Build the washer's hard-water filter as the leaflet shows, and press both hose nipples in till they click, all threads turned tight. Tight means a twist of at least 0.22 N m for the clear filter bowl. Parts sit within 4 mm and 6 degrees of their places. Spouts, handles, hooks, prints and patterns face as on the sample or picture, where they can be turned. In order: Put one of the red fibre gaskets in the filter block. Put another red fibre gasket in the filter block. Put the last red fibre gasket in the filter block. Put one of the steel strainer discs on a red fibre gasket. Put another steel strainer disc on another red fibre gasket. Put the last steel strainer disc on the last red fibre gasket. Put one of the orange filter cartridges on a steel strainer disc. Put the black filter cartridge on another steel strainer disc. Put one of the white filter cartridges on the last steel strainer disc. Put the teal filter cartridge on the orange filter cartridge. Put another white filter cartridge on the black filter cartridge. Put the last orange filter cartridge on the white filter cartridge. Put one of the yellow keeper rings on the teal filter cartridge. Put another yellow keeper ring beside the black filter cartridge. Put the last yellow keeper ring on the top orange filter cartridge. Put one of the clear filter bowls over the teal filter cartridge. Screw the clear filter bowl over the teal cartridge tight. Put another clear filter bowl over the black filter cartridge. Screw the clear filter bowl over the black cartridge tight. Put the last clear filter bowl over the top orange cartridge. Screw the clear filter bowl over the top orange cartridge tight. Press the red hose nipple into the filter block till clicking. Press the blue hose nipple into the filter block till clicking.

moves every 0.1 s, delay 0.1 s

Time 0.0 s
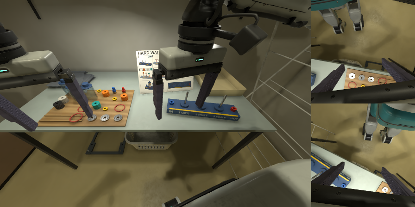C542 R521555304500600500406500467128e595500305 L436556295500600500406500466128e387500240 E480543

hold
R500497500 L500497500
R500490500e500491500 L500490500e500491500
R500482500e500482500 L500482500e500482500
R500478500e500478500 L500478500e500478500
R500478500e500479500 L500478500e500479500
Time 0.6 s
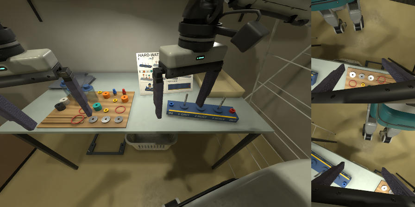C542 R521554304500600500406500467128e595501305 L436556295500600500406500466128e388501239 E480543

R500481500e500480500 L500481500e500480500
R500488500e500485500 L500488500e499485500
hold
hold
hold
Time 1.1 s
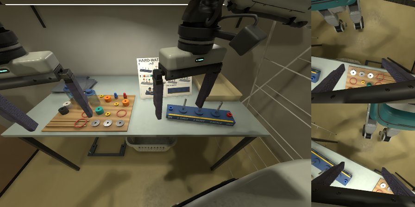C542 R521555304500600500406500467128e595500305 L436557295500600500406500466128e387500240 E480543

hold
hold
R504500495
R510500490
R518500481
R526500473
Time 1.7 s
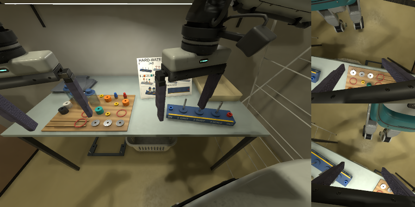C542 R523555302500600500406500467128e597501304 L436556295500600500406500466128e388500239 E480543

R531500467
R533499465e529505479
R532500466
R529500469
R522500478
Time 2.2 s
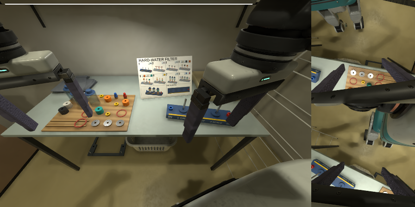C542 R539555285499600501406500467128e612505294 L436556295500600500406500466128e387500240 E480543

R513500487
R506500494
hold
hold
hold
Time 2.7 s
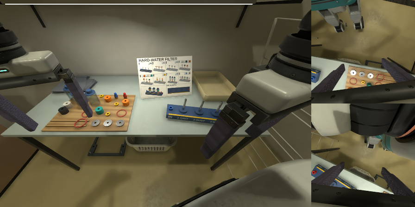C542 R546555278500600500406500467128e617508290 L436556295500600500406500466128e387500240 E480543

hold
L499501500500498500500
L497502500500495499500
L495503500501492498500e494507496
L494504500501488497500e491511495
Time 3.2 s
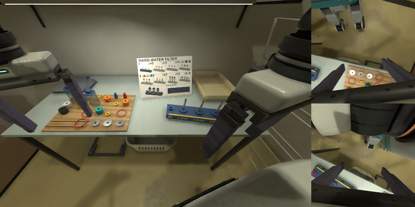C542 R546555278500600500406500467128e617508290 L435557295501600500408501461128e387500239 E480543

L492505499501485496500e490512493
L490507499500481496500e489513491
L487508499500478495500e488515489
L485509499500475495500e487518487
L483510498500471495500e486520484
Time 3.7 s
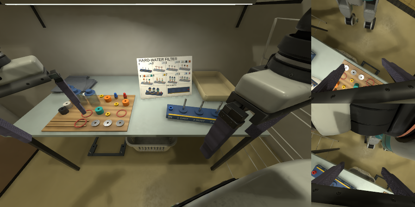C542 R546555278500600500406500467128e617508290 L430561295509600503427508432128e381508235 E480543

L480512496499468494500e486521481
L478513495499466494500e486522478
L476514494498464494500e487521475
L474514492498461493500e489520473
L471515490497459494500e490521471
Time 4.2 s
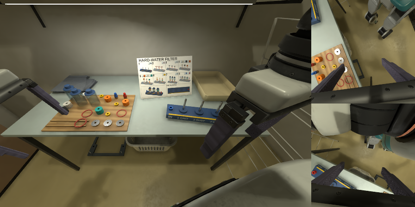C542 R546555278500600500406500467128e617508290 L418568292516598509485512402128e374519224 E480543

L469516487496457494500e492520469
L468516485496455494500e494518466
L466516482496455495500e496516464
L466515479496455495500e498515463
L465515477496454495500
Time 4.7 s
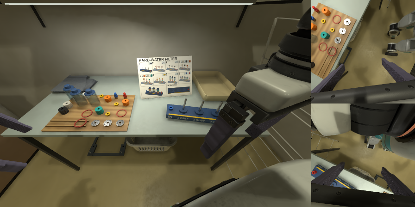C542 R546555278500600500406500467128e617508290 L400576284516597517564502423128e370529205 E480543

L464514474495454496500
L465512472495454497500
L467511470496455498500
L467509468497457500500
L468506467497459500500
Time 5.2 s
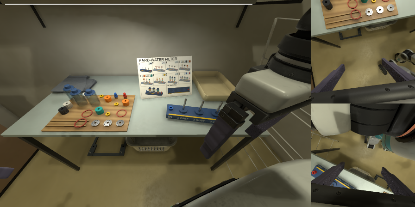C542 R546555278500600500406500467128e617508290 L381583269506598520600494501128e372533184 E480543

Re500500500 L470504468498461501500e511494470
L473503468498463502500e512491473
L476501469499466502500e512491477
L478499471500469502500e512491479
L480498473500472503500e512490480
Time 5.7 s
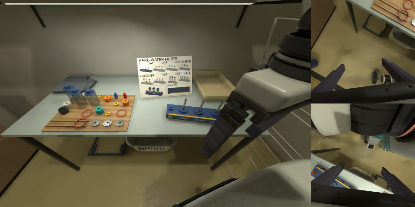C542 R546555278500600500406500467128e617508290 L366585251491598516575496566128e378530168 E480543

L483497475500475504500e511489484
L485496478500479503500e509492488
L488496482500483503500e508493489
L491497486500486503500e506493493
L493497490500490502500
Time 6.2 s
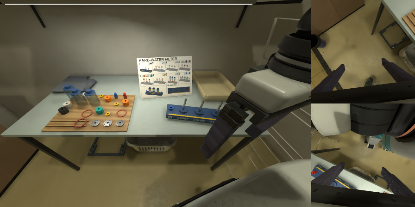C542 R546555278500600500406500467128e617508290 L357583239479597510542500591128e384525159 E480543

L495498493500494501500
L498500496500497500500
L500500499500499500500
hold
hold
hold
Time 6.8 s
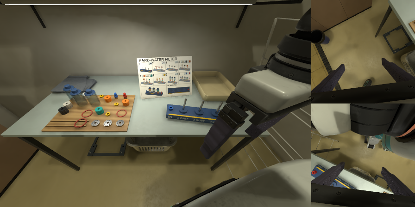C542 R546555278500600500406500467128e617508290 L356583236477597508534500594128e386524157 E480543

B503500494
B509500483
B517500470
R500500501 L500501502 B524499458
B530498447
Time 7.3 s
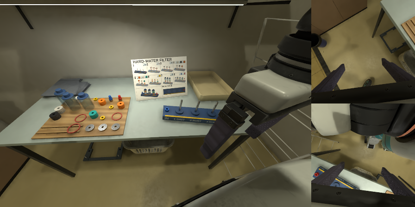C542 R546555278500600500406500467128e616508291 L356583237477597509534500594128e387524154 E480543

L500500502 B534498438
B537498432
B539497428
B541497426
B541497426
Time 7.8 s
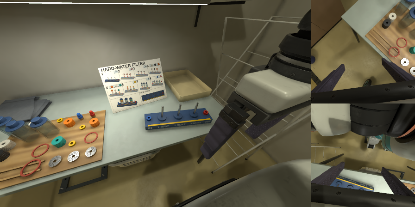C542 R546555278500600500406500467128e616508291 L356583237477597508534500594128e388524152 E480543

B539498429
B535498435
R501500499 B531498442
B527498451
B521499462
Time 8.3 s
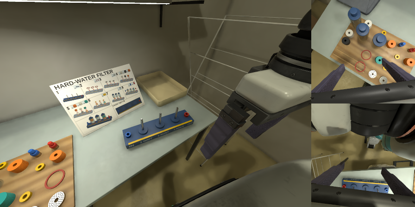C542 R546555278500600500406500467128e616508290 L356583237477597508534500594128e387524154 E480543

L500500499 B514500474
B507500487
R499500499 L500499497
hold
hold
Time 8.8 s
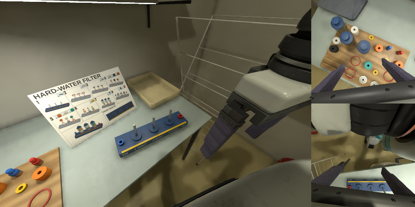C542 R546555278500600500406500467128e617508290 L356582236477597508534500594128e385524158 E480543

hold
hold
E510499
E533495
E566490
E598485
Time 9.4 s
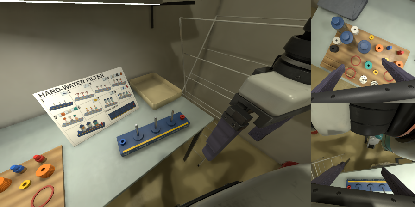C541 R548555276500600500404500471128e620508285 L356583243477597509538500592128e382524162 E483542

E619482
E625481
E615483
E590486
E555492
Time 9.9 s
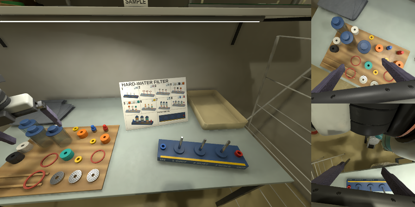C536 R567557241500600500404500529128e631510208 L389585321487597521583500555128e366526240 E517537

hold
hold
hold
hold
hold
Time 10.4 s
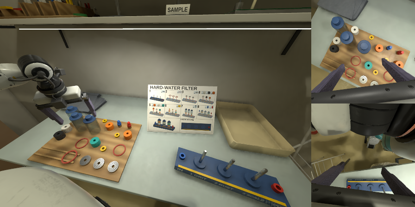C535 R568558228500600500412500547128e625510184 L409585340491597523592500538128e371526265 E528536

hold
L495504499502499501500
L488510498504497502460
L477518496508494504460
L470525495511491505460
L474533496513490506500
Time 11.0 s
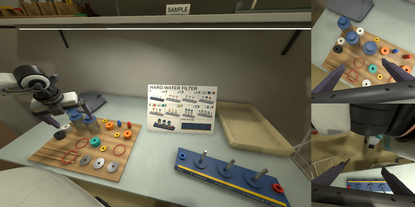C535 R568558228500600500412500547128e625510183 L402591339484594530590500545128e371524259 E528536

L483539499513491507462e500499493
L492544500509493506500
L498545501506496504500
L499535501
L500521500
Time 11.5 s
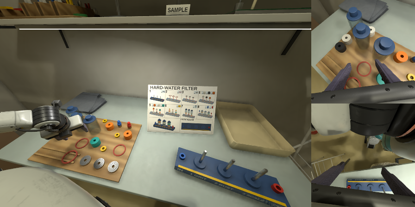C535 R568558228500600500412500547128e625510183 L396614339471586543583500556082e370524257 E528536

L500510500
hold
hold
hold
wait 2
L499506499
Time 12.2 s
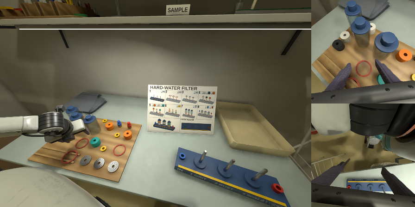C535 R568558228500600500412500547128e625511183 L396618339471585543583500556082e371525260 E528536

L499513499
L500520500
L501523500
L500519500500499500500
L500512500
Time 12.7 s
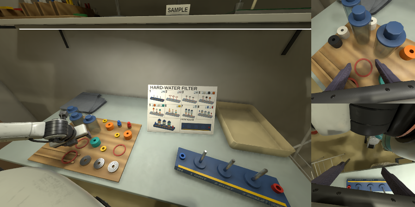C535 R568558228500600500412500547128e625510183 L395627339471585543583500556082e371527265 E528536

L500506500
hold
hold
L500500499500500500480
hold
hold
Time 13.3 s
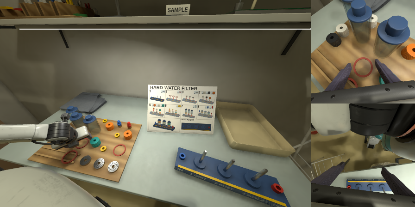C535 R568558228500600500412500547128e625511183 L395629338471585543583500556082e371528267 E528536

hold
hold
hold
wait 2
L500494501
L501486501500501500500
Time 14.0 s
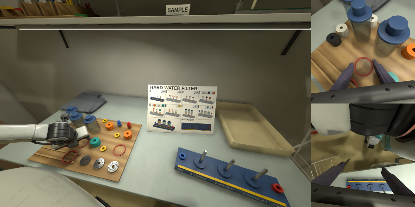C535 R568558228500600500412500547128e625510183 L395629338471585543583500556066e371528267 E528536

L505473501500504500500
L510461502500507500500
L515454504500508500500e498493478
L520453505500509500500e498497482
L523459505500509500500
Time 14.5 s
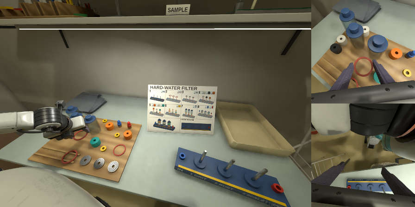C535 R568558228500600500412500547128e625510184 L401610340475585546588500547066e371524258 E528536

L526467506500509500500
L536480507500509500500
L546492508500509500500
L552498508500509500500
L554499508500510500500
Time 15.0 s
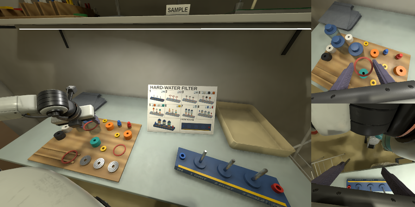C535 R568558228500600500412500547128e625510184 L421597343484585549595500531066e371526264 E528536

L555498506500510500500
L556498504501510499500
L556498503501510499500
L555498501500510500500
L555498500500510500500
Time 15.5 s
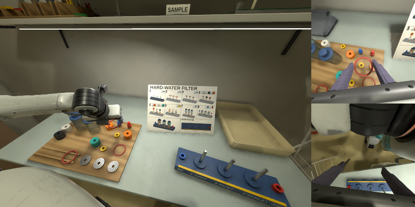C535 R568558228500600500412500547128e625510184 L451596346493585552599500512066e381537291 E528536

L555498499500511500500e538516541
L555498497500510499500
L556498495500510499500
L556499494500510499500
L555498493500510500500
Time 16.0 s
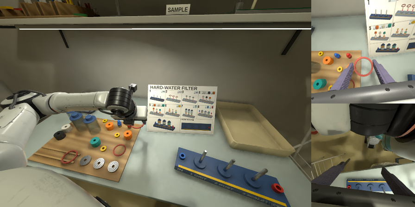C535 R568558228500600500412500547128e625510184 L482595344504585552600500493066e403547314 E528536

L554498490500510500500
L554498489500511499500e548502517
L554498488500511499500
L554498486500510499500
L553498484500510499500
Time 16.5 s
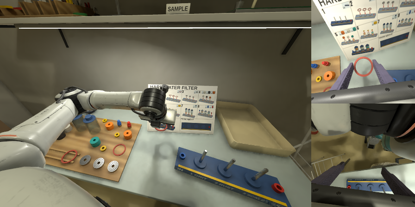C535 R568557228500600500412500547128e625510184 L512593338513585550597500474066e429550325 E528536

L552498483500510500500
L552497481500510500500
L552498480501511499500
L551498479501511499500
L551498477500510499500
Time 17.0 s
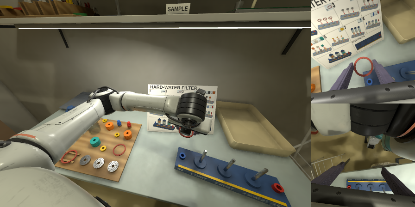C535 R568557228500600500412500547128e625510184 L541592328522585547590501456066e456550327 E528536

L550498476500510499500
L549498475500510499500
L548499473500510499500
L548499472500510499500
L548499471500511499500
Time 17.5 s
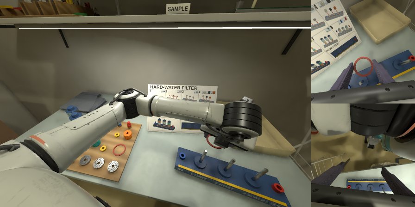C535 R568557228500600500412500547128e625510184 L568592314531585542580501440066e479549320 E528536

L546500470500511499500
L545500468500510499500
L544500468500510500500
L540502470500510500500
L533506475500509499500
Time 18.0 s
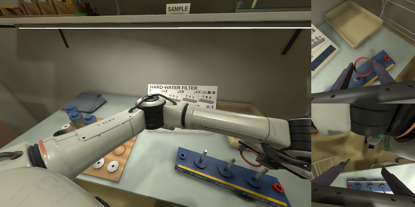C535 R568558228500600500412500547128e625510184 L593592297538585535567501426066e499546307 E528536

L521516484499508499500
L511528491499507499500
L504538497500505499500
L501543500500503500500
L500535500
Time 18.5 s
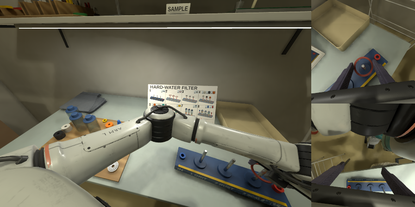C535 R568557228500600500412500547128e625510184 L602606291543585530557500418066e505551301 E528536

L499522500500501500500
L499510500
hold
hold
hold
L499502499
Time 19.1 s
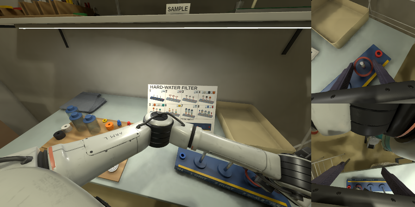C535 R568558228500600500412500547128e625510184 L602614291543585529556500417066e504556300 E528536

L498505498
L498508498
L499508498
L499509499
L500509499
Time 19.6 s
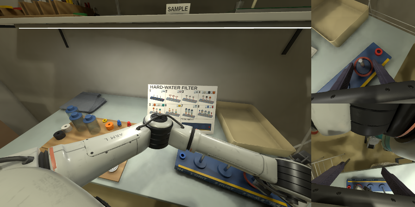C535 R568558228500600500412500547128e625510184 L601617290543585530556500417066e503558300 E528536

L500508500
L500507500
hold
hold
L500500500
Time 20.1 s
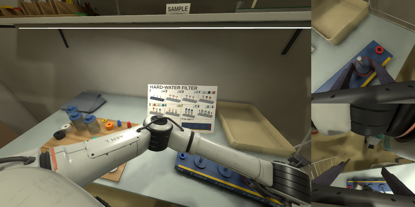C535 R568558228500600500412500547128e625510184 L601621290543585530556500417066e503559299 E528536

hold
L500500500500500500516
hold
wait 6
L500493500
L498484500
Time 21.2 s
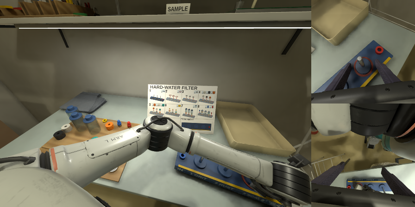C535 R568558228500600500412500547128e625510184 L601621290543585529556500417082e503559299 E528536

L494472501499500501500
L488461503498500502500
L482454505498500502500
L477455506499500502500
L469464508499500503500
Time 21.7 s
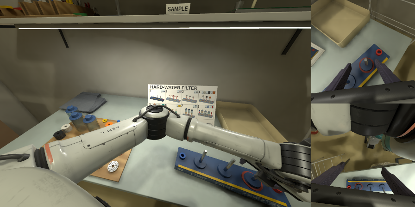C535 R568558228500600500412500547128e625510184 L596604291542587528556500417082e500551305 E528536

L461475510498500503500
L454487513498499503500
L449497514498499503500
L447502514498500503500
L446503514498500503500
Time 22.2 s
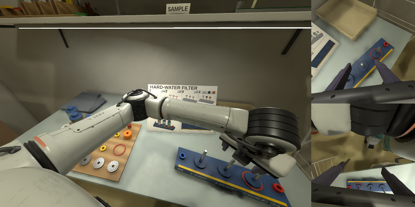C535 R568558228500600500412500547128e625510183 L574592297538589526556500417082e485547317 E528536

L446507514498500503500
L447511514498500503500
L448514513498499504500
L448515513498499504500
L448514513498500503500
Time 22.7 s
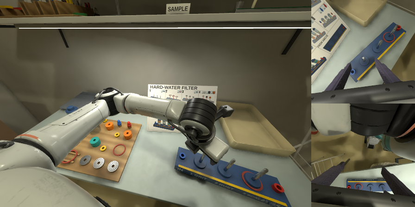C535 R568557228500600500412500547128e625510183 L545595304534591523556499417082e459551326 E528536

L448514513498500503500
L448514513499500503500
L448514514499500503500
L449514513498500503500
L449513513498500503500
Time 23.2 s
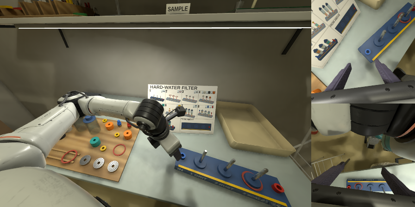C535 R568558228500600500412500547128e625510183 L516603312530593520556500417082e426553324 E528536

L449513514499500503500e445486474
L449513513498500503500
L449513513498499503500
L448513514499499503500
L448513514499500503500
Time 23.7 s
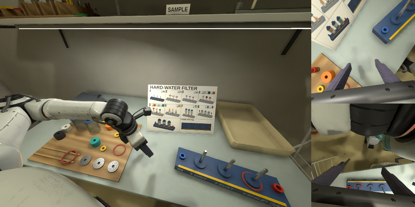C535 R568558228500600500412500547128e625510183 L488610319526595517556499417082e395547308 E528536

L449512513498500503500
L451512513498500503500
L455511512
L467508509499500502500
L480505506
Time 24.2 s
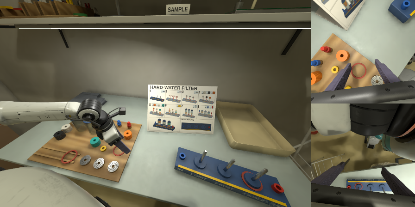C535 R568558228500600500412500547128e625510183 L461617326522597514556499417082e378536287 E528536

L490503503
hold
hold
hold
L500506499
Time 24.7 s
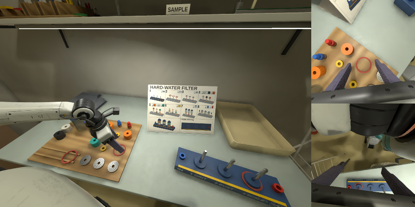C535 R568558228500600500412500547128e625510184 L455618328521597514556500417082e377534284 E528536

L500513499
L500520499
L500523500
L500519500
L500512500
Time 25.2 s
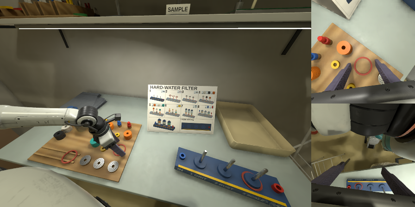C535 R568558228500600500412500547128e625510183 L455628327520597514556500417082e378535286 E528536

L499506500
hold
hold
L500500500500500500480
hold
hold
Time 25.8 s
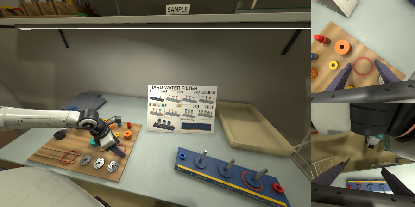C535 R568558228500600500412500547128e625510184 L455630327521597514556500417082e378536287 E528536

hold
hold
hold
L501494500
L502487499
L508481498
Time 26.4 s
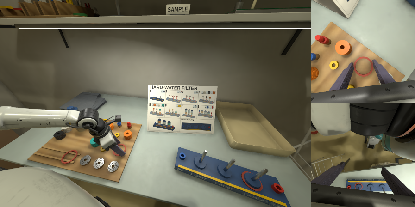C535 R568558228500600500412500547128e625510183 L455628327521597514556500417067e378536287 E528536

L516478496
L530479493500499500500
L542482490
L548483490500499500500
L549484489500499500500e538520542
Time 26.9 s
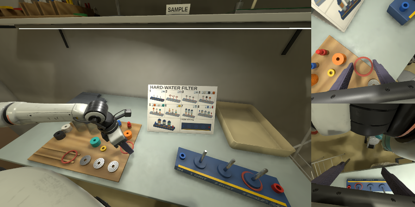C535 R568558228500600500412500547128e625510184 L470617323520597514557500418067e382540294 E528536

L549484488500499500500
L549484489500499500500
L549484489
L550484489500499499500
L550484488500499499500
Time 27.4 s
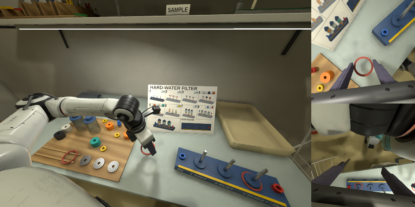C535 R568558228500600500412500547128e625510183 L497608317520597515559500419067e407550316 E528536

L549483488
L549483488500499499500e558496516
L549484488
L549484489500499500500
L549484489
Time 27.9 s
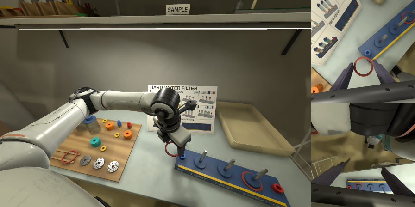C535 R568558228500600500412500547128e625510184 L525599311519597515561500420067e440551327 E528536

L550486488500499499500
L550488488
L551493488
L551497488500499499500
L552499489
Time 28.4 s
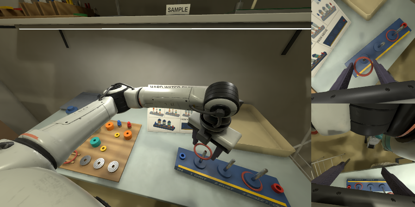C535 R568558228500600500412500547128e625510184 L552593304519597515562500421067e470546324 E528536

L551500489
L545503490501499499500
L537507492
L524517495
L512529498
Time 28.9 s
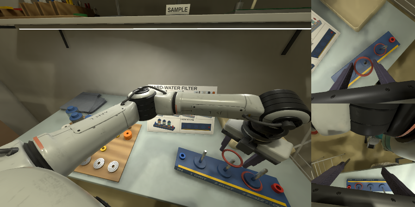C535 R568558228500600500412500547128e625510184 L576595299518597516563501423067e493543313 E528536

L504539501500499499500
L501543501
L500534500
L500521500
L500509500
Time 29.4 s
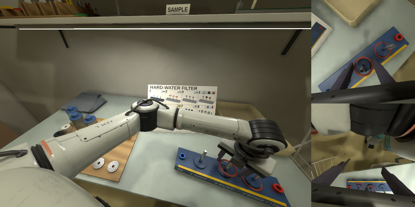C535 R568558228500600500412500547128e625510183 L578614299519597516564500423067e494552310 E528536

hold
L499500500
hold
hold
L500504501
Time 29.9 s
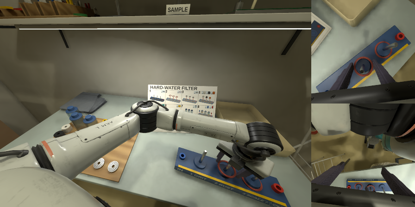C535 R568558228500600500412500547128e625510184 L578615299519597516564500423067e494553310 E528536

L500508501
L500511500
L500512500
L500511500
L500509500
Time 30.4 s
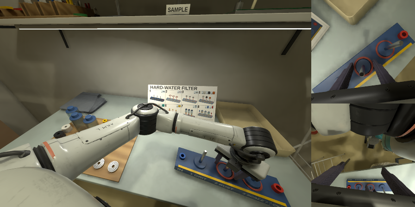C535 R568558228500600500412500547128e625510184 L578620299519597516564500423067e494555310 E528536

hold
L500501500
L500500500
hold
L500500500499500500515
hold
L500500500500500500500
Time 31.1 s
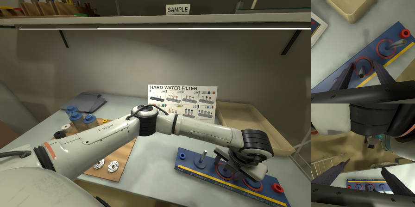C535 R568558228500600500412500547128e625510184 L578622299519597516564500423067e493557310 E528536

hold
L500500500
hold
hold
L500493501500499500500
L499484501500497500500
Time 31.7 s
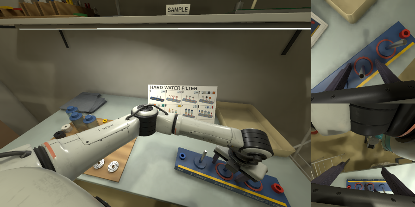C535 R568558228500600500412500547128e625510184 L578622299519597516564500423082e493557310 E528536

L495471503500493500500
L491460506500490500500
L489453507500488500500
L487453508500486500500
L483463511500487501500
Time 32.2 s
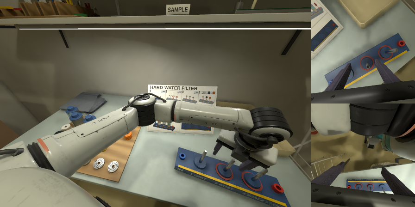C535 R568558228500600500412500547128e625510183 L574602301517597519576499435082e493548312 E528536

L478477514500488501500
L468489520500487500500
L458496525500486500500e464493521
L452500526500486501500e459491521
L451501525500486501500e458489518
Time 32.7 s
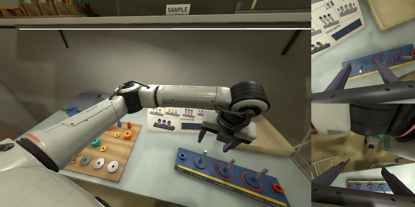C535 R568558228500600500412500547128e625511183 L557593312511597523590500457082e482542320 E528536

L451503524499485501500e457491515
L450505522499485501500
L449507520500485501500
L448508519500485501500
L448509517500485501500
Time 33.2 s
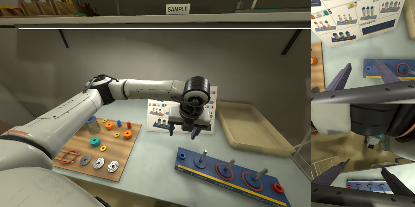C535 R568558228500600500412500547128e625510183 L529595324504597525599500484082e457540328 E528536

L448509516500485501500
L448508514500485500500
L447508511500485500500
L446508510500485501500
L446509508499485501500
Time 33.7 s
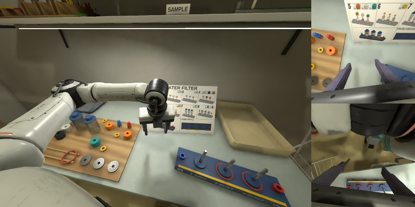C535 R568558228500600500412500547128e625510183 L499600332498597525599499513082e430543326 E528536

L446509506499486501500
L446509504500486501500
L446508502500485501500
L446508500500485501500
L446508498500485501500
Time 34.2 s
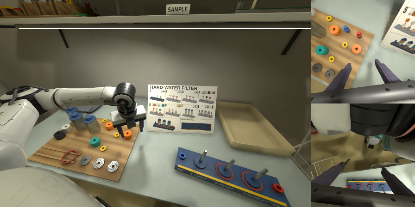C535 R568558228500600500412500547128e625510183 L469604334490597522592500540082e403543315 E528536

L446509496500485500500
L446508495500485500500
L446508493500485501500
L446508491500485501500
L447508489500486500500
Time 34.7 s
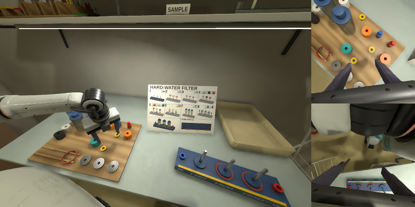C535 R568558228500600500412500547128e625510183 L439609331484597519576500565082e382538293 E528536

L447508487500486500500
L448508486499485501500
L448508485499485501500e489486458
L449508483500485500500e492487456
L451507483500486500500e495487459
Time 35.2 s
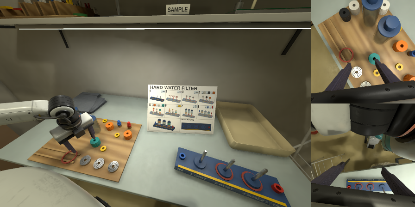C535 R568558228500600500412500547128e625510183 L410614324479597513555500583082e371529268 E528536

L456506483500487501500e498489466
L468504487500490501500
L480503492500494500500
L490502496
hold
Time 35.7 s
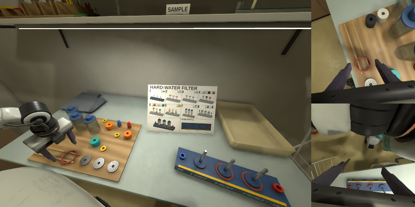C535 R568558228500600500412500547128e625510184 L392616317478597510539500592082e370523251 E528536

hold
hold
L500506500
L500513501
L500519501
L501523500
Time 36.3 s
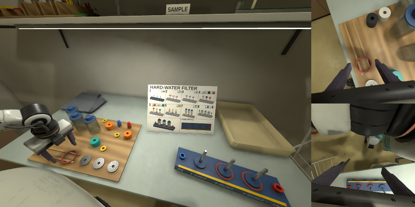C535 R568558228500600500412500547128e625510184 L392619317477597510539500592082e370523252 E528536

L500519500
L500511501
L500505500
hold
hold
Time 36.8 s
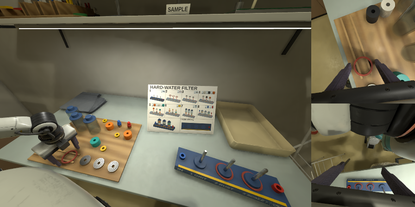C535 R568558228500600500412500547128e625510184 L392627317477597509539500592082e370525257 E528536

L500500500500500500480
hold
hold
hold
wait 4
L501493500
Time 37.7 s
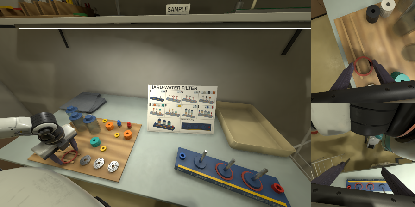C535 R568558228500600500412500547128e625510184 L392628317477597510539500592066e370525257 E528536

L503486501500502500500
L510481503500505500500
L519480505500507500500e499504500
L533484508500511500500
L546488510500513500500
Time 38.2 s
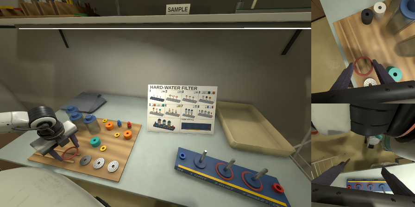C535 R568558228500600500412500547128e625510184 L396620318478597511545500589066e370525255 E528536

L553491510500514500500
L555491510500515500500
L555491508500515500500
L555490507500514500500
L555490506500514500500
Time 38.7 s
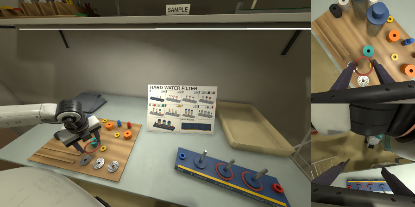C535 R568558228500600500412500547128e625510184 L425614323481597517567500574066e374532276 E528536

L555490505500514499500
L555491504500514499500
L555491502499515500500
L556490501500515500500e544511545
L556490500500514499500e547505540
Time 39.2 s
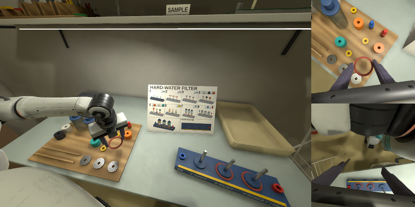C535 R568558228500600500412500547128e625510184 L455609326486597521585501553066e390542303 E528536

L556490497500514499500e548506535
L555490496500515499500e551505530
L555491495500515500500
L555490494500515500500
L556490493500515499500e552490516
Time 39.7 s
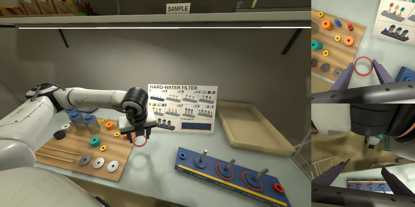C535 R568557228500600500412500547128e625510184 L486602324492597524596501527066e418544322 E528536

L555490491500515499500e550485512
L555490490500514499500e550489508
L554491489500514499500
L554490488500515499500
L554490486500515499500
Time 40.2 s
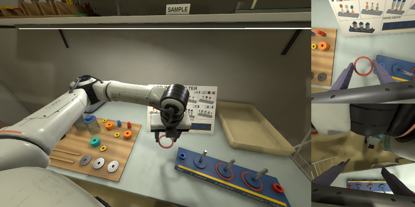C535 R568558228500600500412500547128e625510184 L516597319499597525600501500066e447540328 E528536

L554490484500514499500
L553492484500514499500
L549496484500514499500
L542502485500513499500
L529515490500512499500
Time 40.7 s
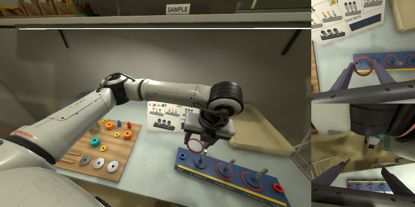C535 R568558228500600500412500547128e625510184 L545593311506597523596501472066e473537324 E528536

L515527495500511499500
L505539499500508499500
L501544500500505499500
L500536500
L499523500
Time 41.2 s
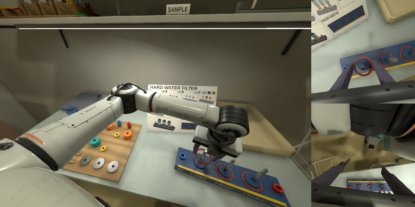C535 R568558228500600500412500547128e625510184 L554609308510597522590500456066e478545321 E528536

L499510500
L500503500
L500500500
hold
hold
hold
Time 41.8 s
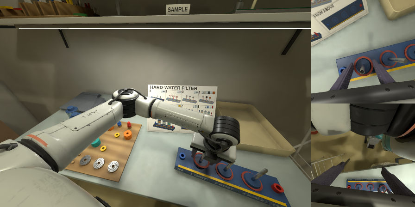C535 R568558228500600500412500547128e625510184 L554615308511597522590500456066e477548321 E528536

L500504500
L500508500
L500511499
L500512499
L500511500
L500509500
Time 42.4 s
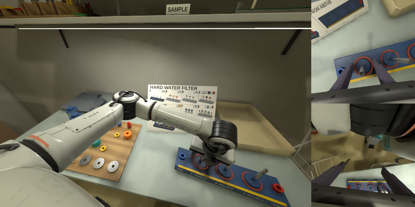C535 R568558228500600500412500547128e625510184 L554620308511597522590500456066e477550321 E528536

L500505500
hold
hold
L500500500500501500516
hold
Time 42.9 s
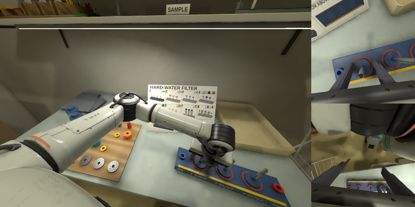C535 R568558228500600500412500547128e625510184 L554622308511597522590500456066e477552321 E528536

hold
hold
hold
hold
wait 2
L500493500
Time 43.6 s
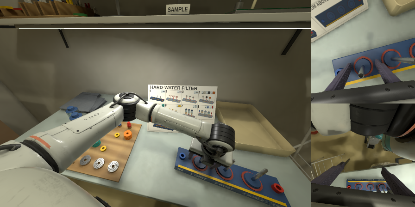C535 R568558228500600500412500547128e625510184 L554622308511597522589500455082e477552321 E528536

L500484500
L499471500500499500500
L498459501500497500480
L496452502501492500500
L494451503501487500500
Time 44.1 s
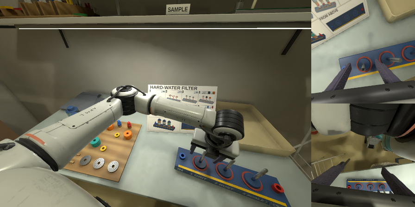C535 R568558228500600500412500547128e625510184 L553607308510597523591500459082e477546322 E528536

L491456504501485500500
L486465506501484500500e497470501
L475479510501483500500e485472505
L465491513502483500500e474478508
L458499515501482500500e470484508
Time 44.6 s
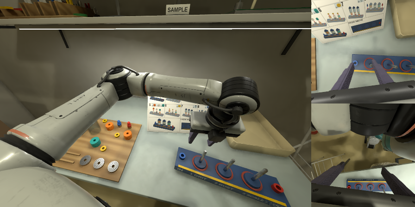C535 R568558228500600500412500547128e625510184 L544589312504596527599500488062e474531323 E528536

L456503515501482500500e467493508
L454508514501482501500e467500507
L453510513501482501500e466498505
L453510511501482501500e464493503
L453511509501482501500e466496501
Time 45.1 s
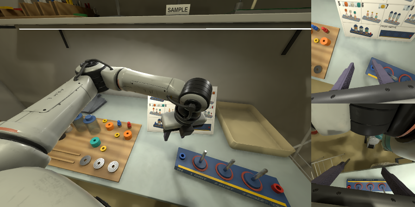C535 R568558228500600500412500547128e625511183 L519592319494595529598499522062e455527327 E528536

L453510508502481501500
L453510507501481502500
L452511506501482502500
L452511505501482501500
L452510503501482501500
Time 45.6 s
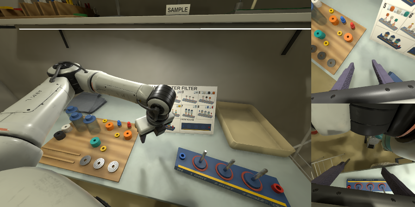C535 R568558228500600500412500547128e625511183 L492598323483595528584500555062e435528327 E528536

L453510501501482502500
L453511500501482502500
L452511499501482502500e464504485
L452510497501481502500
L453510496501481502500
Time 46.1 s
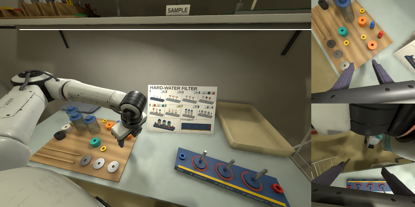C535 R568559228500600500412500547128e625511183 L466604323472594521560500580062e413533321 E528536

L453511494500482502500
L453510493500482502500
L453510491501482502500
L453510490501482502500
L454510489500482502500
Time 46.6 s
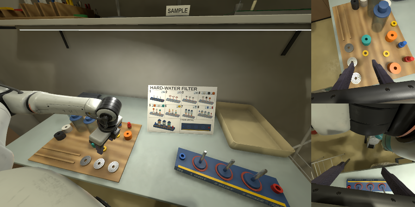C535 R568559228500600500412500547128e625511183 L440610319464592511528500596062e392537306 E528536

L455510488500482502500
L458512488500483502500
L463514489500484502500
L474512492500488501500
L485509495500493501500e493503486
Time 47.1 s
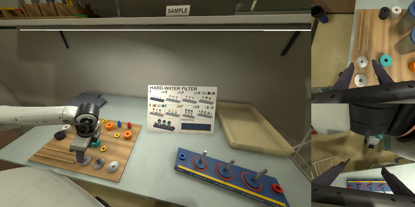C535 R568559228500600500412500547128e626511183 L417617313460591498496500600062e378538287 E528536

L493504497
hold
hold
L501500501500500500500
L500502501
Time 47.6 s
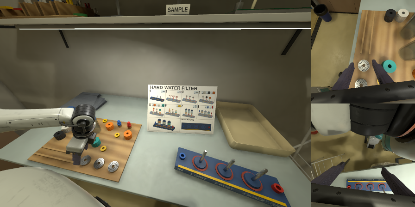C535 R568558228500600500412500547128e625510184 L415618312459591497492500600062e376538283 E528536

L500507500
L499513500
L499519500
L500523500
L500519500
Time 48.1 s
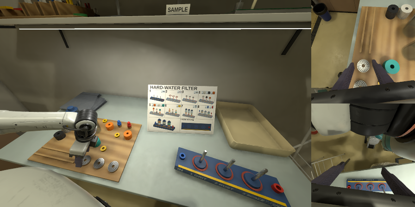C535 R568558228500600500412500547128e625510184 L414625312459591496492500600062e377538285 E528536

L500512500
L500505500
hold
hold
L501500500501500500480
hold
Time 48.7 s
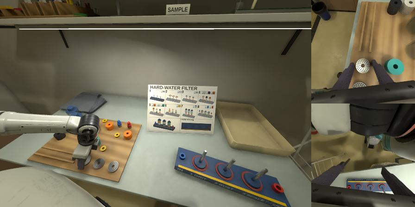C535 R568558228500600500412500547128e625510184 L414629312459591496492500600062e378539287 E528536

hold
hold
hold
hold
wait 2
L500494500499501500500
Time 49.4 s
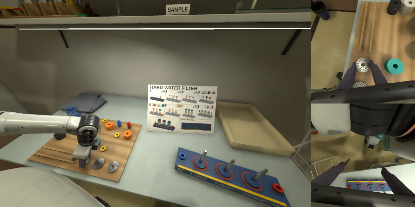C535 R568558228500600500412500547128e625510184 L414629312459591497492499600044e378539287 E528536

L502487501499503500500
L509481502500507500500
L518479503500512500500
L529482506500516500500
L537487507500518500500
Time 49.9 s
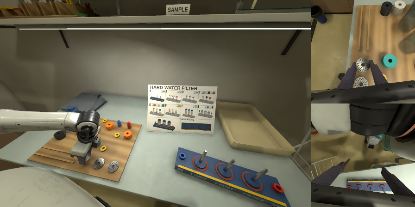C535 R568558228500600500412500547128e625510184 L419622313459591501503500600044e378539288 E528536

L541490506500519500500
L543491505500519500500
L543491505500518500500e533498537
L543491505500518500500e535496534
L542490504500519500500e536495530
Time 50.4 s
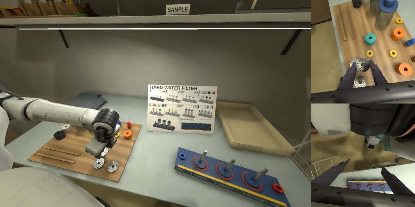C535 R568558228500600500412500547128e625510184 L441615316462591516538500593044e393539307 E528536

L543491503500519499500
L543491502500518499500
L543491502499518500500
L543490502500519500500
L543490500500519500500e537491515
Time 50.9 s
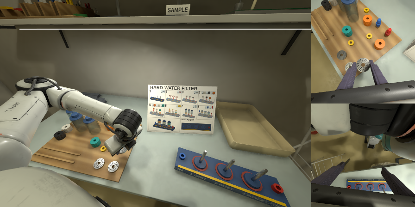C535 R568558228500600500412500547128e625510184 L465610318470591528568500574044e414537321 E528536

L544490500500518499500
L544490500500518499500
L544490498500519500500
L543491497500519500500
L544490497500519499500
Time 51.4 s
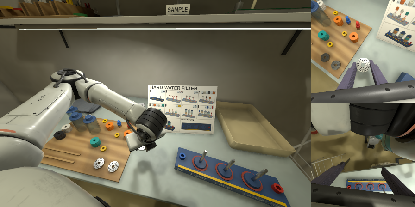C535 R568558228500600500412500547128e625510184 L489605318481591537589500545044e436533327 E528536

L544490497500519499500
L543490496500519499500e529492499
L543490495500519500500e528489498
L544490494500519500500
L544490493500518499500
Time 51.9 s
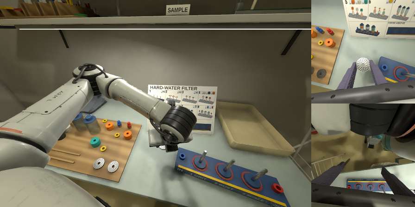C535 R568558228500600500412500547128e625510184 L513599316495591541600501510044e453529328 E528536

L543490493500518499500
L543491492500519499500
L543491491500519499500
L543491490500519499500
L543494489500519500500
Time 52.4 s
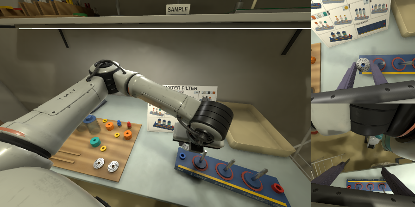C535 R568558228500600500412500547128e625510184 L537594311510591540597500474044e467527325 E528536

L543497489500519500500
L543498488500519499500
L543499487500519499500
L543499486500519499500
L543500486500519499500
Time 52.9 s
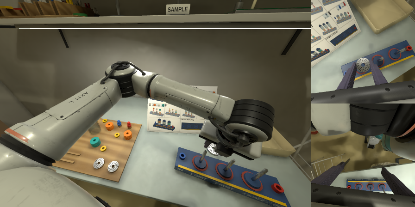C535 R568558228500600500412500547128e625510184 L561592305523591533581501442044e481527320 E528536

L542500486500519499500
L542499485500518499500
L542499483500518499500
L541499483500519499500
L538500484500518499500
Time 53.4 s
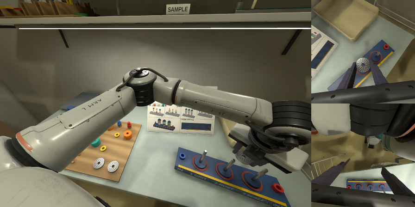C535 R568558228500600500412500547128e625510184 L585592296533591523556500417044e494529312 E528536

L534502485500516499500
L525504489500512500500
L514505494500508500500
L506504497500504499500
hold
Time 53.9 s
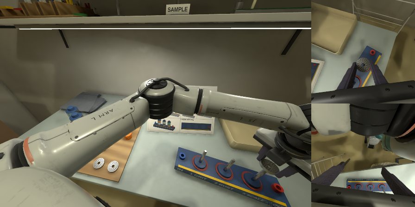C535 R568558228500600500412500547128e625510184 L600593290538592513532500405044e503532304 E528536

hold
hold
L498503500
L497507500
L498511500
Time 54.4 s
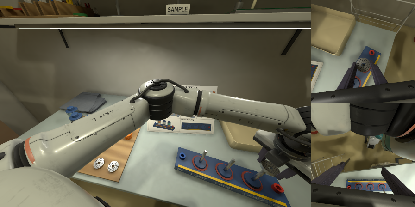C535 R568558228500600500412500547128e625510184 L601594289539591513531500405044e503533304 E528536

L500514500
L500523500
L500533500
L500539500
L500539500
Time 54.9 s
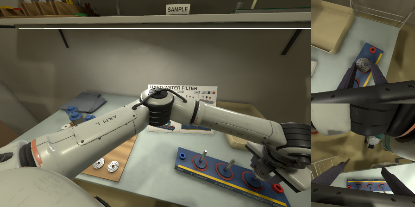C535 R568558228500600500412500547128e625510184 L600607289539591513531500405044e503539304 E528536

L500529500
L500516500
L500507500
hold
hold
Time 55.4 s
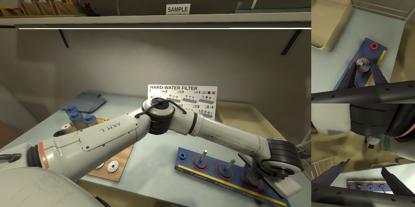C535 R568558228500600500412500547128e625510184 L600619289539591513531500405044e503546303 E528536

L500500500500500500518
hold
hold
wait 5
L500493500
L499485501
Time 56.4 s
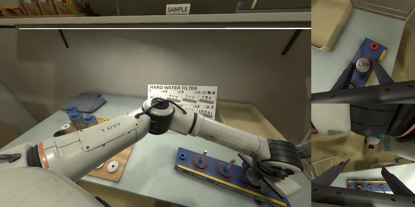C535 R568558228500600500412500547128e625510184 L600619289539591513531500405062e503546303 E528536

L495472502500501501500
L491462503500502501500
L487458505499502501500
L482461507499502502500
L475474510
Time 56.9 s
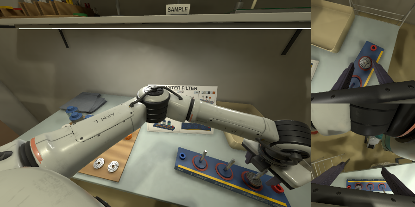C535 R568558228500600500412500547128e625510184 L597602291538592512529500404062e500537307 E528536

L467487513500502501500
L458496516499503502500e463492525
L452499517e458495525
L450501517500502502500e455500523
L449503516500502502500e454499519
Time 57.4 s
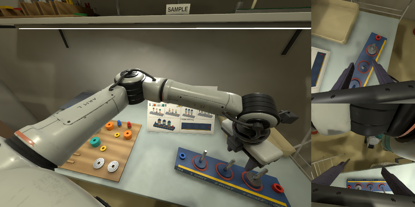C535 R568558228500600500412500547128e625510183 L577595298537593510525500403062e482532320 E528536

L449505515499502502500e452502516
L449507513499503502500e452503512
L449509512499503502500
L449510512499502503500
L448510511500502503500
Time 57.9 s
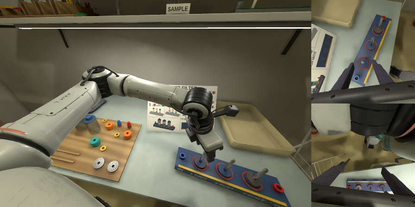C535 R568558228500600500412500547128e625510183 L549597306535593507521500402062e455532328 E528536

L448511509500502502500
L448511508499502502500
L448511507499502502500
L448510506500502502500e448502484
L449510505500503503500e449501481
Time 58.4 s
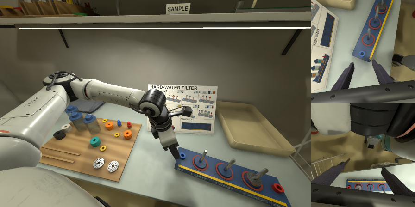C535 R568558228500600500412500547128e625510183 L520602311533594505517500401062e425536325 E528536

L449510504e449502475
L448511503499502502500e449504469
L447510502500502502500e451502464
L447510501500502502500
L448509500500502502500
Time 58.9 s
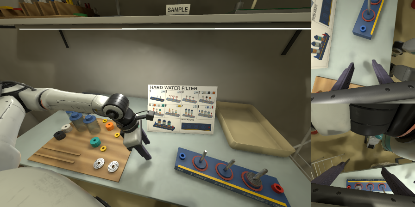C535 R568558228500600500412500547128e625511183 L491608313530595504513500401062e396538309 E528536

L448510499500502503500
L447510497499503503500
L447510497
L448510496500502502500
L448509495500503502500e483498448
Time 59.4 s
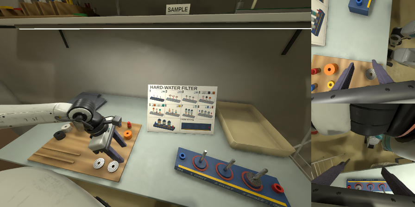C535 R568558228500600500412500547128e625510183 L462613312528596502508500400062e375537281 E528536

L450509494500502502500
L455508494500502502500
L467506495
L480504497
L491502499500501501500
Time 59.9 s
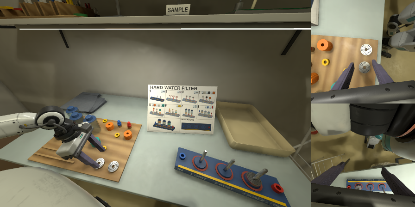C535 R568558228500600500412500547128e625510184 L437618309526597501505500400062e369535256 E528536

hold
hold
L500500500
L500501500
L499506499
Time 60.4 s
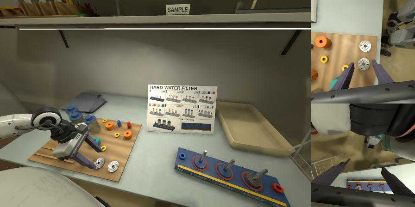C535 R568558228500600500412500547128e625510184 L435618308525597501504500400062e369534254 E528536

L499513499
L499520499
L500523499
L500518500e500502507
L500512500e500504504
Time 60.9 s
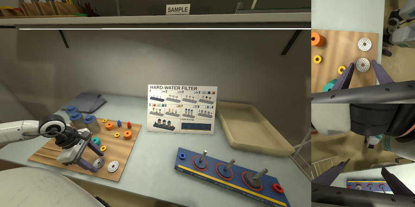C535 R568558228500600500412500547128e625510183 L435628308525597501504500400062e369534257 E528536

hold
L500501500
hold
L500500500500500500480
hold
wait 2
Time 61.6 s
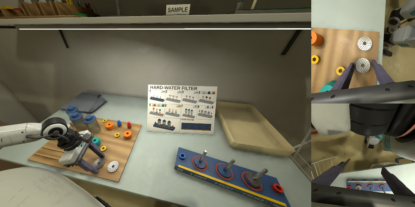C535 R568558228500600500412500547128e625510184 L435630308525597501504500400061e369535258 E528536

hold
hold
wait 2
L500494500
L502487501
L508481503500499500500
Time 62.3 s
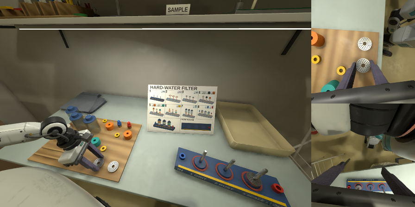C535 R568558228500600500412500547128e625510183 L435628308525597501504500400046e369535257 E528536

L518478505
L532481507
L544485509500499500500
L550487510
L551487510500499500500
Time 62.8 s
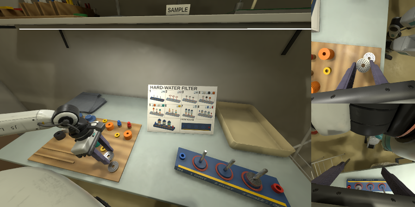C535 R568558228500600500412500547128e625510184 L451618312524597501506500400046e371536269 E528536

L552486508
L552486506500499499500
L552486505
L552486504500499499500e541498549
L552486502e545495546
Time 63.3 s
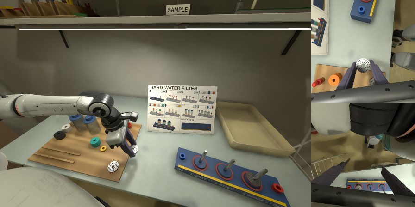C535 R568558228500600500412500547128e625510184 L479610315524597501507500400046e387538300 E528536

L552486501501499499500e548494539
L552486499e552494534
L553486498500499499500e553493529
L552486496e554491523
L552486495500499500500
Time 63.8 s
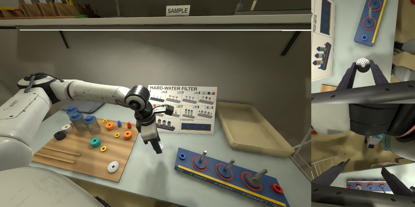C535 R568559228500600500412500547128e625510184 L508603315524597502509500400046e415535321 E528536

L552486494
L551486492500499499500
L551486490
L551486489500499499500
L551490488
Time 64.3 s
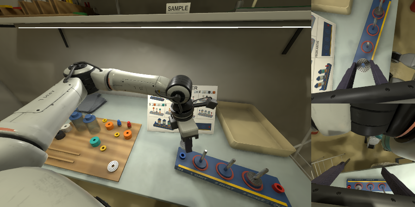C535 R568557228500600500412500547128e625510184 L537594311524597502511500401046e445529328 E528536

L551494486501499499500
L552497485501499499500
L551498484
L548500483500499499500
L544501484
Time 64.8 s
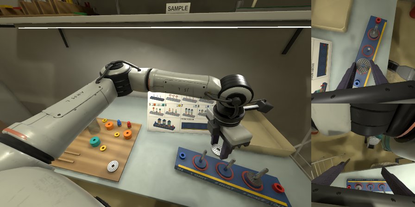C535 R568557228500600500412500547128e625510184 L565591303523597503512500401046e475527323 E528536

L532503488
L518506493
L507505498500499499500
L502502501500499499500
L500500501
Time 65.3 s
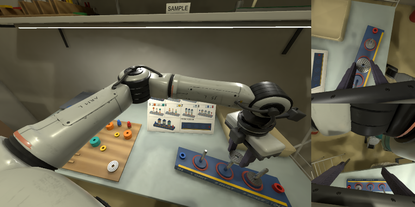C535 R568557228500600500412500547128e625510184 L577593298524597503514500401046e489529315 E528536

hold
L500500500
L500504500
L499509499
L499515499
L500520500
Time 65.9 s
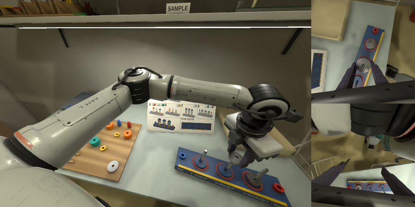C535 R568557228500600500412500547128e625510184 L577595298524597503514500401046e488530316 E528536

L500529500
L500537500
L501537500
L501531500
L500521500
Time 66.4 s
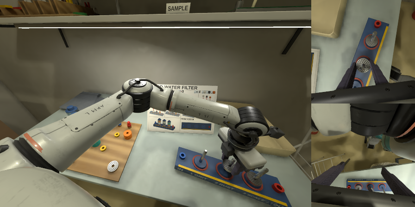C535 R568557228500600500412500547128e625510184 L577612298524597503514500401046e489538316 E528536

L499512500e499502500
L500505500
L500502500
hold
hold
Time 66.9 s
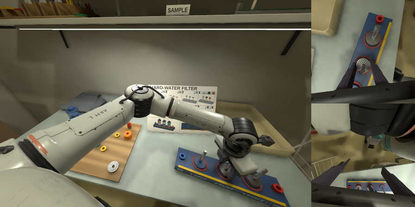C535 R568558228500600500412500547128e625511184 L577619298524597503514500401046e489542315 E528536

L500500500500500500516
hold
hold
hold
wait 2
L499493500
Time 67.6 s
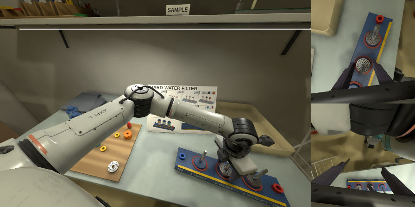C535 R568558228500600500412500547128e625511183 L577619298525597504514500401062e489542315 E528536

L497486502500501500500
L488485506500502499500
L478488510500503499500
L466494514500504498500
L457499517500504498500
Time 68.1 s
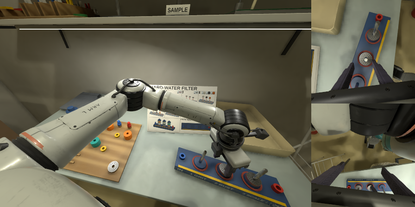C535 R568558228500600500412500547128e625511183 L570613301526596503510500401062e483538319 E528536

L451501518500505499500
L449501517500505499500
L449501514500505498500
L448502512500505499500
L448502511500505499500
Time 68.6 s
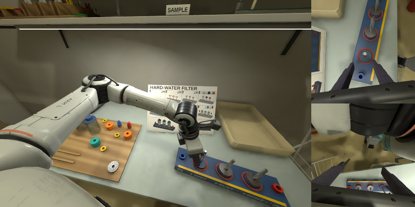C535 R568558228500600500412500547128e625511183 L543614310531595501501501400062e454538328 E528536

L448503509499505499500e442499495
L447504506499505499500e440497490
L447503505500505499500
L447503503500505499500
L446503501499505499500
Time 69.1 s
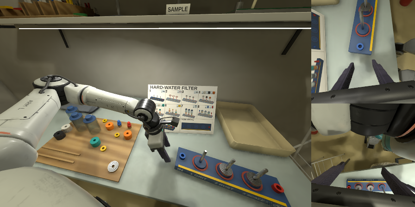C535 R568558228500600500412500547128e625510183 L514614314534594498491501400062e420538324 E528536

L446503498499505499500
L447503497500505499500
L447503494500505499500
L447503492499505499500
L447503491499505499500
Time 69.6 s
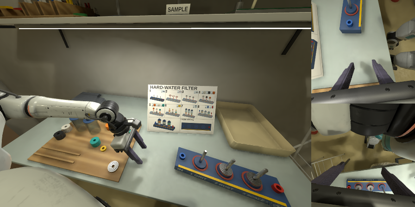C535 R568558228500600500412500547128e625510183 L484616311537593494482500402062e390539303 E528536

L448504490499505499500
L450503488500505499500
L455503487500504499500e479497447
L467502490499503499500e488498462
L480501494e494499478
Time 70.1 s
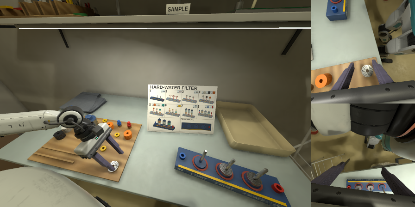C535 R568558228500600500412500547128e625510184 L458617305539591490474500403062e372537272 E528536

L490501498e498499491
L497501499500501501500e499501499
hold
hold
L499506501
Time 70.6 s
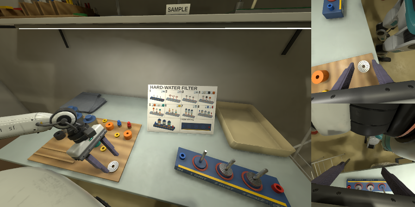C535 R568558228500600500412500547128e625510184 L454618304539591489473500404062e371537266 E528536

L499513501
L499520500
L499523500
L500518500
L500512500
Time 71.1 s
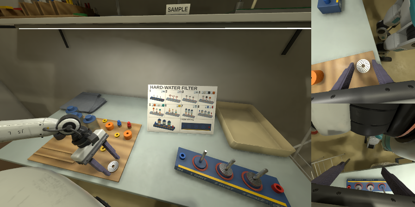C535 R568558228500600500412500547128e625510184 L453627304539591489472500404062e371536269 E528536

hold
hold
L500500500
L500500500500500500480
hold
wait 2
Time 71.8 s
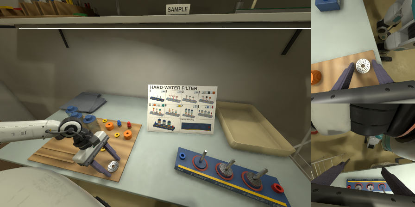C535 R568558228500600500412500547128e625510184 L453629304539591489473500404062e372536271 E528536

hold
hold
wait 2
L501494500
L502486500500499500500
L510480500500498500500
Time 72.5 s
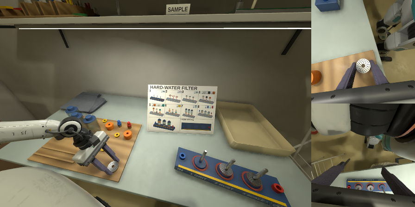C535 R568558228500600500412500547128e625510183 L454628304539591489473500404047e372536271 E528536

L520477500500497499500
L534479501500496500500
L546481501500495500500
L552483501500494500500
L553483501500494499500
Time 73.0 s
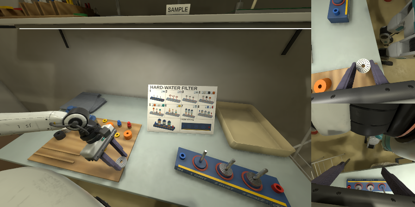C535 R568558228500600500412500547128e625510184 L468617304539592492479500402047e375537280 E528536

L553483502500494499500
Re500500501 L553483501500494499500e540496551
L553483501500493499500e546491548
L552482501500493499500
L552483501500494499500
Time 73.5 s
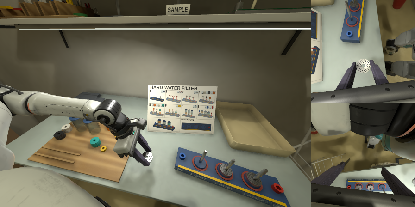C535 R568558228500600500412500547128e625510184 L497608305540592496490500400047e396537309 E528536

L553483501500494499500
L553483501500494499500
L553482501500494499500e557487519
L552482501500494499500e556486513
L552484501500494499500e555488508
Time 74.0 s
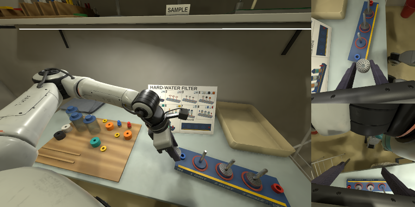C535 R568558228500600500412500547128e625511184 L526598306540591501502500400047e427532326 E528536

L550487501500494499500
L547491501500495499500
L535497501500496499500
L520503501
L508504500501499500500
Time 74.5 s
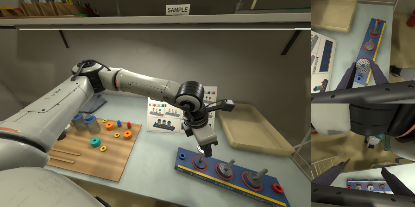C535 R568558228500600500412500547128e625511184 L552592306540591505512500401047e453528327 E528536

L502502500
hold
hold
hold
hold
L500504500
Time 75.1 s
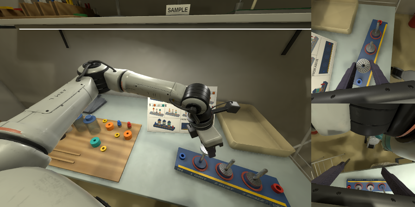C535 R568558228500600500412500547128e625511184 L554593306540591506513500401047e456528327 E528536

L500510500
L501515500
L501519500
L500529500
L500537500500500499500
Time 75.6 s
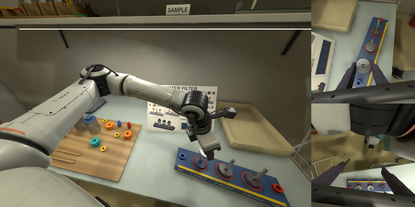C535 R568558228500600500412500547128e625511184 L554600306540591506513500401047e457531327 E528536

L500537500e500518500
L500532500e501513500
L500522499e503512499
L500512500e500506500
L500505500e500502500
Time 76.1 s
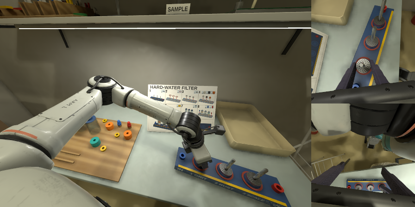C535 R568558228500600500412500547128e625511184 L554617306541591506513500401047e458540327 E528536

hold
hold
hold
L500500500500500500515
hold
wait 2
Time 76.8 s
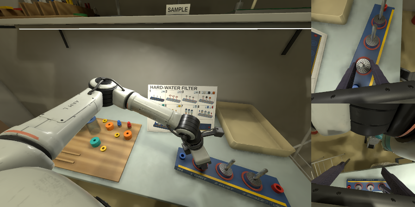C535 R568558228500600500412500547128e625511184 L554619306541591506513500401048e458541327 E528536

hold
hold
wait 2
L499493500
L498484501500499500500
L495471503500496500500
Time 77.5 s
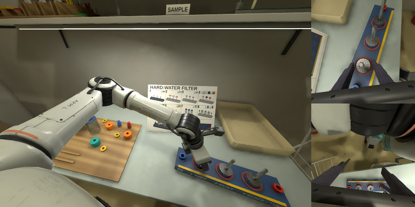C535 R568558228500600500412500547128e625511184 L554616306541591506513500401062e457540327 E528536

L491460504499493500500
L487458506500493501500
L483463509500493501500
L475478512500493500500
L467494515500493500500e467493499
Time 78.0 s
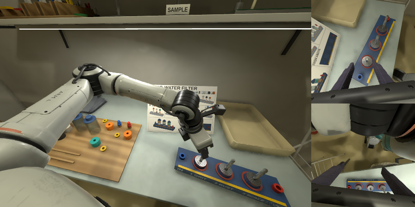C535 R568558228500600500412500547128e625511184 L547597310540591511525500403062e451530328 E528536

L459505519500492500500
L454510522499491500500
L451513522499491501500
L450513522500491501500
L451512522500491501500e452505483
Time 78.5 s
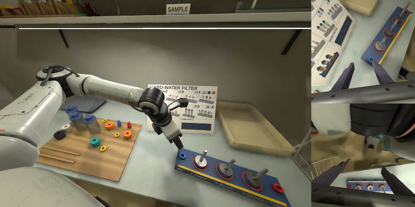C535 R568558228500600500412500547128e625511184 L523600321538591516540499409062e427531325 E528536

L451512522500491500500e454506479
L451512522500491500500e455507475
L451513523500491501500e457505473
L451512523500492501500
L451511523500491501500
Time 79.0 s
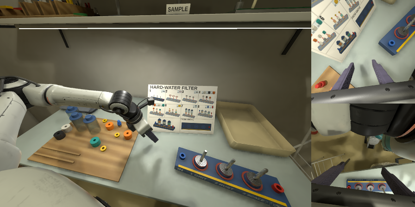C535 R568558228500600500412500547128e625510184 L495607333534591522555499417062e400535313 E528536

L451512522500491500500
L451512522501491500500
L453512521500491501500
L457510520500492501500
L469507514500495501500
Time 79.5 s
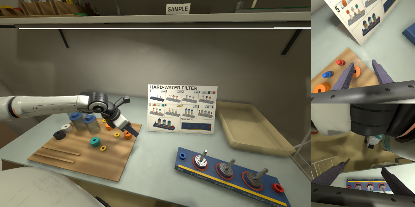C535 R568558228500600500412500547128e625510184 L469613345530591528568499427062e383538295 E528536

L480505509500497500500
L491502505500498500500
hold
L500500500
hold
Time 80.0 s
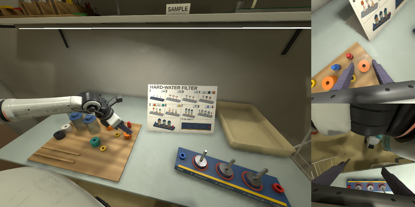C535 R568558228500600500412500547128e625510184 L461615349529591529572499430062e380538290 E528536

hold
hold
L501506499
L501513499
L501520499
L500523499
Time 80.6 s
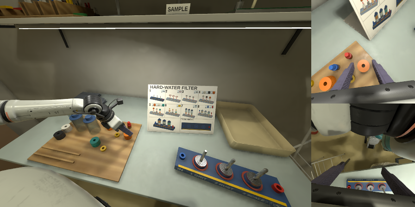C535 R568558228500600500412500547128e625510184 L462619348529591529572500430062e380538290 E528536

L500519500
L500512500
L500505500
hold
L500500500
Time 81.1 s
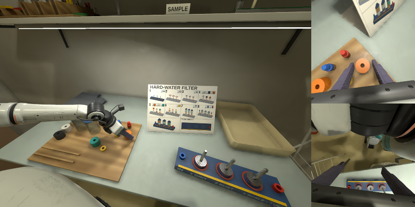C535 R568558228500600500412500547128e625510184 L462626348529591529572500430062e381539293 E528536

L500500500501500500479
hold
hold
hold
hold
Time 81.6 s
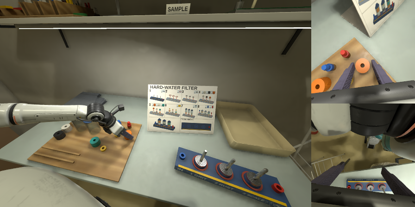C535 R568558228500600500412500547128e625510184 L462626348529591530572500430047e381539292 E528536

hold
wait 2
L500493500
L502486499500501500500
L509480496500503500500
L519477492500504500500
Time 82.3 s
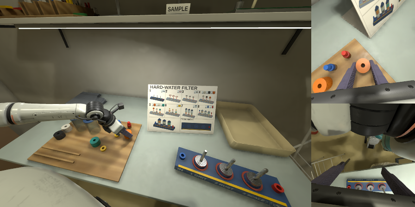C535 R568558228500600500412500547128e625510184 L462623348529591530571500430045e381539292 E528536

L533478487500506500500
L544482482499507500500e519496528
L548484479499507500500e525494533
L549484479500508500500e529494533
L549483479500508500500e534494532
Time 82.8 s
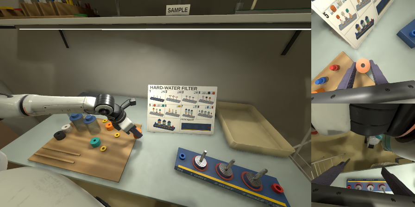C535 R568558228500600500412500547128e625511184 L481613340532591526563500422045e388538302 E528536

L550483479500508500500e537493532
L550483479500508499500e540491529
L549483479500508499500
L549483479500508499500
L549483479500508500500
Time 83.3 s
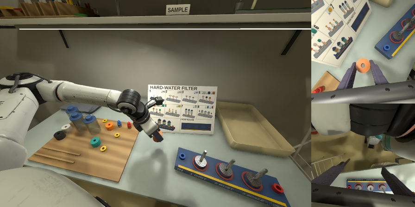C535 R568558228500600500412500547128e625511184 L508603329535591521551500414045e410533319 E528536

L549483480500507500500e551487516
L549483480500507499500
L549483479500508499500
L549483479500508499500
L549487479500508499500
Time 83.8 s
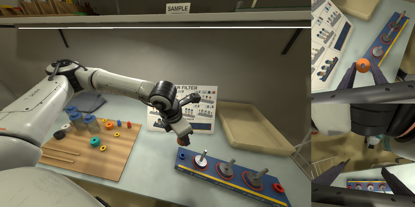C535 R568557228500600500412500547128e625510184 L535593317537591516538500407045e438526327 E528536

L550491479500508499500
L551495478500508499500e550495494
L551498478500508499500
L551499478500507499500
L551500478500507500500
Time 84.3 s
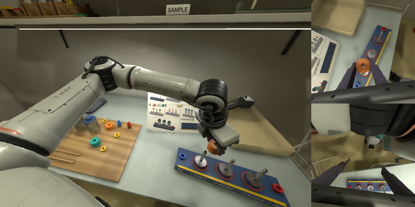C535 R568558228500600500412500547128e625511184 L563590305539591509523500403045e466525325 E528536

L551499479500508499500
L551499479500508499500
L549500480500507499500
L545501482501506499500
L532503487501505499500
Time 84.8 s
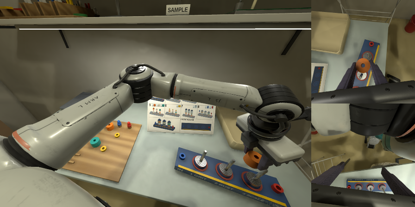C535 R568558228500600500412500547128e625511184 L591589293540592503509499400045e493528313 E528536

L519505493500504499500
L508504499
hold
L500500500
L500500500
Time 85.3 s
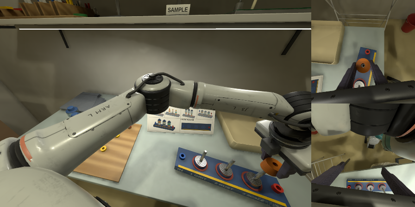C535 R568558228500600500412500547128e625511184 L601591289541591501503500400045e501530306 E528536

L500501500
L500504501
L500508501501500500500
L500513501
L499518500
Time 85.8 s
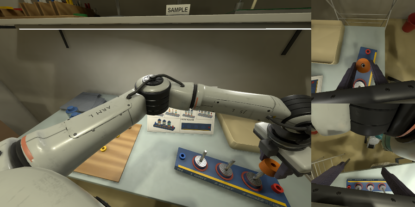C535 R568558228500600500412500547128e625511184 L601594289541591502503500400045e501531306 E528536

L499526500
L500533500
L500533500
L500528500
L500519500
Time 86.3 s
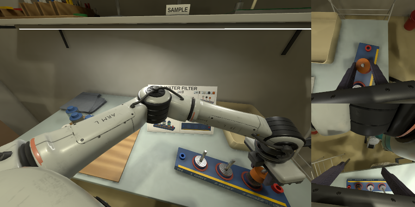C535 R568558228500600500412500547128e625511184 L601609289540591502503500400045e501538306 E528536

L500511500
L500505500
hold
hold
L500501500500500500515
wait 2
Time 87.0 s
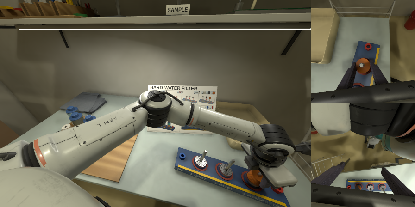C535 R568558228500600500412500547128e625511184 L601614289541591502503500400045e501542306 E528536

hold
hold
L500499500
hold
hold
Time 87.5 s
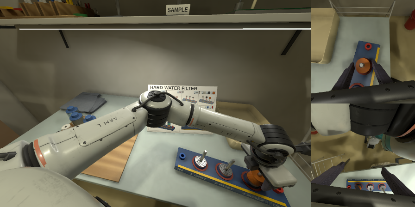C535 R568558228500600500412500547128e625511184 L601614289541591502503501400060e501542306 E528536

hold
L500493501
L499485501500499500500
L494477503500497500500
L487473506500495501500
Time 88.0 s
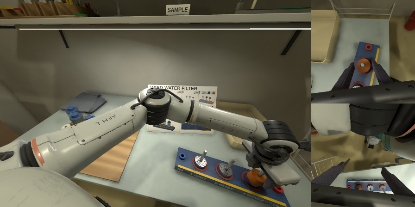C535 R568558228500600500412500547128e625511184 L601609289541591502504500400060e501540306 E528536

L474475512500493501500
L462479518499492501500
L454481521499492501500
L452482521500491502500
L451487521500491502500e459483519
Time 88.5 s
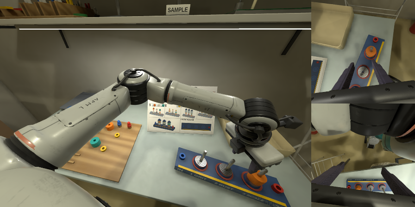C535 R568558228500600500412500547128e625511183 L582597298539592508518500402060e487530316 E528536

L449492521499491502500
L448496522499491502500
L448498521500491502500
L447500520500491502500
L447501520499491502500
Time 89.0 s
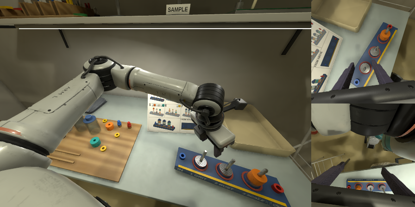C535 R568558228500600500412500547128e625511184 L554592309536592514535501406060e463524326 E528536

L447501520499491502500
L447502519499491502500e449498499
L447502518499491502500
L447502517499491502500
L446502517499491502500
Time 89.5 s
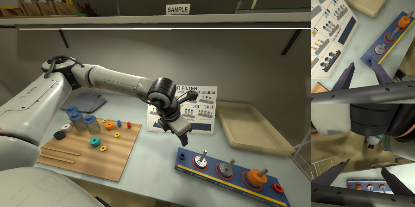C535 R568558228500600500412500547128e625511184 L525593319531593518551500414060e434524326 E528536

L446501517500490501500
L447501515500491501500
L447502515499491502500e451505475
L446501515499491502500
L446501514499491502500
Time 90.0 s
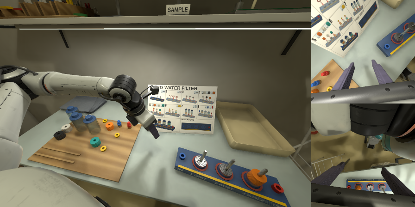C535 R568558228500600500412500547128e625511184 L495594328526594522565500424060e405529316 E528536

L446501513499491501500
L446502513499491501500
L446502512499490502500
L446501512500490502500
L446500512500491501500
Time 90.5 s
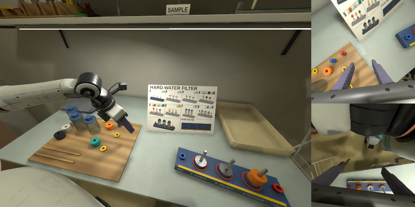C535 R568558228500600500412500547128e625511184 L465594335521595525577500437060e383536295 E528536

L445501511499491501500
L445502510499491502500e485514463
L445501509499491502500
L445501509499491501500
L445501508499491501500
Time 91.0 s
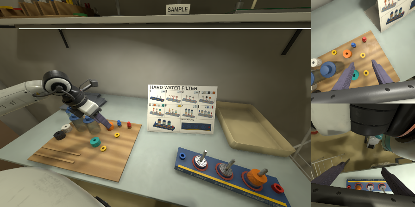C535 R568558228500600500412500547128e625511184 L435594341515595526587500451060e372542273 E528536

L445501508499491501500e496508476
L445501508499490501500e498510481
L445501507499490501500
L445501506500491501500
L445501505499491501500
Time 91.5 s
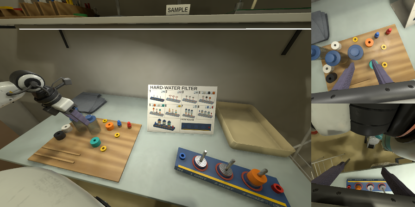C535 R568558228500600500412500547128e625511184 L404595345510596526594499467060e370547260 E528536

L445501505499491501500e500503494
L445501504499491501500
L445502504499491501500
L446502503499491502500e500499501
L450504503500491502500e500500503
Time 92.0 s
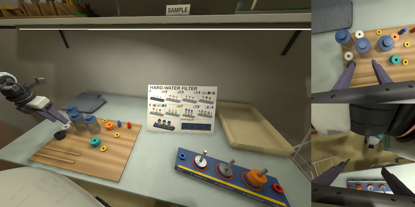C535 R568558228500600500412500547128e625511184 L374596347506597525599499483060e370547256 E528536

L463511502500492501500e500500503
L476520502499493501500
L488532501500494501500
L496540501500496501500
L499533500e501507497
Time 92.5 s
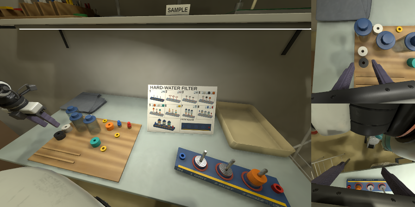C535 R568558228500600500412500547128e625511184 L359608348501597525600500496060e370547257 E528536

L500521500e501507498
L501510500e500501500
L501503500e500499500
hold
hold
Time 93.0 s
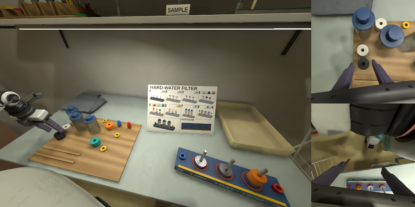C535 R568558228500600500412500547128e625511184 L359616348501597525600500497060e370548257 E528536

L501506500
L501513500
L501520500
L501523501
L500518501
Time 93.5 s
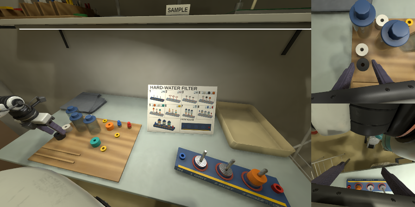C535 R568558228500600500412500547128e625511184 L359623348501597525600500497060e370549257 E528536

L500511500
L500506500e501505499
L500502500500499500500
hold
L500500499500500500480
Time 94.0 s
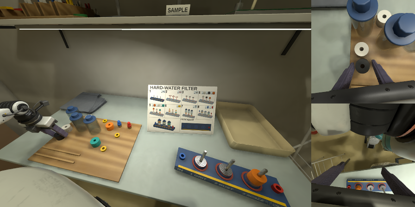C535 R568558228500600500412500547128e625511184 L359627348500597525600500498060e371550258 E528536

hold
L500500500
hold
hold
hold
L500494500
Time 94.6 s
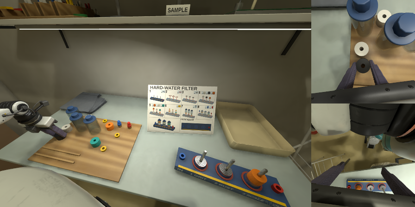C535 R568558228500600500412500547128e625511184 L359627348500597525600500497044e371550258 E528536

L500486500
L502476499500502500500
L506470499500503500500
L517475496500504500500e499498494
L529484494500505500500e500503492
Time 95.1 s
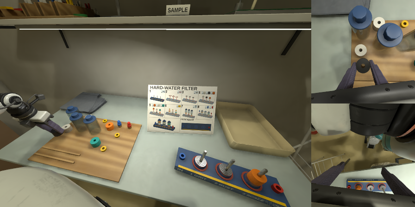C535 R568558228500600500412500547128e625511184 L361616347501597525600500494044e370548256 E528536

L540490491500507500500e500503490
L549493489500508499500e500501492
L553494488499508499500e500500495
L552493488499507499500e500499499
L552493488500507499500e500498501
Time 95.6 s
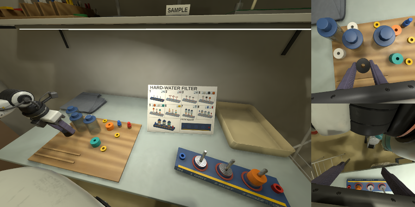C535 R568558228500600500412500547128e625511184 L386611342504597525598501481044e370549251 E528536

L553493488500508499500e500499504
L553493488500508499500e500498508
L552493489500508499500e500497512
L552493489499508499500e500496518
L553493488499508499500e501494523
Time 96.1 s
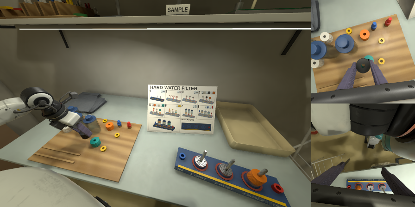C535 R568558228500600500412500547128e625511184 L415607335508597524594501467044e370548254 E528536

L552494488500508500500e502494526
L552494488500507500500e505493533
L552493489500507499500e508490538
L552493489499508499500e511489542
L552493488499508499500
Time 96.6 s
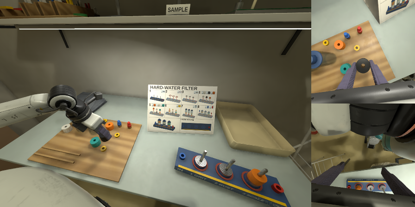C535 R568558228500600500412500547128e625510184 L443603329511597522589501454044e372543271 E528536

L552493488500508499500
L552493487500508499500
L552493488500508499500
L552493488500507500500
L552493488500507500500
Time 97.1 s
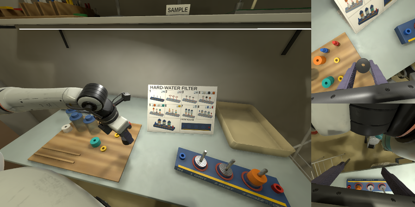C535 R568558228500600500412500547128e625511184 L472600322514597520581501442044e386534298 E528536

L553493488500508499500e548479539
L552493488500508499500
L552492488500508499500
L552493488500508499500
L552493488500508499500
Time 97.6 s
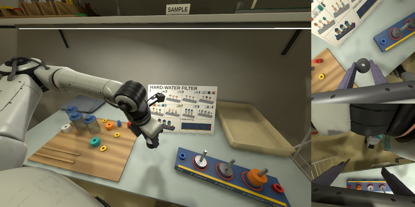C535 R568558228500600500412500547128e625510184 L501595315517597518572501431044e414524320 E528536

L552493488500508499500
L552493488500508499500e554490507
L552492488500507499500e552490503
L552492488500507499500e550494500
L551494488500508500500e548497497
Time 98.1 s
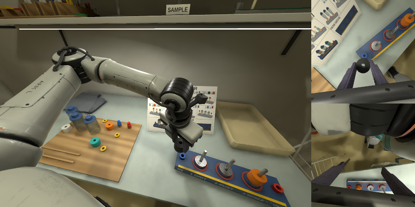C535 R568558228500600500412500547128e625511184 L530592309519597516561501421044e445519326 E528536

L551495488500508499500e548499493
L552496488500508499500
L552497488500508499500
L552498488500507499500
L549499489501507499500
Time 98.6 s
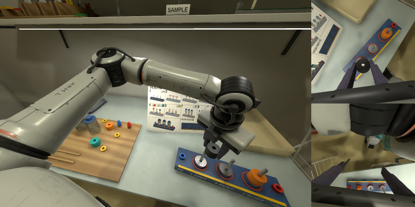C535 R568558228500600500412500547128e625511184 L559590302521597512549500413044e472519322 E528536

L544500490501507499500
L532503493500505499500
L519505497500503499500
L508504500
hold
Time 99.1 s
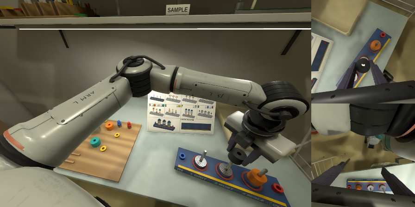C535 R568558228500600500412500547128e625511184 L577591298522597510540500409044e490522313 E528536

hold
hold
hold
L500504501
L500509501
L501513500
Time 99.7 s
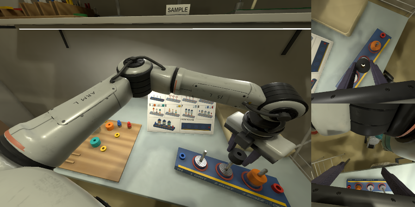C535 R568558228500600500412500547128e625511184 L577592298523597510541500409044e490522314 E528536

L500517500
L500526500
L500534500
L500533500
L500528500
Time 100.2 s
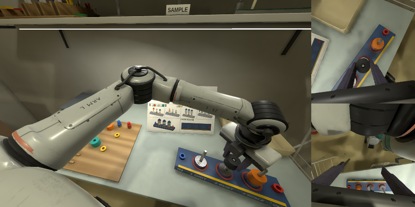C535 R568558228500600500412500547128e625511184 L577604298522597510541500409044e491529314 E528536

L500519500
L500511500
L500505500
hold
hold
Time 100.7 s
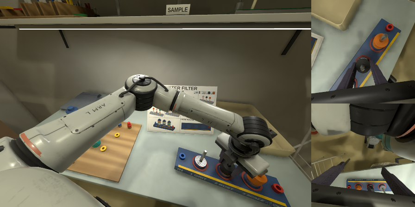C535 R568558228500600500412500547128e625511184 L577614298523597510541500409044e492534314 E528536

L500500500500500500516
hold
hold
hold
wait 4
L500493500
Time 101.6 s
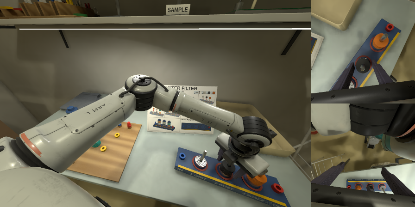C535 R568558228500600500412500547128e625511184 L577614298523597510541500409060e492534314 E528536

L499484501
L496472502500498500500
L490463502500497500500
L481462506500496500500
L470469509500496500500
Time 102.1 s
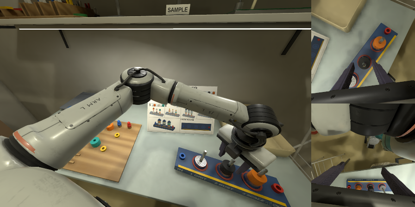C535 R568558228500600500412500547128e625511184 L575602299523597511543500410060e489528315 E528536

L460481512500496500500e464482515
L453491514499495501500
L449497515499495501500
L448501515500495501500
L448502516500495501500
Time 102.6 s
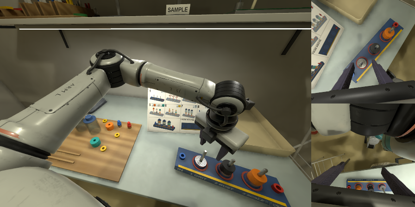C535 R568558228500600500412500547128e625511184 L553592305522597513550500414060e468520323 E528536

L448501516500495501500
L448501515500495501500
L448502515500495501500
L448502516499495501500e446502494
L448501516499495501500
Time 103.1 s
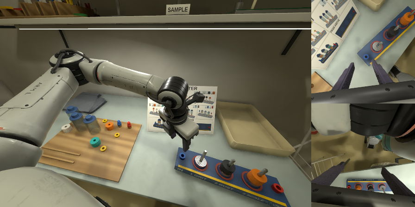C535 R568558228500600500412500547128e625511184 L524593314521597515558500419060e439521326 E528536

L448501515500495501500
L448501515500495501500
L449501515500495501500
L449501515500495501500
L449501516500495501500
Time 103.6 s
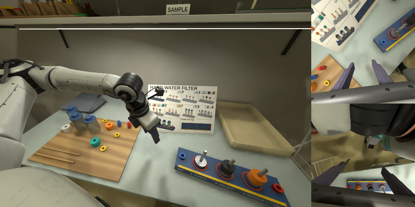C535 R568558228500600500412500547128e625511184 L495593322519597516566500425060e407526317 E528536

L448500516500495501500
L448500515500495501500
L449501515500495500500
L448501516500495501500
L448501516500495501500
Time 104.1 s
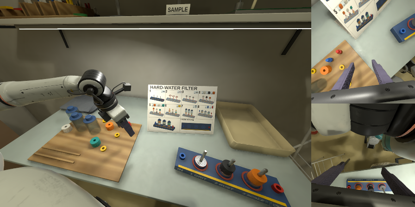C535 R568558228500600500412500547128e625511184 L467594330518597518572499431060e383535296 E528536

L449501515500495501500
L449500515500495501500e485514466
L448500515500495501500e489516470
L449501516501495501500e492513474
L449501516501495501500e495509479
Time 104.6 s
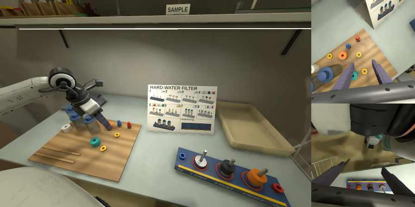C535 R568558228500600500412500547128e625511184 L438594339516597519578499438060e373543276 E528536

L448501515500495501500
L448500515500495500500
L448500515500495500500
L449500515500494501500e499504494
L449501515500494501500e500503499
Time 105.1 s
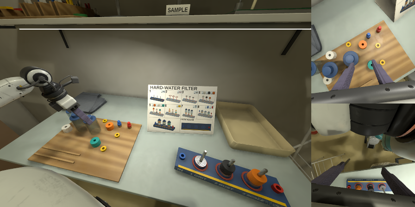C535 R568558228500600500412500547128e625511184 L410594347515597521584499445060e371546266 E528536

L449501516500495501500e500500500
L448501516501495501500e501499505
L449501516501495501500
L450502515500495501500
L452503515500495501500
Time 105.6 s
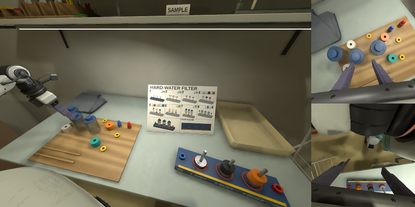C535 R568558228500600500412500547128e625511184 L381595356513597522589499454060e371546267 E528536

L457505514501496501500
L470513510501496501500
L483523506500496502500e502503504
L493534504500497502500
L498540502
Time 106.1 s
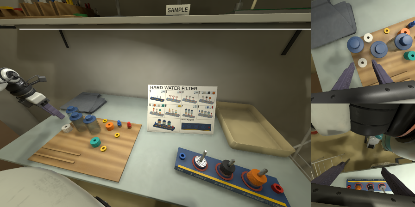C535 R568558228500600500412500547128e625511184 L361601361510597522592499461060e373544274 E528536

L500533500501499500500
L500521500
L500510500
hold
hold
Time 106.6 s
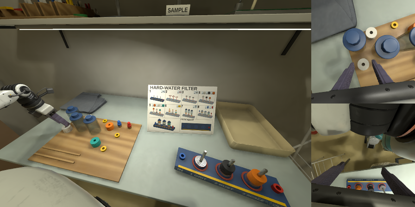C535 R568558228500600500412500547128e625511184 L361616361509597523593500462060e373545273 E528536

hold
L500506500
L500513499
L500519500
L500522500
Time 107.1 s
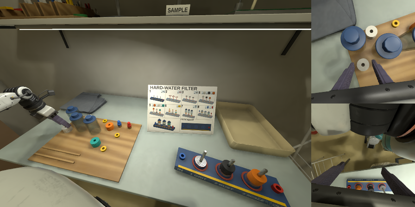C535 R568558228500600500412500547128e625511184 L361620361509597523593500462060e373545273 E528536

L500519500e501503504
L500512500e501505501
L500505500500500500500e500502502
hold
hold
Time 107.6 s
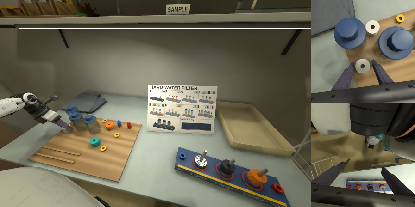C535 R568558228500600500412500547128e625510184 L361626361509597523593500463060e373545275 E528536

L500499500500500500480
L500500500
hold
hold
hold
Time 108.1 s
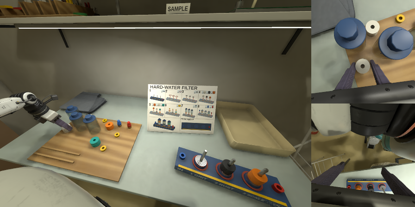C535 R568557228500600500412500547128e625510184 L361626361509597523593500463044e373544275 E528536

hold
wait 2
L500494500
L500486500
L502473499500501500500
L504461499500502500500
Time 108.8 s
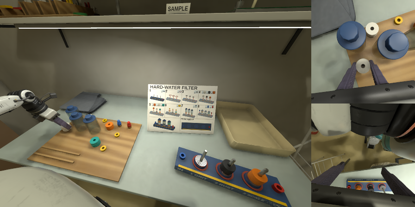C535 R568557228500600500412500547128e625510184 L361622361509597523593500462044e373544274 E528536

L506453498499503500500
L509450497499503500500e500500498
L518452495500503500500e499501497
L527458493500504500500e499500495
L536471489499504500500e499503494
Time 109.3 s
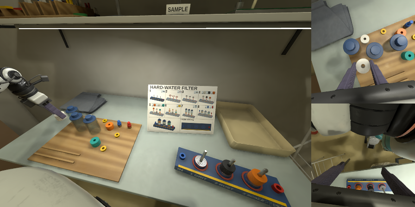C535 R568558228500600500412500547128e625510184 L368596359510597523590500457044e372544271 E528536

L544484488500503499500
L549494487500503499500
L551498486499504499500
L553500485499504499500e500503498
L553501485500504499500e500502499
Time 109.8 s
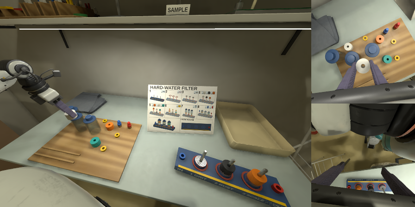C535 R568558228500600500412500547128e625511184 L393590352511597522587501451044e371545267 E528536

L553500486500504499500e501500504
L553500486499504499500e502498509
L553500486499504499500e502497511
L552500485500503499500
L552500485500503499500
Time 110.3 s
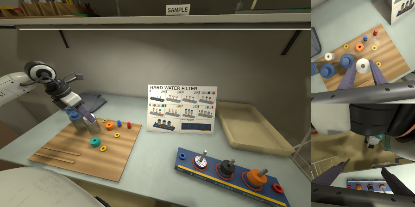C535 R568558228500600500412500547128e625511184 L421590344513597521584501446044e372545270 E528536

L552500485499504499500
L552500485499504499500
L552499486500504499500
L552499486500504499500
L551499485500503499500
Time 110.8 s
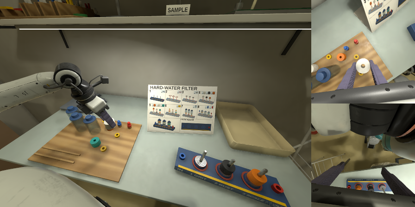C535 R568558228500600500412500547128e625511184 L450590336514597520580500440044e376539283 E528536

L551499485500503499500
L552499486500504500500
L552500486500504500500e535481540
L552500485500504499500e538480536
L551499485500503499500
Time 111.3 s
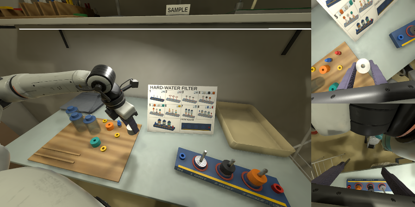C535 R568558228500600500412500547128e625511184 L479590328515597519576501435044e392530305 E528536

L551499486500503499500
L551499486500504499500
L552499485500504499500e553488523
L552499485500504499500e555488518
L551499486500503499500e555490513
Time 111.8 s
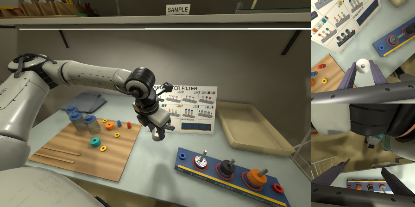C535 R568558228500600500412500547128e625511184 L507589320517597518572501430044e419522322 E528536

L551499486500503499500e554491508
L552499485500504499500
L552499485500504499500
L551499486500504499500
L548500486500503500500
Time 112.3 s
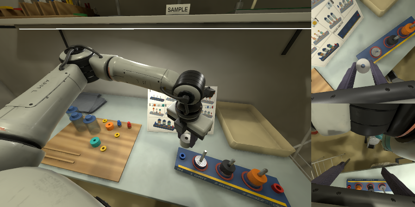C535 R568558228500600500412500547128e625510184 L536589312518597517567500426044e450518326 E528536

L544501487500503499500
L532503491500503499500
L518505496
L507504499
hold
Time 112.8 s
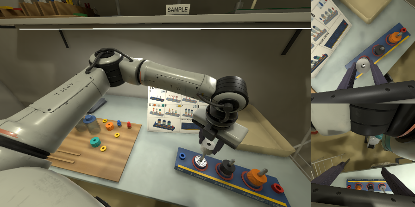C535 R568558228500600500412500547128e625511184 L554591307519597516564500423044e470519322 E528536

L500500500
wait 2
L500504500
L499509500
L499513500
L500517500
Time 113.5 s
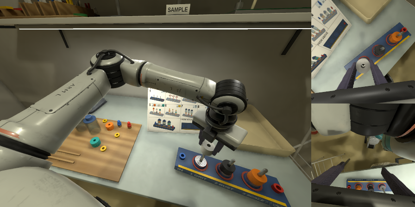C535 R568558228500600500412500547128e625511184 L554593307519597516564500423044e471520323 E528536

L500527500
L500534500
L500533500
L500528499e504511500
L500520500
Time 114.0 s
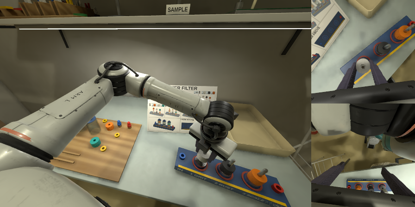C535 R568558228500600500412500547128e625511184 L554607307519597516564500423044e472528323 E528536

L500511500
L500504500
hold
hold
L500500500500500500516
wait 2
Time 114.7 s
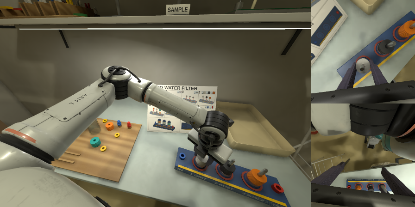C535 R568558228500600500412500547128e625511184 L554614307519597516564500423044e473530323 E528536

hold
hold
hold
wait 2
L499494500
L499485501
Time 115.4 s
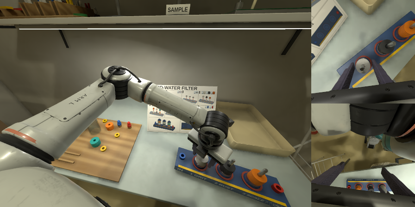C535 R568558228500600500412500547128e625511184 L554613307519597516564500423060e473530323 E528536

L496472502
L491462502501501499500
L483463503
L474470506501501499500
L464483508501501499500
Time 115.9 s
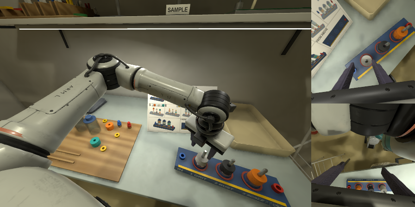C535 R568558228500600500412500547128e625511184 L548597308521596517563500422060e467522324 E528536

L455494510501501499500
L451500511e447499503
L449501512501501500500e444501499
L448501512501502500500e440506495
L448501511501501499500e438507489
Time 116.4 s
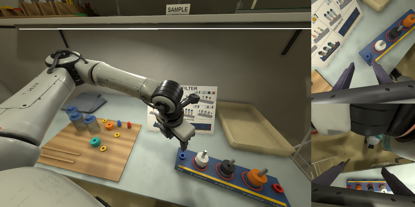C535 R568558228500600500412500547128e625511184 L522594314523595518561500421060e439521326 E528536

L448501511501501499500e438507482
L449501512
L449501512500501500500
L448501512501501500500
L448501512501501499500
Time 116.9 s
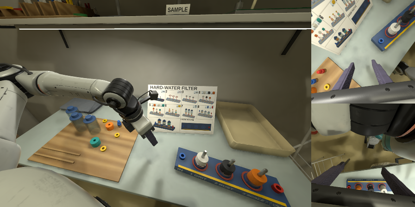C535 R568558228500600500412500547128e625511184 L494594320527595519559500419060e404527315 E528536

L448501512501501499500
L448501512
L448501511501501500500
L448501512
L448501512501501499500e480521448
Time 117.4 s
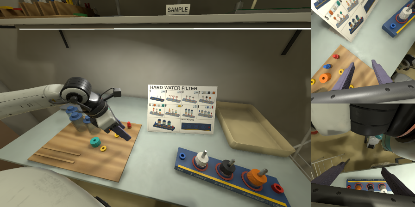C535 R568558228500600500412500547128e625511184 L465595326529593520557500418060e378538287 E528536

L448501511501501499500
L448501511501501499500
L448501512501501500500
L449501512501501500500e498512473
L452502511501501500500
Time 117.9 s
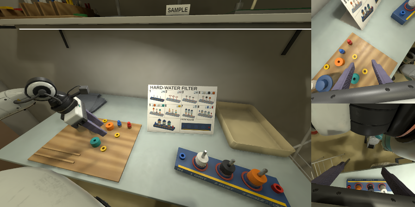C535 R568558228500600500412500547128e625511184 L436595333532592521556500417060e370547261 E528536

L458504510501501500500
L470513507501501500500
L483523504501501500500
L493534502e501506494
L498540500500500500500
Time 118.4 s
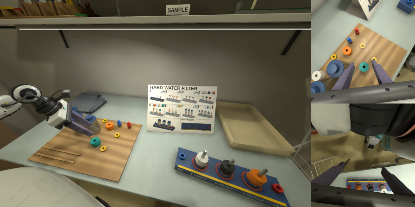C535 R568558228500600500412500547128e625511184 L419603336534592522554500416060e370550252 E528536

L500532500
L500520500
L500509500
hold
L501500500
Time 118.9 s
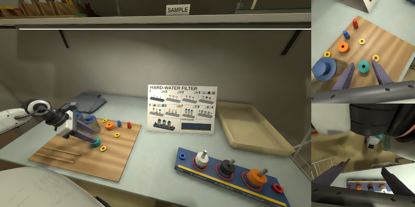C535 R568558228500600500412500547128e625511184 L419615336534591522554500416060e370551251 E528536

hold
L500501500
L499506500
L498513499
L498520499e501505499
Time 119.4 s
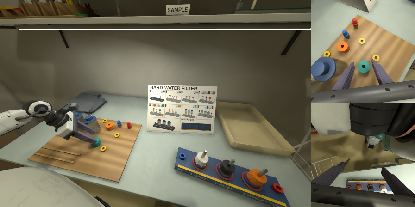C535 R568558228500600500412500547128e625511184 L419617337534591522554500416060e370551251 E528536

L499523499
L500518500
L500512500
L500506500
hold
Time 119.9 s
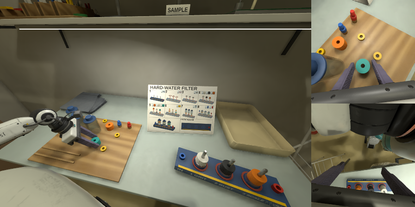C535 R568558228500600500412500547128e625511184 L419627336534591521554500416060e371552252 E528536

hold
L500499500501500500481
hold
L500500500
hold
hold
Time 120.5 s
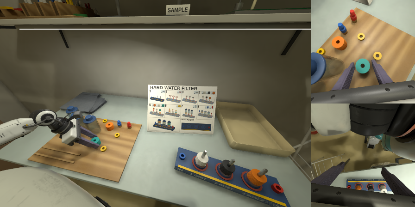C535 R568558228500600500412500547128e625511184 L419627336534591522554501416054e371552251 E528536

hold
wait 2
L500494500
L502486500
L510481498500502500500
L519479494499503500500e500500503
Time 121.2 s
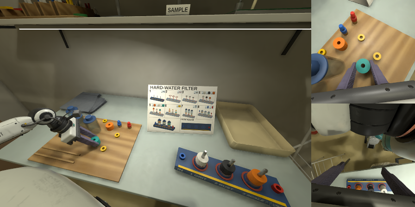C535 R568558228500600500412500547128e625511184 L419624336534591523554501416045e371552251 E528536

L533482491499503500500e500500508
L546485489500504500500e500497515
L552487487500504499500e501495521
L553488487500504499500e501492526
L553488486500505499500e503491532
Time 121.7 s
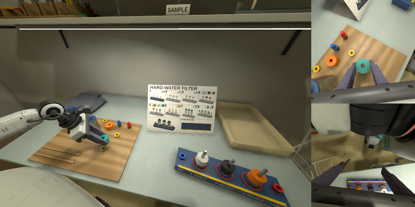C535 R568558228500600500412500547128e625511184 L439614331535592520548500412045e370550257 E528536

L553488486500505499500e506489538
L553487487500504499500e510487544
L553487486500504499500
L552488486500505500500
L552488486500505499500
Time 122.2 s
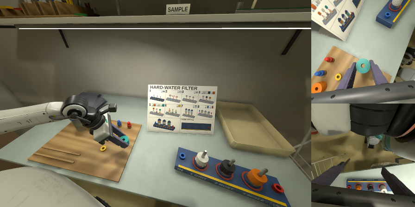C535 R568558228500600500412500547128e625510184 L468607324537591517541501409045e375542280 E528536

L553488487500504499500
L553488486499504499500e545471552
L553487486499505499500e549470546
L552487487500505499500e554474539
L552487487500504499500e557477533
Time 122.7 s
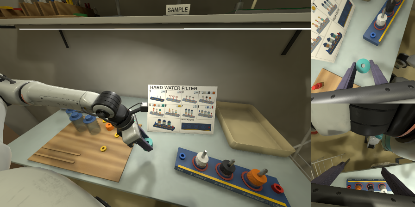C535 R568558228500600500412500547128e625510184 L497601316538592513533500405045e397527310 E528536

L553487486500504499500e557480527
L553488486500505499500e558483520
L552488486500505500500e558484514
L552487486500505499500e556486508
L552487486500504499500
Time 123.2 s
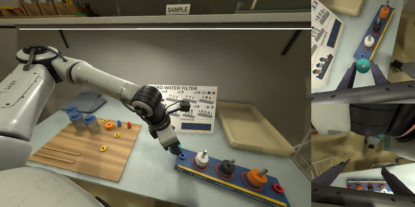C535 R568558228500600500412500547128e625511184 L526594309539592510525500403045e430516324 E528536

L553490487500504499500
L553493487500505499500
L553495486501505499500
L553498486501504499500e551500490
L554499487500504499500e550502487
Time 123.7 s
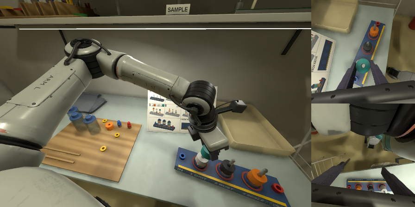C535 R568558228500600500412500547128e625510184 L556589301540592507516500401045e460513323 E528536

L554499488500505499500
L553499488500505499500
L553499487501504499500
L551500488501504499500
L547501490501504499500
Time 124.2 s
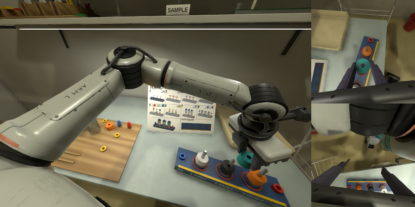C535 R568558228500600500412500547128e625511184 L585589293540592503508500400045e488517314 E528536

L534504493
L520505497501502499500
L509504501
hold
hold
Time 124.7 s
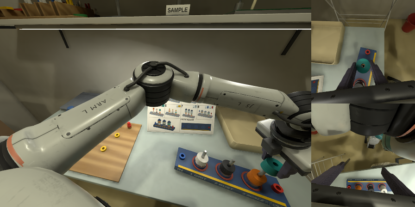C535 R568558228500600500412500547128e625511184 L602591289541591502503500400045e501523304 E528536

L499500501
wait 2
L499504500
L499509500
L499514500
L499517500499500500500
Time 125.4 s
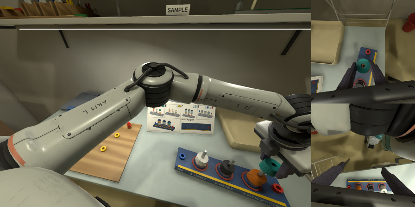C535 R568558228500600500412500547128e625511184 L601593289541591502503501400045e501524305 E528536

L500520500
L500523500
L500519500
L500512500
L500505500
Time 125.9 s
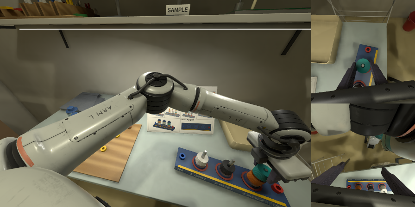C535 R568558228500600500412500547128e625511184 L601604289541591501503500400045e501529305 E528536

hold
hold
L500500500500500500515
hold
hold
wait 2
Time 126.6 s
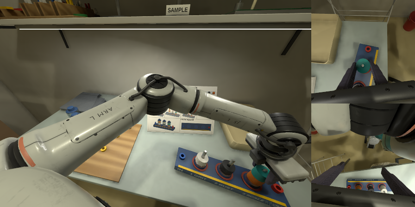C535 R568558228500600500412500547128e625511184 L601605289541591501503500400049e502530305 E528536

hold
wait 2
L500493500
L499485501500499500500
L494479503500498501500
L487478506500498501500
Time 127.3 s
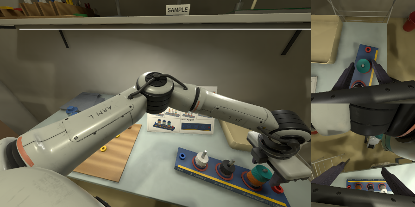C535 R568558228500600500412500547128e625511184 L601602289541591501504500400060e501528305 E528536

L474484511500497501500
L461492518500496502500
L453496522500495503500
L450497522499495503500e458485522
L449498522499495503500
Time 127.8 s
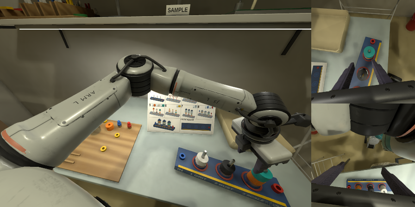C535 R568558228500600500412500547128e625511184 L585594297538592504511500401060e488520314 E528536

L448498523500495503500
L448498523500495503500
L449498523499495503500
L449500523499495503500
L448501523499495503500
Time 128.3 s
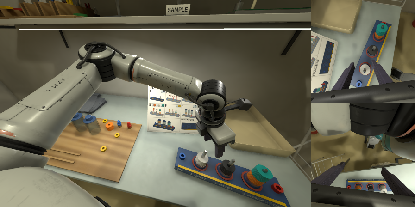C535 R568558228500600500412500547128e625511184 L557593309534594507520500402060e462515324 E528536

L449501523499495503500e452498502
L449501523499495503500
L449502523500495503500
L449502522500495503500
L449501522499495503500
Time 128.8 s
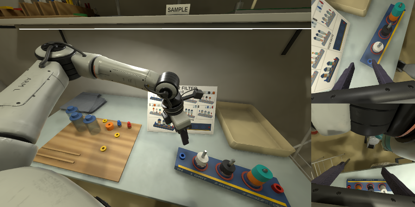C535 R568558228500600500412500547128e625511184 L528593322530595509529500404060e435516324 E528536

L449501523499495503500e455506487
L450502523499495503500e456505484
L450502522499495503500
L449501522499495503500
L449501523499495503500
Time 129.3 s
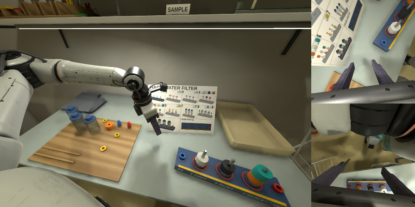C535 R568558228500600500412500547128e625511184 L500594334525596510538500408060e409520317 E528536

L449501523499494503500
L449501522500494502500
L449501522500495502500
L450501522499495503500
L450502523499495503500
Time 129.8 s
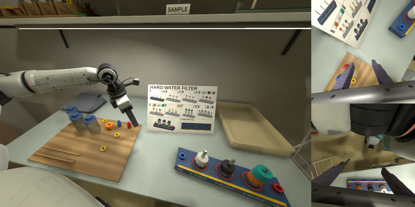C535 R568558228500600500412500547128e625511184 L472594346521597511547500412060e391529304 E528536

L449502523499495503500
L449501522499495503500
L450501522499495502500
L449501522499495502500
L449501523499494503500
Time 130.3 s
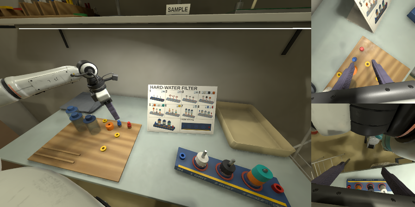C535 R568558228500600500412500547128e625511184 L443595359516598510555499417060e383534296 E528536

L449501522499494503500
L450501522499495503500
L450501522499495502500
L450502523499495502500
Re500500501 L449501523499495503500e507492509
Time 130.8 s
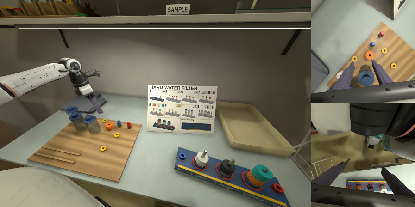C535 R568558228500600500412500547128e625511184 L415595371512599508563499423060e383535295 E528536

L450501522500495503500e510489513
L452500522500495502500e513491516
L456504520499495502500e519493521
L469513515499496503500
L482521510500497503500
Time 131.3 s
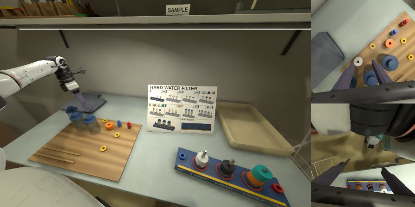C535 R568558228500600500412500547128e626511184 L388597382509599506571498429060e390531303 E528536

L492533504500497502500
L498541502
L500535501500499501500
L500522501
L500510500
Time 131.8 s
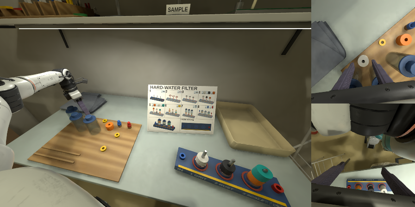C535 R568558228500600500412500547128e626511184 L383614384505600505573500432060e394535308 E528536

hold
hold
hold
L501506500
L501513500
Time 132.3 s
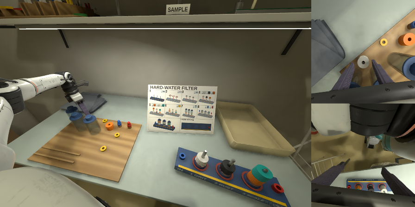C535 R568558228500600500412500547128e625511184 L383616384505600506574500432060e394536308 E528536

L500520500
L500523500
L500518499
L500511500
L501505500
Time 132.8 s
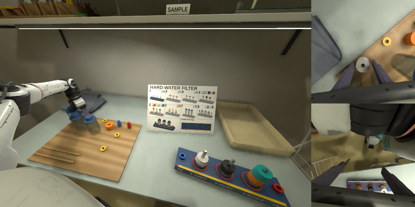C535 R568558228500600500412500547128e625511184 L384626384505600506574500432060e396539309 E528536

L501502500
hold
L500500500500500500480
hold
hold
hold
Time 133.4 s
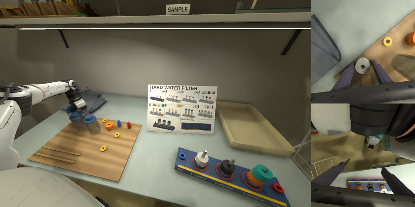C535 R568558228500600500412500547128e625511184 L384627384505600506574500432060e396540310 E528536

hold
hold
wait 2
L499493500
L500485500
L501472500
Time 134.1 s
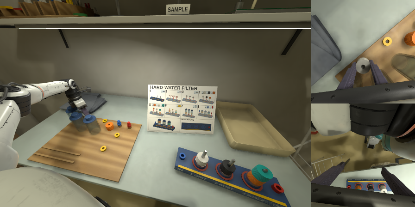C535 R568558228500600500412500547128e625511184 L384625384505600506574500432044e396539309 E528536

L503462498500501500500
L513461494500502500500
L524465489500502500500
L533467485499503500500
L539469482499503499500
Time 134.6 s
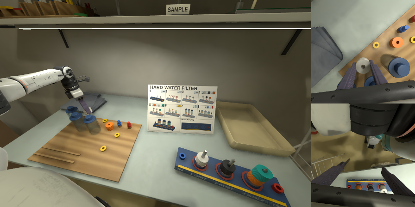C535 R568558228500600500412500547128e626511184 L391606381505600507572501430044e389534303 E528536

L543475480499503499500
L546481479499503499500
L549489479499503499500
L550495478499503499500
L551498477499503499500
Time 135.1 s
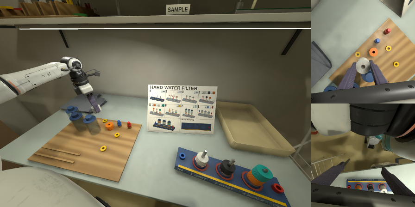C535 R568558228500600500412500547128e625511184 L416595370505600506568501426044e384534297 E528536

L551499477499503499500e504495504
L551499477499503499500e507492507
L551499477500503499500e509491510
L550499478500503499500
L550498478499503500500
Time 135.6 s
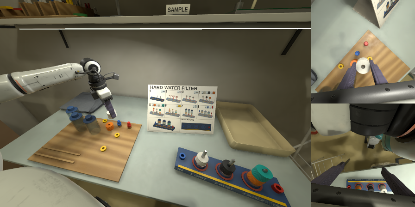C535 R568558228500600500412500547128e625511184 L444594357506600506563501423044e386531299 E528536

L550498477499503500500
L550497477500503499500
L549498477500503499500
L550498478500503499500e528485520
L550498478499503499500e532483520
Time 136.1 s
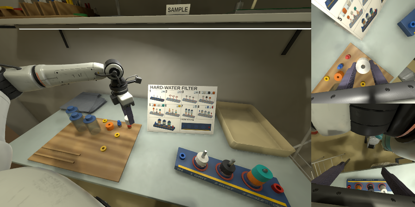C535 R568558228500600500412500547128e626511184 L471593345506600505559501419044e397526309 E528536

L550497478499503499500
L550498478500503499500
L550498478500503499500
L549498478500503500500
L549498478500503500500e546488512
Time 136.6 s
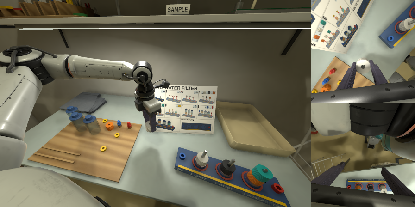C535 R568558228500600500412500547128e625511184 L499592333506600505555500416044e418518320 E528536

L550498478500503499500e547488508
L550497479500503499500
L549497478500503499500
L549498478500503499500
L550498478500503499500
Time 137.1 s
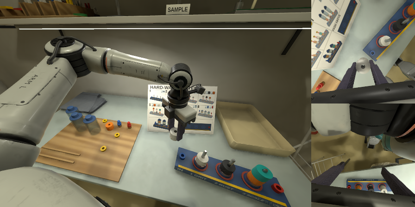C535 R568558228500600500412500547128e625511184 L526591321506600504550500413044e445513324 E528536

L550498478500503499500
L549498478500503499500
L549498478500503500500e549500485
L550498478500503499500e548500481
L549498478500503499500
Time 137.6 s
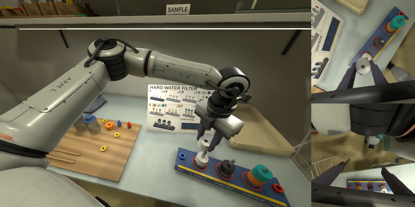C535 R568558228500600500412500547128e625511184 L554590308506600503545500411044e474513319 E528536

L547499479500503499500
L543501481
L531503487501502499500
L519505493
L508504497
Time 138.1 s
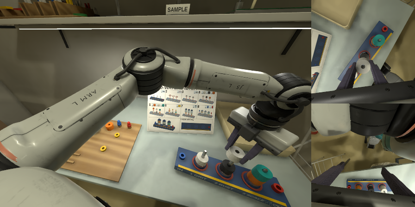C535 R568558228500600500412500547128e625511184 L576591298507600504541501409044e496516307 E528536

hold
hold
hold
L500504501
L500509501
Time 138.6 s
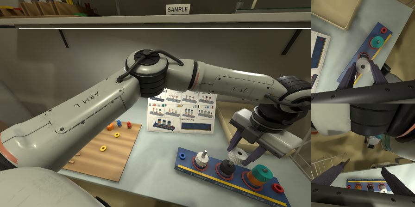C535 R568558228500600500412500547128e625511184 L577591298508600504541500409044e498517306 E528536

L500514500
L500517500
L500522500
L501524500
L500519500
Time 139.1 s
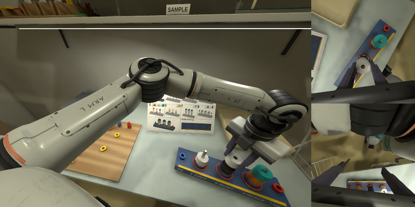C535 R568558228500600500412500547128e626511184 L577601298507600504541500409044e498521307 E528536

L500511501
L500505500
hold
hold
L500500500500500500516
hold
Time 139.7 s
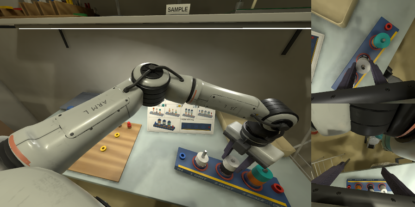C535 R568558228500600500412500547128e625511184 L577606298507600504541500409044e499524307 E528536

hold
hold
hold
hold
L500493500
L500485501
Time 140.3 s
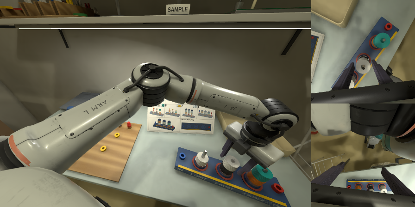C535 R568558228500600500412500547128e625511184 L577605298507600504541500409060e499524307 E528536

L497475502
L492470503500499500500
L481475508500498499500
L469485514500496499500
L460493519500495499500
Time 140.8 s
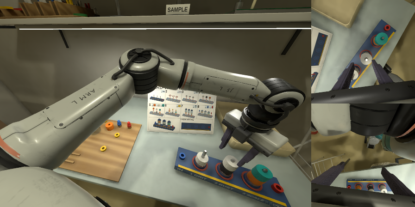C535 R568558228500600500412500547128e625511184 L571593301509600504543500410060e493517310 E528536

L454498521500495499500
L452500522500495499500
L451501522501495500500e452492516
L451501522501495500500e452493512
L452501522500495500500e451496509
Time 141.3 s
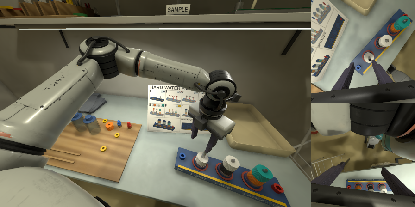C535 R568558228500600500412500547128e626511184 L545592312511599507551500414060e468512321 E528536

L452501521500495499500
L452501522501495499500
L451501522501495500500
L451501522501495500500
L452501522501495500500
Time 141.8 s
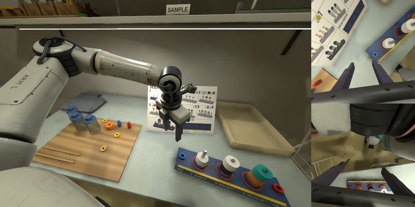C535 R568558228500600500412500547128e626511184 L518592324513599509559500420060e439513324 E528536

L452502522501495500500
L451502522501495500500e451508485
L451501522501495499500
L452500522501494499500
L452501522501494500500
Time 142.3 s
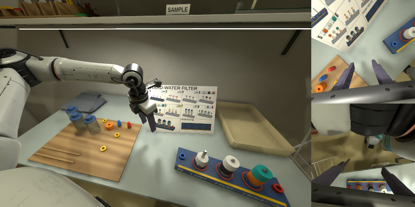C535 R568558228500600500412500547128e626511184 L491593337514598512567499426060e411518317 E528536

L452501522501495500500
L451501522501495500500
L451501522501495500500
L452501523502495500500
L452501522502495500500
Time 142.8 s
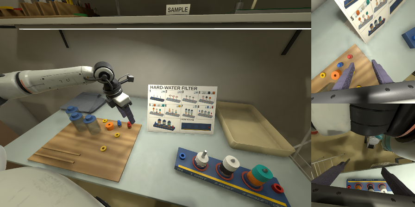C535 R568558228500600500412500547128e626511184 L464593349514598515574499433060e391529304 E528536

L451501522501494499500
L451501522501494499500
L452502522502495500500
L456503520502495500500
L463506517501496500500
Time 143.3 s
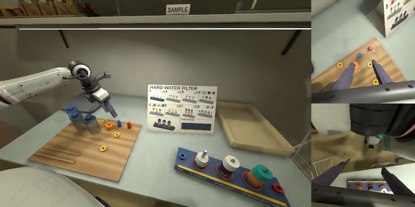C535 R568558228500600500412500547128e626511184 L438594361515597519580499440060e381537291 E528536

L475515512501497500500
L488526506
L495537502
L499541501
L500533500
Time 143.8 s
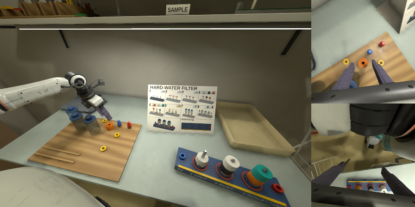C535 R568558228500600500412500547128e625511184 L428608365514597520582500443060e379539288 E528536

L500521500
L500509500
hold
L500500500
hold
L500501500
L500506500
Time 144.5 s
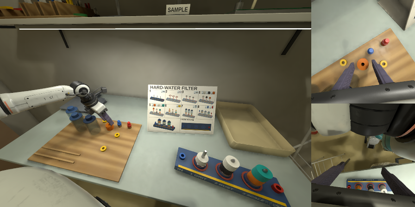C535 R568558228500600500412500547128e625511184 L428616365514597521582500443060e379539288 E528536

L499513501
L499519501
L500523500
L500519500
L499512500
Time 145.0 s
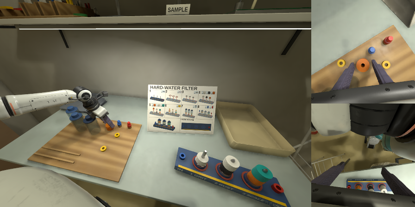C535 R568558228500600500412500547128e626511184 L428624365514597520582500443060e380539290 E528536

L500505500
hold
hold
L500500500500500500480
hold
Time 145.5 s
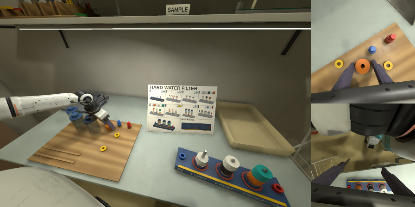C535 R568558228500600500412500547128e625511184 L428627365514597521582500443060e380539291 E528536

hold
hold
hold
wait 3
L500493500
L502485499
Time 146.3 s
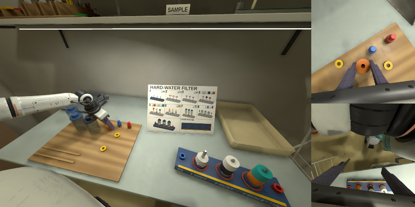C535 R568558228500600500412500547128e625511184 L428627365514597520582500443045e380539291 E528536

L509474496500501500500
L517466492500502500500
L528467487500503500500
L538474482499503500500
L546482479499503500500
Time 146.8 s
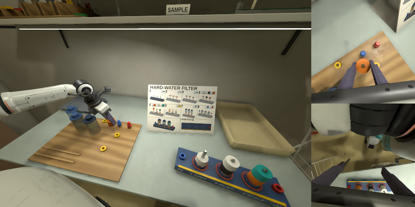C535 R568558228500600500412500547128e626511184 L437612361515597520581500441045e379538289 E528536

L549488478500503500500
L550491477500503500500
L550491477499503500500e519489523
L550491477499503499500e523485526
L550490477500503499500e525486526
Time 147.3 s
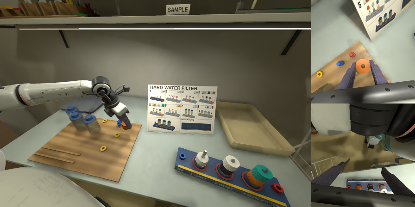C535 R568558228500600500412500547128e626511184 L465605349515597519577501437045e387534300 E528536

L550491476500504499500
L550491477
L550491477499503500500
L549491477500504500500e543485525
L549490477500503499500e544484521
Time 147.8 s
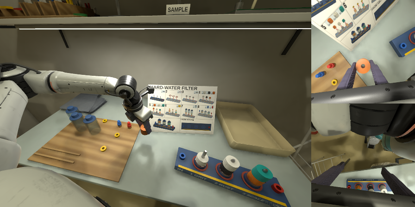C535 R568558228500600500412500547128e625511184 L492600336516597518573501432045e405527315 E528536

L549490477500503499500e547485518
L550491477500503499500e550487515
L550491477499503499500e551488511
L550490477499503499500
L550490477500504499500
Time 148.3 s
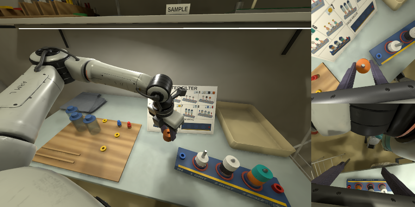C535 R568558228500600500412500547128e625511184 L520595323517597517569500428045e432519325 E528536

L549491477
L549491477500503500500
L547493478500503500500
L544495480500503499500
L532499485
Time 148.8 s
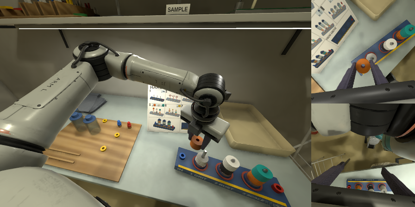C535 R568558228500600500412500547128e625511184 L547590310518597516565500424045e461515324 E528536

L519503491500502499500
L508503497
L502502500
hold
hold
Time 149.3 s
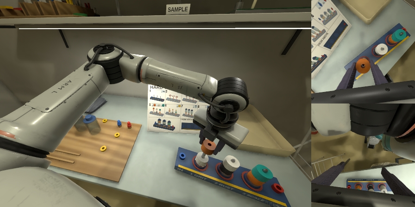C535 R568558228500600500412500547128e625511184 L554591307519597515564500423045e471516321 E528536

L498502500e498497500
L498505499
L499507499
L499509499
L499512500
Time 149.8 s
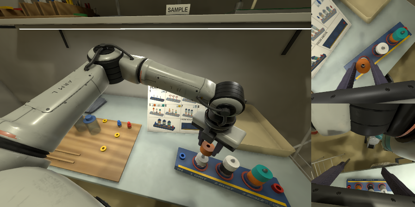C535 R568558228500600500412500547128e625511184 L554594307519597515564500423045e471516322 E528536

L500515500
L500519500
L500521500
L500517500
L500510499
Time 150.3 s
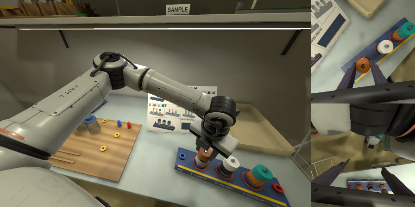C535 R568558228500600500412500547128e625511184 L553603307519597515564500423045e472521322 E528536

L500505500
hold
hold
hold
L500499500500500500515
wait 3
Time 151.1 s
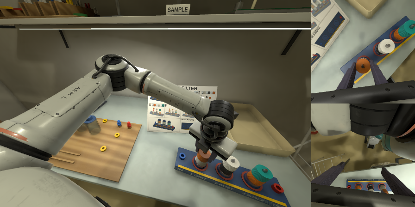C535 R568558228500600500412500547128e625511184 L554605307519597515564500423045e472522323 E528536

hold
hold
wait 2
L500494500
L499486500500500500484
L495478502501499499500
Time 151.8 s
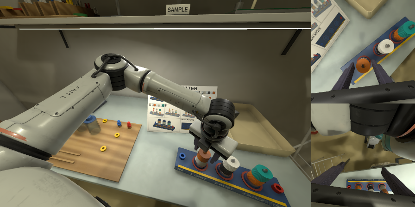C535 R568558228500600500412500547128e625511184 L553603307519597516564500423060e472522322 E528536

L489475504
L476482510501499499500
L464492515501498499500
L456502518501498499500e453498507
L453509519501499499500e449502505
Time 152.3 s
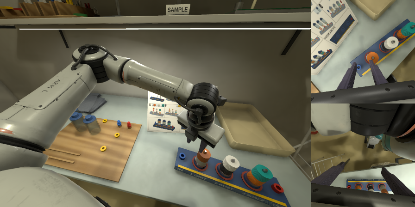C535 R568558228500600500412500547128e625511184 L541595312521596518566500424044e460517325 E528536

L452512519501498499500e449506502
L453512519501498499500
L452512519501498499500
L452512520501498499500
L452512520502498499500
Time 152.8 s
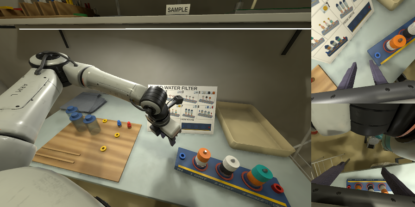C535 R568558228500600500412500547128e626511184 L514601322524595521568499427044e430521325 E528536

L452512519e448512480
L453512519501498500500e451512476
L453511519502498499500e450515470
L452511519502498499500
L452511520502498499500
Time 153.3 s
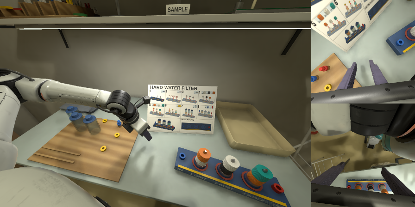C535 R568558228500600500412500547128e625511184 L488607333525594524570499429044e400529312 E528536

L452512520501498499500
L452512520501498499500
L452511519502498499500
L453511519502498499500
L455511519502498500500
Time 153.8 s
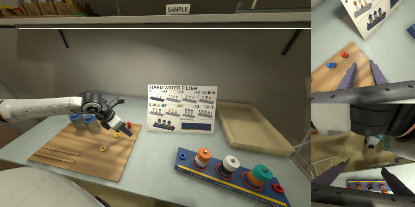C535 R568558228500600500412500547128e626511184 L461614344527592528573499431044e380538290 E528536

L459510517502498500500
L469507512e493508481
L481504508
L492502504
L498501501500499500500
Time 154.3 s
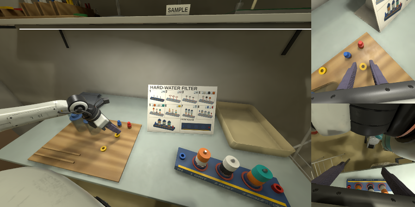C535 R568558228500600500412500547128e626511184 L445618351527591530574500433044e374543278 E528536

hold
L500500500500500500500
hold
hold
L500506500
L499513499
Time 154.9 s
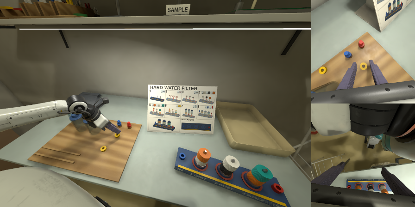C535 R568558228500600500412500547128e625511184 L445618351527591530574500433044e374543278 E528536

L499520500
L500523500
L500519500
L500512500
L500505499
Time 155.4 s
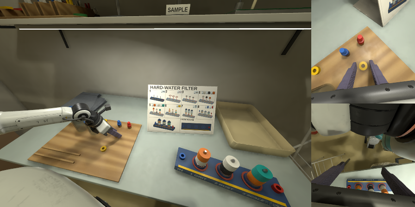C535 R568558228500600500412500547128e625511184 L444628351527591530574500433044e375541280 E528536

hold
L500500500
L500500500500500500480
hold
L500500500
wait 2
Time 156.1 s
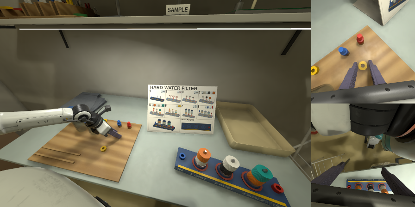C535 R568558228500600500412500547128e625511184 L444629350527591530574500433028e375541281 E528536

hold
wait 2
L500494500
L502487499500501500500
L508481497500503500500
L517478494500504500500
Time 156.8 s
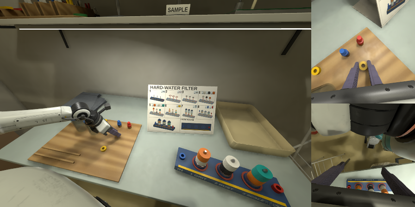C535 R568558228500600500412500547128e626511184 L445625350528591530573500432028e375541280 E528536

L530481489500505500500
L541485484500506500500
L547486482500507500500
L548486481500507500500
L548487481500507500500
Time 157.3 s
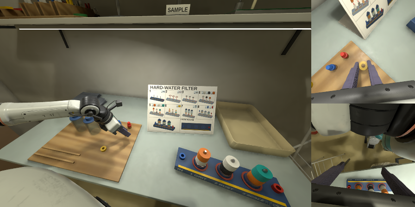C535 R568558228500600500412500547128e626511184 L465616343531591527565501424028e379539288 E528536

L549487481499507499500
L549486481499507499500
L549486481500507500500e535484536
L548486481500507500500e538482534
L548486481500507499500e540484530
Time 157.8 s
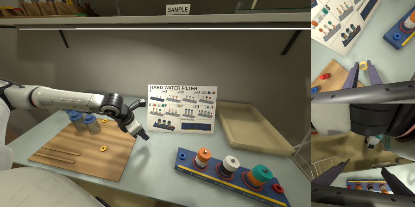C535 R568558228500600500412500547128e626511184 L492608332533591523555501416028e394533307 E528536

L548486481500507499500e542485527
L548486481500507499500
L549486481500507500500
L549486481500507500500
L548486481500507499500e548487512
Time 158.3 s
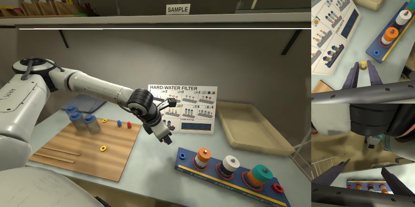C535 R568558228500600500412500547128e625511184 L519600322536592518544501410028e419524322 E528536

L548486481500507499500e547487508
L548486481500508499500e548489504
L548487481500508499500
L549490481500507499500
L549494481500507500500
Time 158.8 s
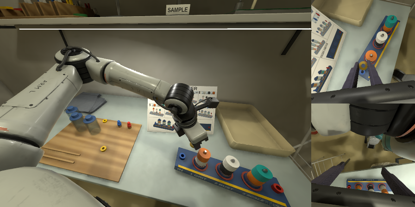C535 R568558228500600500412500547128e625511184 L545593311539591513531501405028e447518326 E528536

L549497481500507499500
L550498481500507499500e547501489
L550499481500507499500
L549499480500507499500
L549499481500507499500
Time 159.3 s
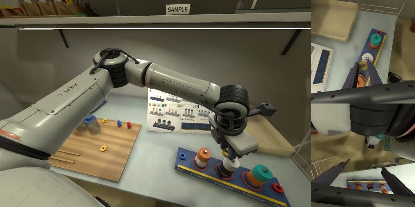C535 R568558228500600500412500547128e625511184 L573592300539592507518500402028e474519321 E528536

L549499481500507499500
L547500482500506499500
L543501484500506499500
L531504489501505499500
L518506495
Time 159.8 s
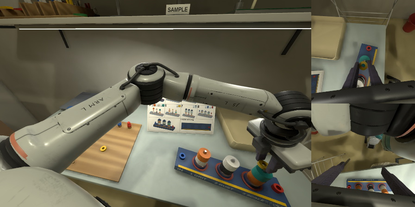C535 R568558228500600500412500547128e625511184 L598592290540592501505499400028e497524309 E528536

L508504499500501499500
hold
hold
hold
L499503501
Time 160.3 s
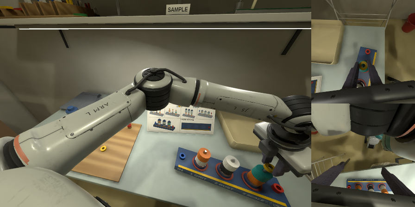C535 R568558228500600500412500547128e625511184 L601593289541591501503500400028e501527305 E528536

L499506501
L499509500
L499511500
L500510500
L500507500
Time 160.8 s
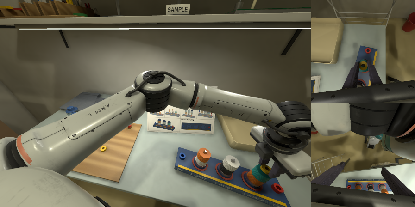C535 R568558228500600500412500547128e625511184 L601598289541591501504500400028e501528306 E528536

hold
L500501500
hold
hold
L500500500500500500516
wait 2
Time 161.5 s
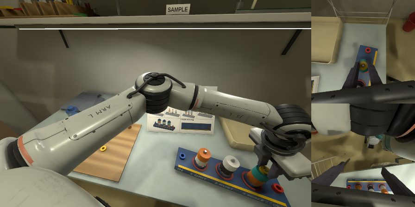C535 R568558228500600500412500547128e625511184 L601599289541591501503500400028e501529306 E528536

hold
hold
hold
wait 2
L499493500
L496487501500499500500
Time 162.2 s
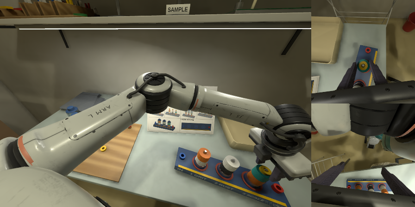C535 R568558228500600500412500547128e625511184 L601599289541591501503500400044e501529306 E528536

L487485503
L477488505500498501500
L464492509500497502500
L453497511500497502500
L448500512500497502500e457487524
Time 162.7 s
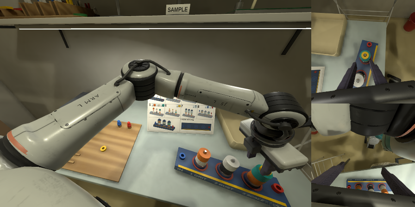C535 R568558228500600500412500547128e625511184 L588592292540592503507500400044e493524312 E528536

L447501512499496502500e458488520
L447500512499496502500
L447501512500497502500
L447503512500497503500
L447506512499496503500
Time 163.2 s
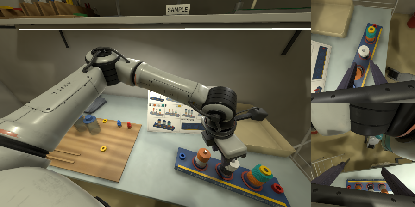C535 R568558228500600500412500547128e626511184 L559592299538593506514500401044e468518323 E528536

L447508513499496502500
L447511513500497502500e452501503
L448512512500497503500
L449511511499496503500
L448512511499496502500
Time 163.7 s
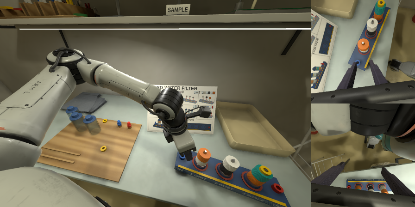C535 R568558228500600500412500547128e626511184 L530597305534594507521500402044e441519326 E528536

L448512512500497502500
L448511512500497503500
L449511512499496503500e448509479
L449512512499496502500
L449511512500497502500
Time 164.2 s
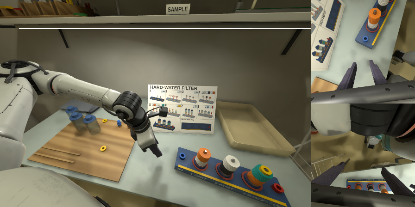C535 R568558228500600500412500547128e625511184 L502603312531595508527500404044e411525318 E528536

L448511512500496502500
L448511511500496502500
L448511511499496503500
L449511512499496503500
L449511513500496502500
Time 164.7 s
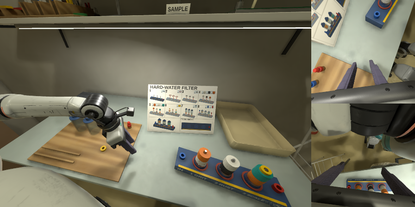C535 R568558228500600500412500547128e625511184 L473609318527596510534500406044e384536296 E528536

L448511512500497502500
L448511512499497502500
L449511512499496502500e488513460
L451510511500496502500e492513464
L456510510500497502500
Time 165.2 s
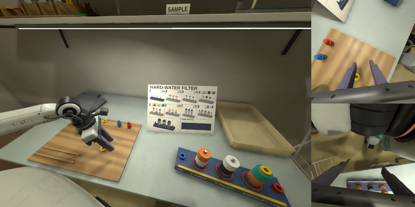C535 R568558228500600500412500547128e625511184 L445615325525596510540499408044e372544270 E528536

L467508507500498502500
L479504505
L490501503500499501500
hold
hold
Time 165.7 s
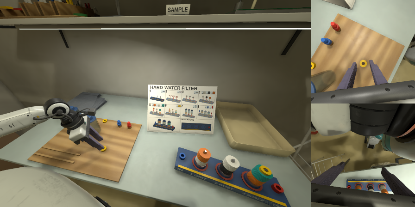C535 R568558228500600500412500547128e626511184 L432618328523597511543500410044e370546261 E528536

L501507500
L501514500
L500520500e501500504
L500523500e501502504
L500518500
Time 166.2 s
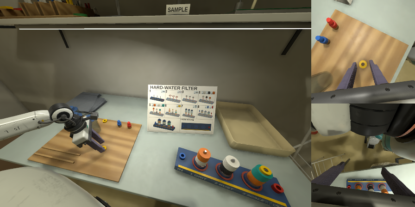C535 R568558228500600500412500547128e625511184 L432625327522597510543500410044e370546262 E528536

L500511500
L500506500
hold
hold
L500500500500500500480
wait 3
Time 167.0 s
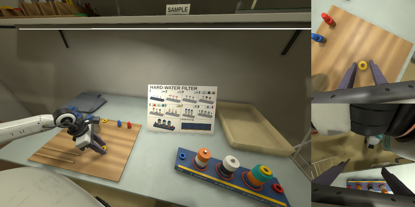C535 R568558228500600500412500547128e625511184 L432630327523597511543500410044e371546264 E528536

hold
hold
hold
hold
L500493500
L502486500
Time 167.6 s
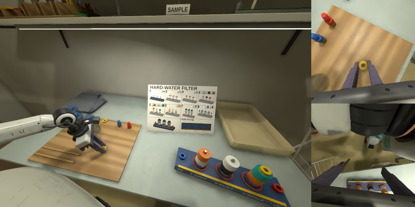C535 R568558228500600500412500547128e625511184 L432629327522597511543500410029e371546264 E528536

L509481498
L519479496
L533481493
L545485491500501500500e507496531
L550487490
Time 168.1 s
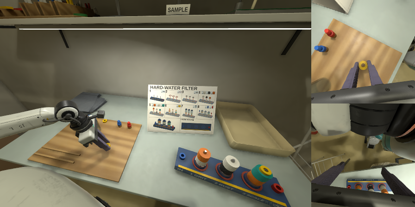C535 R568558228500600500412500547128e626511184 L443619325522597511543500410029e371544267 E528536

L552487490
L552487489
L552487489
L552487489
L552487489e544477550
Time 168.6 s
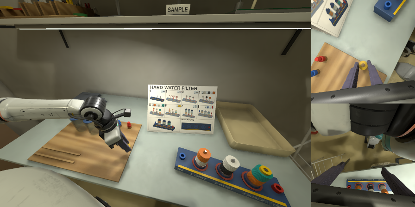C535 R568558228500600500412500547128e625511184 L472612319522597511542501409029e382537294 E528536

L552487489
L552487490
L552487489499501499500
L552487489
L552487489e558482521
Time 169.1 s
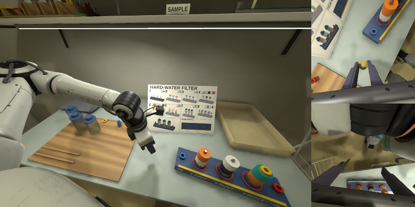C535 R568558228500600500412500547128e625511184 L500605314522597510542500409029e410525318 E528536

L552487489
L552486489
L552487489
L552487489e554490500
L552487489500501499500e552490496
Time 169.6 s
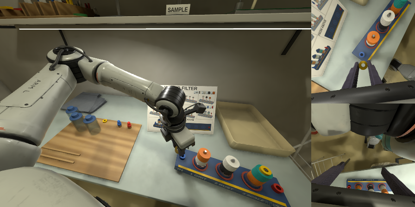C535 R568558228500600500412500547128e625511184 L529598307522597510542500409029e442518326 E528536

L552488490
L552491490
L553494490
L553497489
L551499489
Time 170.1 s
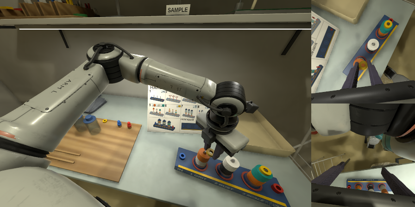C535 R568558228500600500412500547128e625511184 L558593302522597510541500409029e471516321 E528536

L546500491501501499500
L533503495
L520506497
L509504500
L502501501
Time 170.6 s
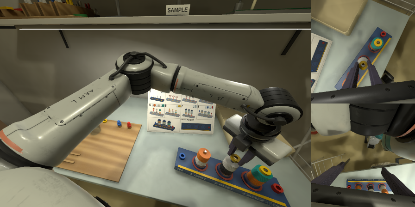C535 R568558228500600500412500547128e625511184 L577594297522597510540500408029e490519313 E528536

hold
hold
L500503501
L500507501
L500509501
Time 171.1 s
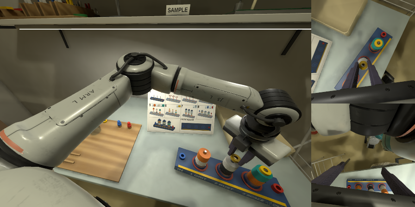C535 R568558228500600500412500547128e626511184 L577595298523597510540500408029e490520313 E528536

L500510500
L500510499
L500507500
L500503500
L500501500
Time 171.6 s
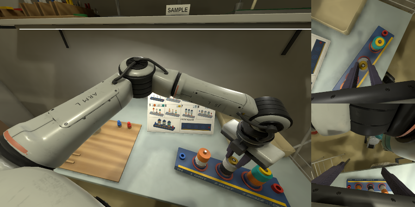C535 R568558228500600500412500547128e625511184 L577600298523597510540500408029e491522313 E528536

hold
hold
L500500500500500500515
hold
hold
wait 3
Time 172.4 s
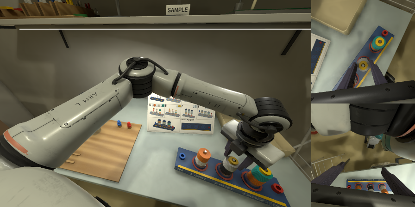C535 R568558228500600500412500547128e626511184 L577600298523597510540500408044e491522313 E528536

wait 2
L499493501
L496487502499499501500
L488485506499497501500
L479487511500495501500
L467492517500494501500
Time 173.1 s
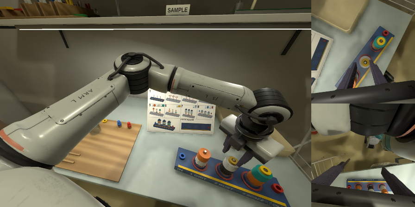C535 R568558228500600500412500547128e625511184 L573595300522597510543500410044e489520314 E528536

L457497522499494501500e461490517
L452499524499493501500
L451500524499492502500
L452501524499493502500
L452501525499493502500
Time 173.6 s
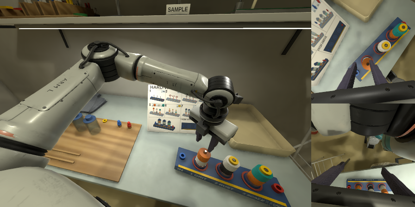C535 R568558228500600500412500547128e626511184 L549593312519598512554500416044e467515322 E528536

L451501525499493502500
L451501525499493502500
L452501524499493502500e454500500
L452501524499492502500
L452501524499492502500
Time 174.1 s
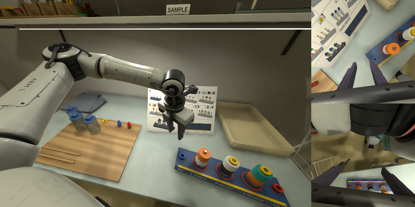C535 R568558228500600500412500547128e626511184 L522594325515598512565499424044e441516325 E528536

L451502524499493502500
L451501525500493501500
L452501524500493501500
L452501524499493502500e464506485
L452501524499492502500e465506483
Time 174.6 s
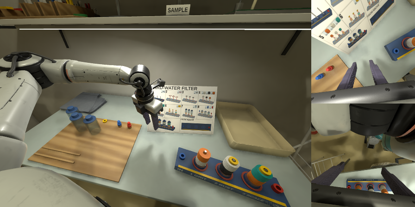C535 R568558228500600500412500547128e626511184 L496594339512598513575500434044e416521320 E528536

L452501524499492502500e468509483
L451501525499493502500e472509483
L452501525499493501500
L452501524499492501500
L452501524499493501500
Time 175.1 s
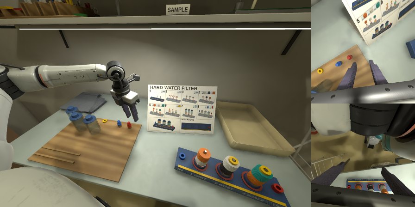C535 R568558228500600500412500547128e625511184 L469595352508599512584499446044e398526310 E528536

L452501524499493502500
L451502524499492502500
L452502524499492501500
L451501524499493501500
L452500525500493501500
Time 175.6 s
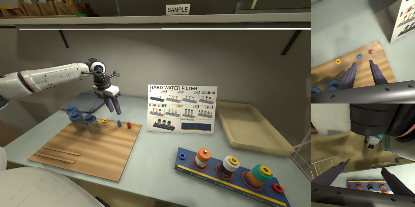C535 R568558228500600500412500547128e626511184 L442595366506599510591499458044e389531303 E528536

L452501524500493501500
L453502523499493502500
L458503521499493501500e503496502
L465506518500494501500
L477517512500494501500
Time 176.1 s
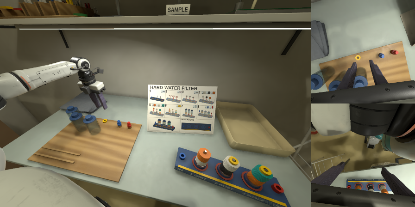C535 R568558228500600500412500547128e626511184 L417597378503600508595499470044e388531301 E528536

L489529506499495501500
L496539503500496501500
L499543501
L500534499500499500500
L501521500
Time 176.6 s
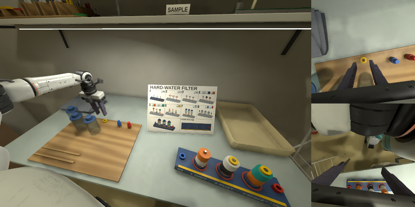C535 R568558228500600500412500547128e626511184 L412615380502600507597500477044e390534304 E528536

L501509500
L500503500
L500500500
hold
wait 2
L501506500
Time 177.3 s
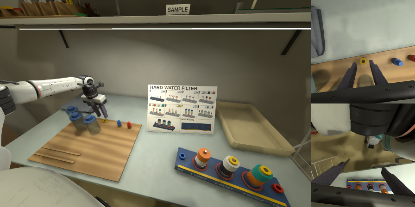C535 R568558228500600500412500547128e625511184 L412619380502600507597500477044e391535305 E528536

L501513500
L501520500
L500523500
L500519500
L500512500
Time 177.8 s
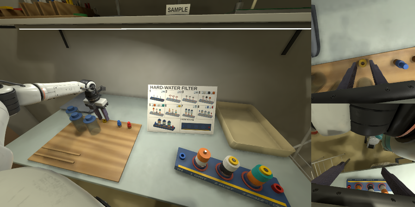C535 R568558228500600500412500547128e625511184 L412627380502600507597500477044e392536306 E528536

L500506500
hold
hold
L500499500500500500480
hold
hold
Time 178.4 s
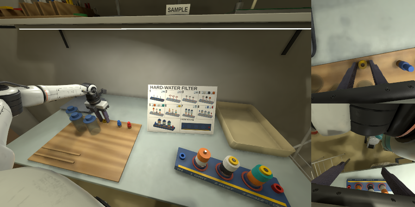C535 R568558228500600500412500547128e625511184 L412630380502600507597500477044e393537307 E528536

hold
hold
hold
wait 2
L500494500
L502487499
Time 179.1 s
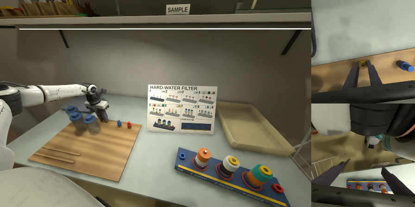C535 R568558228500600500412500547128e625511184 L412630380502600507597500477027e393537307 E528536

L508480496500502500500
L516476491500504500500
L528477485500505500500
L539480480500505500500e497493495
L544482477499505500500
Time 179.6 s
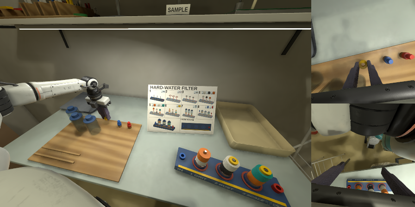C535 R568558228500600500412500547128e626511184 L422618375502600508596500471027e390535303 E528536

L545483476499506500500
L546487475499507500500
L547490475500506499500
L548491475500506499500
L547492475499506500500e513491512
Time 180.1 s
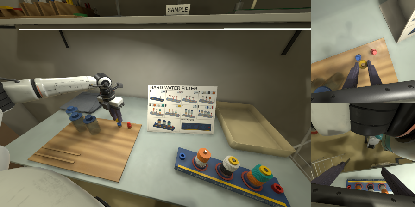C535 R568558228500600500412500547128e626511184 L447611362503600508592501461027e391533305 E528536

L547492475499506500500e519489516
L548492475499506499500e520491516
L547492475499506499500e524490517
L547492475500506500500
L547492475500506500500
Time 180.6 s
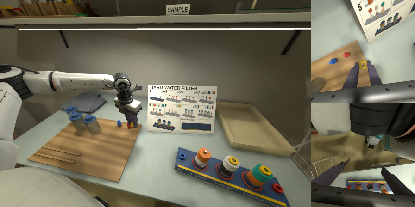C535 R568558228500600500412500547128e626511184 L473606348503600507587501451027e402527313 E528536

L547492475499506499500
L547491476499507499500
L547492475500507499500e539489514
L547492475500506499500e542488512
L547491475500506499500e543488509
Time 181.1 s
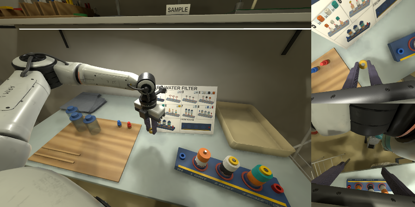C535 R568558228500600500412500547128e625511184 L500602334504600507580501440027e421522322 E528536

L547492475500506499500
L547492476500506500500
L547492475499506500500
L547492475500506499500
L547491475500506499500
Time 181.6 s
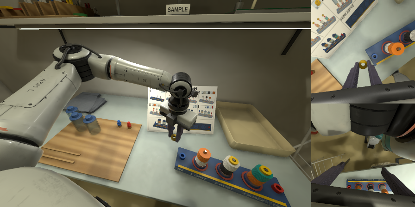C535 R568558228500600500412500547128e625511184 L526597320504600506573501432027e447517326 E528536

L547491476500506499500
L545493477500506499500
L541495478500506499500
L530499484500504499500
L518503491500502499500e518499493
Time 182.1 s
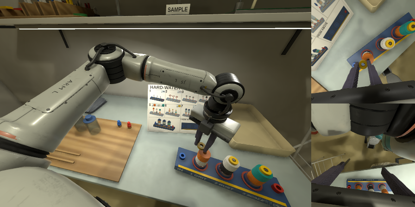C535 R568558228500600500412500547128e625511184 L550593308505600505565500424027e472516321 E528536

L508503497
L502501499500501500500
hold
hold
L499503500
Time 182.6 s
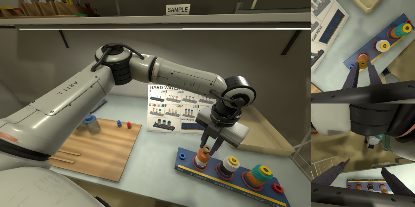C535 R568558228500600500412500547128e625511184 L553594306506600505563500423027e477516319 E528536

L499507500
L500510501
L500510501
L500509500
L500507499
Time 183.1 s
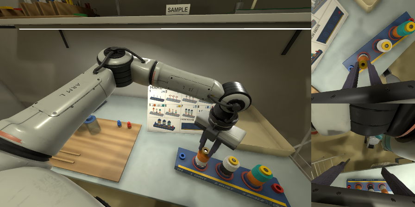C535 R568558228500600500412500547128e625511184 L553599306506600505564500423027e477518320 E528536

hold
L500501500
hold
hold
L500500500500500500517
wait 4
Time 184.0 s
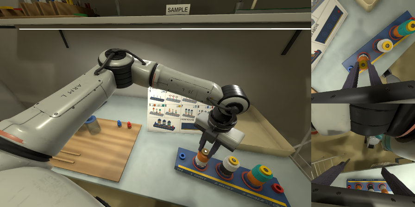C535 R568558228500600500412500547128e625511184 L553600306506600505563500423027e477519320 E528536

hold
hold
hold
L500494500
L499487501
L493481503
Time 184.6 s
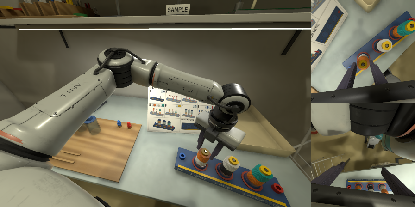C535 R568558228500600500412500547128e625511184 L553598306506600505563500423044e477518320 E528536

L486478505
L474478509
L464481513
L461484514
L464486513
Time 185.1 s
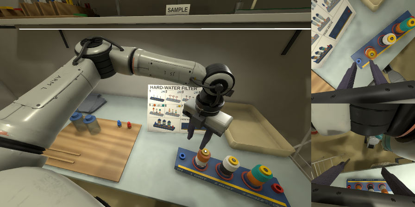C535 R568558228500600500412500547128e626511184 L540587311506600505563500423044e465513322 E528536

L473489510
L484493506
L493497502
hold
hold
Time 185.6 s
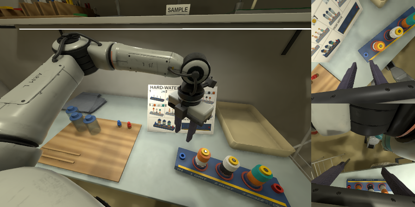C535 R568558228500600500412500547128e626511184 L529583314506600505563500423044e451511324 E528536

B500500499
B504500490
B511500473
B519499456
L502501501 B524499444
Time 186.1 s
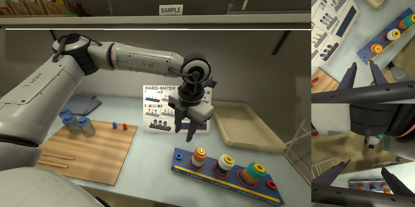C535 R568558228500600500412500547128e626511185 L530583315506600505563500423044e450511322 E528536

B525499440
R500500499 B523499444
B519499454
B513499470
hold
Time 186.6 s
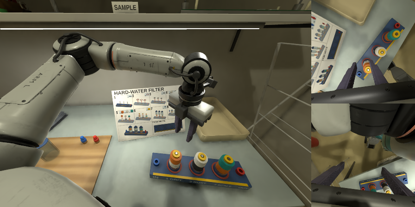C535 R568558228500600500412500547128e625511184 L530583314505600505563500423044e450511322 E528536

R499500500 L498500500
hold
hold
L501500500
hold
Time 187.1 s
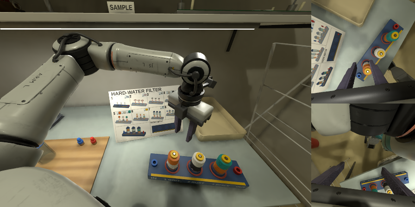C535 R568558228500600500412500547128e625511184 L529583315506600505563500423044e452511324 E528536

hold
hold
hold
Le500506502
Le501519506
Le501524507
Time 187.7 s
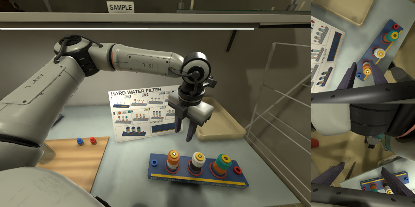C535 R568558228500600500412500547128e626511184 L529583315506600505563500423044e452512324 E528536

Le503525506
Le502528506
Le502522504
hold
hold
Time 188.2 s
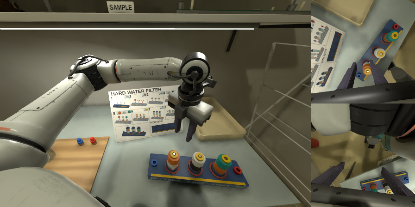C535 R568558228500600500412500547128e626511184 L529583314506600505563500423044e453525327 E528536

hold
L493500500500498500500
L483501500500494500536
L469502500499490500500
L457503501499486500500
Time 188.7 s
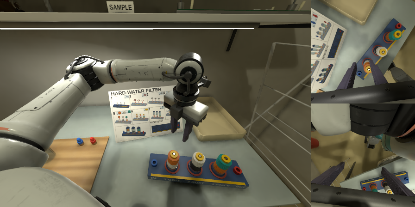C535 R568558228500600500412500547128e625511184 L524583314506600505568500427044e449526327 E528536

L448504501499483501500
L445504500499481501500
L444503500499481501500
L444503500499482501500
L444504501499482501500
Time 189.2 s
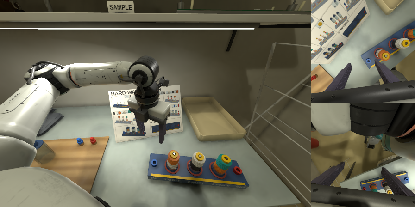C535 R568558228500600500412500547128e626511184 L495585315504600506588499453080e422528324 E528536

L444504501499481502500
L444504500499481502500
L445504500499482501500
L445504500499482501500
L444504500499481501500
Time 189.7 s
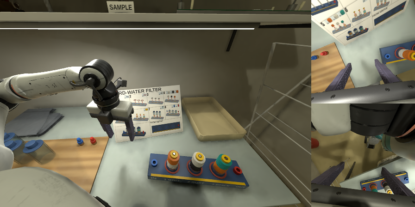C535 R568558228500600500412500547128e626511184 L465587315501600505599499487080e393533306 E528536

L444503501499481501500
L444503501499481501500
L444504501499482501500e476510445
L445504500499482500500e483512447
L445503500499481500500e487510449
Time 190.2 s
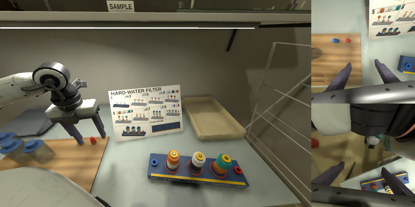C535 R568558228500600500412500547128e625510184 L434589315500600503597500523080e373537276 E528536

L445504500499481501500e491501453
L445505500499482501500e495490457
L445503501500482501500e497486462
L444503501500481501500
L444503501500481500500
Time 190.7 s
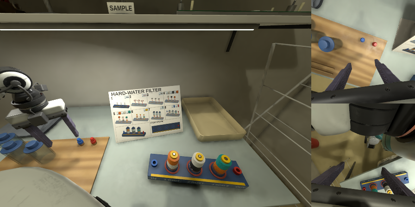C535 R568559228500600500412500547128e626511184 L403592315500600501583500556080e369537250 E528536

L445503501500482500500
L446504500499482501500e501500488
L448504500499482501500e500503494
L452503501500484500500
L464502501500488500500
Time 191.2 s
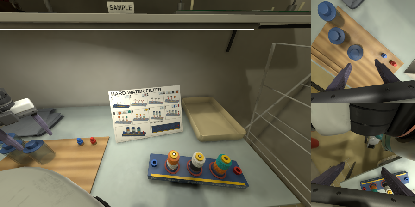C535 R568558228500600500412500547128e626511184 L373594315500600500559500581080e370537241 E528536

L478502500500492501500
L490501501
hold
hold
L501500500500500500500
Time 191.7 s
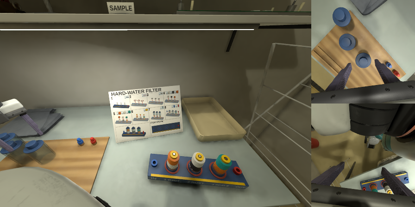C535 R568559228500600500412500547128e626511184 L365594315500600500550500586080e370536241 E528536

hold
L500505500
L501512501
L501523502
Re499500500 L500533501e500508499
Re499500500 L500540500e500510499
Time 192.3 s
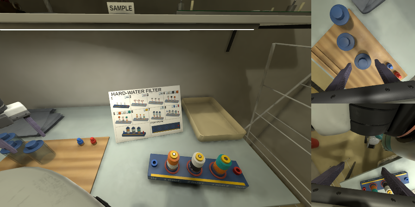C535 R568559228500600500412500547128e626511184 L365600316500600500550500586080e370536241 E528536

L500541500e500508501
L500534501e500505502
L500526500e500505503
L500517500
L500510500
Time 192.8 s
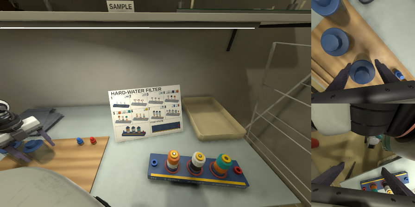C535 R568558228500600500412500547128e625511184 L365619316500600500550500586080e370540242 E528536

L500504500
hold
L500500500
L500500500500500500483
hold
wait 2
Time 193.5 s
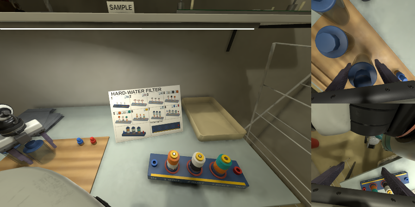C535 R568558228500600500412500547128e625511184 L365622316500600500550500586080e370540242 E528536

hold
hold
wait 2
L501494500
L503487500
L509481499
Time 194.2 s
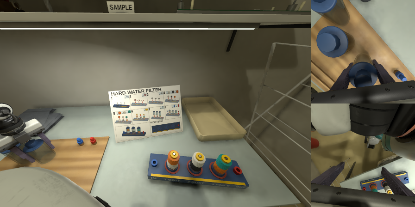C535 R568558228500600500412500547128e626511184 L365620316500600500550500586066e370540242 E528536

L518479498
L532482497e500498496
L544486497e500500497
L550488496e500502503
L553489496e499499508
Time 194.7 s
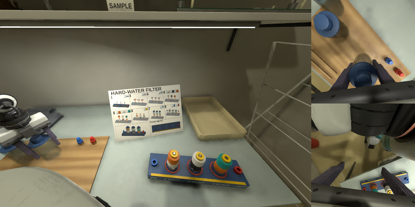C535 R568557228500600500412500547128e625511184 L381610314500600500550500586066e370538240 E528536

L553490496e499500513
L553490495e498501516
L553489496e498499522
L553489496e499501529
L553489496
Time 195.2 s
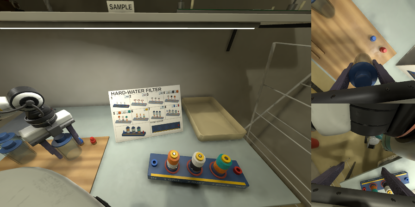C535 R568558228500600500412500547128e625511184 L411605312499600500550500586066e369538248 E528536

L553489496
L553489495
L553490496
L553490496
L553489496500500499500
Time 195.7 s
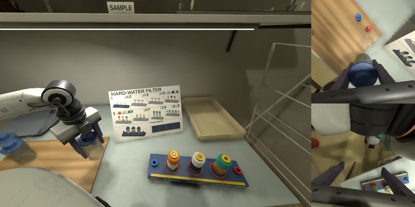C535 R568558228500600500412500547128e626511184 L440599310499600500551500586066e372537273 E528536

L553489495
L553489495
L553489496e545492553
L553489496
L553488496
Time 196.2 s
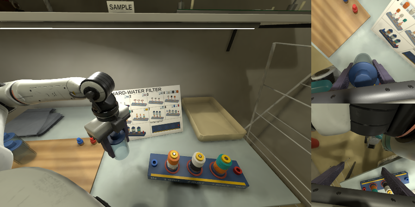C535 R568558228500600500412500547128e625510184 L469593307499600500551500586066e392534306 E528536

L554489495
L553489495
L553489495
L553489496
L553490496
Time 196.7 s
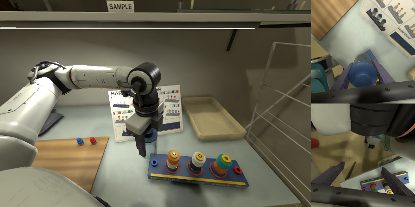C535 R568558228500600500412500547128e625510184 L499587305499600500550501586066e424528324 E528536

L553494496
L554497496
L554499496e552492497
L554499496e549495494
L554499496e549497490
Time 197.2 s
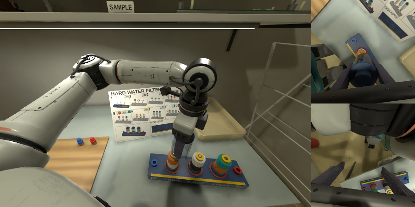C535 R568558228500600500412500547128e625511184 L528585302499600500550501586066e455525327 E528536

L553500496500501499500
L554499497
L553499497
L551500497
L547501498
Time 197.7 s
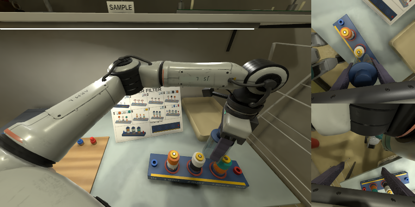C535 R568558228500600500412500547128e625511184 L558584300499600499551501586066e483524318 E528536

L534504499
L520506500
L508504502
L502501502
hold
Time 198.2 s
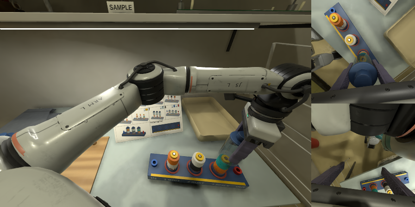C535 R568558228500600500412500547128e625511184 L571586299499600500551500586066e497525309 E528536

hold
L499503501
L498506501
L499508501
L500510501
L500513500
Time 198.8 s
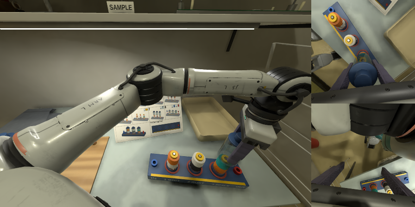C535 R568558228500600500412500547128e625511184 L570588299500600500551500586066e496526309 E528536

L500518500
L500529500
L500537500
L500536500
L500531500
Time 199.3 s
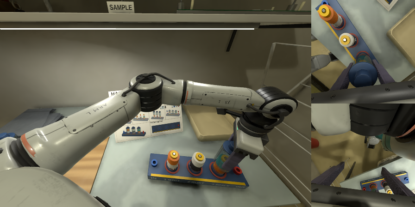C535 R568558228500600500412500547128e625511184 L570602299500600500551500586066e496533310 E528536

L500521500
L500512500
hold
L500503501
hold
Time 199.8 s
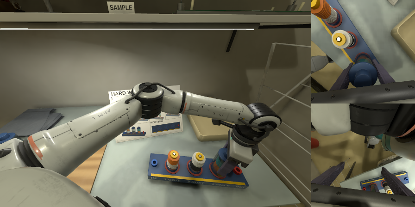C535 R568558228500600500412500547128e626511184 L571611299500600500551500586066e497538310 E528536

hold
L500503501500513500500
L500503501500528500500
L500503501500541500500
L500503501500549500500
L500503501500553500500
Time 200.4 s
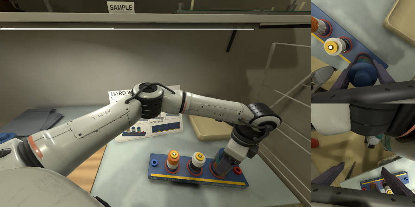C535 R568558228500600500412500547128e626511184 L571611299500600500579500561066e497538310 E528536

L500503501500554500500
L500503501500554500500
L500503501500553500500
L500503501500553500500
L500503501500554500500
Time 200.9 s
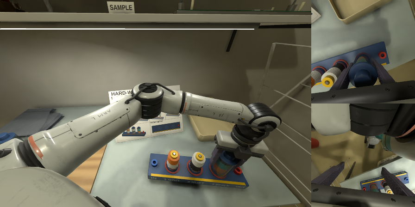C535 R568558228500600500412500547128e626511184 L571612299500600500594500466066e497538310 E528536

L500503501500554500500
L500504501500554500500
L500504501500554500500
L501504501500553500500
L501504501500553500500
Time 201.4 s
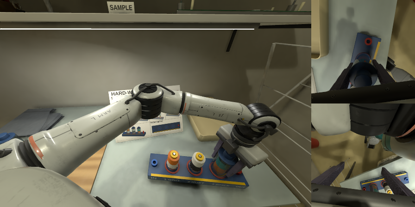C535 R568558228500600500412500547128e626511184 L570612299500600500521500402066e497538311 E528536

L500504501500554500500
L500504501500554500500
L500504501500554500500
L500504500500554500500
L500504500500553500500
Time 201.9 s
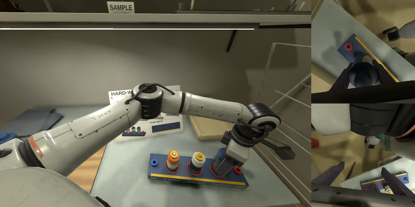C535 R568558228500600500412500547128e626511184 L570612299500600500428500430066e497539311 E528536

L500504500500553500500
L500504500500554500500
L500504500500554500500
L500504500500554500500
L500504500500554500500
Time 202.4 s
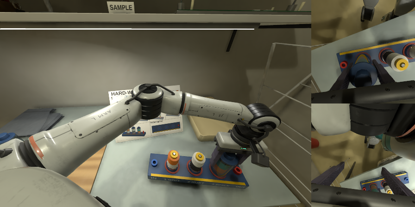C535 R568558228500600500412500547128e626511184 L571612299500600500403500523066e497539310 E528536

L500504500500554500500
L500504500500554500500
L500504500500552500500
L500504500500544500500
L500504501500534500500
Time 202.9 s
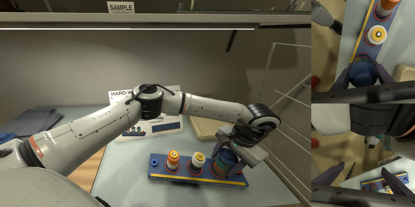C535 R568558228500600500412500547128e626511184 L571612299500600500468500595066e497539310 E528536

L500504501500520500500
hold
hold
L500504501500500500511
L501504501500498500500
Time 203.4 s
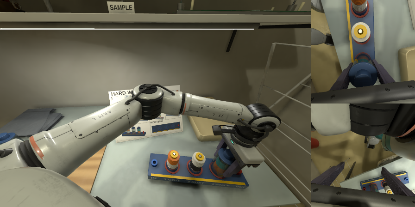C535 R568558228500600500412500547128e626511184 L571612299500600500500500600066e497539310 E528536

L501504501500487500500
L501504501500473500500
L500500500500459500500
L500499500500450500500
L500500500500447500500
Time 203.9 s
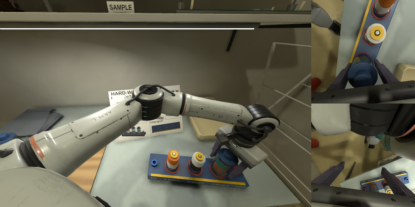C535 R568558228500600500412500547128e625511184 L571613300500600500453500588077e497539310 E528536

L500500500500446500500
L500500500500446499500
L500500500500446499500
L500500500500446500500
L500500500499446500500
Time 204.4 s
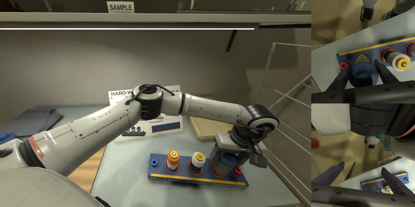C535 R568558228500600500412500547128e625511184 L571613300500600500400500505077e496539310 E528536

L500500500499446500500
L500500500500446500500
L500500500500446500500
L500500500500446500500
L500500500500446500500
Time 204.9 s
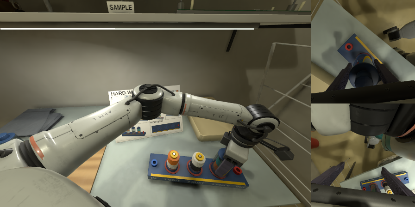C535 R568558228500600500412500547128e625511184 L571613300500600500444500417077e497539310 E528536

L500500500500446500500
L500500500500446500500
L500500500500446500500
L500500500500446500500
L500500500500446500500
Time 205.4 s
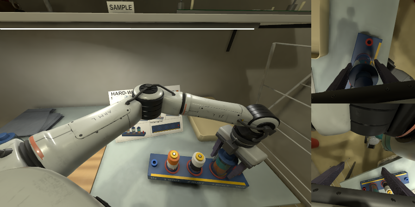C535 R568558228500600500412500547128e625511184 L571613300500600500543500410077e497539310 E528536

L500500500500446500500
L500500500500446500500
L500500500500446500500
L499500500500446500500
L499500500500446500500
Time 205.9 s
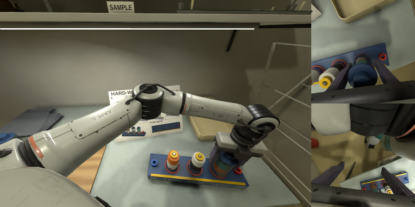C535 R568558228500600500412500547128e625511184 L571613300500600500600500490077e497539310 E528536

L500500500500447500500
L500500500500455500500
L500500500500466500500
L500500500500481500500
L500500500500493500500
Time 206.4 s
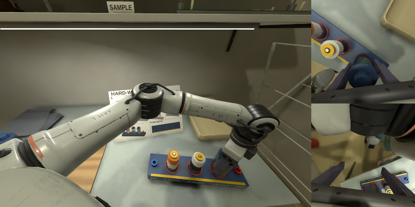C535 R568558228500600500412500547128e625511184 L571613300500600500575500566077e496538310 E528536

hold
L500500500500501500487
hold
hold
hold
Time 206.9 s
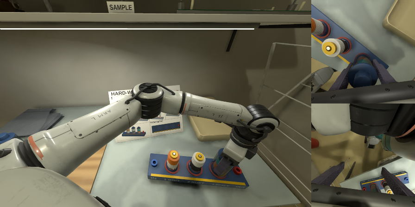C535 R568558228500600500412500547128e625511184 L570613299500600500574500567065e496538310 E528536

L501500501500502500500
L501500501500513500500
L501500501500527500500
L501500501500541500500
L501500501500550500500
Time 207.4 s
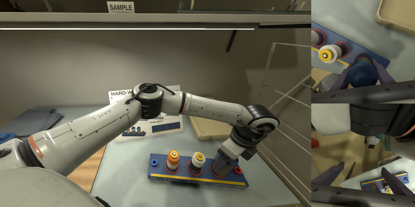C535 R568558228500600500412500547128e626511184 L570613299500600500590500544066e497538310 E528536

L501500501500554500500
L501500501500555500500
L501500501500555500500
L501500501500555500500
L501500501500555500500
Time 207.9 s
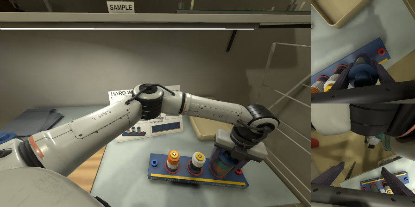C535 R568558228500600500412500547128e626511184 L571613299500600500584500446066e497539310 E528536

L501500501500555500500
L501500501500555500500
L501500501500555500500
L501500501500554500500
L501500501500554500500
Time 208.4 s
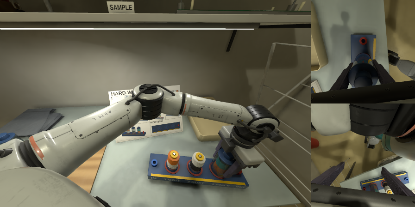C535 R568558228500600500412500547128e626511184 L571613299500600500497500400066e497539310 E528536

L501500501500555500500
L501501501500555500500
L501501501500555500500
L501501501500555500500
L501501502500555500500
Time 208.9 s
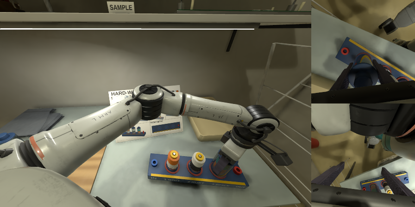C535 R568558228500600500412500547128e626511184 L571613299500600500413500451066e497539310 E528536

L501501502500555500500
L501501502500554500500
L501501502500554500500
L501501501500555500500
L501501501500555500500
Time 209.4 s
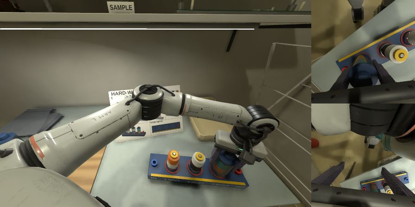C535 R568558228500600500412500547128e626511184 L570613299500600500413500550066e497539310 E528536

L501501501500555500500
L501501501500553500500
L501501501500545500500
L501501501500535500500
L501501501500520500500
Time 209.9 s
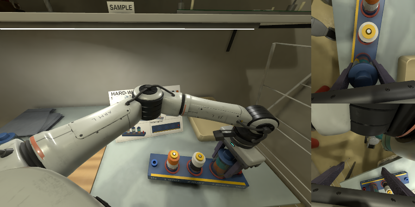C535 R568558228500600500412500547128e626511184 L570613299500600500488500599066e497539310 E528536

L501501501500507500500
hold
hold
L501500501500500500511
hold
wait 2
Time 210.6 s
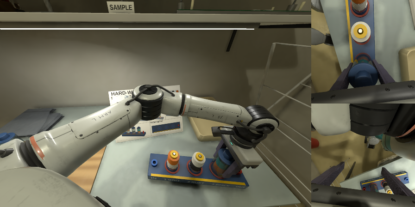C535 R568558228500600500412500547128e626511184 L571613299500600500500500600074e497539310 E528536

hold
hold
L500501500500493500500
L500501500500480500500
L500500500500466500500
L500500500500454500500
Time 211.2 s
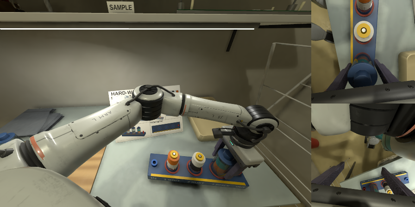C535 R568558228500600500412500547128e625511184 L571614300500600500485500599077e497540310 E528536

L500500500500448500500
L500500500500446500500
L500500500500446500500
L500500500500446500500
L500500500500446499500
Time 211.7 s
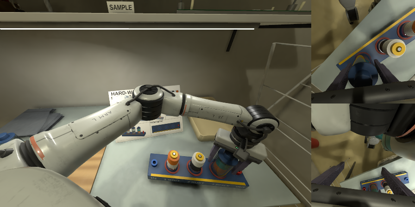C535 R568558228500600500412500547128e625511184 L571614300500600500411500545077e497539310 E528536

L500500500500446499500
L500500500499446500500
L500500500499446500500
L500500500500446500500
L500500500500446500500
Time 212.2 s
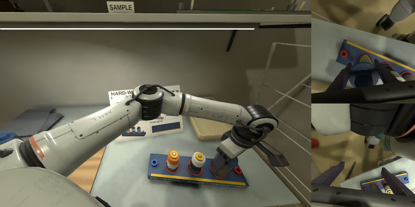C535 R568558228500600500412500547128e625511184 L571614299500600500416500446077e496539310 E528536

L500500500500446500500
L500500500500446500500
L500500500500446500500
L500500500500446500500
L500500500500446500500
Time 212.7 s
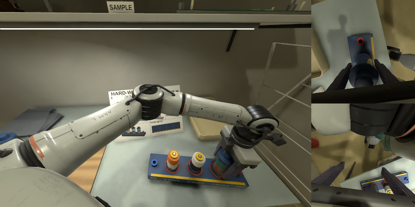C535 R568558228500600500412500547128e625511184 L571614300500600500503500400077e497539310 E528536

L500500500500446500500
L500500500500446500500
L500500500500446500500
L500500500500446500500
L500500500500446500500
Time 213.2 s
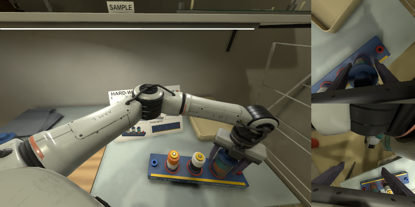C535 R568558228500600500412500547128e625511184 L571614300500600500587500451077e497539310 E528536

L500500500500446500500
L500500500500446500500
L500500500500451500500
L500500500500460500500
L500500500500473500500
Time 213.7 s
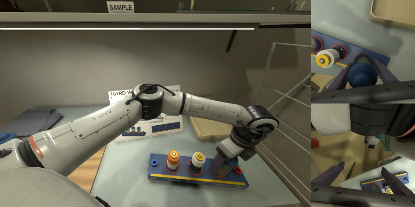C535 R568558228500600500412500547128e625511184 L571614300500600500588500547077e497539310 E528536

L500500500500488500500
hold
hold
L500500500500500500487
hold
hold
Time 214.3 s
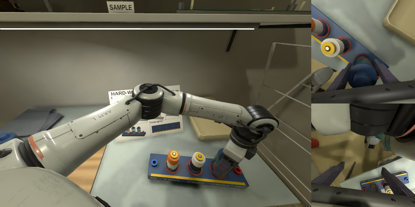C535 R568558228500600500412500547128e625511184 L571614300500600500574500568077e497538310 E528536

hold
hold
hold
L501500501500508500500
L501500501500521500500
L501500501500534500500
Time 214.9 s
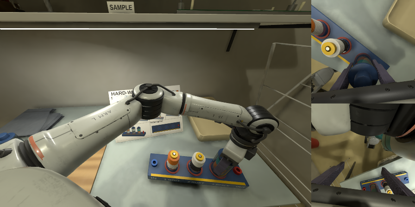C535 R568558228500600500412500547128e626511184 L570614299500600500577500564066e497539310 E528536

L501500501500546500500
L501500501500553500500
L501500501500555500500
L501500501500555500500
L501500501500554500500
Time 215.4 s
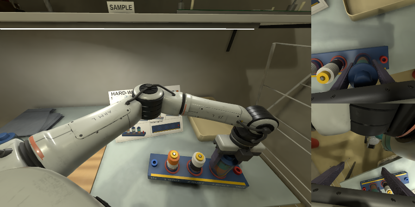C535 R568558228500600500412500547128e626511184 L570614299500600500599500485066e497539310 E528536

L501500501500554500500
L501500501500555500500
L501500501500555500500
L501500501500555500500
L501500501500555500500
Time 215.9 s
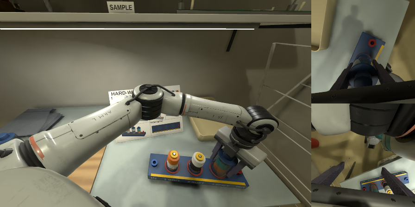C535 R568558228500600500412500547128e626511184 L570614299500600500538500407066e497539310 E528536

L501500501500555500500
L501500501500555500500
L501500501500555500500
L501500501500554500500
L501500501500554500500
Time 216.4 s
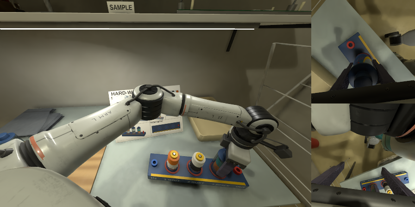C535 R568558228500600500412500547128e626511184 L570614299500600500440500420066e497539310 E528536

L501500501500555500500
L501500501500555500500
L501500501500555500500
L501500501500555500500
L501500501500555500500
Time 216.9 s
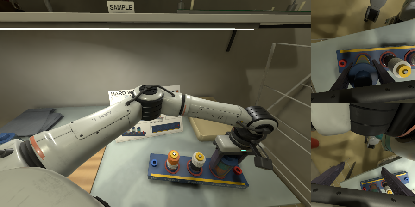C535 R568558228500600500412500547128e626511184 L570614299500600500401500511066e497540310 E528536

L501500501500555500500
L501500501500554500500
L501500501500554500500
L501500501500550500500
L501500501500541500500
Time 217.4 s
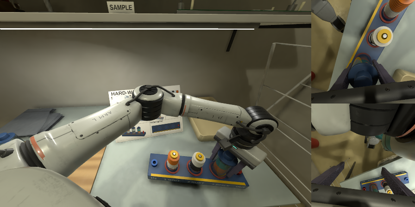C535 R568558228500600500412500547128e626511184 L570614299500600500458500591066e497540310 E528536

L501500501500528500500
L501500501500513500500
hold
hold
L501500501500500500511
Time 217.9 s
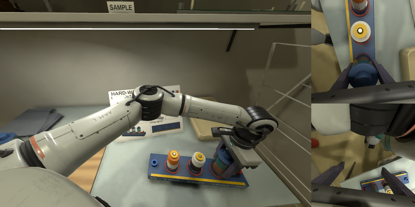C535 R568558228500600500412500547128e626511184 L570614299500600500500500600066e497540310 E528536

hold
hold
hold
L500500500500498500500
L500500500500487500500
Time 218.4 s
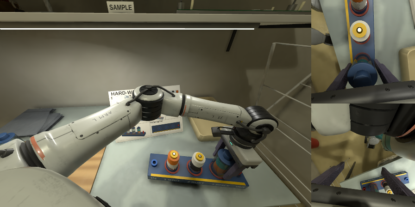C535 R568558228500600500412500547128e625511184 L571614300500600500499500600077e497540310 E528536

L500500500500473500500
L500500500500461500500
L500500500500452500500
L500500500500449500500
L500500500500448500500
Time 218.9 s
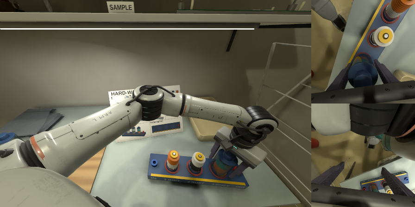C535 R568558228500600500412500547128e625511184 L571614300500600500438500578077e497540310 E528536

L500500500500448500500
L500500500500448500500
L500500500500447500500
L499500500500447499500
L499500500500448499500
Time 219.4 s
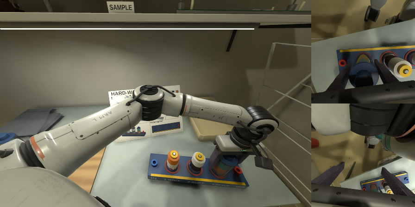C535 R568558228500600500412500547128e625511184 L571614300500600500401500490077e497540310 E528536

L500500500499448500500
L501500500499448500500
L500500500500448500500
L500500500500448500500
L500500500500448500500
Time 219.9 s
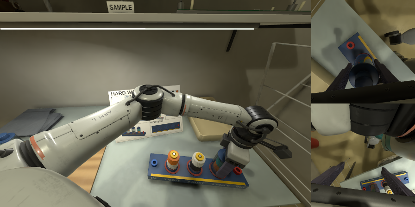C535 R568558228500600500412500547128e625511184 L571614299500600500454500411077e497539310 E528536

L500500500500447500500
L500500500500447500500
L500500500500448500500
L500500500500448500500
L500500500500448500500
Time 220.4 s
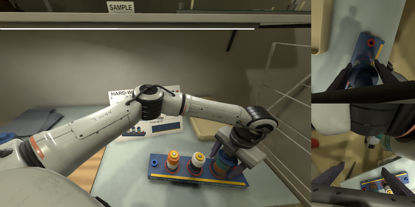C535 R568558228500600500412500547128e625511184 L571614300500600500550500414077e497539310 E528536

L500500500500448500500
L500500500500448500500
L500500500500449500500
L500500500500456500500
L500500500500467500500
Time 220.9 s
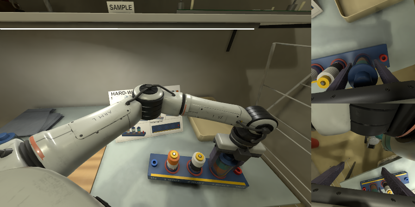C535 R568558228500600500412500547128e625511184 L571614300500600500600500493077e497539310 E528536

L500500500500482500500
L500500500500494500500
hold
L500500500500500500486
hold
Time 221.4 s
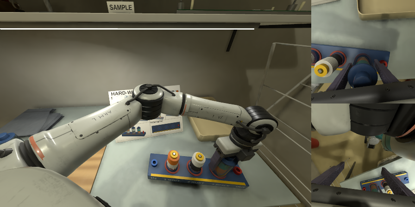C535 R568558228500600500412500547128e625511184 L571614300500600500599500516077e497539310 E528536

hold
hold
L501500500500503500500
L501500500500514500500
L501500500500527500500
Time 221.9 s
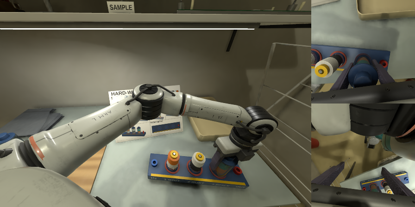C535 R568558228500600500412500547128e626511184 L570614300500600500599500512065e497539310 E528536

L501500500500541500500
L501500500500550500500
L501500500500553500500
L501500500500554500500
L500500500500554500500
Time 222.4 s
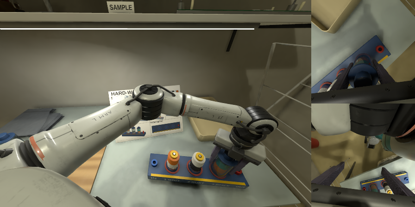C535 R568558228500600500412500547128e625511184 L571614299500600500575500433065e497539310 E528536

L500500501500554500500
L500500501500554500500
L500500501500554500500
L500500501500554500500
L500500501500552500500
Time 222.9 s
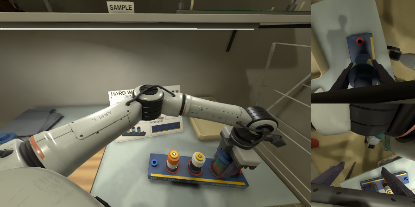C535 R568558228500600500412500547128e625511184 L571614299500600500481500402065e497539310 E528536

L500500502500544500500
L500500502500534500500
L500500502500521500500
L499500503500509500507
L500500502
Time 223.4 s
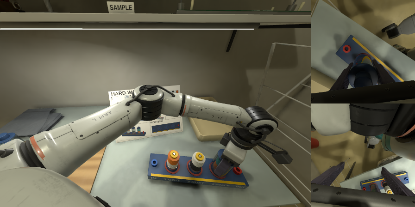C535 R568558228500600500412500547128e626511184 L571614299500600500428500431065e497540310 E528536

hold
hold
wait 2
L500500502500508500506
L500501502500516500500
L500501502500524500500
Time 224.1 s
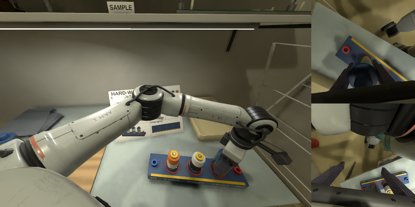C535 R568558228500600500412500547128e625511184 L571614299500600500423500436066e497540310 E528536

L500501502500529500500
L500501503501527500500
L501501502501522500500
L501501502500513500500
L501501502500507500500
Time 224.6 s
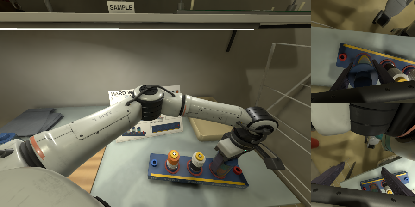C535 R568558228500600500412500547128e626511184 L571614299500600500404500471066e497540310 E528536

hold
hold
L501501501499502500515
hold
hold
hold
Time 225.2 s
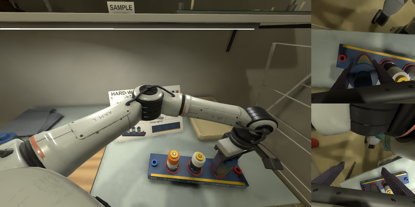C535 R568558228500600500412500547128e626511184 L571614299500600500404500473065e497540310 E528536

hold
L499500499
hold
hold
hold
L500493500
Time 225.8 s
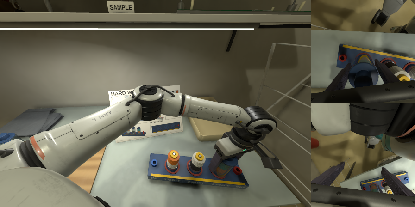C535 R568558228500600500412500547128e625511184 L571615299500600500403500474080e496540310 E528536

L500483500
L500469500
L500457500
L497451501500499500500
L493452502500498500500
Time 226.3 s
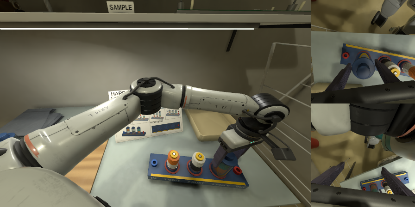C535 R568558228500600500412500547128e625511184 L571602300500600500403500474080e496533311 E528536

L483464505500496500500
L472478508500493501500
L459490511500490501500
L451498513500489500500
L447502513499489500500
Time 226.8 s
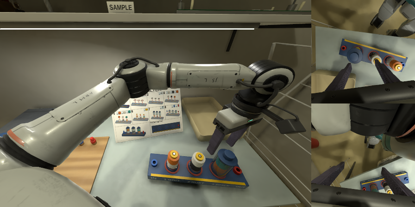C535 R568558228500600500412500547128e625511184 L558585303500600500407500464080e484524317 E528536

L446503513499489501500
L445503512500489501500
L445503511500488501500
L445503511499488501500
L446504511499489501500
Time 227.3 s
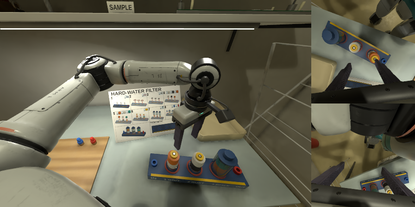C535 R568558228500600500412500547128e625511183 L528586310501600501417501445080e455525327 E528536

L446504510499489501500
L445503509499488501500
L444503509500489501500
L445503509500489501500
L445503508500489501500
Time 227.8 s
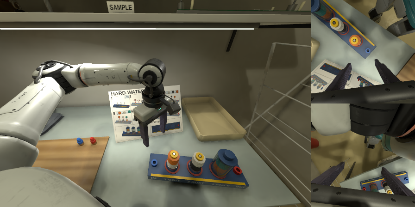C535 R568558228500600500412500547128e625511183 L498587315501600500431501428080e423529324 E528536

L445503507499489501500
L445503506499489501500
L445503505500488501500
L445502505500488501500
L445502505500489501500
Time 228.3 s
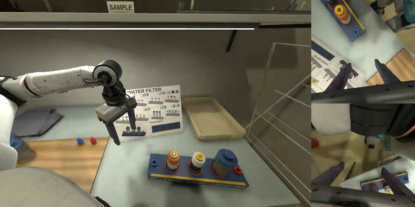C535 R568558228500600500412500547128e625511183 L468589319501600500448501415080e394533307 E528536

L445503504500489501500
L444503503500489501500
L444502502500489501500e476508451
L445502502500488501500e482510453
L445502502500488501500e486510456
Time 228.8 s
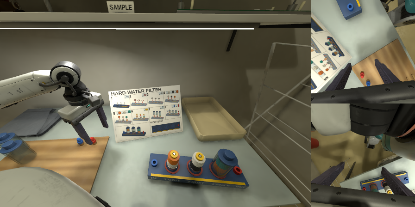C535 R568558228500600500412500547128e625511184 L437590321501600500467500405080e375537280 E528536

L445503501500489501500
L445504500500489501500
L445503499500489501500e495495465
L444502499500489501500e497489468
L444502498500488501500e498489472
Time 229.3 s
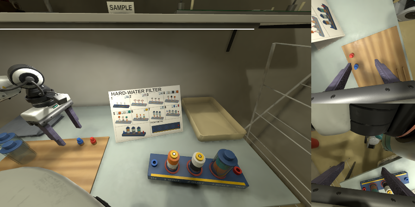C535 R568558228500600500412500547128e625511184 L406592321501600500489500401080e369540257 E528536

L445502497500488501500e501492478
L445502497500489501500e500497482
L445502497500489501500e501499487
L445503496500489501500e500500490
L445502495501489501500
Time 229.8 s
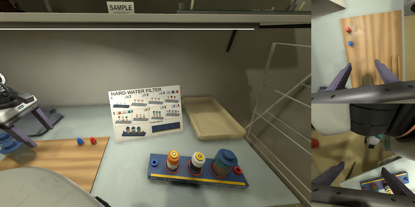C535 R568558228500600500412500547128e625511184 L376593319501600500511499401080e369536246 E528536

L446502495501489501500
L447503494500489501500
L452503494500490501500e499500507
L465502496500492501500
L479501498500495501500
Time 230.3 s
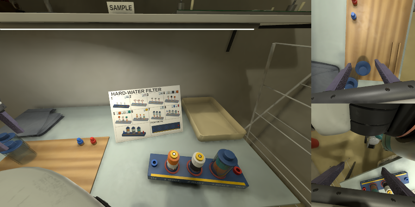C535 R568558228500600500412500547128e625511184 L346595316501600500531500405080e369536245 E528536

L490500500
hold
hold
hold
L500505500
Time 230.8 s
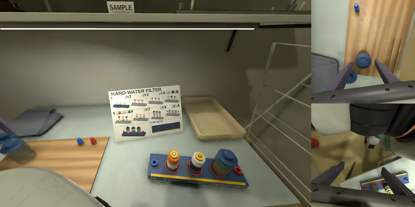C535 R568558228500600500412500547128e625511184 L340595315500600500535500406080e369535246 E528536

L500512499
L500523499
Re500500500 L500533499e500510498
L500540500e500514501
L500541500
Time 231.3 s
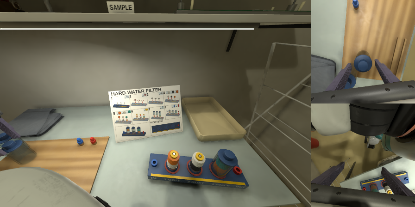C535 R568558228500600500412500547128e625511184 L340604315500600500535500406080e369538246 E528536

L501534500
L501525500
L500516501
L500510500
hold
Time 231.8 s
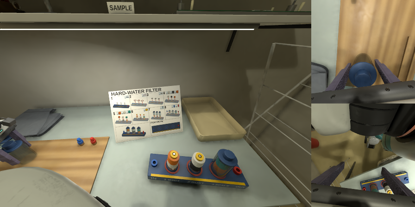C535 R568559228500600500412500547128e625511184 L341621315500600500535500406080e369542247 E528536

L500501500
hold
L500500500500500500483
hold
hold
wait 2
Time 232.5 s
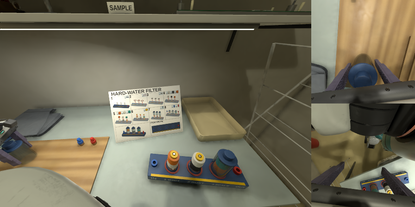C535 R568559228500600500412500547128e625511184 L341623315500600500535500406074e369542247 E528536

hold
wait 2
L500494500500499500500
L502487500500498500500
L509481502500496500500e500497496
L518479503500493500500e500498495
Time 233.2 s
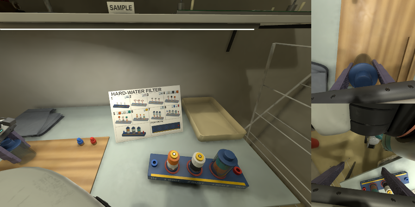C535 R568558228500600500412500547128e626511184 L341620315500600500537500407066e369541246 E528536

L532483505500490500500e500497495
L544488507500488500500e500496496
L551491507500486500500e500498499
L553491506500486499500e500500501
L553491506500486499500e500501505
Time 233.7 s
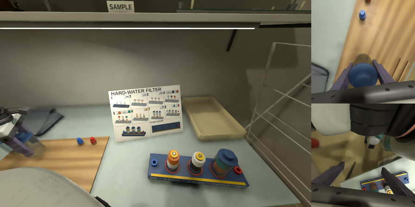C535 R568558228500600500412500547128e625511184 L360611318499600500554500416066e369539244 E528536

L553491506500486499500
L554492505500486499500
L554492504500486499500e499500515
L553491503500486499500e500503520
L553490503500486499500
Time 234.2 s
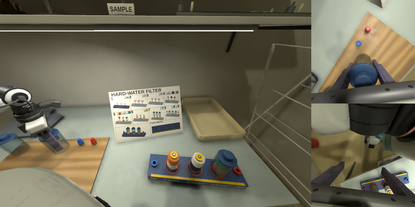C535 R568559228500600500412500547128e626511184 L389607321499600500574501433066e369540249 E528536

L553490503500485499500
L553491501500485499500
L554491500500486499500
L554491499500486499500e509500540
L553491499500486499500e511500543
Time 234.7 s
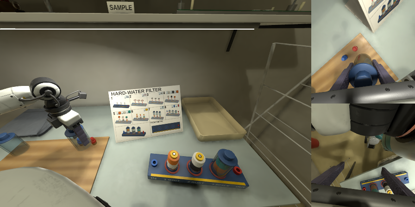C535 R568558228500600500412500547128e625511184 L419602322499600500590501456066e370538265 E528536

L553490499500486499500
L553491497500485499500
L553491496500485499500
L553491496499486499500
L553491495499486500500
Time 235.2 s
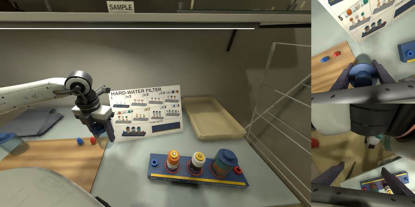C535 R568558228500600500412500547128e625511184 L448596321500600500598500481066e380536290 E528536

L553491494500486499500e541491544
L553491494501486499500e543490540
L553490493500485499500e546488536
L553490492500485499500
L553490492500486499500
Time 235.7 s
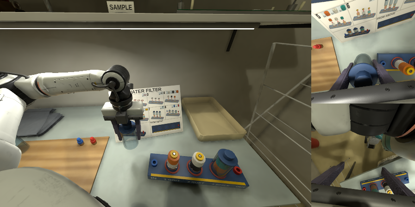C535 R568558228500600500412500547128e625511184 L478591317500600500600500508066e403532315 E528536

L552491490500486499500
L552491490500486499500
L553491489500486499500
L553493488500486499500
L552495488500486500500
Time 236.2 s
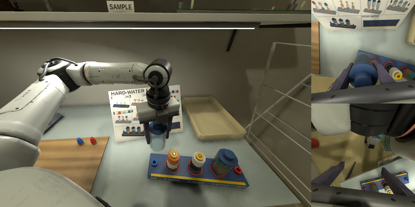C535 R568558228500600500412500547128e625510184 L507586312500600500594500535066e434526326 E528536

L552497487500486500500
L552498486500486499500
L549499487500487498500
L545500488500488499500
L532503491501491499500
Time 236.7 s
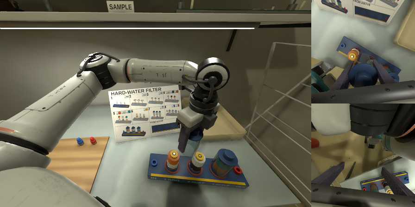C535 R568558228500600500412500547128e625510184 L535585305499600500581501558066e463523325 E528536

L519506494501494499500
L508504498
hold
hold
hold
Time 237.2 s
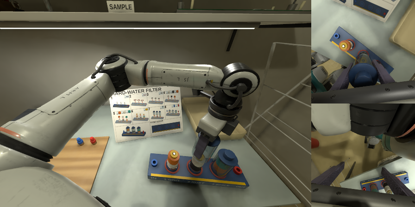C535 R568558228500600500412500547128e625511184 L545586302500600500575500566066e473523322 E528536

L500504500
L499510501
L499515501
L499520500
L500530500
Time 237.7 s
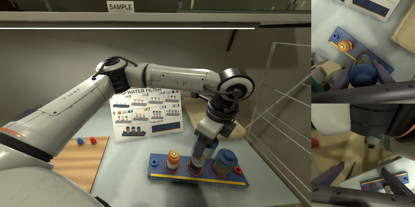C535 R568558228500600500412500547128e625511184 L545590302500600500575500566066e473525323 E528536

L500538500
L500538500
L500533500e500514501
L500523500e501509500
L500513500e500504500
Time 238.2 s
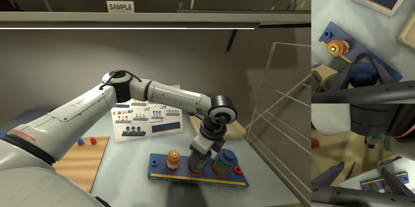C535 R568558228500600500412500547128e625511184 L545609302500600500575500566066e473535323 E528536

L500505500
hold
hold
L499504502500513500500
L499504502500527500500
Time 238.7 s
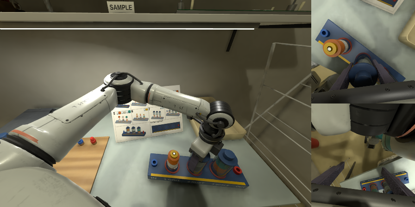C535 R568558228500600500412500547128e625511184 L545612302500600500577500564066e474535324 E528536

L499504502500539500500
L499504502500548500500
L499504501500551499500
L499504501500552499500
L499504501500552500500
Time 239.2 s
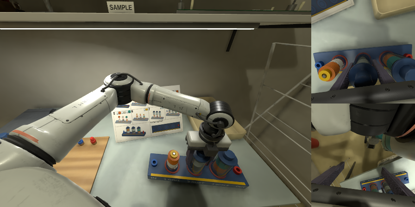C535 R568558228500600500412500547128e625511184 L545612302500600500599500487066e474536324 E528536

L499504502500552500500
L499504502500552499500
L498504502500552499500
L498504502500552500500
L498504502500552500500
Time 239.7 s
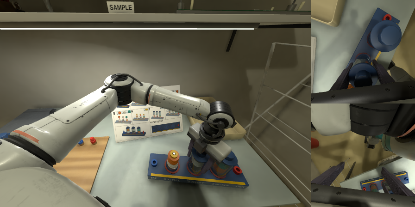C535 R568558228500600500412500547128e625511184 L546612302500600500544500410066e474536324 E528536

L498504502500552500500
L498504502500552500500
L498504502500552500500
L498504503500552500500
L498504503500552500500
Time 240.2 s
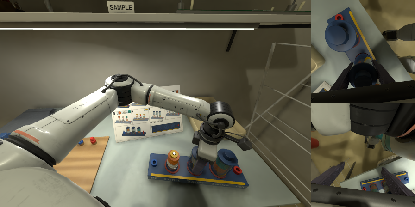C535 R568558228500600500412500547128e625511184 L546612302500600500450500413066e474537324 E528536

L498504503500551500500e498500501
L498504503500551500500e497499501
L498504503500552500500e498501501
L499504503500552500500e498502501
L499504503500552499500e498502501
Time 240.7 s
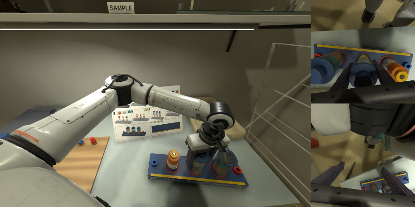C535 R568558228500600500412500547128e626511184 L546612301500600500400500493066e474537324 E528536

L499504503500552499500e498501501
L499504503500552500500
L499504503500552499500
L499504503500552499500
L499504503500552500500
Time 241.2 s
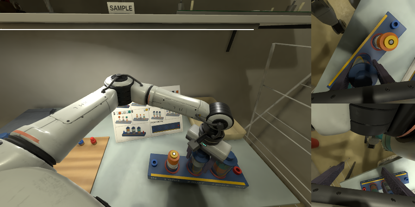C535 R568558228500600500412500547128e625511184 L545613302500600500439500579066e474537324 E528536

L500504503500550500500
L500504503500543500500
L500504502500533500500
L500504502500519500500
hold
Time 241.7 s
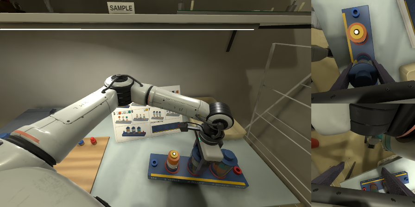C535 R568558228500600500412500547128e626511184 L545613302500600500512500599066e474537324 E528536

hold
L500504502500500500511
L501504502500498500500
L501504501500486500500
L501504501500472500500
L501502500500459500500
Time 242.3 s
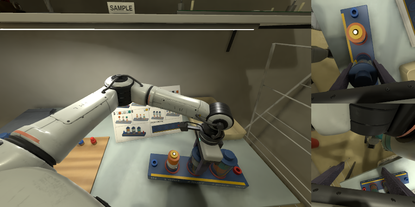C535 R568558228500600500412500547128e626511184 L546613302500600500506500600077e474537324 E528536

L500499500500450500500
L500499500500447500500
L500500500500446500500
L500500500500446500500e499497501
L500500500500446500500
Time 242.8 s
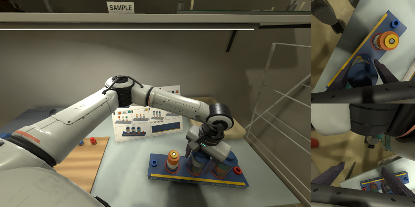C535 R568558228500600500412500547128e625511184 L546614302500600500424500565077e474538323 E528536

L500500500500446500500
L500500500499446500500
L500500500500446499500
L500500500500446500500
L500500500500446500500
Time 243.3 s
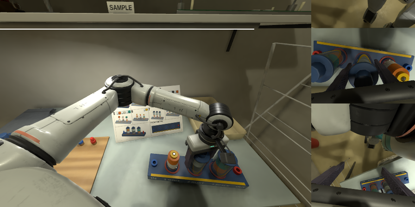C535 R568558228500600500412500547128e625511184 L546614302500600500405500469077e474537323 E528536

L500500500500446500500
L500500500500446500500e500498501
L500500500500446500500
L500500500500446500500
L500501500500446500500
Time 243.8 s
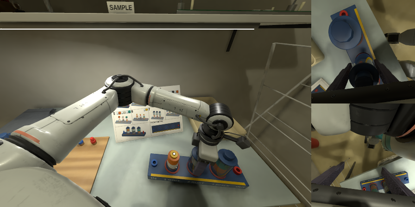C535 R568558228500600500412500547128e625511184 L546613302500600500478500402077e474537323 E528536

L500501500500446500500
L500500500500446499500
L500500500500446499500
L500500500500446500500e500498501
L500500500500446500500
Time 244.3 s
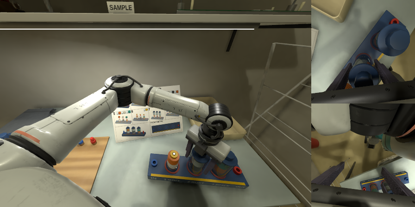C535 R568558228500600500412500547128e625511184 L546614302501600500573500431077e474538324 E528536

L500500500500446500500
L500500500499446500500
L500500500499447500500
L500500500500455500500
L500500500500466500500e501497500
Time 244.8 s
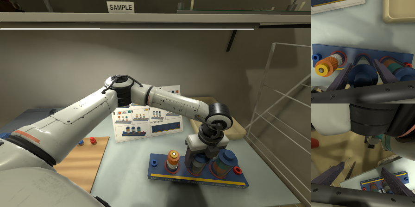C535 R568558228500600500412500547128e625511184 L546614302501600500596500526077e474537323 E528536

L500500500500481500500
hold
hold
L500500500500500501487
hold
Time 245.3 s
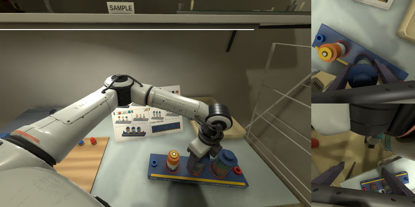C535 R568559228500600500412500547128e625511184 L546614302501600500583499556077e474537323 E528536

hold
hold
hold
hold
hold
hold
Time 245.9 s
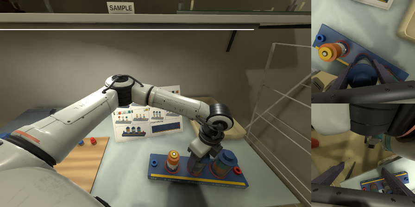C535 R568559228500600500412500547128e626511184 L545614302499600500583500556065e474537323 E528536

L501500501500502499500
L501500501500514499500
L501500501500528500500
L501500501500541500500
L501500500500550500500
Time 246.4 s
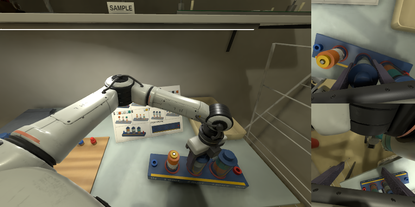C535 R568559228500600500412500547128e626511184 L546614302500600500596500530065e474537323 E528536

L501500500500553500500
L500500500500554500500
L500500500500554500500
L500500501500554500500
L500500501500554500500
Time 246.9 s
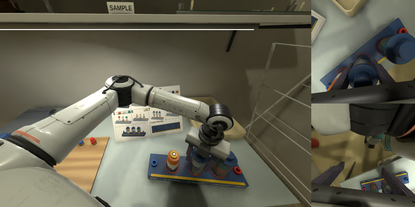C535 R568559228500600500412500547128e625511184 L546614302500600500576500435065e474537323 E528536

L500500501500554500500
L500500501500554500500
L500500501500554500500
L499500501500554500500
L499500502500554500500
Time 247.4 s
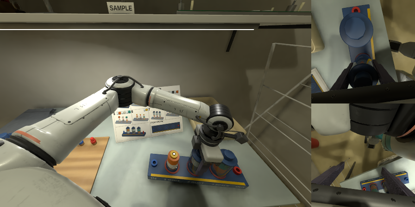C535 R568559228500600500412500547128e625511184 L546614301500600500483500402065e474538323 E528536

L499500502500554500500
L500500502500554500500
L500500502500554500500
L500500502500554500500
L500500502500554500500
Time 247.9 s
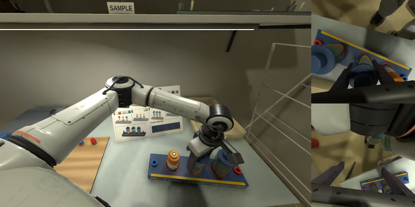C535 R568559228500600500412500547128e626511184 L546614301500600500406500465065e474538323 E528536

L500501502500554500500
L500501503500554500500
L501501503500554500500
L501501502500554500500
L501501502500554500500
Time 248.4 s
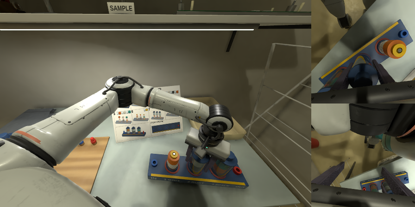C535 R568559228500600500412500547128e626511184 L545614301500600500422500562065e474538324 E528536

L501501502500554500500
L501501502500553500500
L501501502500545500500
L501501502500534500500
L501500502500519500500
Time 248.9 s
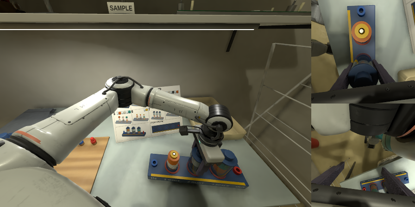C535 R568559228500600500412500547128e626511184 L545614302500600500504500600065e474538323 E528536

hold
hold
L501500501500500500512
hold
hold
hold
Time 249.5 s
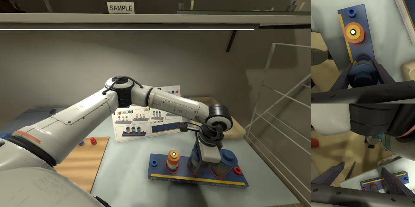C535 R568559228500600500412500547128e626511184 L545614302500600500515500599067e474538323 E528536

hold
L501500500
L501500500500497500500
L500500500500486500500e499496501
L500500500500472500500
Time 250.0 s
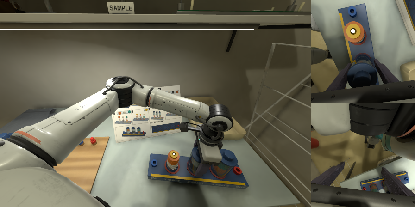C535 R568559228500600500412500547128e625511184 L546614302500600500510500599077e474538323 E528536

L500500500500459500500
L499501500500451500500
L499501500500447500500
L500500500500446500500
L500500500500446500500
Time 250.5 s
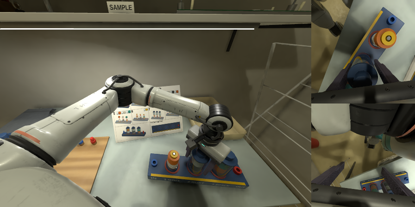C535 R568558228500600500412500547128e625511184 L546614302500600500432500573077e474537323 E528536

L500500500499446500500
L500500500499446499500
L500500500500446500500
L500500500500446500500
L500500500500446500500e501497500
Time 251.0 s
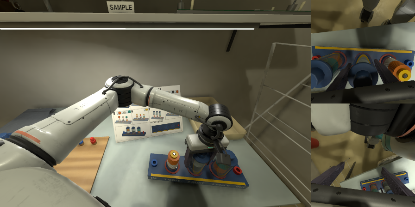C535 R568558228500600500412500547128e625511184 L546614302500600500402500479077e474538323 E528536

L500500500500446500500
L500499500500446500500
L500500500500446500500
L500500500500446500500
L500500500500446500500
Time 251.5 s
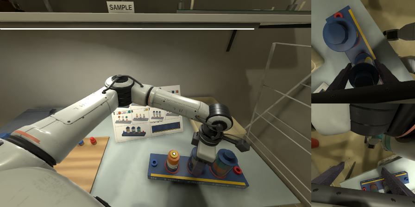C535 R568558228500600500412500547128e625511184 L546614302500600500468500405077e474537323 E528536

L500500500500446500500
L500500500500446500500
L500500500500446500500
L500500500500446499500e499497501
L500500500500446499500
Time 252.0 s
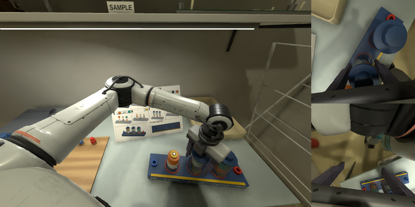C535 R568558228500600500412500547128e625511184 L545614302500600500565500424077e474538323 E528536

L500500500500446500500
L500500500499446500500
L500500500499446500500
L500500500500447501500
L500500500500455501500
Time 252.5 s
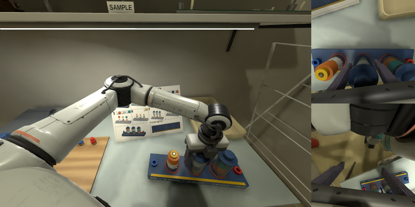C535 R568558228500600500412500547128e625511184 L546614302500600500599500517077e474537324 E528536

L500500500500466500500
L500500500500481500500
L500500500500493500500
hold
L500500500500501500486
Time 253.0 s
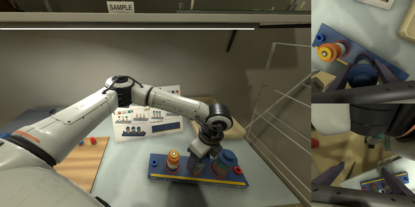C535 R568558228500600500412500547128e625511184 L546614302500600500582500557077e474538323 E528536

hold
hold
hold
hold
hold
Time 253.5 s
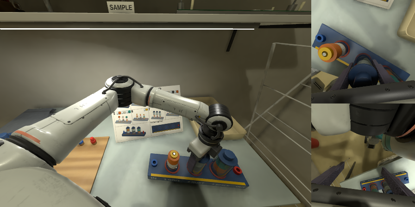C535 R568558228500600500412500547128e626511184 L545614302500600500583500556065e474538323 E528536

L501500500500502500500
L501500500500513500500
L501500500500527500500
L501500500500541500500
L501500500500550499500
L501500500500553499500
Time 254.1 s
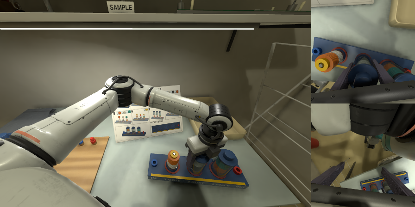C535 R568558228500600500412500547128e625511184 L545614302500600500598500521065e474538323 E528536

L500500500500554500500
L500500500500555500500
L500500501500554499500
L500500501500554499500e499496501
L500500501500554499500
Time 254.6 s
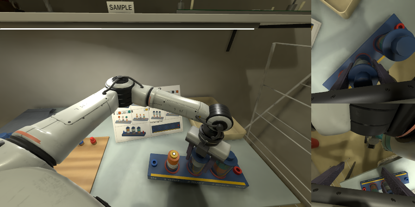C535 R568558228500600500412500547128e625511184 L546614302500600500568500427065e474538323 E528536

L499500501500554499500
L499500501500554500500
L499500501500554500500
L499500502500554500500
L499500502500554500500
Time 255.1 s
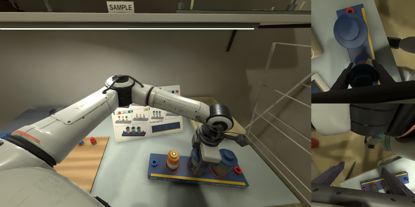C535 R568558228500600500412500547128e625511184 L546614301500600500472500404065e474537323 E528536

L499501502500554500500
L499501502500554500500
L500501503500554500500
L500501503500554499500
L500501503500554499500
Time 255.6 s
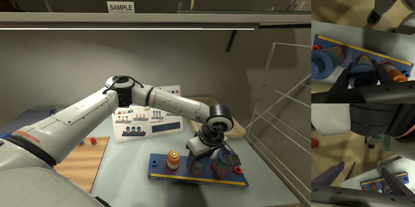C535 R568558228500600500412500547128e625511184 L546614301500600500403500475065e475538323 E528536

L500500503500554500500
L500501503500554500500
L501501503500554500500
L501501502500553500500
L501501502500553500500
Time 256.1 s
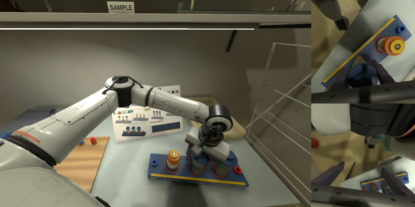C535 R568558228500600500412500547128e626511184 L545615301500600500429500570065e474538324 E528536

L501501502500553500500
L501501502500545500500
L501501502500534500500
L501500502500519501500
L501500502500506501500
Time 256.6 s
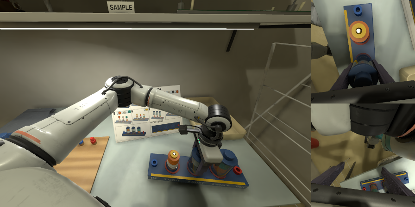C535 R568558228500600500412500547128e626511184 L546615302501600500509500600065e474538324 E528536

L501500501500501500500
hold
hold
L500500501500499501512
hold
hold
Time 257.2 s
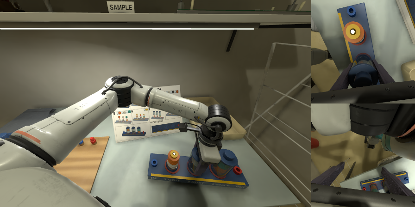C535 R568558228500600500412500547128e626511184 L546615301501600500515500599065e474538324 E528536

hold
hold
hold
L500500500500497500500
L500501500500486500500e501496500
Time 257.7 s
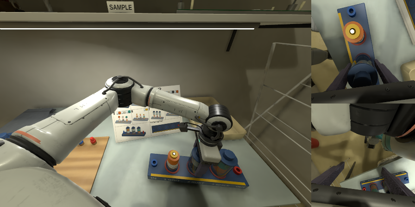C535 R568558228500600500412500547128e625511184 L546615302500600500515500599077e474538323 E528536

L500501500500473500500
L500500500500459500500
L500500500500450500500
L500500500500447500500
L500500500499446500500
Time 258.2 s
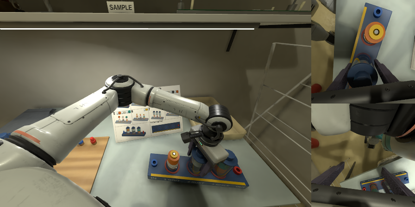C535 R568558228500600500412500547128e625511184 L546615302500600500457500590077e474537323 E528536

L500500500499446500500
L500500500500446500500
L500500500500446500500
L500500500500446500500
L500500500500446500500
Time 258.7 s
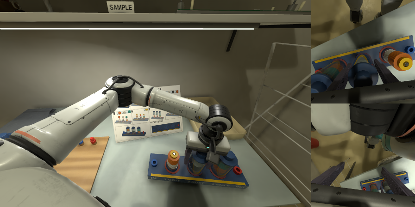C535 R568558228500600500412500547128e625511184 L546615302500600500400500509077e474538323 E528536

L500500500500446500500
L500500500500446500500
L500500500500445500500e499496501
L500500500500446500500
L500500500500446500500
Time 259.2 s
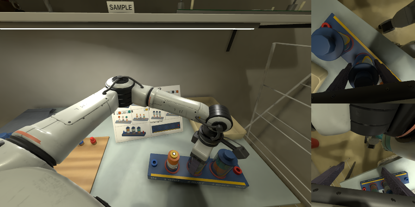C535 R568558228500600500412500547128e625511184 L546615302500600500441500419077e474537323 E528536

L500500500500446500500
L500500500500446500500
L500500500500446499500
L500500500500446499500
L500500500499446500500
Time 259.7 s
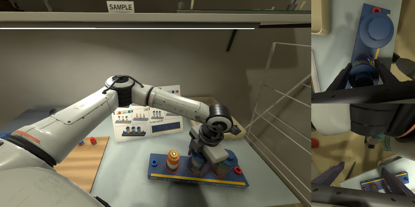C535 R568558228500600500412500547128e625511184 L546615302500600500539500408077e474537323 E528536

L500500500499446500500
L500500500500445500500
L500500500500447501500
L500500500500455501500
L500500500500466500500
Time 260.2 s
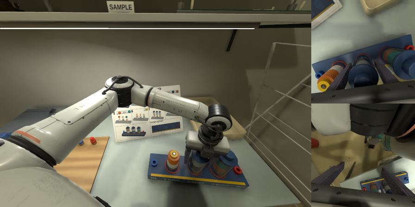C535 R568558228500600500412500547128e625511184 L546615302500600500599500486077e474538323 E528536

L500500500500481500500
hold
hold
L500500500500500500486
hold
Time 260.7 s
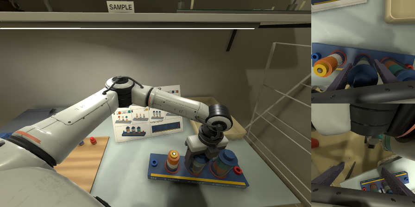C535 R568558228500600500412500547128e625511184 L546615302500600500598500519077e474538323 E528536

hold
hold
hold
hold
L501500500500502499500
L501500500500513499500
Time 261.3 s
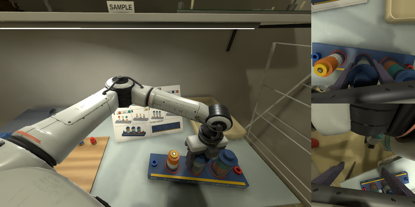C535 R568558228500600500412500547128e625511184 L545615302500600500598500519065e474538323 E528536

L501500500500525500500
L501500500500537500500
L500500500500546500500
L500500500500549499500e501495500
L500500500500549499500
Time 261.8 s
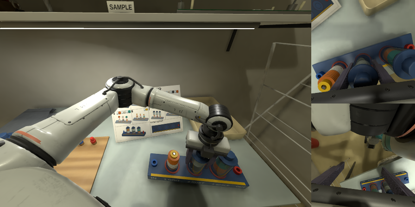C535 R568558228500600500412500547128e625511184 L546615302500600500594500466065e474538323 E528536

L500500500500549499500
L500500500500550499500
L499500501500550499500
L499500501500549500500
L499500501500549500500
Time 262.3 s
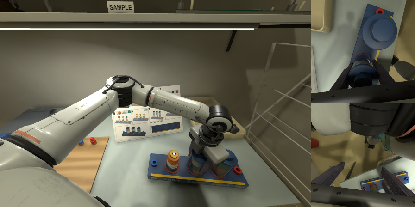C535 R568558228500600500412500547128e625511184 L546615302500600500527500404065e474537323 E528536

L499500501500549499500
L499500502500549499500
L499500502500548500500
L499500502500541500500
L499500502500532500500
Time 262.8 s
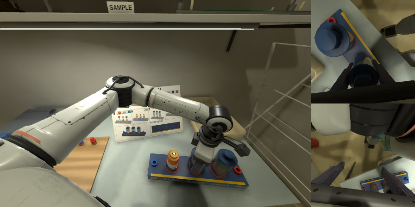C535 R568558228500600500412500547128e625511184 L546615301500600500439500421065e475538323 E528536

L500500502500518500500
L499500503500507500500
L500500502
hold
L500500502500503500496
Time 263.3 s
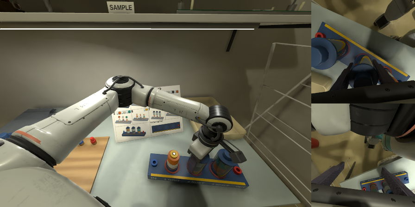C535 R568558228500600500412500547128e625511184 L546615301500600500419500442066e474538323 E528536

L500500502500512500500
L500500502500522500500
L500500502500527500500
L500500501500526500500
L501501501500517500500
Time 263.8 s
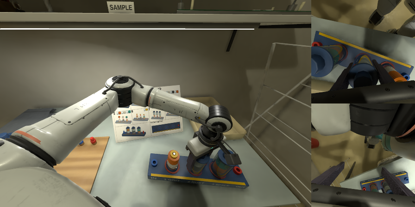C535 R568558228500600500412500547128e625511184 L545615302500600500407500464065e474538323 E528536

L501501500500509500500
hold
hold
hold
L501500500500512500500
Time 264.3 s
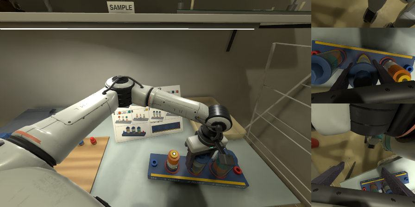C535 R568558228500600500412500547128e626511184 L545615302500600500402500478066e474538323 E528536

L501500500500523500500
L500501501500528500500
L500501500500526500500
L500501500500518500506
L500500500500509500500
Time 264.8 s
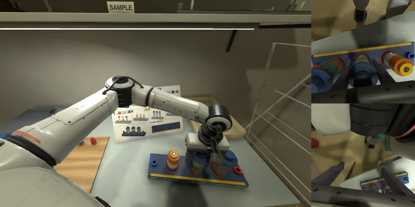C535 R568558228500600500412500547128e625511184 L546615302500600500401500511066e474538323 E528536

hold
hold
hold
hold
L500501499500512499500
L500501499500526500500
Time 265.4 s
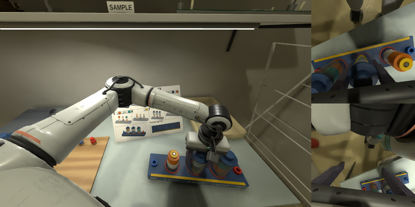C535 R568558228500600500412500547128e625511184 L546615302500600500402500518066e474538323 E528536

L500500500501538499500
L500500500500546500500
L499500499500549499500
L499500499500549499500
L499500500500550500500
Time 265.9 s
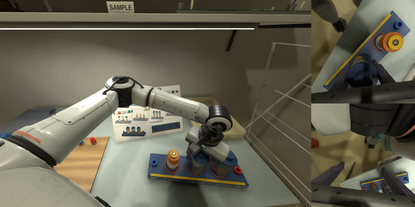C535 R568558228500600500412500547128e625511184 L546615302500600500434500575066e474538323 E528536

L499500500500549500500
L498501501501542501500
L500501501500533500500
L500501501500519500500
hold
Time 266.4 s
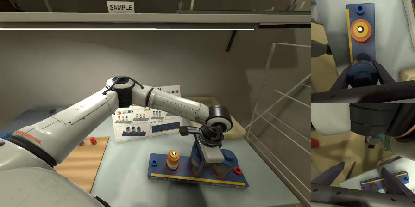C535 R568558228500600500412500547128e625511184 L546615302500600500504500600066e474538323 E528536

hold
L499500502500502500514
hold
hold
hold
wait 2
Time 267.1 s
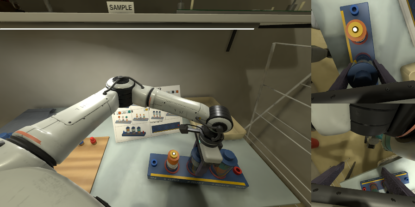C535 R568558228500600500412500547128e625511184 L546615302500600500510500599080e475538323 E528536

hold
hold
L500494500
L500484500
L500470500500498500500
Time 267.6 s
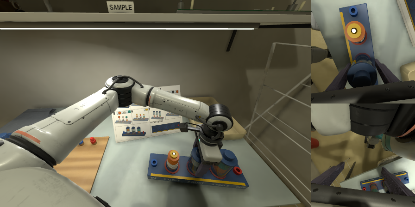C535 R568558228500600500412500547128e625511184 L546613302500600500511500599080e474538323 E528536

L499460499500495500500e497476500
L497458500500490500500
L493462501500485500500
L483476502499483500500
L472489503499482500500
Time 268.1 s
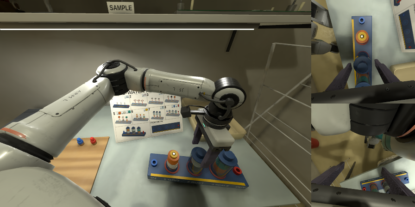C535 R568558228500600500412500547128e625511184 L543593302501600500493500600080e472527324 E528536

L464496504500482500500
L459499505500482501500
L458501505500482501500
L458501504500482501500
L458501504499481501500e457497500
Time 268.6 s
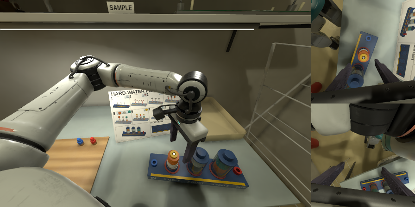C535 R568558228500600500412500547128e625511183 L522592304501600501459500591080e453525327 E528536

L457501505499481500500
L458501505500482500500
L458501504500482501500
L458500504499482501500
L458500505499482501500
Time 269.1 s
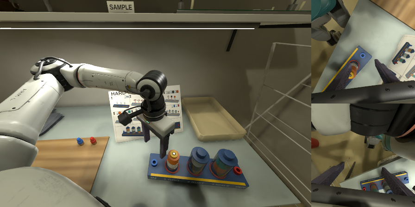C535 R568558228500600500412500547128e625511184 L499592307501600500430501571080e428525325 E528536

L458501505500482501500
L458501505500482501500
L458500505500481501500
L458500505500481501500
L458501505500482501500
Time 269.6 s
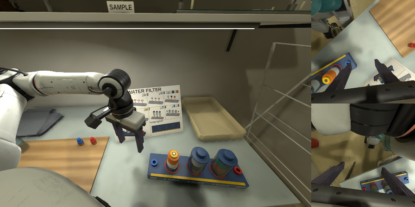C535 R568558228500600500412500547128e625511184 L475592309501600500409501542080e402529314 E528536

L457501505500482501500
L458501504500482501500
L458501504500482500500
L458501505500482500500
L458500505500481501500
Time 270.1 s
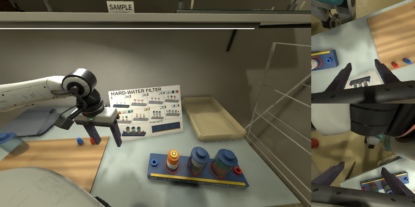C535 R568558228500600500412500547128e625511184 L452593312501600500400501508080e382536293 E528536

L458500505500481501500e483513460
L458501505500482501500
L458501505500482501500
L457501504499482501500
L458501505500482500500e494501467
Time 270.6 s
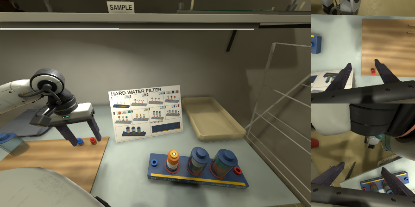C535 R568558228500600500412500547128e625511184 L429593315501600500404501472080e372542270 E528536

L458501505500481501500e494492468
L458500504500481501500e496490471
L458500505500482501500e497487475
L458501505500482501500
L458500505500482501500
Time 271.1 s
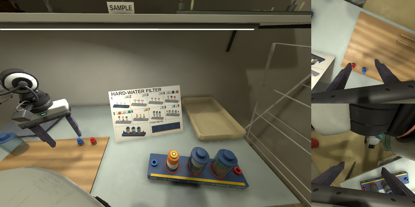C535 R568558228500600500412500547128e626511184 L405594317501600499420500441080e369539253 E528536

L458500505501481501500
L458501505501481501500
L458501505500482500500e501502495
L458501505500482500500e500503497
L458501505500482501500e500500499
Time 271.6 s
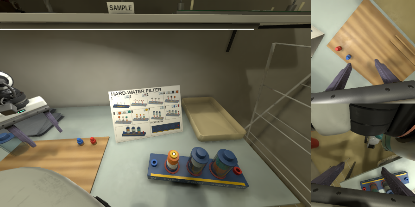C535 R568558228500600500412500547128e625511184 L382594320501600500446500416080e369538247 E528536

L458500504500482501500e500499501
L458500505500482501500e499497504
L458501505500481501500e500498506
L458501505500481501500e500499509
L458501505500482501500e500499511
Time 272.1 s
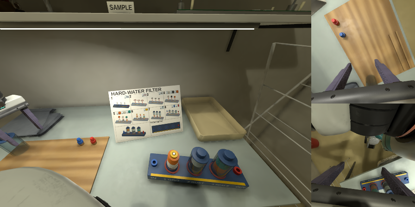C535 R568558228500600500412500547128e625511184 L358594322501600499479500402080e369537248 E528536

L458501505500482501500e501498515
L458501505501482501500e501498515
L458500505501482501500e501498520
L458500505500482501500e503498524
L459500506500482501500e505497530
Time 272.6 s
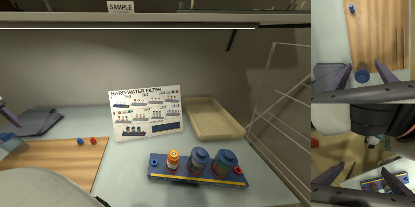C535 R568558228500600500412500547128e625511184 L335594325501600500514500401080e369536258 E528536

L463501506500484501500
L472501504500488501500
L483500502500493502500
L492500501500497502500
hold
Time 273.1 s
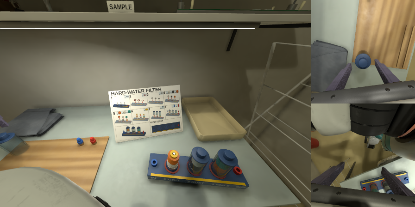C535 R568558228500600500412500547128e625511184 L320595326501600500536499407080e372535273 E528536

hold
hold
L500505501
L501512500
L502523500
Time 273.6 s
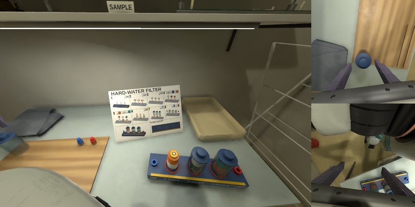C535 R568558228500600500412500547128e625511184 L320596326500600500536500407080e372535273 E528536

L501532500
L500539500
L500541500
L500534500
L500524500e502510504
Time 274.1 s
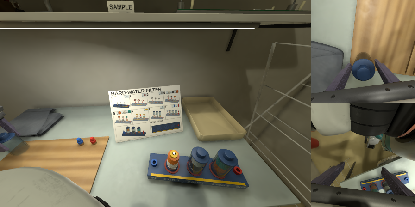C535 R568558228500600500412500547128e625511184 L320616326500600499536500407080e372539273 E528536

L500515500
L500510500
hold
L500501501
L500500500
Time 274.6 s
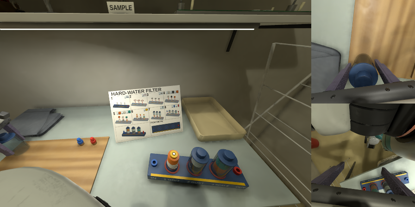C535 R568558228500600500412500547128e625511184 L320622326500600500536500407080e373542274 E528536

L500500500500500500484
hold
hold
hold
hold
hold
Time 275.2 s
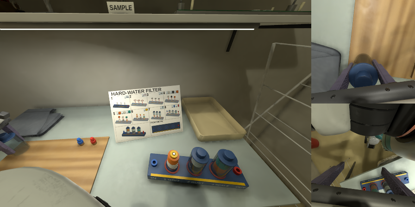C535 R568558228500600500412500547128e625511184 L320622326500600500536500407065e373542275 E528536

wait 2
L501493500500499500500
L503487500500498500500
L510482498500496499500
L519480497500493499500
L532484496500490500500
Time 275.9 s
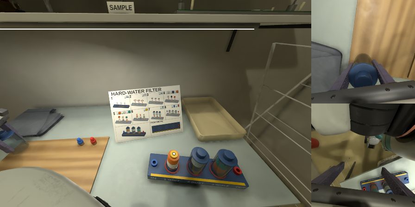C535 R568558228500600500412500547128e626511184 L322618326500600500539500408065e372541271 E528536

L545489495500488500500
L552491494500487500500e496497465
L555491494500487499500e498499471
L555491494500486499500e500501476
L556492494500486499500
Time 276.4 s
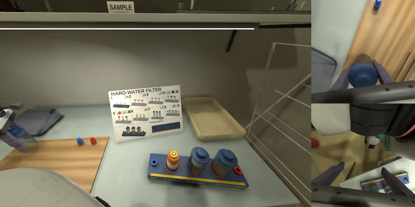C535 R568558228500600500412500547128e625511184 L346610323499600500559501419065e369538252 E528536

L556493494500487499500
L556492494500486498500e500499492
L556492494500486498500e500501496
L556492494499486498500e499501501
L556492494499486498500e499500506
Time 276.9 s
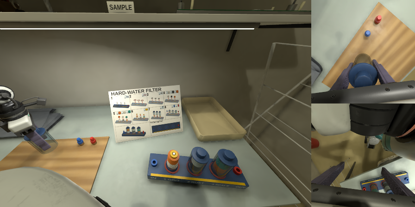C535 R568558228500600500412500547128e625511184 L376606320499600501578501437065e369537245 E528536

L557492495500487499500e499501511
L556492494500487499500e499501515
L556492494500486499500e499501521
L556492494499486498500e500501527
L555491494499486498500
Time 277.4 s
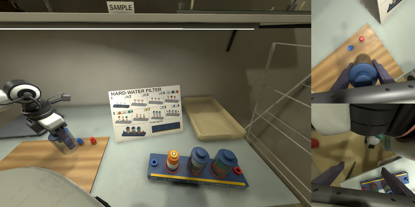C535 R568558228500600500412500547128e625511184 L406601317499600501592501460065e369537251 E528536

L555491494500486499500
L555492494500486499500
L555492494499486499500
L555491494499486499500
L555491494500486499500
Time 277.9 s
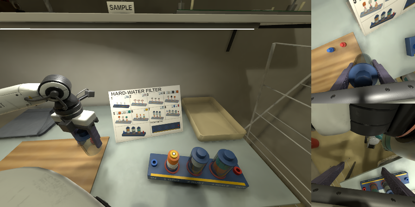C535 R568558228500600500412500547128e625511184 L437597313500600500599500485065e373536275 E528536

L555491494500486499500
L555492494500486499500
Re500500499 L555492495500486499500e546495553
L555491494500486499500e551493548
L555490494500486499500e556492542
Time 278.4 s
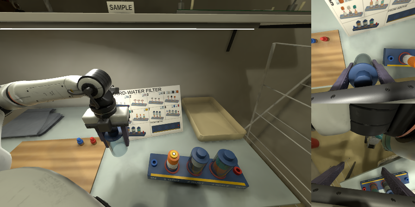C535 R568558228500600500412500547128e625511183 L467592310500600500599500511065e393535307 E528536

L555491494499486499500e559492535
L555492494500486499500e557491528
L554492493500486499500e557491521
L554491493500486499500e558490515
L553493494500487499500e555492510
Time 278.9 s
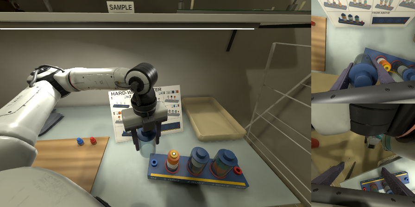C535 R568558228500600500412500547128e625510183 L497587307500600500593500537065e425530325 E528536

L549496495500488499500e552493504
L537501496500491499500
L522504498500494499500
L510503499
L503501500500499499500
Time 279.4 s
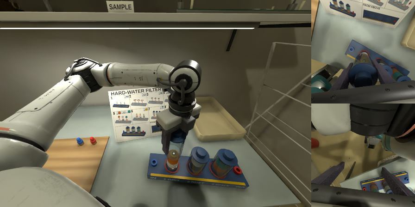C535 R568558228500600500412500547128e625510184 L520586304500600500584500555065e449527328 E528536

hold
hold
L499505500
L499510500
L499515500
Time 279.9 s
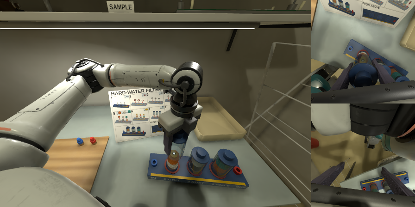C535 R568558228500600500412500547128e625510184 L520587304500600500583500555065e449528328 E528536

L499519501
L500529500
L500538500
L500539500
L500533500
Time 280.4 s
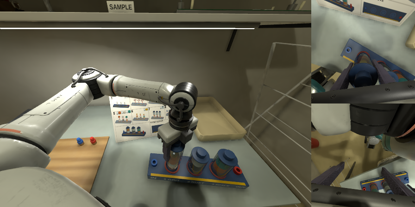C535 R568558228500600500412500547128e625510183 L520601304500600500583500555065e449535328 E528536

L500522500
L500513500
L500506500
hold
hold
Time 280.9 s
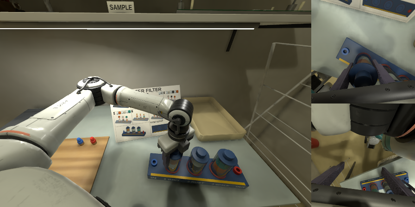C535 R568558228500600500412500547128e625511184 L520612304500600499583500555066e449541328 E528536

L499503501501513500500
L499503501501529500500
L499503501501542500500e500497500
L499503501501550500500
L499503501501554500500
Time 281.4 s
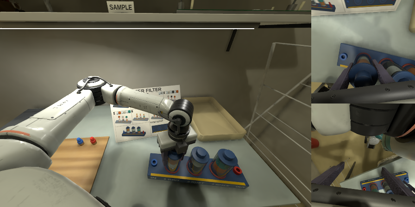C535 R568558228500600500412500547128e625511184 L520612304500600499598500520066e449540328 E528536

L499503501501555500500
L499503501501555500500
L499503501500555499500
L499503501500555500500e497496501
L498503501500555500500
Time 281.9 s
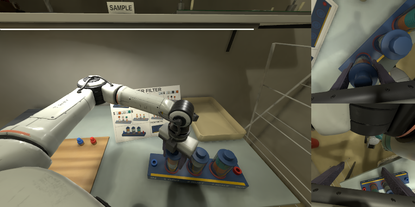C535 R568558228500600500412500547128e625511184 L521612304500600500568500426066e449540328 E528536

L498503501500555500500
L498503501500555500500
L498503502500555500500
L498503502500555500500e498497500
L498503502500555500500
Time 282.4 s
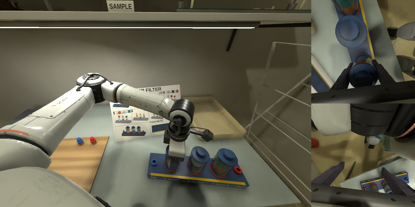C535 R568557228500600500412500547128e625510184 L521611304500600500471500404066e450538329 E528536

L498503502500555500500
L498503502500555500500
L498503502500555500500
L499503503500555500500
L499503503500555500500
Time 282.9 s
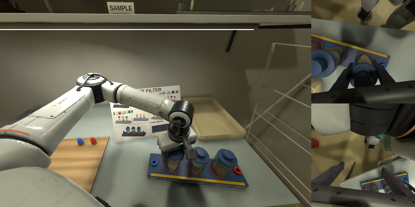C535 R568559228500600500412500547128e625511184 L520613304500600500403500477066e450538328 E528536

L499503503500554500500e498497501
L499503503500554500500
L499503503500555500500
L500503502500555500500
L500503502500555500500
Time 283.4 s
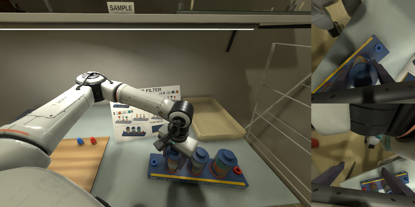C535 R568558228500600500412500547128e625511184 L520613304500600500430500572066e450537329 E528536

L500503502500553500500
L500503502500545500500e499498500
L500503502500535500500
L500503502500520500500
L500503502500507500500
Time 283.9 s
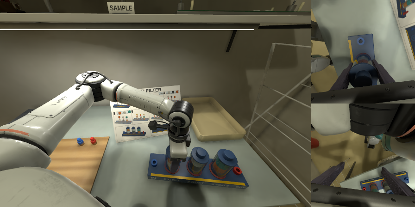C535 R568558228500600500412500547128e625511184 L520613304500600500511500599066e450536329 E528536

hold
hold
L500504501500500500511
L501504501500498500500
L501504501500486500500
L501503501500472500500
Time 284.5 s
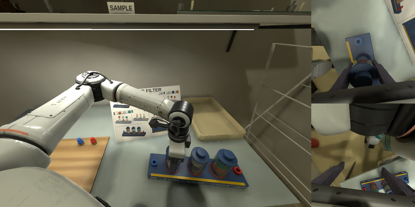C535 R568558228500600500412500547128e626511184 L520613304500600500514500599066e450536328 E528536

L500503501500459500500
L500500500500451500500
L500500499500447500500e500500501
L500500500500446500500
L500499500500446500500
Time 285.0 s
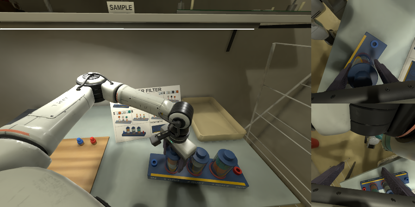C535 R568558228500600500412500547128e625510183 L521613304500600500434500575077e450537328 E528536

L500500500499446500500
L500500500499446500500e500499500
L500500500500446500500
L500500500500446500500
L500500499500446500500
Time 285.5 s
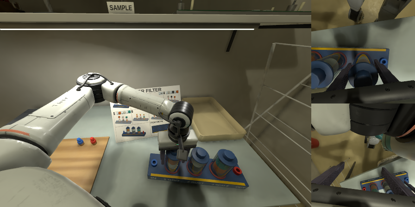C535 R568558228500600500412500547128e625511183 L520614304500600500402500482077e450538328 E528536

L500500500500446500500
L500500500500446500500
L500500500500446500500e500501500
L500500500500446500500
L500500500500446500500
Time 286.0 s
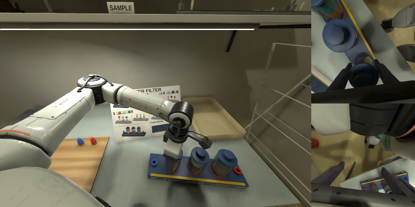C535 R568558228500600500412500547128e625511183 L521614304500600500465500406077e450539328 E528536

L500501500500446500500
L500500500500446500500e500500500
L500500500500446500500
L500500500500446500500
L500500500500446500500
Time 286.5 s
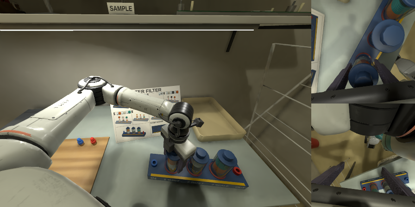C535 R568559228500600500412500547128e625511183 L520614304500600500563500422077e450540328 E528536

L500500500500446500500e500501500
L500500500500446500500
L500500500500446500500
L500500500500447500500
L500500500500455500500
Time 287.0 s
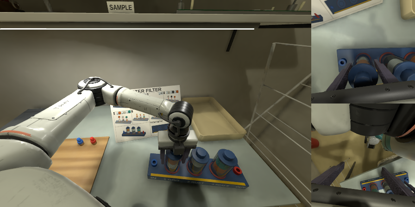C535 R568558228500600500412500547128e625511183 L521613304500600500599500513077e449541328 E528536

L500500500500466500500e500500500
L500500500500481500500
L500500500500493500500
hold
L500500500500501500487
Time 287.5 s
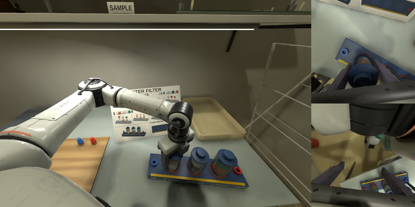C535 R568559228500600500412500547128e625511183 L520614304500600500584500554076e449542328 E528536

hold
L500500500500500500500
hold
L500500500500502500500
L500500500500514500500
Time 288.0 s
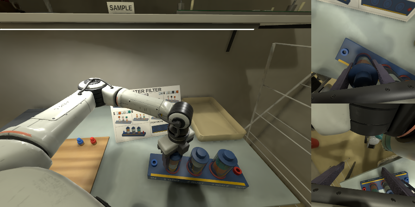C535 R568558228500600500412500547128e625511183 L520614304500600500585500553065e449542328 E528536

L500500500500528500500
L500500500500540500500
L500500500500549500500
L500500500500554500500
L500500500501555500500e502495500
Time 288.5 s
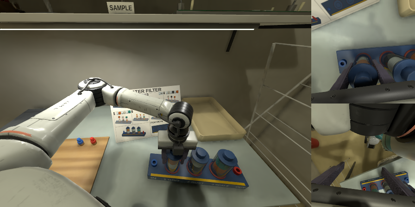C535 R568558228500600500412500547128e625511183 L520614304500600500599500487065e449542328 E528536

L500500500501554500500
L500500500500554500500
L499500500500554500500
L499500500500554500500
L499500501500554500500
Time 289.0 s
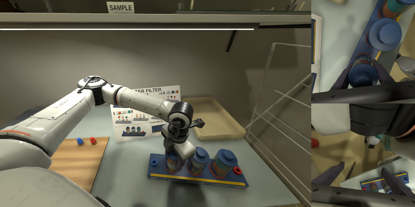C535 R568558228500600500412500547128e625511183 L521614304500600500540500408065e449540328 E528536

L499500501501554500500e501495500
L499501501501554500500
L499501501500554500500
L499501501500554500500
L499501501500554500500
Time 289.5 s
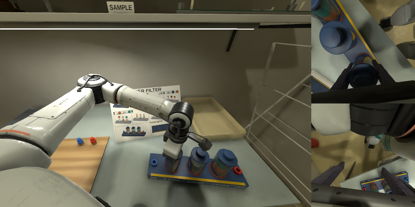C535 R568558228500600500412500547128e625511184 L521614304500600500442500419065e450539328 E528536

L500501501500554500500
L500501501500554500500e499495501
L500501501500554500500
L500501501500554500500
L500501501500554500500
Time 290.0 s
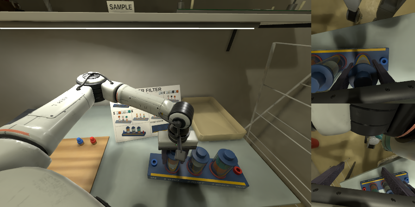C535 R568558228500600500412500547128e625510184 L520613304500600500400500508065e450537328 E528536

L500501501500554500500
L500501501500554500500
L500501501500554500500
L500501501500554500500
L500501501500553501500e502496500
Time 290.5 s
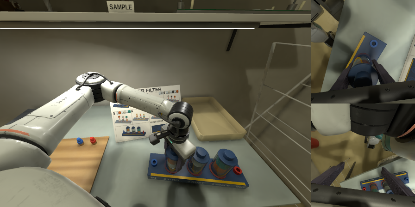C535 R568558228500600500412500547128e625510184 L520613304501600500456500590065e450537328 E528536

L500501501500545501500
L501501501500534500500
L501501501500519500500
L501501501500507500500
hold
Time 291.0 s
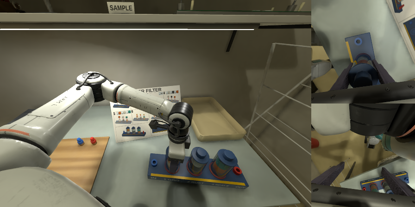C535 R568558228500600500412500547128e626511184 L520614304500600500517500598065e450537328 E528536

hold
L501501501500499500512
hold
hold
hold
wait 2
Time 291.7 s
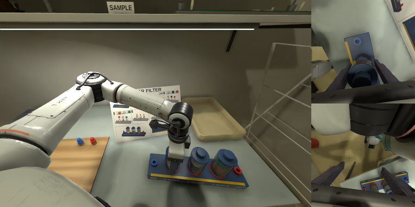C535 R568558228500600500412500547128e625511183 L521614304500600500518500598077e450537328 E528536

L500499499500497500500
L500500500500486500500
L500500500500473500500
L500500500500460500500
L499500500500450500500
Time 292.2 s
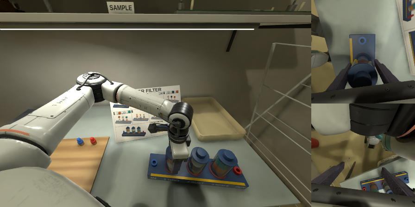C535 R568558228500600500412500547128e625511183 L521614304500600500488500599077e450537328 E528536

L499500500500446500500e501500500
L500500500500446500500
L500500499500446500500
L500500499499446500500
L500500500499446500500e500499500
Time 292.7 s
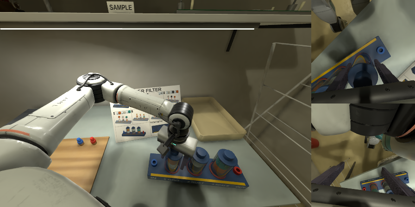C535 R568558228500600500412500547128e625511183 L520614304500600500409500542077e450538328 E528536

L500500501500446500500
L501500500500446500500
L500500499500446500500
L500500500500446500500
L500500500500446500500
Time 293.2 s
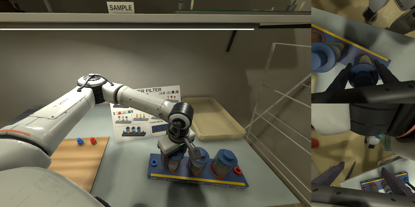C535 R568558228500600500412500547128e625511183 L520614304500600500417500444077e450539328 E528536

L500500500500446500500
L500500500500446500500e500500500
L500500500500446499500
L500500500500446499500
L500500500500446500500
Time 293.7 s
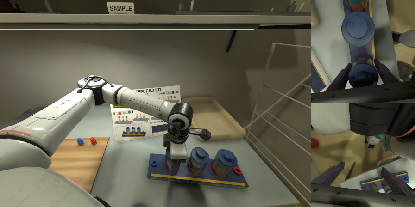C535 R568559228500600500412500547128e625511183 L521615304500600500506500400077e450540328 E528536

L500500501500446500500e501499500
L500500500500446500500
L500500500500446500500
L500500500500446500500
L500500500500446500500
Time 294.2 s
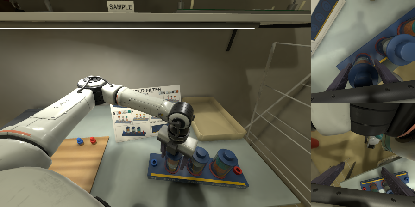C535 R568558228500600500412500547128e625510183 L520614304500600500589500454077e450540328 E528536

L500500500499446500500
L500500500499448500500
L500500500500455500500e500500500
L500500500500465500500
L500500500500481500500
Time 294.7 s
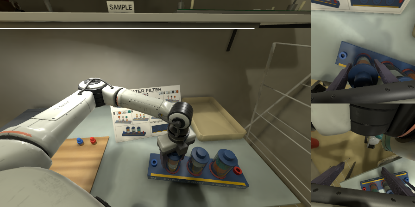C535 R568558228500600500412500547128e625511183 L521614304500600500590500544077e449542328 E528536

hold
hold
L500500500500500500486
hold
hold
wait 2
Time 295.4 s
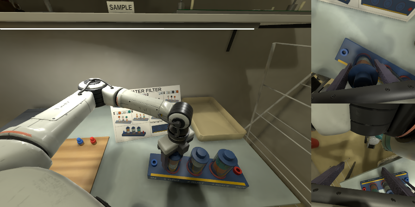C535 R568558228500600500412500547128e625511183 L520614304500600500584500554067e449542328 E528536

hold
L501500500500502500500
L501500500500514500500
L501500500500528500500
L500500500500541500500
L500500500500550500500
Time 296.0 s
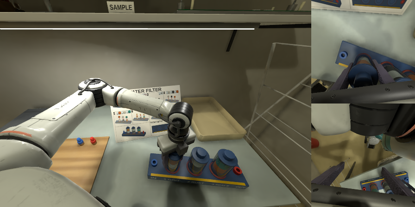C535 R568558228500600500412500547128e625511183 L520614304500600500594500534065e449542328 E528536

L500500500501553500500
L500500500501554500500e502495500
L500500500500554500500
L500500500500554500500
L499500500500554500500
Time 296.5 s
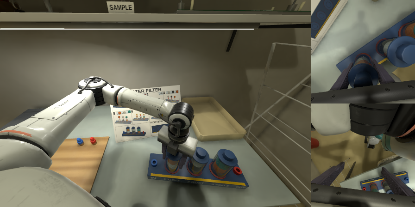C535 R568558228500600500412500547128e625511183 L521614304500600500580500440065e450541328 E528536

L499500500500554500500
L499500500500554500500e501494500
L499500500500554500500
L499500501500554500500
L499500501500554500500
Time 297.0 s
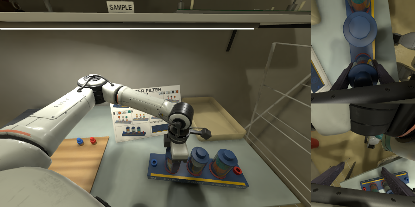C535 R568558228500600500412500547128e625511183 L521614304500600500490500401065e450539328 E528536

L499500501500554500500
L499500501500554500500
L499500502500554500500
L499500502500554500500
L500500502500554500500e499494501
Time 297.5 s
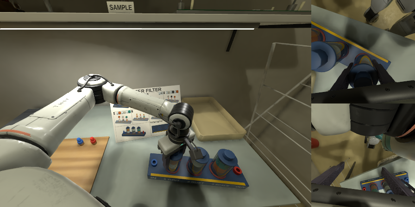C535 R568558228500600500412500547128e625511184 L521614303500600500409500458065e450539328 E528536

L500500502500554500500
L500500502500554500500
L500500502500554500500
L501500502500554499500
L501500502500554499500
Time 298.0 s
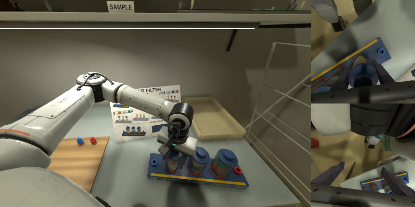C535 R568558228500600500412500547128e625510184 L520614303500600500417500556065e450537328 E528536

L501501502500554500500
L501501501500553500500e501497500
L501500501500545499500
L501500501500534499500
L501500501500519500500
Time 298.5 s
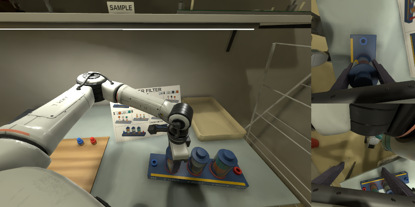C535 R568558228500600500412500547128e625511184 L520615304500600500500500600065e450537328 E528536

hold
hold
L501500501500500500512
hold
hold
hold
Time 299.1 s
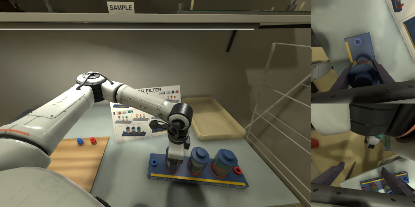C535 R568558228500600500412500547128e625511184 L520615304500600500518500598065e450537328 E528536

hold
hold
L500500499500497500500
L500500499500487500500
L500500500500474500500
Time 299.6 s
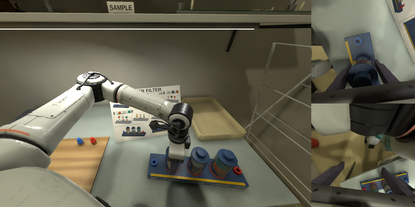C535 R568558228500600500412500547128e625511183 L521615304500600500513500599077e450537328 E528536

L500500500500462500500
L500500500500453500500
L500500500500450500500e500499501
L500501500500449500500
L500500500500449500500
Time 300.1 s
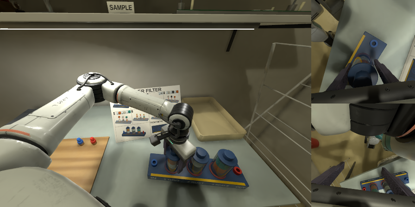C535 R568558228500600500412500547128e625511183 L521615304500600500438500578077e450537328 E528536

L500500500499449500500
L500500500499449500500
L499500500500449500500
L500500500500449500500e500499500
L500500500500449500500
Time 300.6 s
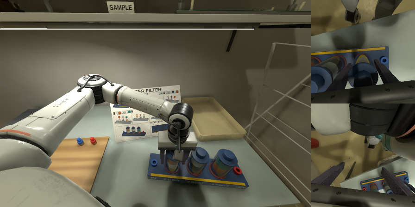C535 R568558228500600500412500547128e625511183 L520615304500600500400500493077e450539328 E528536

L500500500500449500500
L500500500500449500500
L500500500500449500500
L500500500500449500500
L500500500500450500500e500500500
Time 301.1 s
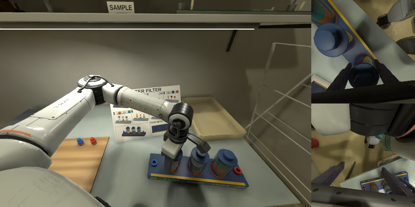C535 R568558228500600500412500547128e625511183 L520615304500600500450500413077e450540328 E528536

L500500500500450500500
L500500500500449500500
L500500500500449500500
L500500500500449500500
L500500500500449500500
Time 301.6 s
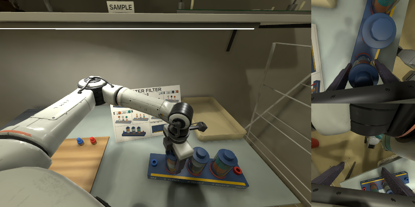C535 R568558228500600500412500547128e625511183 L520615304500600500543500410077e450540328 E528536

L500500500500449500500e500499500
L500500500500449500500
L500500500500449500500
L500500500500451500500
L500500500500458500500
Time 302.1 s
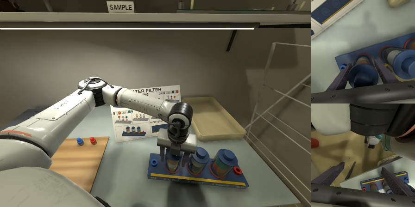C535 R568558228500600500412500547128e625510183 L521615304500600500599500485077e449541328 E528536

L500500500500467500500
L500500500500482500500
L500500500500494500500
hold
L500500500500501500485
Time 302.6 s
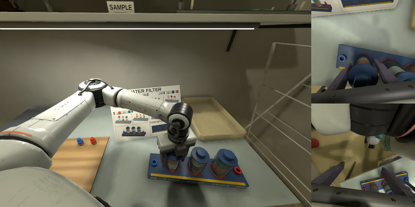C535 R568558228500600500412500547128e625511183 L521615304500600500597500525077e449543328 E528536

hold
hold
hold
L500500500500502500500
L500500500500513500500
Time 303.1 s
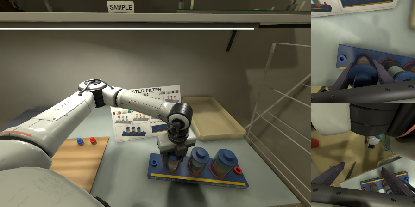C535 R568558228500600500412500547128e625511183 L520615304500600500597500524065e449543328 E528536

L500500500500526500500
L500500500500538500500
L500500500501547500500e502495500
L500500500501551500500
L500500500501551500500
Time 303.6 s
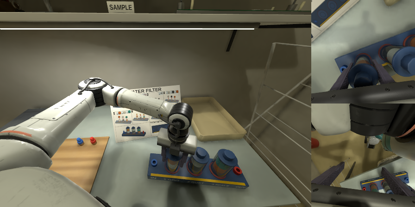C535 R568558228500600500412500547128e625511183 L521615304500600500592500460065e449542328 E528536

L500500500500551500500
L499500500501551500500
L499501501501551500500
L499501500500552500500e501494500
L499501501500552500500
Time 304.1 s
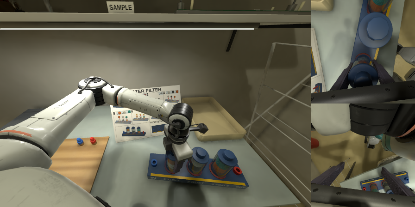C535 R568558228500600500412500547128e625511184 L521615304500600500519500402065e450541328 E528536

L499501501500551500500
L499501501501551500500
L499501501501550500500
L499501501500543500500
L500501501500533500500
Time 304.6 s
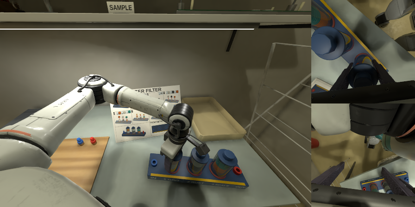C535 R568558228500600500412500547128e625511184 L521615304500600500430500428065e450539328 E528536

L500500501500518500500
L500500501500508500500
hold
hold
L500500500500502500514
hold
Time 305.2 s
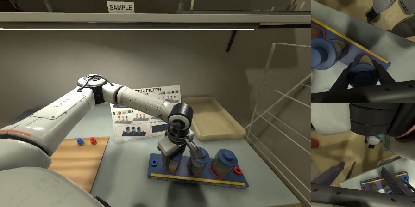C535 R568558228500600500412500547128e625511183 L520615304500600500417500445066e450539328 E528536

hold
hold
hold
hold
L501500500500500500481
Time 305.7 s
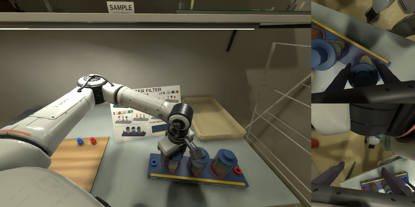C535 R568558228500600500412500547128e625511183 L520615304500600500416500446080e450539328 E528536

hold
L500500500
hold
hold
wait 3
L500500501500510499500
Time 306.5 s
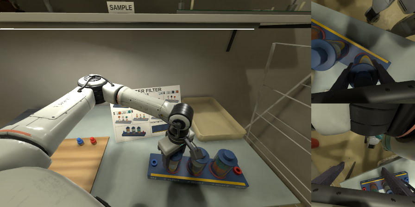C535 R568558228500600500412500547128e625511183 L520615304499600500416500446066e450539328 E528536

L500500501500519499500
L501500500500525500500
L501500500501525500500
L501500500500517500500
hold
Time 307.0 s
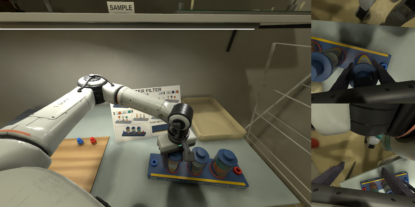C535 R568558228500600500412500547128e625511184 L520615304500600500404500473065e450539328 E528536

L500500501500505500506
hold
hold
hold
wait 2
L500500501500502500514
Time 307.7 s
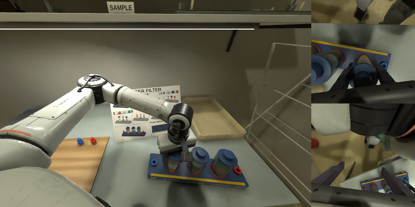C535 R568558228500600500412500547128e625511184 L520615304500600500403500476065e450539328 E528536

hold
hold
hold
hold
hold
L500494500
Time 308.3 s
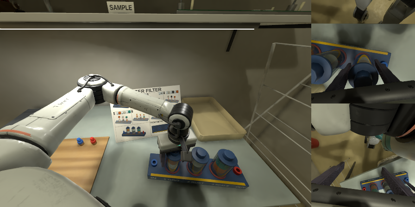C535 R568558228500600500412500547128e625511183 L520615304500600500402500478079e450539328 E528536

L500485500
L500471500
L500460500e499475499
L499453500500499500500e498472498
L496452501500498500460
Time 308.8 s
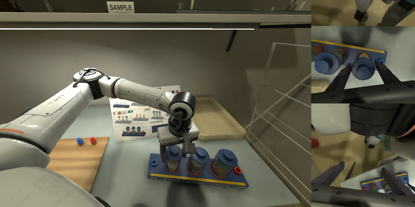C535 R568558228500600500412500547128e625511183 L521603304500600500402500478079e449532328 E528536

L487461504499494500500
L478474507499489500500
L467488510498485500500
L459499512498483500500
L456507513498482500500
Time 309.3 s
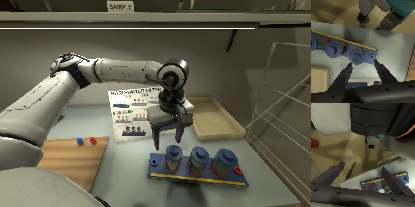C535 R568558228500600500412500547128e625510183 L511585307501600499407500463063e438524327 E528536

L456512514498482500500
L456513514499482499500
L456513513499482499500e450510478
L456514513499482500500e452507474
L456514514499482500500
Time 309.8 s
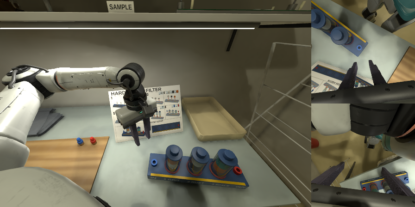C535 R568558228500600500412500547128e625511183 L487591314504600496426501433039e409531318 E528536

L456513514499482499500
L456513514499483499500
L456513514499483499500
L456513514499482499500
L456513514499482499500
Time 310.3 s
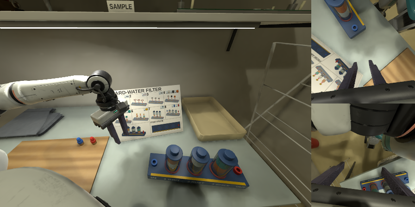C535 R568558228500600500412500547128e625510183 L462598322508600496452501412039e386535299 E528536

L457513515500482499500
L457513515500482499500
L456513514499482499500
L456513514500482499500
L457513514500483499500
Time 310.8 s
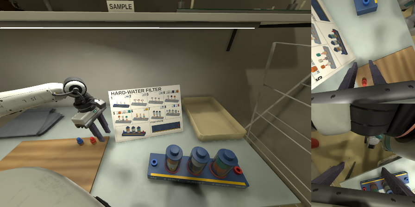C535 R568558228500600500412500547128e625510183 L438605330512599498486500401039e375537280 E528536

L459513514500483499500
Re501500500 L462513513501484499500e495503483
L472510509501489500500
L483507506501493500500
L492504503
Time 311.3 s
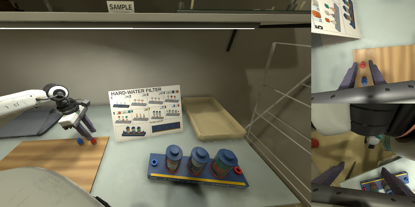C535 R568558228500600500412500547128e626511184 L417612337515599502515500401039e371538269 E528536

L498501501500499500500
hold
L501500500
hold
hold
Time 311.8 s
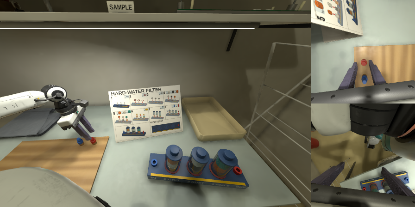C535 R568558228500600500412500547128e625511184 L415613337515599503518500402039e371538269 E528536

L500506499
L499513498
L499520498
L499524499
L500520500
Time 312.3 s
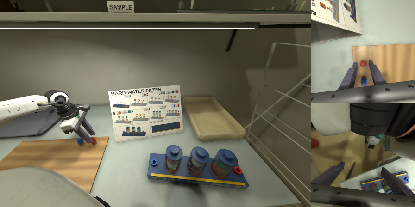C535 R568558228500600500412500547128e625511184 L415620337515599503518500402039e371538269 E528536

L500512500
L500505500
L500501500
hold
L500500500500500500472
L500500500
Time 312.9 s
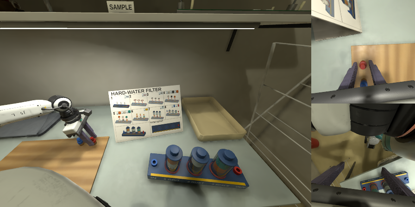C535 R568558228500600500412500547128e625511184 L415625337515599503518500402039e372537270 E528536

hold
hold
hold
hold
L500495500
L500489500
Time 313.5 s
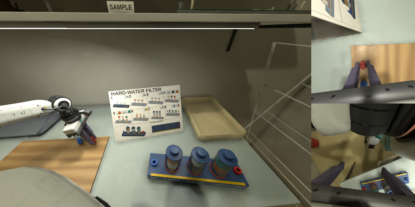C535 R568558228500600500412500547128e625511184 L415625336515599503518500402024e372537270 E528536

L501483500e500503496
L504480499e499504496
L514479497
L526479494
L539480491
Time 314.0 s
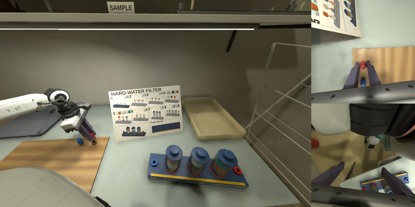C535 R568558228500600500412500547128e626511184 L419615336515599503518500402024e371539269 E528536

L548482489
L551484489
L551484489
L552483488
L552483488
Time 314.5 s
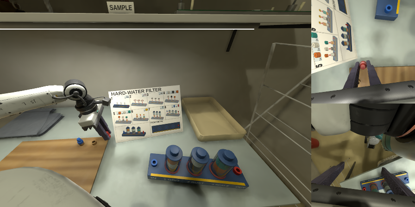C535 R568558228500600500412500547128e625511184 L446605330514599503518500402024e375538281 E528536

L552483489
L552483489
L552483489e533492540
L551483488e537488539
L551483489
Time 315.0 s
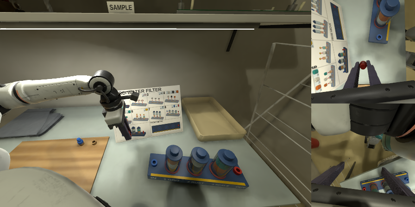C535 R568558228500600500412500547128e625511184 L474595323514599503518500402024e389535303 E528536

L552483488
L552483489
L551483489
L551483488e551485520
L552484488e552483515
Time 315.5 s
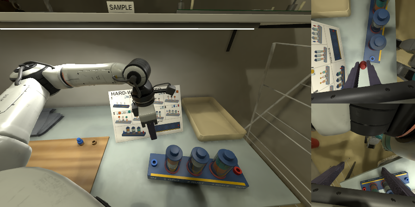C535 R568558228500600500412500547128e625511184 L503586317514599503518500402024e416528321 E528536

L553487488e554486511
L553492488e553491507
L554496488e555492502
L554499489
L554500489
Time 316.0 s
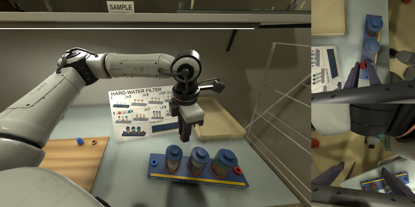C535 R568558228500600500412500547128e625511184 L532581310514599502518500402024e447521327 E528536

L554501488
L554500488
L554500489
L554501489
L553502489
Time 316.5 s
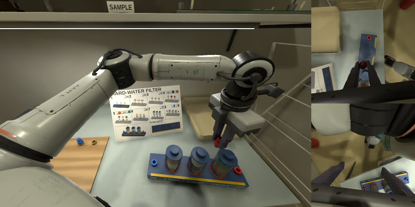C535 R568558228500600500412500547128e625511184 L562581304514599502518500402024e477520320 E528536

L550508490
L545516491
L534530494
L524543497
L517549499
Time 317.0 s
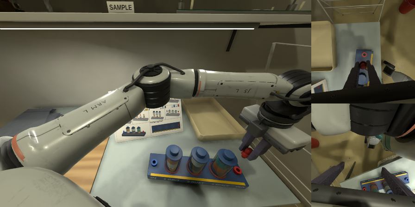C535 R568558228500600500412500547128e625511184 L585591298514599503518500402024e500525306 E528536

L513548499
L508536499
L504522500
L501510501
L500503500
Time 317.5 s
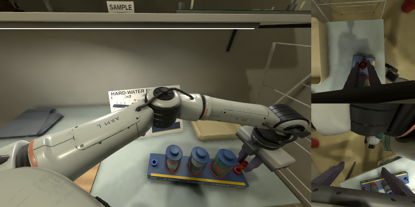C535 R568558228500600500412500547128e625511184 L591610298514599503518500402024e506536301 E528536

hold
hold
L500501500
L500502500
hold
hold
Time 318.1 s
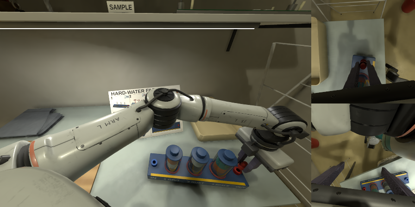C535 R568558228500600500412500547128e625511184 L591611297515599503518500402024e506537301 E528536

hold
L499500501 B500500499
R500500499 L498500503 B500500495
R501500497500501500500 L497500504500499500500 B500500490
R501500495500502500500 L496500504 B500500486
R501500495500502500500 L495500505500498500500 B500500483
R501500497 L494500507 B500500482
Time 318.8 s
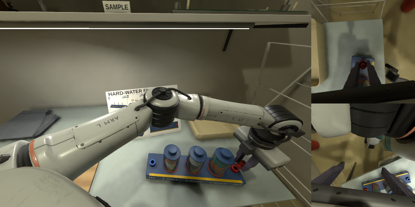C535 R568558227500600500413500548128e625511182 L589611299515599503519500402024e505537302 E528536

R500500498500501500500 L492500508500498500500 B500500483
L491500508500497500500 B500500485
R500500501500500500500 L492499509500497500500 B500500489
R500500503500499500500 L493500508500498500500 B500500494
R499500505500498500500 L493500507500498500500
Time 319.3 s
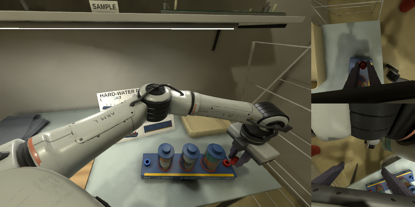C535 R569558226500600500413500550128e626512182 L585610303515599504523500403024e501536306 E528536

R498500505500498500500 L494500506500498500500
R499500503 L495500504
R500500502500499500500
L499500501
hold
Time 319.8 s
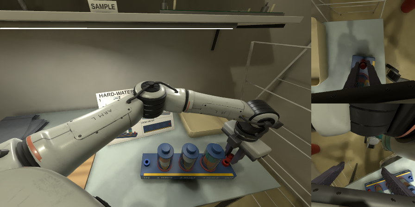C535 R568558228500600500412500547128e626511184 L583611306515599504526500403024e498536309 E528536

L500500501500499500500
hold
hold
L500504500
L501508499
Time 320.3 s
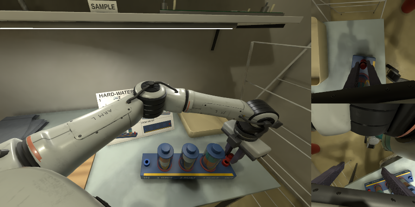C535 R568558228500600500412500547128e625511184 L583611306515599504526500404024e498536309 E528536

L501511499
L500512499
L500511499
L500509500
L500509500
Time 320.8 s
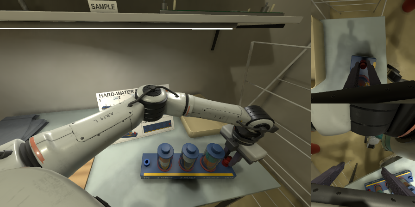C535 R568558228500600500412500547128e626511184 L583616306514599504527500404024e499539308 E528536

L501509500
L500512500
L500515500
L500518500
L501519500
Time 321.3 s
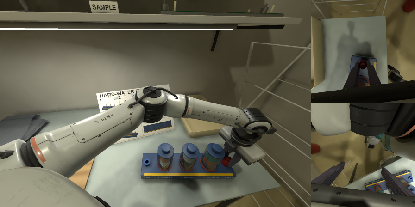C535 R568558228500600500412500547128e626511184 L583618306515599505527500404024e499540309 E528536

hold
hold
L501515500
L501511500
L501507499
L501502499
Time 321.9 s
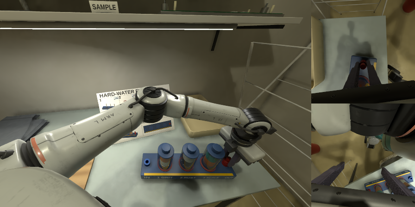C535 R568558228500600500412500547128e626511184 L583617306515599505527501404024e499540309 E528536

L501499499
L501497500
hold
L501496499
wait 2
L501498500499500500516
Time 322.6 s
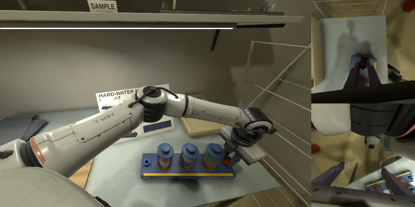C535 R568558228500600500412500547128e625511183 L582617306514599504527501404024e499540308 E528536

L501500500
hold
hold
hold
hold
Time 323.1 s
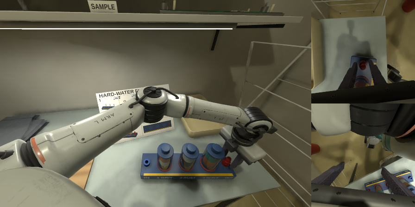C535 R568558228500600500412500547128e626511184 L583617306515599504527500404040e499540308 E528536

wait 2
L500493500
L499484500500499500500
L497470500500497500500
L494458500500494501500
L488452502500491501500
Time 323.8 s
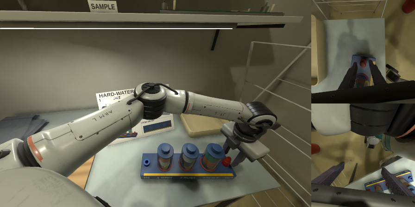C535 R568558228500600500412500547128e625511184 L582610306515599504529500404040e498536309 E528536

L481452502500490501500
L471459504500489502500
L463470504499489502500
L454483505499490501500
L447494506499490501500
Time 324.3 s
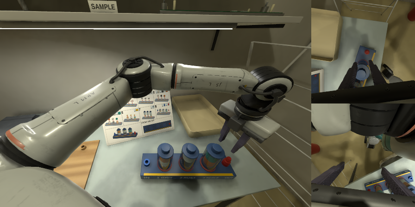C535 R568558228500600500412500547128e625511184 L569587307512599507546500411040e487522315 E528536

L445500506499489502500
L445502506498489502500
L444502506498489502500
L444501506499489502500
L444501506499489502500
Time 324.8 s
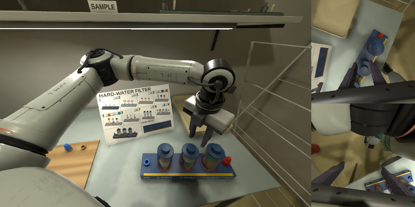C535 R568558228500600500412499547128e625511183 L540585310509599507563500423040e461520325 E528536

L444502506499489502500
L444502506498489502500e447501498
L444502506498490502500e448500493
L445504505499489502500
L445506505499489502500
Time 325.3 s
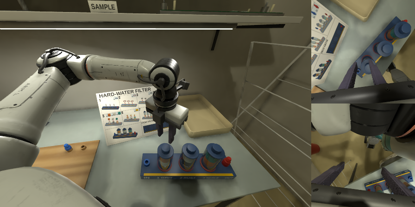C535 R568558228500600500412500547128e626511183 L509585314506600507578500437040e432520325 E528536

L445510506498489501500
L446513506498489501500
L446514505499490502500
L446513506499490502500
L447513506499489501500
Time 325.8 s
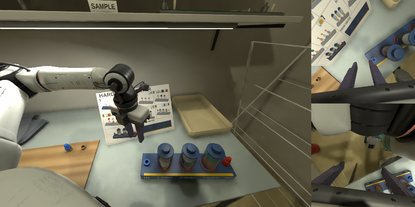C535 R568558228500600500412500547128e626511183 L479591317504600506589499455040e402528313 E528536

L446513505499489501500
L446513505499489501500
L447513506499489501500
L447513506499489502500
L447512506499489502500e480512455
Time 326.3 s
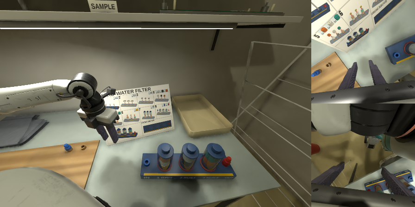C535 R568558228500600500412500547128e626511184 L450598320502600504597499474040e379537288 E528536

L447512505499489501500e484512456
L447513505499489500500e488512457
L446513506499490501500e492510463
L447513506499490501500
L447513505499489501500
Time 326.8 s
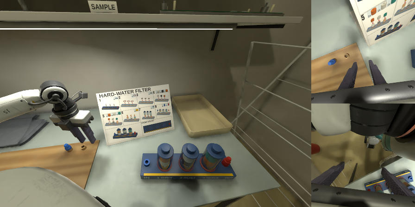C535 R568558228500600500412500547128e626511184 L420605323501600502600499495040e371544264 E528536

L448512505500489501500
L450511506500490501500e499504483
L453511505499490501500
L465509504499493501500
L479505502500496501500
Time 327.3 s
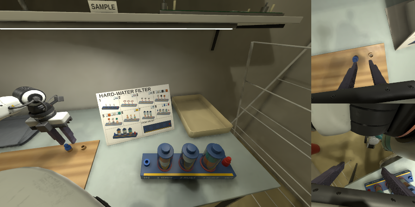C535 R568558228500600500412500547128e626511184 L392612325500600500599500515040e370545253 E528536

L491502501
L497500501
hold
L501500500500500500500
L501501500
L501506501
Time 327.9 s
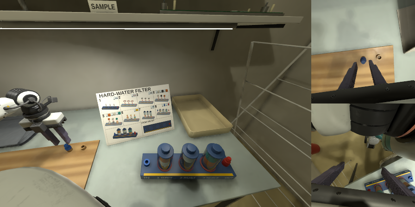C535 R568558228500600500412500547128e626511184 L386613326500600500598500518040e369545253 E528536

L501513501
L501521501e500502501
L501524501e500503501
L501519500e500502501
L500512500e500501500
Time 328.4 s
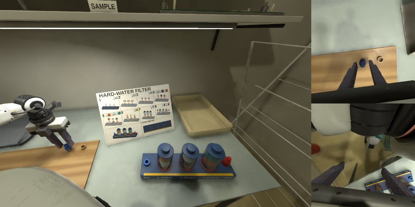C535 R568558228500600500412500547128e626511184 L387621326500600500598500518040e370545254 E528536

L499506500
hold
hold
L501500500500500500472
hold
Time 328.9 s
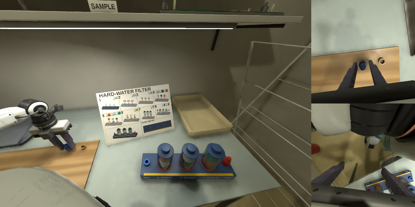C535 R568558228500600500412500547128e625511184 L387625326500600500598500518040e370545254 E528536

L500500500
hold
hold
hold
hold
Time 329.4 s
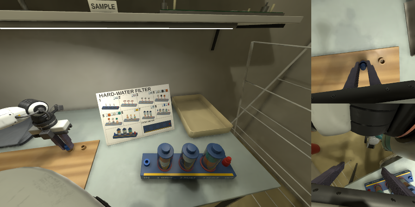C535 R568558228500600500412500547128e626511184 L387625326500600500598500518023e370545254 E528536

hold
L500495500
L501489500
L502483499500502500500
L504480499500504500500
L513482498500506500500e500501499
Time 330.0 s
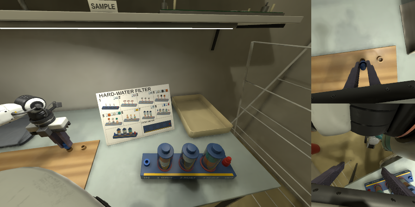C535 R568558228500600500412500547128e626511184 L387619326500600500599500516023e370545254 E528536

L525486495500509500500e500501501
L539491493500512500500e500500505
L550495491499515500500e500499512
L554496490499515499500e501498518
L555497489499515499500e502495524
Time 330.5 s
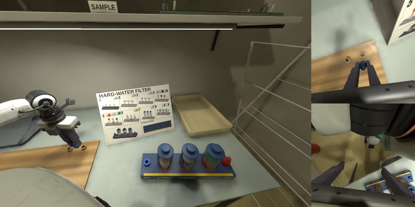C535 R568558228500600500412500547128e626511184 L407614323499600500600501494023e370545256 E528536

L555497489500515499500e504496528
L555497490500515499500
L555496490500515499500
L555497489499515499500
L554497490499516499500
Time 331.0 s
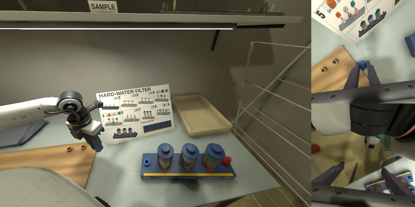C535 R568558228500600500412500547128e626511184 L437612317499600500594501466023e373541274 E528536

L554496490500516499500
L555496489500515499500
L555496490500515499500
L555496490500515499500e547485549
L554496490500515499500
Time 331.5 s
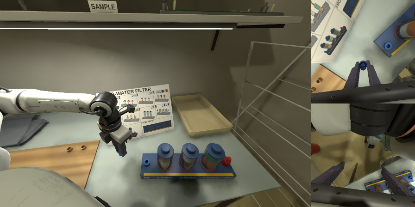C535 R568558228500600500412500547128e626511184 L467610311500600500580500440023e390535304 E528536

L552497491500514500500
L548499490499513500500
L536502493500511499500
L521504496500507499500
L509503498500503499500
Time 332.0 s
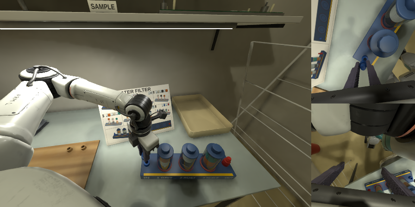C535 R568558228500600500412500547128e625511184 L491609306499600500564501423023e418530323 E528536

L503501500500501499500
hold
hold
L499504500
L499509499
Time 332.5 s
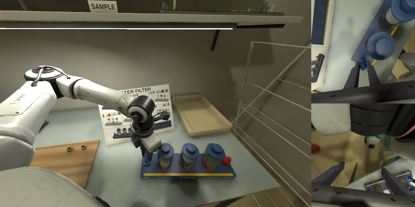C535 R568558228500600500412500547128e626511184 L493610306500600500562500422023e420531323 E528536

L499513499
L500514500e502503501
L500512500
L500509500
L500509500
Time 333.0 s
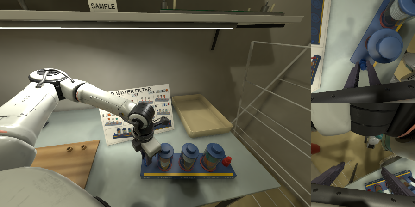C535 R568558228500600500412500547128e625511184 L492616306500600500562500422023e421533324 E528536

L500509500
L500512500
L500516500
L500518500
L500519500
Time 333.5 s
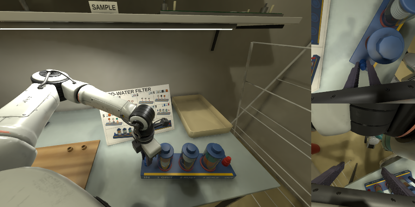C534 R568558228500600501412500547128e626511184 L493618307500600501562501422023e422534325 E528536

hold
hold
L500515500
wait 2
L500512500
L500509500
L500506500
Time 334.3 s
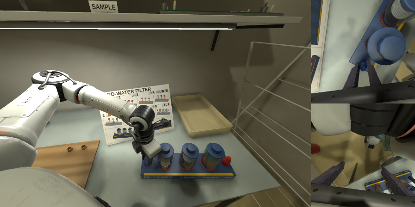C535 R568558228500600500412500547128e626511184 L492618306500600501562501422024e422534325 E528536

L500502500
L500499500
L500497500
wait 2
L500498500499500500516
L500500500
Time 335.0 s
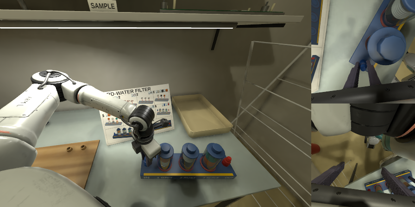C535 R568558228500600500412500547128e625511184 L492618306500600501563500422024e421534324 E528536

hold
hold
hold
hold
hold
hold
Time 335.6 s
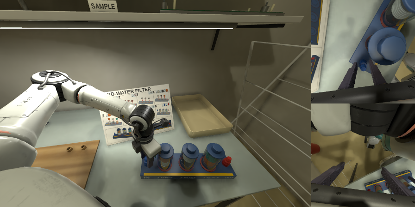C535 R568558228500600500412500547128e625511184 L492618306500600500563500422040e421534324 E528536

L500494500
L500486500500500500540
L501475498
L501466494e500480498
L504463484e506478500
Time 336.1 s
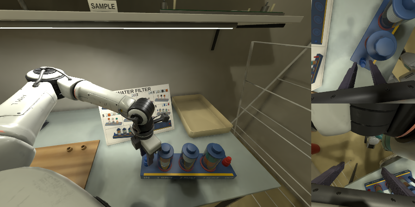C535 R568558228500600500412500547128e626511184 L493610305500600500563500422040e421531324 E528536

L506464474
L508465468
L509466466
L509467467
L508471471
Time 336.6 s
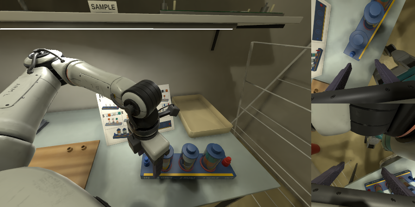C535 R568558228500600500412500547128e626511184 L497590290500600500563500422080e428520324 E528536

L505479479
L503487487
L502495494
L501499498
L500500500
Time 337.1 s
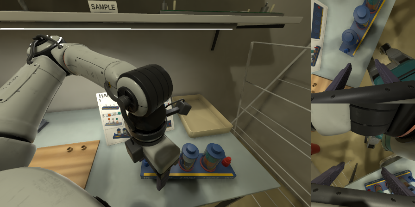C535 R568558228500600500412500547128e626511184 L499582282500600500563500422080e436512323 E528536

hold
hold
hold
hold
hold
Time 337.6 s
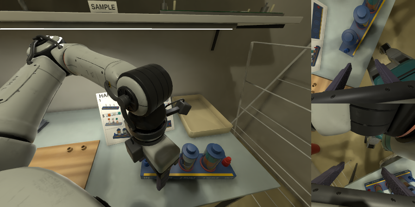C535 R568558228500600500412500547128e626511184 L499582282500600500563500422080e436512323 E528536

hold
hold
hold
hold
hold
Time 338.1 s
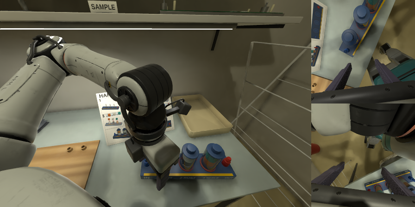C535 R568558228500600500412500547128e626511184 L499582282500600500563500422080e436512324 E528536

done
